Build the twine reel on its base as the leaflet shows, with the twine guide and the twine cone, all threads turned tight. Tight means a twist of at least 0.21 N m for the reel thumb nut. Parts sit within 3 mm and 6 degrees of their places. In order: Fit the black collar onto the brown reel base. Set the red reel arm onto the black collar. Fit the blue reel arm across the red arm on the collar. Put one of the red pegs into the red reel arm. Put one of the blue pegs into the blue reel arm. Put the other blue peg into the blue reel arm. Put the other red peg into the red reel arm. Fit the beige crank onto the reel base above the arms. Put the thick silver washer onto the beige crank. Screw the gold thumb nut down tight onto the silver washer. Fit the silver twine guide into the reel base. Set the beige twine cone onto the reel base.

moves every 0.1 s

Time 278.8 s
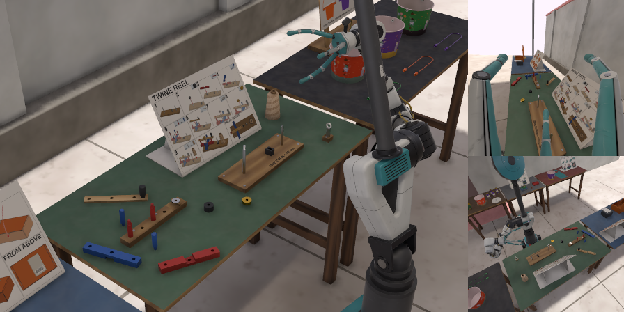C535 R553766780415507448455542579175t500404700i583548700m417548700e647843807

R500499498
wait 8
R499498498
R496496494t500506500i495497500m505497500
R493495491t500512500i490494500m510494500
R493495490t500512500i490494500m510494500
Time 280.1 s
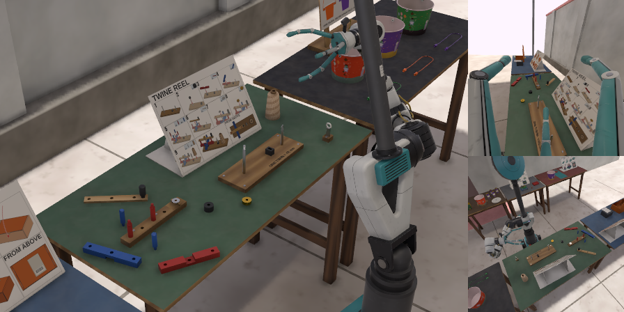C535 R552765778415507448455542578160t500413700i575543700m425543700e646842807

R495497493t500511500i491495500m509495500
Rt500511500i490495500m510495500
Rt500511500i491495500m509495500
Rt500511500i491495500m509495500
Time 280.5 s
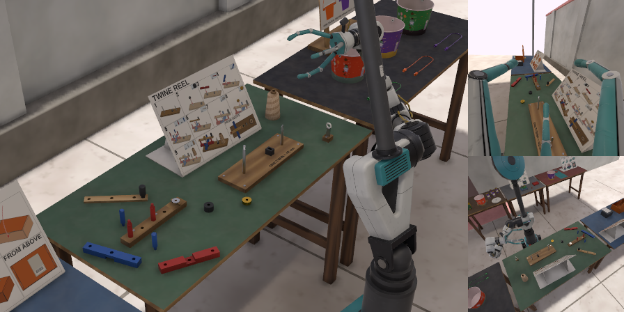C535 R551765778415507448455542579133t500428700i563537700m437537700e645842807

Rt500511500i491494500m509494500
Rt500511500i491494500m509494500
Rt500511500i490494500m510494500
R500498497t500511500i490495500m510495500
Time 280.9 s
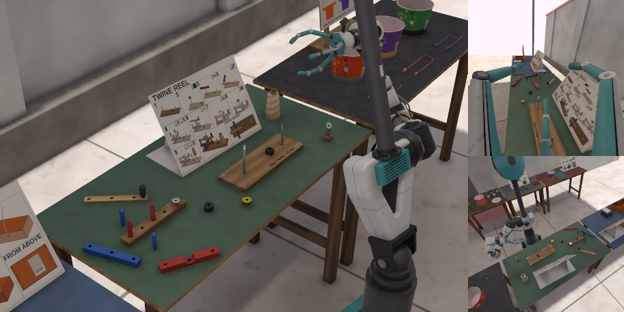C535 R551765777415507448455542579105t500442700i551529700m449529700e645842807

Rt500511500i490495500m510495500
R500497497t500512500i490494500m510494500
Rt500512494i490494499m510494499
Rt500512483i490494490m510494490
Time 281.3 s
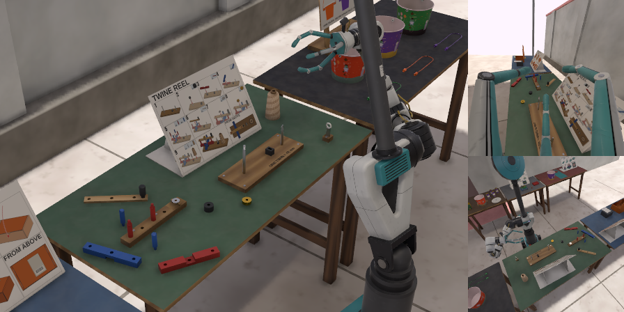C535 R551765777415507448455542579074t500459696i538522699m462522699e645842808

Rt500512472i490494479m510494479
R500499498t500509476i490494471m510494471
R500498498t500506499i491495496m509495496
R501494497t500501496i500500496m500500496e502498498
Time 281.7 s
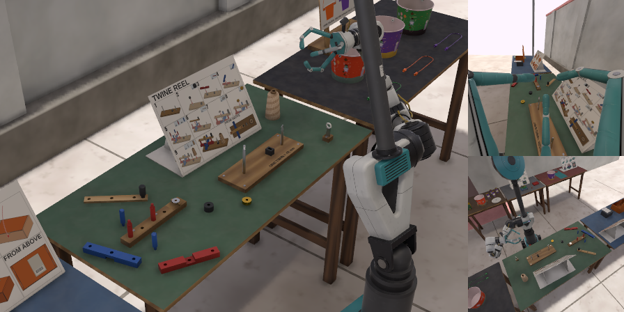C535 R551764777415507448455542579047t500470676i526515679m474515679e645842808

R501489496t500501498i499500498m501500498e503492497
R502483496501500501500t500509491i489494489m511494489e505486494
R502478496t500500497i501500492m499500492e506480492
R501473497t500503495i497498495m503498495e506474491
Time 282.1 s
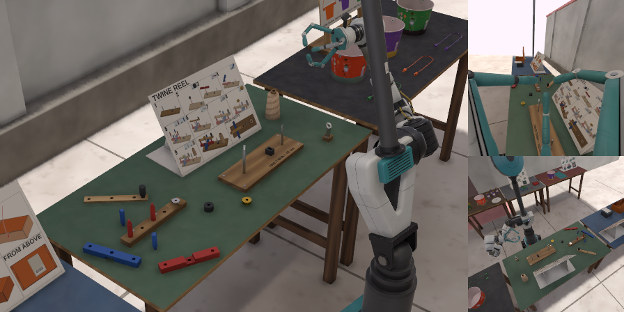C535 R552759776415506448454541579038t500474667i521512668m478512668e646837807

R501468497t500498500i503502498m497502498e505470491
R500464497t500497501i503502500m497502500e503466492
R500466497e504467492
R500468498e504469491
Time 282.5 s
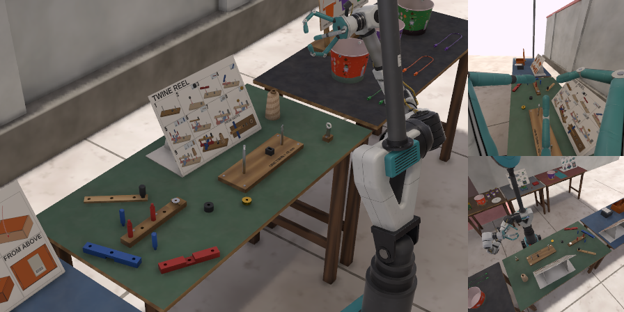C535 R552748776415506447454541579045t500471668i525514668m475514668e647826804

R500471498e505471490
R500470499e505470491
R499471498e505471491
R499470498e504470492
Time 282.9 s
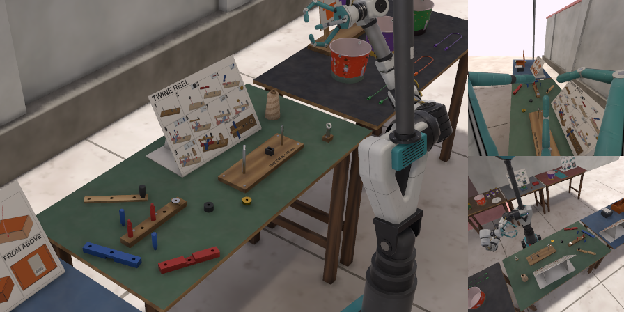C535 R552739776415506447454541579046t500471668i525515668m475515668e648816801

R499472499e504471492
R500473499e504472492
R499474499e505473492
R499472499e504471493
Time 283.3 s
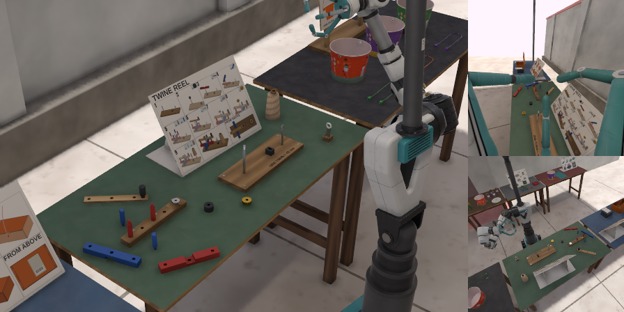C535 R552731776415506447454541579046t500471668i525515668m475515668e649807799

R499472498e504471493
R499472498e504472493
R499471499e504471494
R499472499e503472494
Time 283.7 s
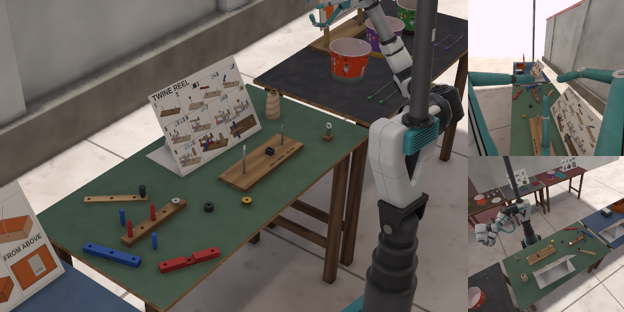C535 R552722776415506448454541579046t500471668i525515668m475515668e650797797

R499473499e504472494
R499473499e504472494
R500472499e504471495
R500471499e503471495
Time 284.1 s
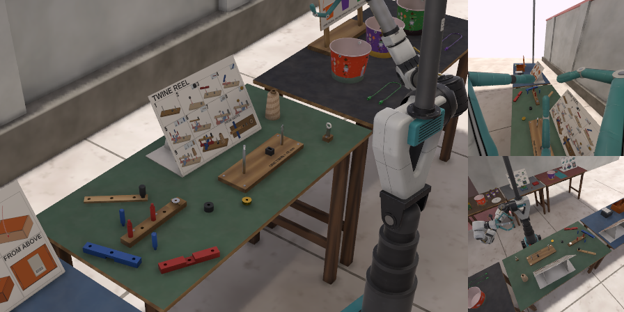C535 R552713776415506448454542579046t500471668i525515668m475515668e651788795

R499471499e503470496
R499472499e503471496
R499472499500500499500e503472496
R499472499e503471497
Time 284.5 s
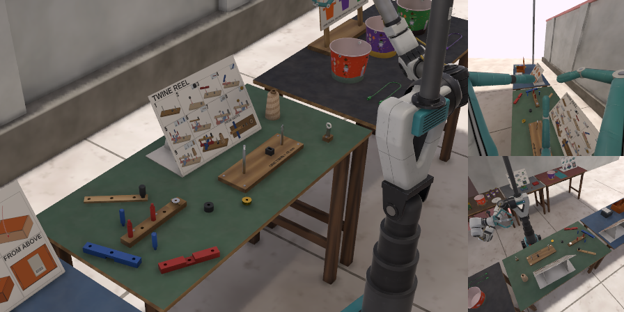C535 R552704777415507448455542579046t500471668i525515668m475515668e651778794

R499473498e503473497
R499474498e504474497
R499474498e504475497
R499476499e505476497
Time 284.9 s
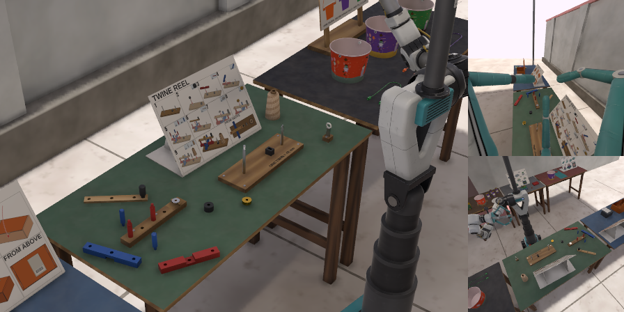C535 R551696777415507447455542579046t500471668i525515668m475515668e652769793

R499479499e506479497
R499485499e505485497
hold
R500495498
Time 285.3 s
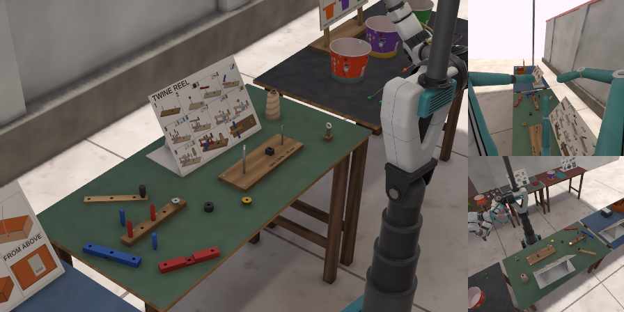C535 R551692777415507448455542579046t500471668i525515668m475515668e653763792

R500497498
hold
hold
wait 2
R499500499499501499500
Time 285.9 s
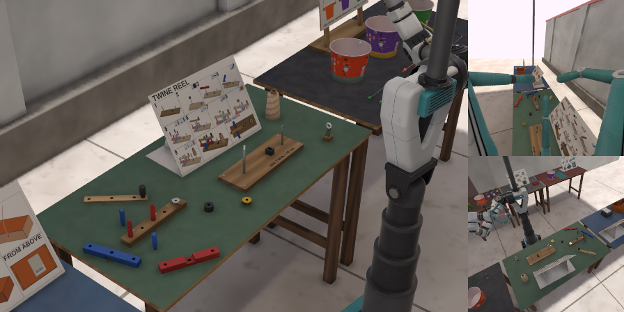C535 R551692777415507448455542579046t500471668i525515668m475515668e653763792

R498507501498502497500
R495519505497505494500
R493535511496509490500e517513496
R491551517494513485500e523517494
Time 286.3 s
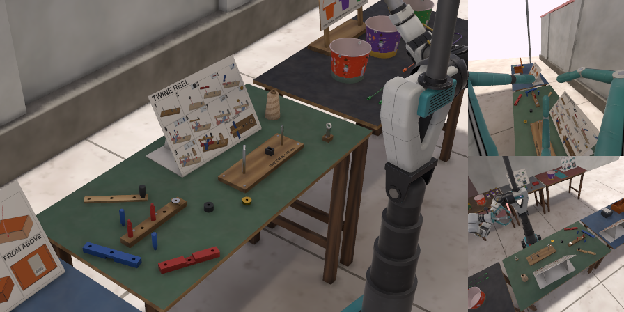C535 R550700780413511453463548580046t500471668i525515668m475515668e655765792

R490568522492517481500e530522491
R492583527491521478500e537522489
R497596530490525475500e544524486
R504607531490528473500e549522483
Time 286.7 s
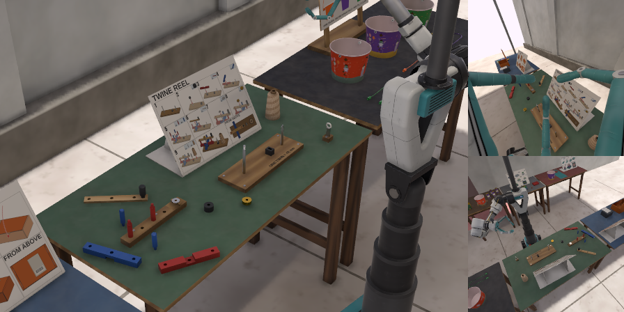C535 R547728791409529471495562579046t500471668i525515668m475515668e666772789

R512615531490530472500e553519481
R521619530491532472500e556515479
R530620527492533473500e556509478
R538616523495533474500e556505477
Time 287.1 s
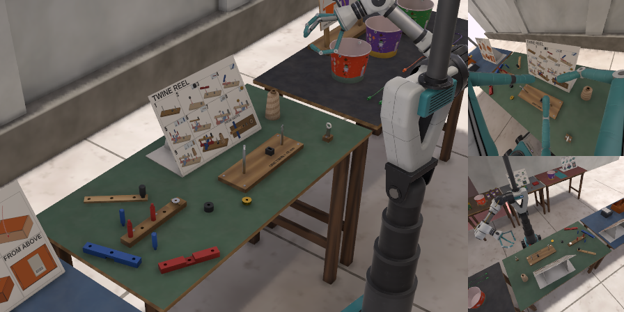C535 R554768803416554498540564565046t500471668i525515668m475515668e683778782

R545610518497531476500e554499477
R549600514499529479500e551494478
R551589509501526481500
R551577505502523484500
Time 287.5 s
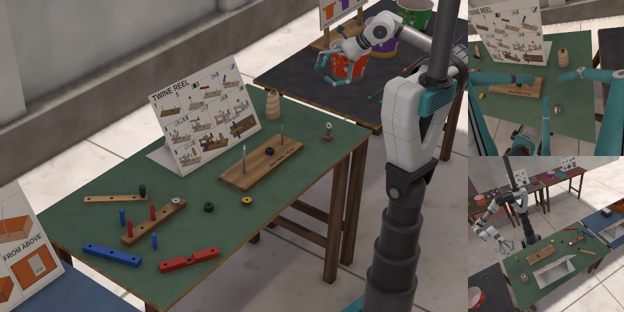C535 R571801809433572521571553546046t500471668i525515668m475515668e699777775

R548565501503520486500
R543553498504517489500
R537541496504513491500
R530531495504510493500e521485492
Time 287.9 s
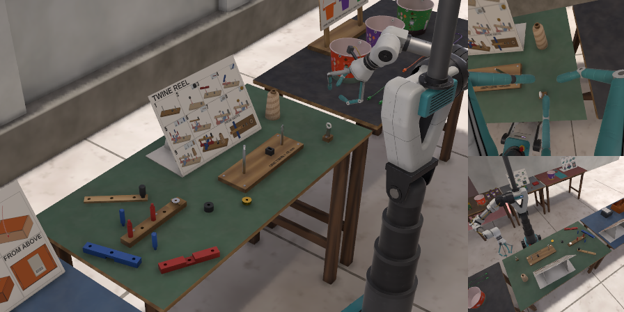C535 R585819810447577535584542534046t500471668i525515668m475515668e710773770

R522522496503507495500e516486495
R514514496502505497500
hold
R503502498
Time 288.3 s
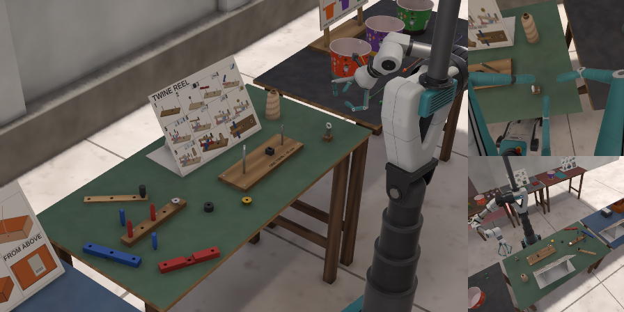C535 R590824810452578540587539530046t500471668i525515668m475515668e713770769

hold
hold
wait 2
B500503501
B500509502
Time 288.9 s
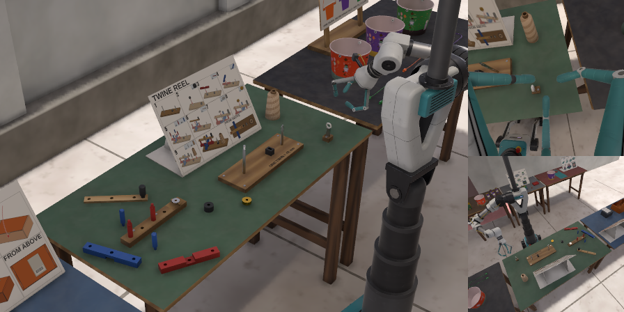C535 R590824810452578540587539530046t500471668i525515668m475515668e713770769

B499517503
B499525504
B499533505
B499540506
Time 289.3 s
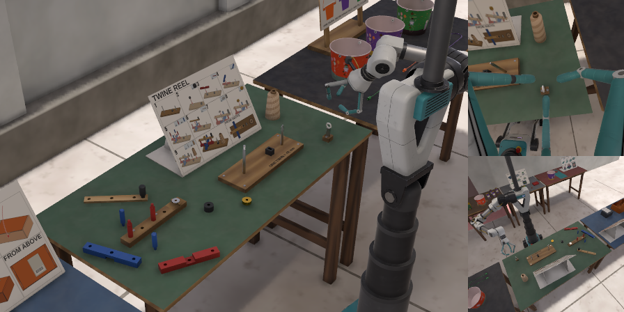C535 R582824803451578539587539531046t500471668i525515668m475515668e704771763

B498546508
B498552509
B497557509
B497561510
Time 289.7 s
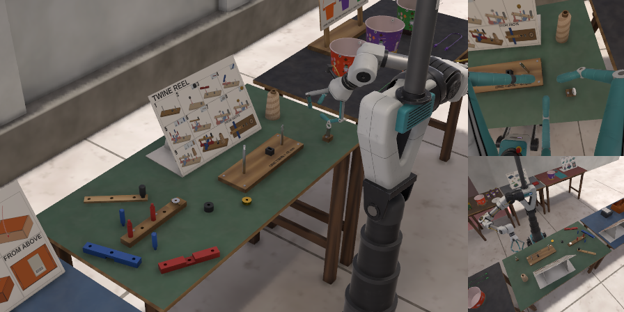C535 R563824786450578538586539533046t500471668i525515668m475515668e686771749

B497565511
B497568512
B497571512
R500499498 B497572512
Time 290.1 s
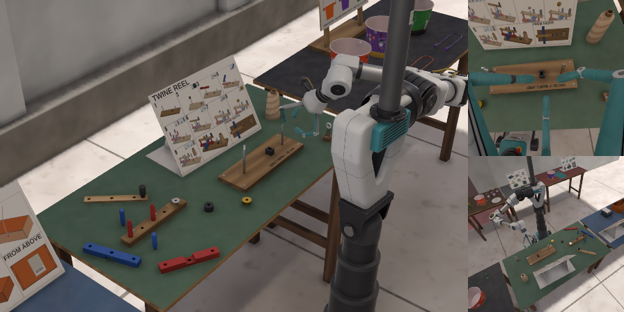C535 R538824763449578536585538536046t500471668i525515668m475515668e663771731

B497573512
B496572512
B496571512
B497569512
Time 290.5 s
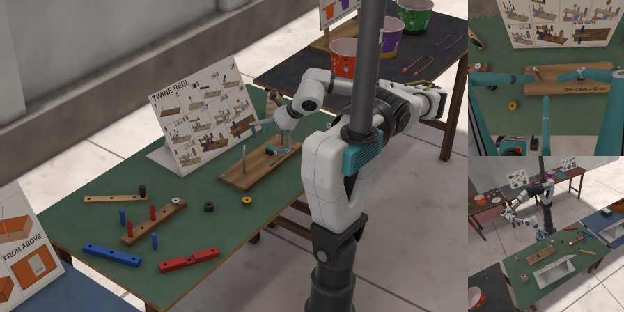C535 R513824738448578534584538539046t500471668i525515668m475515668e639770710

B497567512
B497563511
B498558510
B498553509
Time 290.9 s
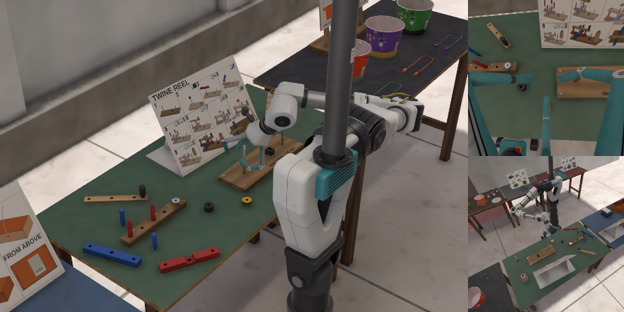C535 R491824715447578533582538542046t500471668i525515668m475515668e618770692

B498547508
B498540507
B499534505
B499527504
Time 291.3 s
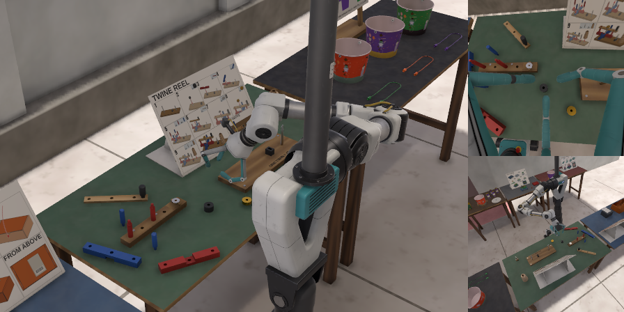C535 R477824699446578532581538544046t500471668i525515668m475515668e606769679

B499519503
B499511502
hold
hold
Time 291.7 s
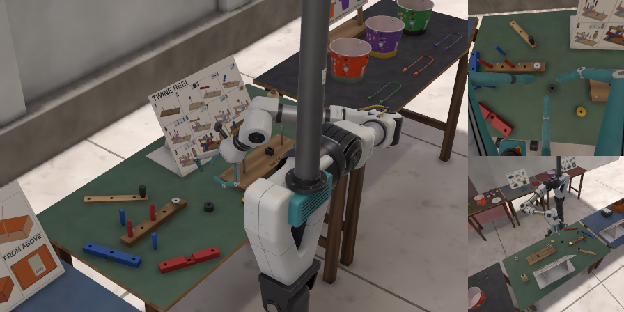C535 R473824694446578531581538544046t500471668i525515668m475515668e602769675

R501505500498501498500
R500510500496501495500
R499516500493503490500
R498519501490504486500
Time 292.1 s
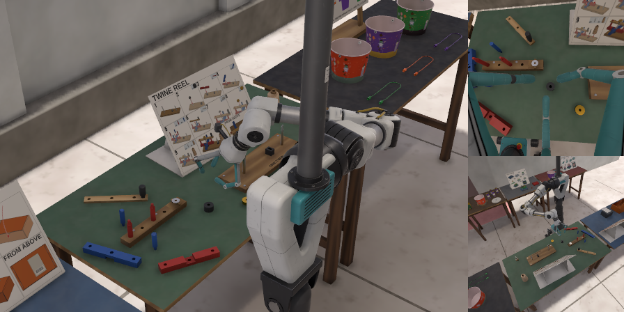C535 R474828696450582529583536542046t500471668i525515668m475515668e599772675

R498522502488504483500
R498523502487504482500
R498523502487505481500
R498523502487505481500
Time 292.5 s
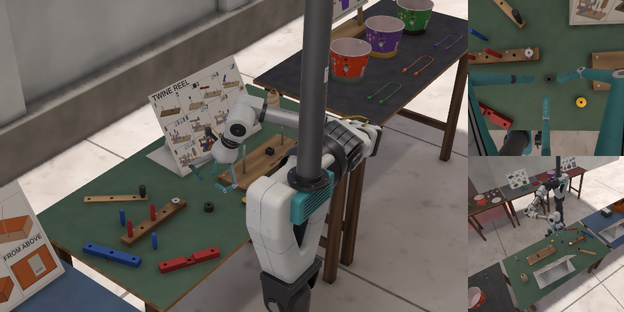C535 R475836696468593519591525533046t500471668i525515668m475515668e586781677

R498523502487506481500
R498524502487506481500
R498525502488505481500
R498526502490505482500
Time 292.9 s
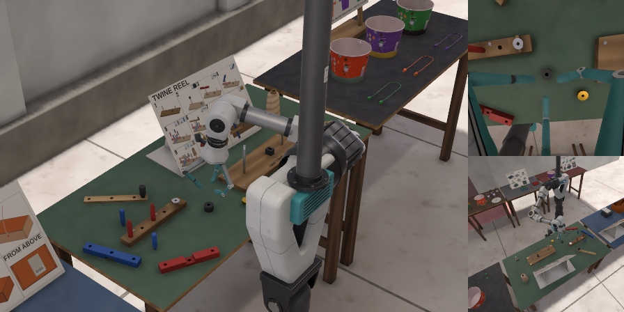C535 R476845697489599506597510524046t500471668i525515668m475515668e571786678

R499526501493503487500
R500524500
R501520499
R501515498
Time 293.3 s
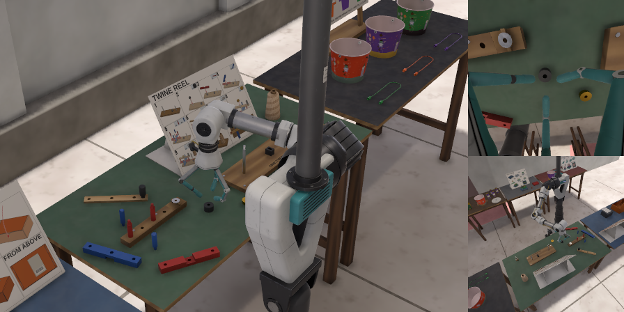C535 R476853697500600499598500521046t500471668i525515668m475515668e563788678

R500509499
R500504499
R500501499
hold
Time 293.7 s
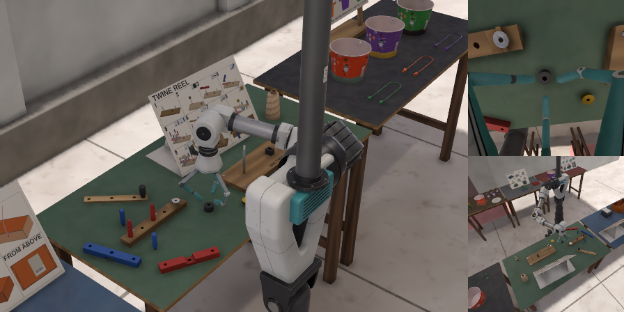C535 R476856697500600500598500522046t500471668i525515668m475515668e563789677

hold
hold
R498502498
R496506498
R495512498
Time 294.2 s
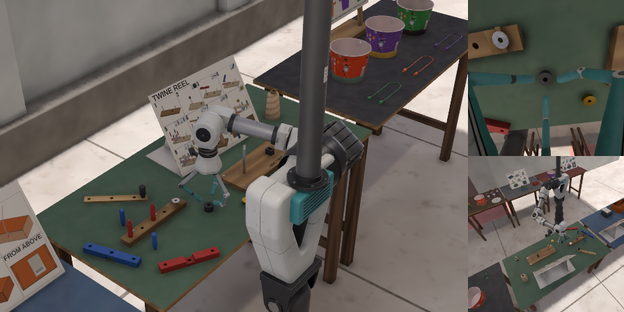C535 R475857697500600500598500522046t500471668i525515668m475515668e563789677

R495516498
R497517498
R499516499
R500513499e499507495
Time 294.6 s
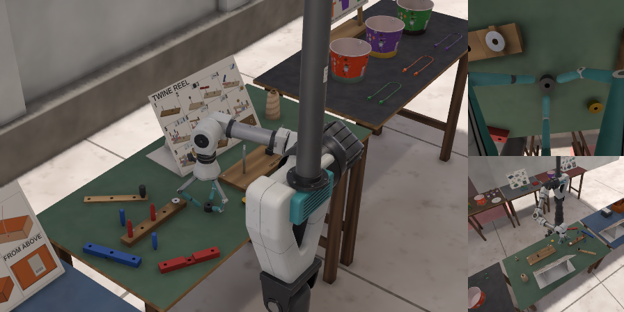C535 R474863697500600499598500521046t500471668i525515668m475515668e561791676

R500510499
hold
hold
hold
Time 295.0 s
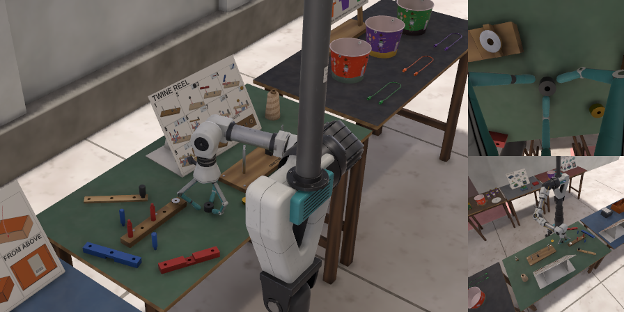C535 R474865697500600500598500522046t500471668i525515668m475515668e561792675

Rt500503500i497498500m503498500
R500499499t500505500i495497500m505497500
Rt500505500
Rt500505500i495497500m505497500
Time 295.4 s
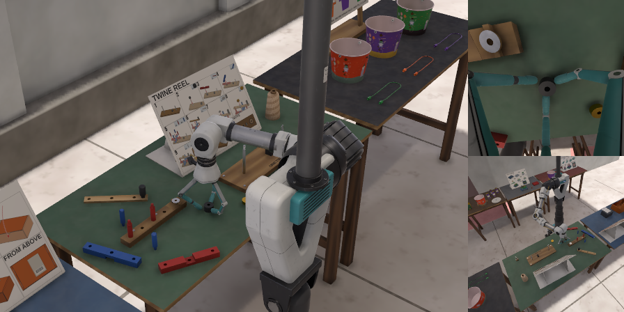C535 R474865697500600500598500522035t500476668i521512668m479512668e561792675

Rt500505500i495497500m505497500
Rt500505500
Rt500505500i499500500m501500500
Rt500502499i496498498m504498498
Rt500506496i491495495m509495495
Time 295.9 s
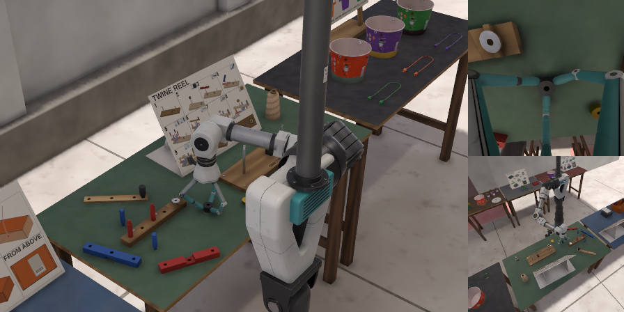C535 R474865697500600500598500522028t500481668i518510668m482510668e561792675

Rt500509494i486491492m514491492
Rt500511493i486492492m514492492
Rt500510494
hold
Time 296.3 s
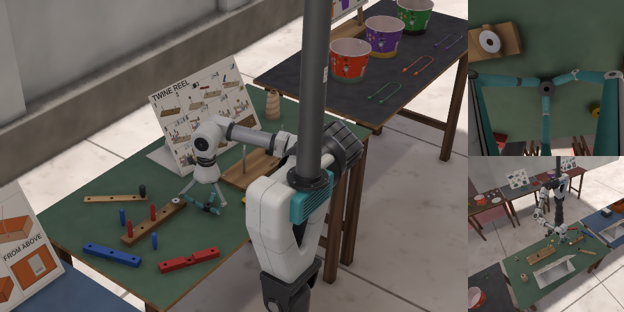C535 R474865697500600500598500522025t500482666i517510667m483510667e561792675

Rt500509496
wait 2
R500492498
R500484498
R501472499
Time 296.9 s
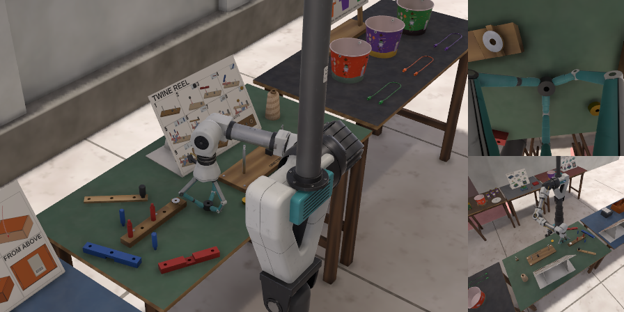C535 R474863697500600500598500521026t500482666i517510667m483510667e561792675

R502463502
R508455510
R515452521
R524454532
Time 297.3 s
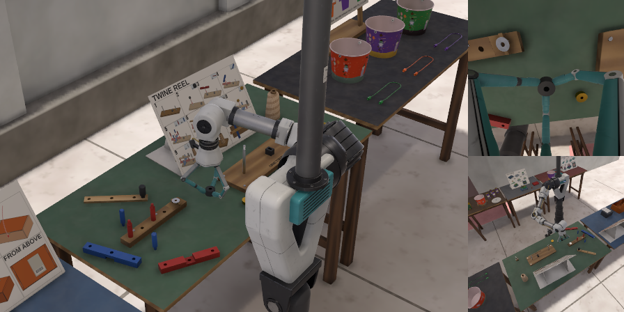C535 R477849701500600500598500521026t500482666i517510667m483510667e563787678

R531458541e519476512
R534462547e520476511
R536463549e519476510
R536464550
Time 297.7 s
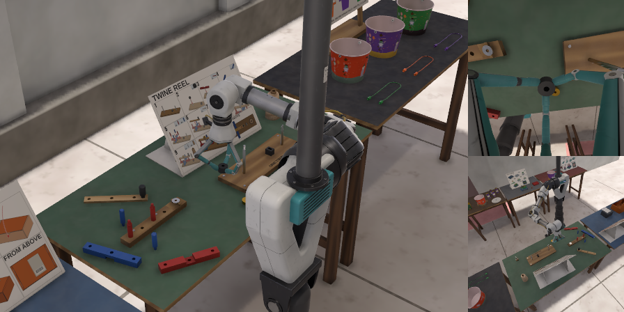C535 R488837716500600500598500521025t500482666i517510667m483510667e569779682

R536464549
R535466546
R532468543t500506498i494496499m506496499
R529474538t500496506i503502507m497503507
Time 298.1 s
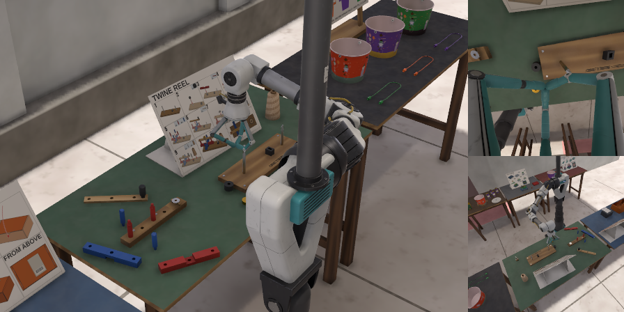C535 R499827731500600499598500522000t500492662i506502662m494501662e574771685

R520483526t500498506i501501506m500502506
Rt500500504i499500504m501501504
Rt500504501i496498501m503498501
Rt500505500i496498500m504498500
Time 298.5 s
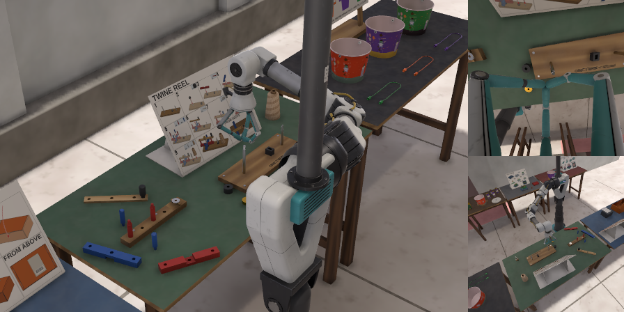C535 R502825736500600499598500522000t500492668i505502668m494503668e575768686

R500498499t500505500
Rt500502500i498500499m501500499
Rt500503498i495498497m504498497
R499499497500501500500t500502498i496498497
R496501493500504500500t500495499i502501499m498501499
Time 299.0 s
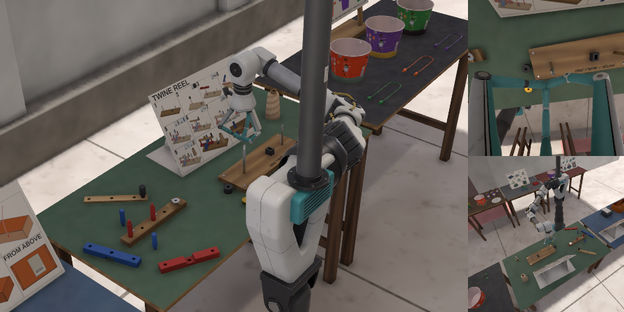C535 R502824736500600500598500521000t500494667i505503668m495503668e575768686

R492503488500508500500t500486500i511507500m489507500
R490505485500515500500t500484500i516510500m484509500
R489505485500520500500t500487500i514508500
R489505485500523500500m493504500
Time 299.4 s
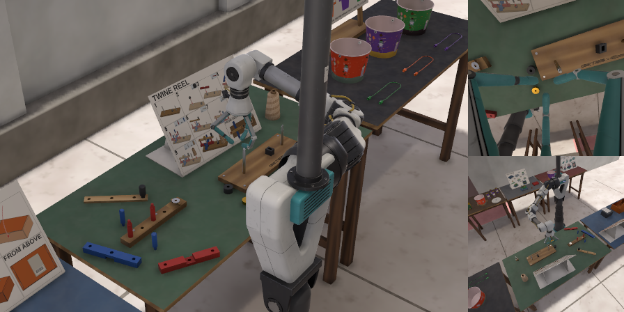C535 R499826732500600499600500505035t500476667i521512668m479512668e574769685

R489506486500524500500
R490506486500524500500
R490507487501524500500
R491508487501524500500
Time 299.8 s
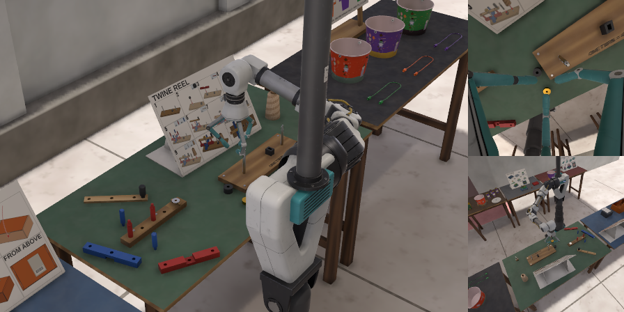C535 R496829728500600500598500478038t500475667i522513668m478513668e573772685

R491509487500524500500
R491510488500525500500
R492510488500525500500e493514495
R492511489500525500500
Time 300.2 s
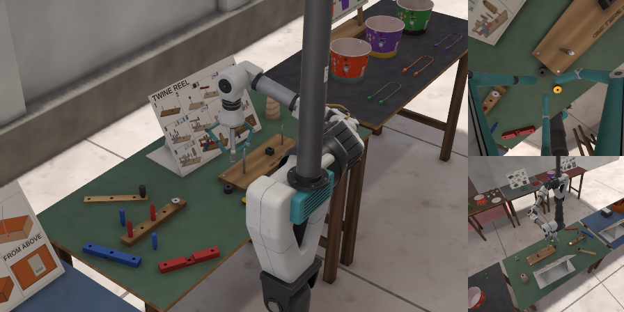C535 R493833724500600500586500450038t500475667i522513668m478513668e570777683

R493511489500524500500
R494513491500524500500
R494513491500524500500
R495514492500524500500
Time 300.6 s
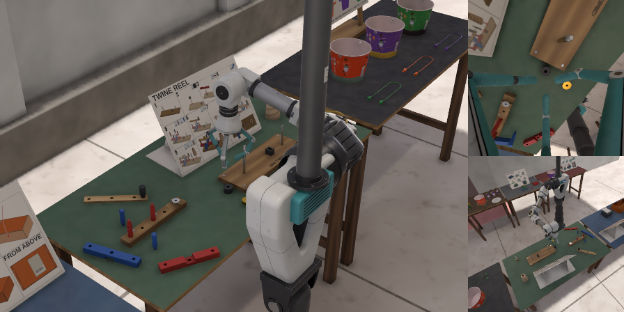C535 R491837722500600500572500431038t500475667i522513668m478513668e569780682

R496515493500525500500
R496515494500525500500
R496515494501524500500
R497515495501524500500
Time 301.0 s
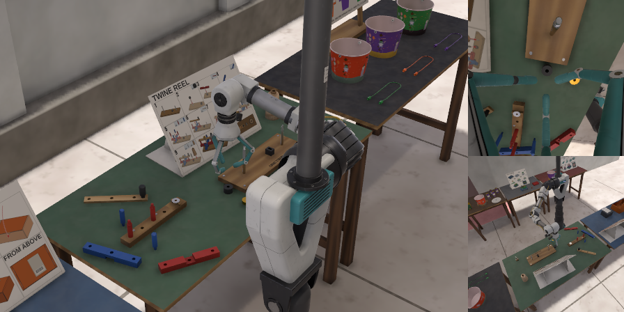C535 R489842721500600500551500414038t500475667i522513668m478513668e568783680

R498517496501524500500
R499518497500524500500e495514492
R499520497500522500500
R500523498500516500500
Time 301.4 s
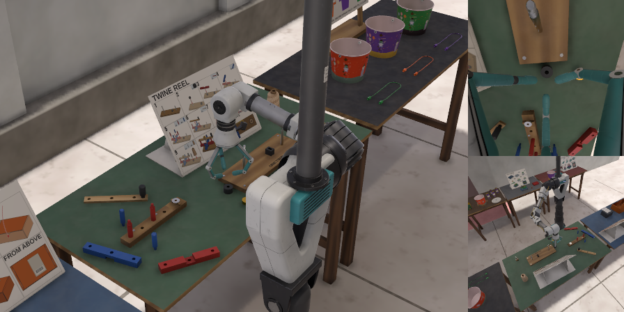C535 R489849720500600500527500404038t500475667i522513668m478513668e567787678

R500523498500510500500
R500521498
R500515498
R500509499
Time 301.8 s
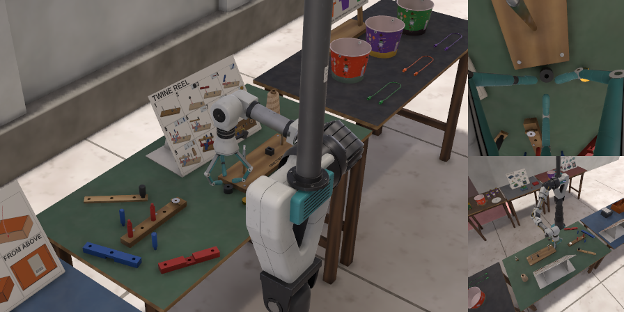C535 R489855720500600500521500402038t500475667i522513668m478513668e567790676

hold
hold
hold
hold
R501504500
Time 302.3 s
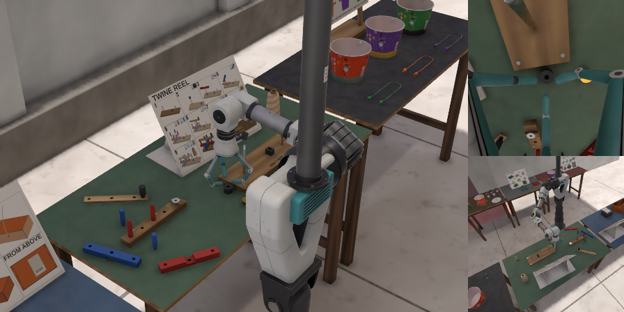C535 R489856720500600500521500402038t500475667i522513668m478513668e567790675

R503510502
R503517502
R502520501
R501519500
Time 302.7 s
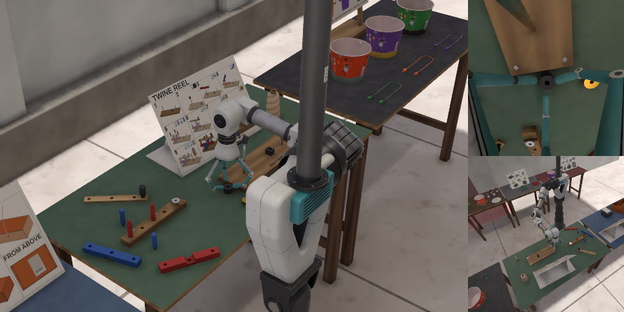C535 R490862721500600500521500402038t500475667i522513668m478513668e567791675

R501515499
R501509499
hold
hold
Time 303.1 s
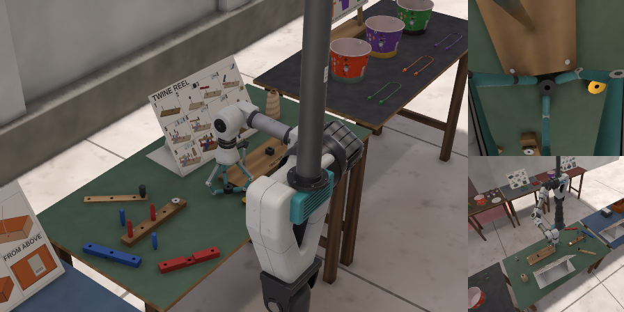C535 R490865721500600500521500402038t500475667i522513668m478513668e567792674

Rt500502500i497499500m503498500
Rt500504501i495498500m504497500
Rt500505501i496498500m504497500
Rt500505500i496497500m505497500
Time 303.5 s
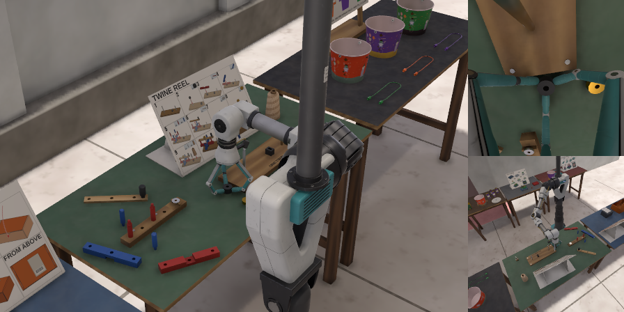C535 R490865721500600500521500402029t500479668i518511668m482510668e567792674

Rt500502500i500499500m501500500
Rt500504497i495497497m505497497
Rt500509495i490494494m510494494
Rt500512493i486492492m514492492
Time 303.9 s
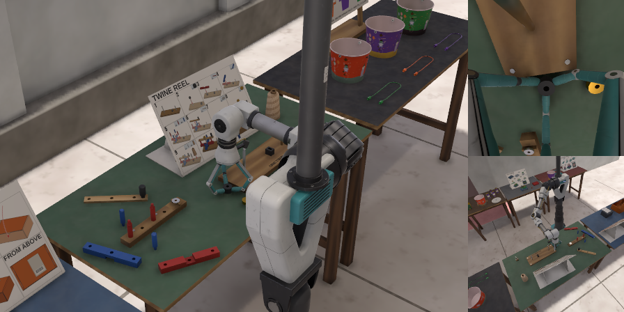C535 R490865721500600500521500402026t500481667i517510667m483510667e567792674

hold
Rt500510495
Ri486493493
hold
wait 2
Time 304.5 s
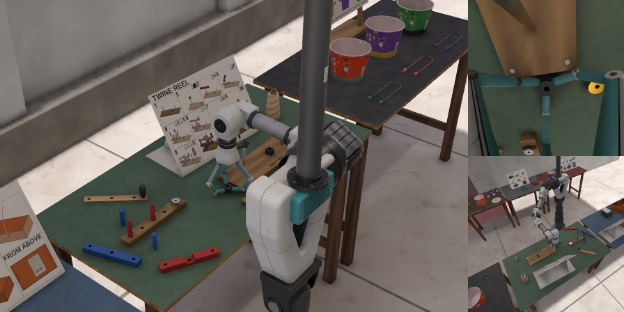C535 R490865721500600500521500402026t500482666i517510667m483510667e567792674

R500492499
R500484499
R500471499
R500461499
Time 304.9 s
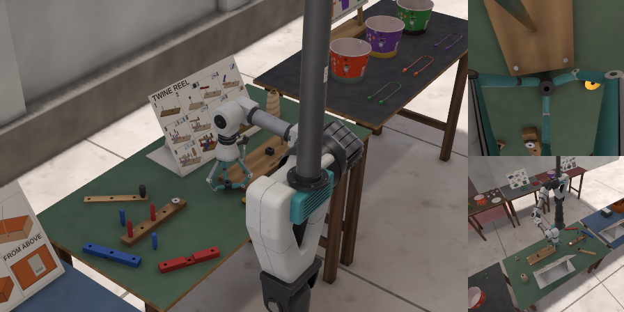C535 R490860721500600500521500402026t500482666i517510667m483510667e567791675

R502450500e501487509
R504442502e502482512
R510438511e507471517
R518440520e509465519
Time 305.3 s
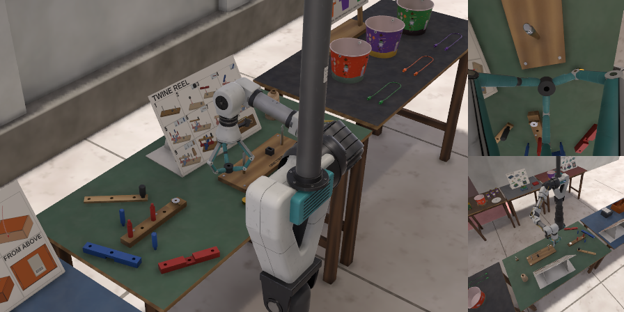C535 R491842723499600500521500402026t500482666i517510667m483510667e568786678

R524445529t500509496i485494492m513491492
R527452532e511466515
R526460531e511467514
R524469528
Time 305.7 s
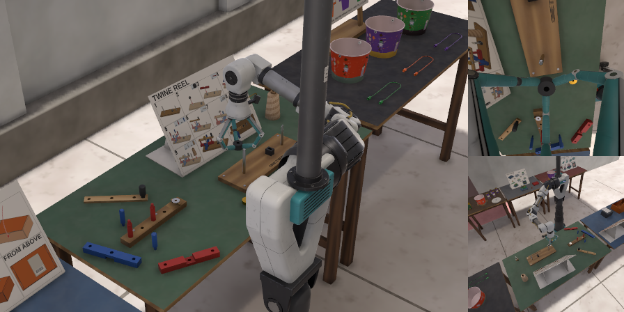C535 R499828734500600500521500402026t500482666i517511667m483510667e572774684

R520485522
R515500516
R509509509
R505511504
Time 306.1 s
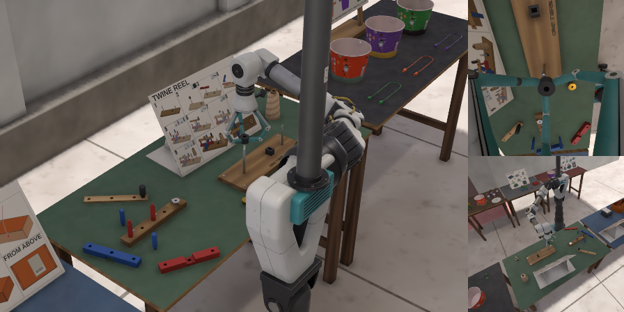C535 R504828739500600499521499402026t500482666i517511667m483510667e574770685

R501508501
R500504499
hold
hold
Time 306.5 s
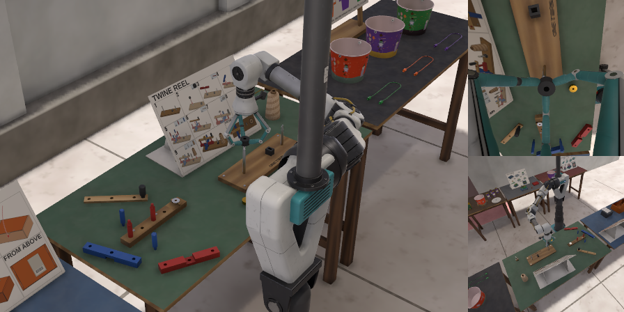C535 R504830739500600500521500402026t500482666i517511667m483510667e574771685

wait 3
R500500499
R500502500
R500504501
R499504502t500508497m514493492
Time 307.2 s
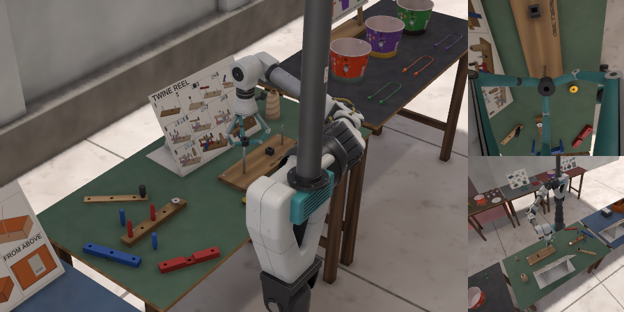C535 R504830740500600500521500402026t500482666i517511667m483510667e574771685

R499505502
R499505501
R499506500
R500506499
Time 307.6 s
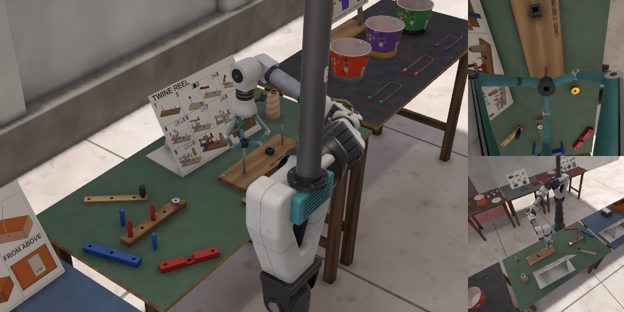C535 R504833741500600500521500402026t500482667i517510667m483510667e573772685

R500506498
R501506498
R500506498
R500506498
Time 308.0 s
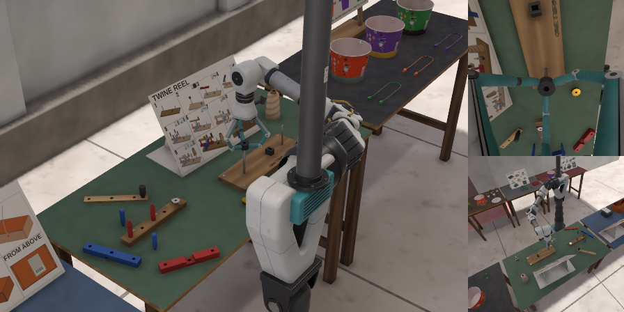C535 R504835741500600500521500402026t500482667i517510667m483510667e573773684

R500506499
R500507499
R500505499
R500503498
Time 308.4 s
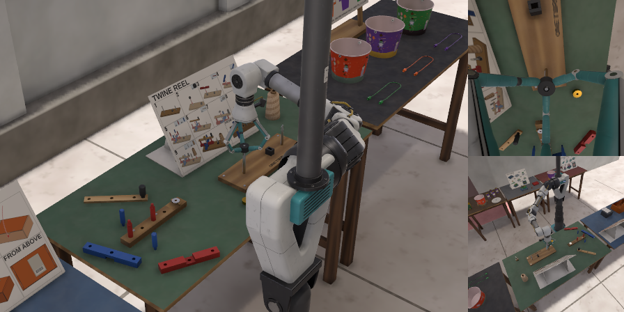C535 R504838741500600500521500402026t500482667i517510667m483510667e573773684

hold
hold
hold
R501504498
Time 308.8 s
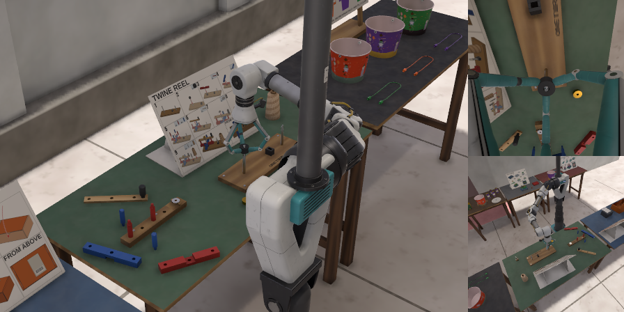C535 R504838741500600500521500402026t500482667i517510667m483510667e573774684

R501510498
R500519498
R500526498
R500531498
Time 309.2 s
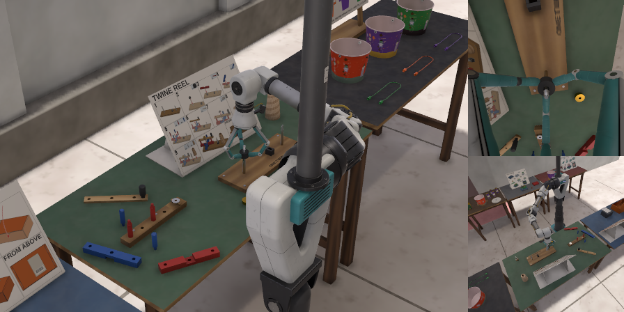C535 R504845741500600499521500402026t500481667i517510667m483510667e573775683

R500533498
R499532498i485495492m514492491
R499530498
R500526498
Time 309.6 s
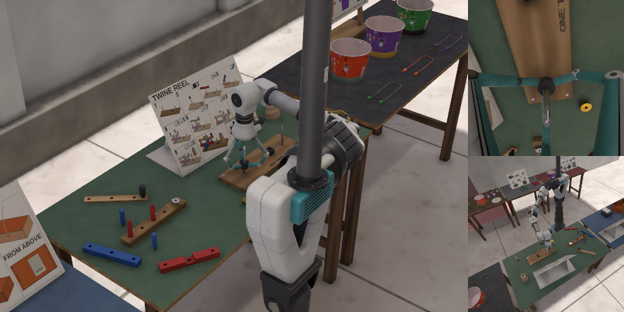C535 R504855741500600499521499402026t500481667i517511666m483510666e572779682

R500521498
R500516498
R500511498
R500506498
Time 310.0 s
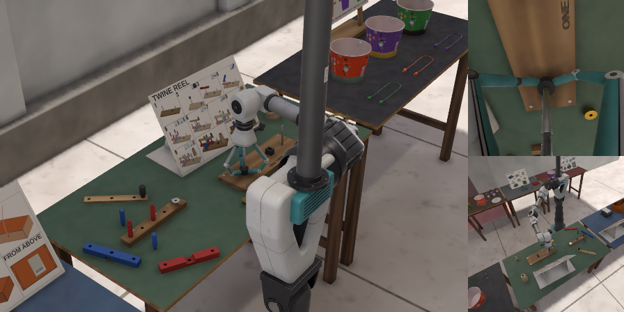C535 R504861741500600499521500402026t500481667i517511666m483510666e571781681

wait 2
Rt500506497i489496495m511494494
Rt500502499i496499499m504498499
Rt500499500i500500501m500500501
Rt500499500i501501500m499501500
Rt500498500i501501500m498501500
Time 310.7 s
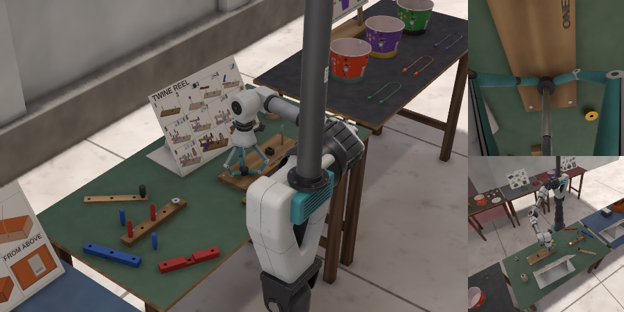C535 R504861741500600500521500402029t500479667i519511667m482510667e571781681

Rt500498500i502501500m498501500
Rt500494500i505503500m495503500
Rt500494500i505503500
Rt500496500i503501500m496502500
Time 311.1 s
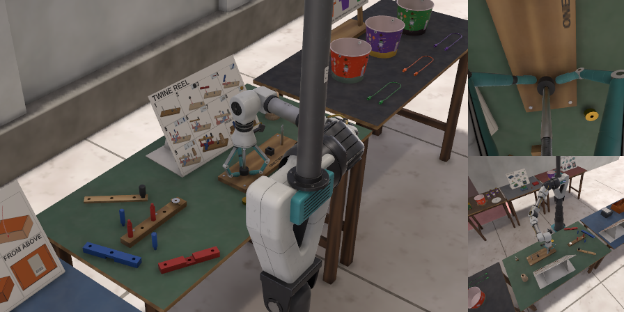C535 R504862740500600500521500402041t500473667i523514667m478513667e571781681

Rm498501501
R500497499
R500491499i500500501
R500483499
R500471498e502494502
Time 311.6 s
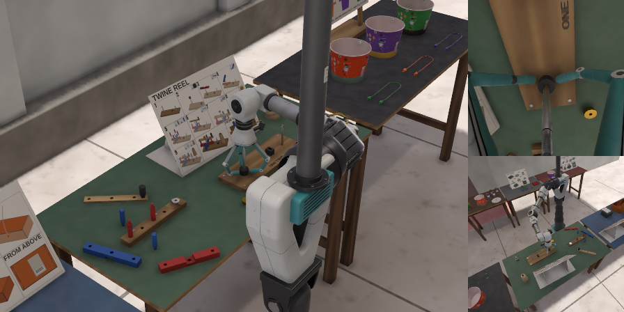C535 R504859741500600500521500402042t500473667i524514668m476514668e571780681

R500460498
R500448498
R500439498t500498501i502501500m498501500
R498433493
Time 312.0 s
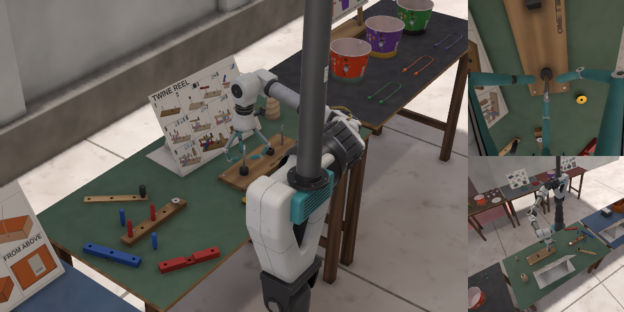C535 R503843741499600500521500402044t500472668i525514668m475514668e573776683

R495436483t500498500
R489455466500499500500
R482478449500498500500e505505497
R478497437499497500500
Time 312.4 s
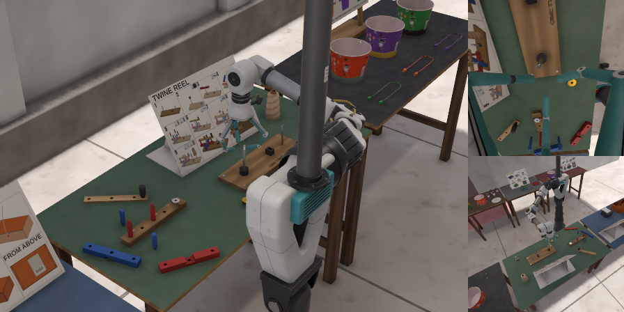C535 R499830730499600501522501403047t500470667i526515668m474515668e575772684

R476506432499496500500
R475509431499496500500e502509495
R475511430499496500500e499508496
R475511429499496500500
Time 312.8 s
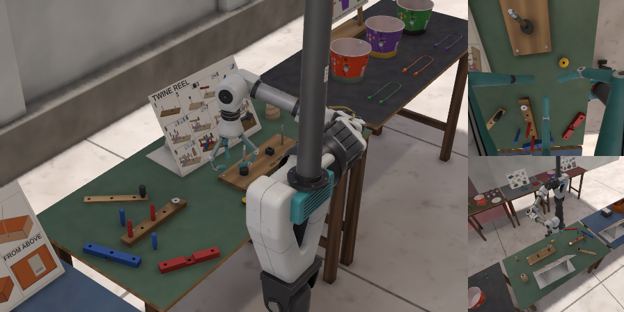C535 R491833709499600501527501404047t500470667i526515668m474515668e576776682

R475512429499496500500
R475512430499496500500e487510498
R475512430500496500500e484510498
R475511431500496500500e480512497
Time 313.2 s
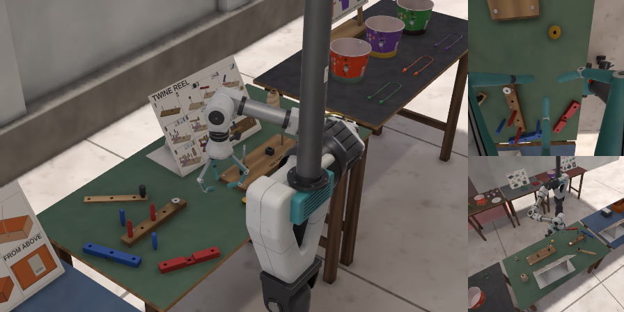C535 R483837686500600501531501405047t500470667i526515668m474515668e572780681

R475511430499496500500e477510498
R475511430499496500500e473512496
R475511430499496500500e471514495
R475512430500496500500e466512495
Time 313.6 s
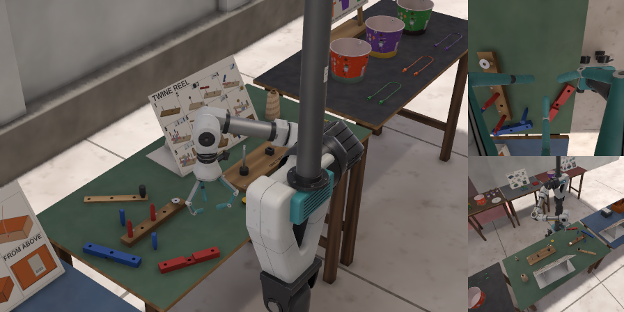C535 R475841665500600500535500406047t500470667i526515668m474515668e563784680

R476512431500496500500e464512494
R477511434500496500500e462506496
R478511438e463508493
R481513447500498500500
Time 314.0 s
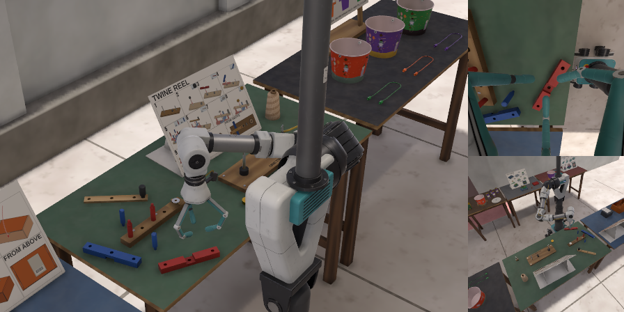C535 R468845644500600501538501408047t500470667i526515668m474515668e550788678

R484517455499498500500
R489522467
R493524479
R497522489
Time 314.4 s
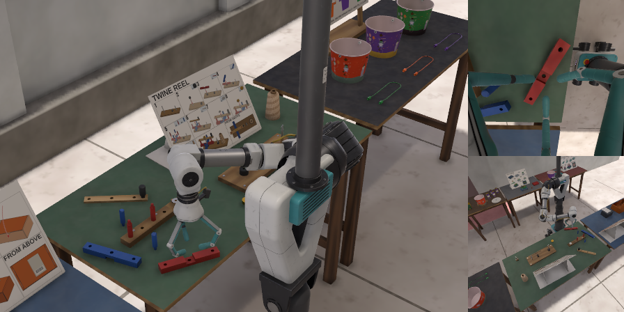C535 R464853634500600500540500408047t500470667i526515668m474515668e542792674

R499517495
R500511497
hold
hold
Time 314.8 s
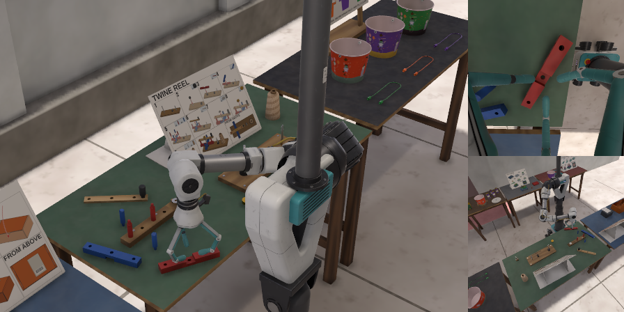C535 R464856633500600500540500408047t500470667i526515668m474515668e543794672

hold
hold
R500504499
R499509499
R499516499
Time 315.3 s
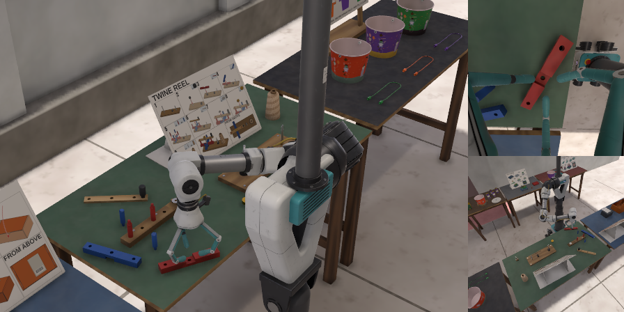C535 R464858633500600500540500408047t500470667i526515668m474515668e543794672

R499520499
R500521499
R500520499
R500516499
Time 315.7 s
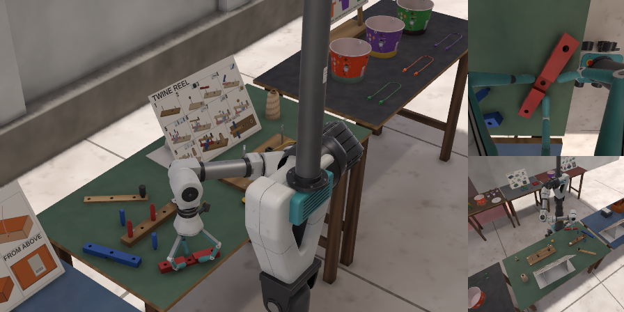C535 R464864633500600500540499408047t500470667i526515668m474515668e544796671

R500512498
R500507498
hold
hold
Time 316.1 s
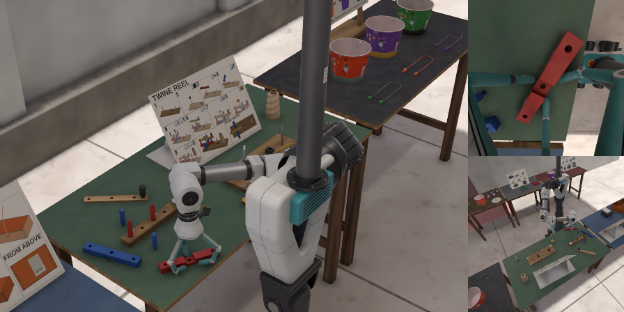C535 R463867633500600500540500408046t500471666i526514667m474515667e544797670

Rt500499501i500501500
hold
Rt500499502
Rt500504501i496498500m504498500
R500501498
Rm504498500
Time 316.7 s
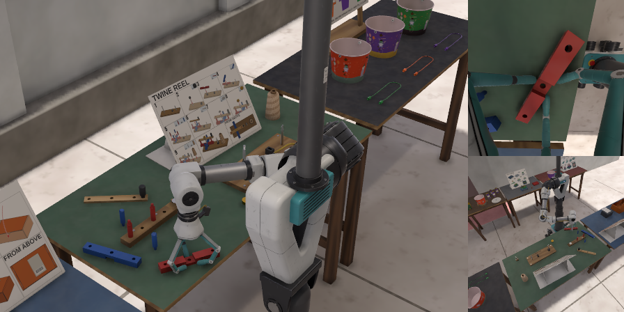C535 R463867634500600500540500408040t500474667i522513667m478513667e544797670

R501501498t500504501i496498500m504497500
Rt500499501i496497500m504497500
Ri501500500m504497500
Rt500501500i500499500m500499500
Rt500505499i496497498m503498498
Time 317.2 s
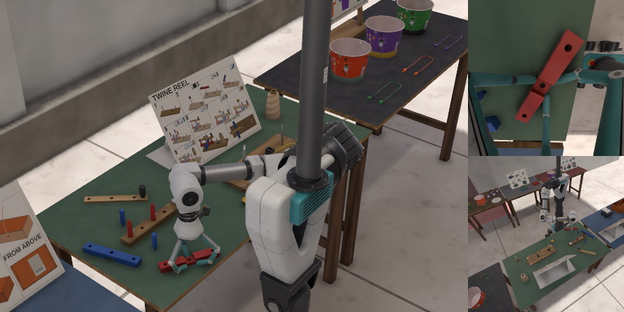C535 R463867633500600500540500408036t500473667i521512667m481511668e544797670

Rt500509497i491494496m507495496
Rt500510496i490494495m509494495
Ri493494496
Rm506493496
Rt500510497
Ri495493498m505492497
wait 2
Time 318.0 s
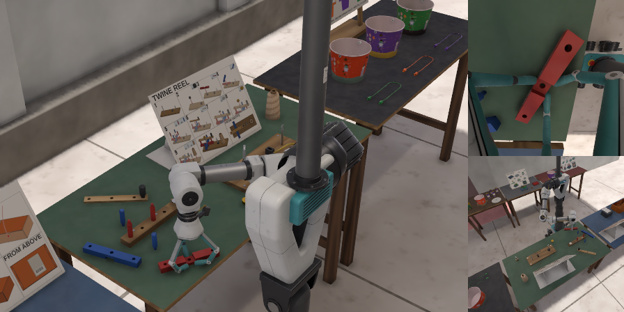C535 R463867633500600500540500408030t500475666i516511666m484511666e544797670

R501494499i496493497
R502486501
R504475507500499500500
R507467516
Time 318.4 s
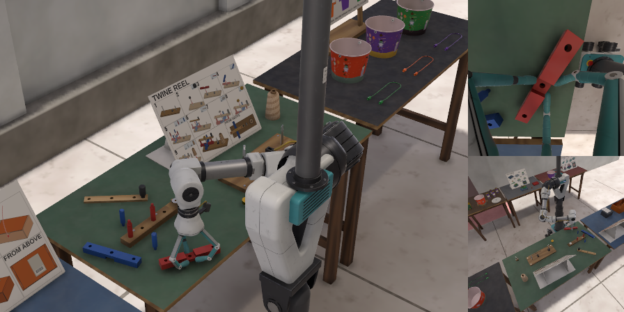C535 R464863635500600500540500408030t500475667i516511666m484511667e545796671

R513467532501497500500t500510495i496492496m504491496
R519470546500495500500
R523473557500493500500
R525475562500491500500i497492497
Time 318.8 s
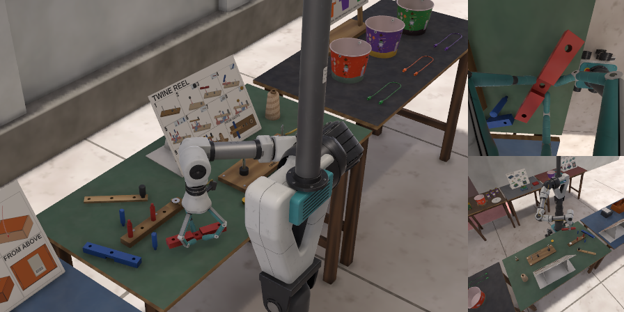C535 R470853649500600500545500411030t500474666i516511666m484511667e552788678

R526476564500491500500
R526476564500490500500
R525476565500490500500
R526476565501490500500
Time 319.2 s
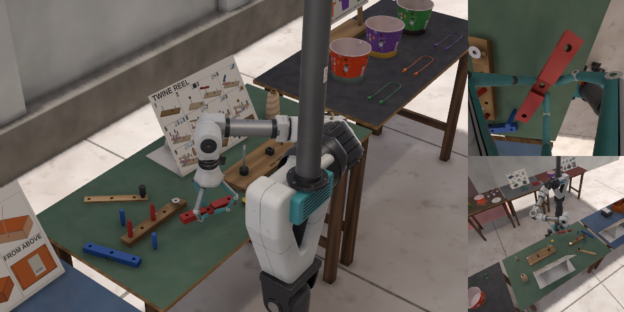C535 R478846670500600500555500416030t500474666i516511666m484511667e565778683

R526476565501491500500i498492498m503491497
R526476565501491500500
R526476564500491500500
R526475565500490500500
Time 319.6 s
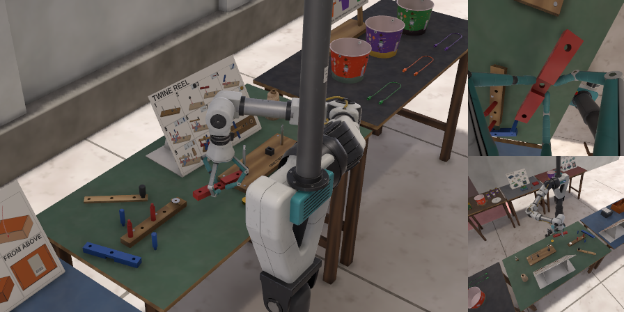C535 R486839692500600500563500422030t500474666i516510667m484510667e574768686

R526476565501490500500
R526476565501490500500
R526476564501491500500
R526476564501491500500
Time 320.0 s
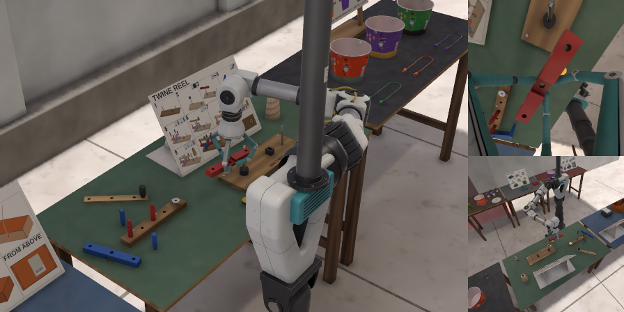C535 R494832713500600500571500430030t500474666i516510667m484510667e580761687

R525477561501491500500
R524478558501492500500
R522483552501493500500
R519489545
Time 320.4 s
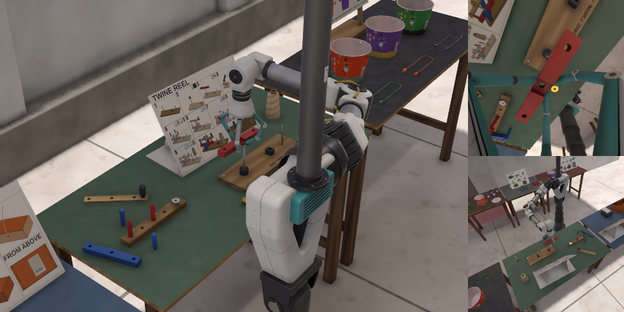C535 R502826732500600500577500436030t500474666i516510667m484510667e580757688

R514501534
R510511523
R505515512
R503514504
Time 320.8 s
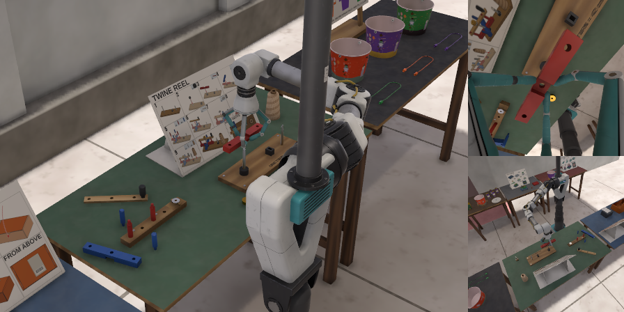C535 R505829740500600500578500437030t500474666i516510667m484510667e579758688

R501509500
hold
R500501498500499500500
hold
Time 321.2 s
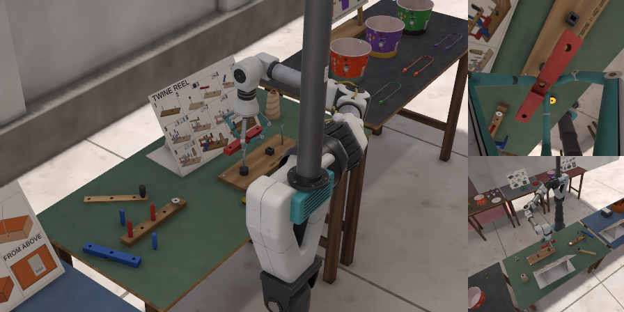C535 R505831740500600500578500438030t500474666i516510667m484510667e579758688

hold
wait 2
R500499498
R500501498499500499500
R501502497499500498500
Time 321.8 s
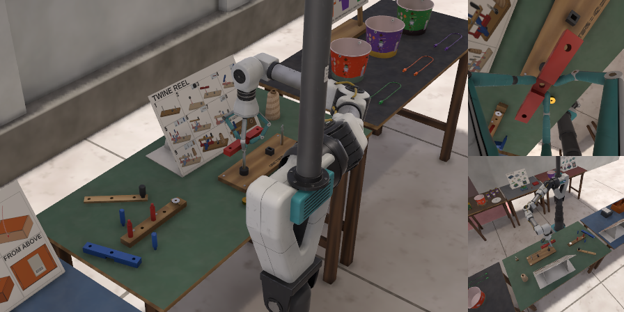C535 R505832740500600499578499438030t500474666i516510667m484510667e579758688

R501503497499500497500
R501504497
R501505498
R501506498
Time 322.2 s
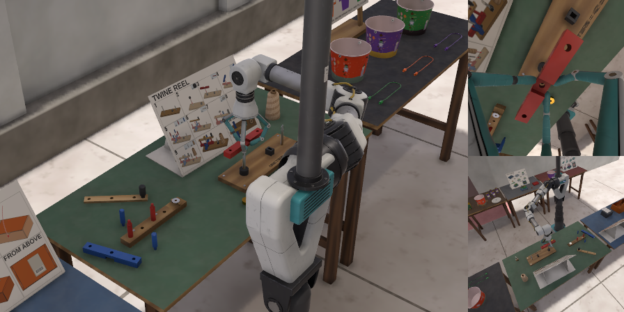C535 R506834739503600499578497438030t500474666i516510667m484510667e577759688

R501506498
R500506498
R500506498t500511495i499492497
R500506499
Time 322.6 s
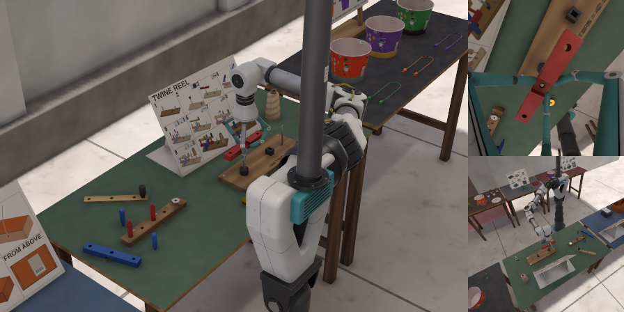C535 R506836739503600499578497438030t500474666i516510667m484510667e577760688

R500506499
R500506498
R500506498
hold
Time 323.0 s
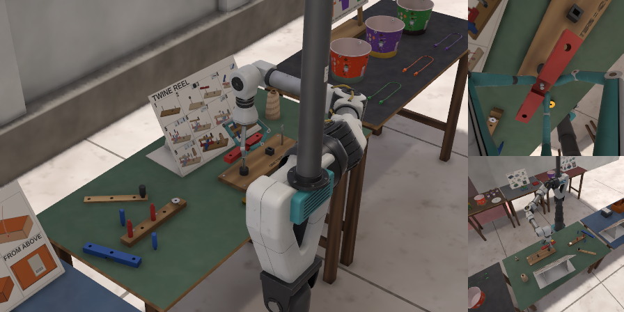C535 R506839739503600499578497438030t500474666i516510667m484510667e577761688

hold
hold
hold
R500504498
R500511498
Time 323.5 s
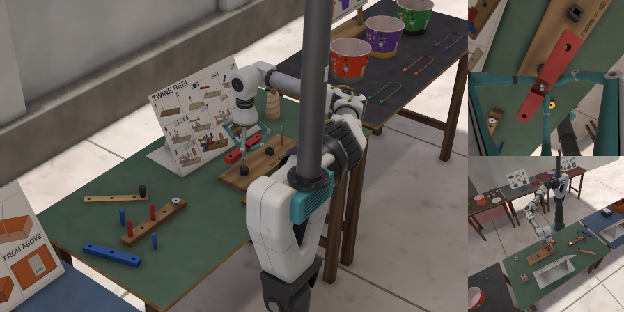C535 R506839739503600499578497438030t500474666i516510667m484510667e577761688

R500520498
R500527499
R500530499
R500530499
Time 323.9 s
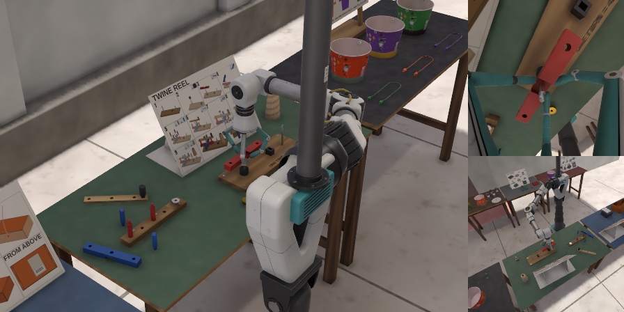C535 R506847739503600499578497438030t500474666i516510667m485510667e575764687

R500526499
R500521499501501500500
R501516499
R501512499
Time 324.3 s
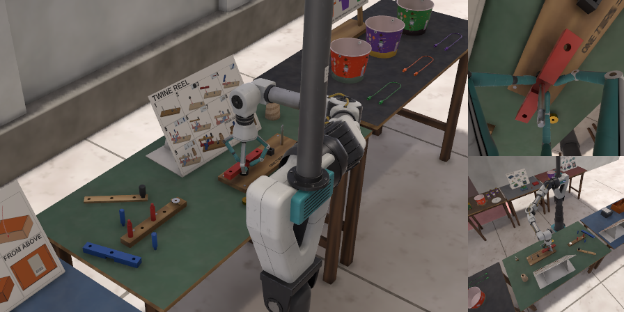C535 R506855739503600499578497437030t500474666i516510667m485510667e574767686

R500507499500500500500
hold
hold
hold
Rt500509496i499495498m502494497
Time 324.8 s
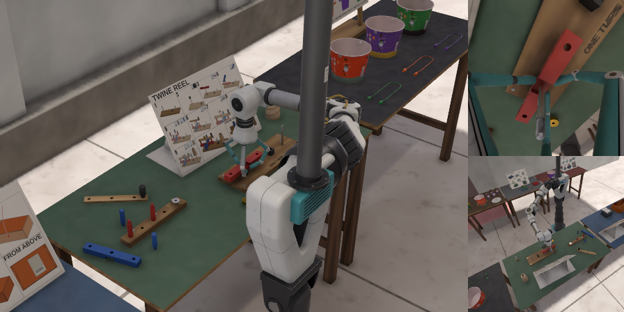C535 R506857739503600499578497437030t500474666i516510666m485511666e574768686

Rt500503499i500498499m501498499
Rt500499500i501500500m499500500
Rt500498500i501500500m499500500
Rt500498500i502501500m498501500
Rt500498502i503501500m497501500
Rt500496509i507503500m493503500
Rt500496508i507503501m491503501
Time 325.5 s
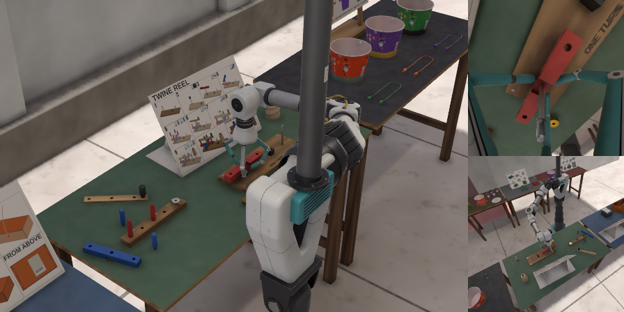C535 R506858739503600499578497437039t500470670i520512666m481513666e574768686

Rt500499501
Rt500502494m497501501
R500497498
R500492498i501500500
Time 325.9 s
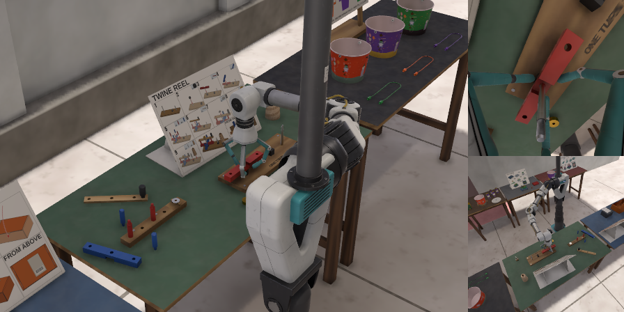C535 R506858739503600499578497437047t500470669i525515667m474515667e574768686

R501484498t500500499
R500473498
R500462499
R500451499
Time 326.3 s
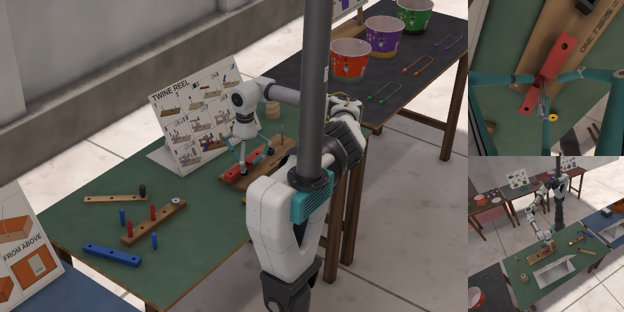C535 R506851739503600499578497437047t500470668i526515667m474515668e575765687

R501443499
R500440498
R501442498
R500450498
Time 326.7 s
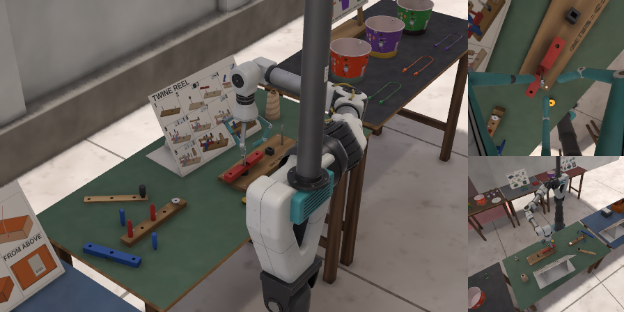C535 R506833739502600499578498437047t500470668i526515667m474515668e577759688

R500459498
R500473498
hold
hold
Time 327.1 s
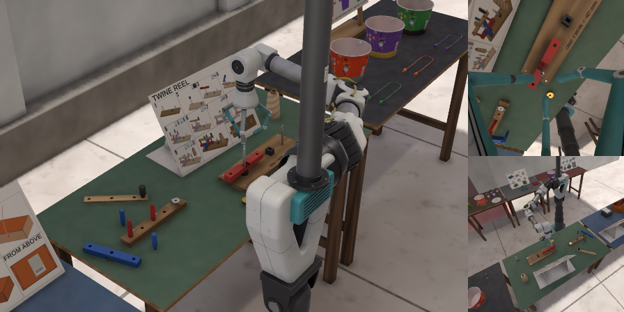C535 R506823739503600499578497437047t500470668i526515667m474515668e577756689

hold
hold
Ri500501501
Rt500492510i507504510m493504510
Rt500471525i524514525m476514525
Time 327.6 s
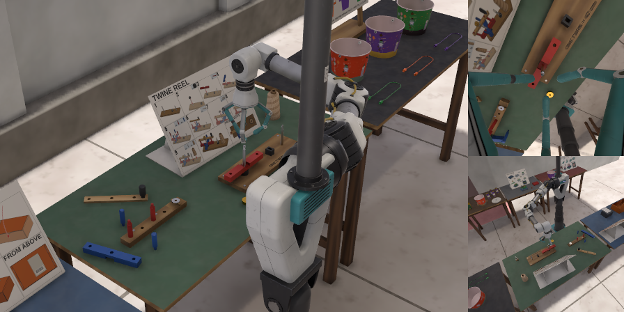C535 R506823739503600499578497437051t500468671i528516670m472516670e577756689

Rt500449529i543525529m456525529
Rt500452519i547527519m453527519
Ri530517507m470517507
Rt500485500i513507500m488507500
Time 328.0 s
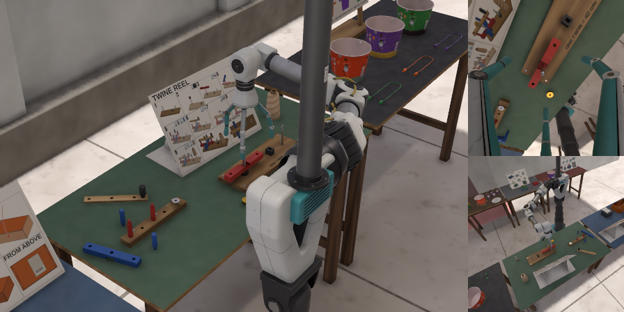C535 R506823739503600499578497437172t500411700i581547699m419547700e577756689

Rm498501500
Ri501501500
R500498498t500504500i497499500m503498500
R496498494t500510500i492495500m508496500
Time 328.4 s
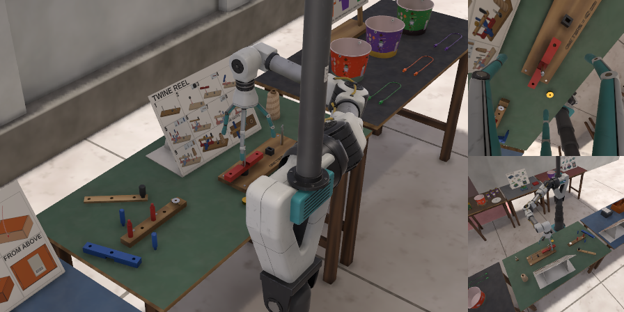C535 R506823739503600499578497437175t500405699i583548699m418547700e577756689

R490499489500501501500t500512500i489494500m510494500
R481500481501502503500t500512500i490494500m510494500
R474501474502504506500t500512500i489494500m510494500
R470501468503506511500t500512500i490494500m510494500
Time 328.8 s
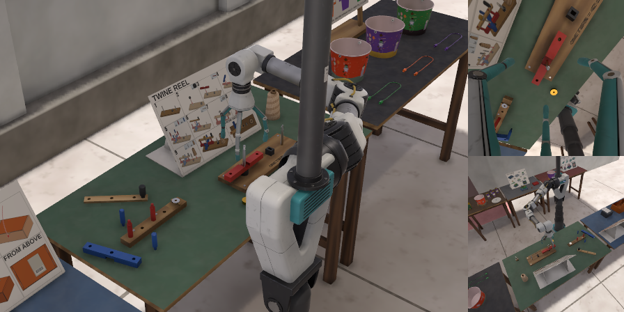C535 R501824735500600500577500436146t500421700i569540700m431540700e577757689

R468502465504509515500t500512500i490494500m510494500
R468502464504511519500t500512500i489494500m510494500
R468503464503512521500t500512500i489494500m510494500
R469502465502512522500t500512500i489494500m510494500
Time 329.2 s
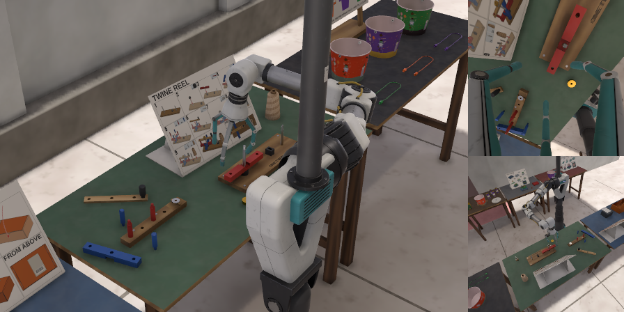C535 R489825725483598505568516428114t500437699i555532699m444532700e584758687

R470503465502512522500t500512500i489494500m510494500
R470502465501512523500t500512500i490494500m510494500
R470503465501512523500t500512500i490494500m510494500
R469503465500511523500t500512500i490494500m511494500
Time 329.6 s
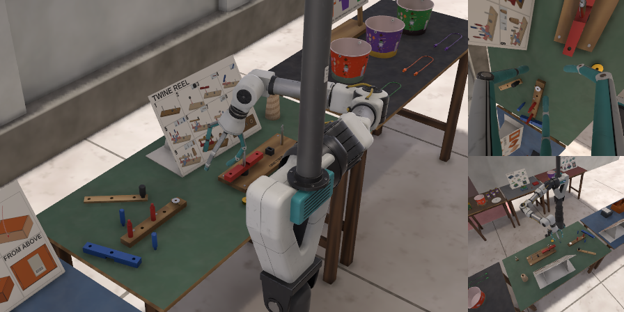C535 R478826715461591512552532421083t500453700i542524699m457524700e593757684

R469504466499511523500t500512500i490494500m511494500
R469504466498510523500t500505500i491495500m510495500
R469504466498510524500t500505500i496497500m505498500
R469504465498509524500t500502500i499499500
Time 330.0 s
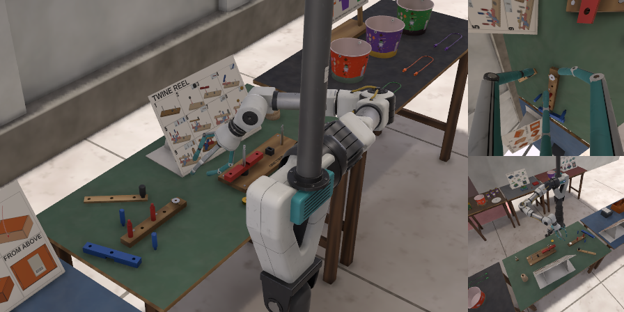C535 R467826705441579517532542415059t500464700i531518699m469518700e597757682

R469505464497509524500t500507499i494496499m506496499
R468505463496508522500t500501500i498499500m502499500
R466504463494508519500
R463503462492508514500
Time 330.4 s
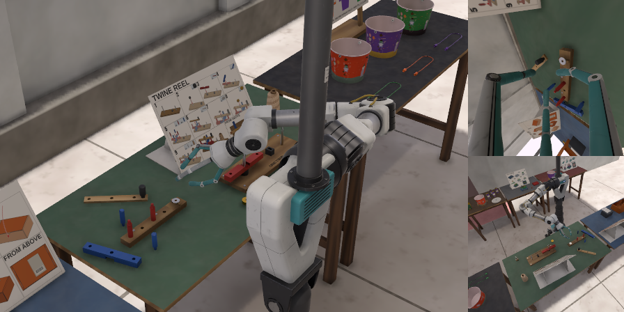C535 R455827695425563521513544411053t500467699i528516699m472517699e597764680

R460502462490509509500m499500500
R460502463489510501500m499500500e462547494
R460500465487510493500
R461499466487509487500
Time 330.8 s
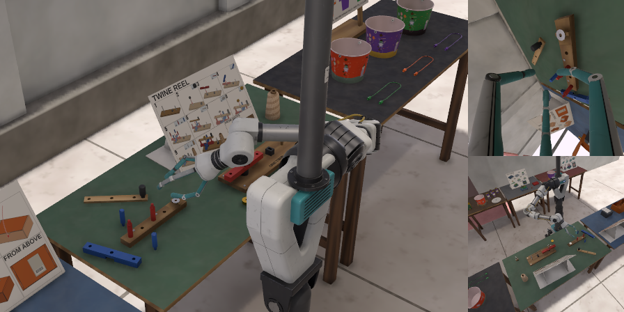C535 R443828683424562521502534406054t500467700i529516699m471517700e586780677

R461498467486509484500
R461498466486509482500
R462498466486510481500
R462498466487510481500
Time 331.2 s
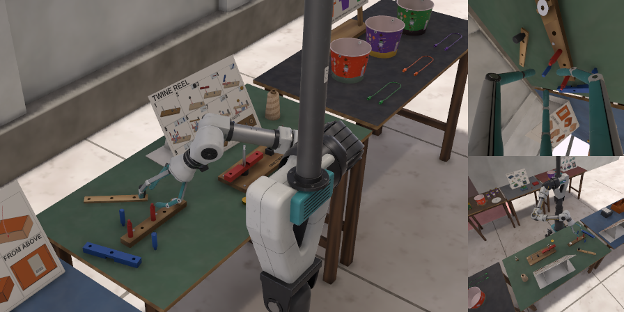C535 R431830673439577517496518402054t500467700i529517699m471517700e561790677

R462498467488511481500
R461498467488511480500
R461499467489512480500
R461499467490512480500
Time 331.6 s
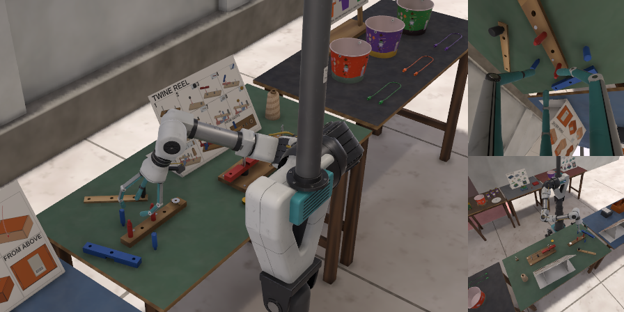C535 R420831663459590511487506401054t500467700i529517699m471517700e533791672

R461500467491512480500
R461500467491512480500e422477474
R461501467492512480500e425468473
R461505467493512481500e429466469
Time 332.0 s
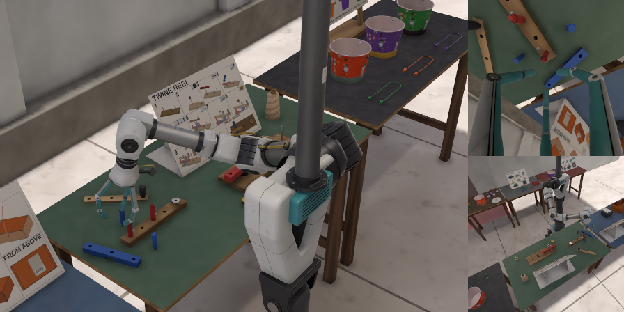C535 R409832652481598505474500403054t500467700i529517699m471517700e507785664

R462512467494511483500e434465465
R468521471496509487500e448472467
R475528478498506491500
R485531486
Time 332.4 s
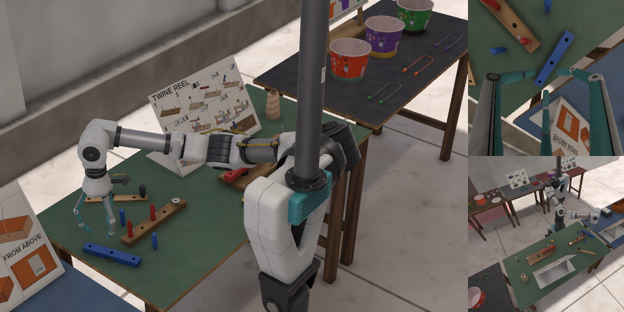C535 R399838643499600500464500407054t500467700i529517699m471517700e488775653

R492529492
R497524496500501500500
R500518498
R500511499
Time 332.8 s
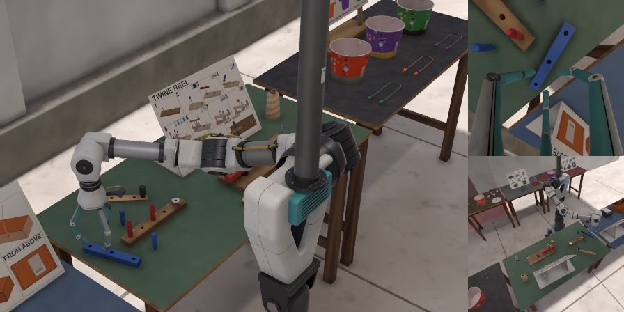C535 R397847641500600500463500407054t500467700i529517699m471517700e486776649

hold
hold
hold
hold
R500503498
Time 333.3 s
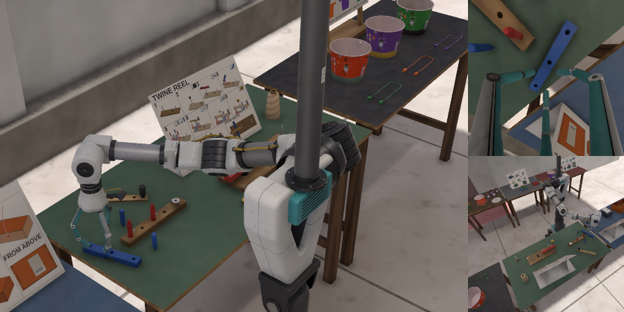C535 R396848641500600500463500407054t500467700i529517699m471517700e486777649

R500507498
R500513497
R500517497
R500519498
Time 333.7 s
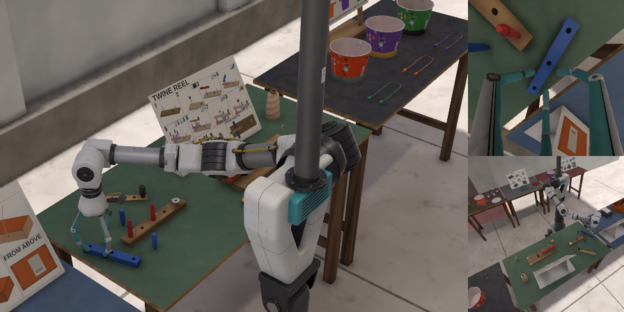C535 R396853641500600500463500407054t500467700i529517699m471517700e486778648

R501518498
R500514499
R500510499
R500505499
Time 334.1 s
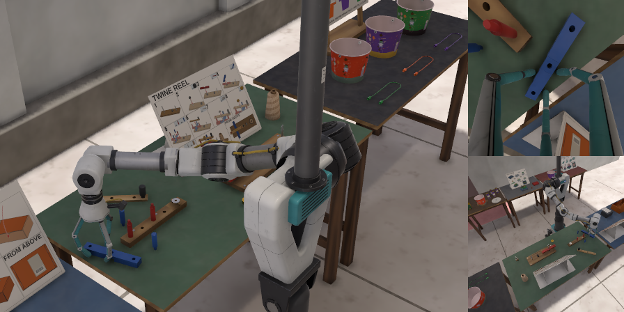C535 R396857641500600500463500407054t500467700i529517699m471517700e486779647

hold
hold
Rt500503500i498499500m503499500
Rt500509500i493496500m507496500
Rt500512500i490494500m511494500
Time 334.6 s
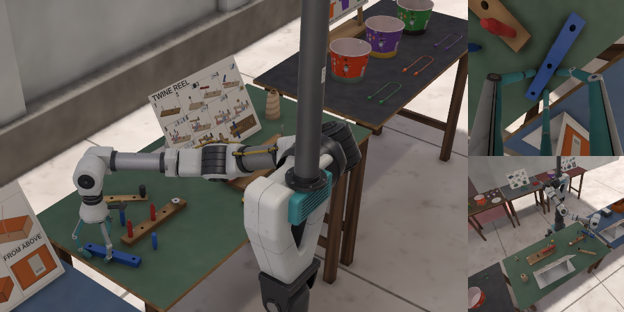C535 R396858641500600500463500407048t500470700i527515699m474516700e486780647

Rt500511500i490494500m510494500
Rt500506498i493496498m508495498
Rt500519493i479487491m521486491
Rt500531487i467479483m534477482
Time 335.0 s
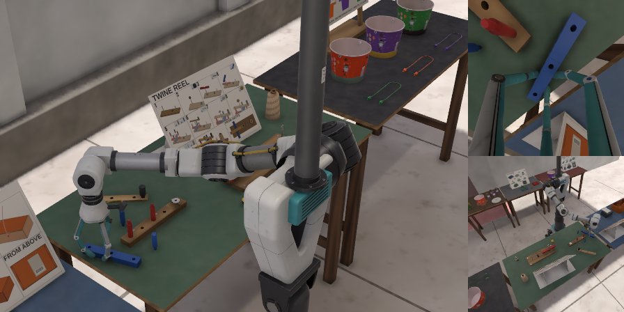C535 R396858641500600500463500407029t500476699i515512698m485513698e486780647

Rt500534486i469477483m530476483
Rt500539484i479474488m519475488
Rt500536487i483473489m516473490
Ri484472489m515473490
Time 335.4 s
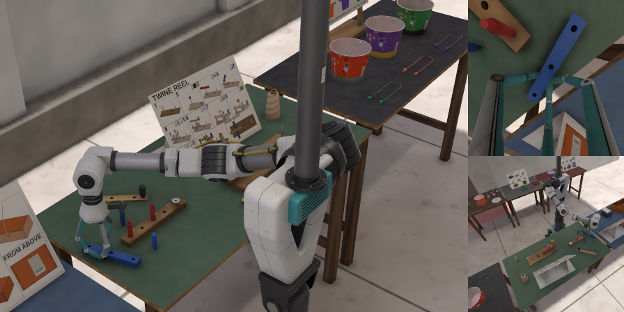C535 R396858641500600500463500407019t500477698i505511695m496511695e486780647

Ri485472488m514472489
Rt500535487i488472490m510473491
R501495499t500533488i492474492m506475493
R501489499t500532489i494474493m504475494
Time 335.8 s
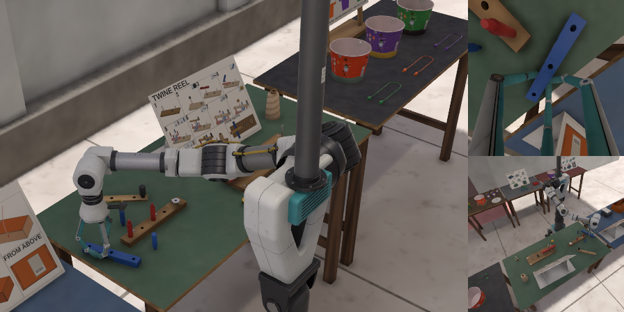C535 R396857641500600500463500407018t500475699i505510696m495510696e486780647

R500478499i496474493m503476494
R500468498i497474494m501476495
R501456500i498475494m500476495
R503447501500501500500i499475494m499476495
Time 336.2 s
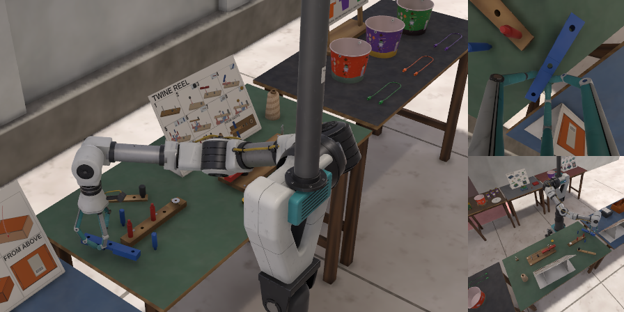C535 R396847641500600500463500407018t500474699i506508696m495509696e486777649

R512446510500502500500t500533488i499476494
R524453523500503499500t500533489m499477496
R537466536500504499500e529499534
R545476544500504499500t500535488i499476494m500477495e538504536
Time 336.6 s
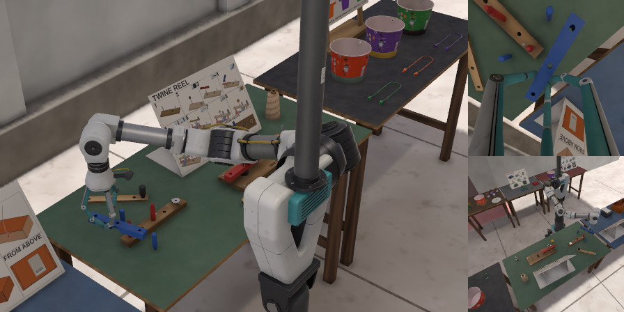C535 R404833649500600500460500409018t500473699i506508696m494508696e491774657

R549483548500504499500e543504537
R550486549500504499500e546495540
R549488549500504499500e546492538
R549488549500504499500
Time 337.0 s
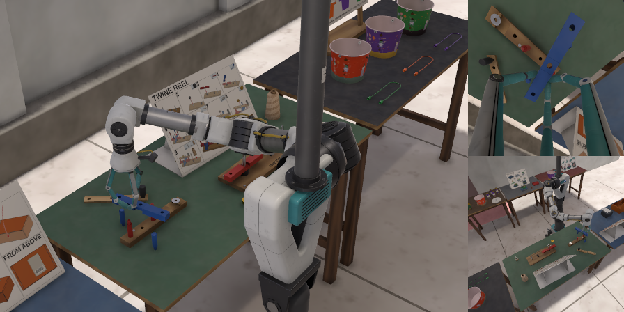C535 R419829665499600500455500411018t500473699i506508696m494508696e506774670

R550489549500504499500
R550489549500504499500
R550489550500504500500
R549488550500504500500
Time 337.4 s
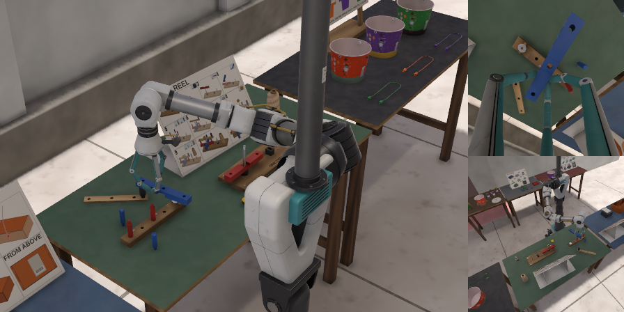C535 R435826681499600500451500413018t500473699i506508696m494508696e521772679

R550488549500504500500
R550488549500505499500
R550488549500504499500
R549488550500504499500
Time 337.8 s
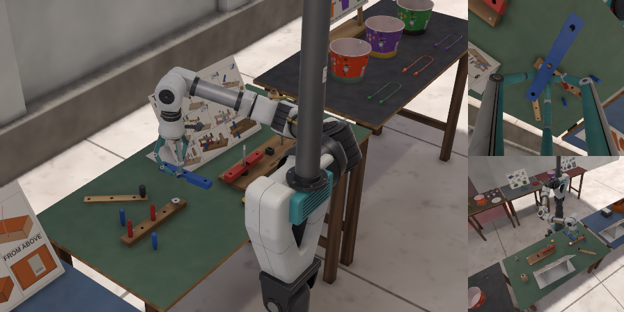C535 R453823700500600500447500415018t500473699i506508696m494508696e540768686

R549488550500504499500
R549488549500504500500t500536487i499476495m499477496
R550488549500504500500
R550488549500504500500
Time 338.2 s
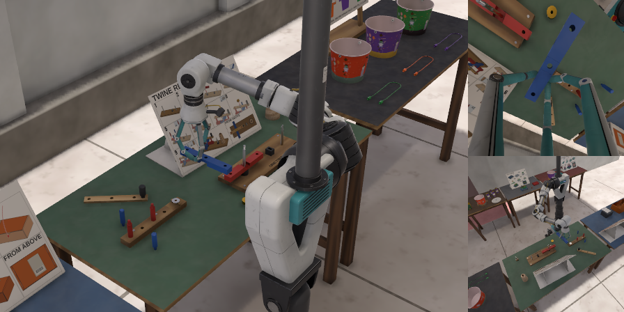C535 R467820714500600500444499417018t500474699i506508696m494508696e550765689

R550488549501505499500
R550488549501505499500t500535487i500477494m498478495
R548488548501504500500
R545488545500503500500t500534488i501478495m498479496
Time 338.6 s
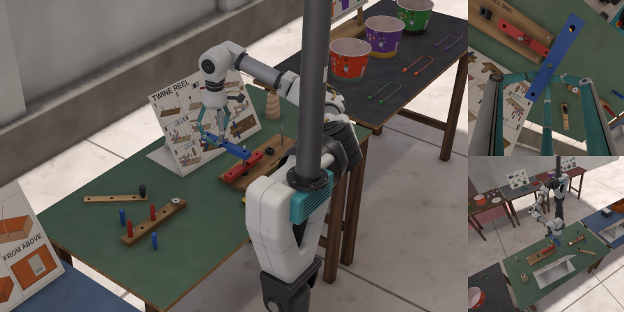C535 R483816730500600500440500420018t500473699i506508696m494508696e560760690

R541492541t500535487i500477495m498478496
R536497536501502500500t500536486i499476494m499477495
R529505528
R521512519
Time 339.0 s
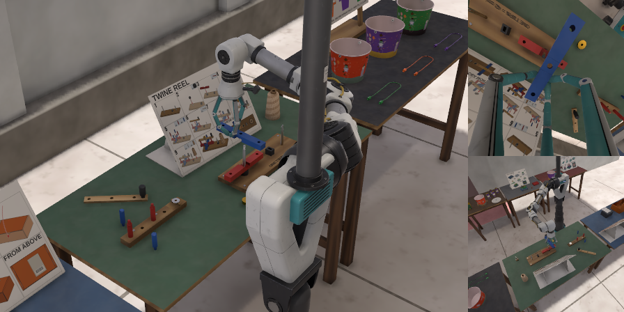C535 R494816742500600500438500421018t500473699i506508696m494508696e566757690

R512517510t500538485i498474493m500475494
R506516504t500539485i497474493m501475494
R503512501t500540485i497473493m502474494
R501506499t500541484i496473492
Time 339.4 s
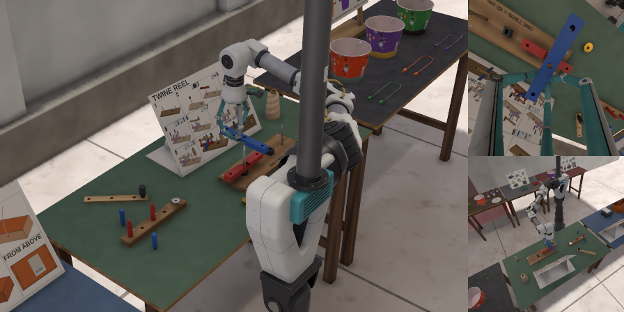C535 R496822744500600500438500421018t500474699i506508696m494508696e568758690

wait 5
Rt500540485i497474493m501474494
hold
hold
R500500499499500500500
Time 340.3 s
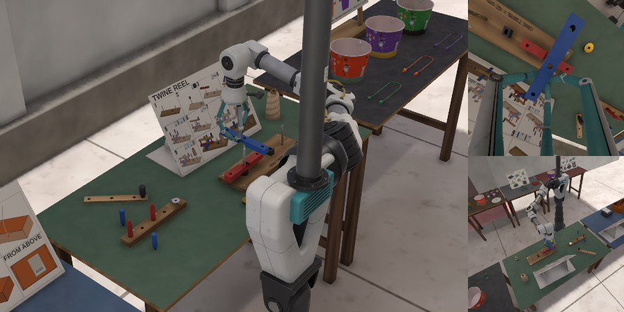C535 R496822744500600501438500421018t500474699i506508696m494508696e568759690

R500502499499500499500
R500504499
R500505498499500499500
R500505498499500499500
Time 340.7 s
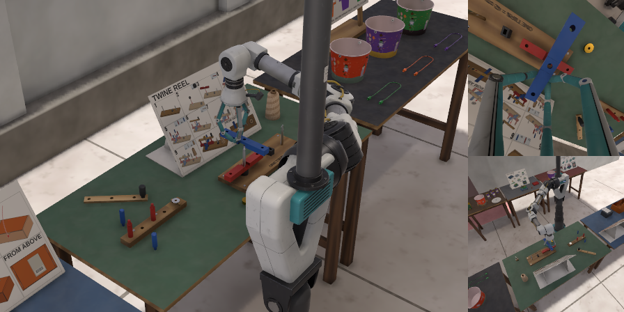C535 R496824744501600499438500421018t500474699i506508696m494508696e567759690

R500505498499500499500
R500506498499500498500
R500506498
R500506498
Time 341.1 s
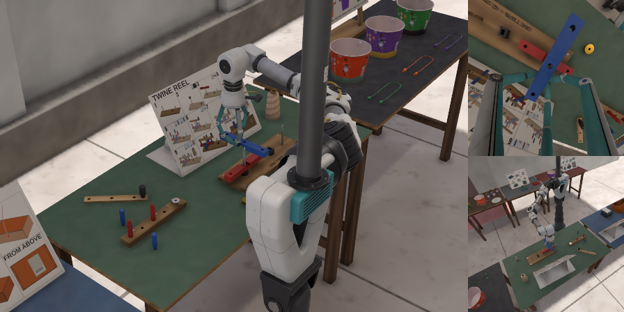C535 R496827744502600498438500421018t500474699i506508696m494508696e565760690

R500505499
R500505499
R500505498
R500506498
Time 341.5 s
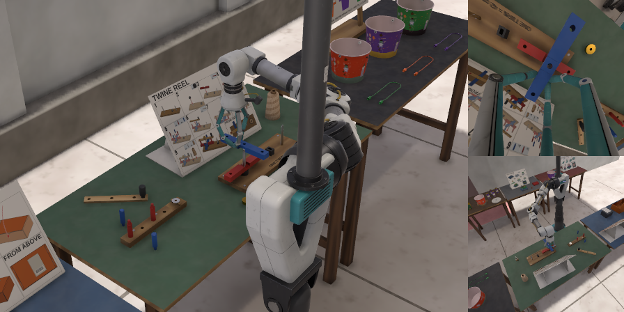C535 R496829744503600498438500421018t500474699i506508696m494508696e565761690

R500506498
R500506498
R500506498
R500506498
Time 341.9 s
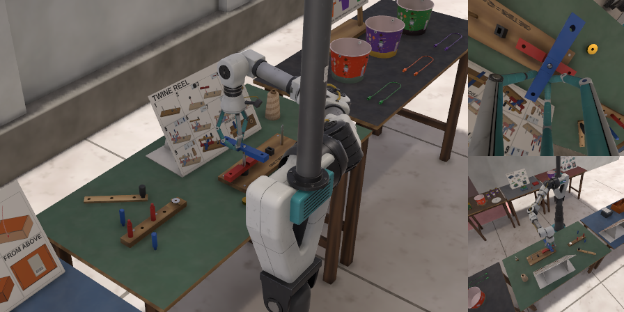C535 R496831744503600498438500421018t500474699i506508696m494508696e565762689

R500505498
R500503499
hold
hold
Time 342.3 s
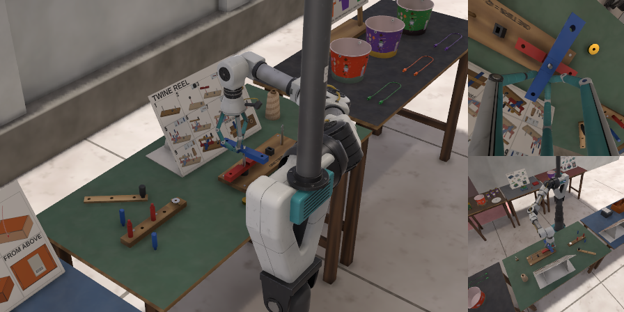C535 R496833744503600498438500421018t500474699i506508696m494508696e565762689

hold
R500505498
R500511498
R500520498
R500525498
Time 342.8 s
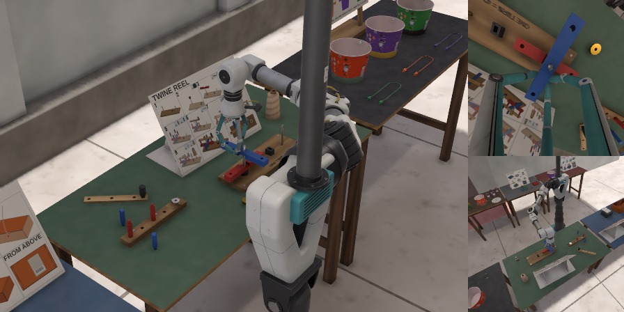C535 R496836744503600498438500421018t500474699i506508696m494508696e564763689

R500526498
R501522498
R501514498
hold
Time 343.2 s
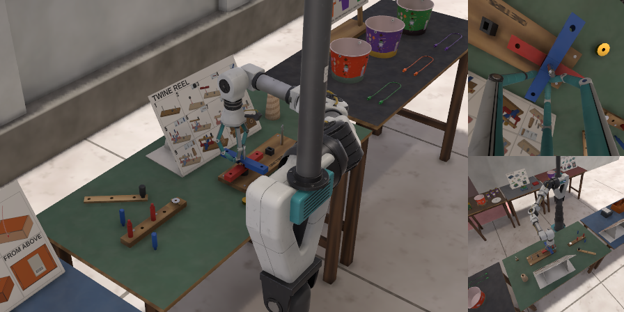C535 R496844744503600498438500421018t500474699i506508696m494508696e564766688

R500501498
hold
hold
hold
R500499499
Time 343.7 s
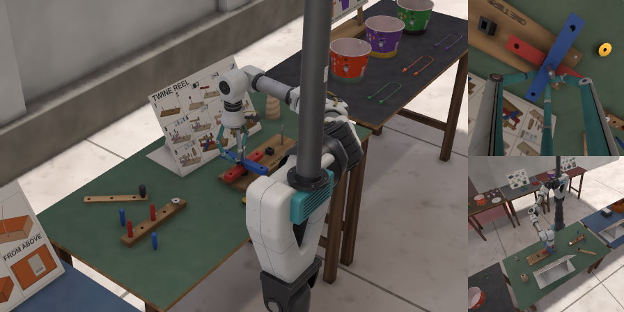C535 R496845744503600498438500421018t500474699i506508696m494508696e564766688

R500501500
R500503500
R500505501
R499505500
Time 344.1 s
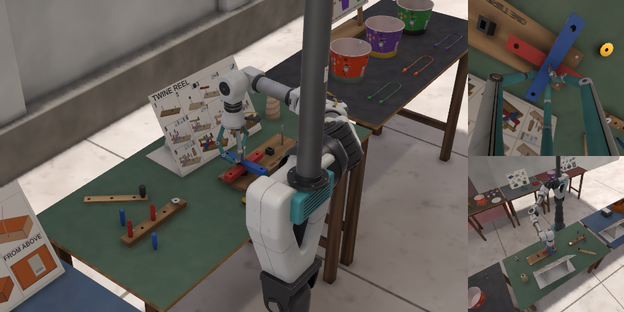C535 R496846744503600498438500421018t500474699i506508696m494508696e563767688

R498503498
R498501496
R500500495
R502500496
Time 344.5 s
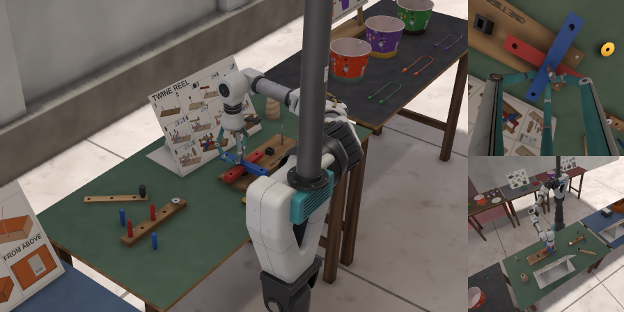C535 R496847744503600498438500421018t500473699i506508696m495508696e563767688

R503499498
R503499499
R501499499
R499500499
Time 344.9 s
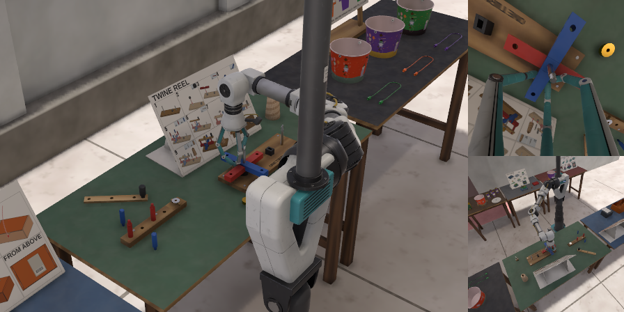C535 R496848744502600498438500421018t500474699i506508696m494508696e564767688

R499502499t500539485i498474493m501475494
R499504499
R500503499
hold
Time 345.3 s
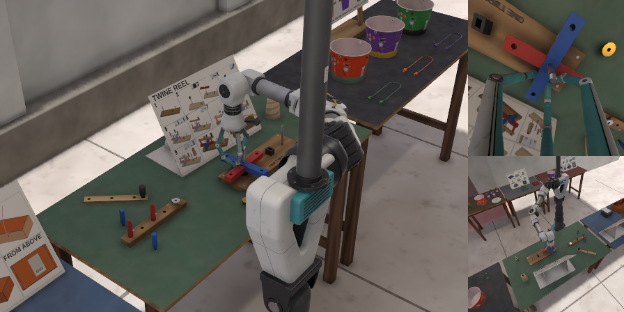C535 R496848744503600498438500422018t500473699i506508696m495508696e563768688

hold
R500499499
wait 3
R500498498500500500500
hold
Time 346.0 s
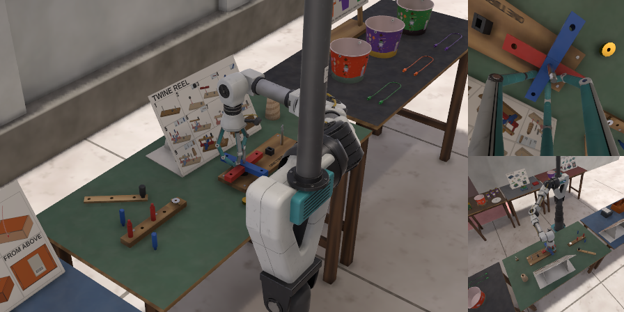C535 R496848744503600498438500422018t500473699i506508696m495508696e563768688

hold
hold
Rt500538486i495478494m502478495
Rt500519495i498488498m503493498
Rt500499500i500499500m500499500
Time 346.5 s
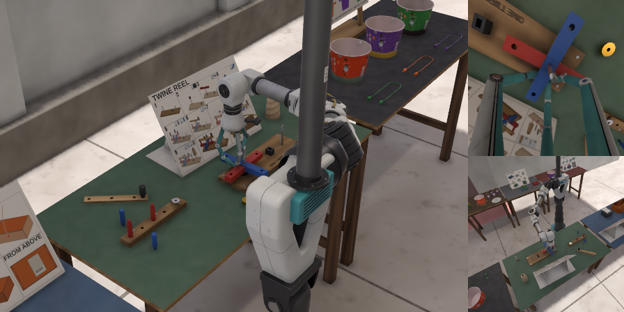C535 R496848744503600497438500421019t500473699i506508696m495509696e563768688

Ri501500500m499500500
Rt500498500i502500500m497500500
R501499499t500499500i503501500
Rt500498500i504501500m496501500
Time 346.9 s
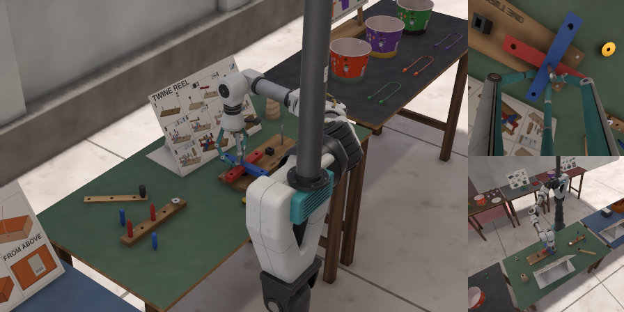C535 R496848744503600497438500421023t500470699i507509696m493510696e563768688

Ri504501500
Rm497500500
Rt500501500i504501501m499500500
Rt500503500
R501495498501500500500t500504500i504501501
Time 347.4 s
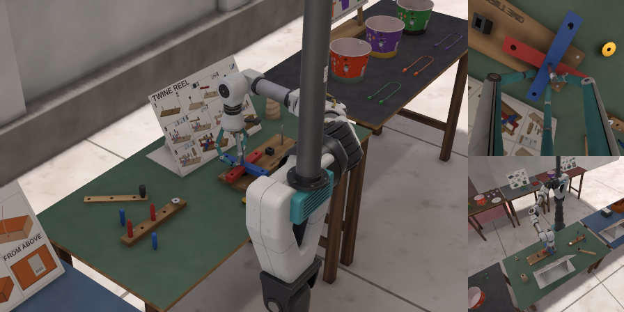C535 R496848744503600497438500422026t500470699i508510696m490511696e563768688

R501491498t500504500i505501501m501499500
R501482498t500504500
R501471498t500504499i503500501
R500460499m501497500
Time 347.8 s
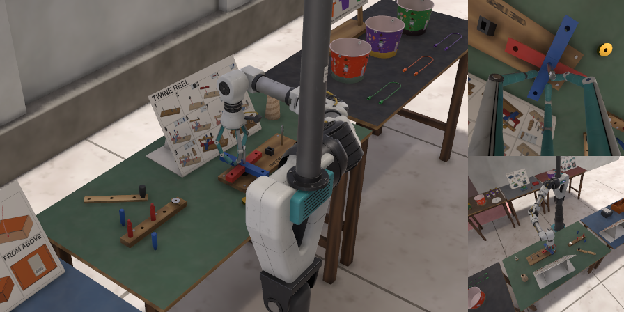C535 R496844744503600498438500422026t500474699i512511697m491511697e564766688

R500453498m498499500
R500453499t500499501i507503502m490503502
R500458498t500498501i508503502m488504502
R500469498t500498501i508502502m490503502
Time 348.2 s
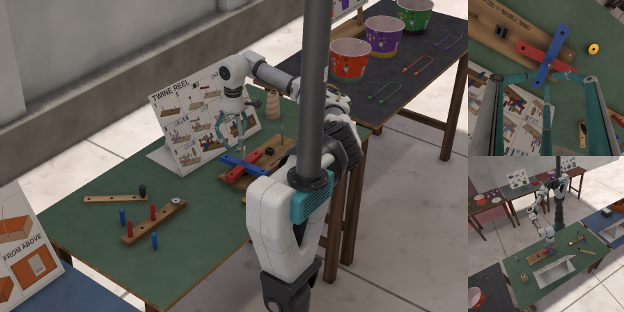C535 R496830744503600498438500422034t500474699i518513699m483512698e565761690

R500481498m494501501
Ri503500501
hold
hold
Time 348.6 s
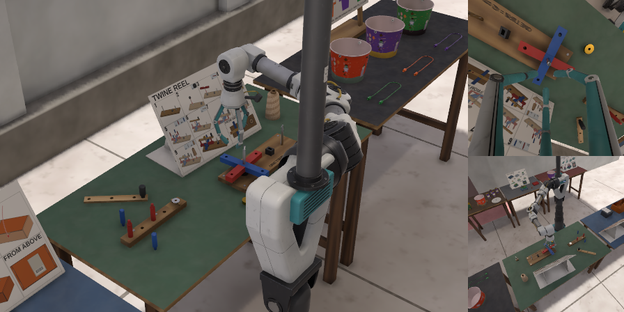C535 R496826744503600498438500422040t500473699i523513700m477513699e565760690

hold
Rt500498501i501501500m499501501
Rt500487503i511506502m489506503
Rt500465505i530518505m470518505
Rt500449502i545526502m455526502
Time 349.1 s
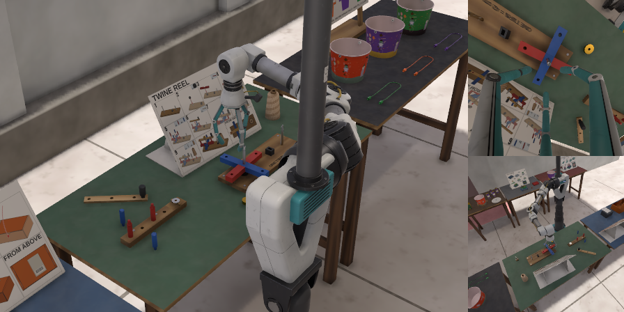C535 R496826744503600498438500422091t500447704i544526704m456526704e565760690

Rt500450497i546526497m454526497
Rt500467495i531517495m469517495
hold
hold
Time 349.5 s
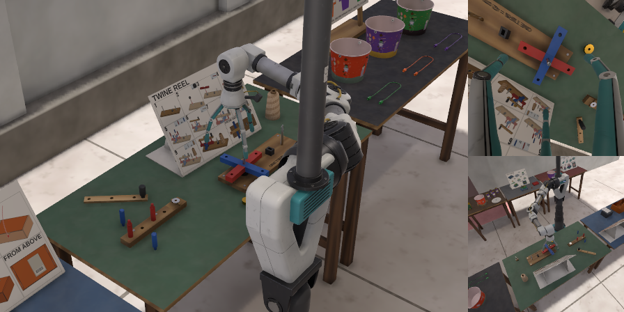C535 R496826744503600498438500422175t500404700i583548700m417548700e565760690

hold
R495499494t500503500i497499500m503499500
R491499488t500508500i492496500m508496500
R485500483500499500500t500511500i490495500m510495500
R483500480500498500500t500511499i491495499m509495499
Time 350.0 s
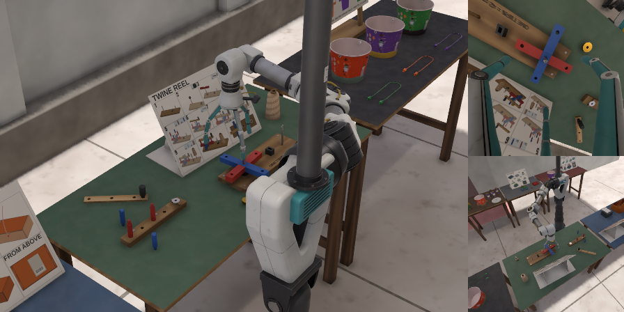C535 R494826741503600498438500421162t500413700i575544700m425543700e564760690

R481501478500496501500t500511499i491495499m509495499
R481501477500495501500t500511500i491495500m510494500
R480501477500495501500t500513500i490494500m511494500
R480501478500495500500t500513500i490494500m511494500
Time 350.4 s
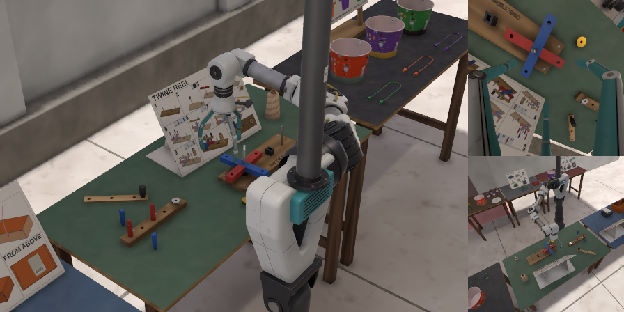C535 R487827735502600498442500419133t500428699i564537700m437536700e563762690

R480501478500495500500t500512500i490494500m510494500
R480501478500495500500t500513500i490494500m511494500
R480500477500494501500t500513500i490494500m511494500
R481500477500494501500t500512500i490494500m511494500
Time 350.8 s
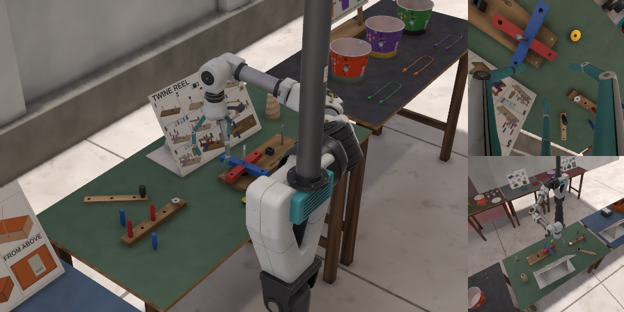C535 R481828728502600499447500415100t500445699i550529700m451528699e559763689

R481500478500494500500t500512500i490494500m510494500
R481501478500495500500t500512490i490494500m510494495
R480501478500495500500t500512481i490494491m510494486
R480501477500495501500t500512471i490494481m510494476
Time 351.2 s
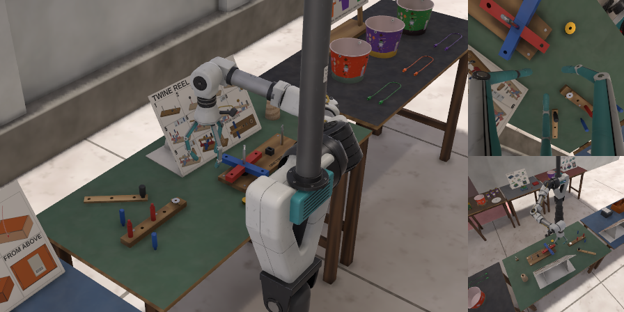C535 R475828722502600499452500412067t500462689i537521697m466520693e556765689

R480500477500494501500t500511479i490494471m510494475
R480500477500494501500t500511489i491495478m509495483
R481500478500495500500t500503498i491495488m508495493
R480501478500495500500t500504499i497499497m501499498
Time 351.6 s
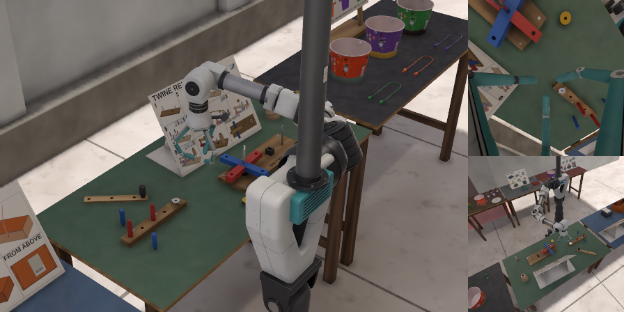C535 R468829715501600499457499409038t500476668i523513668m478513668e552766688

R480501478501495500500i497498499m503498499
R481501478501495500500i498499499m502499499
R481501478500494501500t500504498i494496497m507496497
R481500478500494501500t500501500i499499500m501500500
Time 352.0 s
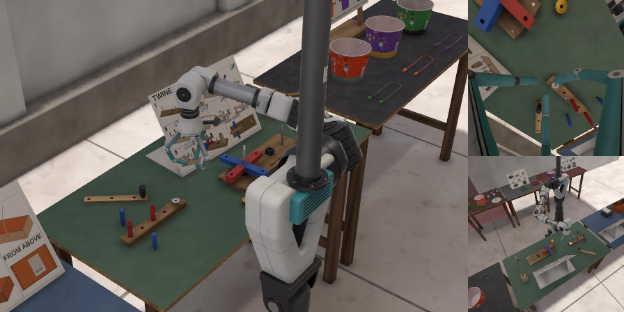C535 R462830708501600500463500407030t500478667i519511667m482510667e547768688

R480500478500494501500i500500501
R480500477500495500500
R480501477500495500500
R480501477500495500500
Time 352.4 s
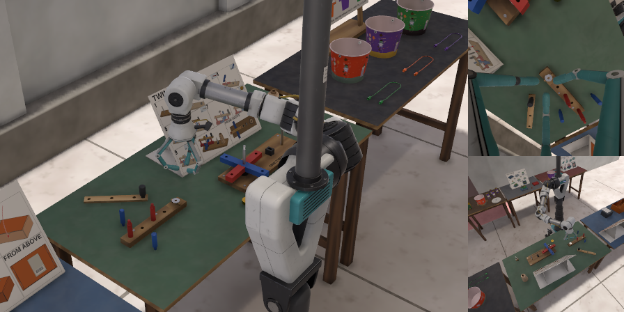C535 R455830702501600499469500405030t500479667i519511668m482511667e542769687

R481501478500494500500
R481501478500494501500
R481501478501495501500
R480501478501495501500
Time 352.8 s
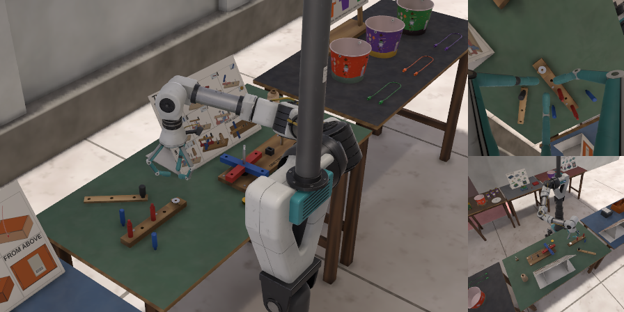C535 R449831695500600499475500403031t500479667i519511668m482511667e537770685

R480501478501495500500
R480500478500494500500
R481500477500494500500
R481500478500495500500
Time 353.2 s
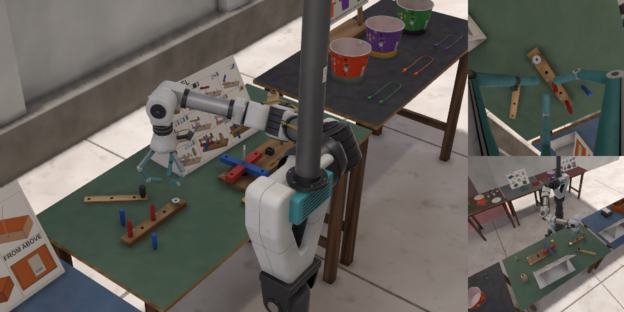C535 R443832688500600500480500402031t500479667i519511668m482511667e531771683

R481502478500495501500
R481504478500496501500
R482508479500496500500
R484512481
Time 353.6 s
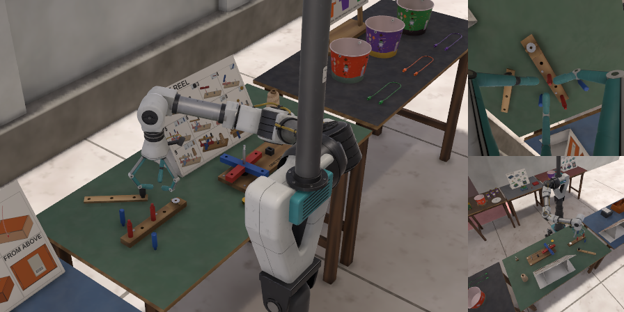C535 R437833682500600500485500401031t500479667i519511668m482511667e525772681

R487517485
R491520489
R495519493
R498516496
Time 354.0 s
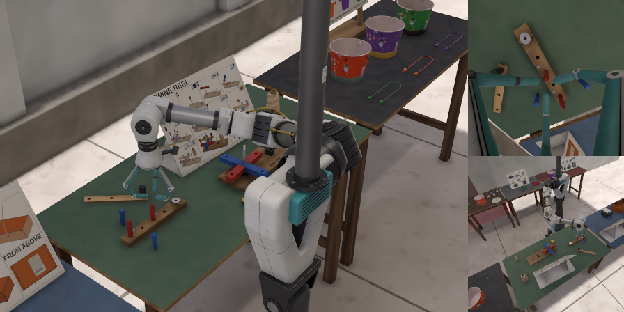C535 R433839678501600500487500401031t500479667i519511668m482511667e522774679

hold
R500505499
hold
hold
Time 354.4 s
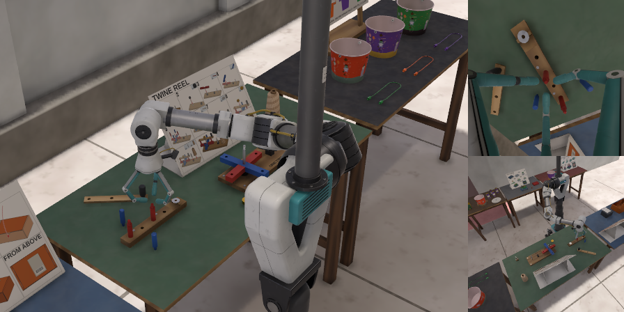C535 R433842678500600500487500401031t500479667i519511668m482511667e522775678

hold
hold
R500504498
R499510498
R499519498
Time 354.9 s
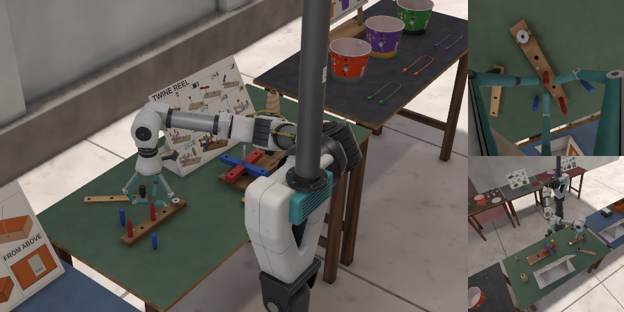C535 R433844678500600500487500401031t500479667i519511668m482511667e522776678

R499524498
R500526498
R500524499
R500519499
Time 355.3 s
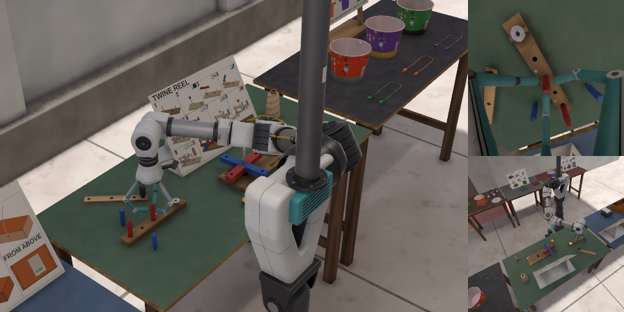C535 R432852678501600500487500401031t500479667i519511668m482511667e521779676

R501514499
R501508498
R500503498
hold
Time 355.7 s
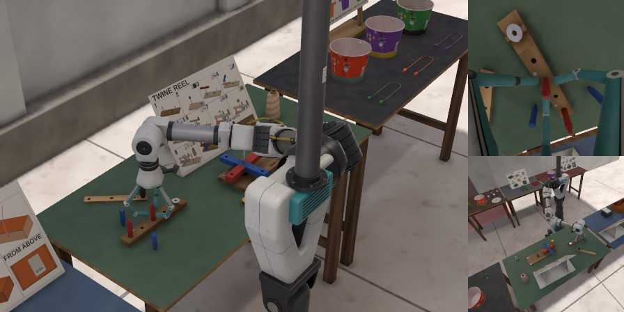C535 R432856678500600500487500401031t500479667i519511668m482511667e522780675

Rt500502500i497499500m502498500
R500499499t500505500i496498500m504497500
Ri496497500
Rt500505500i496497500m504498500
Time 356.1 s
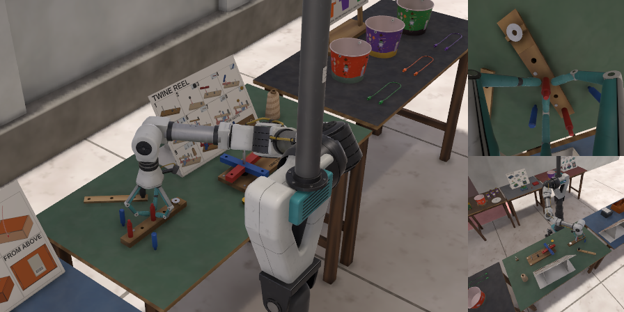C535 R432856678500600500487500401021t500483667i515508668m485508667e522780675

Rt500505500i496497500m504498500
Rt500505500i495498500m504498500
Rt500505500i495498500m504498500
Rt500501500i499500500m501500500
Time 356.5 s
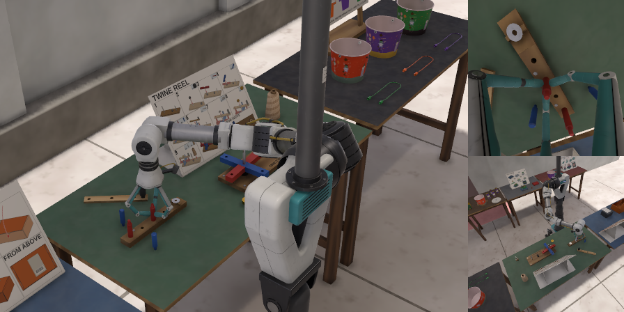C535 R432856678500600500487500401013t500488668i511507668m488507668e522780675

Rt500502498i497498497m504498497
Rt500505496i493496495m507496495
Rt500506496i491495495m508495495
Ri492495496
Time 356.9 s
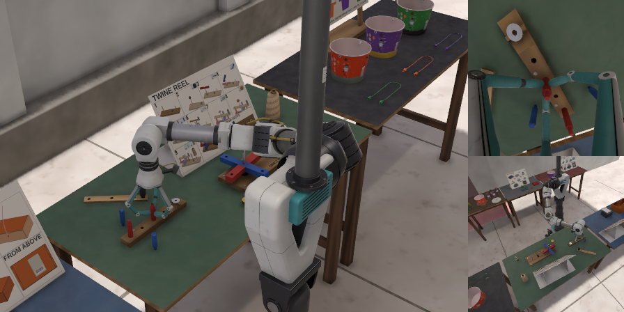C535 R432856678500600500487500401011t500489666i511506667m489506666e522780675

hold
hold
R500492499
R501484499e502498502
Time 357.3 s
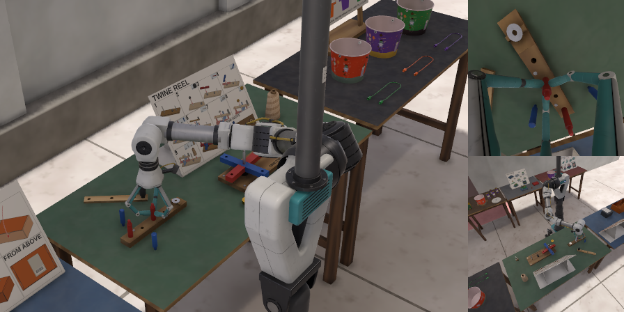C535 R432855678500600500487500401011t500489666i511506667m489506666e522780675

R503472502e504494505
R507466508
R515465523
R524471537
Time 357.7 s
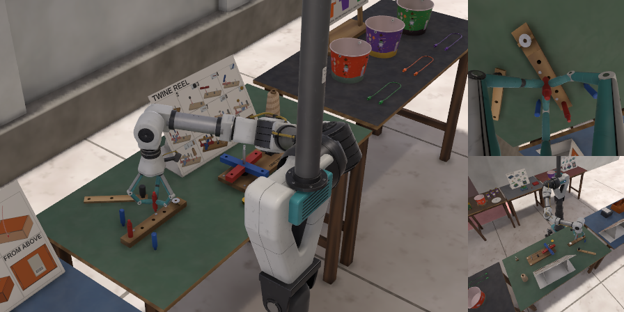C535 R435845682500600500487500401011t500489666i511506667m489506666e524777678

R531478549
R535482555
R537485558
R538487559
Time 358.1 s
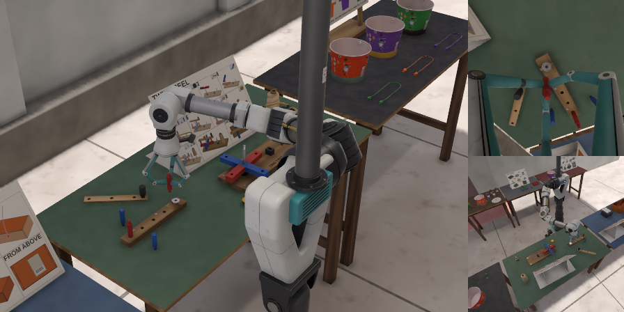C535 R446840700500600500487500401011t500489666i511506667m489506666e533772683

R539487559
R539487559
R540487558
R542487556
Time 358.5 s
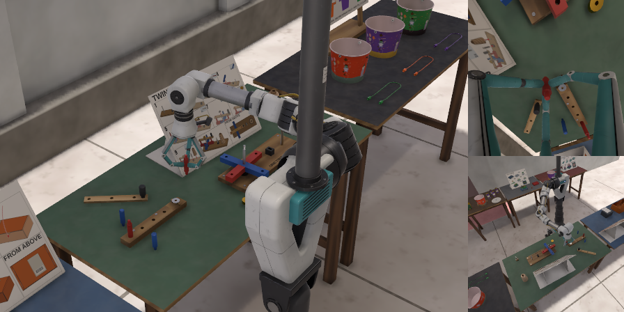C535 R458836719500600499487500401011t500489666i511506667m489506666e541768687

R548487550
R554487544
R559487539501500500500
R562487535
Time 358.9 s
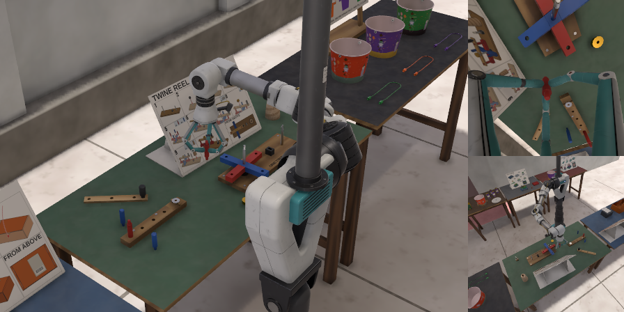C535 R475833734500600500487500401011t500489666i511506667m489506666e552763689

R563487533
R563486532
R563487532
R563488532
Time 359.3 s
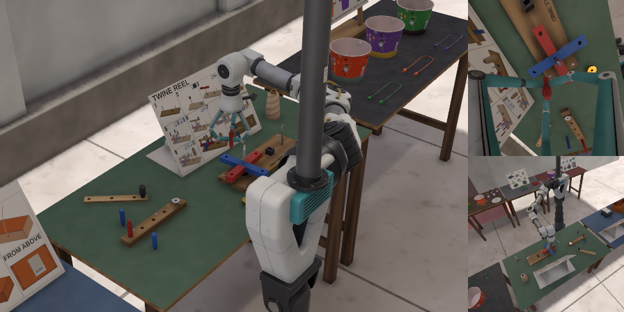C535 R496829745500600500487500401011t500489666i511506667m489506666e566759690

R560490531
R555495528
R543508521
R530521514
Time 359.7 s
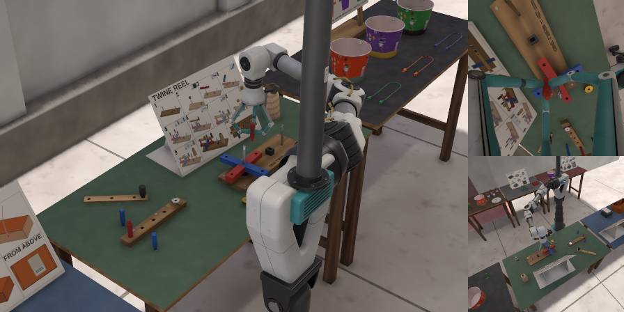C535 R512829754500600500487500401011t500489666i511506667m489506666e575756689

R516528507
R507528502
R503523499
R501517498
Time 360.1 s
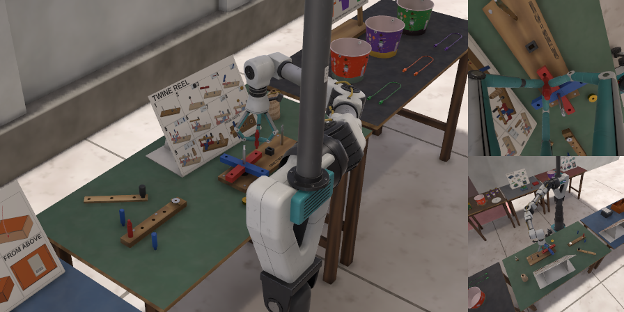C535 R515838755500600500487500401011t500489666i511506667m489506666e576759689

R500510498
R500505498
hold
hold
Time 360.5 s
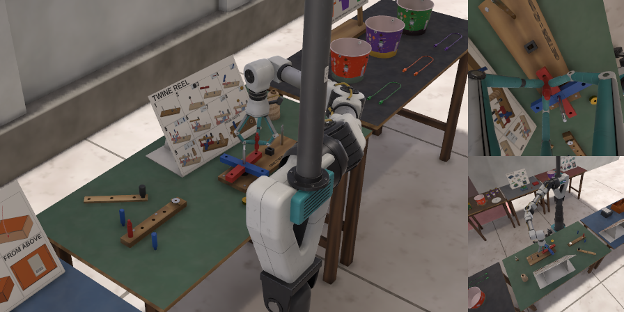C535 R515841755500600500487500401011t500489666i511506667m489506666e575760688

hold
Rt500505498i492496495m508497496
hold
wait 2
R500499499
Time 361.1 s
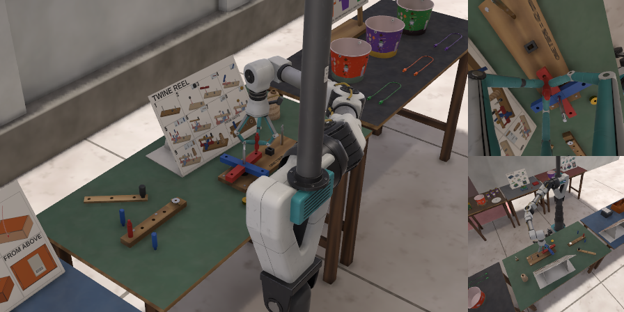C535 R515841755500600500487500401011t500489666i511506667m489507666e575760688

R500500500498500500500
R499502501497500500500
R498503501496500500500
R498504500496500500500
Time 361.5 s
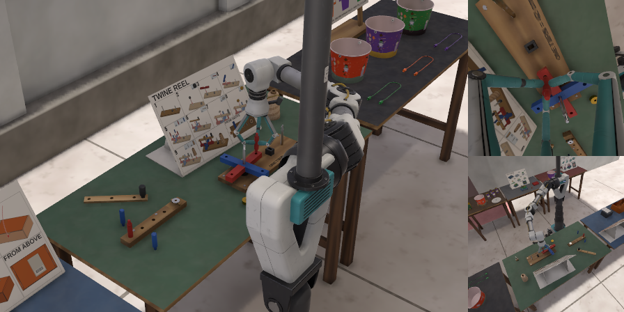C535 R515842756500600497487497401011t500489666i511506667m489507666e573760689

R499505499
R500505499
R500506499
R500506499
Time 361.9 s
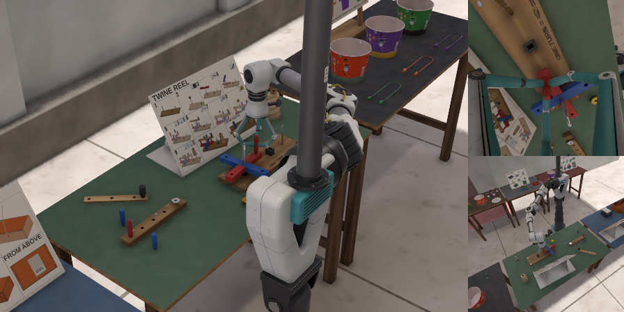C535 R515844756500600495487495401011t500489666i511506667m489507666e570761689

R500506498
R501506498
R501505498
R501503498
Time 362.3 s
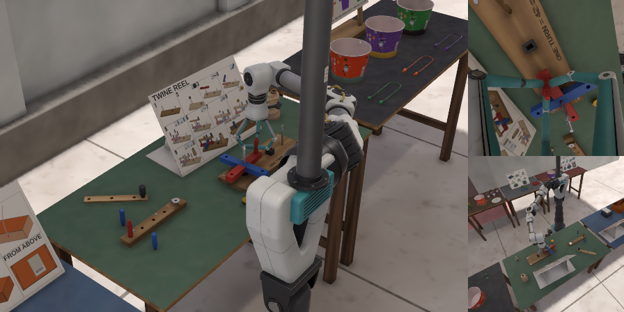C535 R515846756500600495487495401011t500489666i511506667m489507666e569762689

R500501498
hold
hold
R501498497
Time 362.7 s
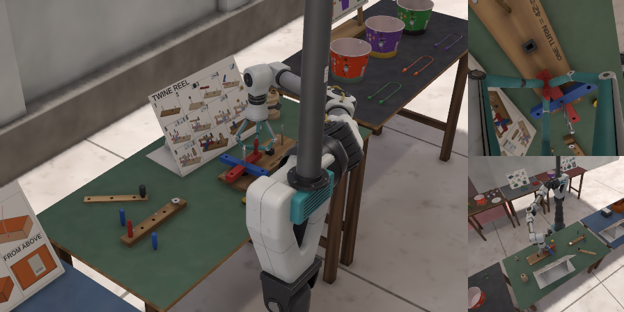C535 R515847756500600495487495401011t500489666i511506667m489507666e569762689

R502498497
R503498496
R504498496
hold
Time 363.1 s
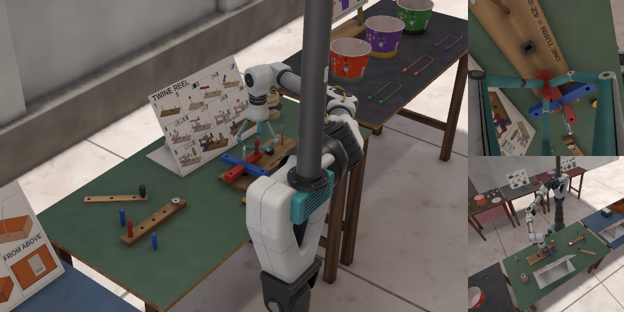C535 R515847755500600495487495401011t500489666i511506667m489507666e571762689

Rt500503499i494497497m506497497
Rt500501499i498499499m502499499
Rt500499500i501500500m499500500
Rt500499500i501501500m499501500
Rt500498500i501501500m498501500
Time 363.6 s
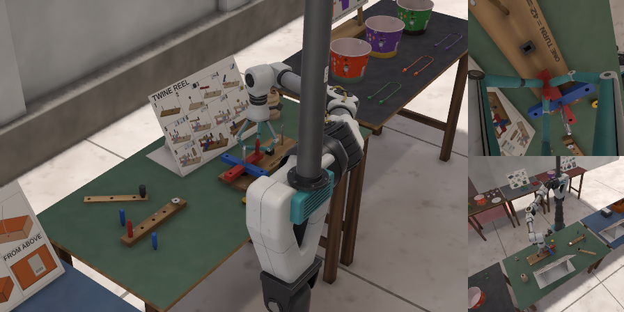C535 R516847755500600495487495401014t500488667i512507667m488507667e571762688

Rt500498500i502501500m498501500
Rt500494500i505503500m495503500
Rt500494500i505503500
hold
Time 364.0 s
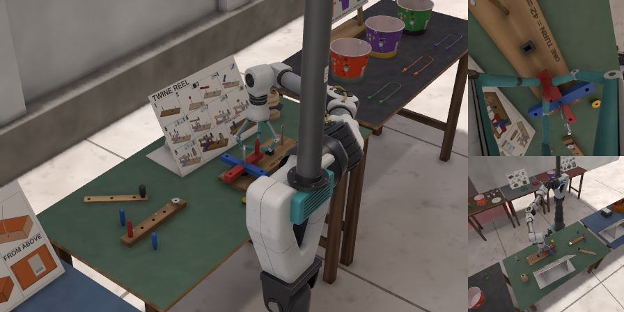C535 R516847755500600495487495401026t500481667i517510667m483510667e571762688

hold
R500497498t500499501m500500501
R500492498
R500484498
R500472498
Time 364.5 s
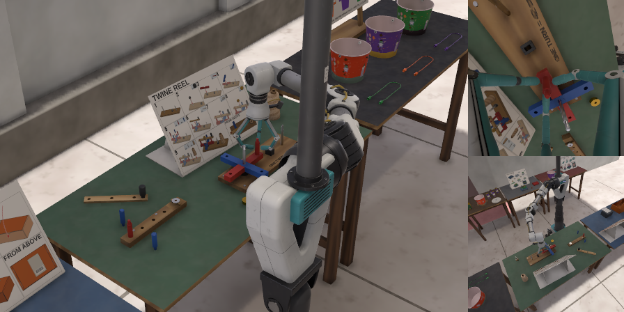C535 R516844755500600495487495401028t500480668i518510667m482510668e571762689

R500462498t500498500i501501500m499501500
R499450496
R495445491500499500500t500499500
R485454476500497500500
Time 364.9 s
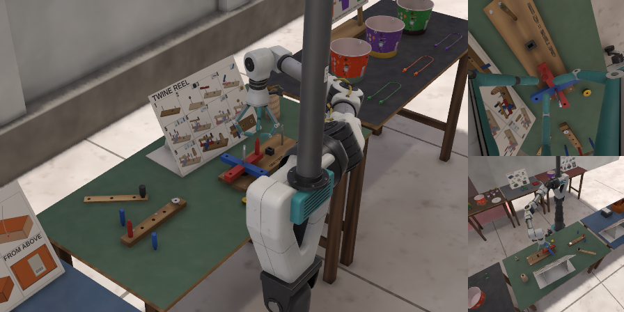C535 R515830754500600495487496401031t500478668i518511667m482511668e574757689

R473470461500495500500
R464487449500493500500
R460498443500492500500
R459504441500491500500
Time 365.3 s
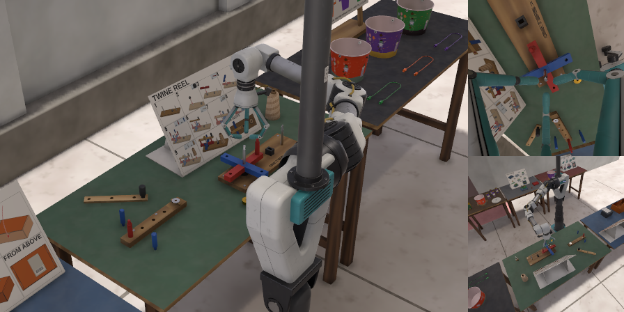C535 R504825739501600496495496400031t500478668i518511667m482511668e576756689

R458506441500491500500
R458507441500491501500
R457507440500491501500
R458507440500492501500
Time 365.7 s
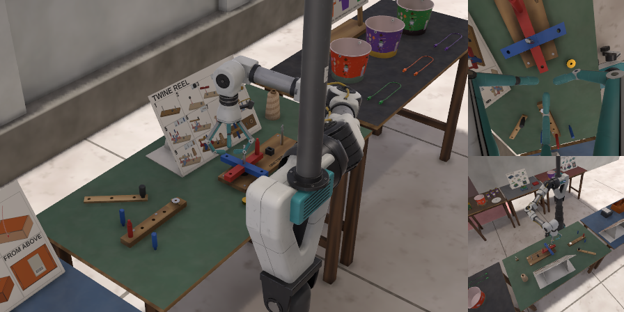C535 R490828721501600497505497400031t500478668i518511667m482511668e573759689

R457506440501492501500
R458506441501492500500
R457506441500491500500
R458507441500491500500e467520496
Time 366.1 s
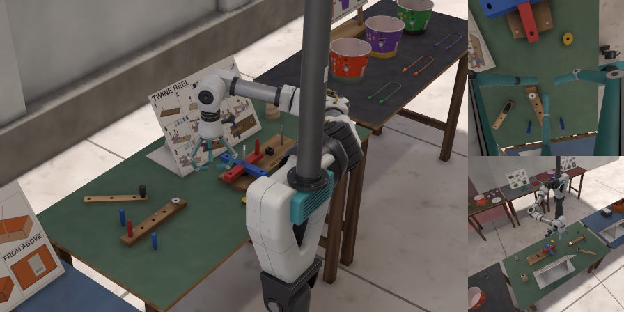C535 R476830702501600498514498401031t500478668i518511667m482511668e565764689

R458507441500491501500
R458507441501491501500
R458506441501491501500
R457506441501491500500
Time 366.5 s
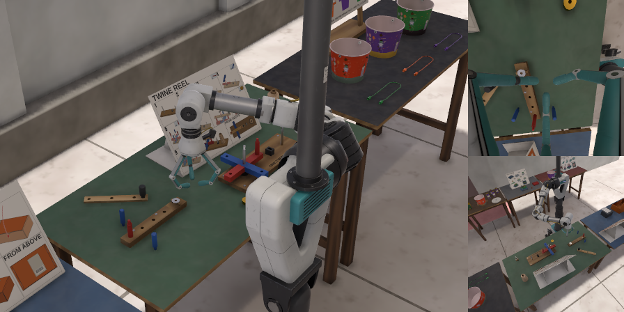C535 R463833684500600499524499403031t500478668i518511667m481511668e552770687

R458506441501491500500
R458507441501492500500
R459507441500492500500
R460506444500492501500
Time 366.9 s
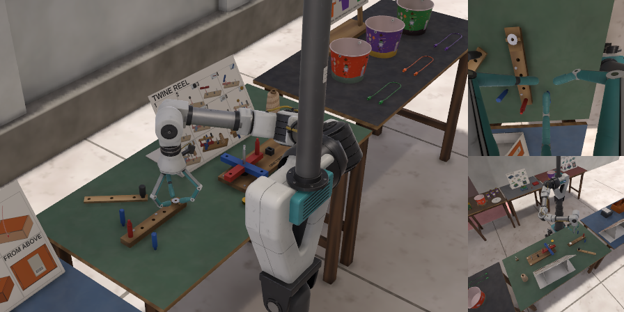C535 R449836666501600500532499405031t500478668i518511667m481511668e537775683

R463506448500493501500
R468510455501495501500
R474515463
R482520474
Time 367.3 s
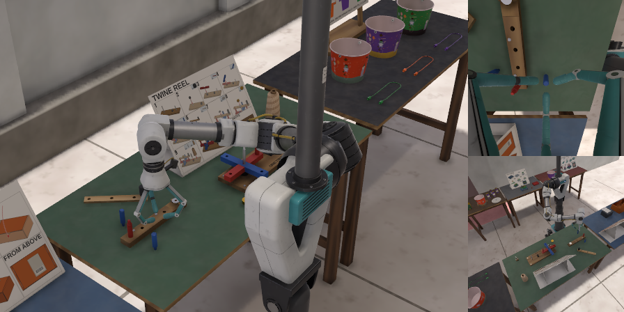C535 R439839652500600500537500407031t500478668i518511667m481511668e524778678

R489523483500499500500
R495521490
R497517495
R499510497
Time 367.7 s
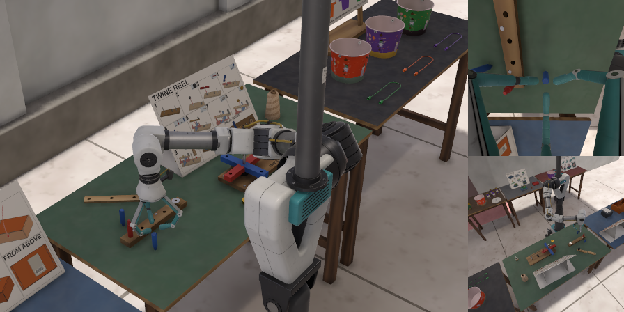C535 R437846649500600500538500408031t500478668i518511667m481511668e521781675

hold
hold
hold
hold
R500503499
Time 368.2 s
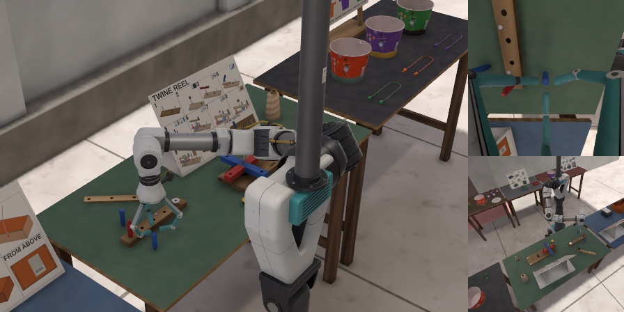C535 R437847649500600500538500408031t500478668i518511667m481511668e521782674

R500508499
R500514498
R499518498
R500519498
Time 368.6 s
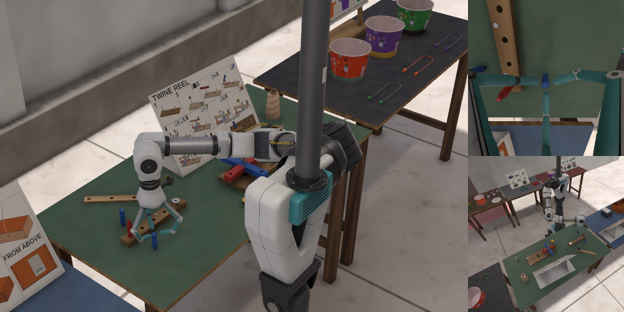C535 R436852649500600500538500408031t500478668i518511667m482511668e522783674

R500517499
R500514499
R500510499
R500506499
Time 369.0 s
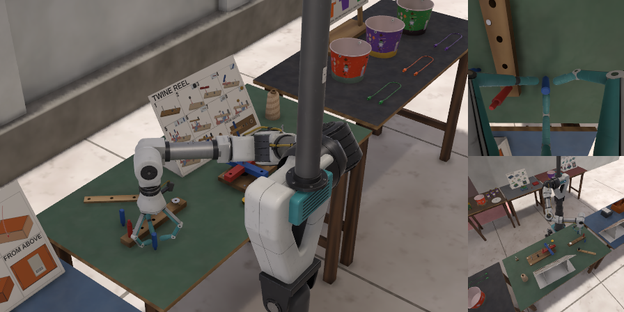C535 R436857649500600500538500408031t500478668i518511667m482511668e522785673

hold
hold
Rt500503500i498498500m502498500
Rt500505500i496497500m504497500
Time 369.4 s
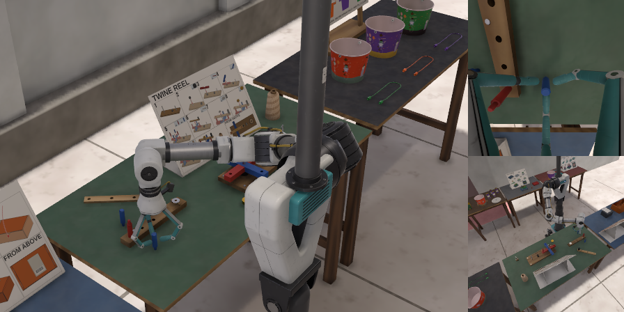C535 R436857649500600500538500408028t500480668i518510667m482510668e522785672

Rt500505500m504497500
Rt500505500i496498500m505497500
Rt500505500i496498500m505498500
Rt500505500i496498500m505498500
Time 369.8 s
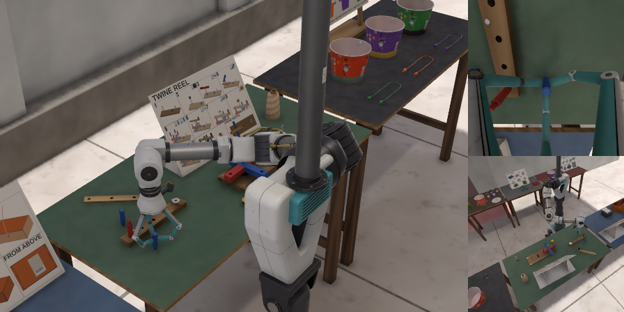C535 R436857649500600500538500408015t500487668i512507667m489507668e522785672

Rt500505500i496498500m505497500
Rt500501499i498499499m502499499
Rt500503497i495497497m504497496
Rt500506495i492495495m507495494
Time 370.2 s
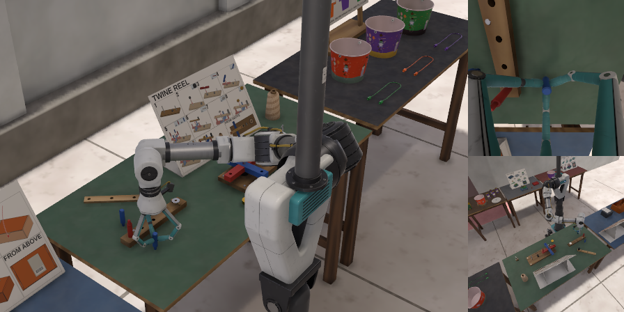C535 R436857649500600500538500408012t500488667i511507667m490506667e522785673

Rt500507496i492495495m508495495
hold
hold
R500492498
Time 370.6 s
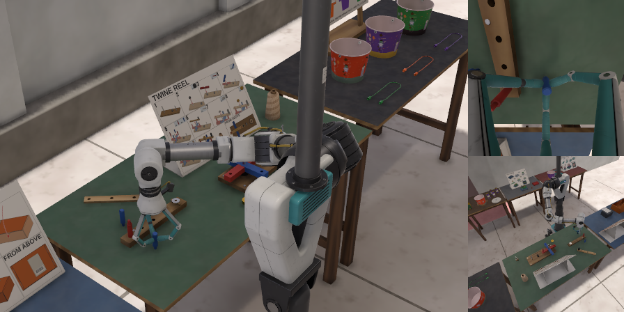C535 R436857649500600500538500408011t500489666i511506667m490506667e522785672

R501484499
R503472503
R506465511
R514467526
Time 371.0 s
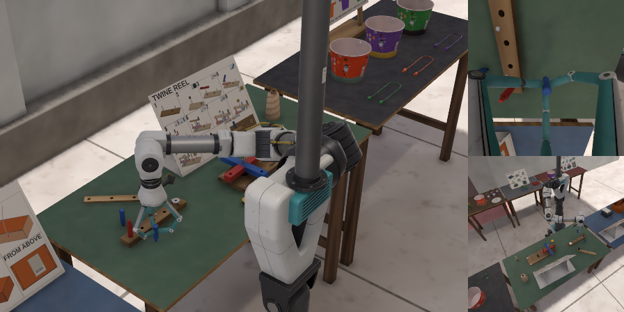C535 R437849651500600500538500408011t500489666i511506667m490506667e523783674

R521473541
R529481554
R533485561
R534488563
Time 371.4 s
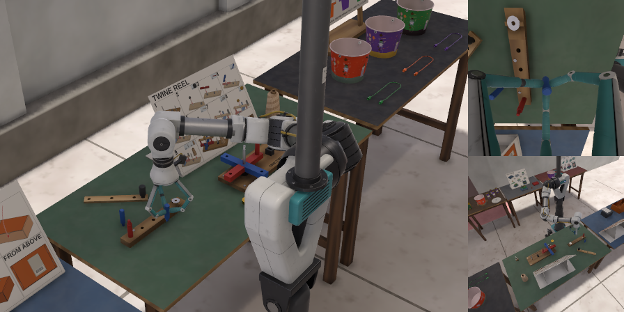C535 R446843668500600500538500408011t500489666i511506667m490506667e532777681

R534489564
R534490564
R534490565
R534490565
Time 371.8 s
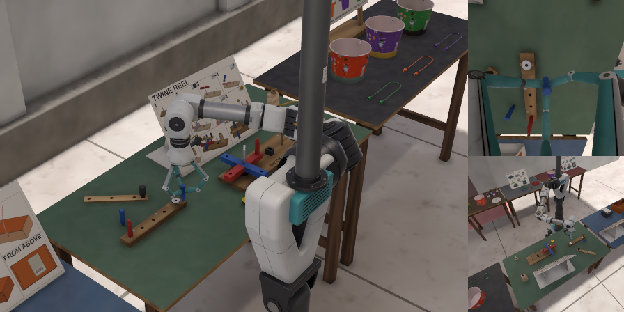C535 R457840689500600500538500408011t500489666i511506667m490506667e545772686

R534489565
R534489564
R534489564
R534490564
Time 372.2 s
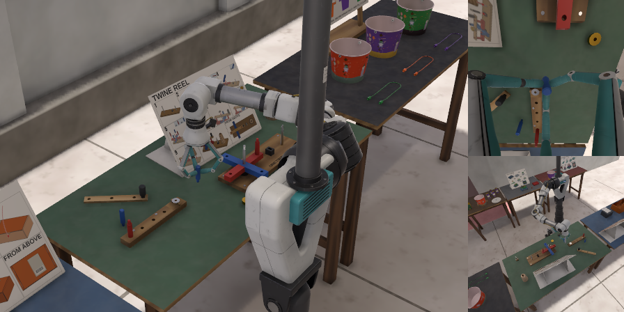C535 R468837710500600500538500408011t500489666i511506667m490506667e554767688

R534490564
R535490565
R534489564
R533489561
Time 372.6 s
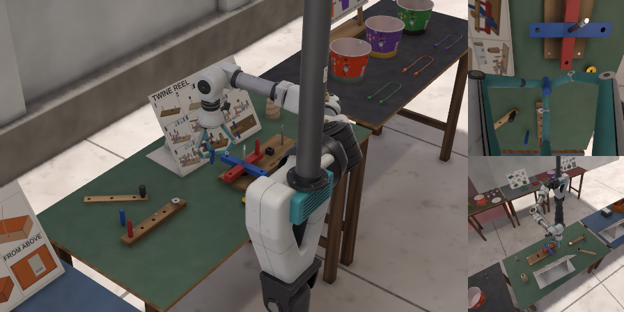C535 R479835731500600499538499408011t500489666i511506667m490506667e558763690

R531491557
R528495551
R524500544
R518509532t500505498i492495495m508497496
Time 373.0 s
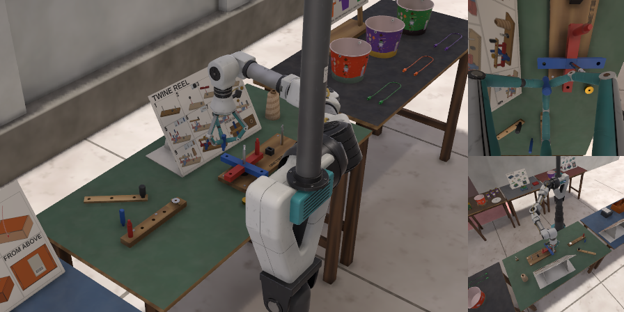C535 R487834748500600499538499408011t500489666i511506667m490506667e557759691

R512516521
R507518510
R503515504
R501509500
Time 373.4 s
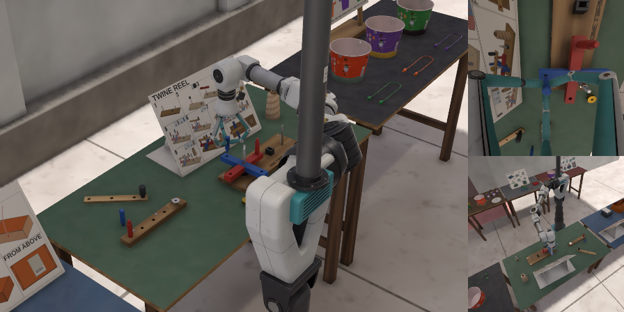C535 R490839752500600500538500408011t500488667i511506667m490506667e555760690

R501505499
hold
hold
R500498498
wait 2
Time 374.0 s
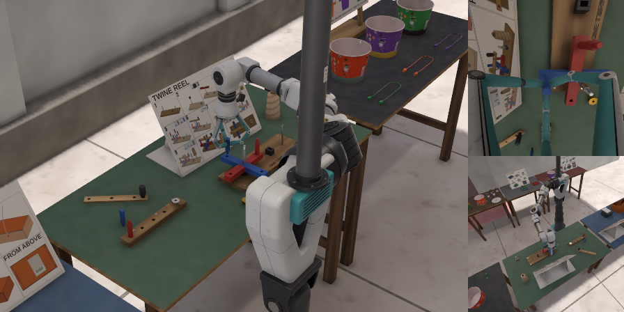C535 R490841753500600500538500408011t500488667i511506667m490506667e555761690

hold
hold
R500497498
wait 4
R500500498500500499500
R499502497499500499500
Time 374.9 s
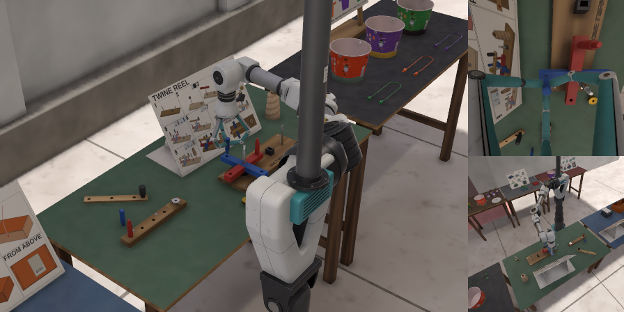C535 R490840753500600500538500408011t500488667i511506667m490506667e555761690

R498504497499500498500
R498504497499500498500
R499505497
R500505497
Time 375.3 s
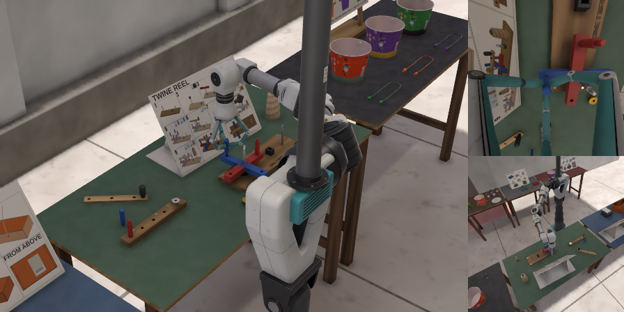C535 R489842752502600499538498408011t500488667i511506667m490506667e552761690

R501506498
R501506498
R500506498
R500506498
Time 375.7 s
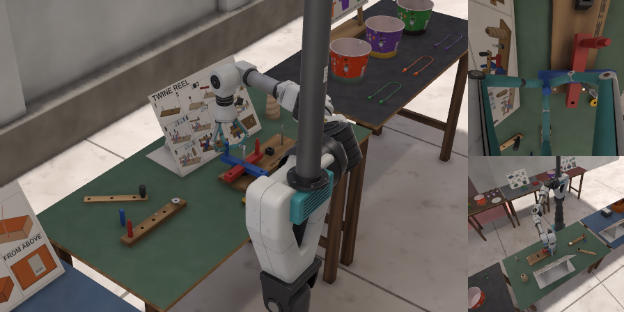C535 R489845752503600499538498408011t500488667i511506667m490506667e551762690

R500506498
hold
hold
hold
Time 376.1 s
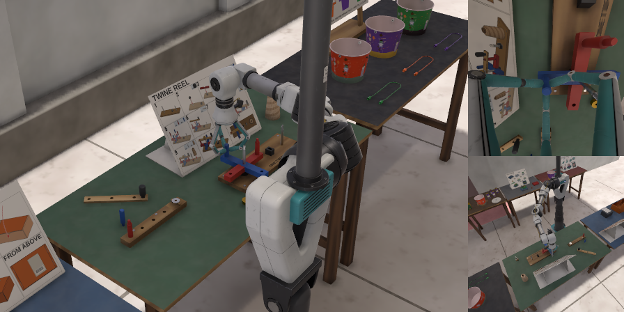C535 R489846752503600499538498408011t500488667i511506667m490506667e551763689

hold
Rt500503499i495496497m505497498
Rt500501500i499499500m501499500
Rt500499500i501500500m499500500
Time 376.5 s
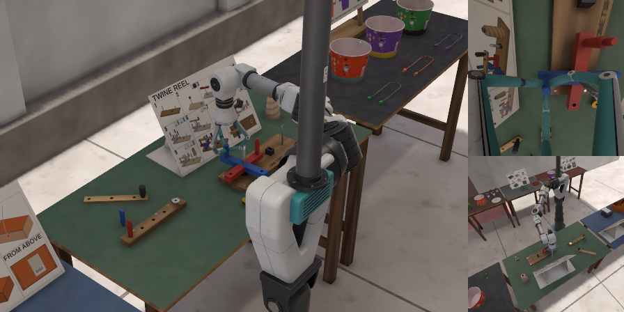C535 R489847752503600499538498408012t500488667i512507667m490506668e551763689

Rt500499500i501501500m499501500
Rt500498499i501501499m498501499
Rt500498499i502501499m498502499
Rt500493500i505503500m494503500
hold
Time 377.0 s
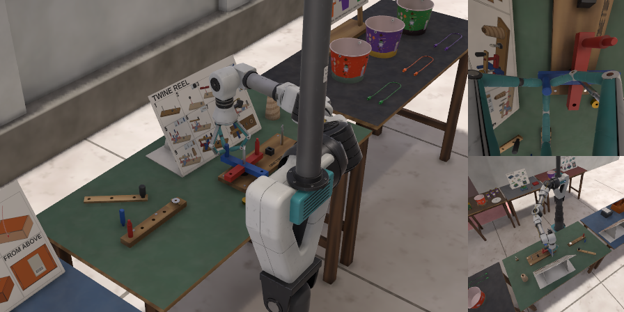C535 R489847752503600499538498408020t500484667i515508666m486508667e551763689

Ri503502501
hold
R500496498
R500490498
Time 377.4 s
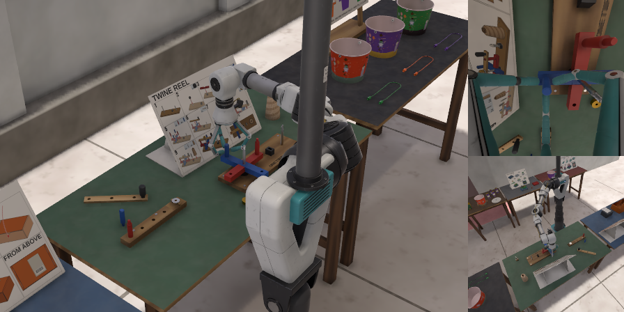C535 R489846752503600499538498408028t500479667i518510667m483510667e551763689

R500481498t500499500i501501500m498501500
R499470497
R494464491m499501500
R481467480
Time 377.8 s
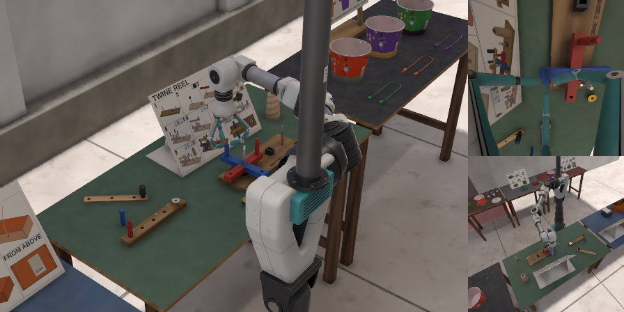C535 R488838751502600499538498408031t500479667i518511667m481511667e552760690

R468475467
R456486457
R451494452
R449499450e474512494
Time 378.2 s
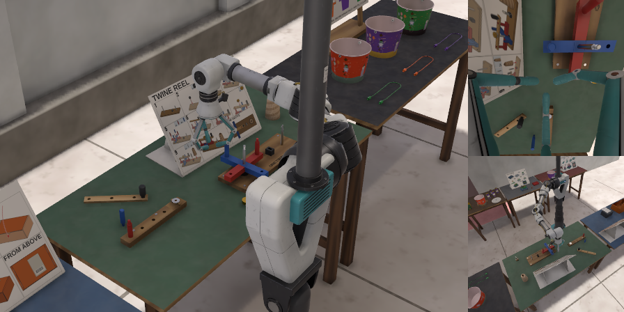C535 R474834738503600499538498408031t500479667i519511667m481511667e549760690

R448501448
R448502448500500501500
R448502448
R448502448
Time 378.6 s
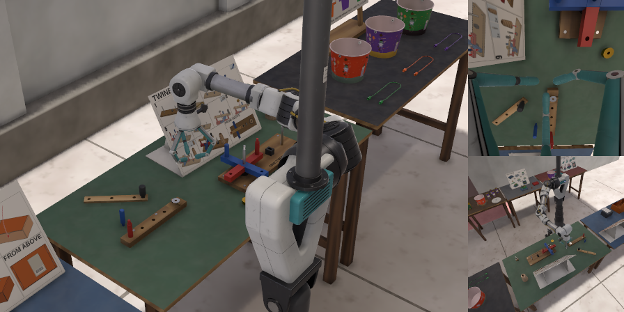C535 R458835722502600499538499408031t500479667i519511667m481511667e540764688

R448501448500500501500
R447501448
R448502449
R448502449
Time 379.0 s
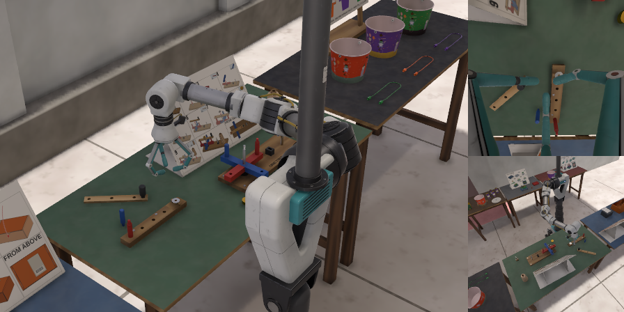C535 R441836706502600499538499408031t500479667i519511667m481511667e528766684

R448502449501500501500
R447501449
R448501449
R451502452
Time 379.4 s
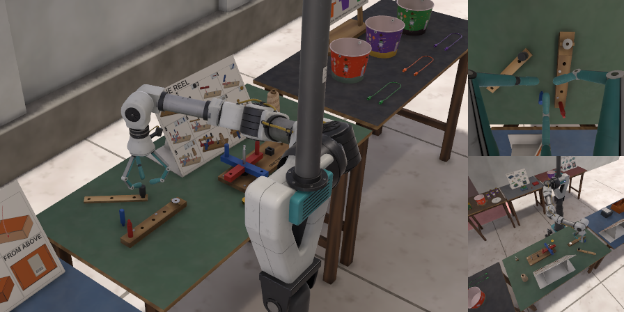C535 R424837691501600500538500408031t500479667i519511667m481511667e513767678

R455503455500500501500
R462507461
R469512468
R479519478
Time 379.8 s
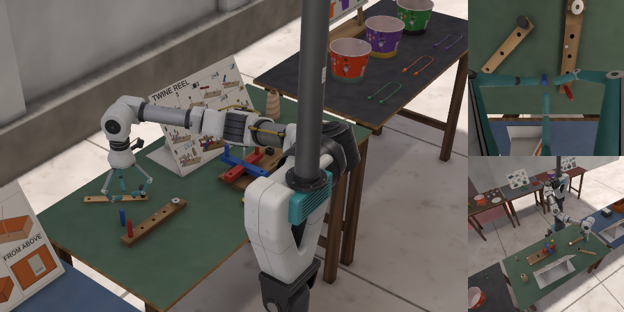C535 R411840679501600500538500408031t500479667i518511667m481511667e501767670

R487522486
R494520492
R498515496
R499508498
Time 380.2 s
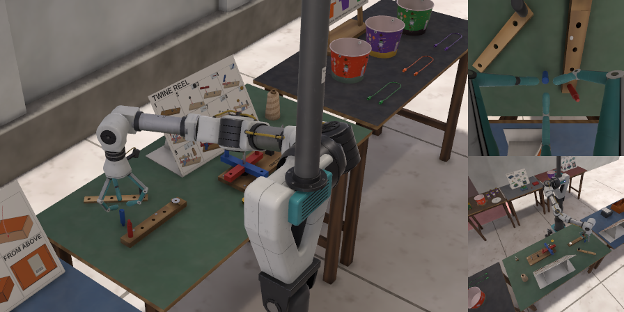C535 R409846676500600500538500408031t500479667i518511667m481511667e498769667

R500504499
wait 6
R501499499
hold
hold
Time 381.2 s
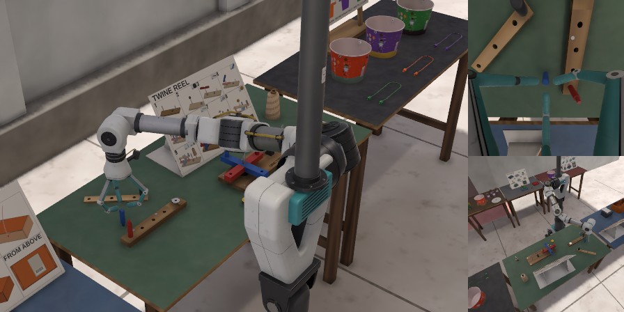C535 R409847677500600500538500408031t500479667i518511667m481511667e498769667

hold
R500503498
R500507498
R500514498
R500518499
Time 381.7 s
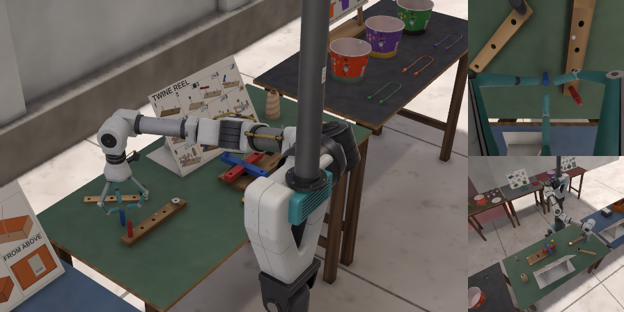C535 R409849677500600500538500408031t500479667i518511667m481511667e498770666

R500519499
R500517499
R500513498
R500510498
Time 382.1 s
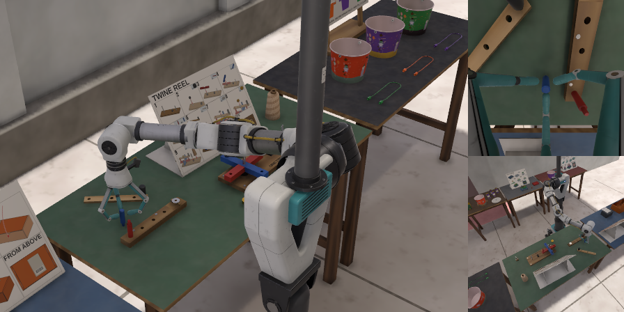C535 R409855677500600500538500408031t500479667i518511667m481511667e497772664

R500506498
hold
hold
Rt500503500i498498500m502499500
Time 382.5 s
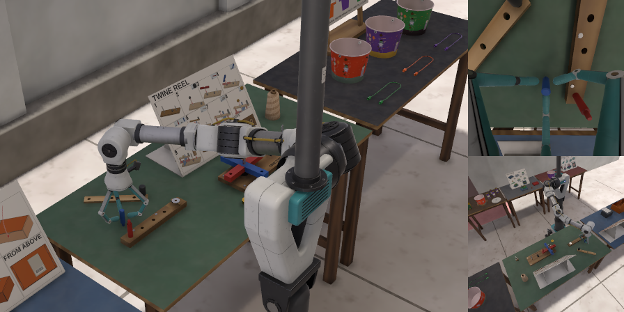C535 R409857677500600500538500408031t500479667i518511667m481511667e497773664

Rt500505500i496497500m504497500
hold
Rt500505500i496498500m504498500
Rt500505500i496498500m504498500
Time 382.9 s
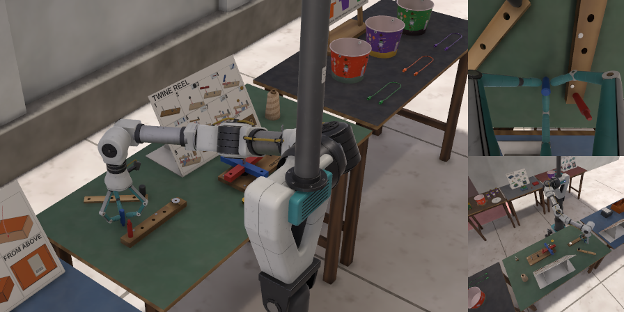C535 R409857677500600500538500408019t500485667i514508667m486508667e497773664

Rt500505500i496498500m504498500
Rt500505500i496498500m504498500
Rt500501500i499500500m501500500
Rt500502498i497498498m504498498
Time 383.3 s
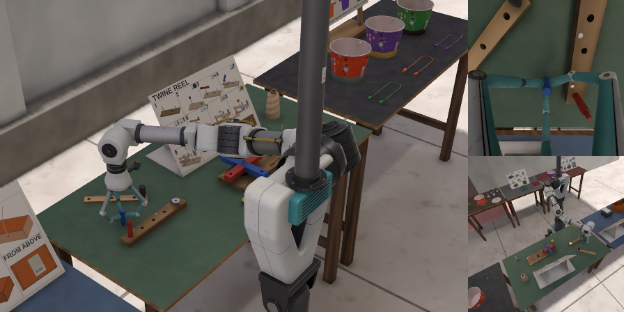C535 R409857677500600500538500408013t500488668i512507668m488507668e497773664

Rt500505496i493496495m507496495
Rt500506495i491495494m509495494
Ri492495495m508495495
Rt500505498
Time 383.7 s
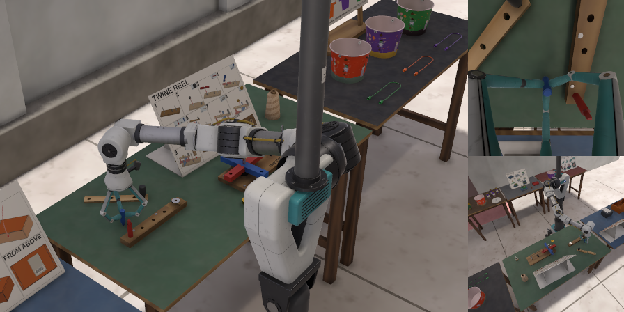C535 R409857677500600500538500408011t500490665i511506666m489506666e497773664

hold
Ri492496496
hold
hold
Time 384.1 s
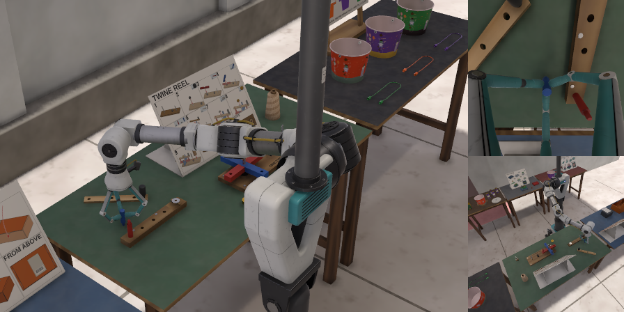C535 R409857677500600500538500408011t500489666i511506666m489506667e497773664

R501492499
R501484499
R505473501e506495508
R511466503e513495513
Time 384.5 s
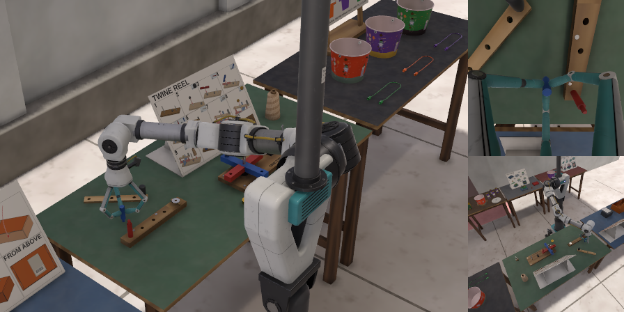C535 R409852677500600500538500408011t500489666i511506666m489506667e498772665

R525467511
R540472518
R554480525
R561486528
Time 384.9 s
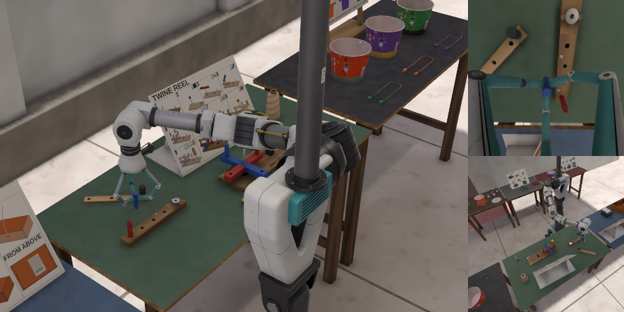C535 R422844683500600500538500408011t500489666i511506666m489506667e509772673

R564489529
R564490529
R565490529
R565490529
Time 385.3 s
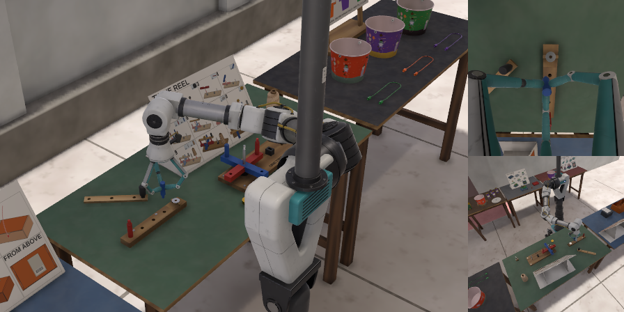C535 R442841693500600500538500408011t500489666i511506666m489506667e529772682

R565491529
R565490530
R564490530
R565490530
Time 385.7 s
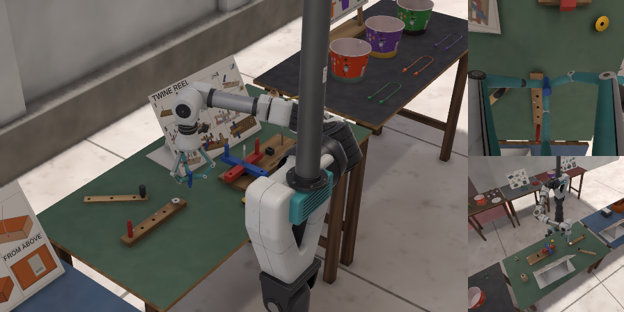C535 R463839703500600500538500408011t500489666i511506666m489506667e549769687

R564491529
R565491529
R565491529
R565490530
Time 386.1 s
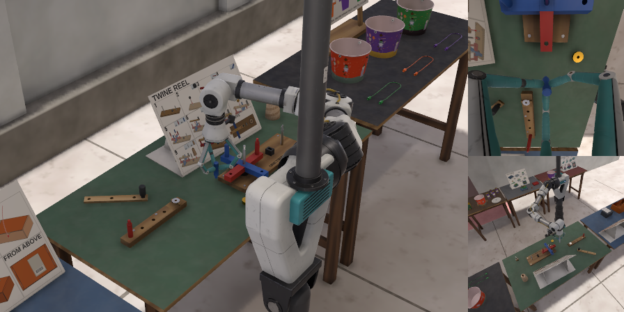C535 R484836713500600500538500408011t500489666i511506666m489506667e568764688

R564490530
R564490529
R561491528
R557491526
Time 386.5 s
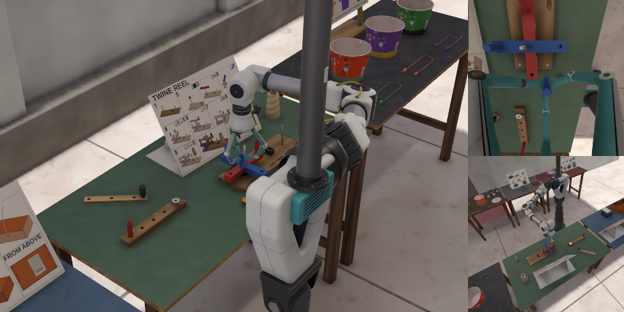C535 R504834723500600500538500408011t500489666i511506666m489506667e584757687

R550496523m509497495
R543501519
R532510514
R521516509
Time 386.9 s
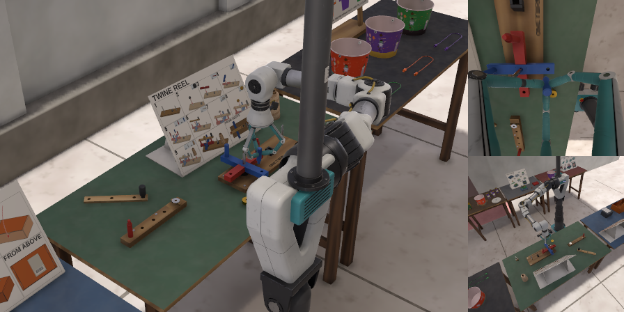C535 R517835729500600500538500408011t500490666i511506667m489507667e593752684

R511518504
R505515501
R502510499
hold
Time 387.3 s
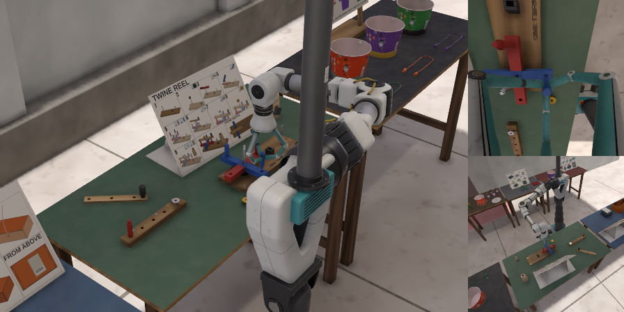C535 R519840730500600500538500408011t500490666i511506667m489507667e594752684

hold
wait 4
R500499499
R500501499498500499500
R499503499497500498500
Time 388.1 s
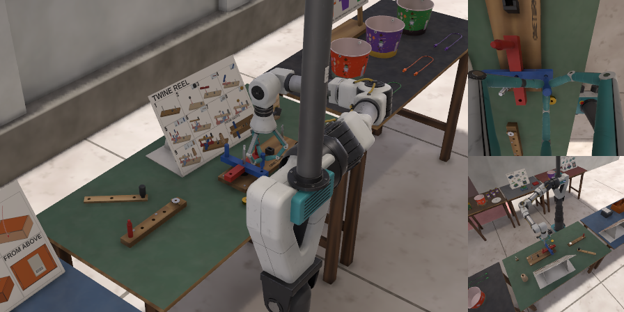C535 R519841730500600500538499408011t500490666i511506667m489507667e594753684

R499505499497500498500
R499505499497500498500
R499505499
R500505499
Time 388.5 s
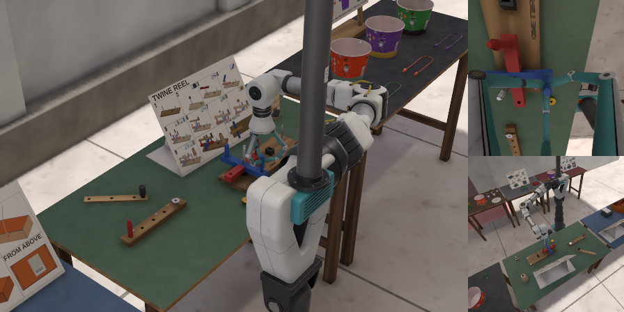C535 R519843730502600496538495408011t500490666i511506667m489507667e591755685

R500506499
R500507498
R500507498
R500506498
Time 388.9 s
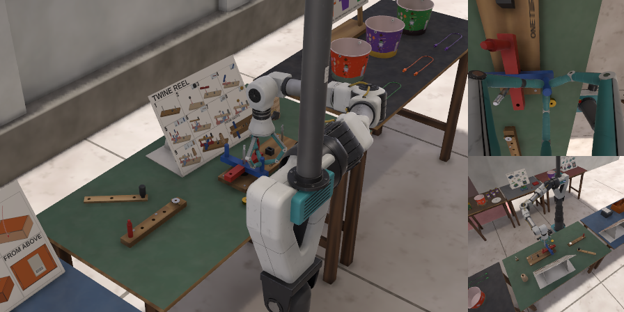C535 R519845730503600495538495408011t500490666i511506667m489507667e591756685

R500504499
hold
hold
hold
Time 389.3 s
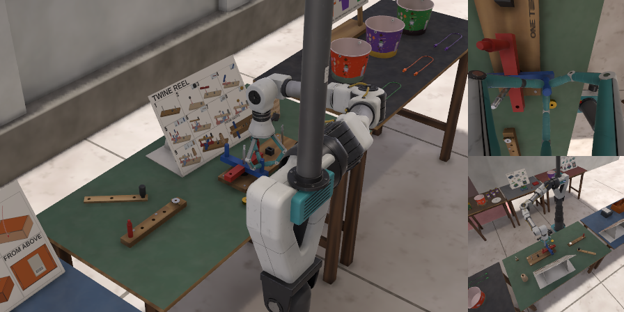C535 R519847730503600496538495408011t500490666i511506667m489507666e590756685

R500499497
R499499497
hold
Rt500503499i493497497m506497497
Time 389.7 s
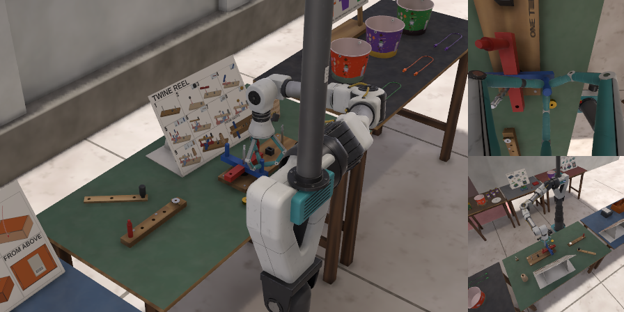C535 R518847730503600496538495408011t500490666i511506667m489507667e590756685

Rt500501499i498499499m502499499
Rt500499500i501500500m499500500
R500498498t500499500i501501500m499501500
Rt500498500i502501500m499501500
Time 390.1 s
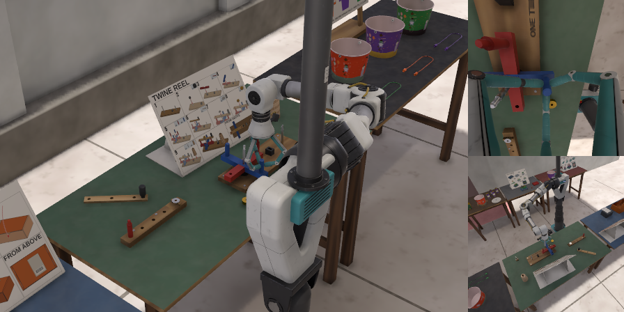C535 R518847729503600496538495408014t500488667i512507667m488508667e590757685

Rt500498500i502501500m498501500
Rt500494500i505503500m495503500
Rt500493500m496502500
hold
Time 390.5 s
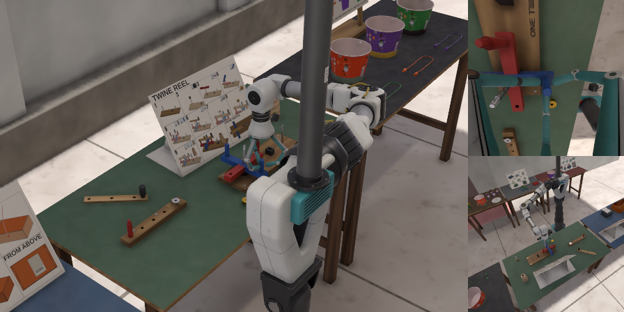C535 R518847729503600496538495408026t500481667i517510667m483510667e590756685

Rt500498501
R500498498t500499501m499500500
R500492498
R500484498t500498500i501501500m498501500
R498472497
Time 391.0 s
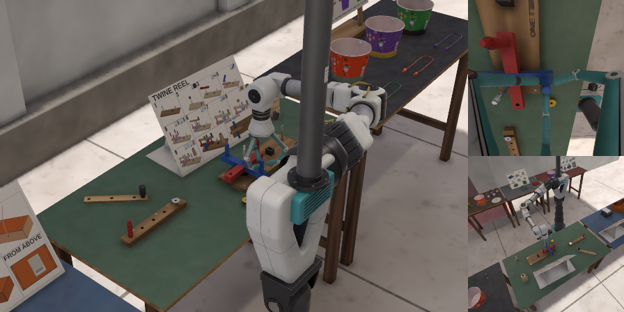C535 R518843729503600496538495408030t500478667i518511667m481511667e591755685

R493464494
R480464485500499500500
R466471475500498500500
R452482465501496500500
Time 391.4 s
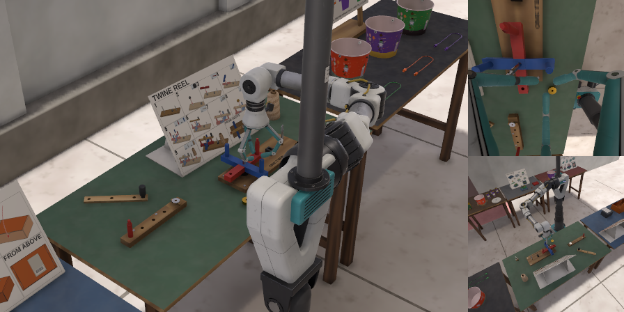C535 R512834725502600496539495408031t500478667i518511667m481511667e590754686

R445491460501495501500
R441495457501494501500
R441498456501494501500
R440498456500493501500
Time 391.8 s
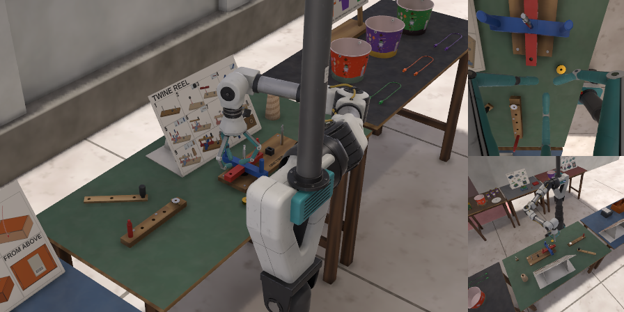C535 R493833712502600497545497411031t500478667i518511667m481511667e579760688

R440499456500493500500
R440498456501493501500
R441498456501493501500
R441498456501494501500
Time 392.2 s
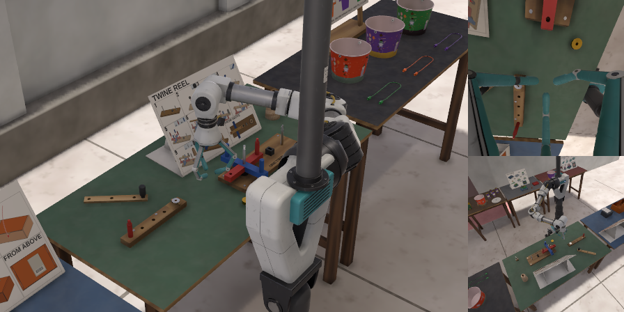C535 R474833698501600498552497415031t500478667i518511667m481511667e563765688

R441498456501494501500
R440498456501494501500
R440499456501493501500
R440499456501493501500
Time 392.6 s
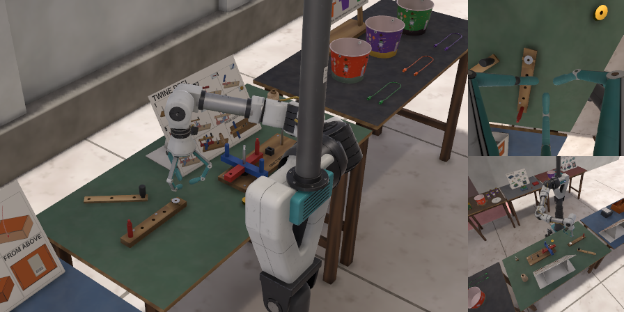C535 R452833683501600499559498419031t500478667i518511667m481511667e540770686

R441498456501493501500
R441498456501493501500
R441498457501493501500
R444499458501494501500
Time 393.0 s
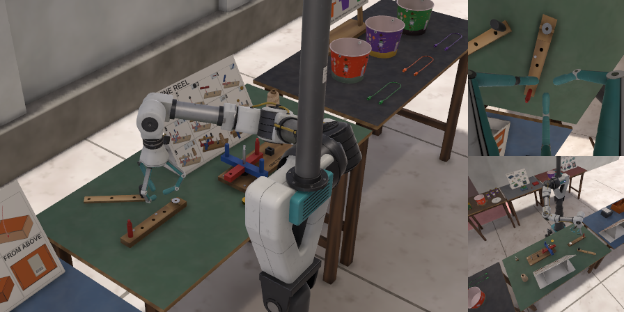C535 R435833671501600499564499423031t500478667i518511667m481511667e525771681

R447499461501495501500
R454503465501496501500
R461508471
R472516479
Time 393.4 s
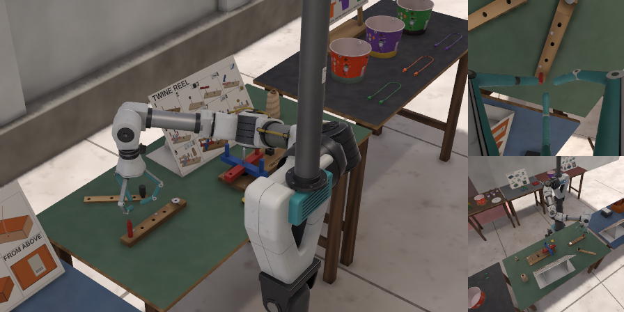C535 R421835661500600500567500426031t500478667i518511667m481511667e510771674

R483521486
R492521492
R497517495
R499510498
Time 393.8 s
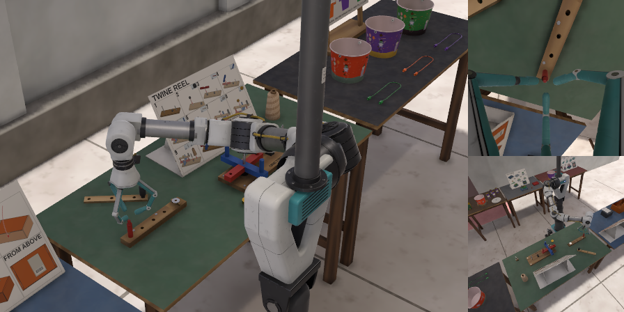C535 R417841659500600500567500426031t500478667i518511667m481511667e506773671

hold
hold
hold
hold
R500505499
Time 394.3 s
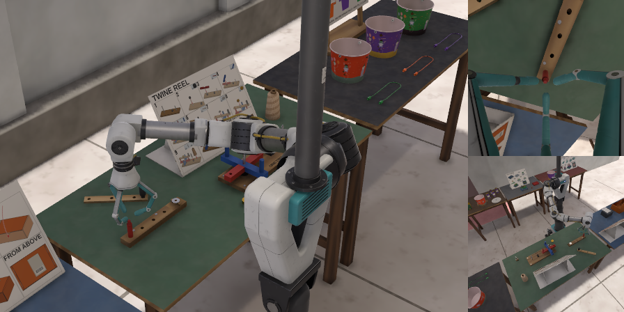C535 R417842659500600500567500426031t500478667i518511667m481511667e506774670

R499511499
R499519498
R499524498
R499526498
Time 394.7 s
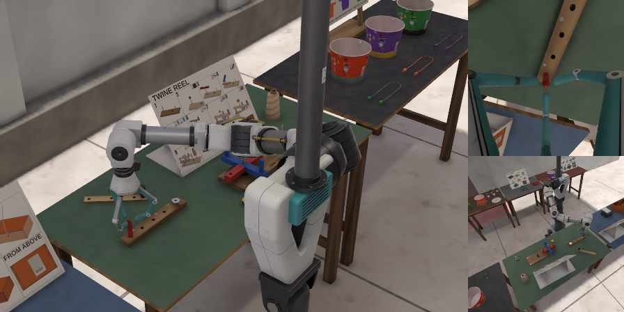C535 R417848659500600500567500426031t500478667i518511667m481511667e506775669

R500525498
R500520499
R500515499
hold
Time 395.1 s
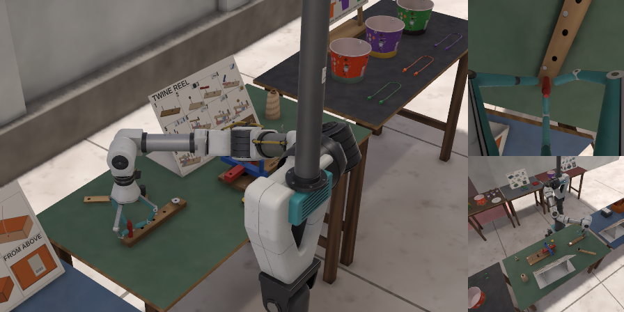C535 R417855659500600500567500426031t500478667i518511667m481511667e506778668

hold
hold
Rt500503500i498498500m502499500
Rt500505500i496497500m504498500
Rt500505500
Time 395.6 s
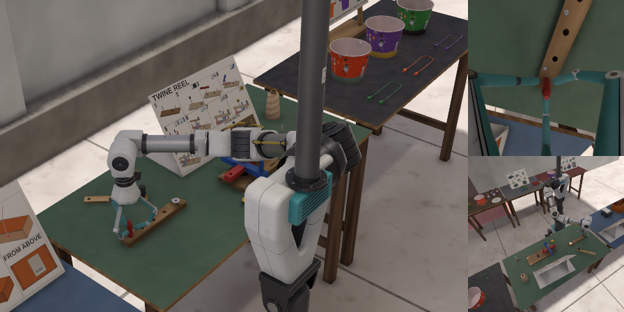C535 R417856659500600500567500426026t500481667i517510667m483510667e506778668

Rt500505500i496498500m504498500
Rt500505500i496498500m504498500
Rt500505500i496498500m504498500
Rt500505500i496498500m504497500
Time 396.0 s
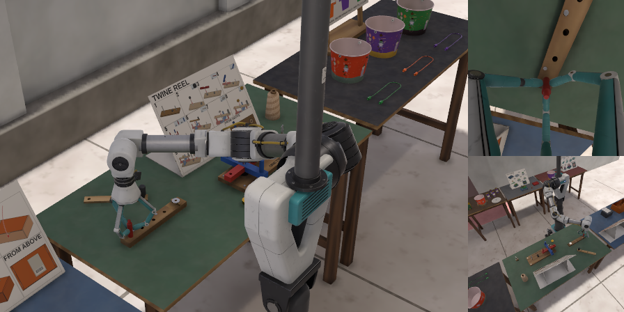C535 R417856659500600500567500426015t500487667i512507667m488508667e506778668

Rt500501500i500500501m500500501
Rt500502498i497498498m503498498
Rt500504497i494496496m506496496
Rt500507495i492495494m509495494
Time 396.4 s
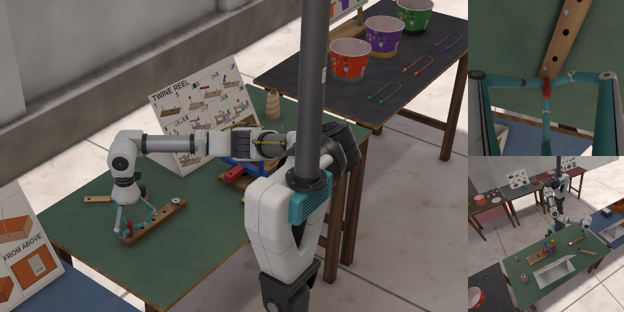C535 R417855659500600500567500426012t500489667i511506667m488507667e506778668

Rt500506496
Ri493496496m508496496
hold
hold
R500492499t500505498
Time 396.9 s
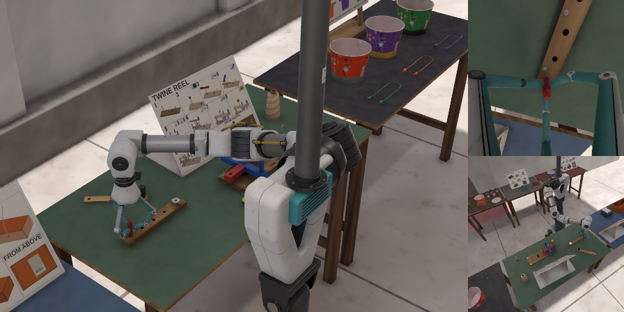C535 R417856659500600500567500426011t500489666i511506666m489507666e506778668

R501484499
R504473502
R510466506
R522467518
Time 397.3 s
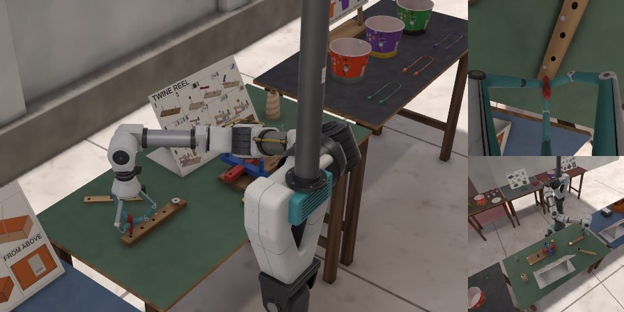C535 R418849659500600500567500426011t500489666i511506666m489507666e507776670

R534472529
R545480539e544495526
R551485544
R554488546
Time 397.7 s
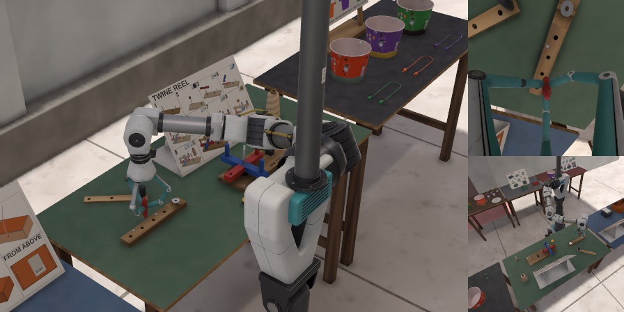C535 R430842670499600500567501426011t500489666i511506666m489507666e519774678

R555489547
R554490547
R554490547
R554490547
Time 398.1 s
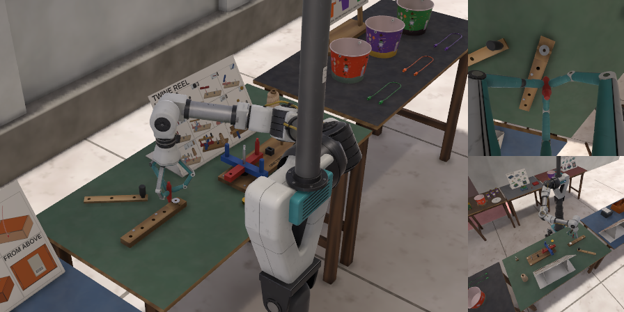C535 R449839688499600500567501426011t500489666i511506666m489507666e541770686

R554490548
R555490547
R554490547
R554489547
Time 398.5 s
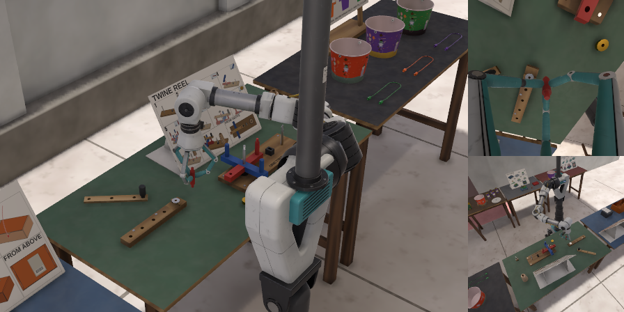C535 R465836702499600500567500426011t500489666i511506666m489507666e553767688

R553489547
R552490545
R549491542
R543495537
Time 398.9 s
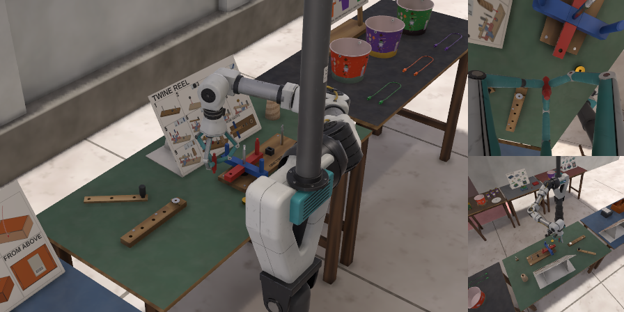C535 R481833717500600500567500426011t500489666i511506666m489507666e567762689

R537501532
R527510523i492497496
R518516515
R510518507
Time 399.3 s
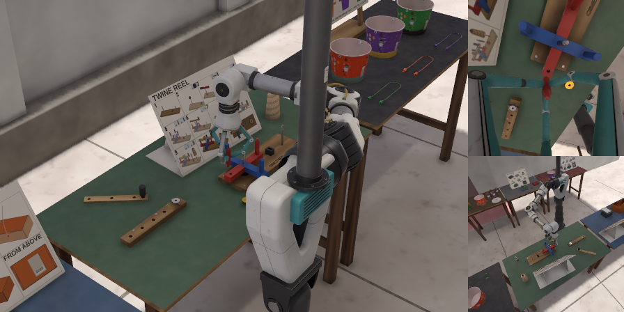C535 R491836726500600500567500426011t500489666i511506666m489507667e573760689

R505515502
R502509500
hold
R500501498
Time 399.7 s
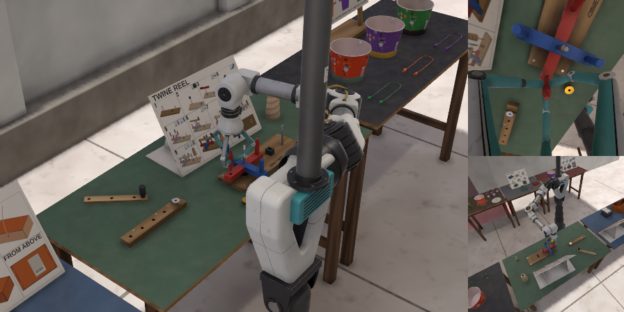C535 R492840727500600500567500426011t500489666i510506666m489507667e573761688

hold
hold
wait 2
R500500499
R500501498499500499500t500504498m509496495
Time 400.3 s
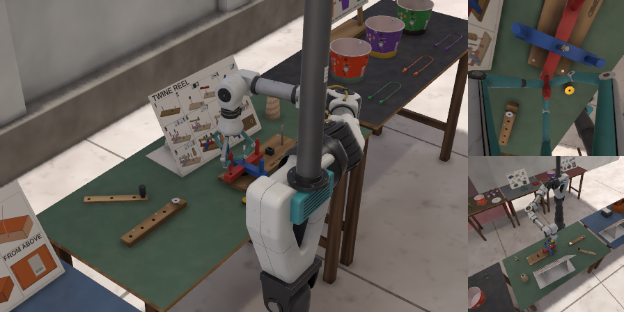C535 R492840727500600500567500426011t500489666i510506666m489507667e573761688

R500503498498500499500
R500504498498500499500
R500505498498500499500
R501505498
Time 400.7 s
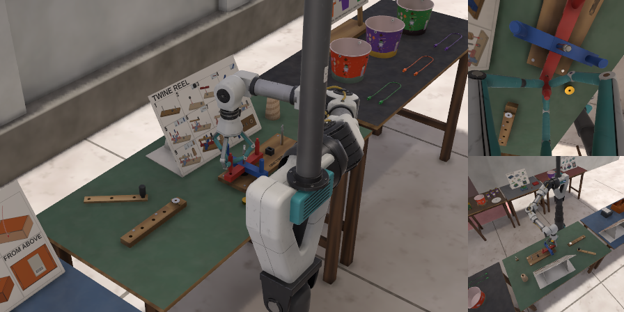C535 R492842726501600498567498426011t500489666i511506666m489507667e572762688

R501506498
R500506499
R500506499
R500506499
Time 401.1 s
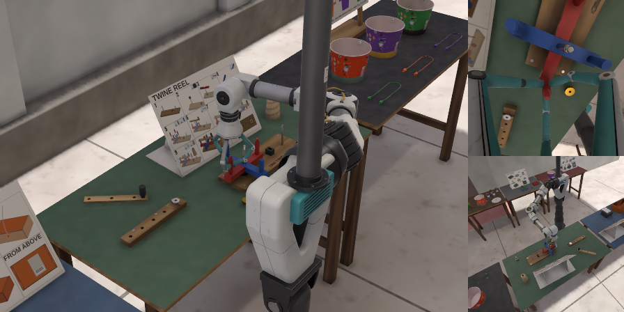C535 R492844726501600497567497426011t500489666i511506666m489507667e571763688

R500506498
R500505498
hold
hold
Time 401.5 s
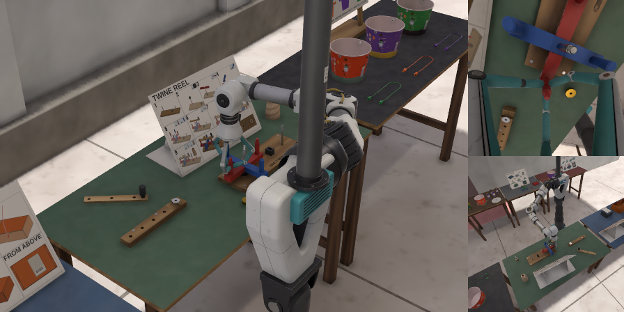C535 R492846726501600497567497426011t500489666i511506666m489507667e571764688

hold
Rm509497495
Rt500502499i496498498m504498498
Rt500499500i500500501m500500501
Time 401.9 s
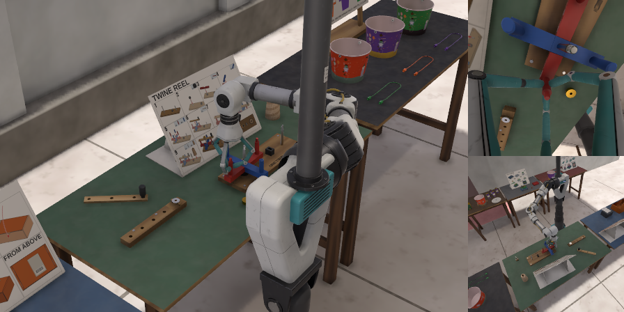C535 R492847726501600497567497426011t500489666i511506666m489507667e571764688

Ri501500500m499500500
Rt500498500i501501500m499501500
Rt500498499i502501499m498501499
Rt500497500i503502500m497502500
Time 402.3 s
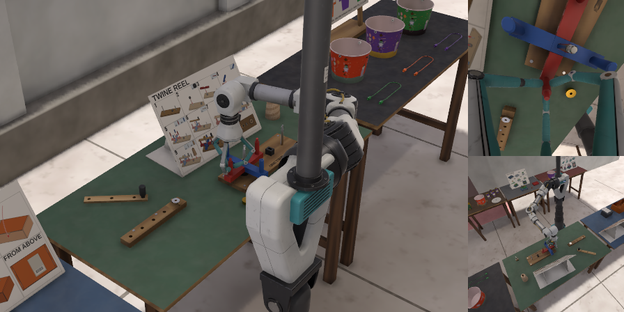C535 R492847726501600497567497426017t500486666i513508667m487508667e571764688

Rt500494500i505503500m495503500
Rt500494501i504502501m496502501
hold
hold
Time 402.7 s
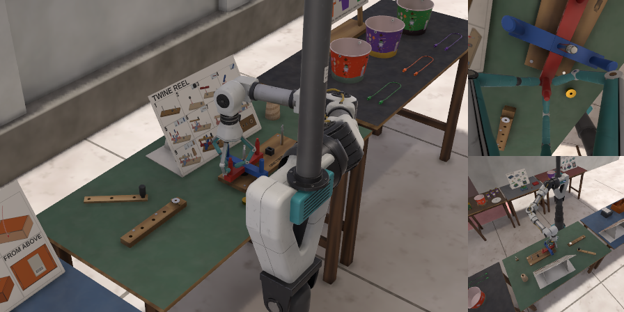C535 R492847726501600497567497426027t500480667i517510667m482510668e571764688

R500494499
R500489499
R500479499
R501471498
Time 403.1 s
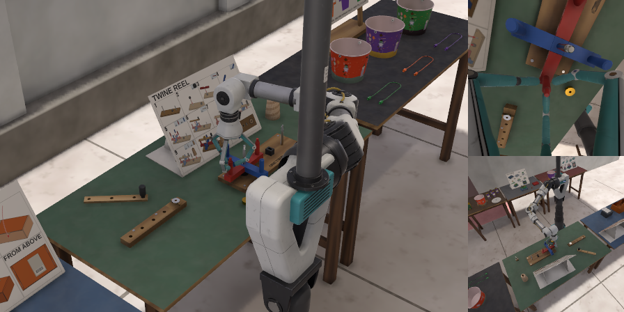C535 R492843726501600497567497426027t500480667i517510667m482510668e571763688

R501463498
R501459499
R500461499
R500466499
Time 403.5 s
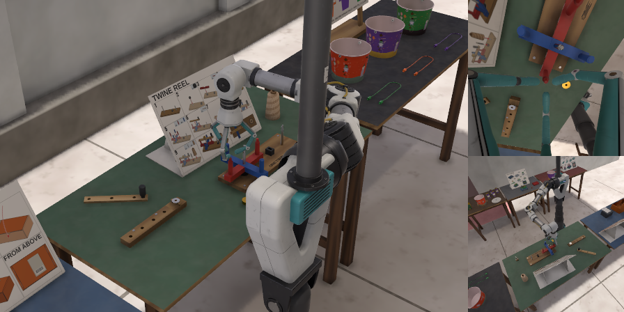C535 R493831726501600498567497426027t500480667i517510667m482510668e572759689

R500476498
R500485498
hold
hold
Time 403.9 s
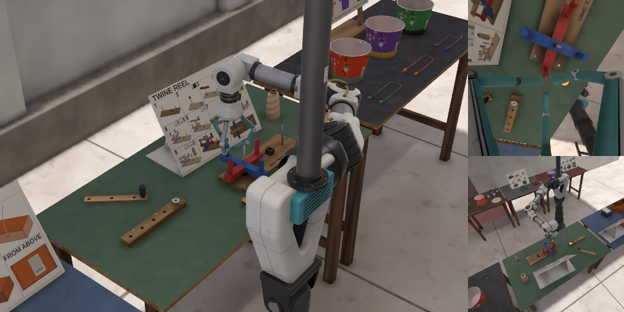C535 R492827726501600497567497426027t500480667i517510667m482510668e572757690

hold
hold
B500497504
B500490515
B501480529
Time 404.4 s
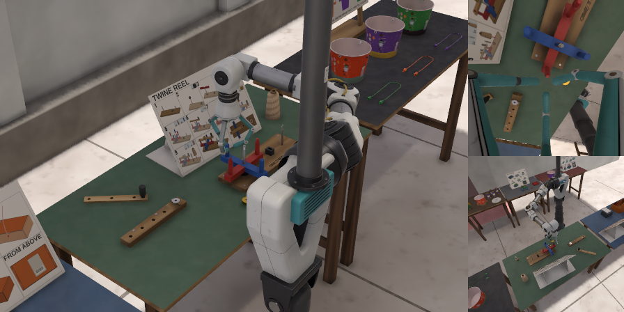C535 R490826726501600498569497427027t500480667i517510667m482510668e571757692

B502471543
B503463555
B504457565
B505453571
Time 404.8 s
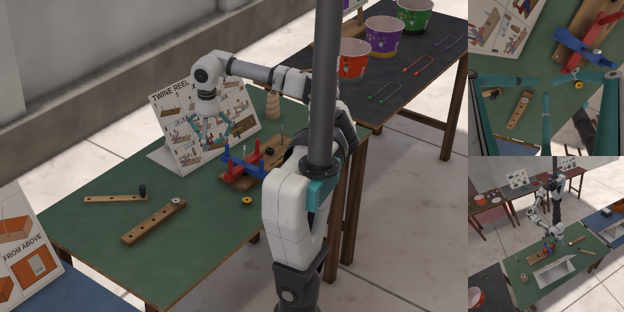C535 R472827731502600498579497439027t500480667i517510667m482510668e557757709

B505452574
B505452573
B505455569
B505460562
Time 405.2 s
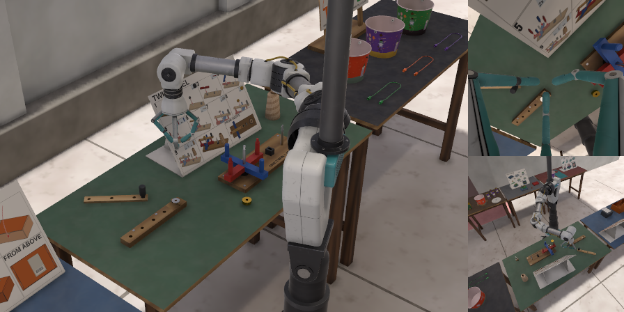C535 R446827734502600498590497457027t500480667i517510667m482510668e533757729

B503467552
B502474540
B501483526
B501493511
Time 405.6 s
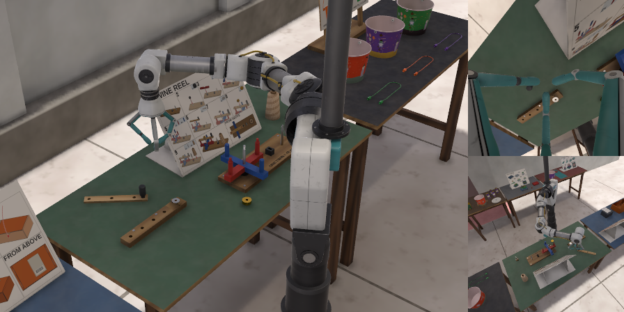C535 R430827731503600498595497468027t500480667i517510667m482510668e517757738

hold
hold
hold
hold
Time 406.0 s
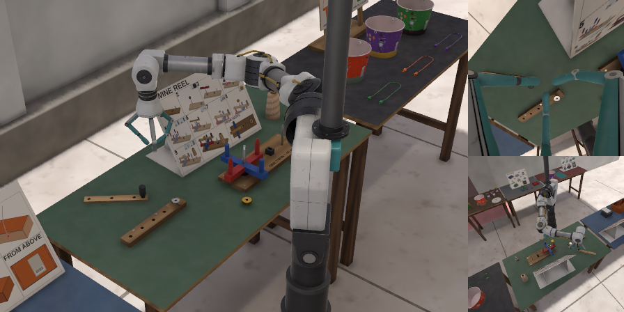C535 R429826730502600499595497469027t500480667i517510667m482510668e517757738

hold
hold
hold
hold
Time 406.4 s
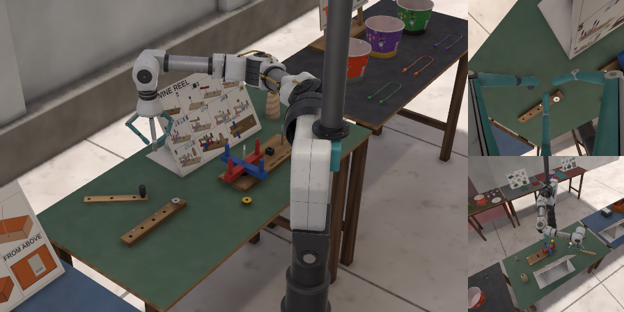C535 R430827731502600498595497469027t500480667i517510667m482510668e517757738

hold
R497502495500502500500t500497501i503502500m498501500
R492505492500504500500t500491501i508504500m493504500
R487509487501510500500t500491500i508505500m492504500
R483511485501516500500m494503500
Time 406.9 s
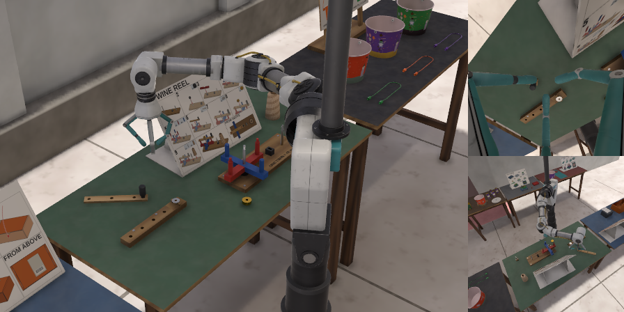C535 R428829729502600498594497465042t500472668i524514668m477514668e515758737

R482512484501521500500
R482513483501523501500
R482513483501524501500
R483513484501524501500
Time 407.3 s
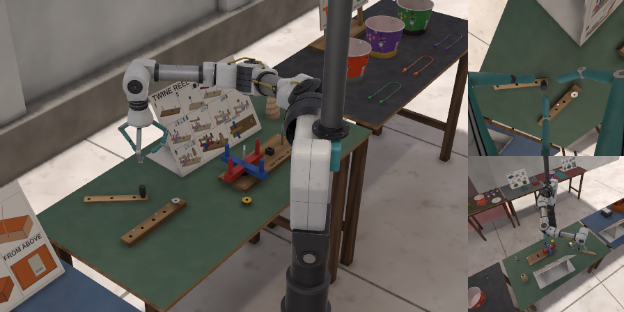C535 R422833724502600499582498444047t500470667i526515668m474515668e509762734

R483512484501524500500
R483512484501524500500
R482512484501523500500
R482512483501523501500
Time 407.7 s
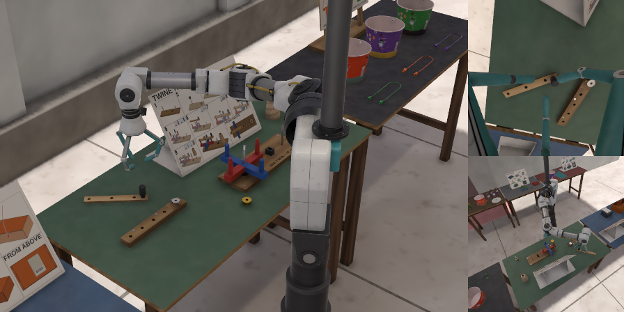C535 R416838720502600499565498424047t500470667i526515668m474515668e504765730

R482513484501524501500
R482513483501524501500
R483513484501524501500
R483512484501524501500
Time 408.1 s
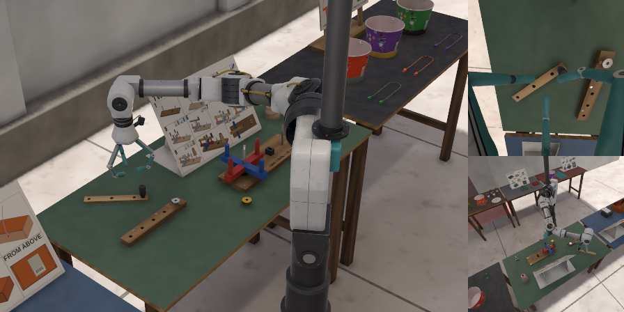C535 R409842715501600499543499409047t500470667i526515668m474515668e498768725

R483513484501524500500
R484514485501523500500
R484518486501522500500
R486522487501520501500
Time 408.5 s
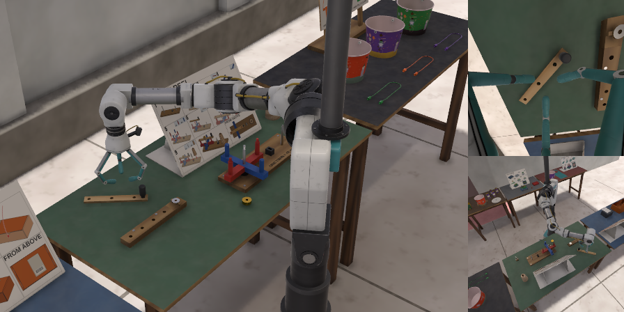C535 R404847710501600500518500402047t500470667i526515668m474515668e492770720

R490525490500514501500
R494525492500508501500
R497521496
R499516497
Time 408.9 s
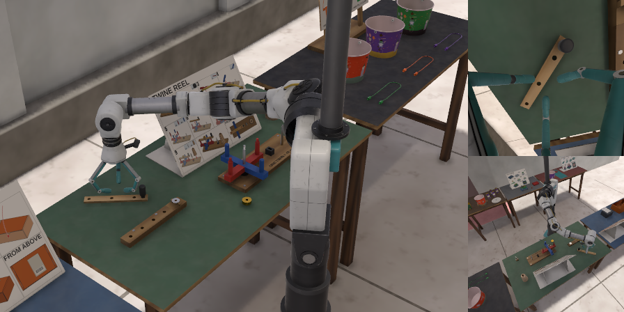C535 R401855708500600500505500400047t500470667i526515668m474515668e490773716

R500509499
hold
R501500499
hold
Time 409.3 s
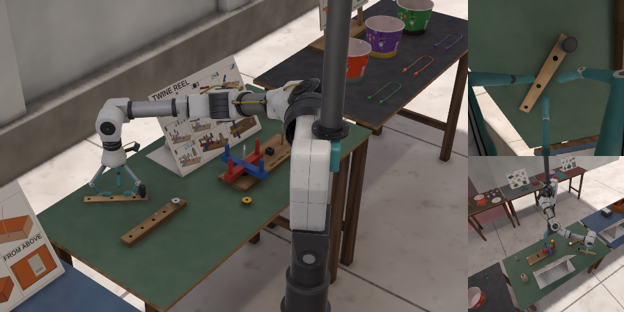C535 R401858708500600500505500400047t500470667i526515668m474515668e490774715

hold
R500505499
R500511499
R500518498
R500520498
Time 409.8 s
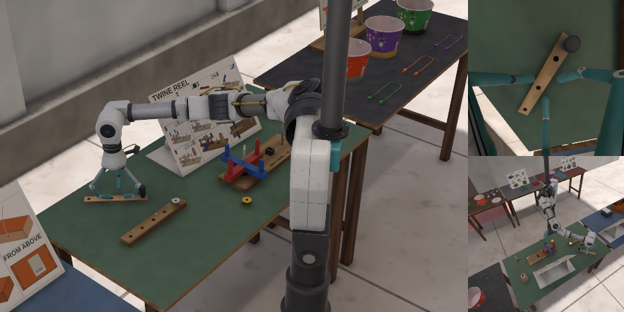C535 R400861708500600500505500400047t500470667i526515668m474515668e489775714

R500519499
R501515499
R501510499
hold
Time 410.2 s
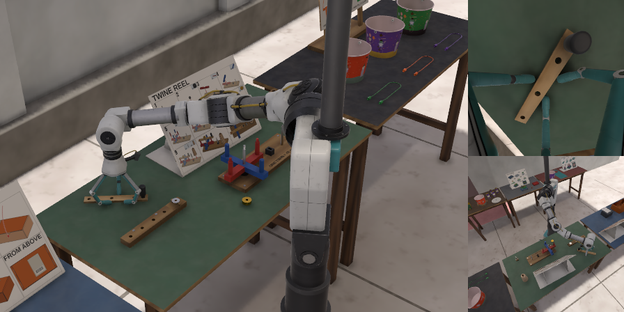C535 R400867708500600500505500400047t500471667i526515668m474515668e488777712

hold
hold
Rt500502501i498498500m503499500
Rt500504501i496497500m504498500
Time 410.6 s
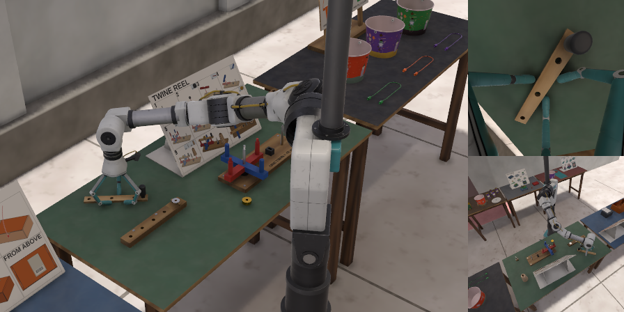C535 R400867708500600500505500400044t500471667i525514667m475514667e488777712

Rm504498500
Rt500504501i496498500m504497500
Rt500499501i500500501m504497500
Ri501500500m504497500
Rt500502499i497498498m502499498
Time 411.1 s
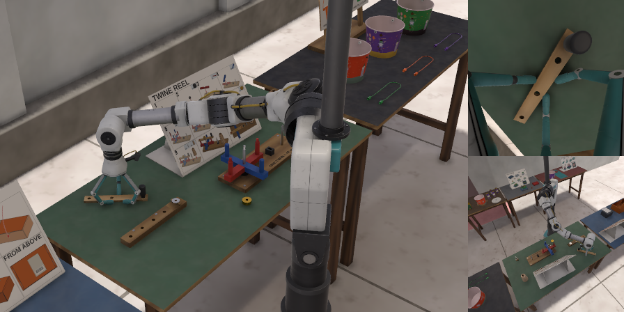C535 R400867708500600500505500400037t500473667i522513668m480512668e488777712

Rt500507498i493496497m504497497
Rt500511496i489494495m508495495
Ri492494496
Ri494493497m508493496
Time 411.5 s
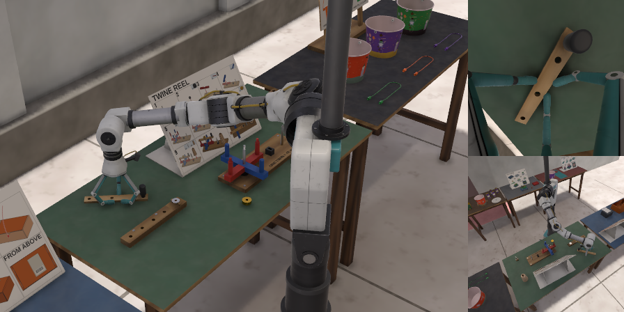C535 R400867708500600500505500400030t500475666i515512665m483512666e488777712

Ri497493498m506492496
hold
Rm505491496
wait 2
R501493498
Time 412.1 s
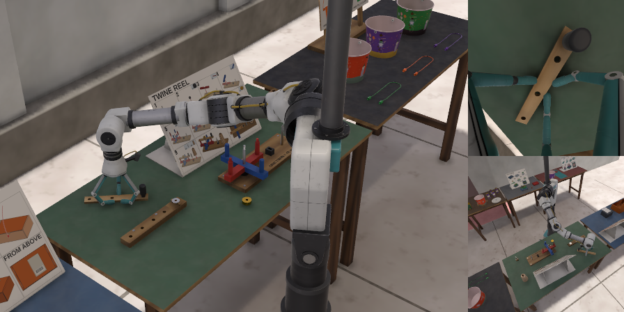C535 R400867708500600500505500400030t500475666i515511665m484512666e488777712

R501484498i498493498m504491496
R501471499
R501459499t500507497i502495500m501493498
R501447499
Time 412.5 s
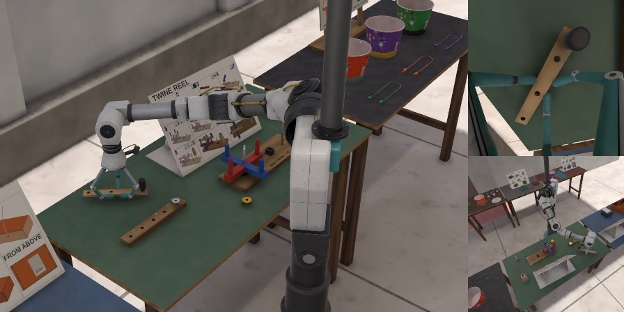C535 R400859708500600500505500400030t500474666i515510666m484511666e489775714

R501437499t500508497i503495500
R501430499i502495499
R503427498
R512434490
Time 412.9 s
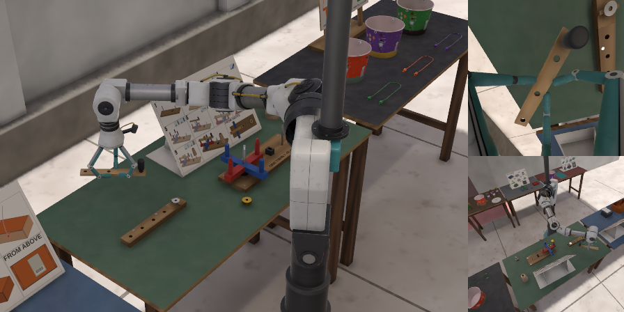C535 R400837707499600500505500400031t500474667i517510666m483511666e490767719

R523446482t500509496i500495498m501493498
R533465474
R538481470t500510496i499494498m502492498
R535492472i499493498m503491497
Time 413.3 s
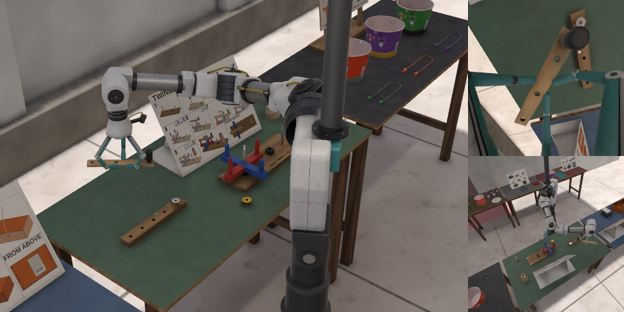C535 R410826700499600500505500400031t500474667i517510666m483511666e495764724

R529497476t500511495i498493498
R519498485
hold
hold
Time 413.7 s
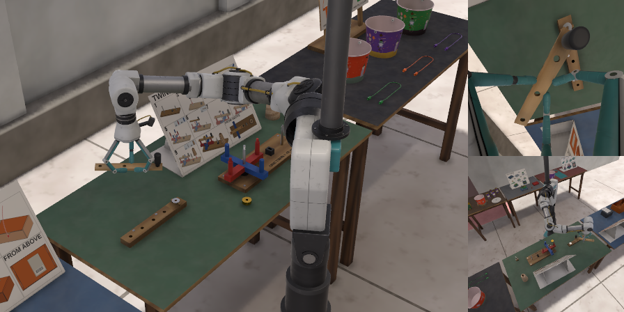C535 R415826695500600500505500400031t500474666i517510666m483511666e499765727

R502499498
hold
hold
B499499496
B494496484
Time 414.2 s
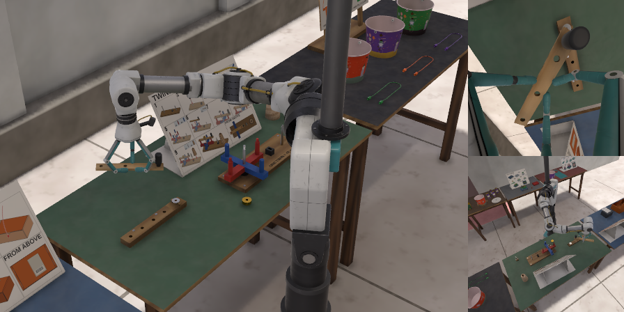C535 R417826696500600500504500400031t500474666i517510666m483511666e499765727

B488493467
B482490452
B477488440
B474487434
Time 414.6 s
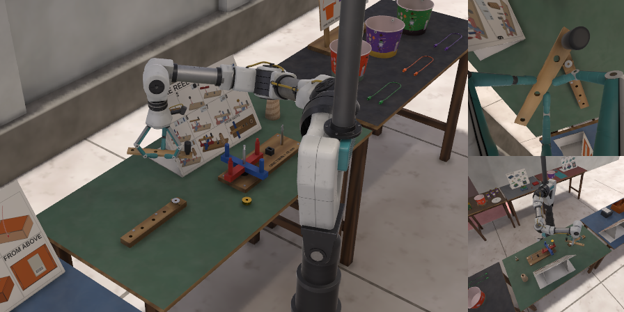C535 R442826718500600500489500401031t500474666i516510666m483511666e524765735

B474487433
B476488437
B480490446
B485493459
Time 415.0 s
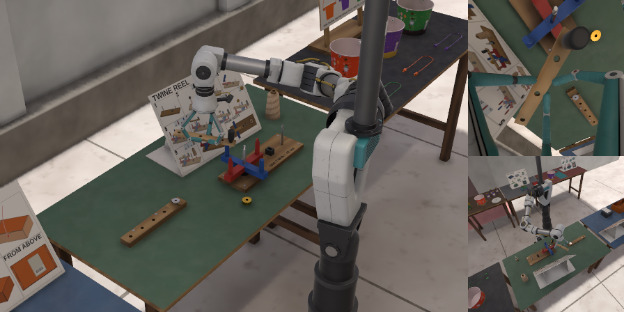C535 R475826738499600500472499404031t500474666i516510666m483511666e560765740

B491496476
hold
hold
hold
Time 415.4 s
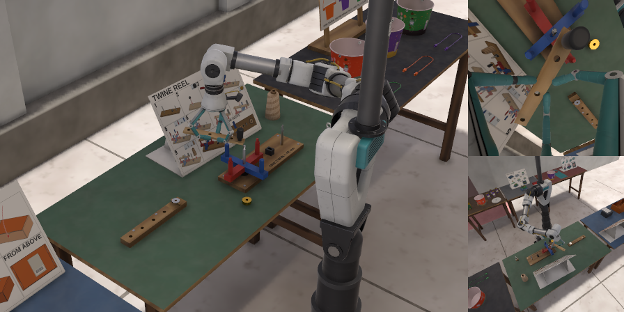C535 R479826739500600500470500405031t500474666i516510666m483511666e568765739

hold
hold
hold
hold
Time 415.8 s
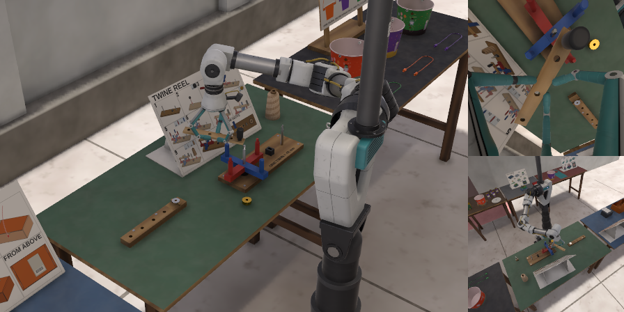C535 R480826740500600500470500405031t500474666i516510666m483511666e568765740

hold
hold
R507498499500496500500
R513497500500492500500
R518496501500486500500
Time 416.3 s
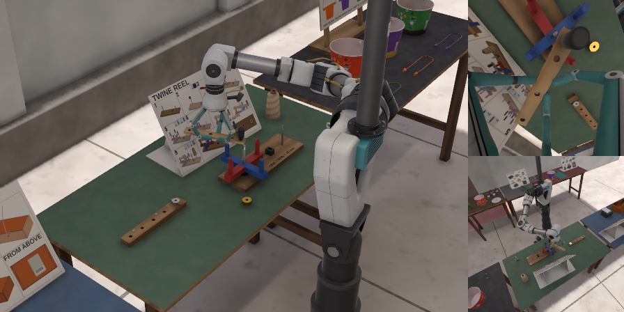C535 R481826740500600500473500404031t500474666i516510666m483511666e570765740

R519496501500481500500
R519496501500477500500
R519496501500475500500
R519496501500475500500
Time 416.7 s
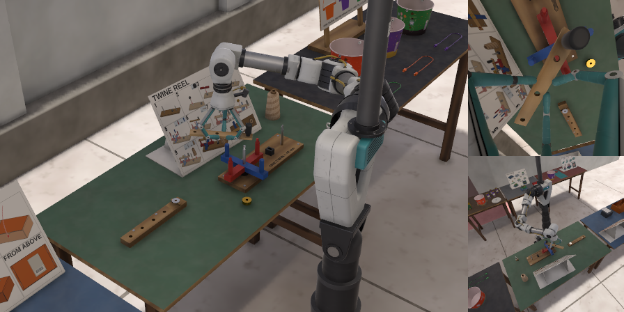C535 R487825741500600500495500400031t500474666i516510666m483511666e576764742

R519496501500475500500
R519496501500475500500
R519496501500475500500
R520496501500475500500
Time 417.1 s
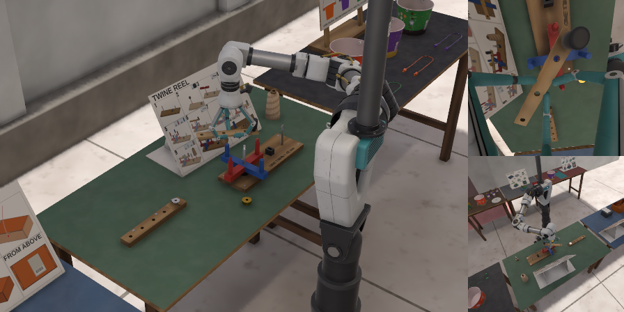C535 R493824742500600500523500403031t500474666i516510666m483511666e582762743

R520496501500475500500
R520496501500475500500
R519496501500475500500
R519497502500475500500
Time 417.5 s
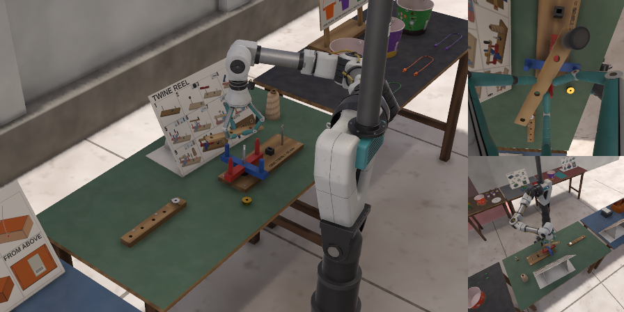C535 R499824742500600500549500413031t500474666i516510666m483511666e588759744

R519498502500476500500
R519501501500476500500
R519505501500477500500
R516511501500481500500
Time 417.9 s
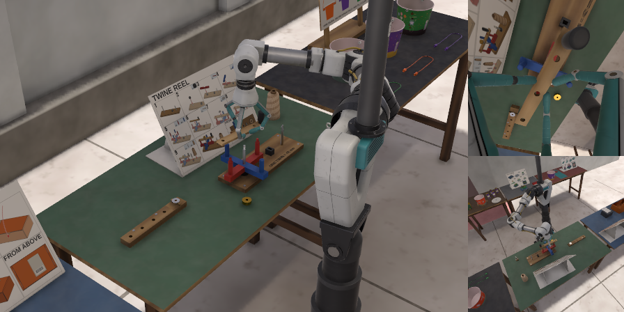C535 R505824743500600500570500429031t500474666i516510666m483511666e594757744

R514517500500487499500
R508517500i499493498
R505515499500497500500
R502509499
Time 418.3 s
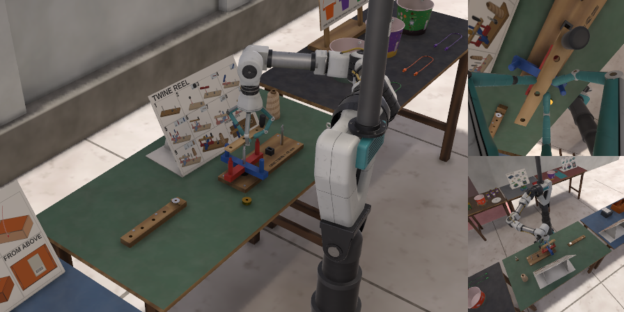C535 R508830744500600499578499438031t500474666i517510666m483511666e597758743

hold
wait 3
R501499499
hold
hold
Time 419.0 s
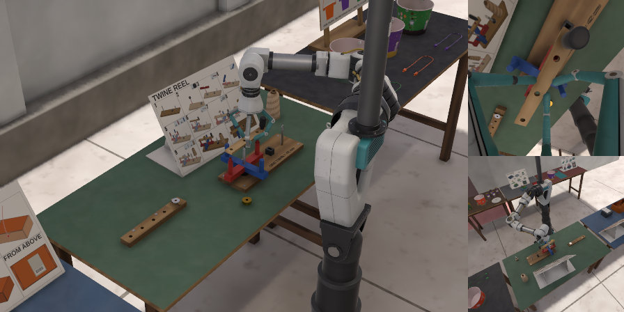C535 R509831744500600499578500438031t500474666i517510666m483511666e598758743

R500500498502501500500
R500502498504502500500
R500504497505502500500
R501504496506503501500
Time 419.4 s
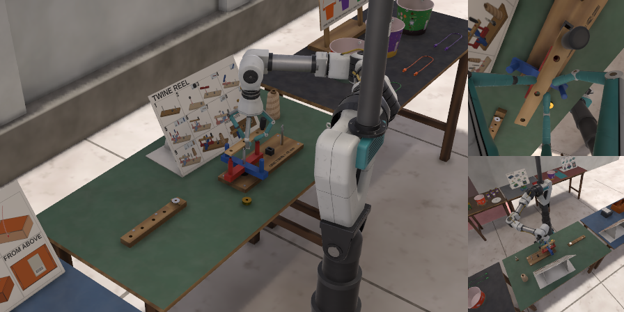C535 R509832744500600503577502436031t500474666i517510666m483511666e598758743

R501505497505502501500
R501505498504502500500
R500506498502501500500
R500506498
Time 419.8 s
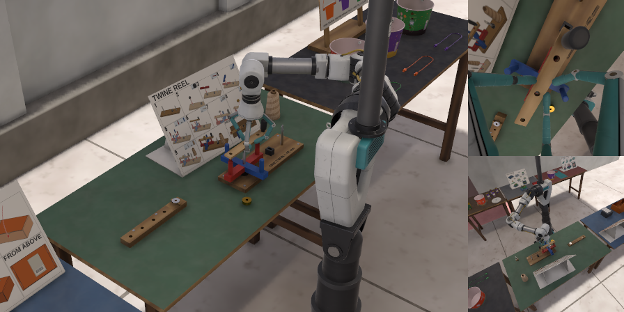C535 R509835744500600507576505435031t500474666i517510666m483511666e598759743

R500506498
R501506499
R501506499
R500506499
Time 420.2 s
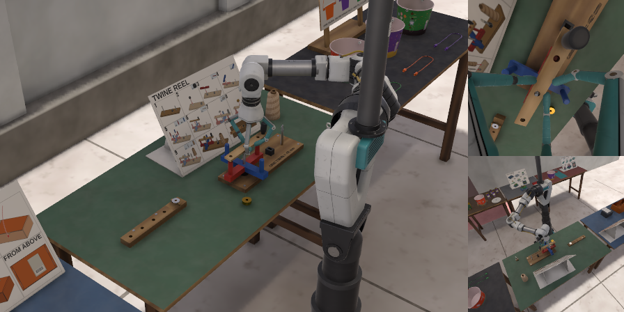C535 R509837744500600507576505435031t500474666i517510666m483511666e598759743

R500506498
R500507498
R500507498
R501506499
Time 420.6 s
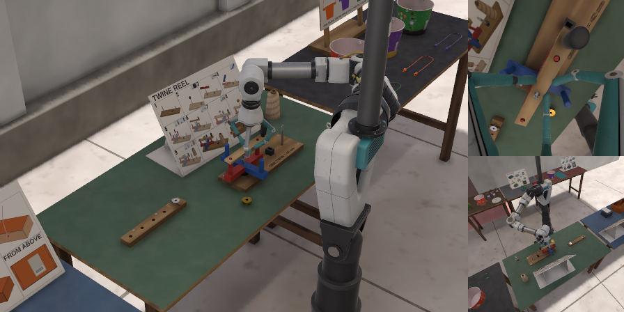C535 R509840744499600507576505435031t500474666i517510666m483511666e598760743

hold
hold
R500498499
hold
hold
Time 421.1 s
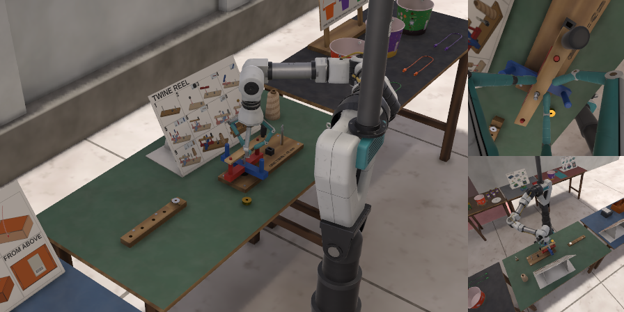C535 R509840744499600507576505435031t500474666i517510666m483511666e598760743

hold
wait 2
R501499498t500506497i500496499m502496499
Rt500499500i499500500m501500500
Ri501500500m499500500
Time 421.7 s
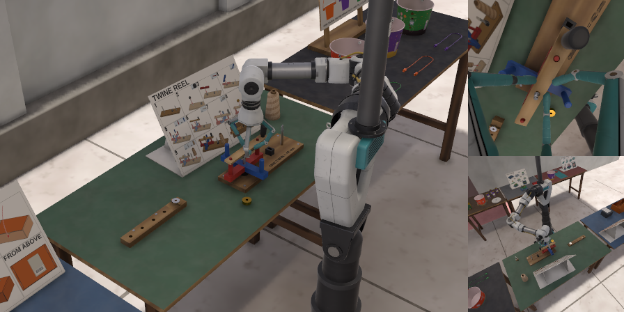C535 R509840744499600507576505435031t500473666i516510666m484511666e598760743

Rt500499500i502501500m498501500
Rt500499500i503501500m497501500
Rt500498503i503502500m497501500
Rt500495509i507504500m493503500
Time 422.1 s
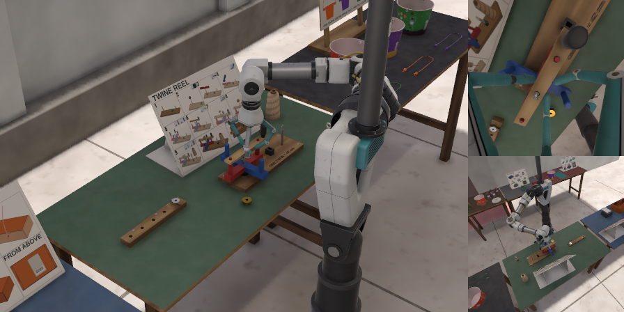C535 R509840744500600507576505435037t500471667i519512667m481512667e598760743

Ri507503501m494503501
Rt500498502m495502501
Rt500502495
R500495499t500503493
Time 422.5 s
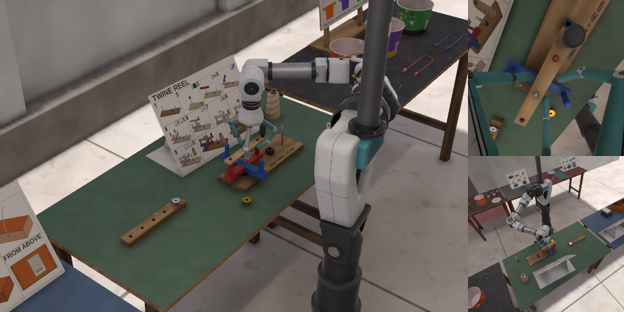C535 R509840744500600507576505435048t500468672i526514667m475515667e598760743

R500488499
R499479498t500504498i496498500m503498500
R498469497t500504499
R489467490500498500500t500501500i499500500m500499500
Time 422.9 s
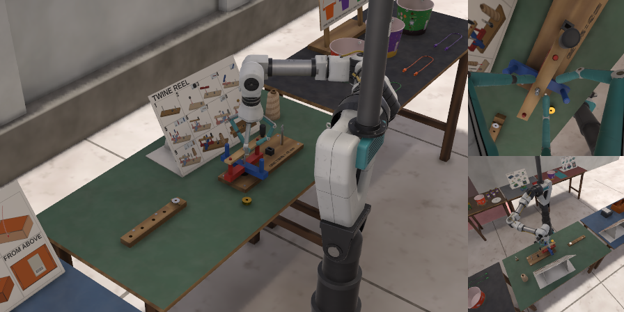C535 R509835744499600507576505435041t500473668i523513667m477514667e598759743

R476472480500496500500t500504499i497498499m503498499
R462483470499492499500t500501500i499500500m501499500
R452495463499489499500t500503499i497498499m503498499
R447503459499486499500t500499501i501501501m500500501
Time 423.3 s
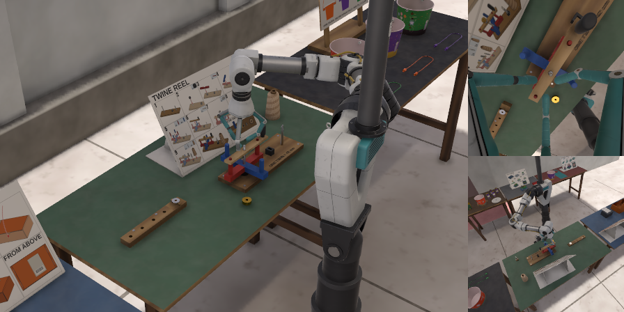C535 R499829736499600506580504440037t500475667i521512667m478512667e587761743

R446507457499485499500
R446508456498485499500i501501501
R445508457498485499500
R445508457498485500500
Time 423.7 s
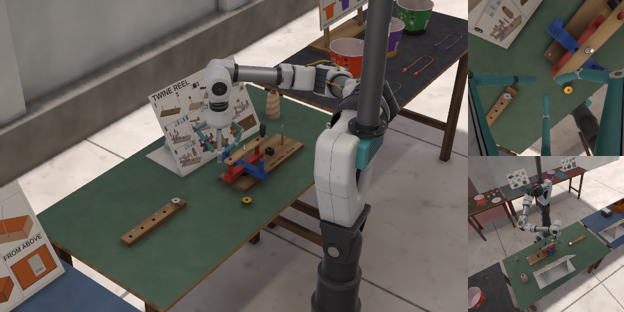C535 R481831723500600504589502454038t500474668i522513668m478512668e568767739

R445508457499484500500
R446509457499485500500
R446508457498485500500
R449511459498485500500
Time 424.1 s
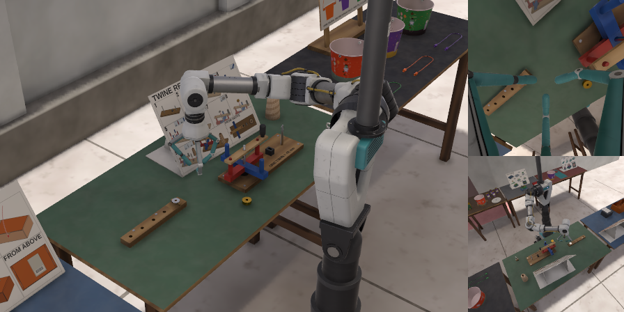C535 R464835710501600502595500470038t500474668i522513668m478512668e549770731

R453514463498486501500
R463522470499488501500
R474529479499491501500
R486533488
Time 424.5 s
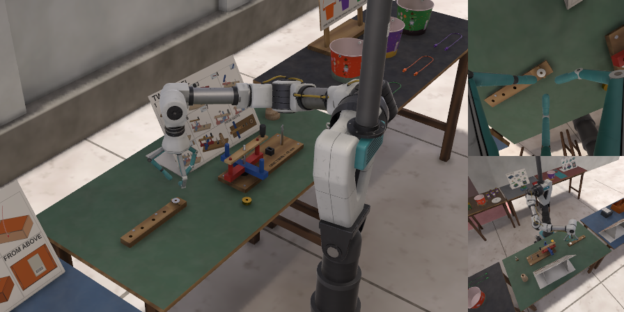C535 R450841700501600500599499483038t500474668i522513668m478512668e536772723

R494532494500497501500
R499527497
R500520498
R500513499
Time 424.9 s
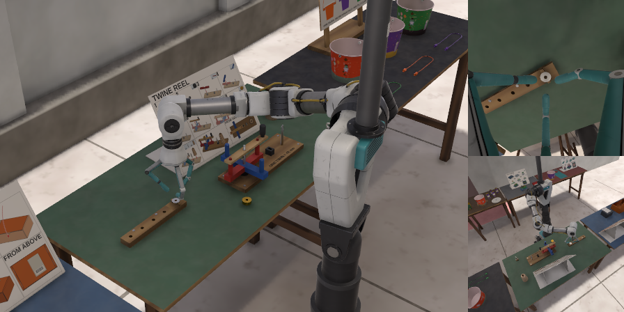C535 R449850698500600500599500486038t500474668i522513668m478512668e535775721

R501507499
R501503499
hold
hold
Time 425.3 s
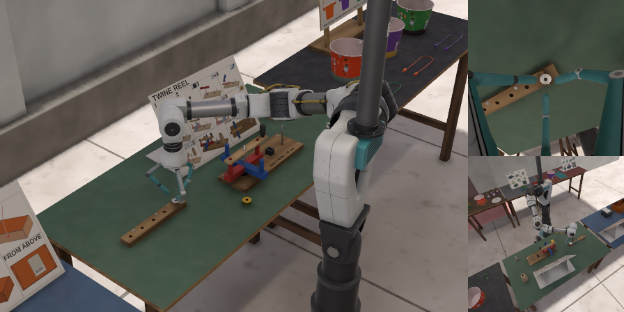C535 R449853698500600500599500486038t500474668i522513668m478512668e535776720

hold
R500504499
R500509499
R500514499
R500516499
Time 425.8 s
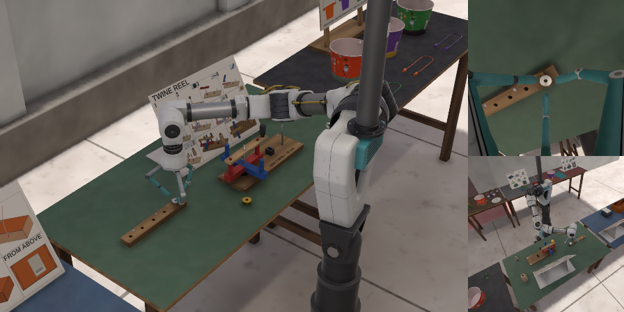C535 R449855698500600500599500486038t500474668i522513668m478512668e535777720

R500515499
R500512499
R500507499
hold
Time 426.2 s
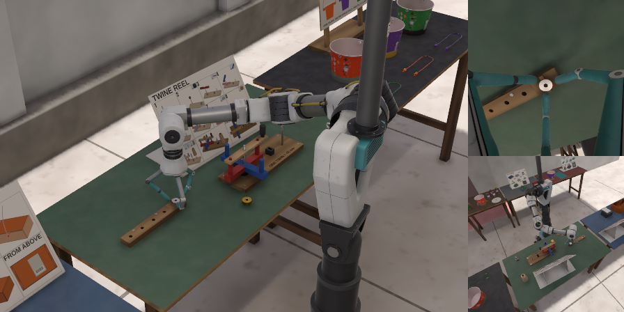C535 R448860699500600500599500486038t500474668i522513668m478512668e535779719

hold
Rt500504500i498498500m503499500
Rt500506500i496497500m505498500
Ri496497500m505497500
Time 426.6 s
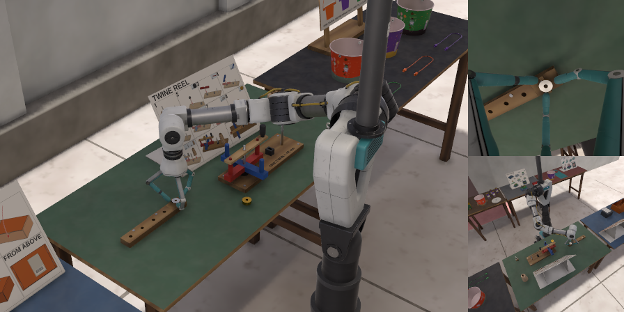C535 R448860699500600500599500486032t500478668i520511668m481511668e535779719

Rt500506500i495498500m504497500
Rt500506500i495498500m504497500
Rt500506500i495498500m505497500
Rt500502499i499499499m502499499
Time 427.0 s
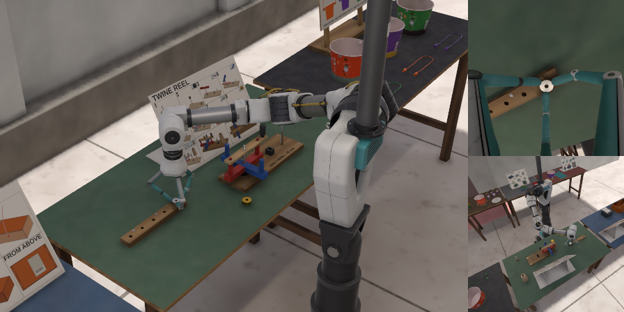C535 R448860699500600500599500486022t500484669i516510668m484509669e535779719

Rt500503497i496497497m505498497
Rt500505496i493496496m507496495
hold
hold
R501492499t500504498m507498497
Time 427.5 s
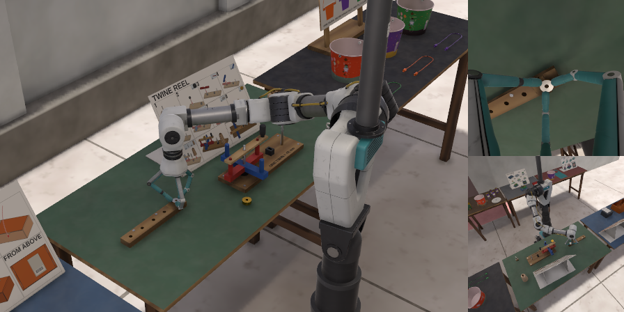C535 R448860698500600500599500486021t500485667i515509667m485508667e535779718

R501485499
R501473500500501500500
R504464501500502500500i496498497m504498498
R513457509500506500500t500501499i497498498m502498499
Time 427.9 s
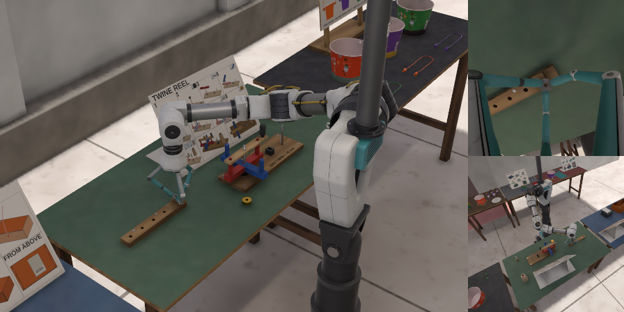C535 R449854699500600500599500485019t500486666i515508667m486508666e536776720

R525456518500509500500
R538462528500512499500
R547468534500514499500t500502499
R553473538500515499500
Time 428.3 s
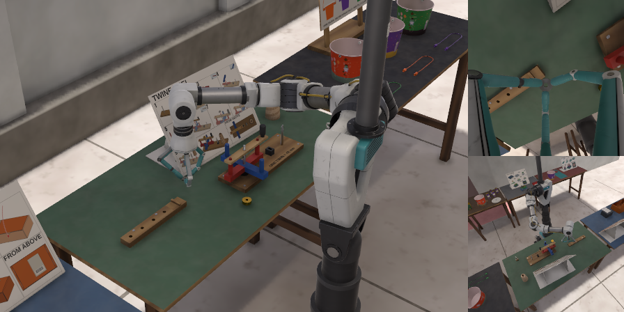C535 R458841706500600500597500474019t500485666i515508667m486507666e545772729

R555475539499515500500
R555476540499515500500
R555476540499515499500
R554476540500515499500
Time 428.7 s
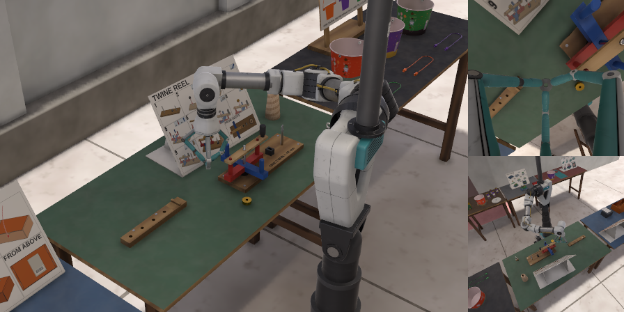C535 R476834720499600499591501458019t500485666i515508667m486507666e564768738

R554476539500515499500
R552477537500514499500
R549479535500513499500
R543484531500510499500
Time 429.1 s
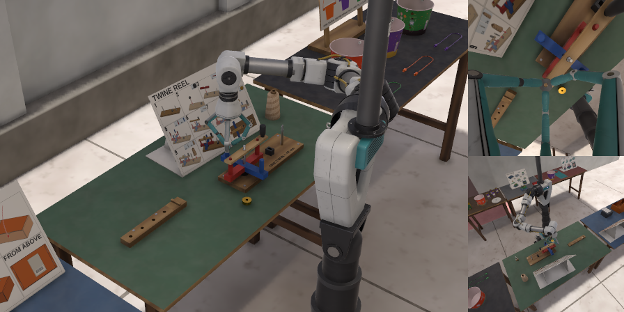C535 R494826734499600500582500443019t500485666i515508667m486507666e585761743

R538491527500508499500
R528502520
R519512513
R510516506
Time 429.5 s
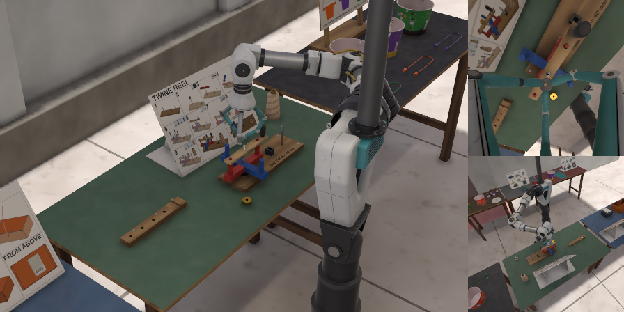C535 R503826740500600499579500439019t500485666i515508667m486507666e592759744

R505515503
R502509500
hold
hold
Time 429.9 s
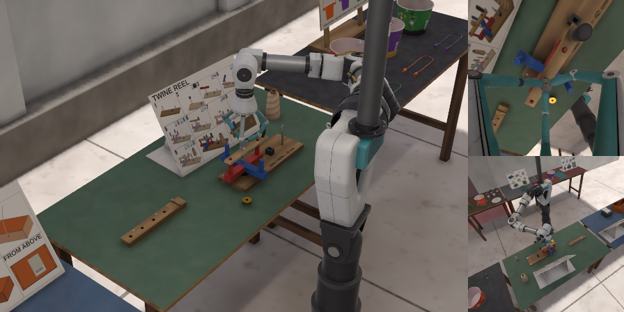C535 R504831741500600499579499438019t500485666i515508667m486507666e593760743

hold
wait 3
R500500498502500501500
R500502498504500501500
R500504497507500502500t500503498m502500500
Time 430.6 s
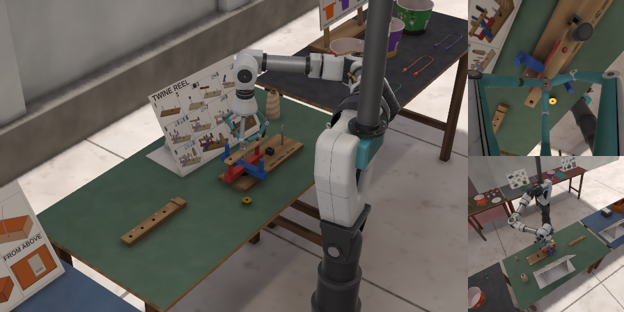C535 R504831741500600501579501439019t500485666i515508667m486507666e593760743

R500505497508501502500
R500505496507500502500
R500505497
R500506498
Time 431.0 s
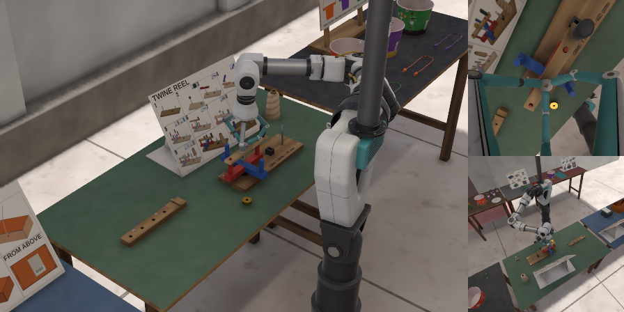C535 R504833741498600509579507439019t500486665i515508667m485508667e594760743

R500507499
R500498499i495497498m504498499
R500495498t500502499i496498498m503498499
hold
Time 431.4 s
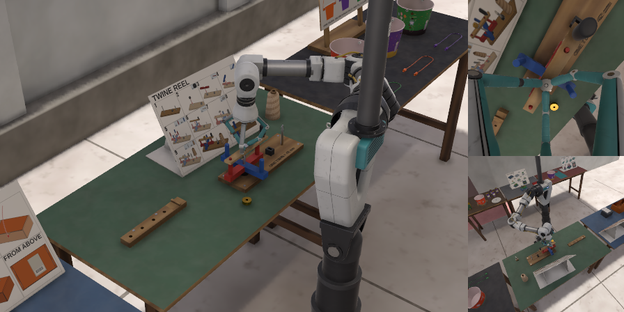C535 R504834741498600509579507439019t500486666i515508667m485508667e594760743

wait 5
R500499499
hold
R500499498
hold
R499500498
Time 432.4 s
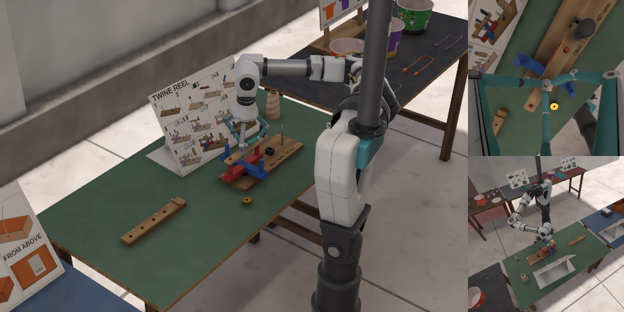C535 R504833741497600509579507439019t500486666i515508667m485507667e594760743

R500500498
R500501498
R501503498501500500500m504498498
R501504499502500499500t500502500m503499498
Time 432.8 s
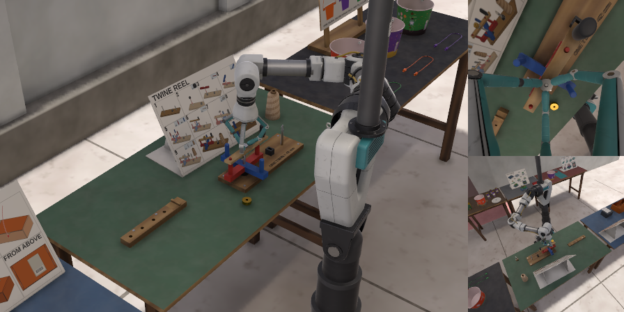C535 R504834741497600509579507439019t500486666i515508667m485507667e594760743

R501506499
R501506499502500498500
R501505499t500502499
hold
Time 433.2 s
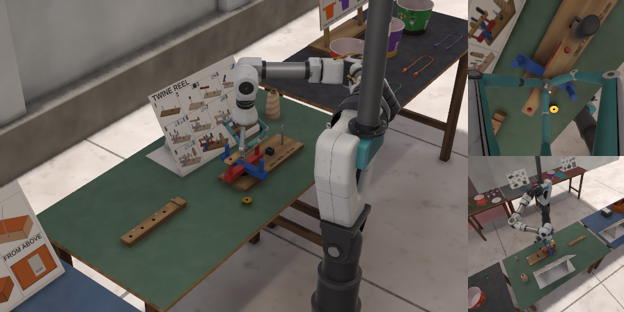C535 R504837741499599511579507439019t500486666i515508667m486507666e593761743

R500500499501500500500
R500499499501500500500
hold
hold
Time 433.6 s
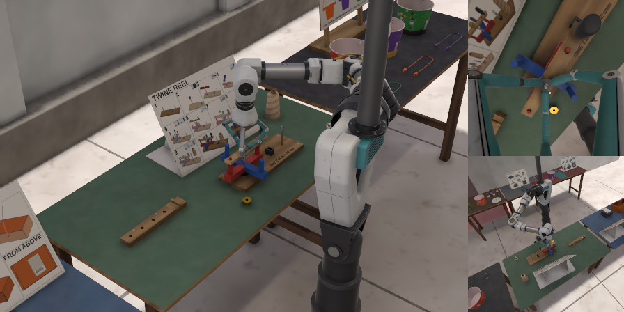C535 R504837741499599511579508439019t500486666i515508667m486507666e593761743

Ri497499499
R501498498t500501500i499499500m501500500
Rt500499500i501500500m499500500
R501497498t500498500i501501500m499501500
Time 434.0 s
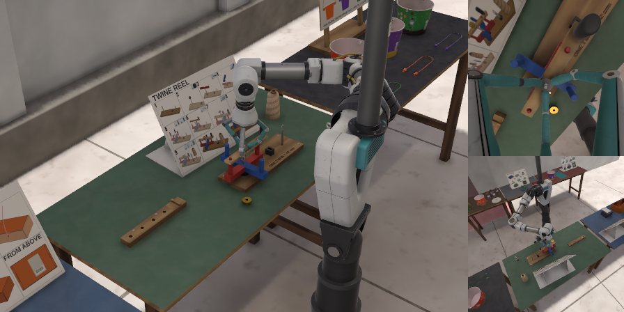C535 R504837741499599512579508439020t500485667i516508667m485507666e593761743

R501492499t500497500i502501500m498501500
R500486499t500497500i503502500m498501500
R500478499t500494501i504502500m496503501
R500471499i502502500
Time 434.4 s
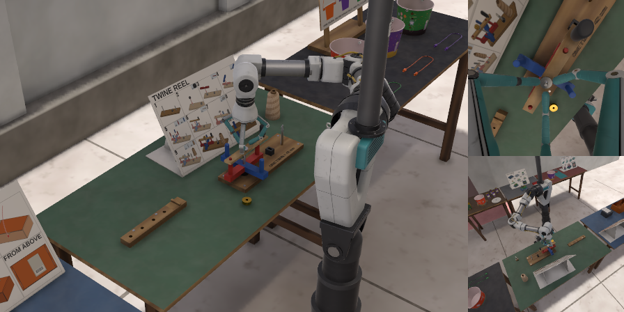C535 R504831741499599512579508439031t500479667i520511668m481510667e593760743

R500465498i501501500
R501462498m499501500
R500465498t500499500
R500471499
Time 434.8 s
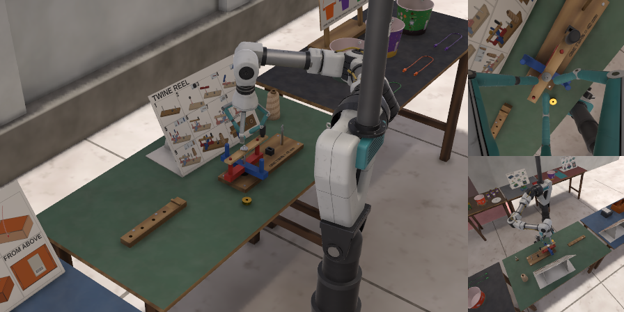C535 R504822741499599512579508439032t500477668i520511668m481511667e592757744

R500482498
R500490499
hold
hold
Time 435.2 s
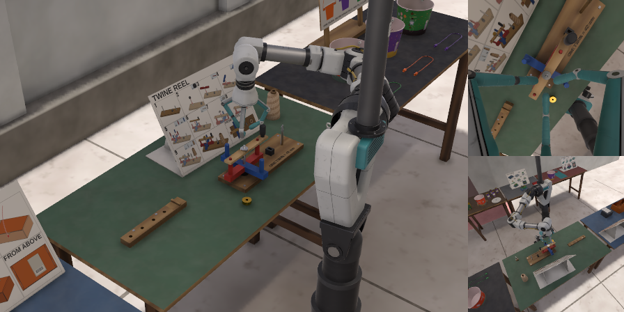C535 R504818741499599512579508439033t500477668i520511668m481511667e592756744

hold
hold
B500500495
B500499485
R501498498 B501498474
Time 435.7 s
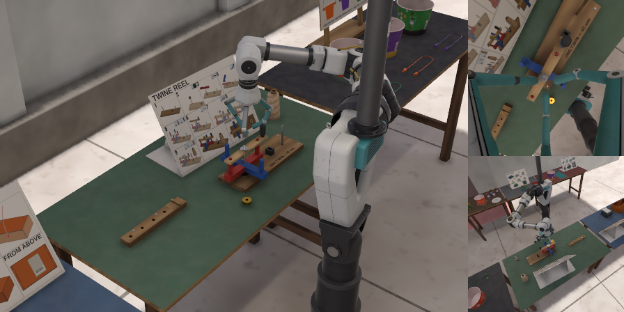C535 R508818743500599512577508437033t500477668i520511668m481511667e595756744

B501497463
B501496453
B501495445
B502494437
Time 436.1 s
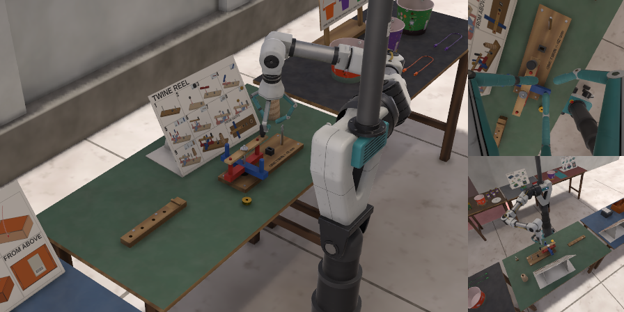C535 R529818752501599511567508426033t500477668i520511668m481511667e614756741

B502494430
B502494425
B502494422
B502494420
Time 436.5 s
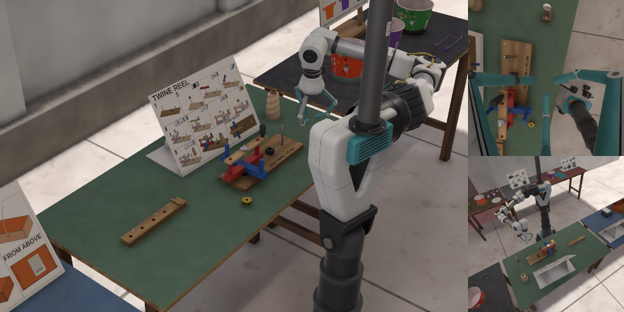C535 R564818760504599511549508413033t500477668i520511668m481511667e643756730

B501493419
B501493420
B502493423
B502494427
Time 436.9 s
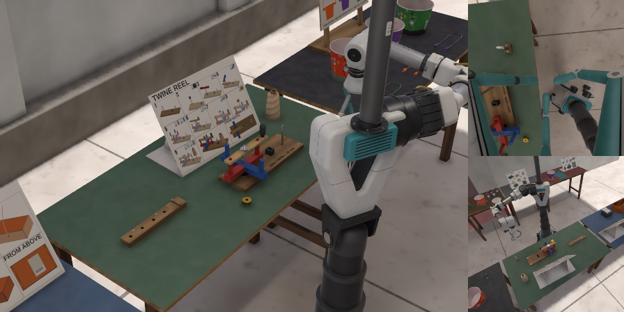C535 R602818759506599510527508404033t500477668i520511668m481511667e672756712

B502495432
B501495439
B501496447
B501497457
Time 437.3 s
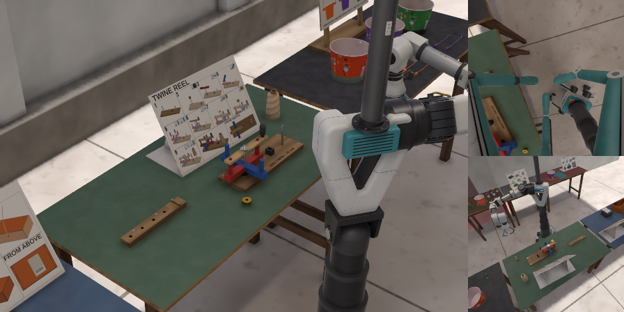C535 R629818753508599509510508401033t500477668i520511668m481511667e690756693

B501498467
B501498477
B500499488
hold
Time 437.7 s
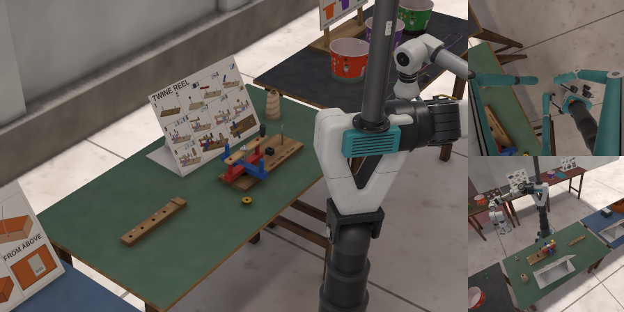C535 R637818750508599508504508400033t500477668i520511668m481511667e697756685

hold
hold
hold
hold
R493500496t500497500i503502500m497502500
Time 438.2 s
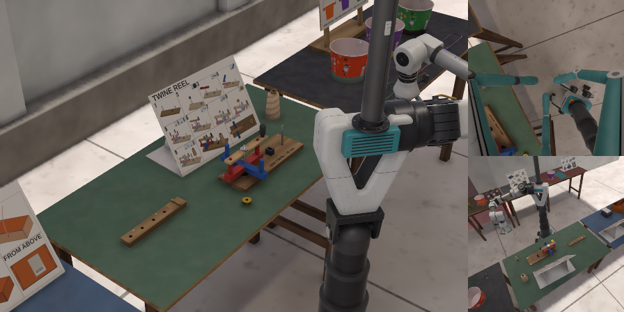C535 R637818750508599508505508400033t500477668i520511668m481511667e696756685

R485501494501499501500t500495500i505503500m495503500
R474503489502498502500
R465505486503497504500i502501500
R457507481506494508500
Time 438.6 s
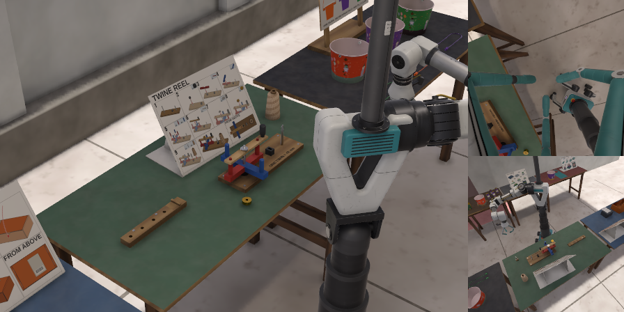C535 R631819748506599510506509401043t500472668i524514668m476514667e695758686

R451508479508490512500
R447508477511488515500
R447509476512486516500
R447509476514486516500
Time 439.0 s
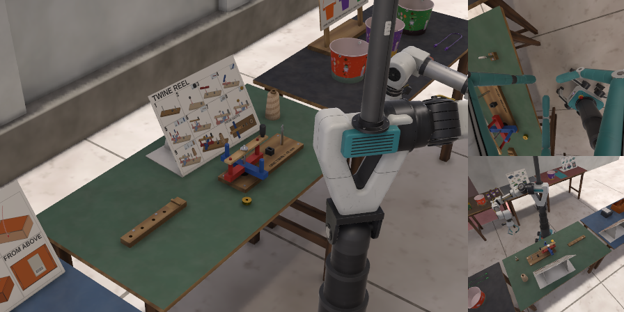C535 R614822742491598520515521404043t500472668i524514668m476514667e696761683

R447510476514486516500
R447510476515486516500
R446510476516486516500
R447510476517487515500
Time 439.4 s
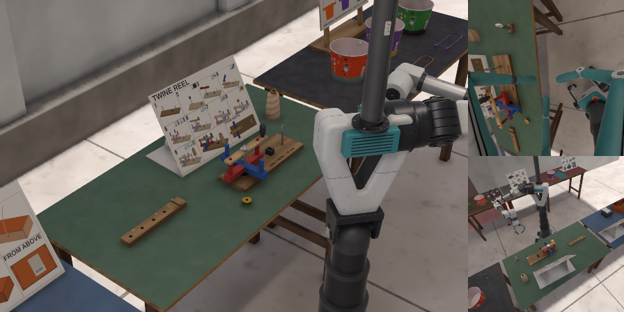C535 R596826736471590533525540412043t500472668i524514668m476514667e698764679

R447510476517487514500
R445511476517487512500
R443511476516487510500e489525499
R440511476513487504500e475532512
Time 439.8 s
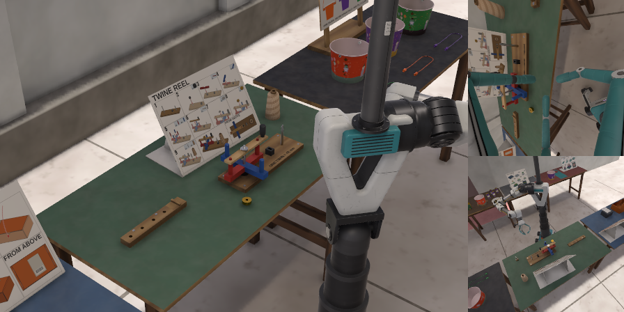C535 R578829729454578543530559425043t500472668i524514668m476514667e696771677

R437509477509487498500
R437508479503487490500
R439507481498487484500
R441506482494488481500
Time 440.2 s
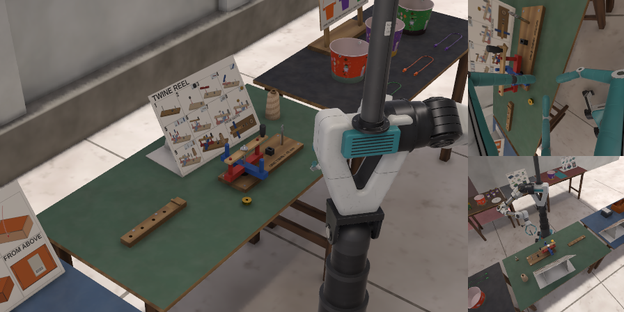C535 R558832723453578541544561434043t500472668i524514668m476514667e680784688

R442505482493488479500
R443505481492487479500
R443505482491487479500
R443506482490487480500
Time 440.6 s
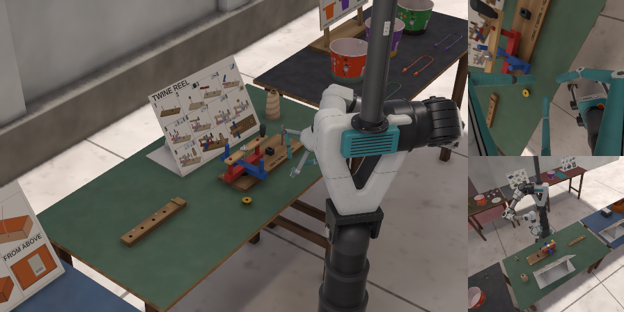C535 R541835717467590528565543437043t500472668i524514668m476514667e651789702

R442506482490487480500
R442506482489486481500
R442507482489486481500
R444512482489487483500
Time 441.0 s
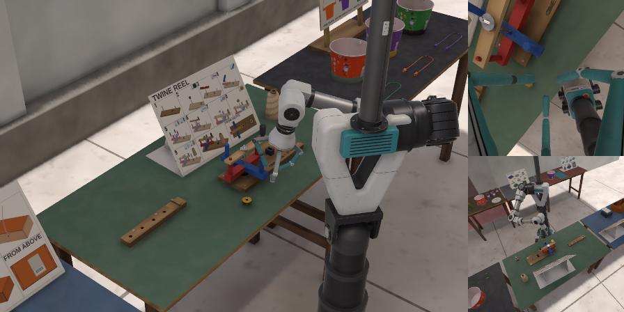C535 R523838711485598513580520444043t500472668i524514668m476514667e621786709

R447518482489488485500
R456526485492491489500
R466531489494494493500
R479533493
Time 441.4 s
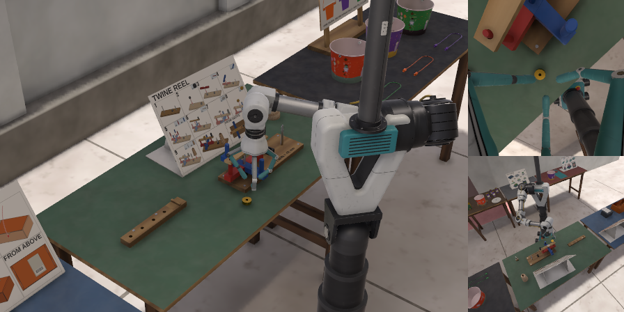C535 R509846705499600501588501452043t500472668i524514668m476514667e599784707

R489531496
R495525497500499500500
R498519498
R499511498
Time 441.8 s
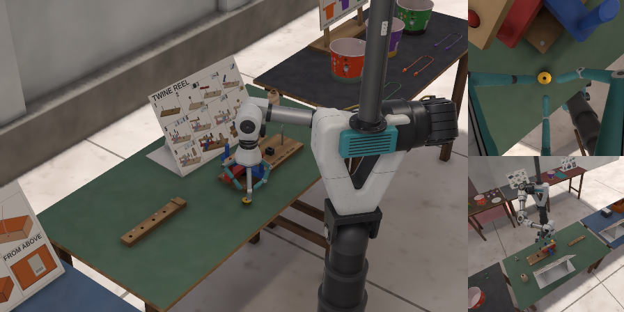C535 R507855704500600500589500454043t500472668i524514668m476514667e596787705

R499506499
hold
hold
hold
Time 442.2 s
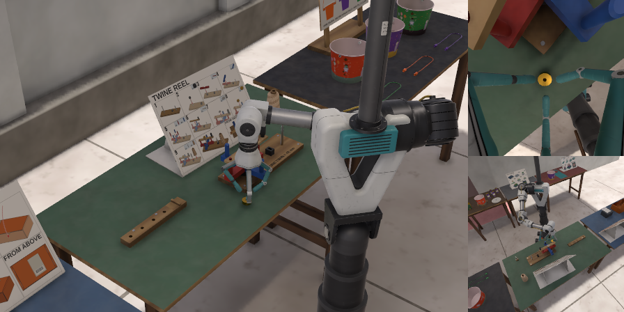C535 R507857704500600500589500454043t500472668i524514668m476514667e596787704

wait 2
R498505499
R498511499
R498517499
R498521499
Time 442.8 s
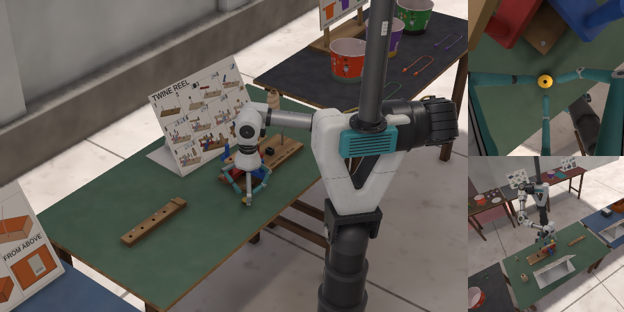C535 R506859704500600500589500454043t500472668i524514668m476514667e596788703

R498519499
R499516499
hold
hold
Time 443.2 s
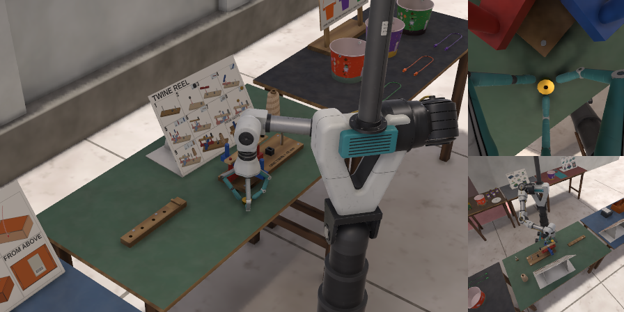C535 R506865704500600500589500454043t500472668i524514668m476514667e595790702

hold
Rt500503500i497499500m502499500
Rt500505500i495498500m504498500
Rt500505500i495497500
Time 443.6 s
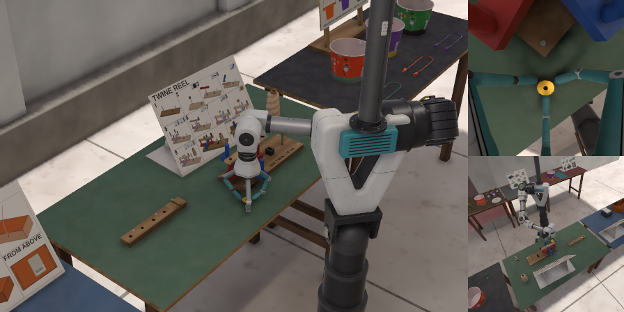C535 R506865704500600500589500454035t500477668i520512668m479512667e595790702

Rt500505500i496497500m504498500
Rt500505500i496497500m504497500
Rt500505500i496497500m504497500
Rt500499500i499500500m500500501
Rt500504497i495498497m504498497
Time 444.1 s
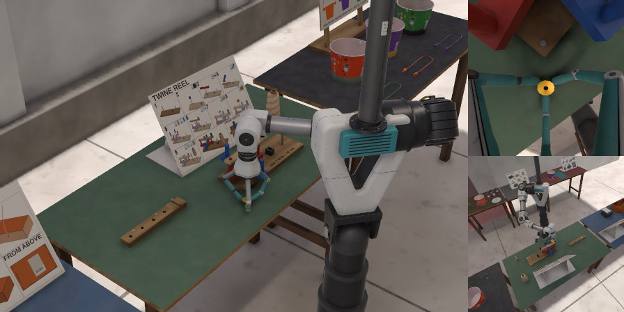C535 R506865704500600500589500454029t500480668i517510668m481511668e595790702

R499500499t500508495i491495495m509495495
Rt500512493i488493492m513493492
Rt500510495m512493494
hold
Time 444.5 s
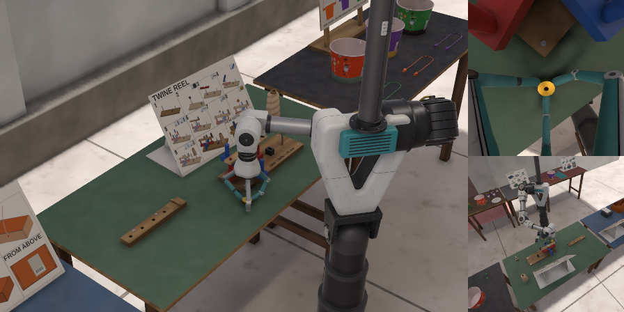C535 R506866704500600500589500454026t500482666i516510667m482511667e595790702

Ri488493494
hold
Rm512492494
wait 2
R500492499
R500484499
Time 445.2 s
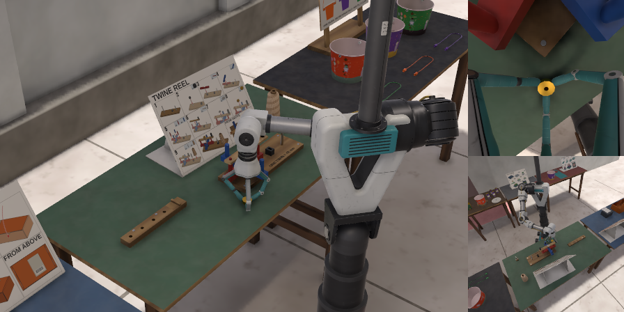C535 R506865704500600500589500454026t500482666i516510667m482511667e595790702

R499473499500496500500
R499467499500491500500
R499466499500484500500
R500469499500479500500
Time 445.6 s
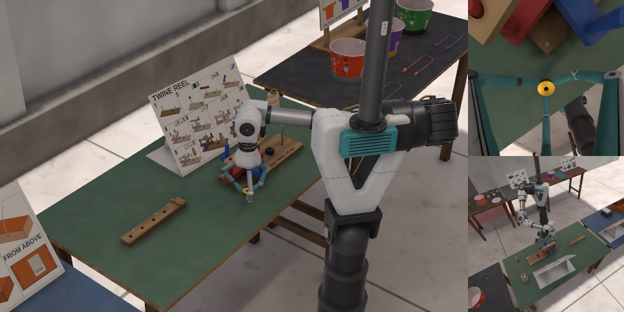C535 R506855705500600500593501464026t500482666i516510667m482511667e595786705

R500472499500476499500t500508497i488493493m512492493e498485508
R500474500500475499500
R499475501500475499500
R498476503500475500500
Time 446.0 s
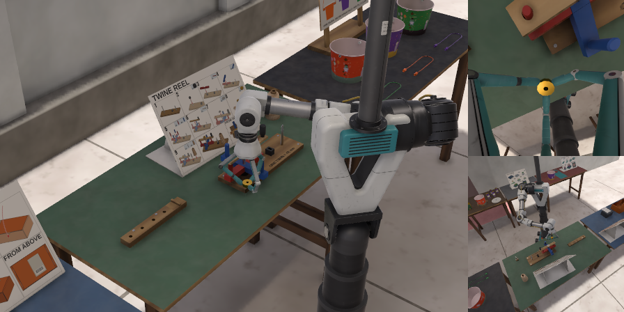C535 R506847705500600500600500490026t500481666i516509666m482511666e595781708

R499477506500475500500
R499478509500475500500
R499480513500475500500
R498482515500475500500
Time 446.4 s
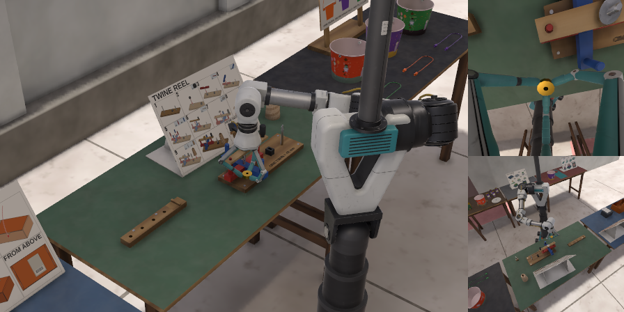C535 R506841708500600500598500518026t500481666i516509666m482511666e595776711

R498484517500475500500
R498485518500475500500
R498486519500475500500
R498487519500475500500
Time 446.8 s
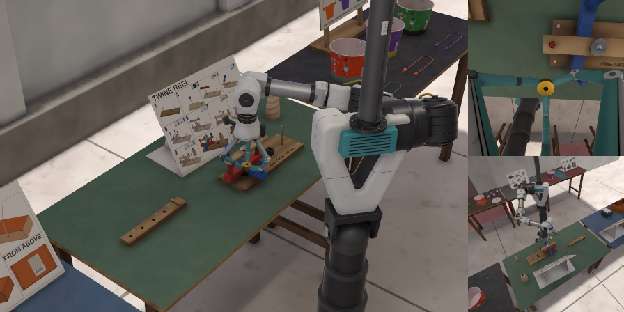C535 R505836714500600500589500545026t500481666i516509666m482511666e595770713

R498487520500475500500
R498487519500474500500
R498487520500474500500
R499487519500475500500e497489503
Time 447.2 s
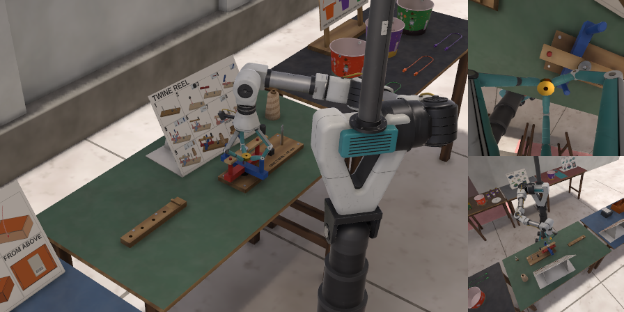C535 R505832721500600500573500568026t500481667i516509666m483511666e594765715

R499487519500475500500
R499487519500475500500
R498487519501475500500
R498487519501475500500
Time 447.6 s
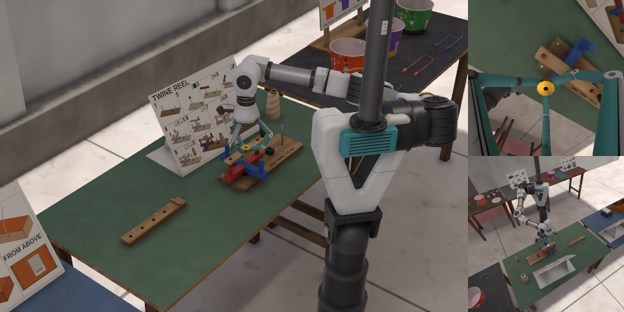C535 R505829728500600500552500586026t500481667i516509666m483511666e593761716

R498487520501475500500
R498487520500474500500
R498488523500475500500i489494495m511492493
R498491524500477500500
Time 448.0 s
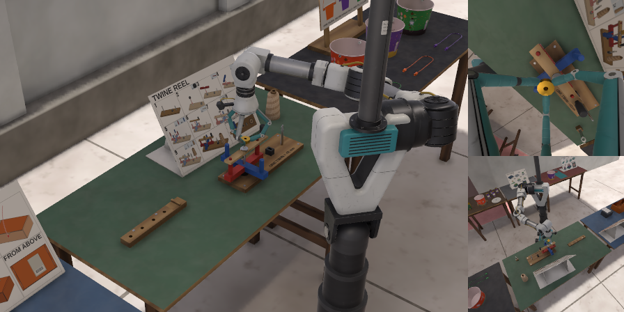C535 R504825735500600500526500597026t500481667i516509666m482510666e592757716

R498500523500483500500
R498509518500489500500
R499514511
R499514504501498500500
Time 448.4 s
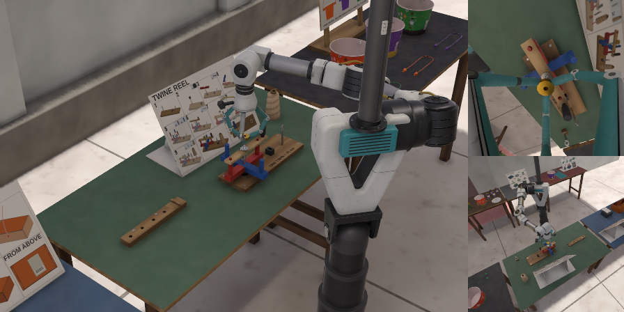C535 R504828741500600499514501599026t500481667i516509666m482510666e590756716

R499509501
hold
R499501499
hold
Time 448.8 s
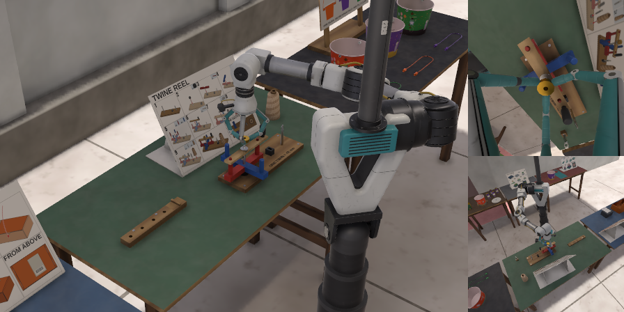C535 R504830741500600500514500599026t500481667i516509666m482510666e590757716

hold
hold
R500499499
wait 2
R499500499
R499502499
R499503499
R499504498
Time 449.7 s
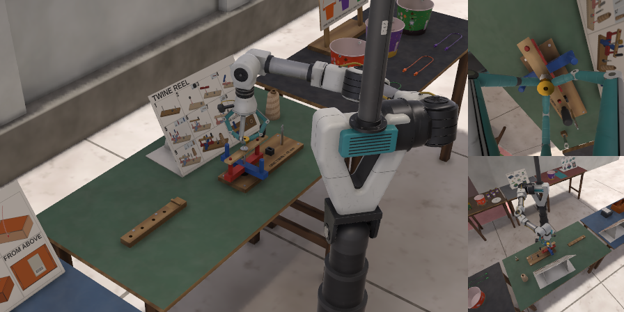C535 R504830741500600500514500599026t500481667i516509666m482510666e590757716

R499505498
R499506498
R499506499
R499506499
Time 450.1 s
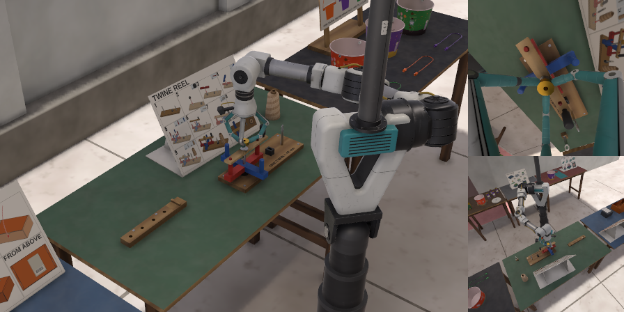C535 R504832741500600500514500599026t500481667i516509666m482510666e590758715

R499506499
hold
hold
hold
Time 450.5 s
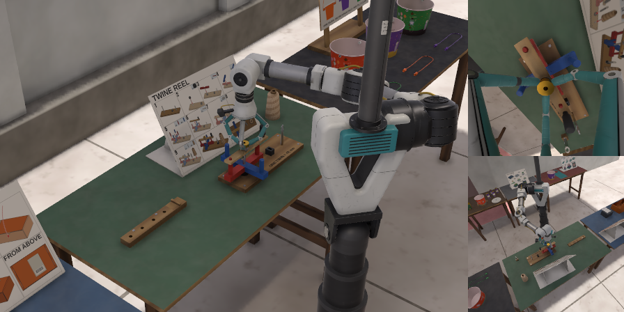C535 R504834741500600500514500599026t500481667i516509667m482510666e589759715

R500500499500521500500t500510495m512492492
R499500499500543500500
R499500499500560500500e498508497
R499500499500567500500
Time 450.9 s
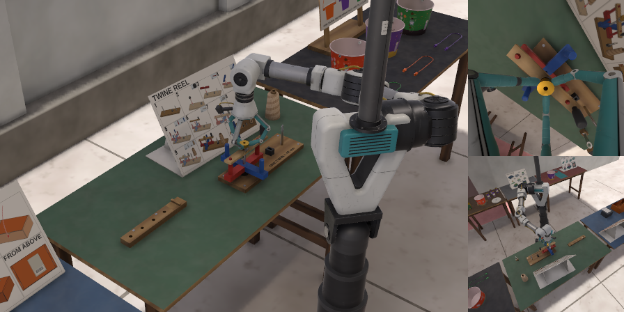C535 R504834741500600500547500588026t500481667i516509667m483510666e589760715

R499499499500569500500i488494494m512491493
R499499499500570500500
R499499499500570500500
R499499499500570500500
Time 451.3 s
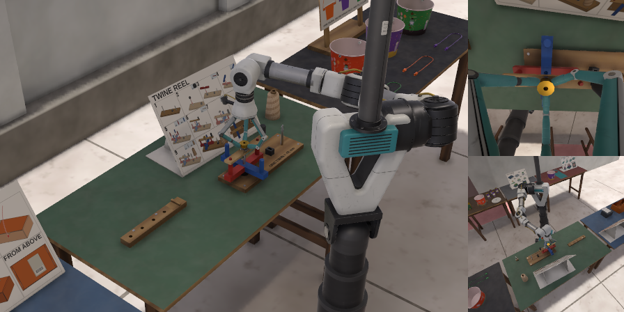C535 R504834741500600500595500532026t500481666i516509667m483511666e589762714

R499500499500570500500e497510496
R499500499500570500500
R499500498500570499500
R499500499500570499500
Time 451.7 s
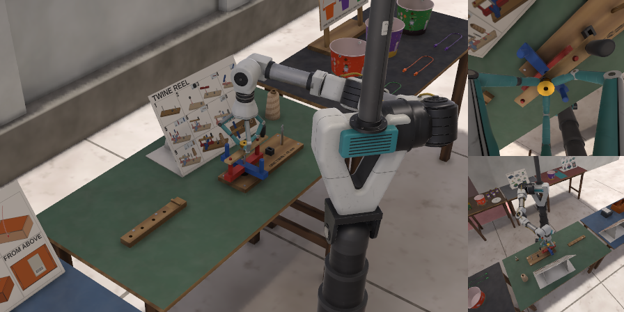C535 R504834741500600500585500448026t500481666i516509667m483511666e589765713

R498500499500570499500
R498499498500568500500
R498499499500556500500
R498499499500542500500
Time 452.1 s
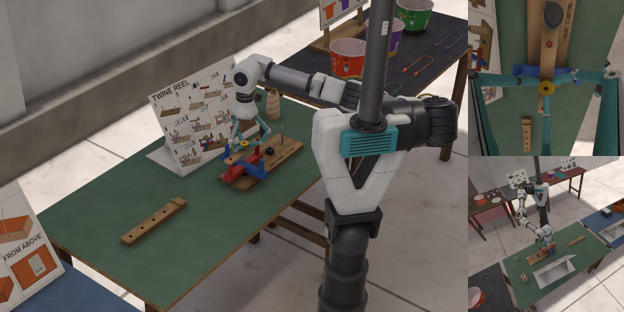C535 R504834741499600500538500407026t500481666i516509667m483511666e589767712

R498499499500531499500
R498499499500526499500i487494494m511489493
R499499499500492500500
hold
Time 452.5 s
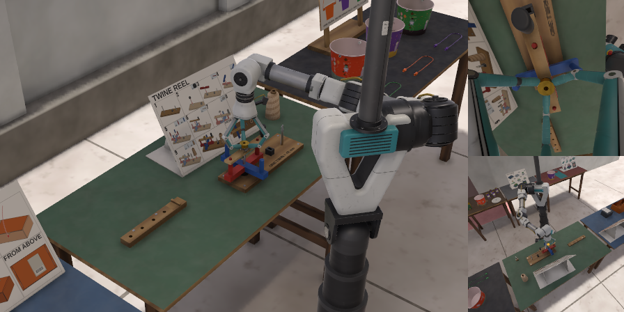C535 R504834741500600500512500401026t500481666i516509667m483510666e589767712

hold
hold
hold
R498499498500500500500t500505498i494496497m507495497
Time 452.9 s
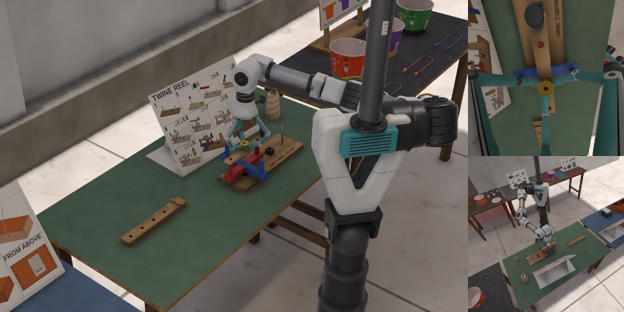C535 R504834741499600499525500403026t500481666i516510667m482510666e589767712

R498499497500501499500t500501500i499500500m501500500
Rt500499500i501500500m499500500
R498500497501497499500t500498500i501501500m498501500
R499500498501479500500i501501500m498501500
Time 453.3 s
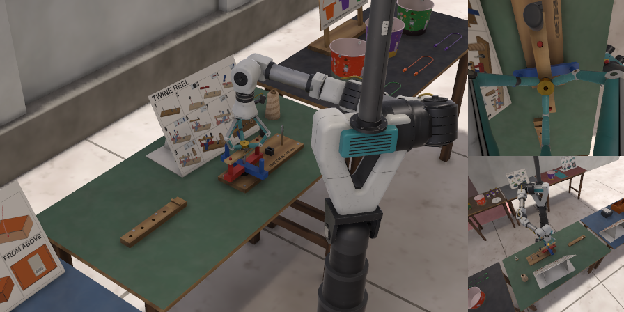C535 R504834741500600499524500403030t500479667i518511667m481510667e589767712

R499500498501459500500t500498500i502502500m498501500
R499499499500443500500t500497499i503502500m498501500
R499499499500436500500t500497499
R500499499500434500500i502501500e500495502
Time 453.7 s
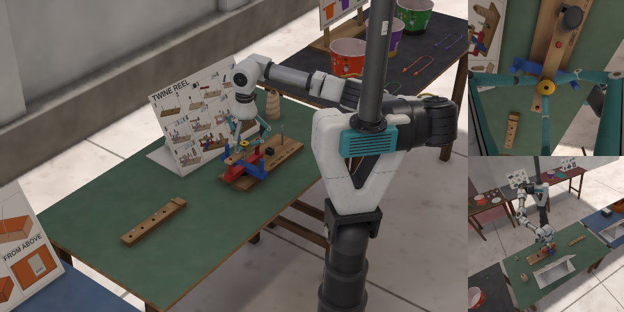C535 R504834740500600500569500428036t500476666i520513667m478511667e589765713

R500499499500433500500t500499501i502500500m499501500
R500499499500433500500
R500499499500432500500m500501501
R500499499500432500500
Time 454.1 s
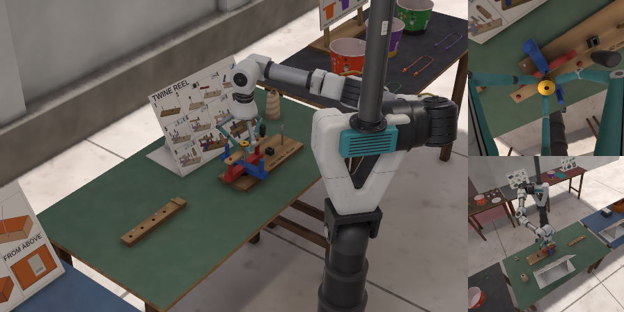C535 R504834741500600500600500493039t500474667i522513667m478512667e589763714

R500499498500432500500
R500499499500433500500
R499499499500433500500
R499499499500433500500
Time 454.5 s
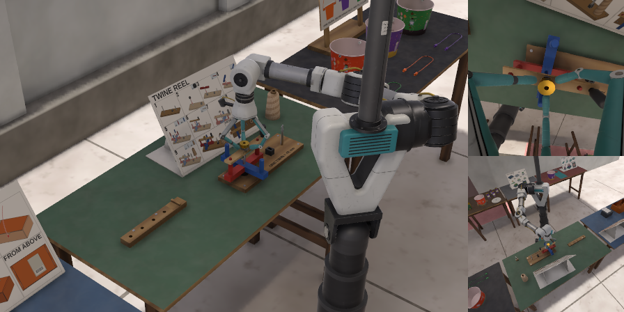C535 R504834741500600500578500563039t500474667i522513667m478513668e589760715

R499499499500432500500e500498500
R499499499500432500500
R500499498500432500500
R500499499500432500500
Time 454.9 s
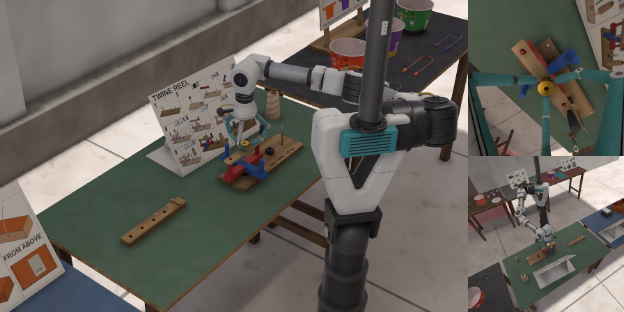C535 R504834741500600500514500599039t500474667i522513667m478513668e590759715

R500499499500432500500
R499499499500433500500
R499499498499436500500
R499499499500453500500
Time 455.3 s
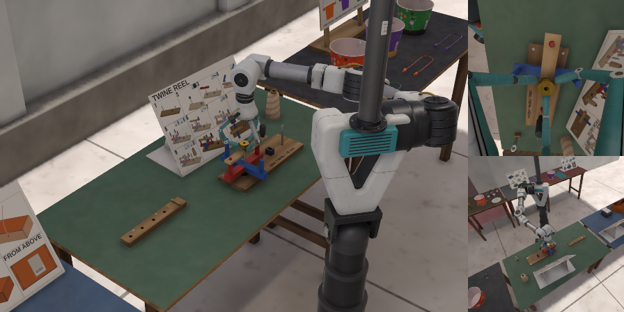C535 R504834741500600500444500583039t500474667i522513667m478513668e590757716

hold
R499499499500489500500
hold
hold
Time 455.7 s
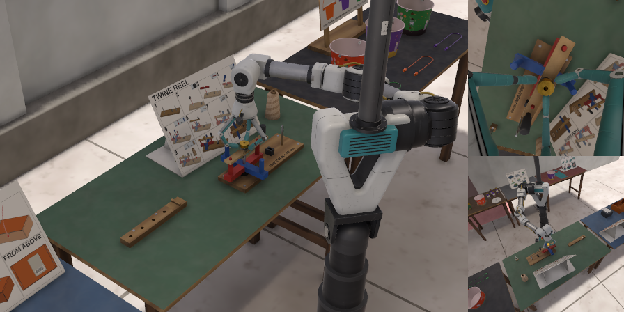C535 R504834741500600500426500567039t500474667i522513667m478513668e590756716

R500499498
hold
hold
hold
Rt500505500i496498500m504497500
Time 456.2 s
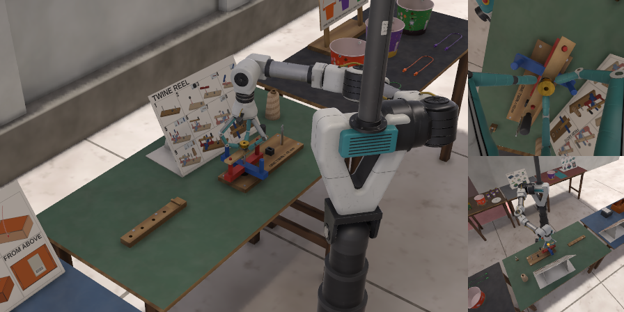C535 R504834740500600500426500567039t500474667i522513667m478513668e590756716

hold
Rt500505500i496498500m504498500
R499499499t500505500i496497500m501500500
Rt500500501i496497500
Rt500503498i496497498m505497497
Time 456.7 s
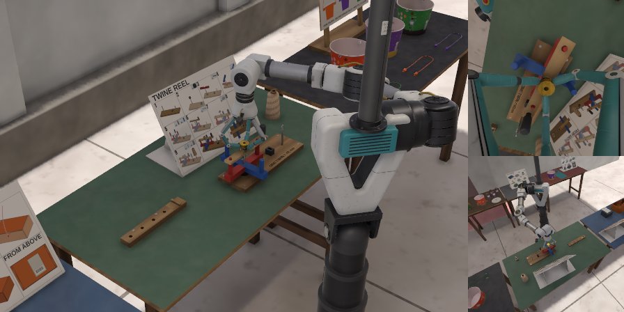C535 R504834740500600500426500567029t500480668i517510668m481511668e590756716

Rt500507495i492496495m510494495
Rt500508495i492495495m511494495
R499499499500512500500
R499499499500533500500
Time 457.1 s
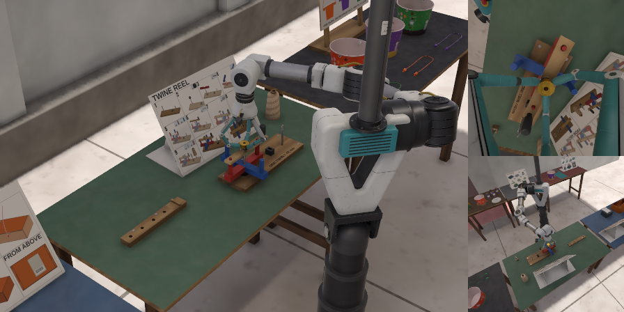C535 R504835741500600500430500572026t500481667i517509667m483510667e590757716

R499499498500553500500
R499499498500565500500i491497496m508494496e498507498
R499499498500570499500
R499499498500572499500t500508496i490496495m509493495
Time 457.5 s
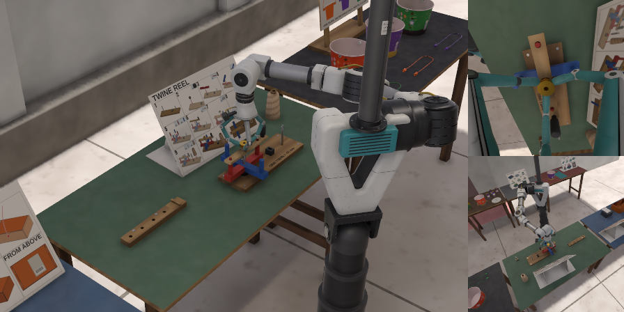C535 R504835741500600500492500600026t500481666i517510667m483510667e590758715

R499499498500573499500t500509495i489495494m511493494
R500498499500573500500t500510495i487494493m512492493
R500498499500573500500e500508498
R500498499501572500500
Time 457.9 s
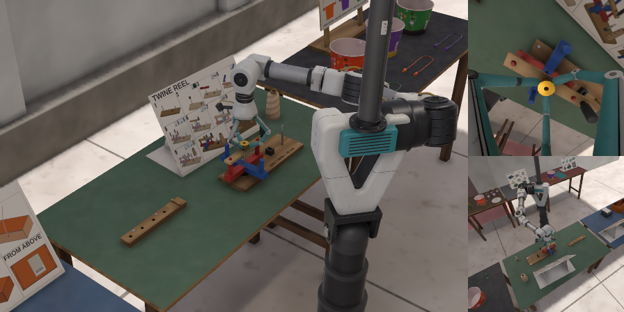C535 R504835741500600499566501575026t500482666i517510667m483510667e590760715

R500498498501572500500
R500499498500573500500
R500499498500573500500
R500499498500573500500
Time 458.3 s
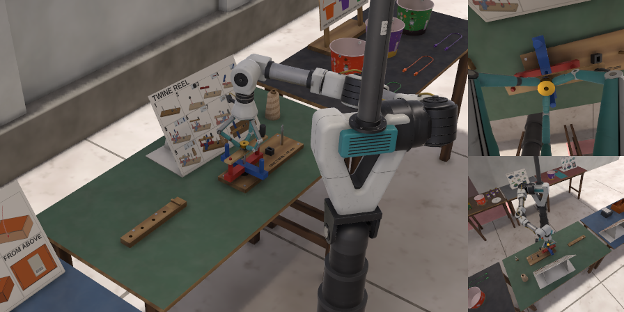C535 R504835741500600500600500505026t500481666i517509667m483510667e590762714

R500498498500573499500e497508496
R500498498500573500500
R500498498500573500500
R500498498500572500500
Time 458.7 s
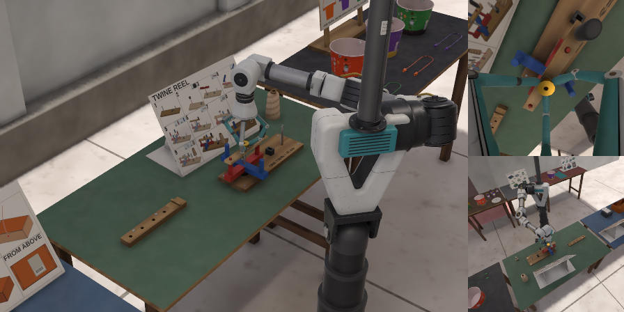C535 R504835741499600500573500432026t500481666i517509667m483510667e589765713

R500498498500572499500
R499499497500572499500i487495493m511491494e496509495
R499499497500573499500
R499499497501573500500
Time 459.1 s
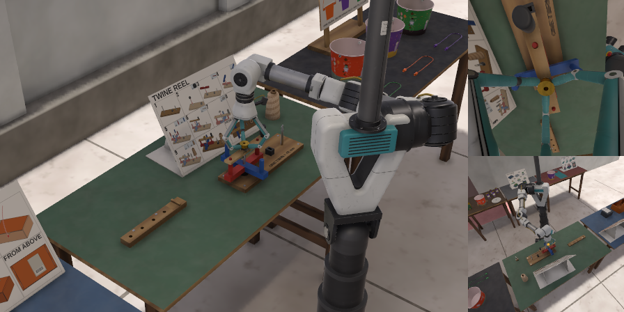C535 R504835741500600499502499400026t500481666i517510666m483509667e589767712

R499498498501565500500
R499498498500550500500
R499498498500537500500
R499498498500529500500t500508496i490496495m510493495
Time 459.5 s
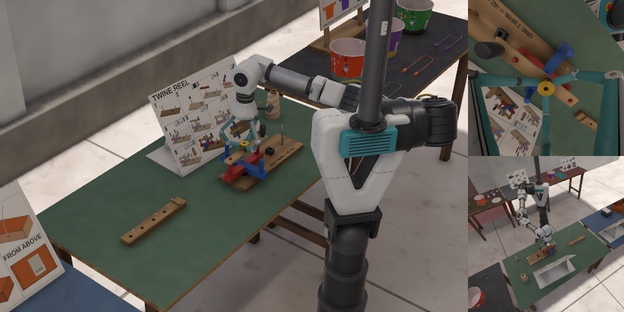C535 R504835741499600500449499414026t500481666i516510666m482509667e589770711

R499498498500526499500t500506497i492497496m508494496
R499498498500524499500e495505495
R499499498500524499500
R499499498500524500500
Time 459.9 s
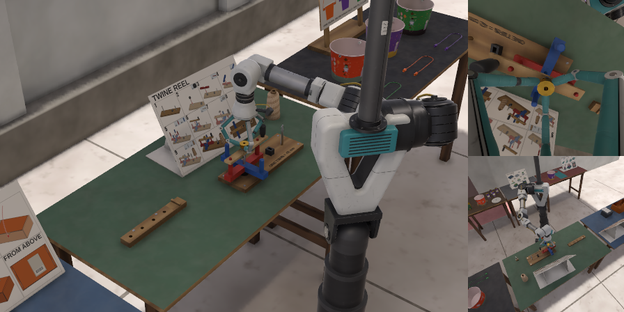C535 R504835741500600499427499431026t500481666i517510667m482509667e588771710

R499499498501524500500t500508496i490496495m509494495
R499498498501524500500t500510495i489495494m511493494
R499498498501524500500i488494493m512492493
R499498498500524500500
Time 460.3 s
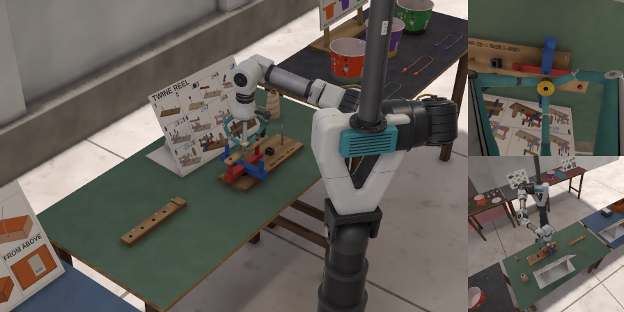C535 R504835741499600500412499453026t500481666i516509666m482509667e588773709

R499499498500532500500
R499498498500546499500t500511495
R499498499500547499500
R499498499500534499500
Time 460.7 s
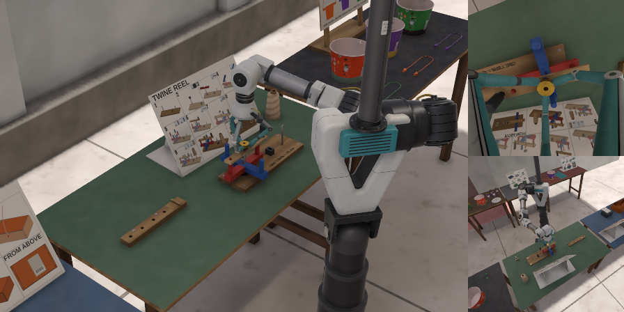C535 R504835741500600500400500496026t500481666i516510666m482509667e587774708

hold
Rt500507497i492497496m508495496
R499498498500502500500
hold
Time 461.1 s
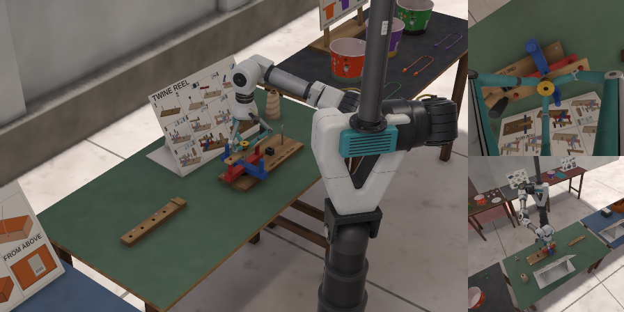C535 R504835741500600500400500506026t500481667i516510666m482509667e587774708

hold
Rt500505497i494497497m507496497
Rt500502499i498499499m502498499
Rt500499500i501500500m499500500
R499499499500496500500t500499500i501501500
R499499499500478500500t500498500i501501500m499501500
R500499499500457500500t500498500i502501500m499501500
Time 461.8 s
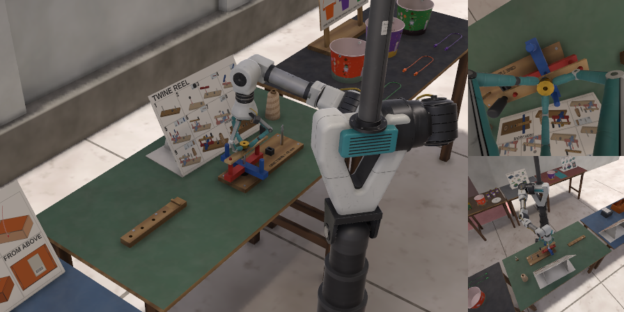C535 R504835740500600499400500500030t500478667i518511667m480510668e587774708

R500499499501440500500t500496500i503502500m497503500
R500499499501432500500
R500499499500430500500i502501500
R500499499500429500500i502501500e501492504
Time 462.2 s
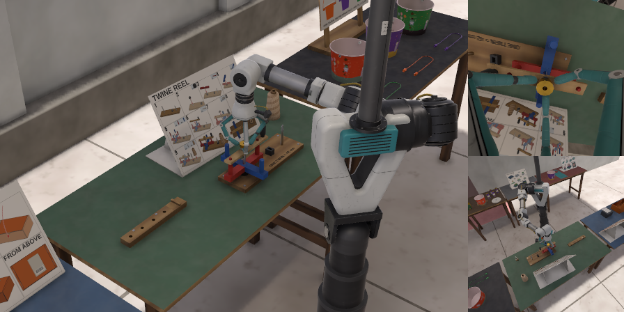C535 R504835740500600500423500436038t500474667i521512667m477513668e588771710

R500499499500429500500
R500500499500428500500
R499499499500428500500
R499499499500428500500
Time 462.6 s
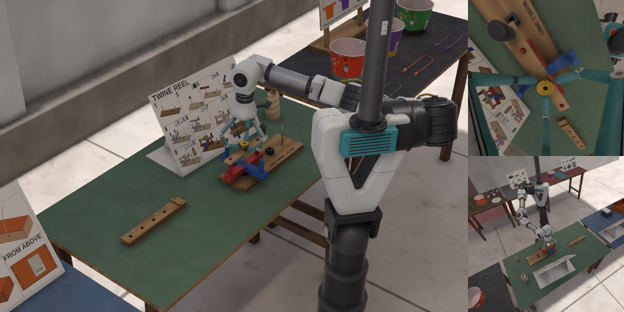C535 R504835740500600500491500400039t500474667i522513667m477513668e589768712

R499499499500428500500
R500499499500429500500
R499499499500429500500
R500499499500429500500e501495502
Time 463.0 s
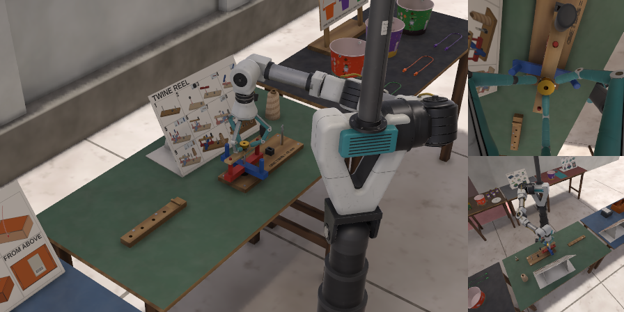C535 R504835741500600500565500424039t500474667i522513667m477513668e589765713

R499499499500428500500
R500499499500428501500
R499499499500428501500
R500499499500428500500
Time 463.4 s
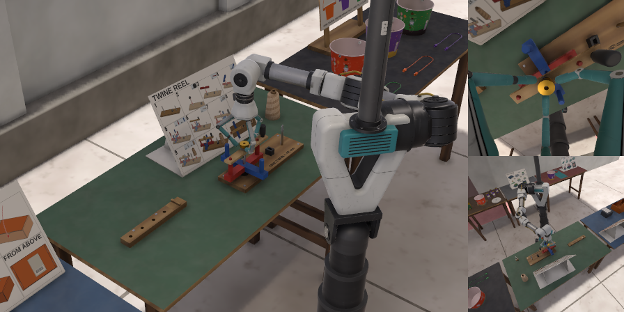C535 R504835741500600500600500492039t500474667i522513667m477513668e589763714

R500499498500428500500
R499499499500428500500
R500499499500429500500
R499499499500429500500
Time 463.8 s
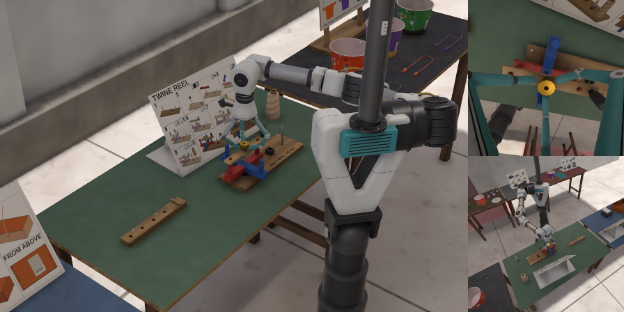C535 R504835741500600500575500566039t500474667i522513667m477513668e590760715

R499499499500428500500e499497500
R499499498500428500500
R500499498500428500500
R500499498500428500500
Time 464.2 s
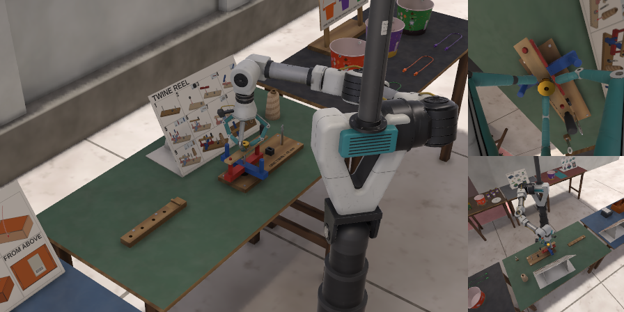C535 R504835740500600500506500600039t500474667i522513667m477513668e590759715

R500499499500428500500
R499499499500432500500
R499499499500450500500
hold
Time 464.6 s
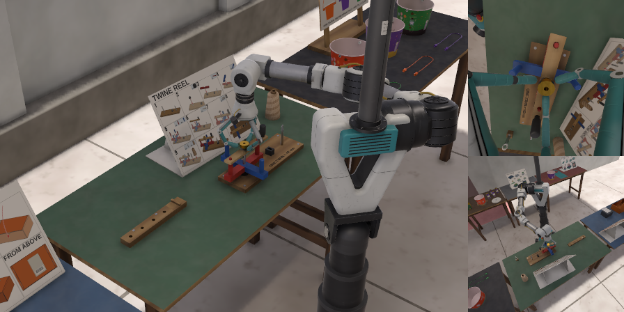C535 R504835741500600500438500578039t500474667i522513667m477513668e590757716

hold
hold
hold
hold
Rt500505500i496498500m505498499
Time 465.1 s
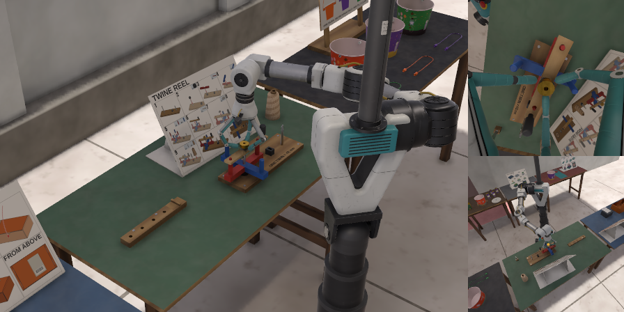C535 R504835740500600500430500572039t500474667i522513667m477513668e590757716

hold
Rt500505500i496498500m505498500
Rt500505500i496497500m504498500
Rt500501500i496497500m499500500
Ri500499500m501499500
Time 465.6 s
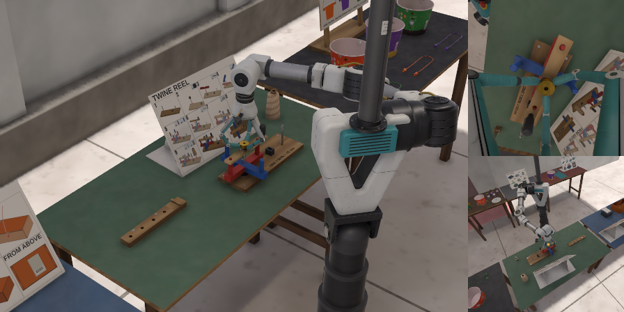C535 R504835740500600500430500572029t500480668i517510668m481511668e590757716

Rt500504497i495497497m506496497
Rt500509495i492495495m511494494
R499499499500511500500i491495495
R499499499500533500500m509494495
R499499499500552500500
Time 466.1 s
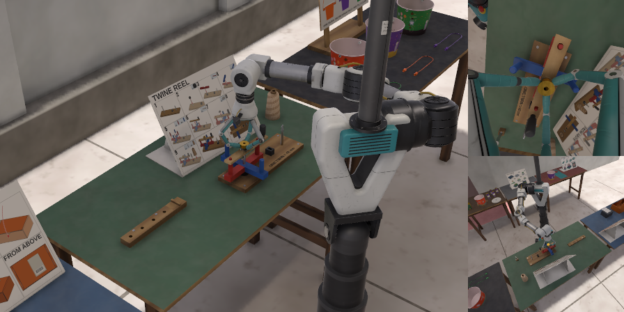C535 R504835741500600500439500579026t500481666i517509667m483511667e590757716

R499499498500565499500e498507497
R499499498500569499500
R499499498500571500500t500508496i490495495m510493495
R500499499500572500500t500509495i489494494m511493494
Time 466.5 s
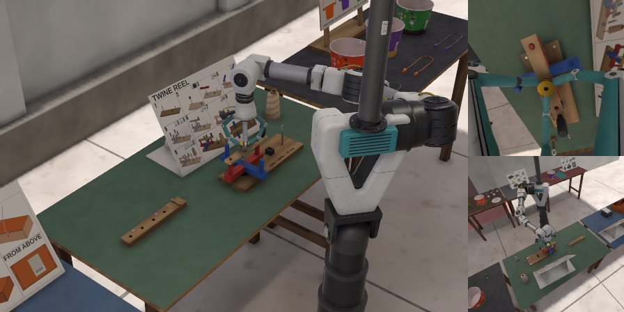C535 R504835740500600500507500600026t500481666i517510666m483510667e590759715

R500499499500572500500t500510495i487493494m513492494
R500499499500572499500i487493493
R500498498500572499500m512492494e498508497
R500498498500572500500i487494493
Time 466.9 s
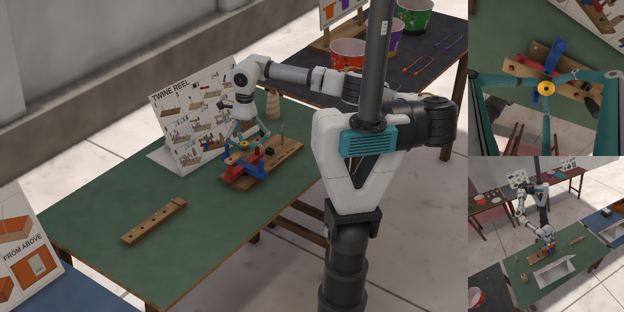C535 R504835741500600499576500565025t500482666i517509666m484510667e589760715

R500499498501572500500
R500499498501572500500
R500499498500572499500
R500499498500572500500
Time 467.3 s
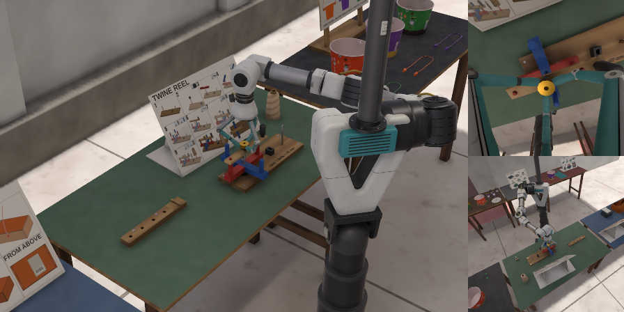C535 R504835741500600500600500492025t500481666i517509666m484510667e589763714

R500499498500572500500
R500499498500572500500e498509496
R500499498500572499500
R500499498500571499500
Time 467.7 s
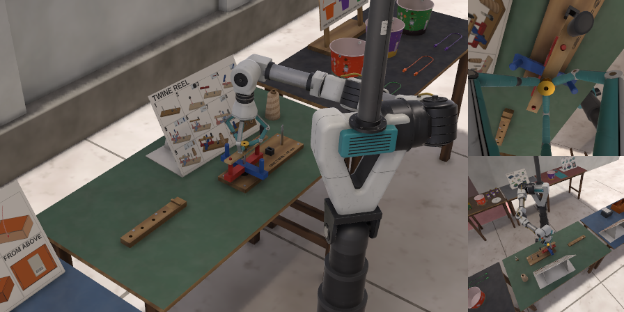C535 R504835741500600499564500423025t500481666i517509666m484510667e589765713

R499499498501571499500
R499498498501564500500
R499498498501550500500
R499499498500537500500
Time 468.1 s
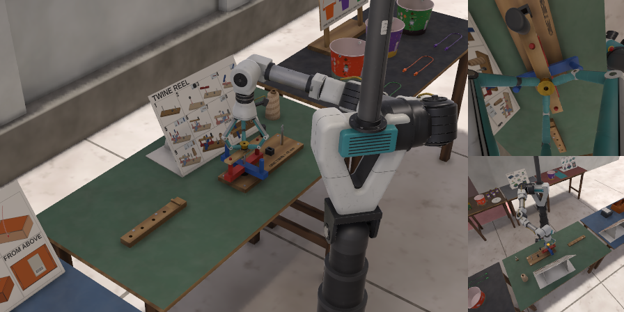C535 R504835741500600500498500400025t500481666i517509666m484510667e589767712

R499499497500528500500e497506497
R499499497500525500500t500507497i491497496m507494496
R499499499500500500500i490497496m508493496
hold
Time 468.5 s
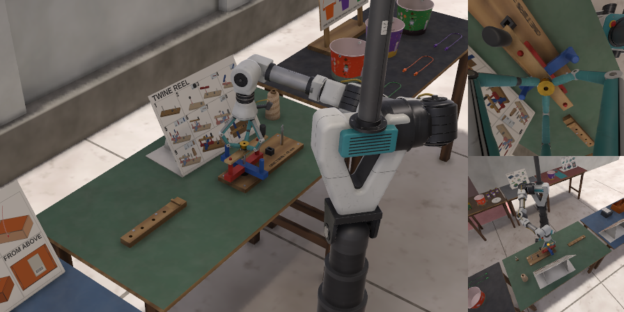C535 R504835741499600499472499404026t500481666i516510666m483509667e589769711

R499499499m509494495
Ri491495496
hold
hold
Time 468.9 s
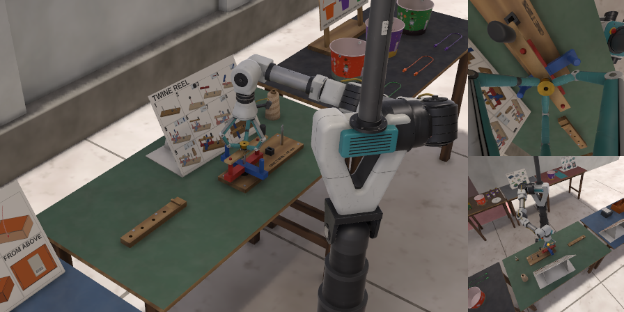C535 R504835741499600499481499402026t500481666i516511666m482509667e589768712

R499499498500506499500t500509495i490493494m512494493
R499499498500516499500t500510495i488492493m514494493
R498500498500530499500t500509496i490494495m511495494
R499499498500543499500t500507497i492496496m509495496
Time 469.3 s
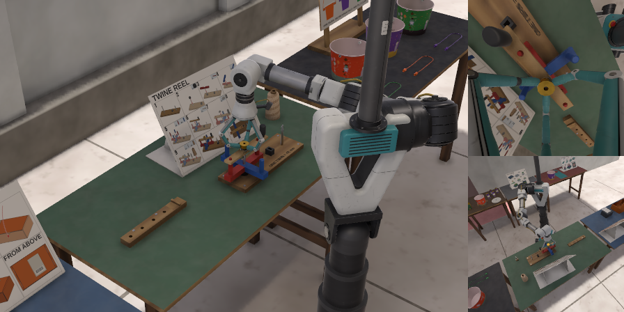C535 R504835741500600499467499406026t500481666i517509666m483510667e588769711

R499499498501552500500t500508497i490495495m509494495
R499500498501557500500t500509496i488495494m511493494
R499500498501559500500t500511495i487494493m512492493
R499500498500560500500
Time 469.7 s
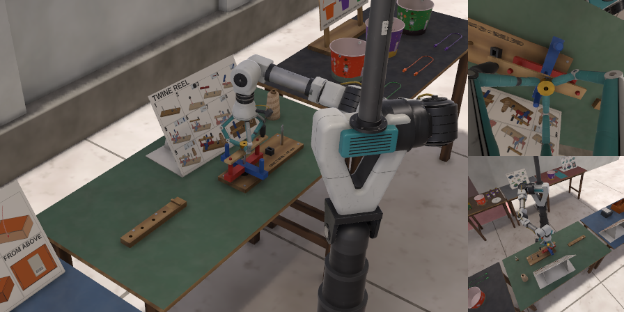C535 R504835741500600500420500440026t500481667i516509666m483510667e588771710

R499499498500560499500
R499499498500560499500
R499499498500548499500
R499499498500531500500
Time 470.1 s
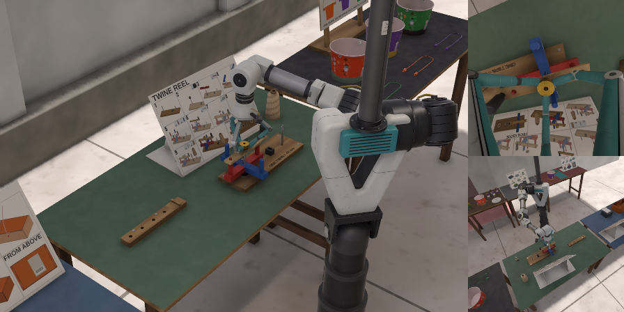C535 R504835741500600500400500499025t500481667i516510666m483509667e587773709

hold
hold
hold
hold
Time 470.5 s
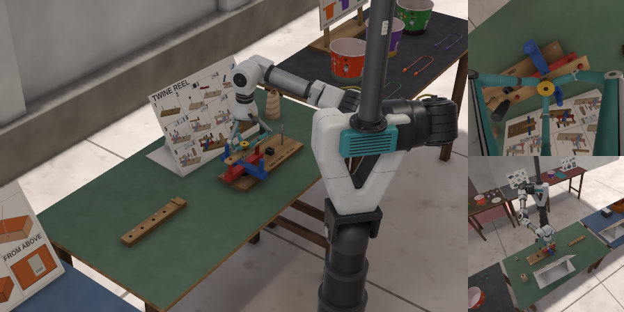C535 R504835740500600500401500512026t500481667i516510666m482510667e587773709

Rt500507497i492495496m509495496
Rt500502499i497499499m503498499
Rt500499500i501500500m500500501
R499499499500496500500t500499500i501501500m499500500
R499499499500478500500t500498500i502501500m499501500
R499499499500456500500t500498500m499501500
R499499499500439500500t500496500i504502500m497503500e501493503
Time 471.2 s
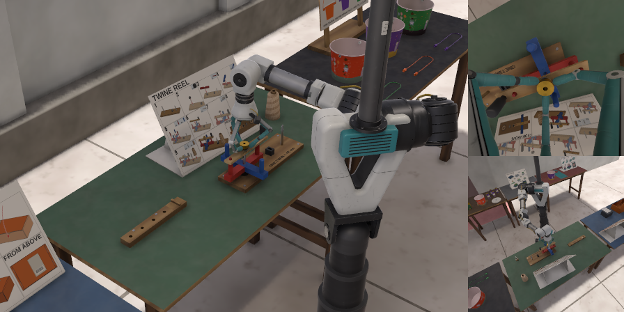C535 R504835740500600499400500493031t500478667i518511667m480511668e587772709

R500499499500431500500t500495500
R500499499500429500500t500497500
R500499500501428500500i501501501
R500499499500428500500i501500501
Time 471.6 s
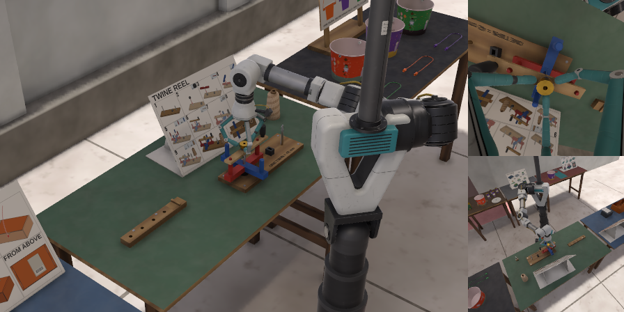C535 R504835740500600500433500426039t500474667i522513667m478513668e588770711

R499500499500427500500
R499499499500427500500
R499499499500427500500
R500499499500428501500
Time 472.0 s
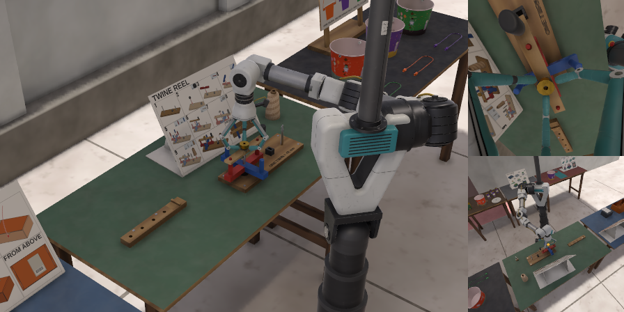C535 R504835741500600500507500400039t500474667i522513668m478513668e588766712

R500499499500428501500e501494503
R500499498500428500500
R499499499500427500500
R499499499500427500500
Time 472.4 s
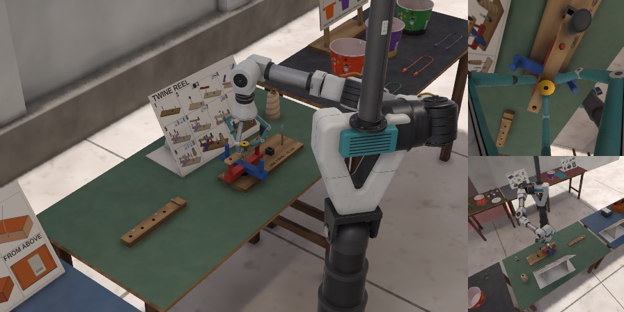C535 R504835740500600500576500435039t500474667i522513668m478513668e589764713

R499499499500427500500
R500499499500427500500
R500499499500427500500
R500499499500427500500e500496501
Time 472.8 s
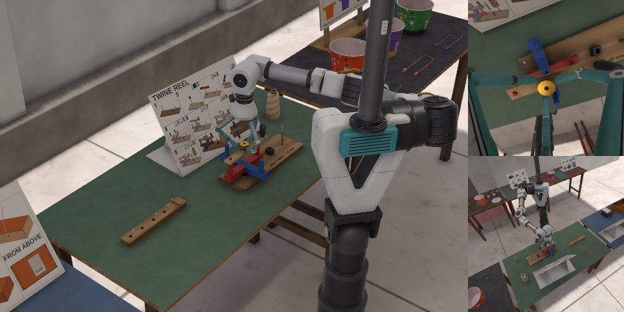C535 R504835741500600500599500510039t500474667i522513668m478513668e589761714

R500499499500428500500
R499499498499428500500
R499499498499427500500
R499499499500427500500
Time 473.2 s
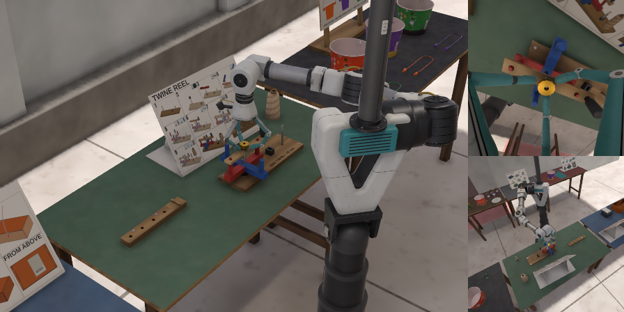C535 R504835740500600500562500578039t500474667i522513668m478513668e589759715

R499499499500427500500
R500499499500427500500
R500499499500427500500
R499499499500428500500e499499500
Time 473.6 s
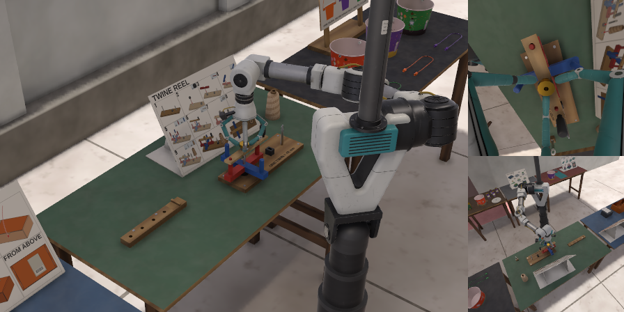C535 R504835741500600500486500599039t500474667i522513668m478513668e589757715

R499499499500431500500
R499499498499450500500
R499499498500471500500
hold
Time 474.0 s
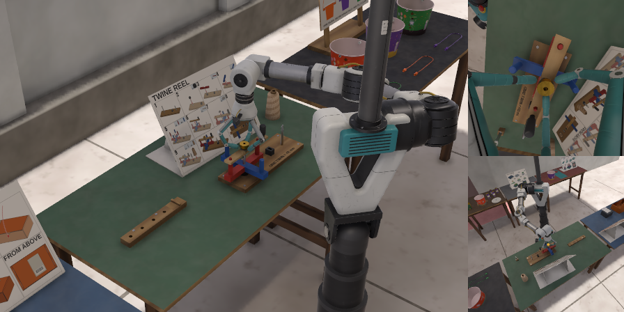C535 R504835741500600500432500573039t500474667i522513668m478513668e589757715

R500499499500496500500
hold
hold
hold
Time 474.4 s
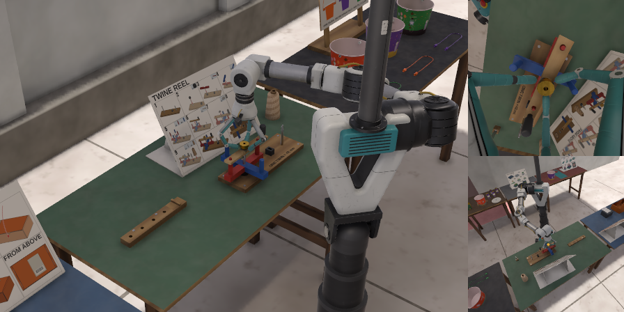C535 R504835741500600500429500571039t500474667i522513668m478513668e590757715

Rt500505500i495498500m504497500
hold
Rt500505500i495497500m504498500
Rt500504500i496497500m505498500
Rt500500501i499499499m501500499
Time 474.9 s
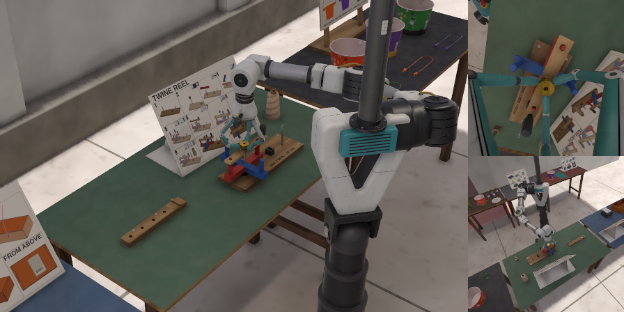C535 R504835741500600500429500571029t500479668i518510668m481511668e590757715

Rt500504498i495497497m505497497
Rt500508495i490494494m510494494
Rt500511493i486492492m514492492
R499499498500512500500m513492493
R499498498500533500500i487493493
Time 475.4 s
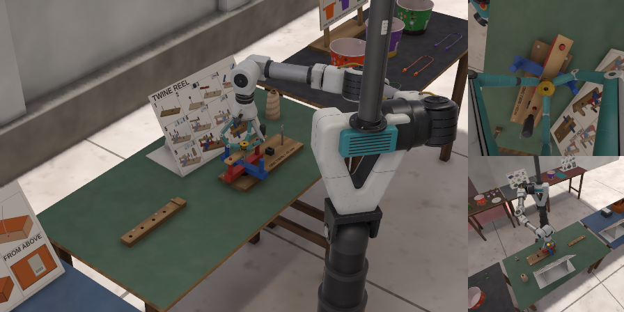C535 R504835741500600500434500575026t500481666i516509667m483510667e590757715

R499498498500553500500
R499498498500565499500
R499498498500570499500
R499498498500571499500
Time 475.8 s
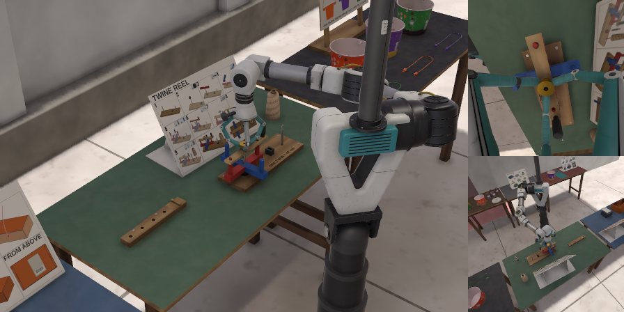C535 R504835741500600499497501600026t500481666i516510667m483510667e589758715

R499498498501572500500
R500498498501572500500e500508498
R500498498501572500500
R500498498500572500500
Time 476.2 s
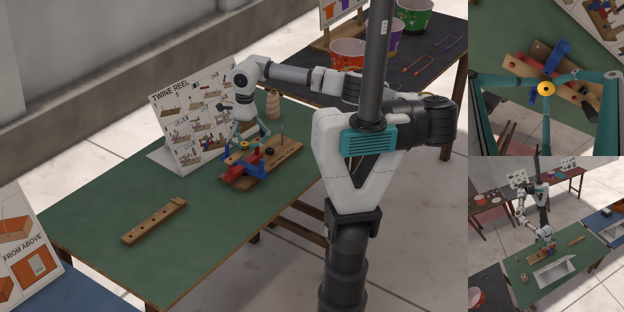C535 R504835741500600500569500573026t500481666i517510667m483510667e589760715

R499498498500572500500
R499498498500572500500
R499498498500572499500
R499498498500572499500
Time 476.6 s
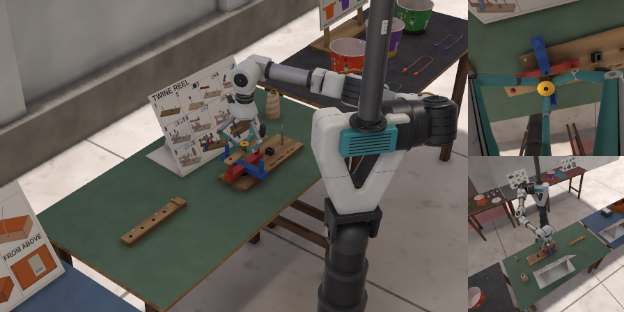C535 R504835741500600499600500502026t500481666i517510667m483510667e589762714

R499498498501572499500
R499498498501572499500e498509496
R499498498501572500500
R499498498501572500500
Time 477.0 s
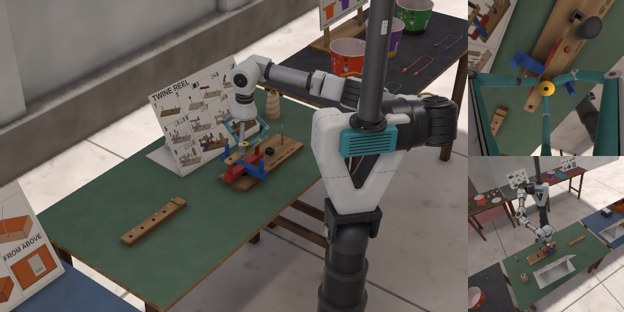C535 R504835741500600500571500430026t500481666i517509667m483510667e589764713

R499498498501572500500
R499498498500572499500i486494493m511492494
R499498498500572500500
R499498498500572500500
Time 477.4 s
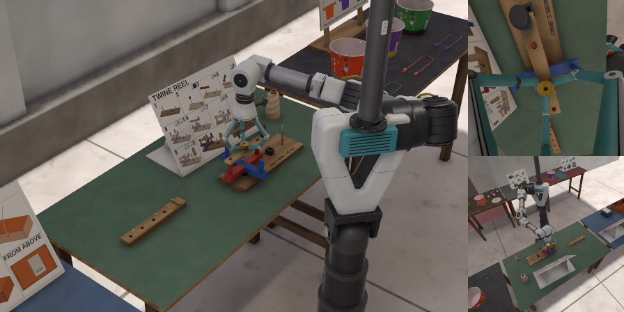C535 R504835741500600499500499400026t500481666i516510667m483509667e589766712

R499498498500572499500e496510494
R499498498500572499500
R498498498500564499500
R498498498501550499500
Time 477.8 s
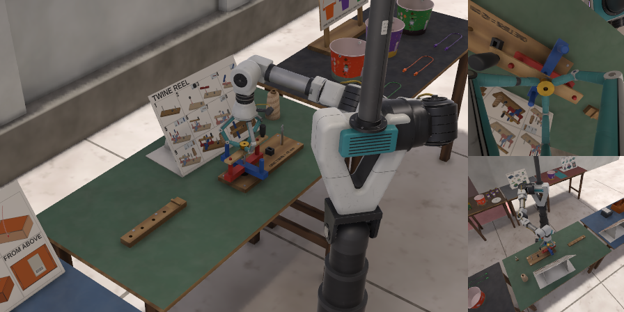C535 R504835741500600499432499427026t500480666i516510667m483509667e588770711

R499498499501537500500
R499498499501529500500
R499498499500525500500
R499498499500524499500
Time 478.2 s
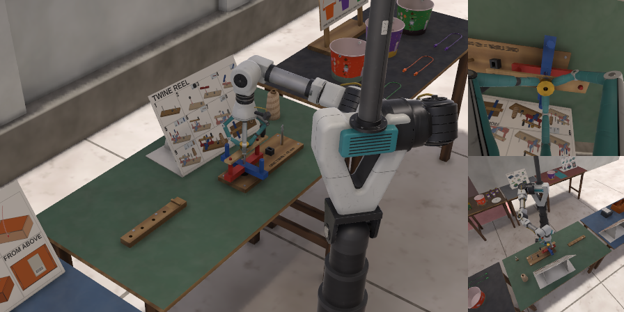C535 R504835741500600500411499454026t500480666i516510667m482509667e588771710

R499498499500524499500
R499498499500524499500
R499498499500524500500
R499498499500524500500
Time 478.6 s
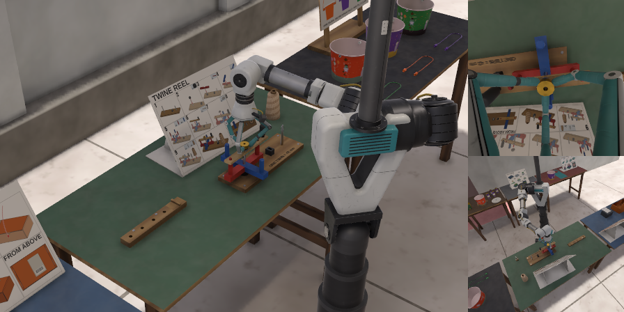C535 R504835741500600500402500479026t500480666i516510667m482509667e587772709

R499498499500524500500
R499498499500523500500
R499498499500519499500
R499498499500512499500
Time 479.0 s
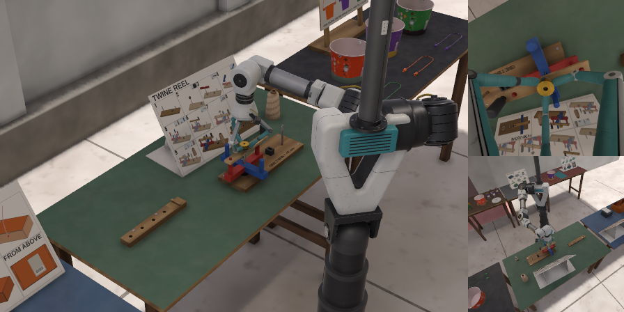C535 R504836741500600499400500502026t500480666i516510667m482509667e587773709

Rt500509496i488493493m513494493
hold
R499498499501501500500
hold
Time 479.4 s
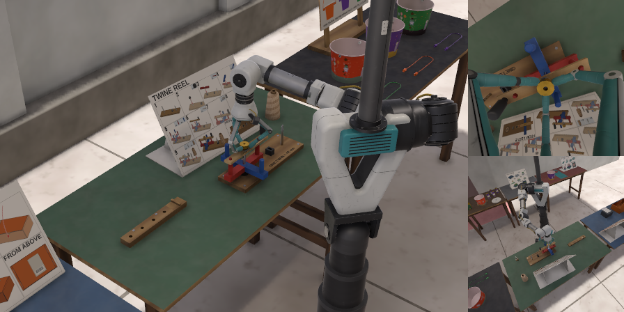C535 R504835741500600500400500506026t500480666i516509667m483509667e587773709

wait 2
Rt500507496i490495495m509495495
Rt500503499i497498499m503498499
Rt500499500i500500501m500500501
R500498498500496500500t500499500i501501500m499501500
R500499498500478500500t500498499i501501499m499501499
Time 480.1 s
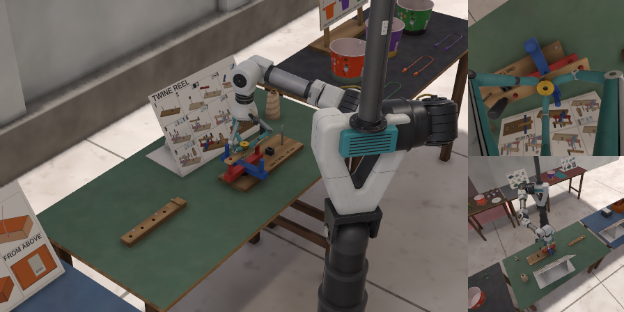C535 R504835741500600500400500505029t500478667i517510668m481510668e587773709

R500499499500457500500t500498499i502501499m498501499
R500500499500440500500t500497500i503502500m497502500e499493504
R499500499500432499500m497502500
R500500499500429499500t500499501i503502500
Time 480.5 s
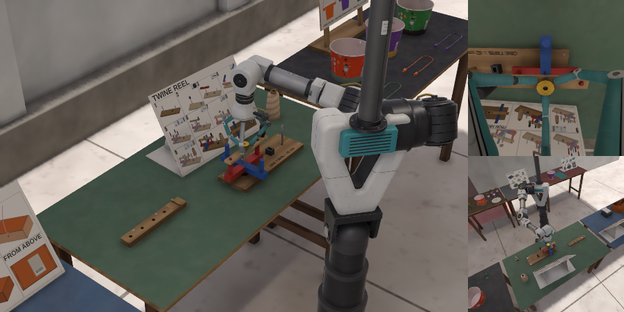C535 R504835741500600500412500453036t500475666i520512667m478512667e588771710

R499499499500428500500t500499501
R500499499500428500500
R500499499500428500500
R500498499500428500500
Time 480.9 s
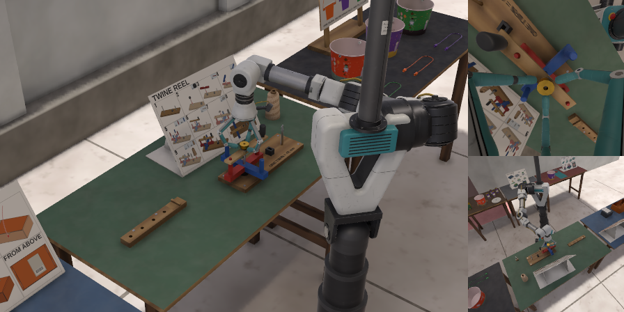C535 R504835741500600500472500404039t500474667i522513667m477512667e588767712

R499499498500428500500
R499499499500428500500e500494502
R499499499500428500500
R500499498499428500500
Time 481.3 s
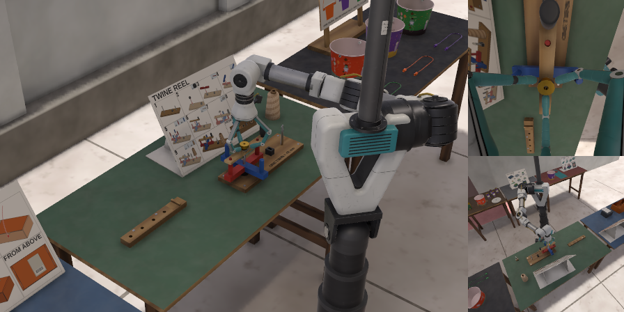C535 R504835741500600500549500413039t500474667i522513667m477512667e589765713

R500499499500428500500
R500499499500428500500
R499499499500428500500
R499499498500428500500
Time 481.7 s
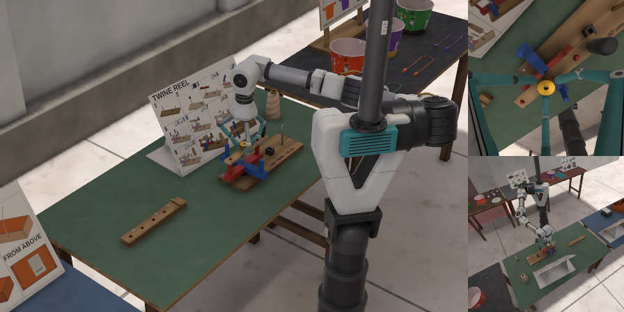C535 R504835741500600500597500474039t500474667i522513667m477512667e589762714

R499499499500428500500
R500499499500428500500e500496501
R500499499499429500500
R500499499499429500500
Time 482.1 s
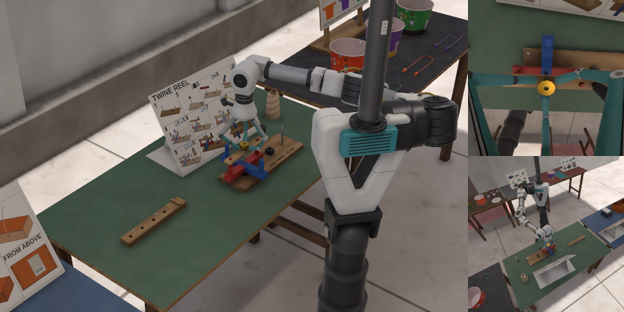C535 R504835741500600500586500551039t500474667i522513667m477512667e589760714

R499499499499428500500
R499499499500428501500
R499499499500428501500
R500499499500428500500
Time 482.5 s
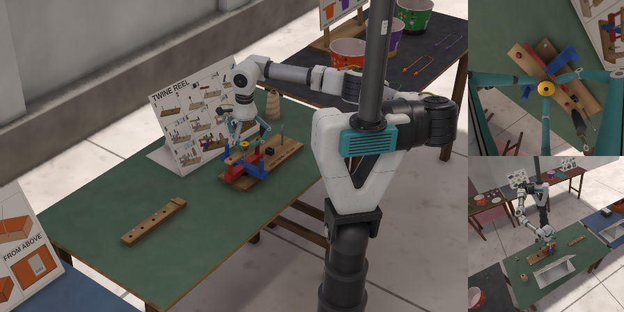C535 R504835741500600500525500597039t500474667i522513667m477512667e589758715

R500499498500428500500
R499499498500428500500
R499499499500432500500e499499500
R500499499500450500500
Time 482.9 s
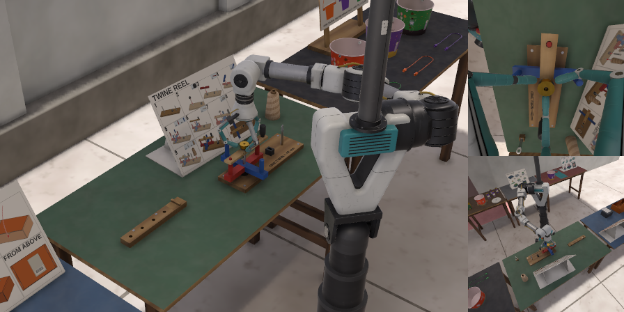C535 R504835740500600500449500586039t500474667i522513667m477512667e589757716

R499499499500471500500
hold
hold
hold
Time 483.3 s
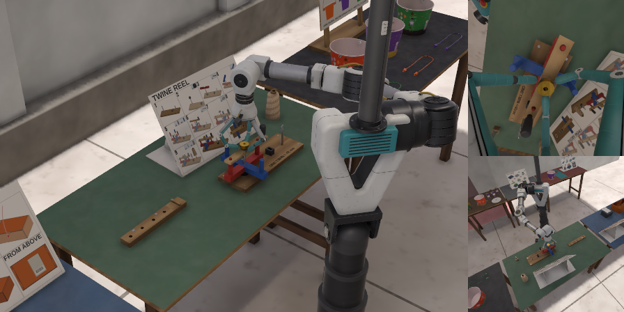C535 R504835741500600500429500570039t500474667i522513667m477512667e589757716

hold
R500499499t500505500i496497500m504498500
hold
Rt500505500m504498500
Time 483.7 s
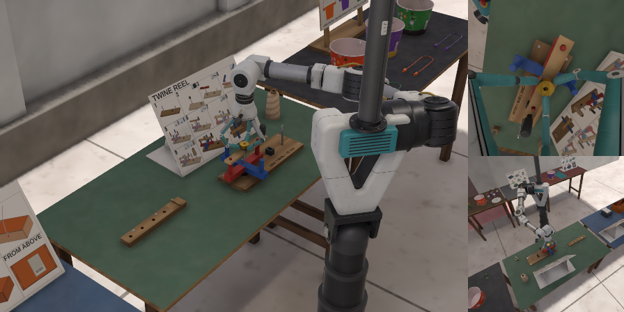C535 R504835741500600500429500570031t500479667i519511667m481511667e589757716

Rt500505500i496498500m504498500
Rt500499500i496498500m500501500
Rt500502499i498499499m502499499
Rt500506496i494496496m507496496
Rt500510495i492495495m510494495
R500499499500512500500t500508496
R499499499500533500500
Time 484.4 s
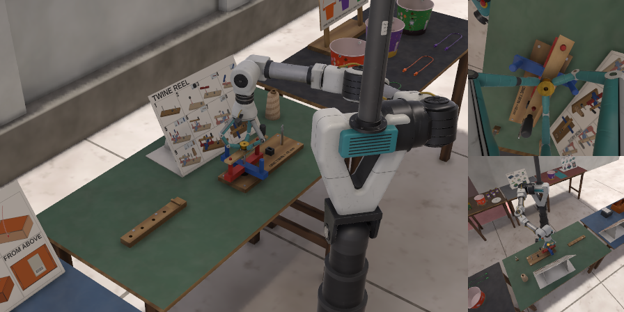C535 R504835741500600500431500572027t500481667i517510667m482510667e590757716

R499499499500553500500i492495496
R499499498500565500500
R499499498500570500500i491496496
R499499498500571499500t500508496i490496495m509493495
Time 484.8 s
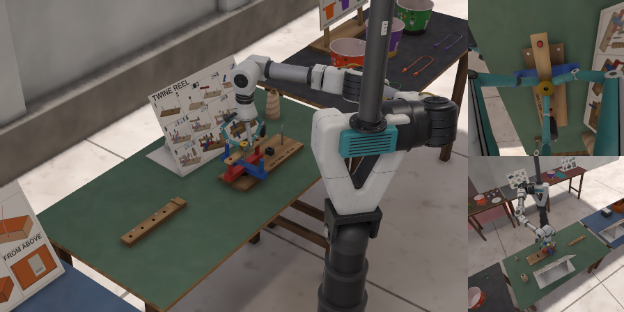C535 R504835741500600500486500599026t500481667i517509667m483511666e590758715

R499499498500572499500t500509495i488495494m510492494
R499499498500572499500t500510494i487494493m511491493e498508496
R499499498500572500500t500510495
R500498498501572500500
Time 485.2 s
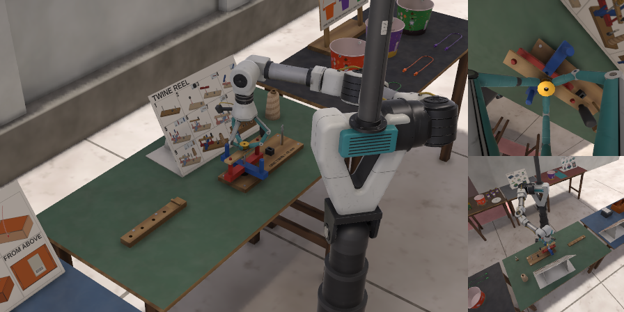C535 R504836741500600499561501579026t500482666i517510666m483510666e589760715

R500498498501572500500
R500498498501572500500
R500498498500572500500
R500498498500572500500
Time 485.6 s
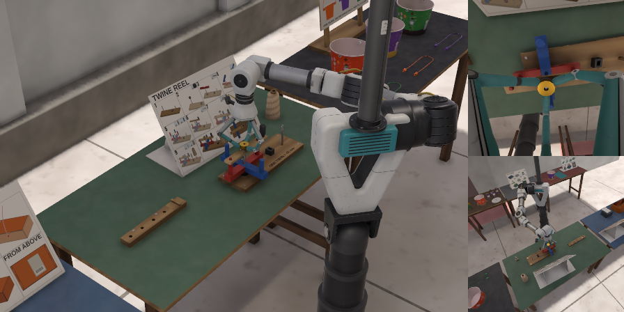C535 R504836741500600500599500512026t500481666i517510666m483510666e589762714

R499498498500572499500
R499498498500572499500e497508496
R499498498500572499500
R499499498501572500500
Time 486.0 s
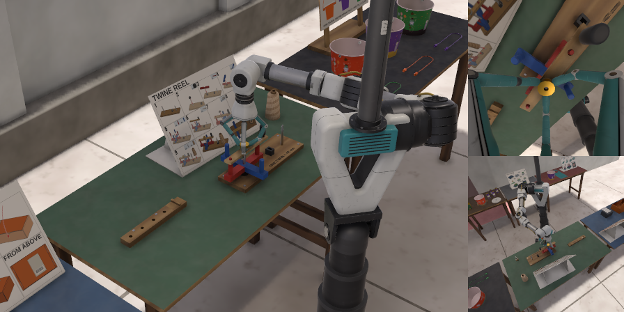C535 R504836741500600499578499438026t500481666i517509666m483510666e589764713

R499498498501572499500
R499498498501572499500
R499498498500572499500
R499498497500572500500e497510495
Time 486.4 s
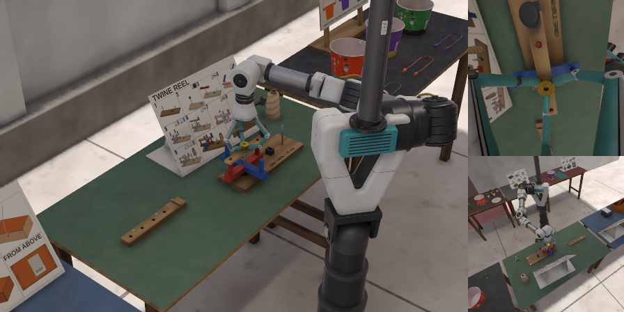C535 R504836741500600500511500401026t500481666i517509666m483510666e589766712

R499498498501564500500
R499498498501550500500
R498498498501537500500
R498498498500529500500
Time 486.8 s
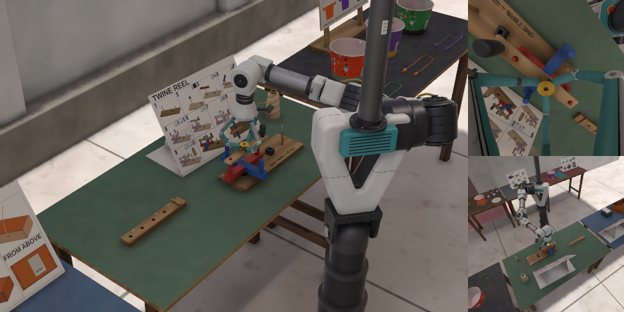C535 R504836741500600500451500413026t500481666i517509666m483510666e589769711

R498498498500525500500
R499498498500524499500
R499498498500524499500
R498498498500524499500
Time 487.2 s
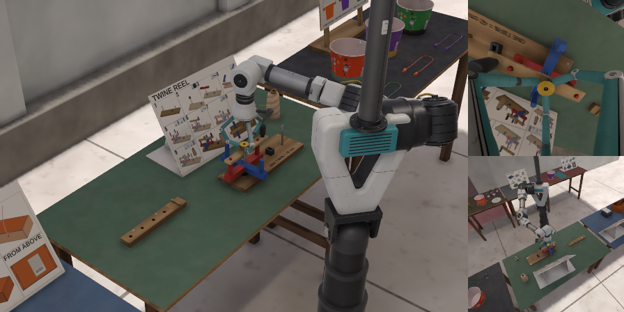C535 R504836741500600500429500430026t500481666i517509666m483510666e588770711

R498498498500524500500
R498498498500524500500
R499498498500524500500
R499498498501523500500
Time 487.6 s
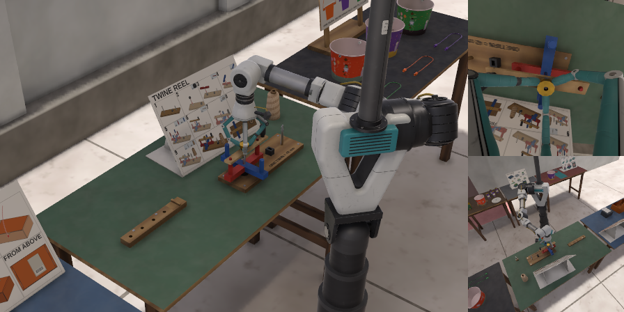C535 R504836741500600499413500451026t500481666i516509666m483510666e588770710

R499498498501531500500
R499498499501545499500
R499498499500547499500e495508494
R499499499500534500500
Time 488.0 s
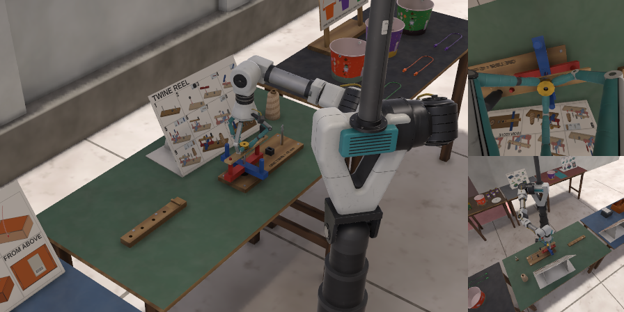C535 R504836741500600500400500490026t500481666i516509666m483510666e587772709

R499499499500518500500
R499498499
hold
hold
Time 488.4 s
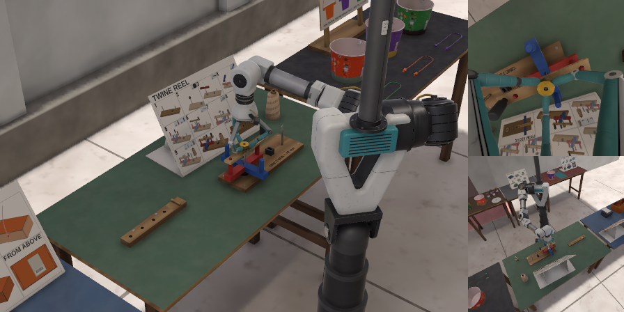C535 R504836741500600500400500506026t500481666i516509666m483510666e587774709

Rt500507497i491495496m509494496
Rt500503499i497498499m503498499
Rt500499500i500501500m499500500
R499499498500496500500i501501500m499500500
R499499498500477500500t500499499i501501499m499501499
R499499499500455500500t500498499i502501499m498501499
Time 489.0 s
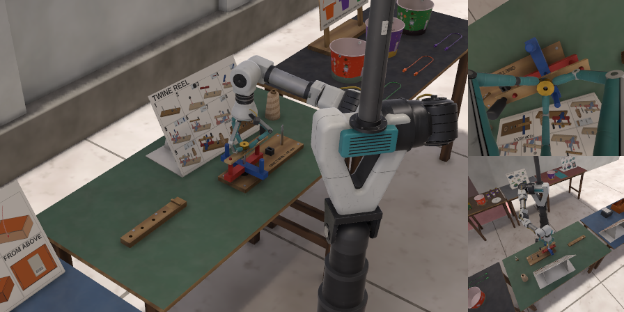C535 R504836740500600500400500500030t500479667i518510667m481510667e587773709

R499499499500438500500t500496500i503502500m497502500
R500499499500430500500t500497500
R500500499500427500500
R500499499500426500500i501501500
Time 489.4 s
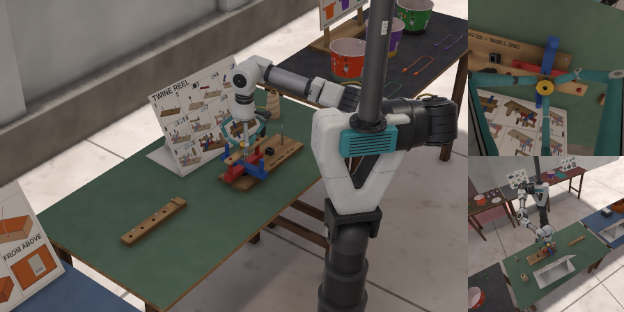C535 R504835740500600500425500434037t500475667i521512667m478512667e588770711

R500499499500426500500t500500501i501501501
R500499499500426500500i501501501m500501501
R500499499500426500500t500499501
R499499499500426500500e500494502
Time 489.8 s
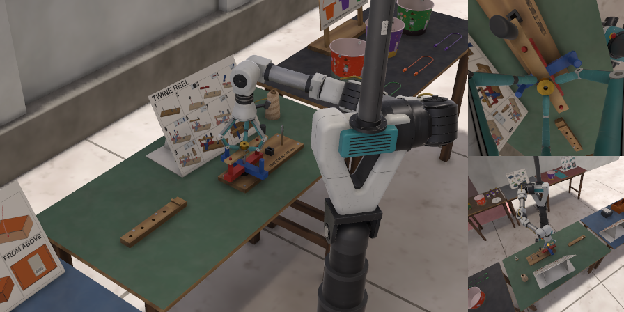C535 R504836741500600500496500400038t500475668i522513667m478513667e589766712

R499499499500425500500
R499499498500429500500
R499499498500448500500
hold
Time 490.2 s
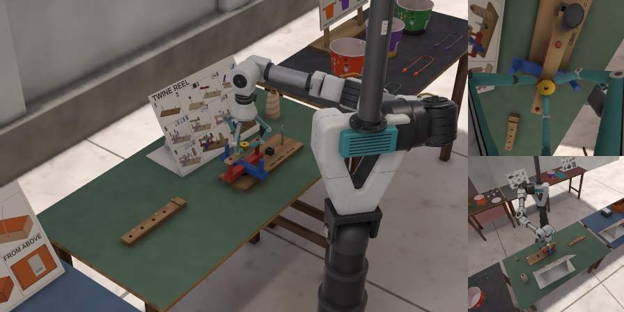C535 R504836740500600500567500425039t500474668i522513667m478513668e589764713

R500499499500488500500
hold
hold
hold
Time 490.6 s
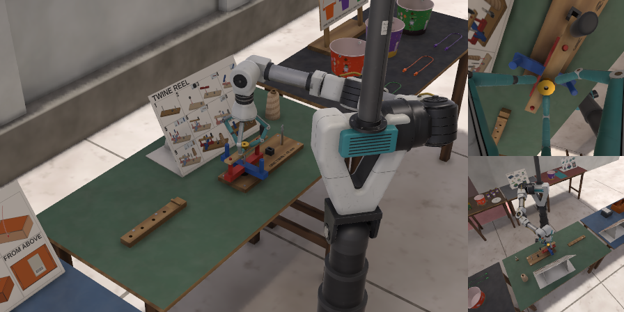C535 R504836741500600500574500433039t500474668i522513667m478513668e589764713

hold
Rt500505500i496497500m504497500
hold
Rt500505500i496497500m504497500
Rt500505500i496498500m504497500
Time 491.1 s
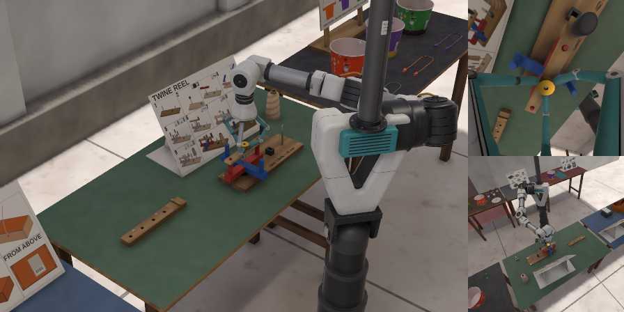C535 R504836741500600500574500433029t500479668i518510668m482510668e589764713

Rt500501500i500501500m504498500
Rt500502498i497499498m502499498
Rt500506496i492495496m507496496
Rt500509495i489493494m509495494
R499499498500508500500
R499499498500522500500
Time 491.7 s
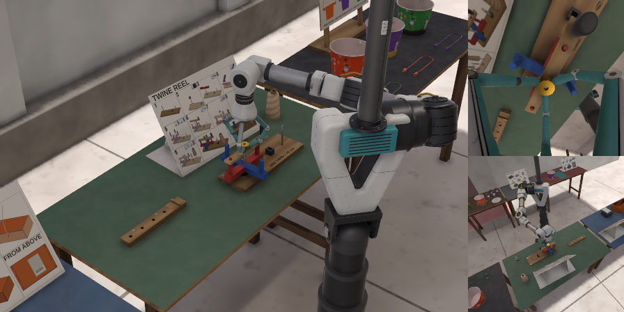C535 R504836741500600500573500432026t500481667i517510667m484510667e589764713

R499498498500535500500i491495496
R499498498500543500500
R499498498500546500500
R499498498500547500500
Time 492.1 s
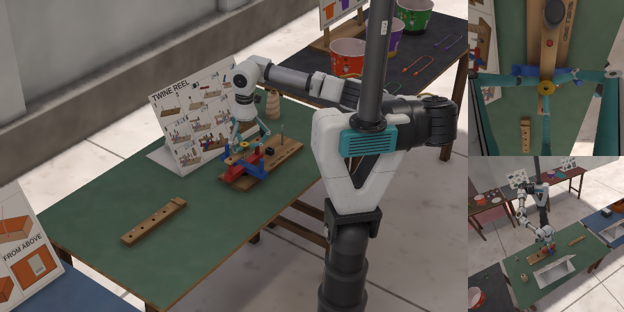C535 R504836741500600500539500408026t500481667i518509667m484510667e589765713

R499498498500548500500
R500499498501548500500i489496495m508493496
R500499498501543500500t500509495i487496494m509492495e498507497
R500499498500500500500t500511494i485496493m509491494
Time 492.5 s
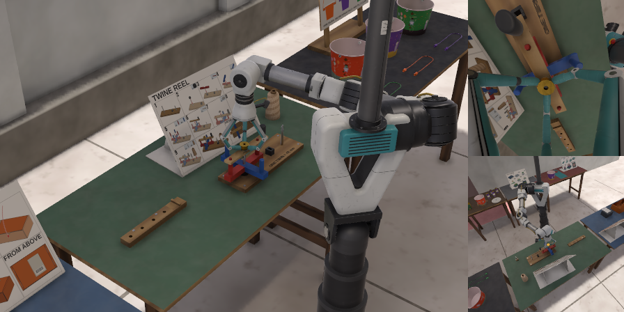C535 R504836741500600500489500401026t500480667i518508667m485511667e589767712

hold
hold
Rt500510495
hold
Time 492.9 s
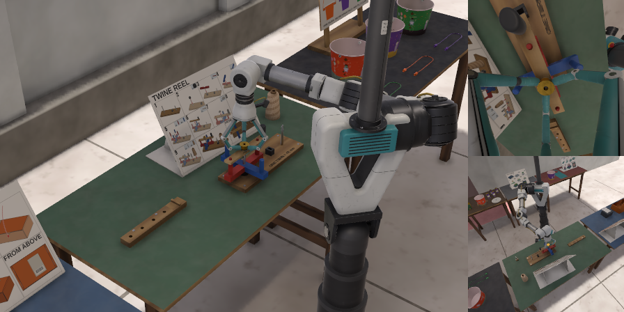C535 R504836741500600499500499400025t500481667i517509667m484509667e589767712

hold
Rt500517491i480490488m518488489
Rt500519489i477488486m520487487
R499498498501502500500m521487486
R499498498501506500500t500519489
R499498498500509500500
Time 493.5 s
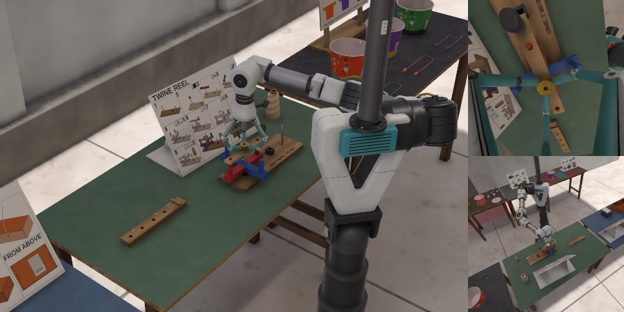C535 R504836741500600500498500400025t500481666i517509666m485509666e589767712

R499498498500512500500
R499498498500513500500
R499498498500513500500
R500498498500511500500i475491486m518484487
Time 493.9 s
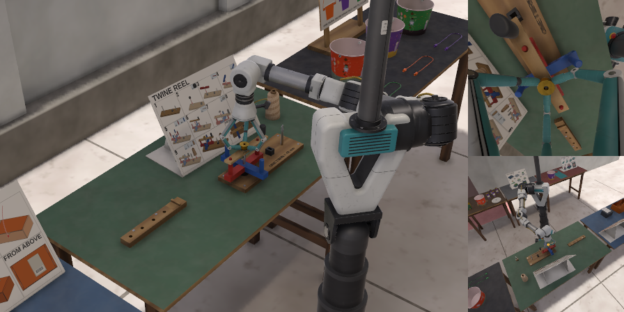C535 R504836741500600499486499401025t500481666i518507666m486511666e589767712

R500498498500509500500
R500498498501507500500
R500498498501506500500
R500498498501505500500
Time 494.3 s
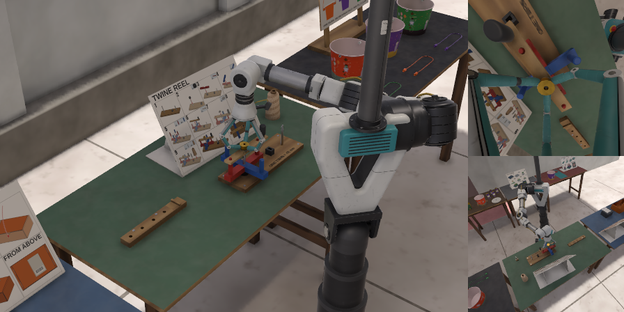C535 R504836741500600499477499403025t500481666i518507666m486511666e589767712

R500499498500499500500i474493485m517483487
hold
hold
hold
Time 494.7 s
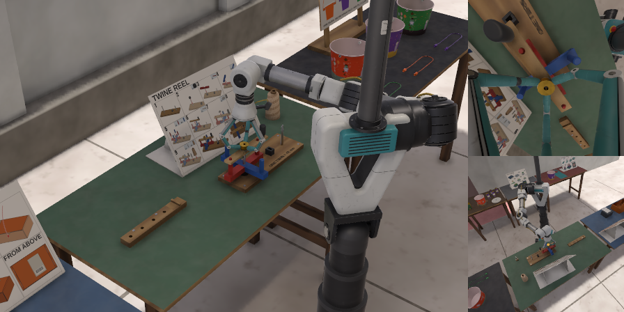C535 R504836741500600499479499402025t500481666i518508666m485510666e589767712

hold
Rt500513493i482494491m513488492
Rt500504498i494498498m504496498
Rt500499500i500500501m500500501
Rt500499500i500501500m499500500
R500499499t500499500i500501500m499501500
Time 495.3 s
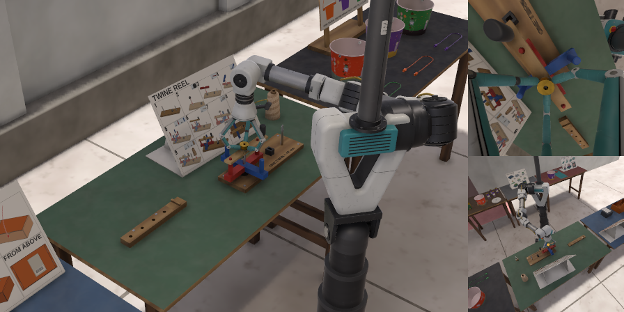C535 R504836740500600499479499402028t500479667i520508667m484511667e589767712

Rt500499499i501502499m498501499
Rt500496500i503504500m494502500
Rt500495500i504505500m493502500
Ri502503501m495501501
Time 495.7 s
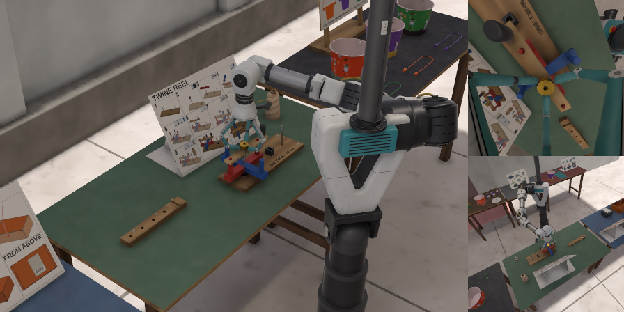C535 R504836741500600499479499402038t500475667i522512667m479513667e589767712

Rt500499500m499500500
Rt500501501
hold
R499499499500495500500
R499499499500475500500
R499499499500454500500
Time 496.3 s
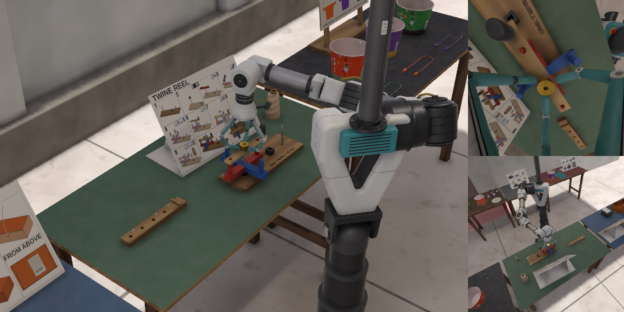C535 R504836741500600499485499401039t500474668i523513668m478513667e589767712

R499499498501437500500
R500499499501430501500
R500499499500427501500
R500498499500431501500
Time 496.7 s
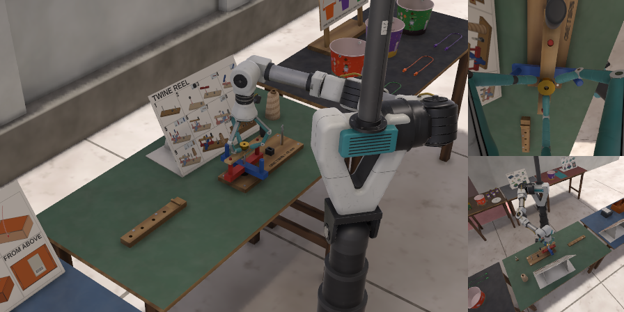C535 R504836741500600499554500416039t500474668i523513668m478513667e589764713

R500492499500450500500
R499484499
R499473499
R499466499
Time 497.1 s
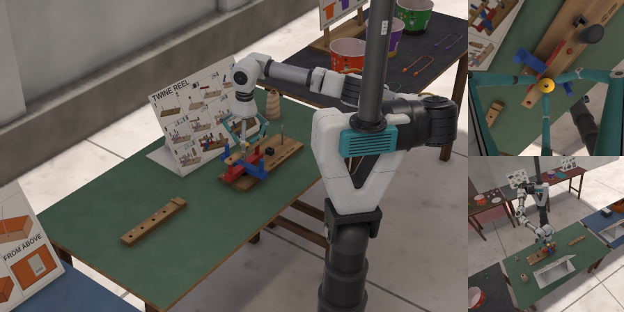C535 R504832741500600499584500446039t500474668i523513668m478513667e589761714

R499463498e499487503
R500467498
R500477499
hold
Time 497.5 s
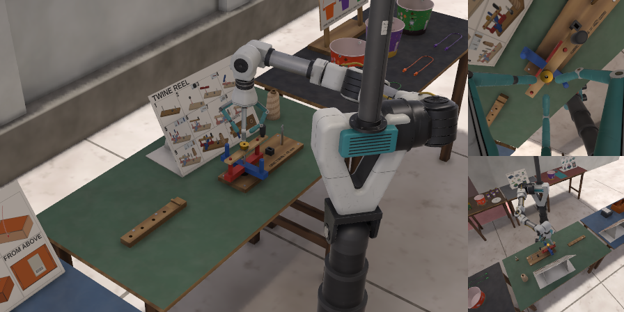C535 R504822741499600499585500447039t500474668i523513668m478513667e589757715

hold
hold
hold
Rt500499501m499500502
Rt500489511i508505511m492504512
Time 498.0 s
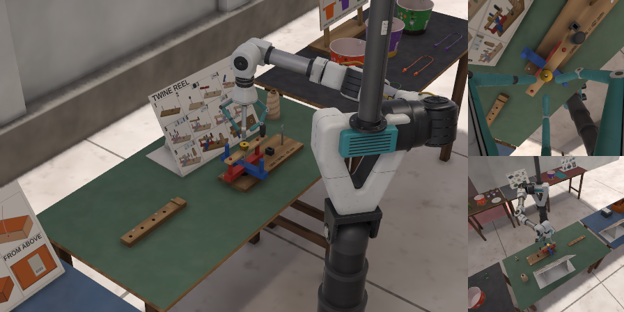C535 R504821741500600499585500447041t500473669i523513668m477513669e589756716

Rt500467526i527516526m473516526
Rt500445528i541524529m460523528
Rt500447518i543525519m456525519
hold
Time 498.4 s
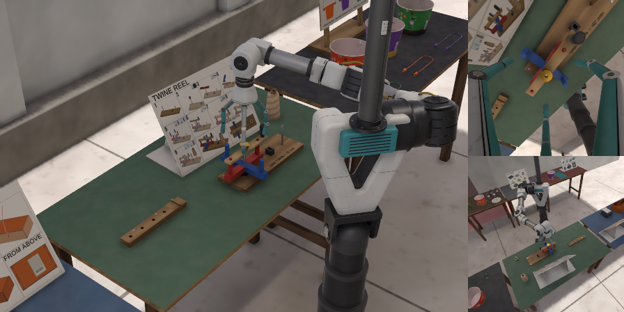C535 R504821741500600499585500447158t500411700i572542700m428542700e589756716

Rt500487500i517510500m482510500
hold
Rm496503499
R501498499t500503500i497498500m503499500
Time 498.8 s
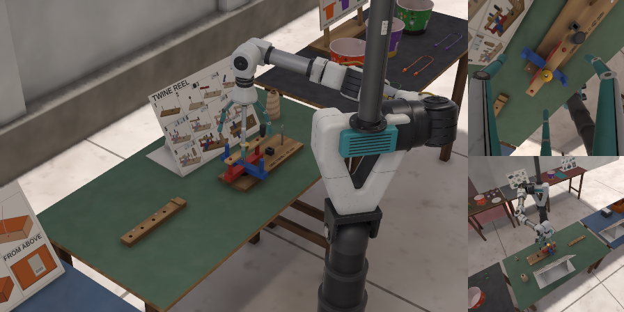C535 R504821741500600499585500447175t500404700i583548700m417548700e589756716

R506497502t500509500i491495500m509495500
R512496506501499501500t500512500i490494500m510494500
R518496510502497502500t500511500i491495500m509495500
R522495512502495503500t500511500i491495500m509495500
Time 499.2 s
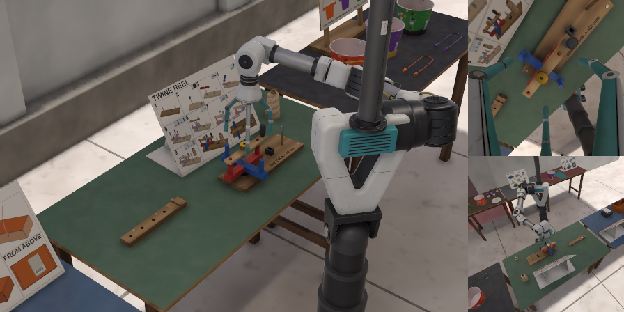C535 R508820743498600501586502448151t500418700i571541700m429541700e593756717

R524495513503492504500t500511500i491495500m509495500
R525495513504490504500t500511500i491495500m509495500
R526495512505489505500t500511500i491495500m509494500
R526495512506488506500t500511500i491494500m509494500
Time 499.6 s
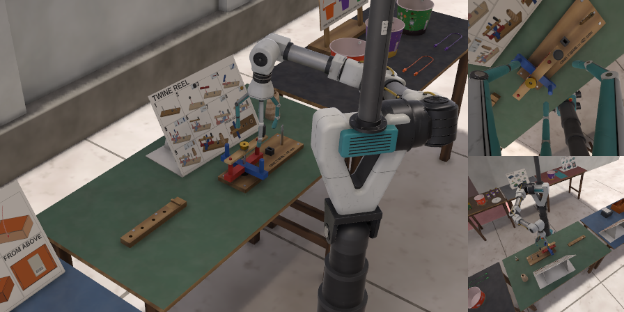C535 R515818748493600505590508458122t500433700i559534700m441534700e604757719

R526495512507487506500t500511500i491494500m509494500
R526495512507487506500t500511500i490494500m510495500
R526494513507487505500t500511500i490495500m510495500
R525494513507487505500t500511500i490495500m510495500
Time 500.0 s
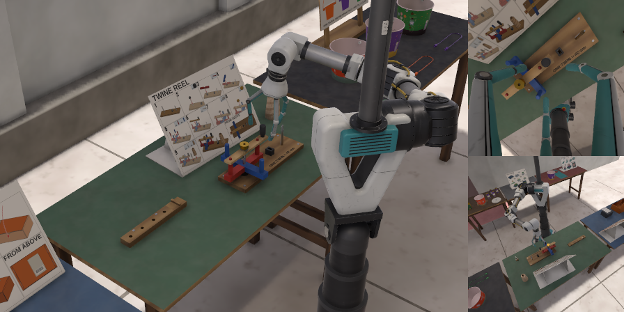C535 R524817753485598511595517472093t500448700i546527700m453527700e618758721

R525495513508487505500t500512500i490494500m510494500
R525495513508487505500t500512500i490494500m510494500
R526495512508487505500t500512500i490494500m510494500
R526495512508487505500t500512500i489494500m511494500
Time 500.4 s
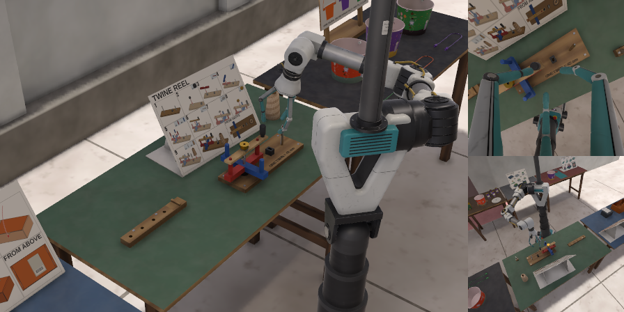C535 R531815758478596517596524488064t500464700i534519700m466520700e630759720

R526495512509487505500t500513500i489494500m511494500
R525495513509488504500t500512500i489494500m511494500
R525495513510488504500t500506500i495497500m505497500
R525495513510488504500t500503500i495497500m505497500
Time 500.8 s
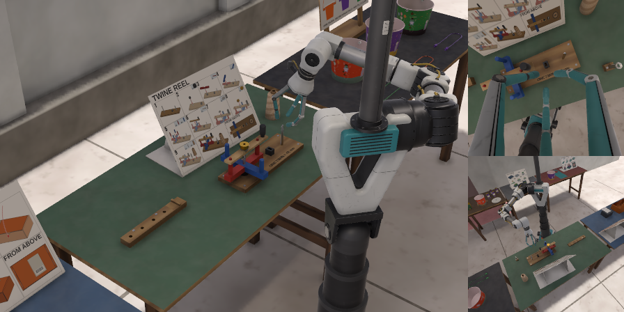C535 R539814763470593523595529504038t500477700i523513700m477513700e643760718

R526495513510488504500t500504499i496497499m504497499
R526495513510488504500t500508498i490494497m510494497
R525495513510488503500t500501499i497499499m502498499
R525495513510488503500t500497501i501501501m499501501
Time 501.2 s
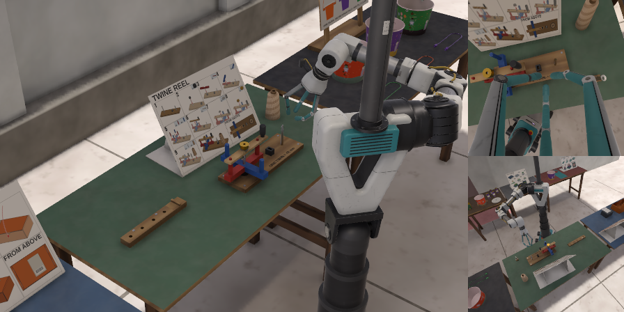C535 R548812768463588529592532522027t500480699i517510699m482510699e657760714

R525495512511488503500
R525496512511489503500
R526496512511489503500
R525495513512489503500i501500500
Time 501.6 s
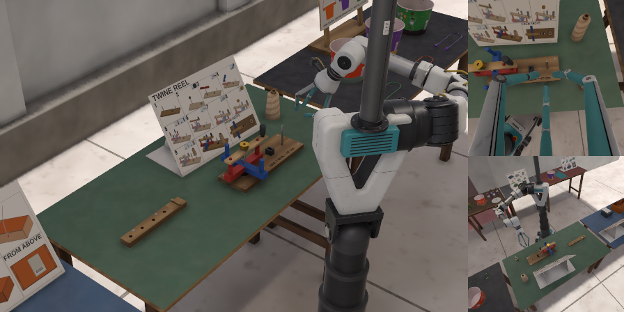C535 R555811772457583534588532535031t500478700i519511700m481511700e665761710

R526496513512489502500
R525495513512489502500
R525495513512490502500
R525496513512490502500
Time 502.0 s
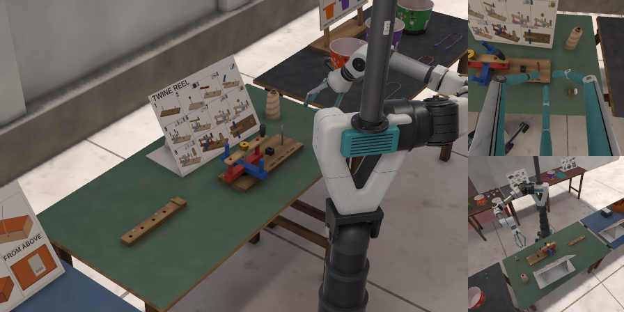C535 R563810777450578539582528549032t500478700i519511700m481511700e674761704

R525496513513490502500
R525496513513490502500
R526495514513491502500
R526495514513491501500
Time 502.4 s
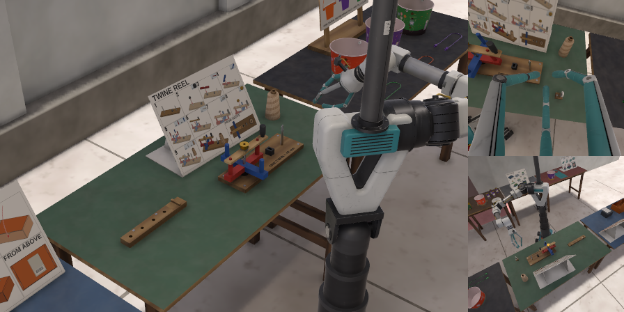C535 R571808782444571544576522561032t500478700i519511700m481511700e682762698

R525496513514491501500
R524496513514491501500
R525496513514491501500
R525496513514492501500
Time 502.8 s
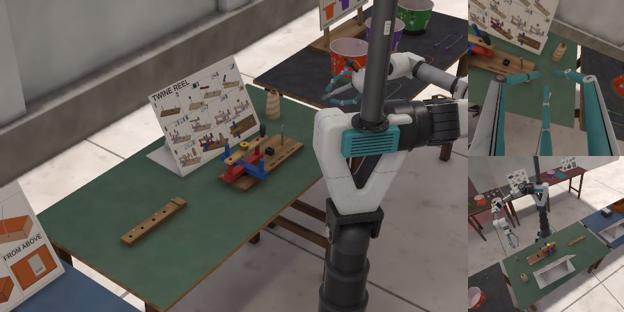C535 R579807787439563548569512571032t500478700i519511700m481511700e688763692

R525496513513493501500
R524496513512494501500
R525497513510495500500
R522498512508496500500
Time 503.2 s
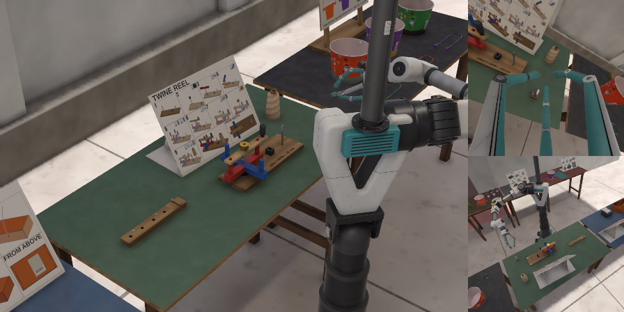C535 R587806792435557551564503577032t500478700i519511700m481511700e691764687

R518502510506497500500
R512505506
hold
hold
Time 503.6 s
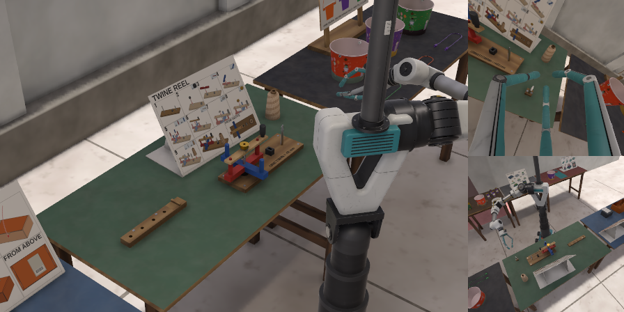C535 R591807794434555552562500578032t500478700i519511700m481511700e692766685

hold
hold
R499499499
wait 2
R499502499e499508499
R499509498e499516498
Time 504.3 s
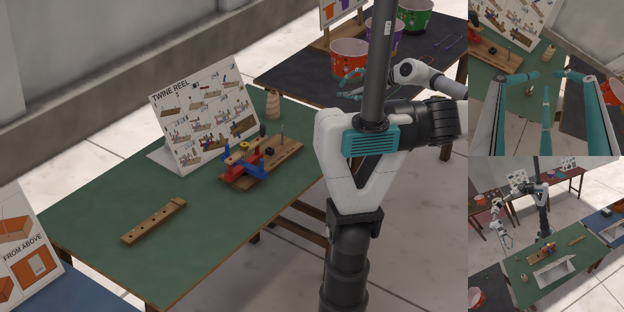C535 R591807794434555552562500578032t500478700i519511700m481511700e692767685

R499517498e499526498
R499525499e499533498
R498532499e498539498
R498533499e498539499
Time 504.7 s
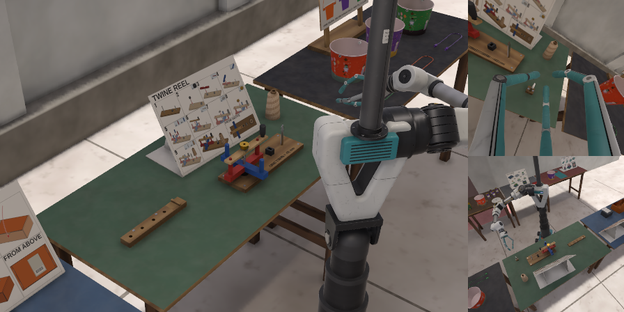C535 R591815794434555552562500578032t500478700i519511700m481511700e692776685

R498533498e499538499
R499531498e500536499
R499529499e500534500
R499526499e501532500
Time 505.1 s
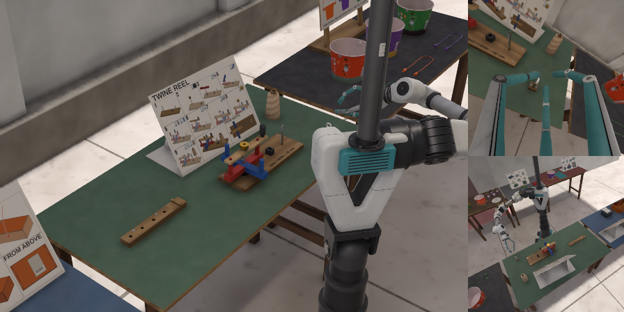C535 R591826794434555552562500578032t500478700i519511700m481511700e692787685

R499526499e501532501
R499527499e501533501
R499529499e501534501
R499528499e501533501
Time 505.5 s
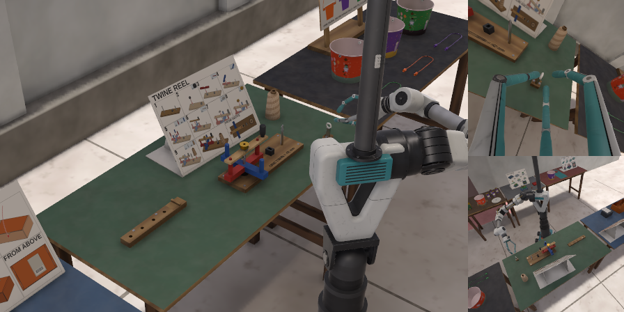C535 R591835795434555552562500578032t500478700i519511700m481511700e692797685

R499527498e501532501
R499524498e502531501
R499522498e502531501
R499517499e503529502
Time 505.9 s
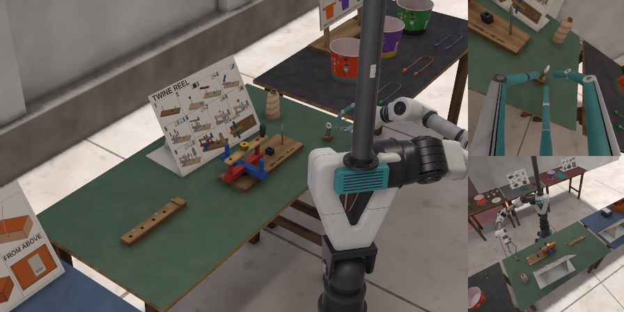C535 R591844794434555552562500578032t500478700i519511700m481511700e693807686

R499509499e502521501
hold
hold
hold
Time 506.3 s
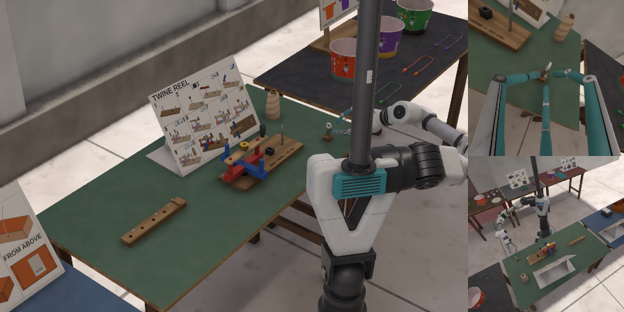C535 R591846794434554552562500578032t500478700i519511700m481511700e693811686

hold
hold
R499499499
R498499499
R495500501
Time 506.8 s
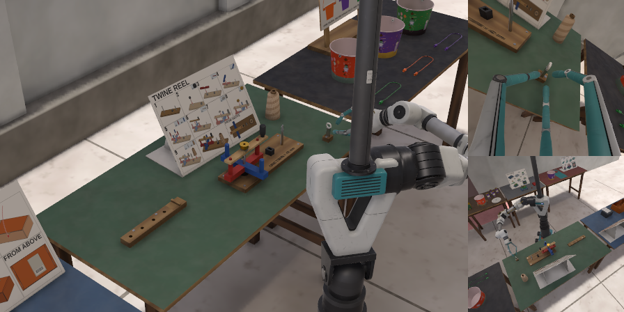C535 R591846794434555552562500578032t500478700i519511700m481511700e693812686

R491502503500501500500
R487506507
R485508509
R485509510
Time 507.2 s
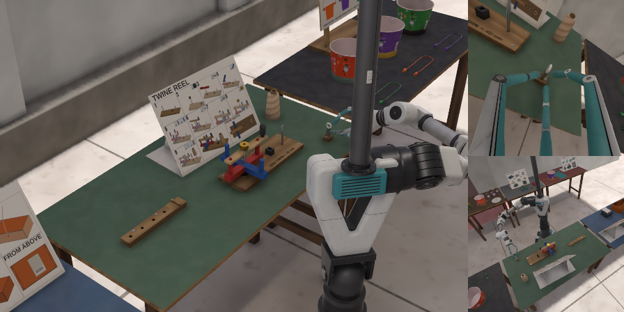C535 R588848796434554552563501578032t500478700i519511700m481511700e691813689

R486509509
R489507507
R491505505
hold
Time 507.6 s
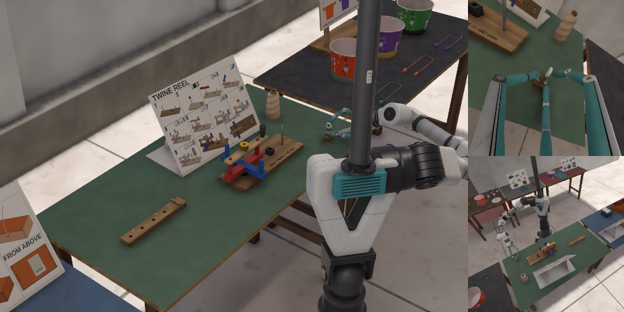C535 R585851799435555552563501578032t500478700i519511700m481511700e687816691

hold
hold
Rt500504500i497498500m502498500
Rt500506500i495498500m503497500
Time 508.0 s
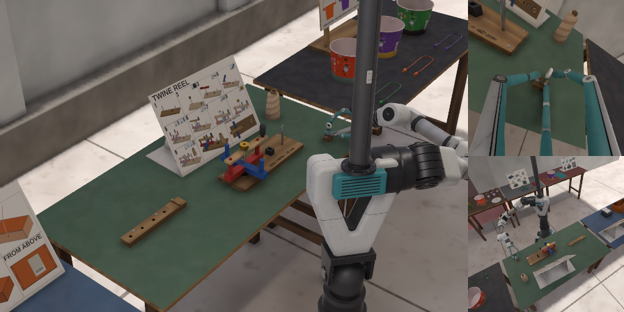C535 R584851800435555552563500578027t500480700i518510700m484510699e686816692

Rt500506500i495498500
Rt500506500i495498500m503498501
Rt500506500i496497500m504498501
Rt500506500i496497500m504498500
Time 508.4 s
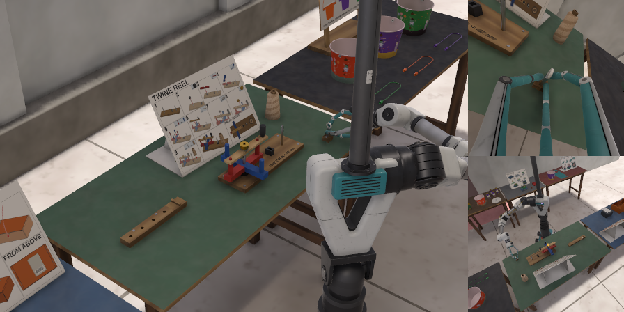C535 R584851800435555552563501578014t500488700i512507700m487507700e686816692

Rt500506500i496497500m505497500
Rt500501499i495497499m501499499
Rt500500499i495496499
Ri495496499
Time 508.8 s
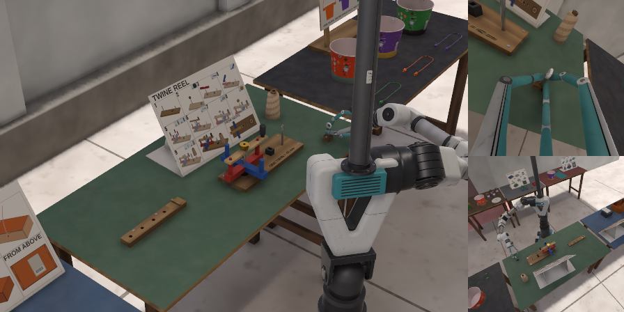C535 R584851800435555552563501578011t500488700i508506700m489507699e686816692

Rt500505499i497498499m504497499
Rt500511496i492495496m510494496
Rt500516494i487491493m516490493
Rt500516494i486488493m514490494
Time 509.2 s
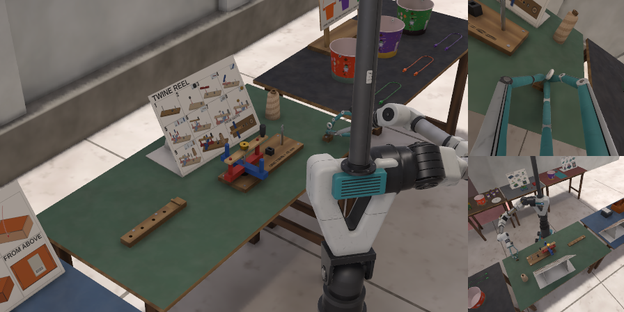C535 R584851800435555552563501578005t500490699i505506698m494506698e686816692

Ri489487494m511489495
Rt500514495m509489495
hold
hold
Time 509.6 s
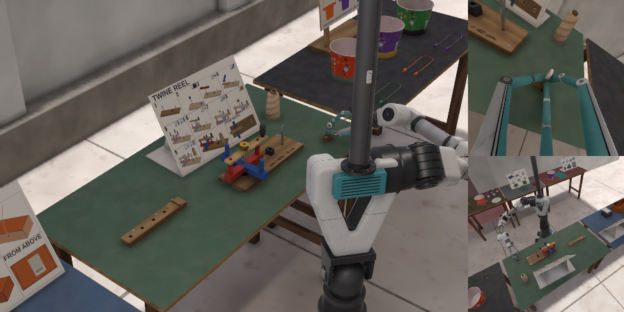C535 R584851800435555552563501578004t500490699i504506698m495505698e686816692

R499491499i491487494m509489495
R499483498
R496472495
R491465489i492486495
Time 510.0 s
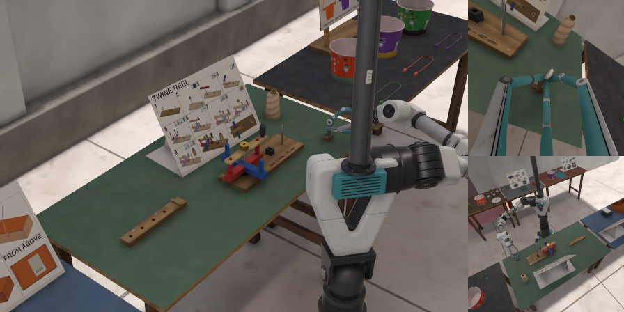C535 R584846799435555553563500578004t500490699i505505698m495505698e687815692

R480465476497500499500m508488496
R470470463493500498500
R461477452490499498500
R456483448489499497500
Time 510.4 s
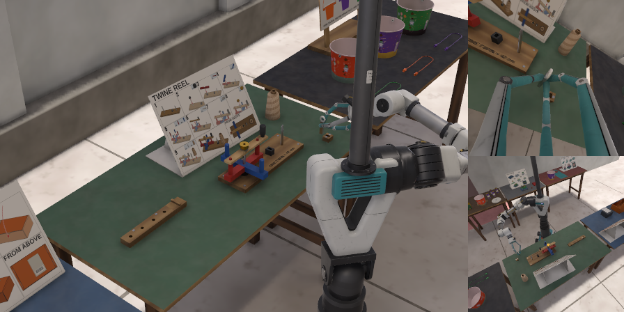C535 R574837788435559548563505578004t500489699i505504698m495504698e687810695

R450485450488499497500
R445486455488499497500t500516494i493487495m506489495
R438486468488499497500
R433487482488499497500
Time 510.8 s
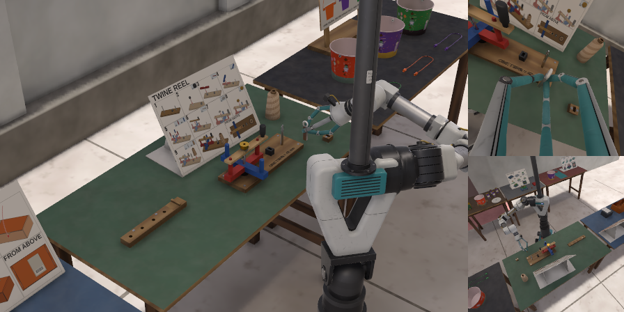C535 R557834774437567540562513577004t500489699i505504698m494504698e679809703

R432488493488500497500
R434489498489500497500i494486495m505489496
R440493499491500498500
R448498499493500498500
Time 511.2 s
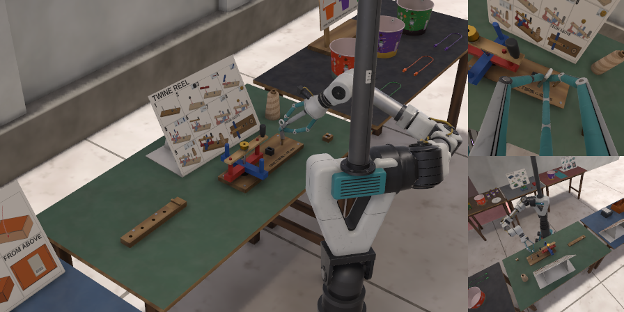C535 R536832773439573531563521575004t500488699i505504698m494504698e660809716

R462508499
R475515499i494487496m504488497
R486518499499500500500
R494515499
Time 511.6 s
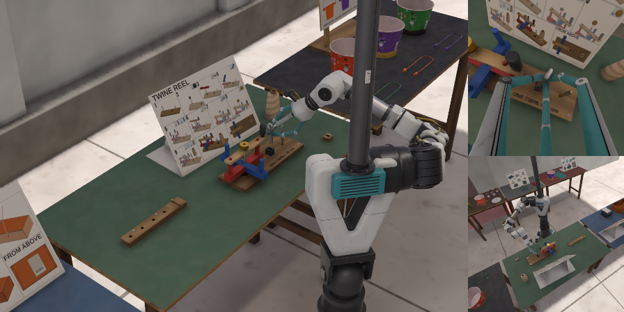C535 R528836773439574529563523574004t500488699i505504698m494504698e650810720

R497510499
hold
hold
hold
hold
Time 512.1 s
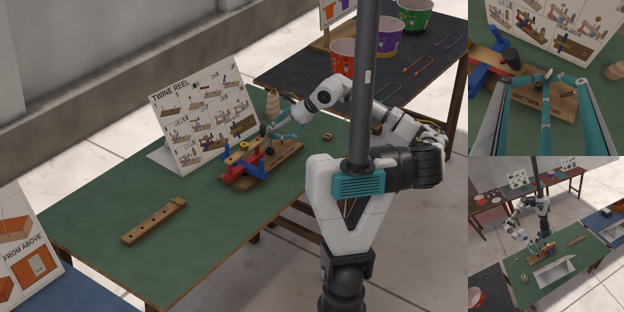C535 R528839773439574529563523574004t500488699i505504698m494504698e650811719

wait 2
R499500499500499500500
R499502500500497501500
R500505500500495501500
R500506501500494501500
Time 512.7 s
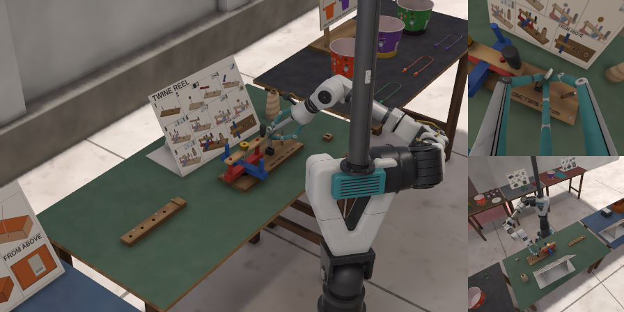C535 R528840774438574526560523576004t500488699i505504698m494504698e650812719

R500506501500494501500
R499505500
R499504499
hold
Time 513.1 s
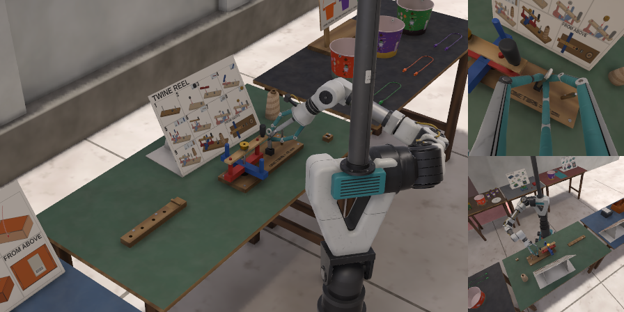C535 R528842774436573523556524579004t500488699i505504698m494504698e650813718

R499500500
R499499502
R499499501502500500500
R499500498506500501500
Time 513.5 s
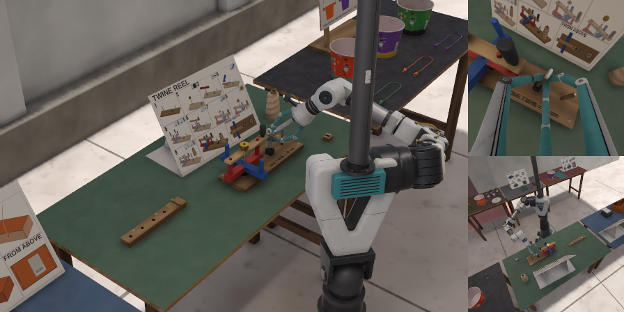C535 R528842774436573524556523579004t500488699i505504698m494503698e650813718

R500501495511500502500
R501502492514500503500
R501502490517500504500
R502503489518500504500
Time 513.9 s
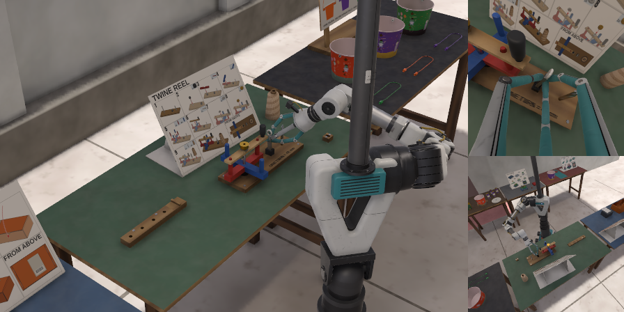C535 R528842773434566535556513582004t500488699i504504698m493503698e655816715

R501503489518500504500
R501503489517500504500
R500504491512500503500t500518493i496487496
R500505493
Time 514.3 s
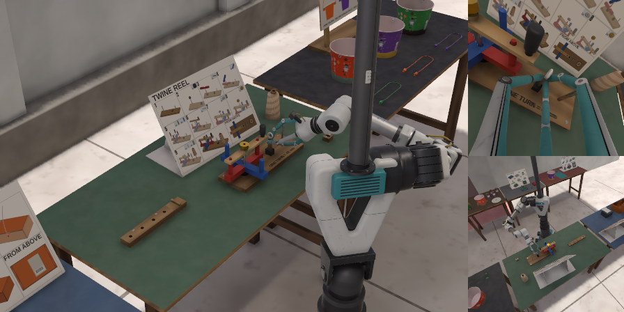C535 R529843771431557545556501583004t500488699i504504698m493503698e661820710

R500505496503500501500
R499506498
R499506498501500500500
R499507498
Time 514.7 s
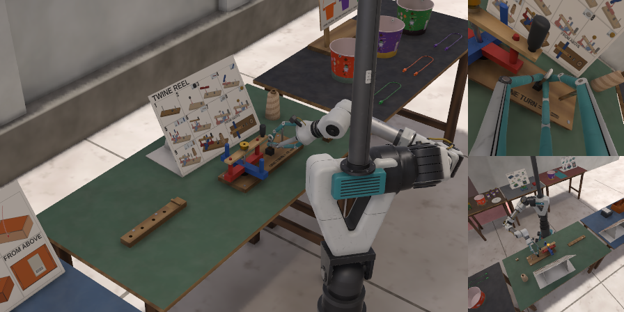C535 R529845771431556546556500583004t500488699i504504698m494503698e661821709

hold
hold
hold
hold
Rt500511496i497493498m503493498
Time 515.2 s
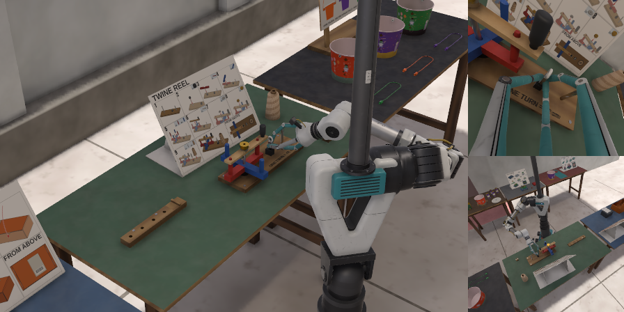C535 R529846771431556546556500583004t500488699i504504698m494503698e661822708

Rt500502500i500499500m501499500
Rt500499500i501500500m499500500
Rt500499500i501500500m498501500
Rt500498500i502500500
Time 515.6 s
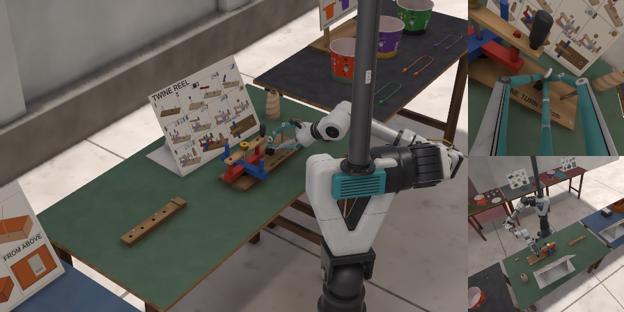C535 R529846771431556546556500583008t500485700i505505699m493504698e661822708

Ri503501500m497501500
Rt500496499i505502500m496501500
Rt500497499i503502500m497501500
Rt500499499i505502500m497502500
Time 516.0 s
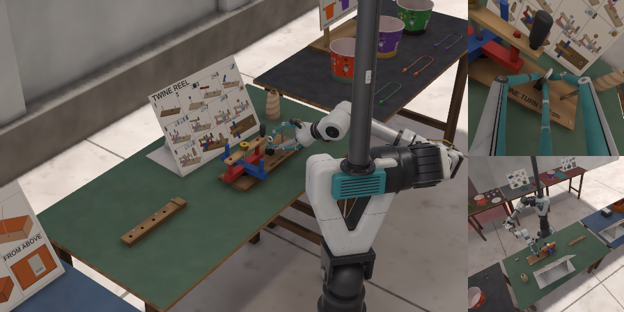C535 R528846771431556546556500583016t500482699i510507699m489506698e661822708

Rm497502501
R501498498t500501501i504501501
R504496496i502501501m498502501
R509492493
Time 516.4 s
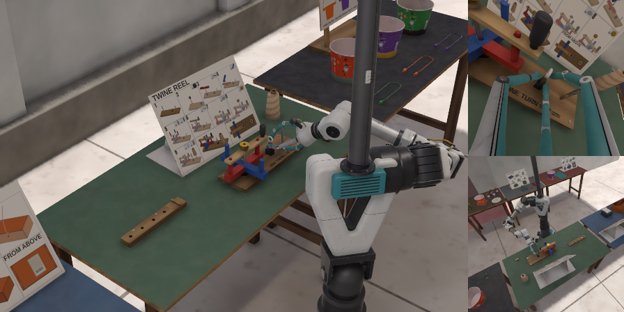C535 R529846770431555546556500583020t500483700i514508700m486508699e662821708

R514488489
R517485487
R517484486
R514484489
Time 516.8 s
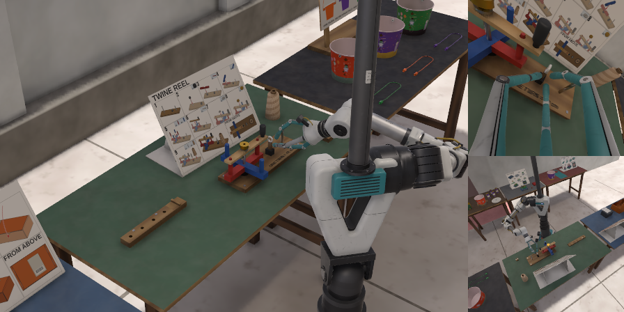C535 R535842766431555547556500583021t500483700i514508700m486508699e667819707

R508481492
R503476495501501498500
R500467497504503496500
R498459497506505493500
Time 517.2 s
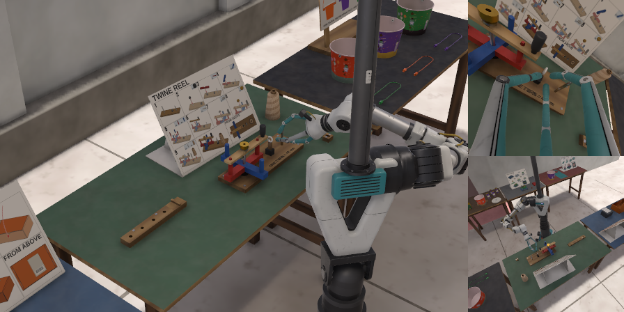C535 R536834765433556549557497582021t500483700i514508700m486508699e668816708

R497452497509506491500
R497452496509507490500
R498457497508506491500
R498467497505505494500
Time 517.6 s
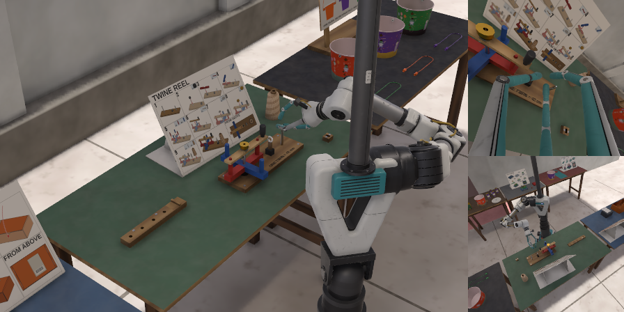C535 R536819765443557559562483577021t500483700i514508700m486508699e661808716

R499480498
R499490499
hold
hold
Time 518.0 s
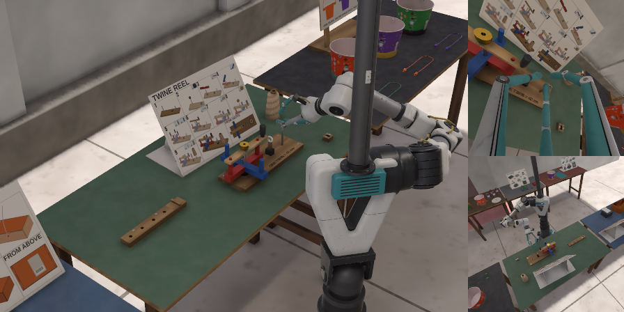C535 R536817765444557560562481576021t500483700i514508700m486508699e660806717

hold
hold
B506500500
B519501500
B534503500
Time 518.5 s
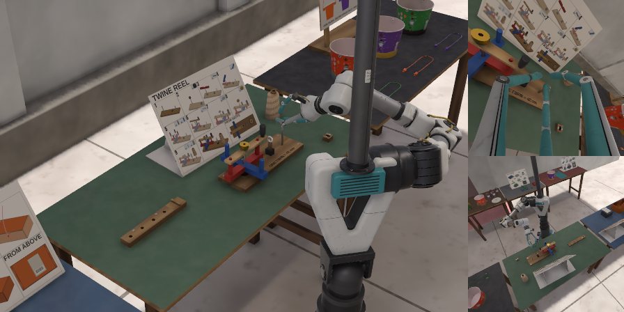C535 R536816768444557560562481576021t500483700i514508700m486508699e659806720

R498501502500500499500 B547504500
B555504501
B558504501
B556503501
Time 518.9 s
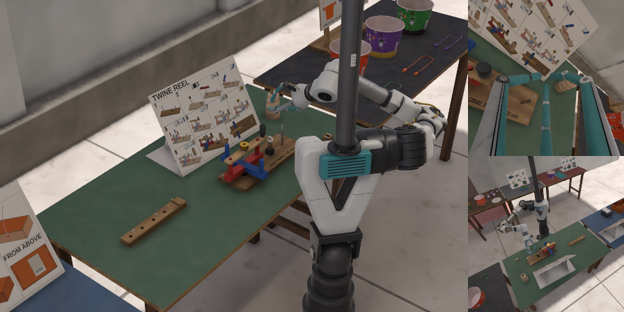C535 R529817790445558560562481576021t500483700i514508700m486508699e652806742

B549503500
B537502500
B523501500
hold
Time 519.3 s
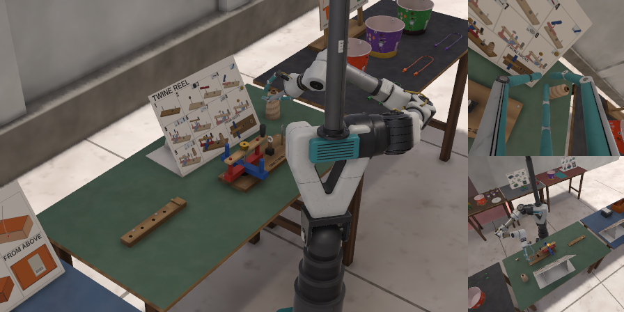C535 R525817806445558560562481576021t500483700i514508700m486508699e648806758

hold
hold
hold
hold
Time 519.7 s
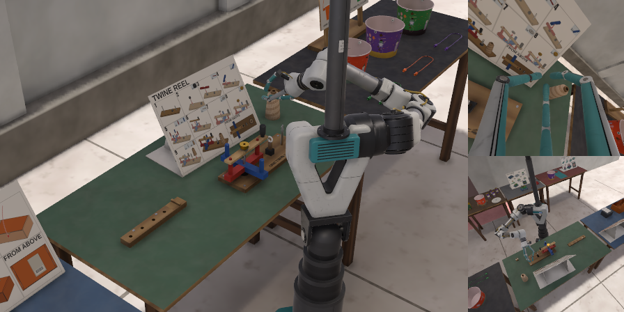C535 R525816806444558560562481576021t500483700i514508700m486508699e648806758

hold
R501498505499501499500t500499500i502501500m499501500
R502498513497502499500t500494500i506504500m494503500
R504497523491504497500t500488500i511506500m489506500
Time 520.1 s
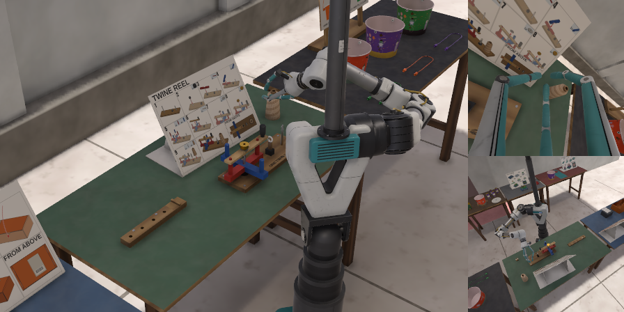C535 R526816808445559560563481576025t500481700i516510700m484510699e648806758

R506496530486506495500t500484500i514508500m486508500
R507494536482508494500t500484499i514508500m486508500
R507494538481510492500
R507494539480511492500
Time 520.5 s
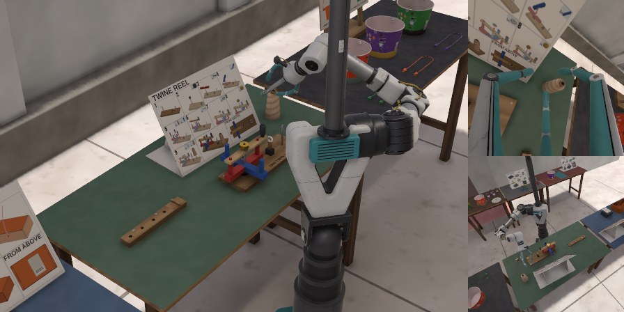C535 R529816818453571553568490573063t500461699i532519700m468519699e642800763

R507494539481512491500t500499500
R507494539481512491500
R507495539482513490500
R506500538483512490500
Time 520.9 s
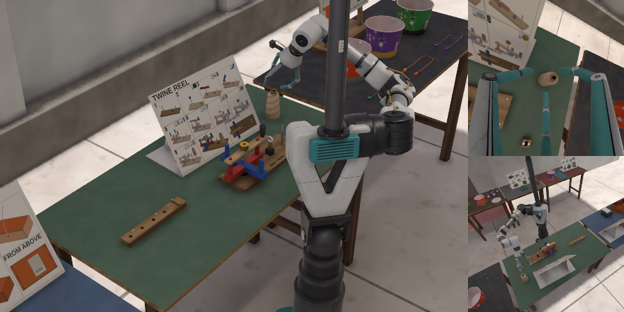C535 R532816830467585541576498565066t500460699i534519700m466519699e630791768

R506507534485512491500
R505514525490508494500
R504519516495505496500
R502519508
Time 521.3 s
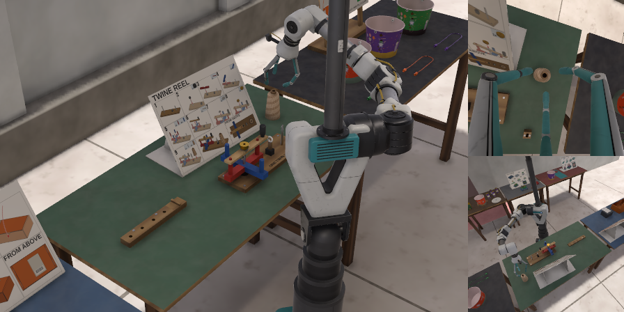C535 R535820839478593531582501557066t500460699i534520700m466519699e620786771

R501516503
R500509500
R500504499
hold
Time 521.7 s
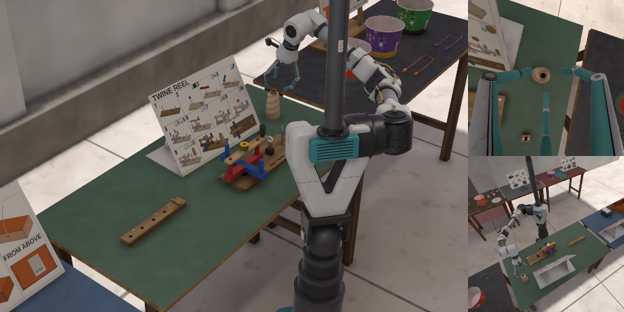C535 R535824840479593531583500556066t500460699i534520700m466519699e620788771

hold
hold
R497504500
R495511501
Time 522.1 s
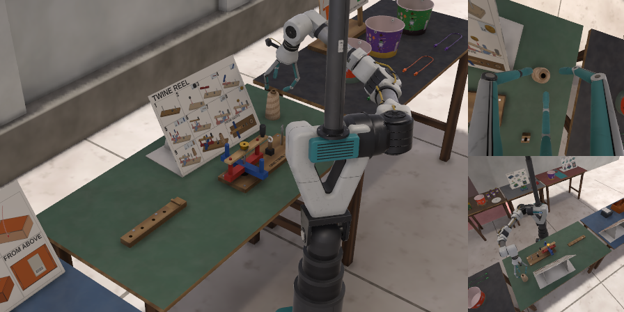C535 R535825841479593531583500556066t500460699i534520700m466519699e620788771

R494520501
R496527501
R498530500
R499528499
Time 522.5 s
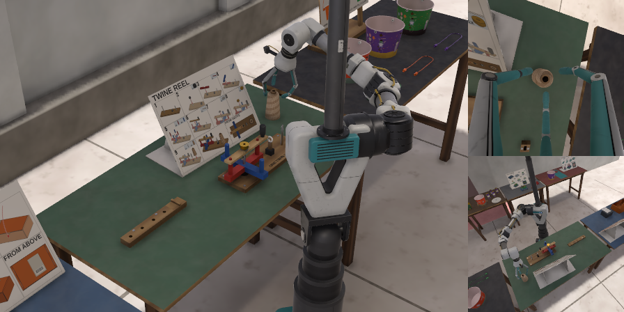C535 R534834841479593531583500556066t500460699i534519700m466519699e619791770

R499522499e501516497
R499516498
R499509499
hold
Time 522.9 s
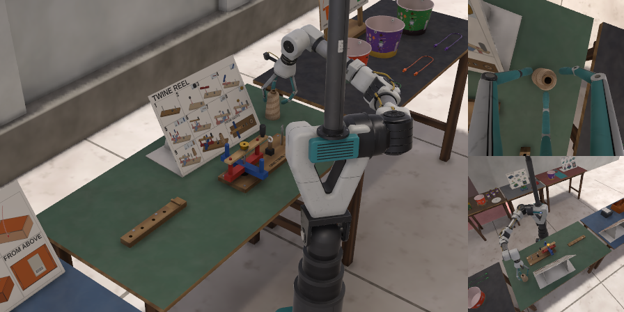C535 R534839841479593531583500556066t500460699i534520700m466519699e620795769

hold
Rt500502500i498498500m502499500
Rt500504500i496497500m504498500
Rt500505500i496497500
Rt500504500i495498500m504498500
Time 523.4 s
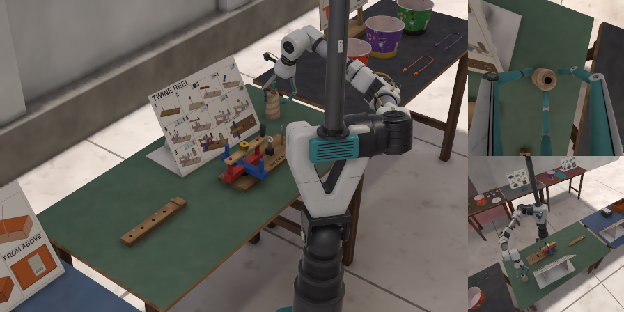C535 R534840841479593531583500556058t500464699i530517700m469518699e620796769

Rt500504500i495498500m504498500
Rt500504500i495498500m504497500
Rt500504500i495497500m504497500
Rt500504500i496497500m504497500
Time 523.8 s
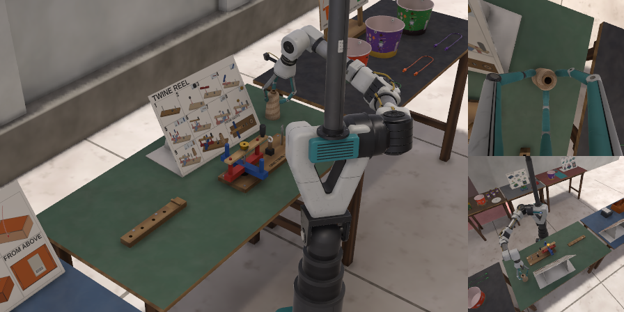C535 R534840841479593531583500556047t500469699i525514700m474515699e620796769

Rt500504500i495497500m504498500
Rt500502500i496498499
Rt500506498i491495497m508495497
Rt500510497i487492495m513493496
Ri488493496
Rt500509498
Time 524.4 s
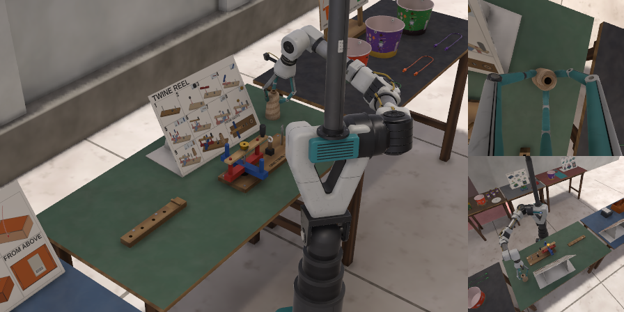C535 R534840841479593531583500556043t500471699i523513699m476514699e620796769

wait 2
R499492498
R500485497
R500475492
R501468485
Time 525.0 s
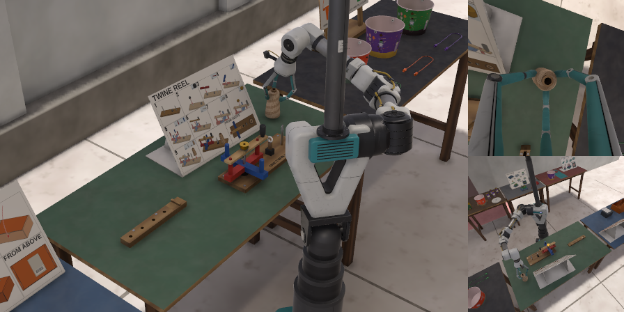C535 R534836841479593531583500556043t500471699i522514699m476514699e620794770

R503464472500498500500
R505464459500497500500
R506466447500496500500
R507467441500496500500
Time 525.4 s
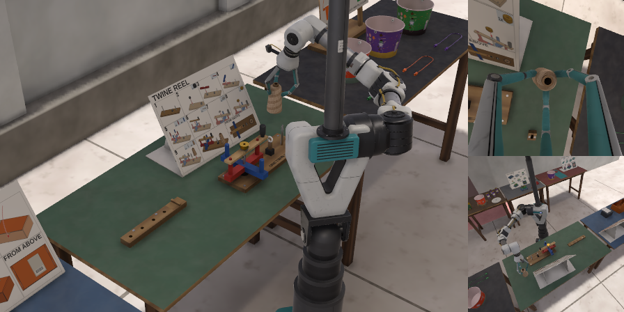C535 R535826830478593531581500558043t500471699i522514699m476514699e625791770

R507468438499496500500e519498496
R508468437499495500500e520491497
R508469437499495499500e520482498
R508469438499495499500e524471498
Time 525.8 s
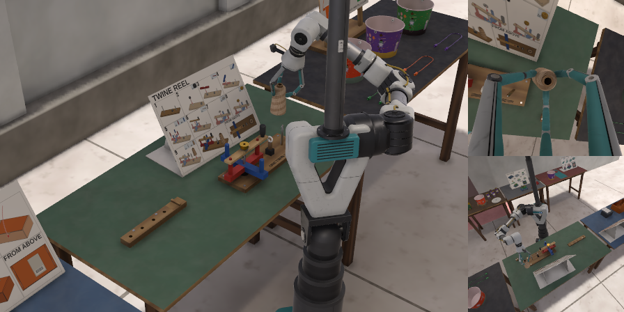C535 R538814808476592530578500563043t500471699i522513699m476514699e633786769

R507471441499496499500e522467498
R506473444499496500500e520466497
R506479449499497500500e515475497
R505487456499497500500e511486497
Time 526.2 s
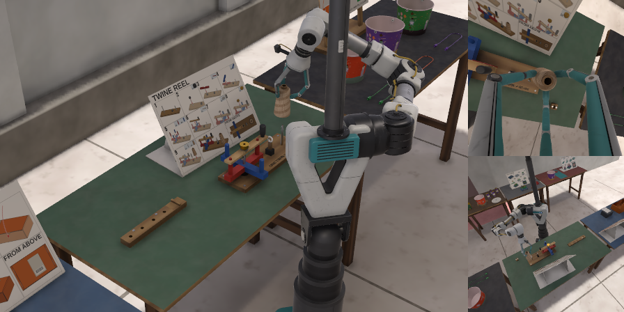C535 R540807793475592529576500565043t500471699i522513699m476514699e638778768

R504499466e509497497
R502510477i489492497m511492497
R501514487
R500514494
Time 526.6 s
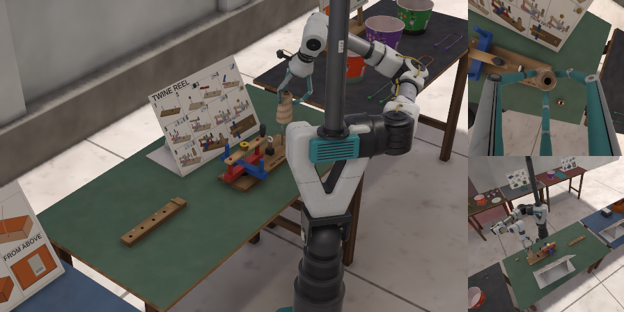C535 R541809784475593528574500567043t500471699i522513699m475513699e640778767

R499509497
hold
hold
hold
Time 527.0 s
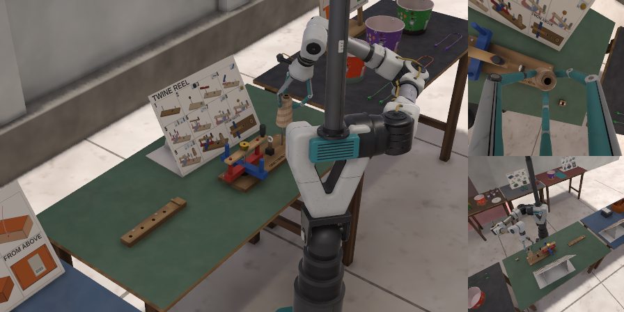C535 R541812784475593528574500567043t500471699i522513699m475513699e640779767

hold
Rm512494497
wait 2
R498499499
R497501499
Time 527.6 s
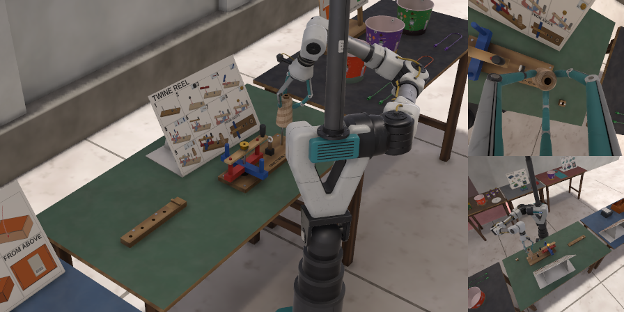C535 R541812784475593528574500567043t500471699i522513699m476514699e640779767

R496502500
R495502500
R495503500
R497504499
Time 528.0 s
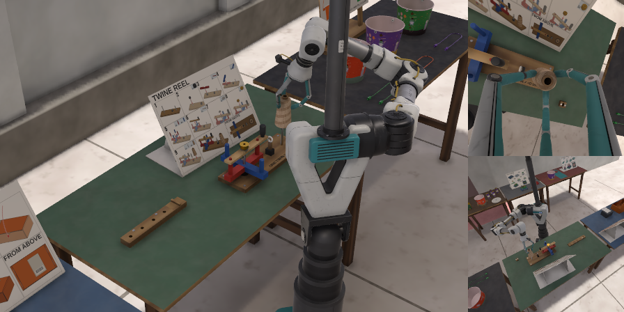C535 R539813784475593528574500567043t500471699i522513699m476514699e639780767

R498506499
R499506498
R499506498
R499506498
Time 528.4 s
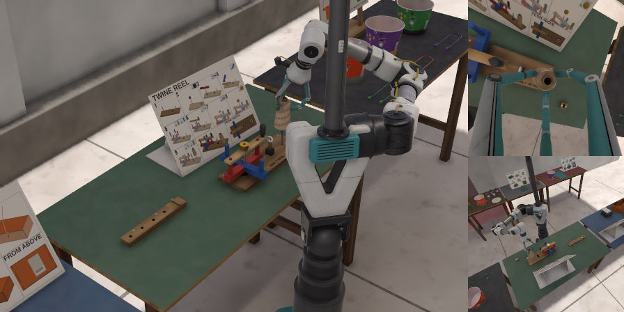C535 R539815784475593528574500567043t500471699i522513699m476514699e639781767

R500506499
R500506499
R499504499
R499502499
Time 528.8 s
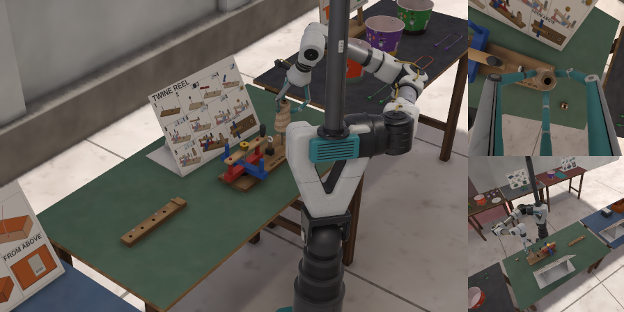C535 R539817784475593528574500567043t500471699i522513699m476514699e640782767

hold
hold
hold
R499505500
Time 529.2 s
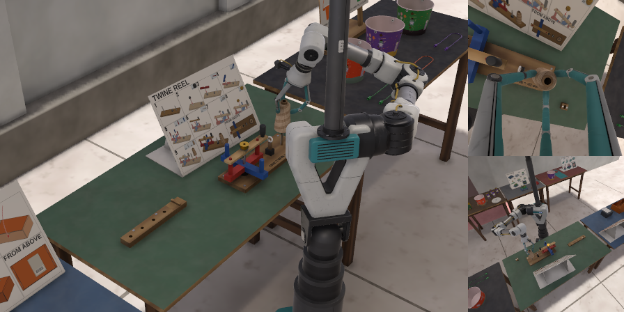C535 R539818784475593528574500567043t500471699i522513699m476514699e640782767

R499511500
R499520501
R499525501m512492497
R499528501
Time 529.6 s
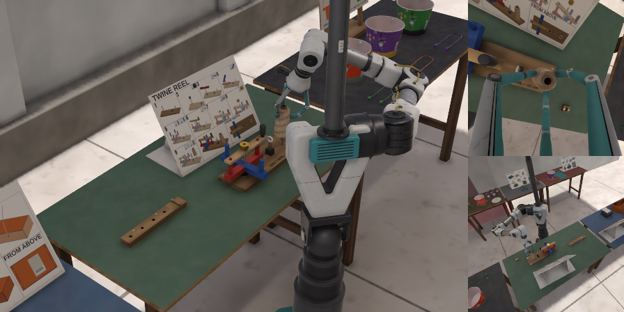C535 R539824785475593528574500567043t500471699i522513699m476514699e641785766

R499528501
R499526500
R499522500
R499518499
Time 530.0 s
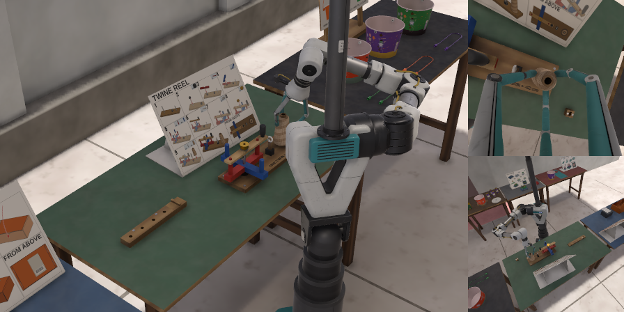C535 R539833785475593528574500567043t500471699i522513699m475514699e642790765

R499513499
hold
hold
hold
hold
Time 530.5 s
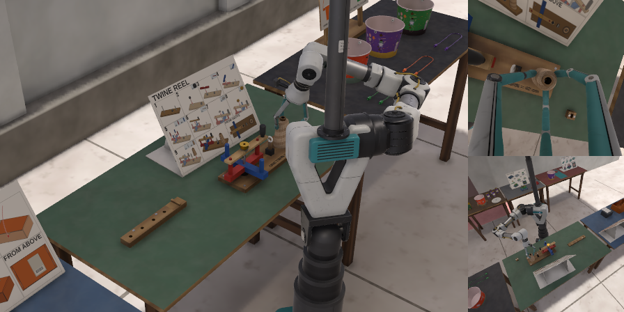C535 R539835785475593528574500567043t500471699i523513699m476513699e643791765

hold
R499500499t500504499i494496498m506496498
Rt500501500i499500500m500500501
Rt500499500i501501500m499501500
Rt500499500i501501500m498501500
Rt500498500i501501500m498501500
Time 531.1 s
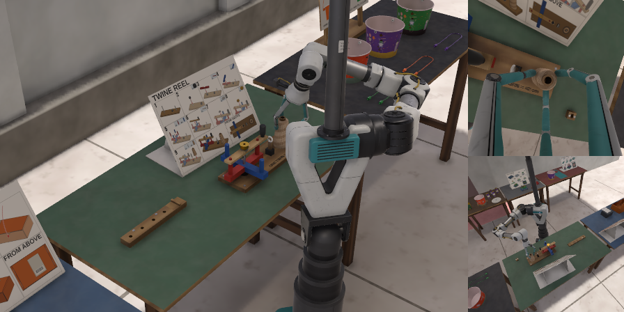C535 R539835785475593528574500567047t500469699i525514700m474515699e643791765

Rt500497500i502501500m498501500
Rt500493500i508505500m494504500
hold
Rt500497501
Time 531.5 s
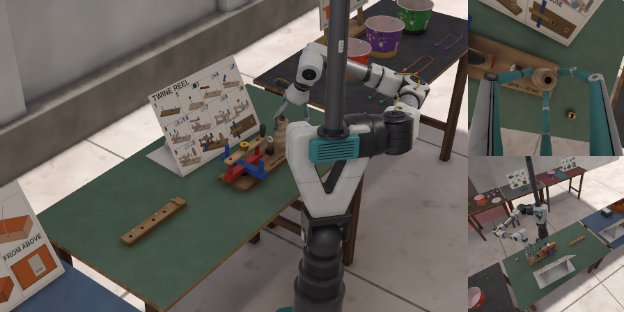C535 R539835785475593528574500567060t500462699i531518700m469518699e643792765

Rm498501500
R500494499
R500486499
R500475498
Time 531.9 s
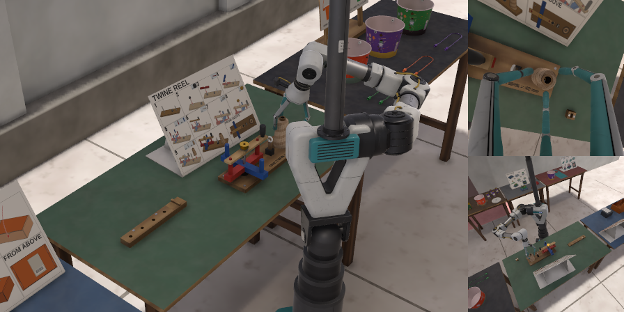C535 R539834785475593528574500567063t500462700i533519700m467519699e643791765

R500464497
R502456494
R505451490
R507452486
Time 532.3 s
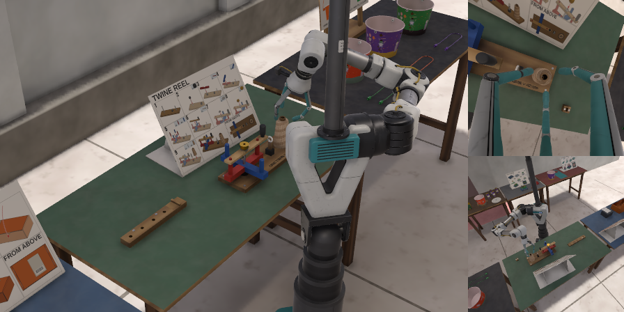C535 R540822784474593528574500567063t500462700i533519700m467519699e642785766

R509456483
R509462483e505476499
R509468485e507475498
R507475487e508476497
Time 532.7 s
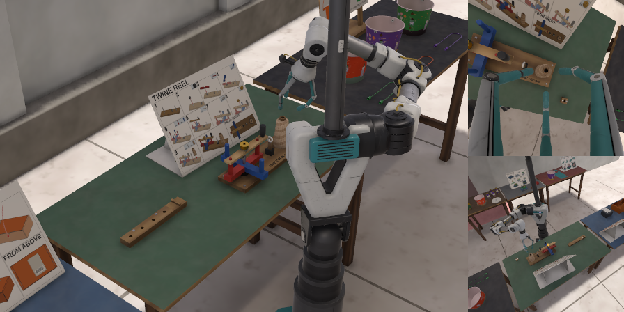C535 R543809779474593528574500567063t500462700i533519700m467519699e642777766

R505481490e508481497
R503487493
R501492495
hold
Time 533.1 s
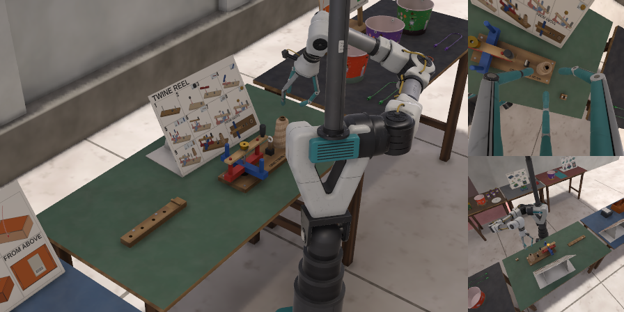C535 R545804777475593528574500567063t500462700i533519700m467519699e644771766

hold
hold
hold
hold
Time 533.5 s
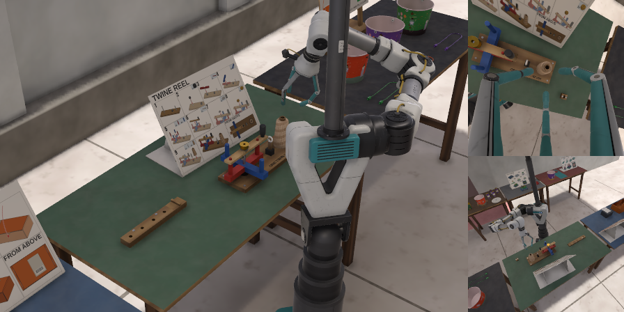C535 R545804777475593528574500567063t500462700i533519700m467519699e644771766

hold
hold
hold
hold
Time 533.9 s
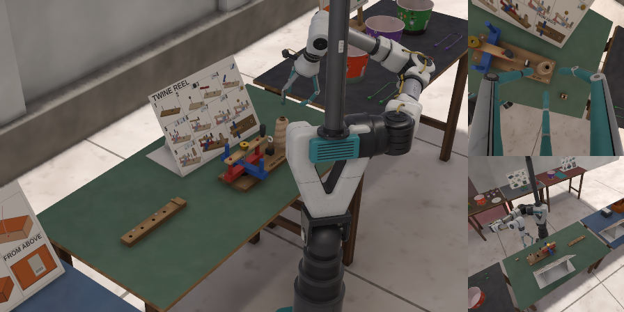C535 R545804777475593528574500567063t500462700i533519700m467519699e644771766

done
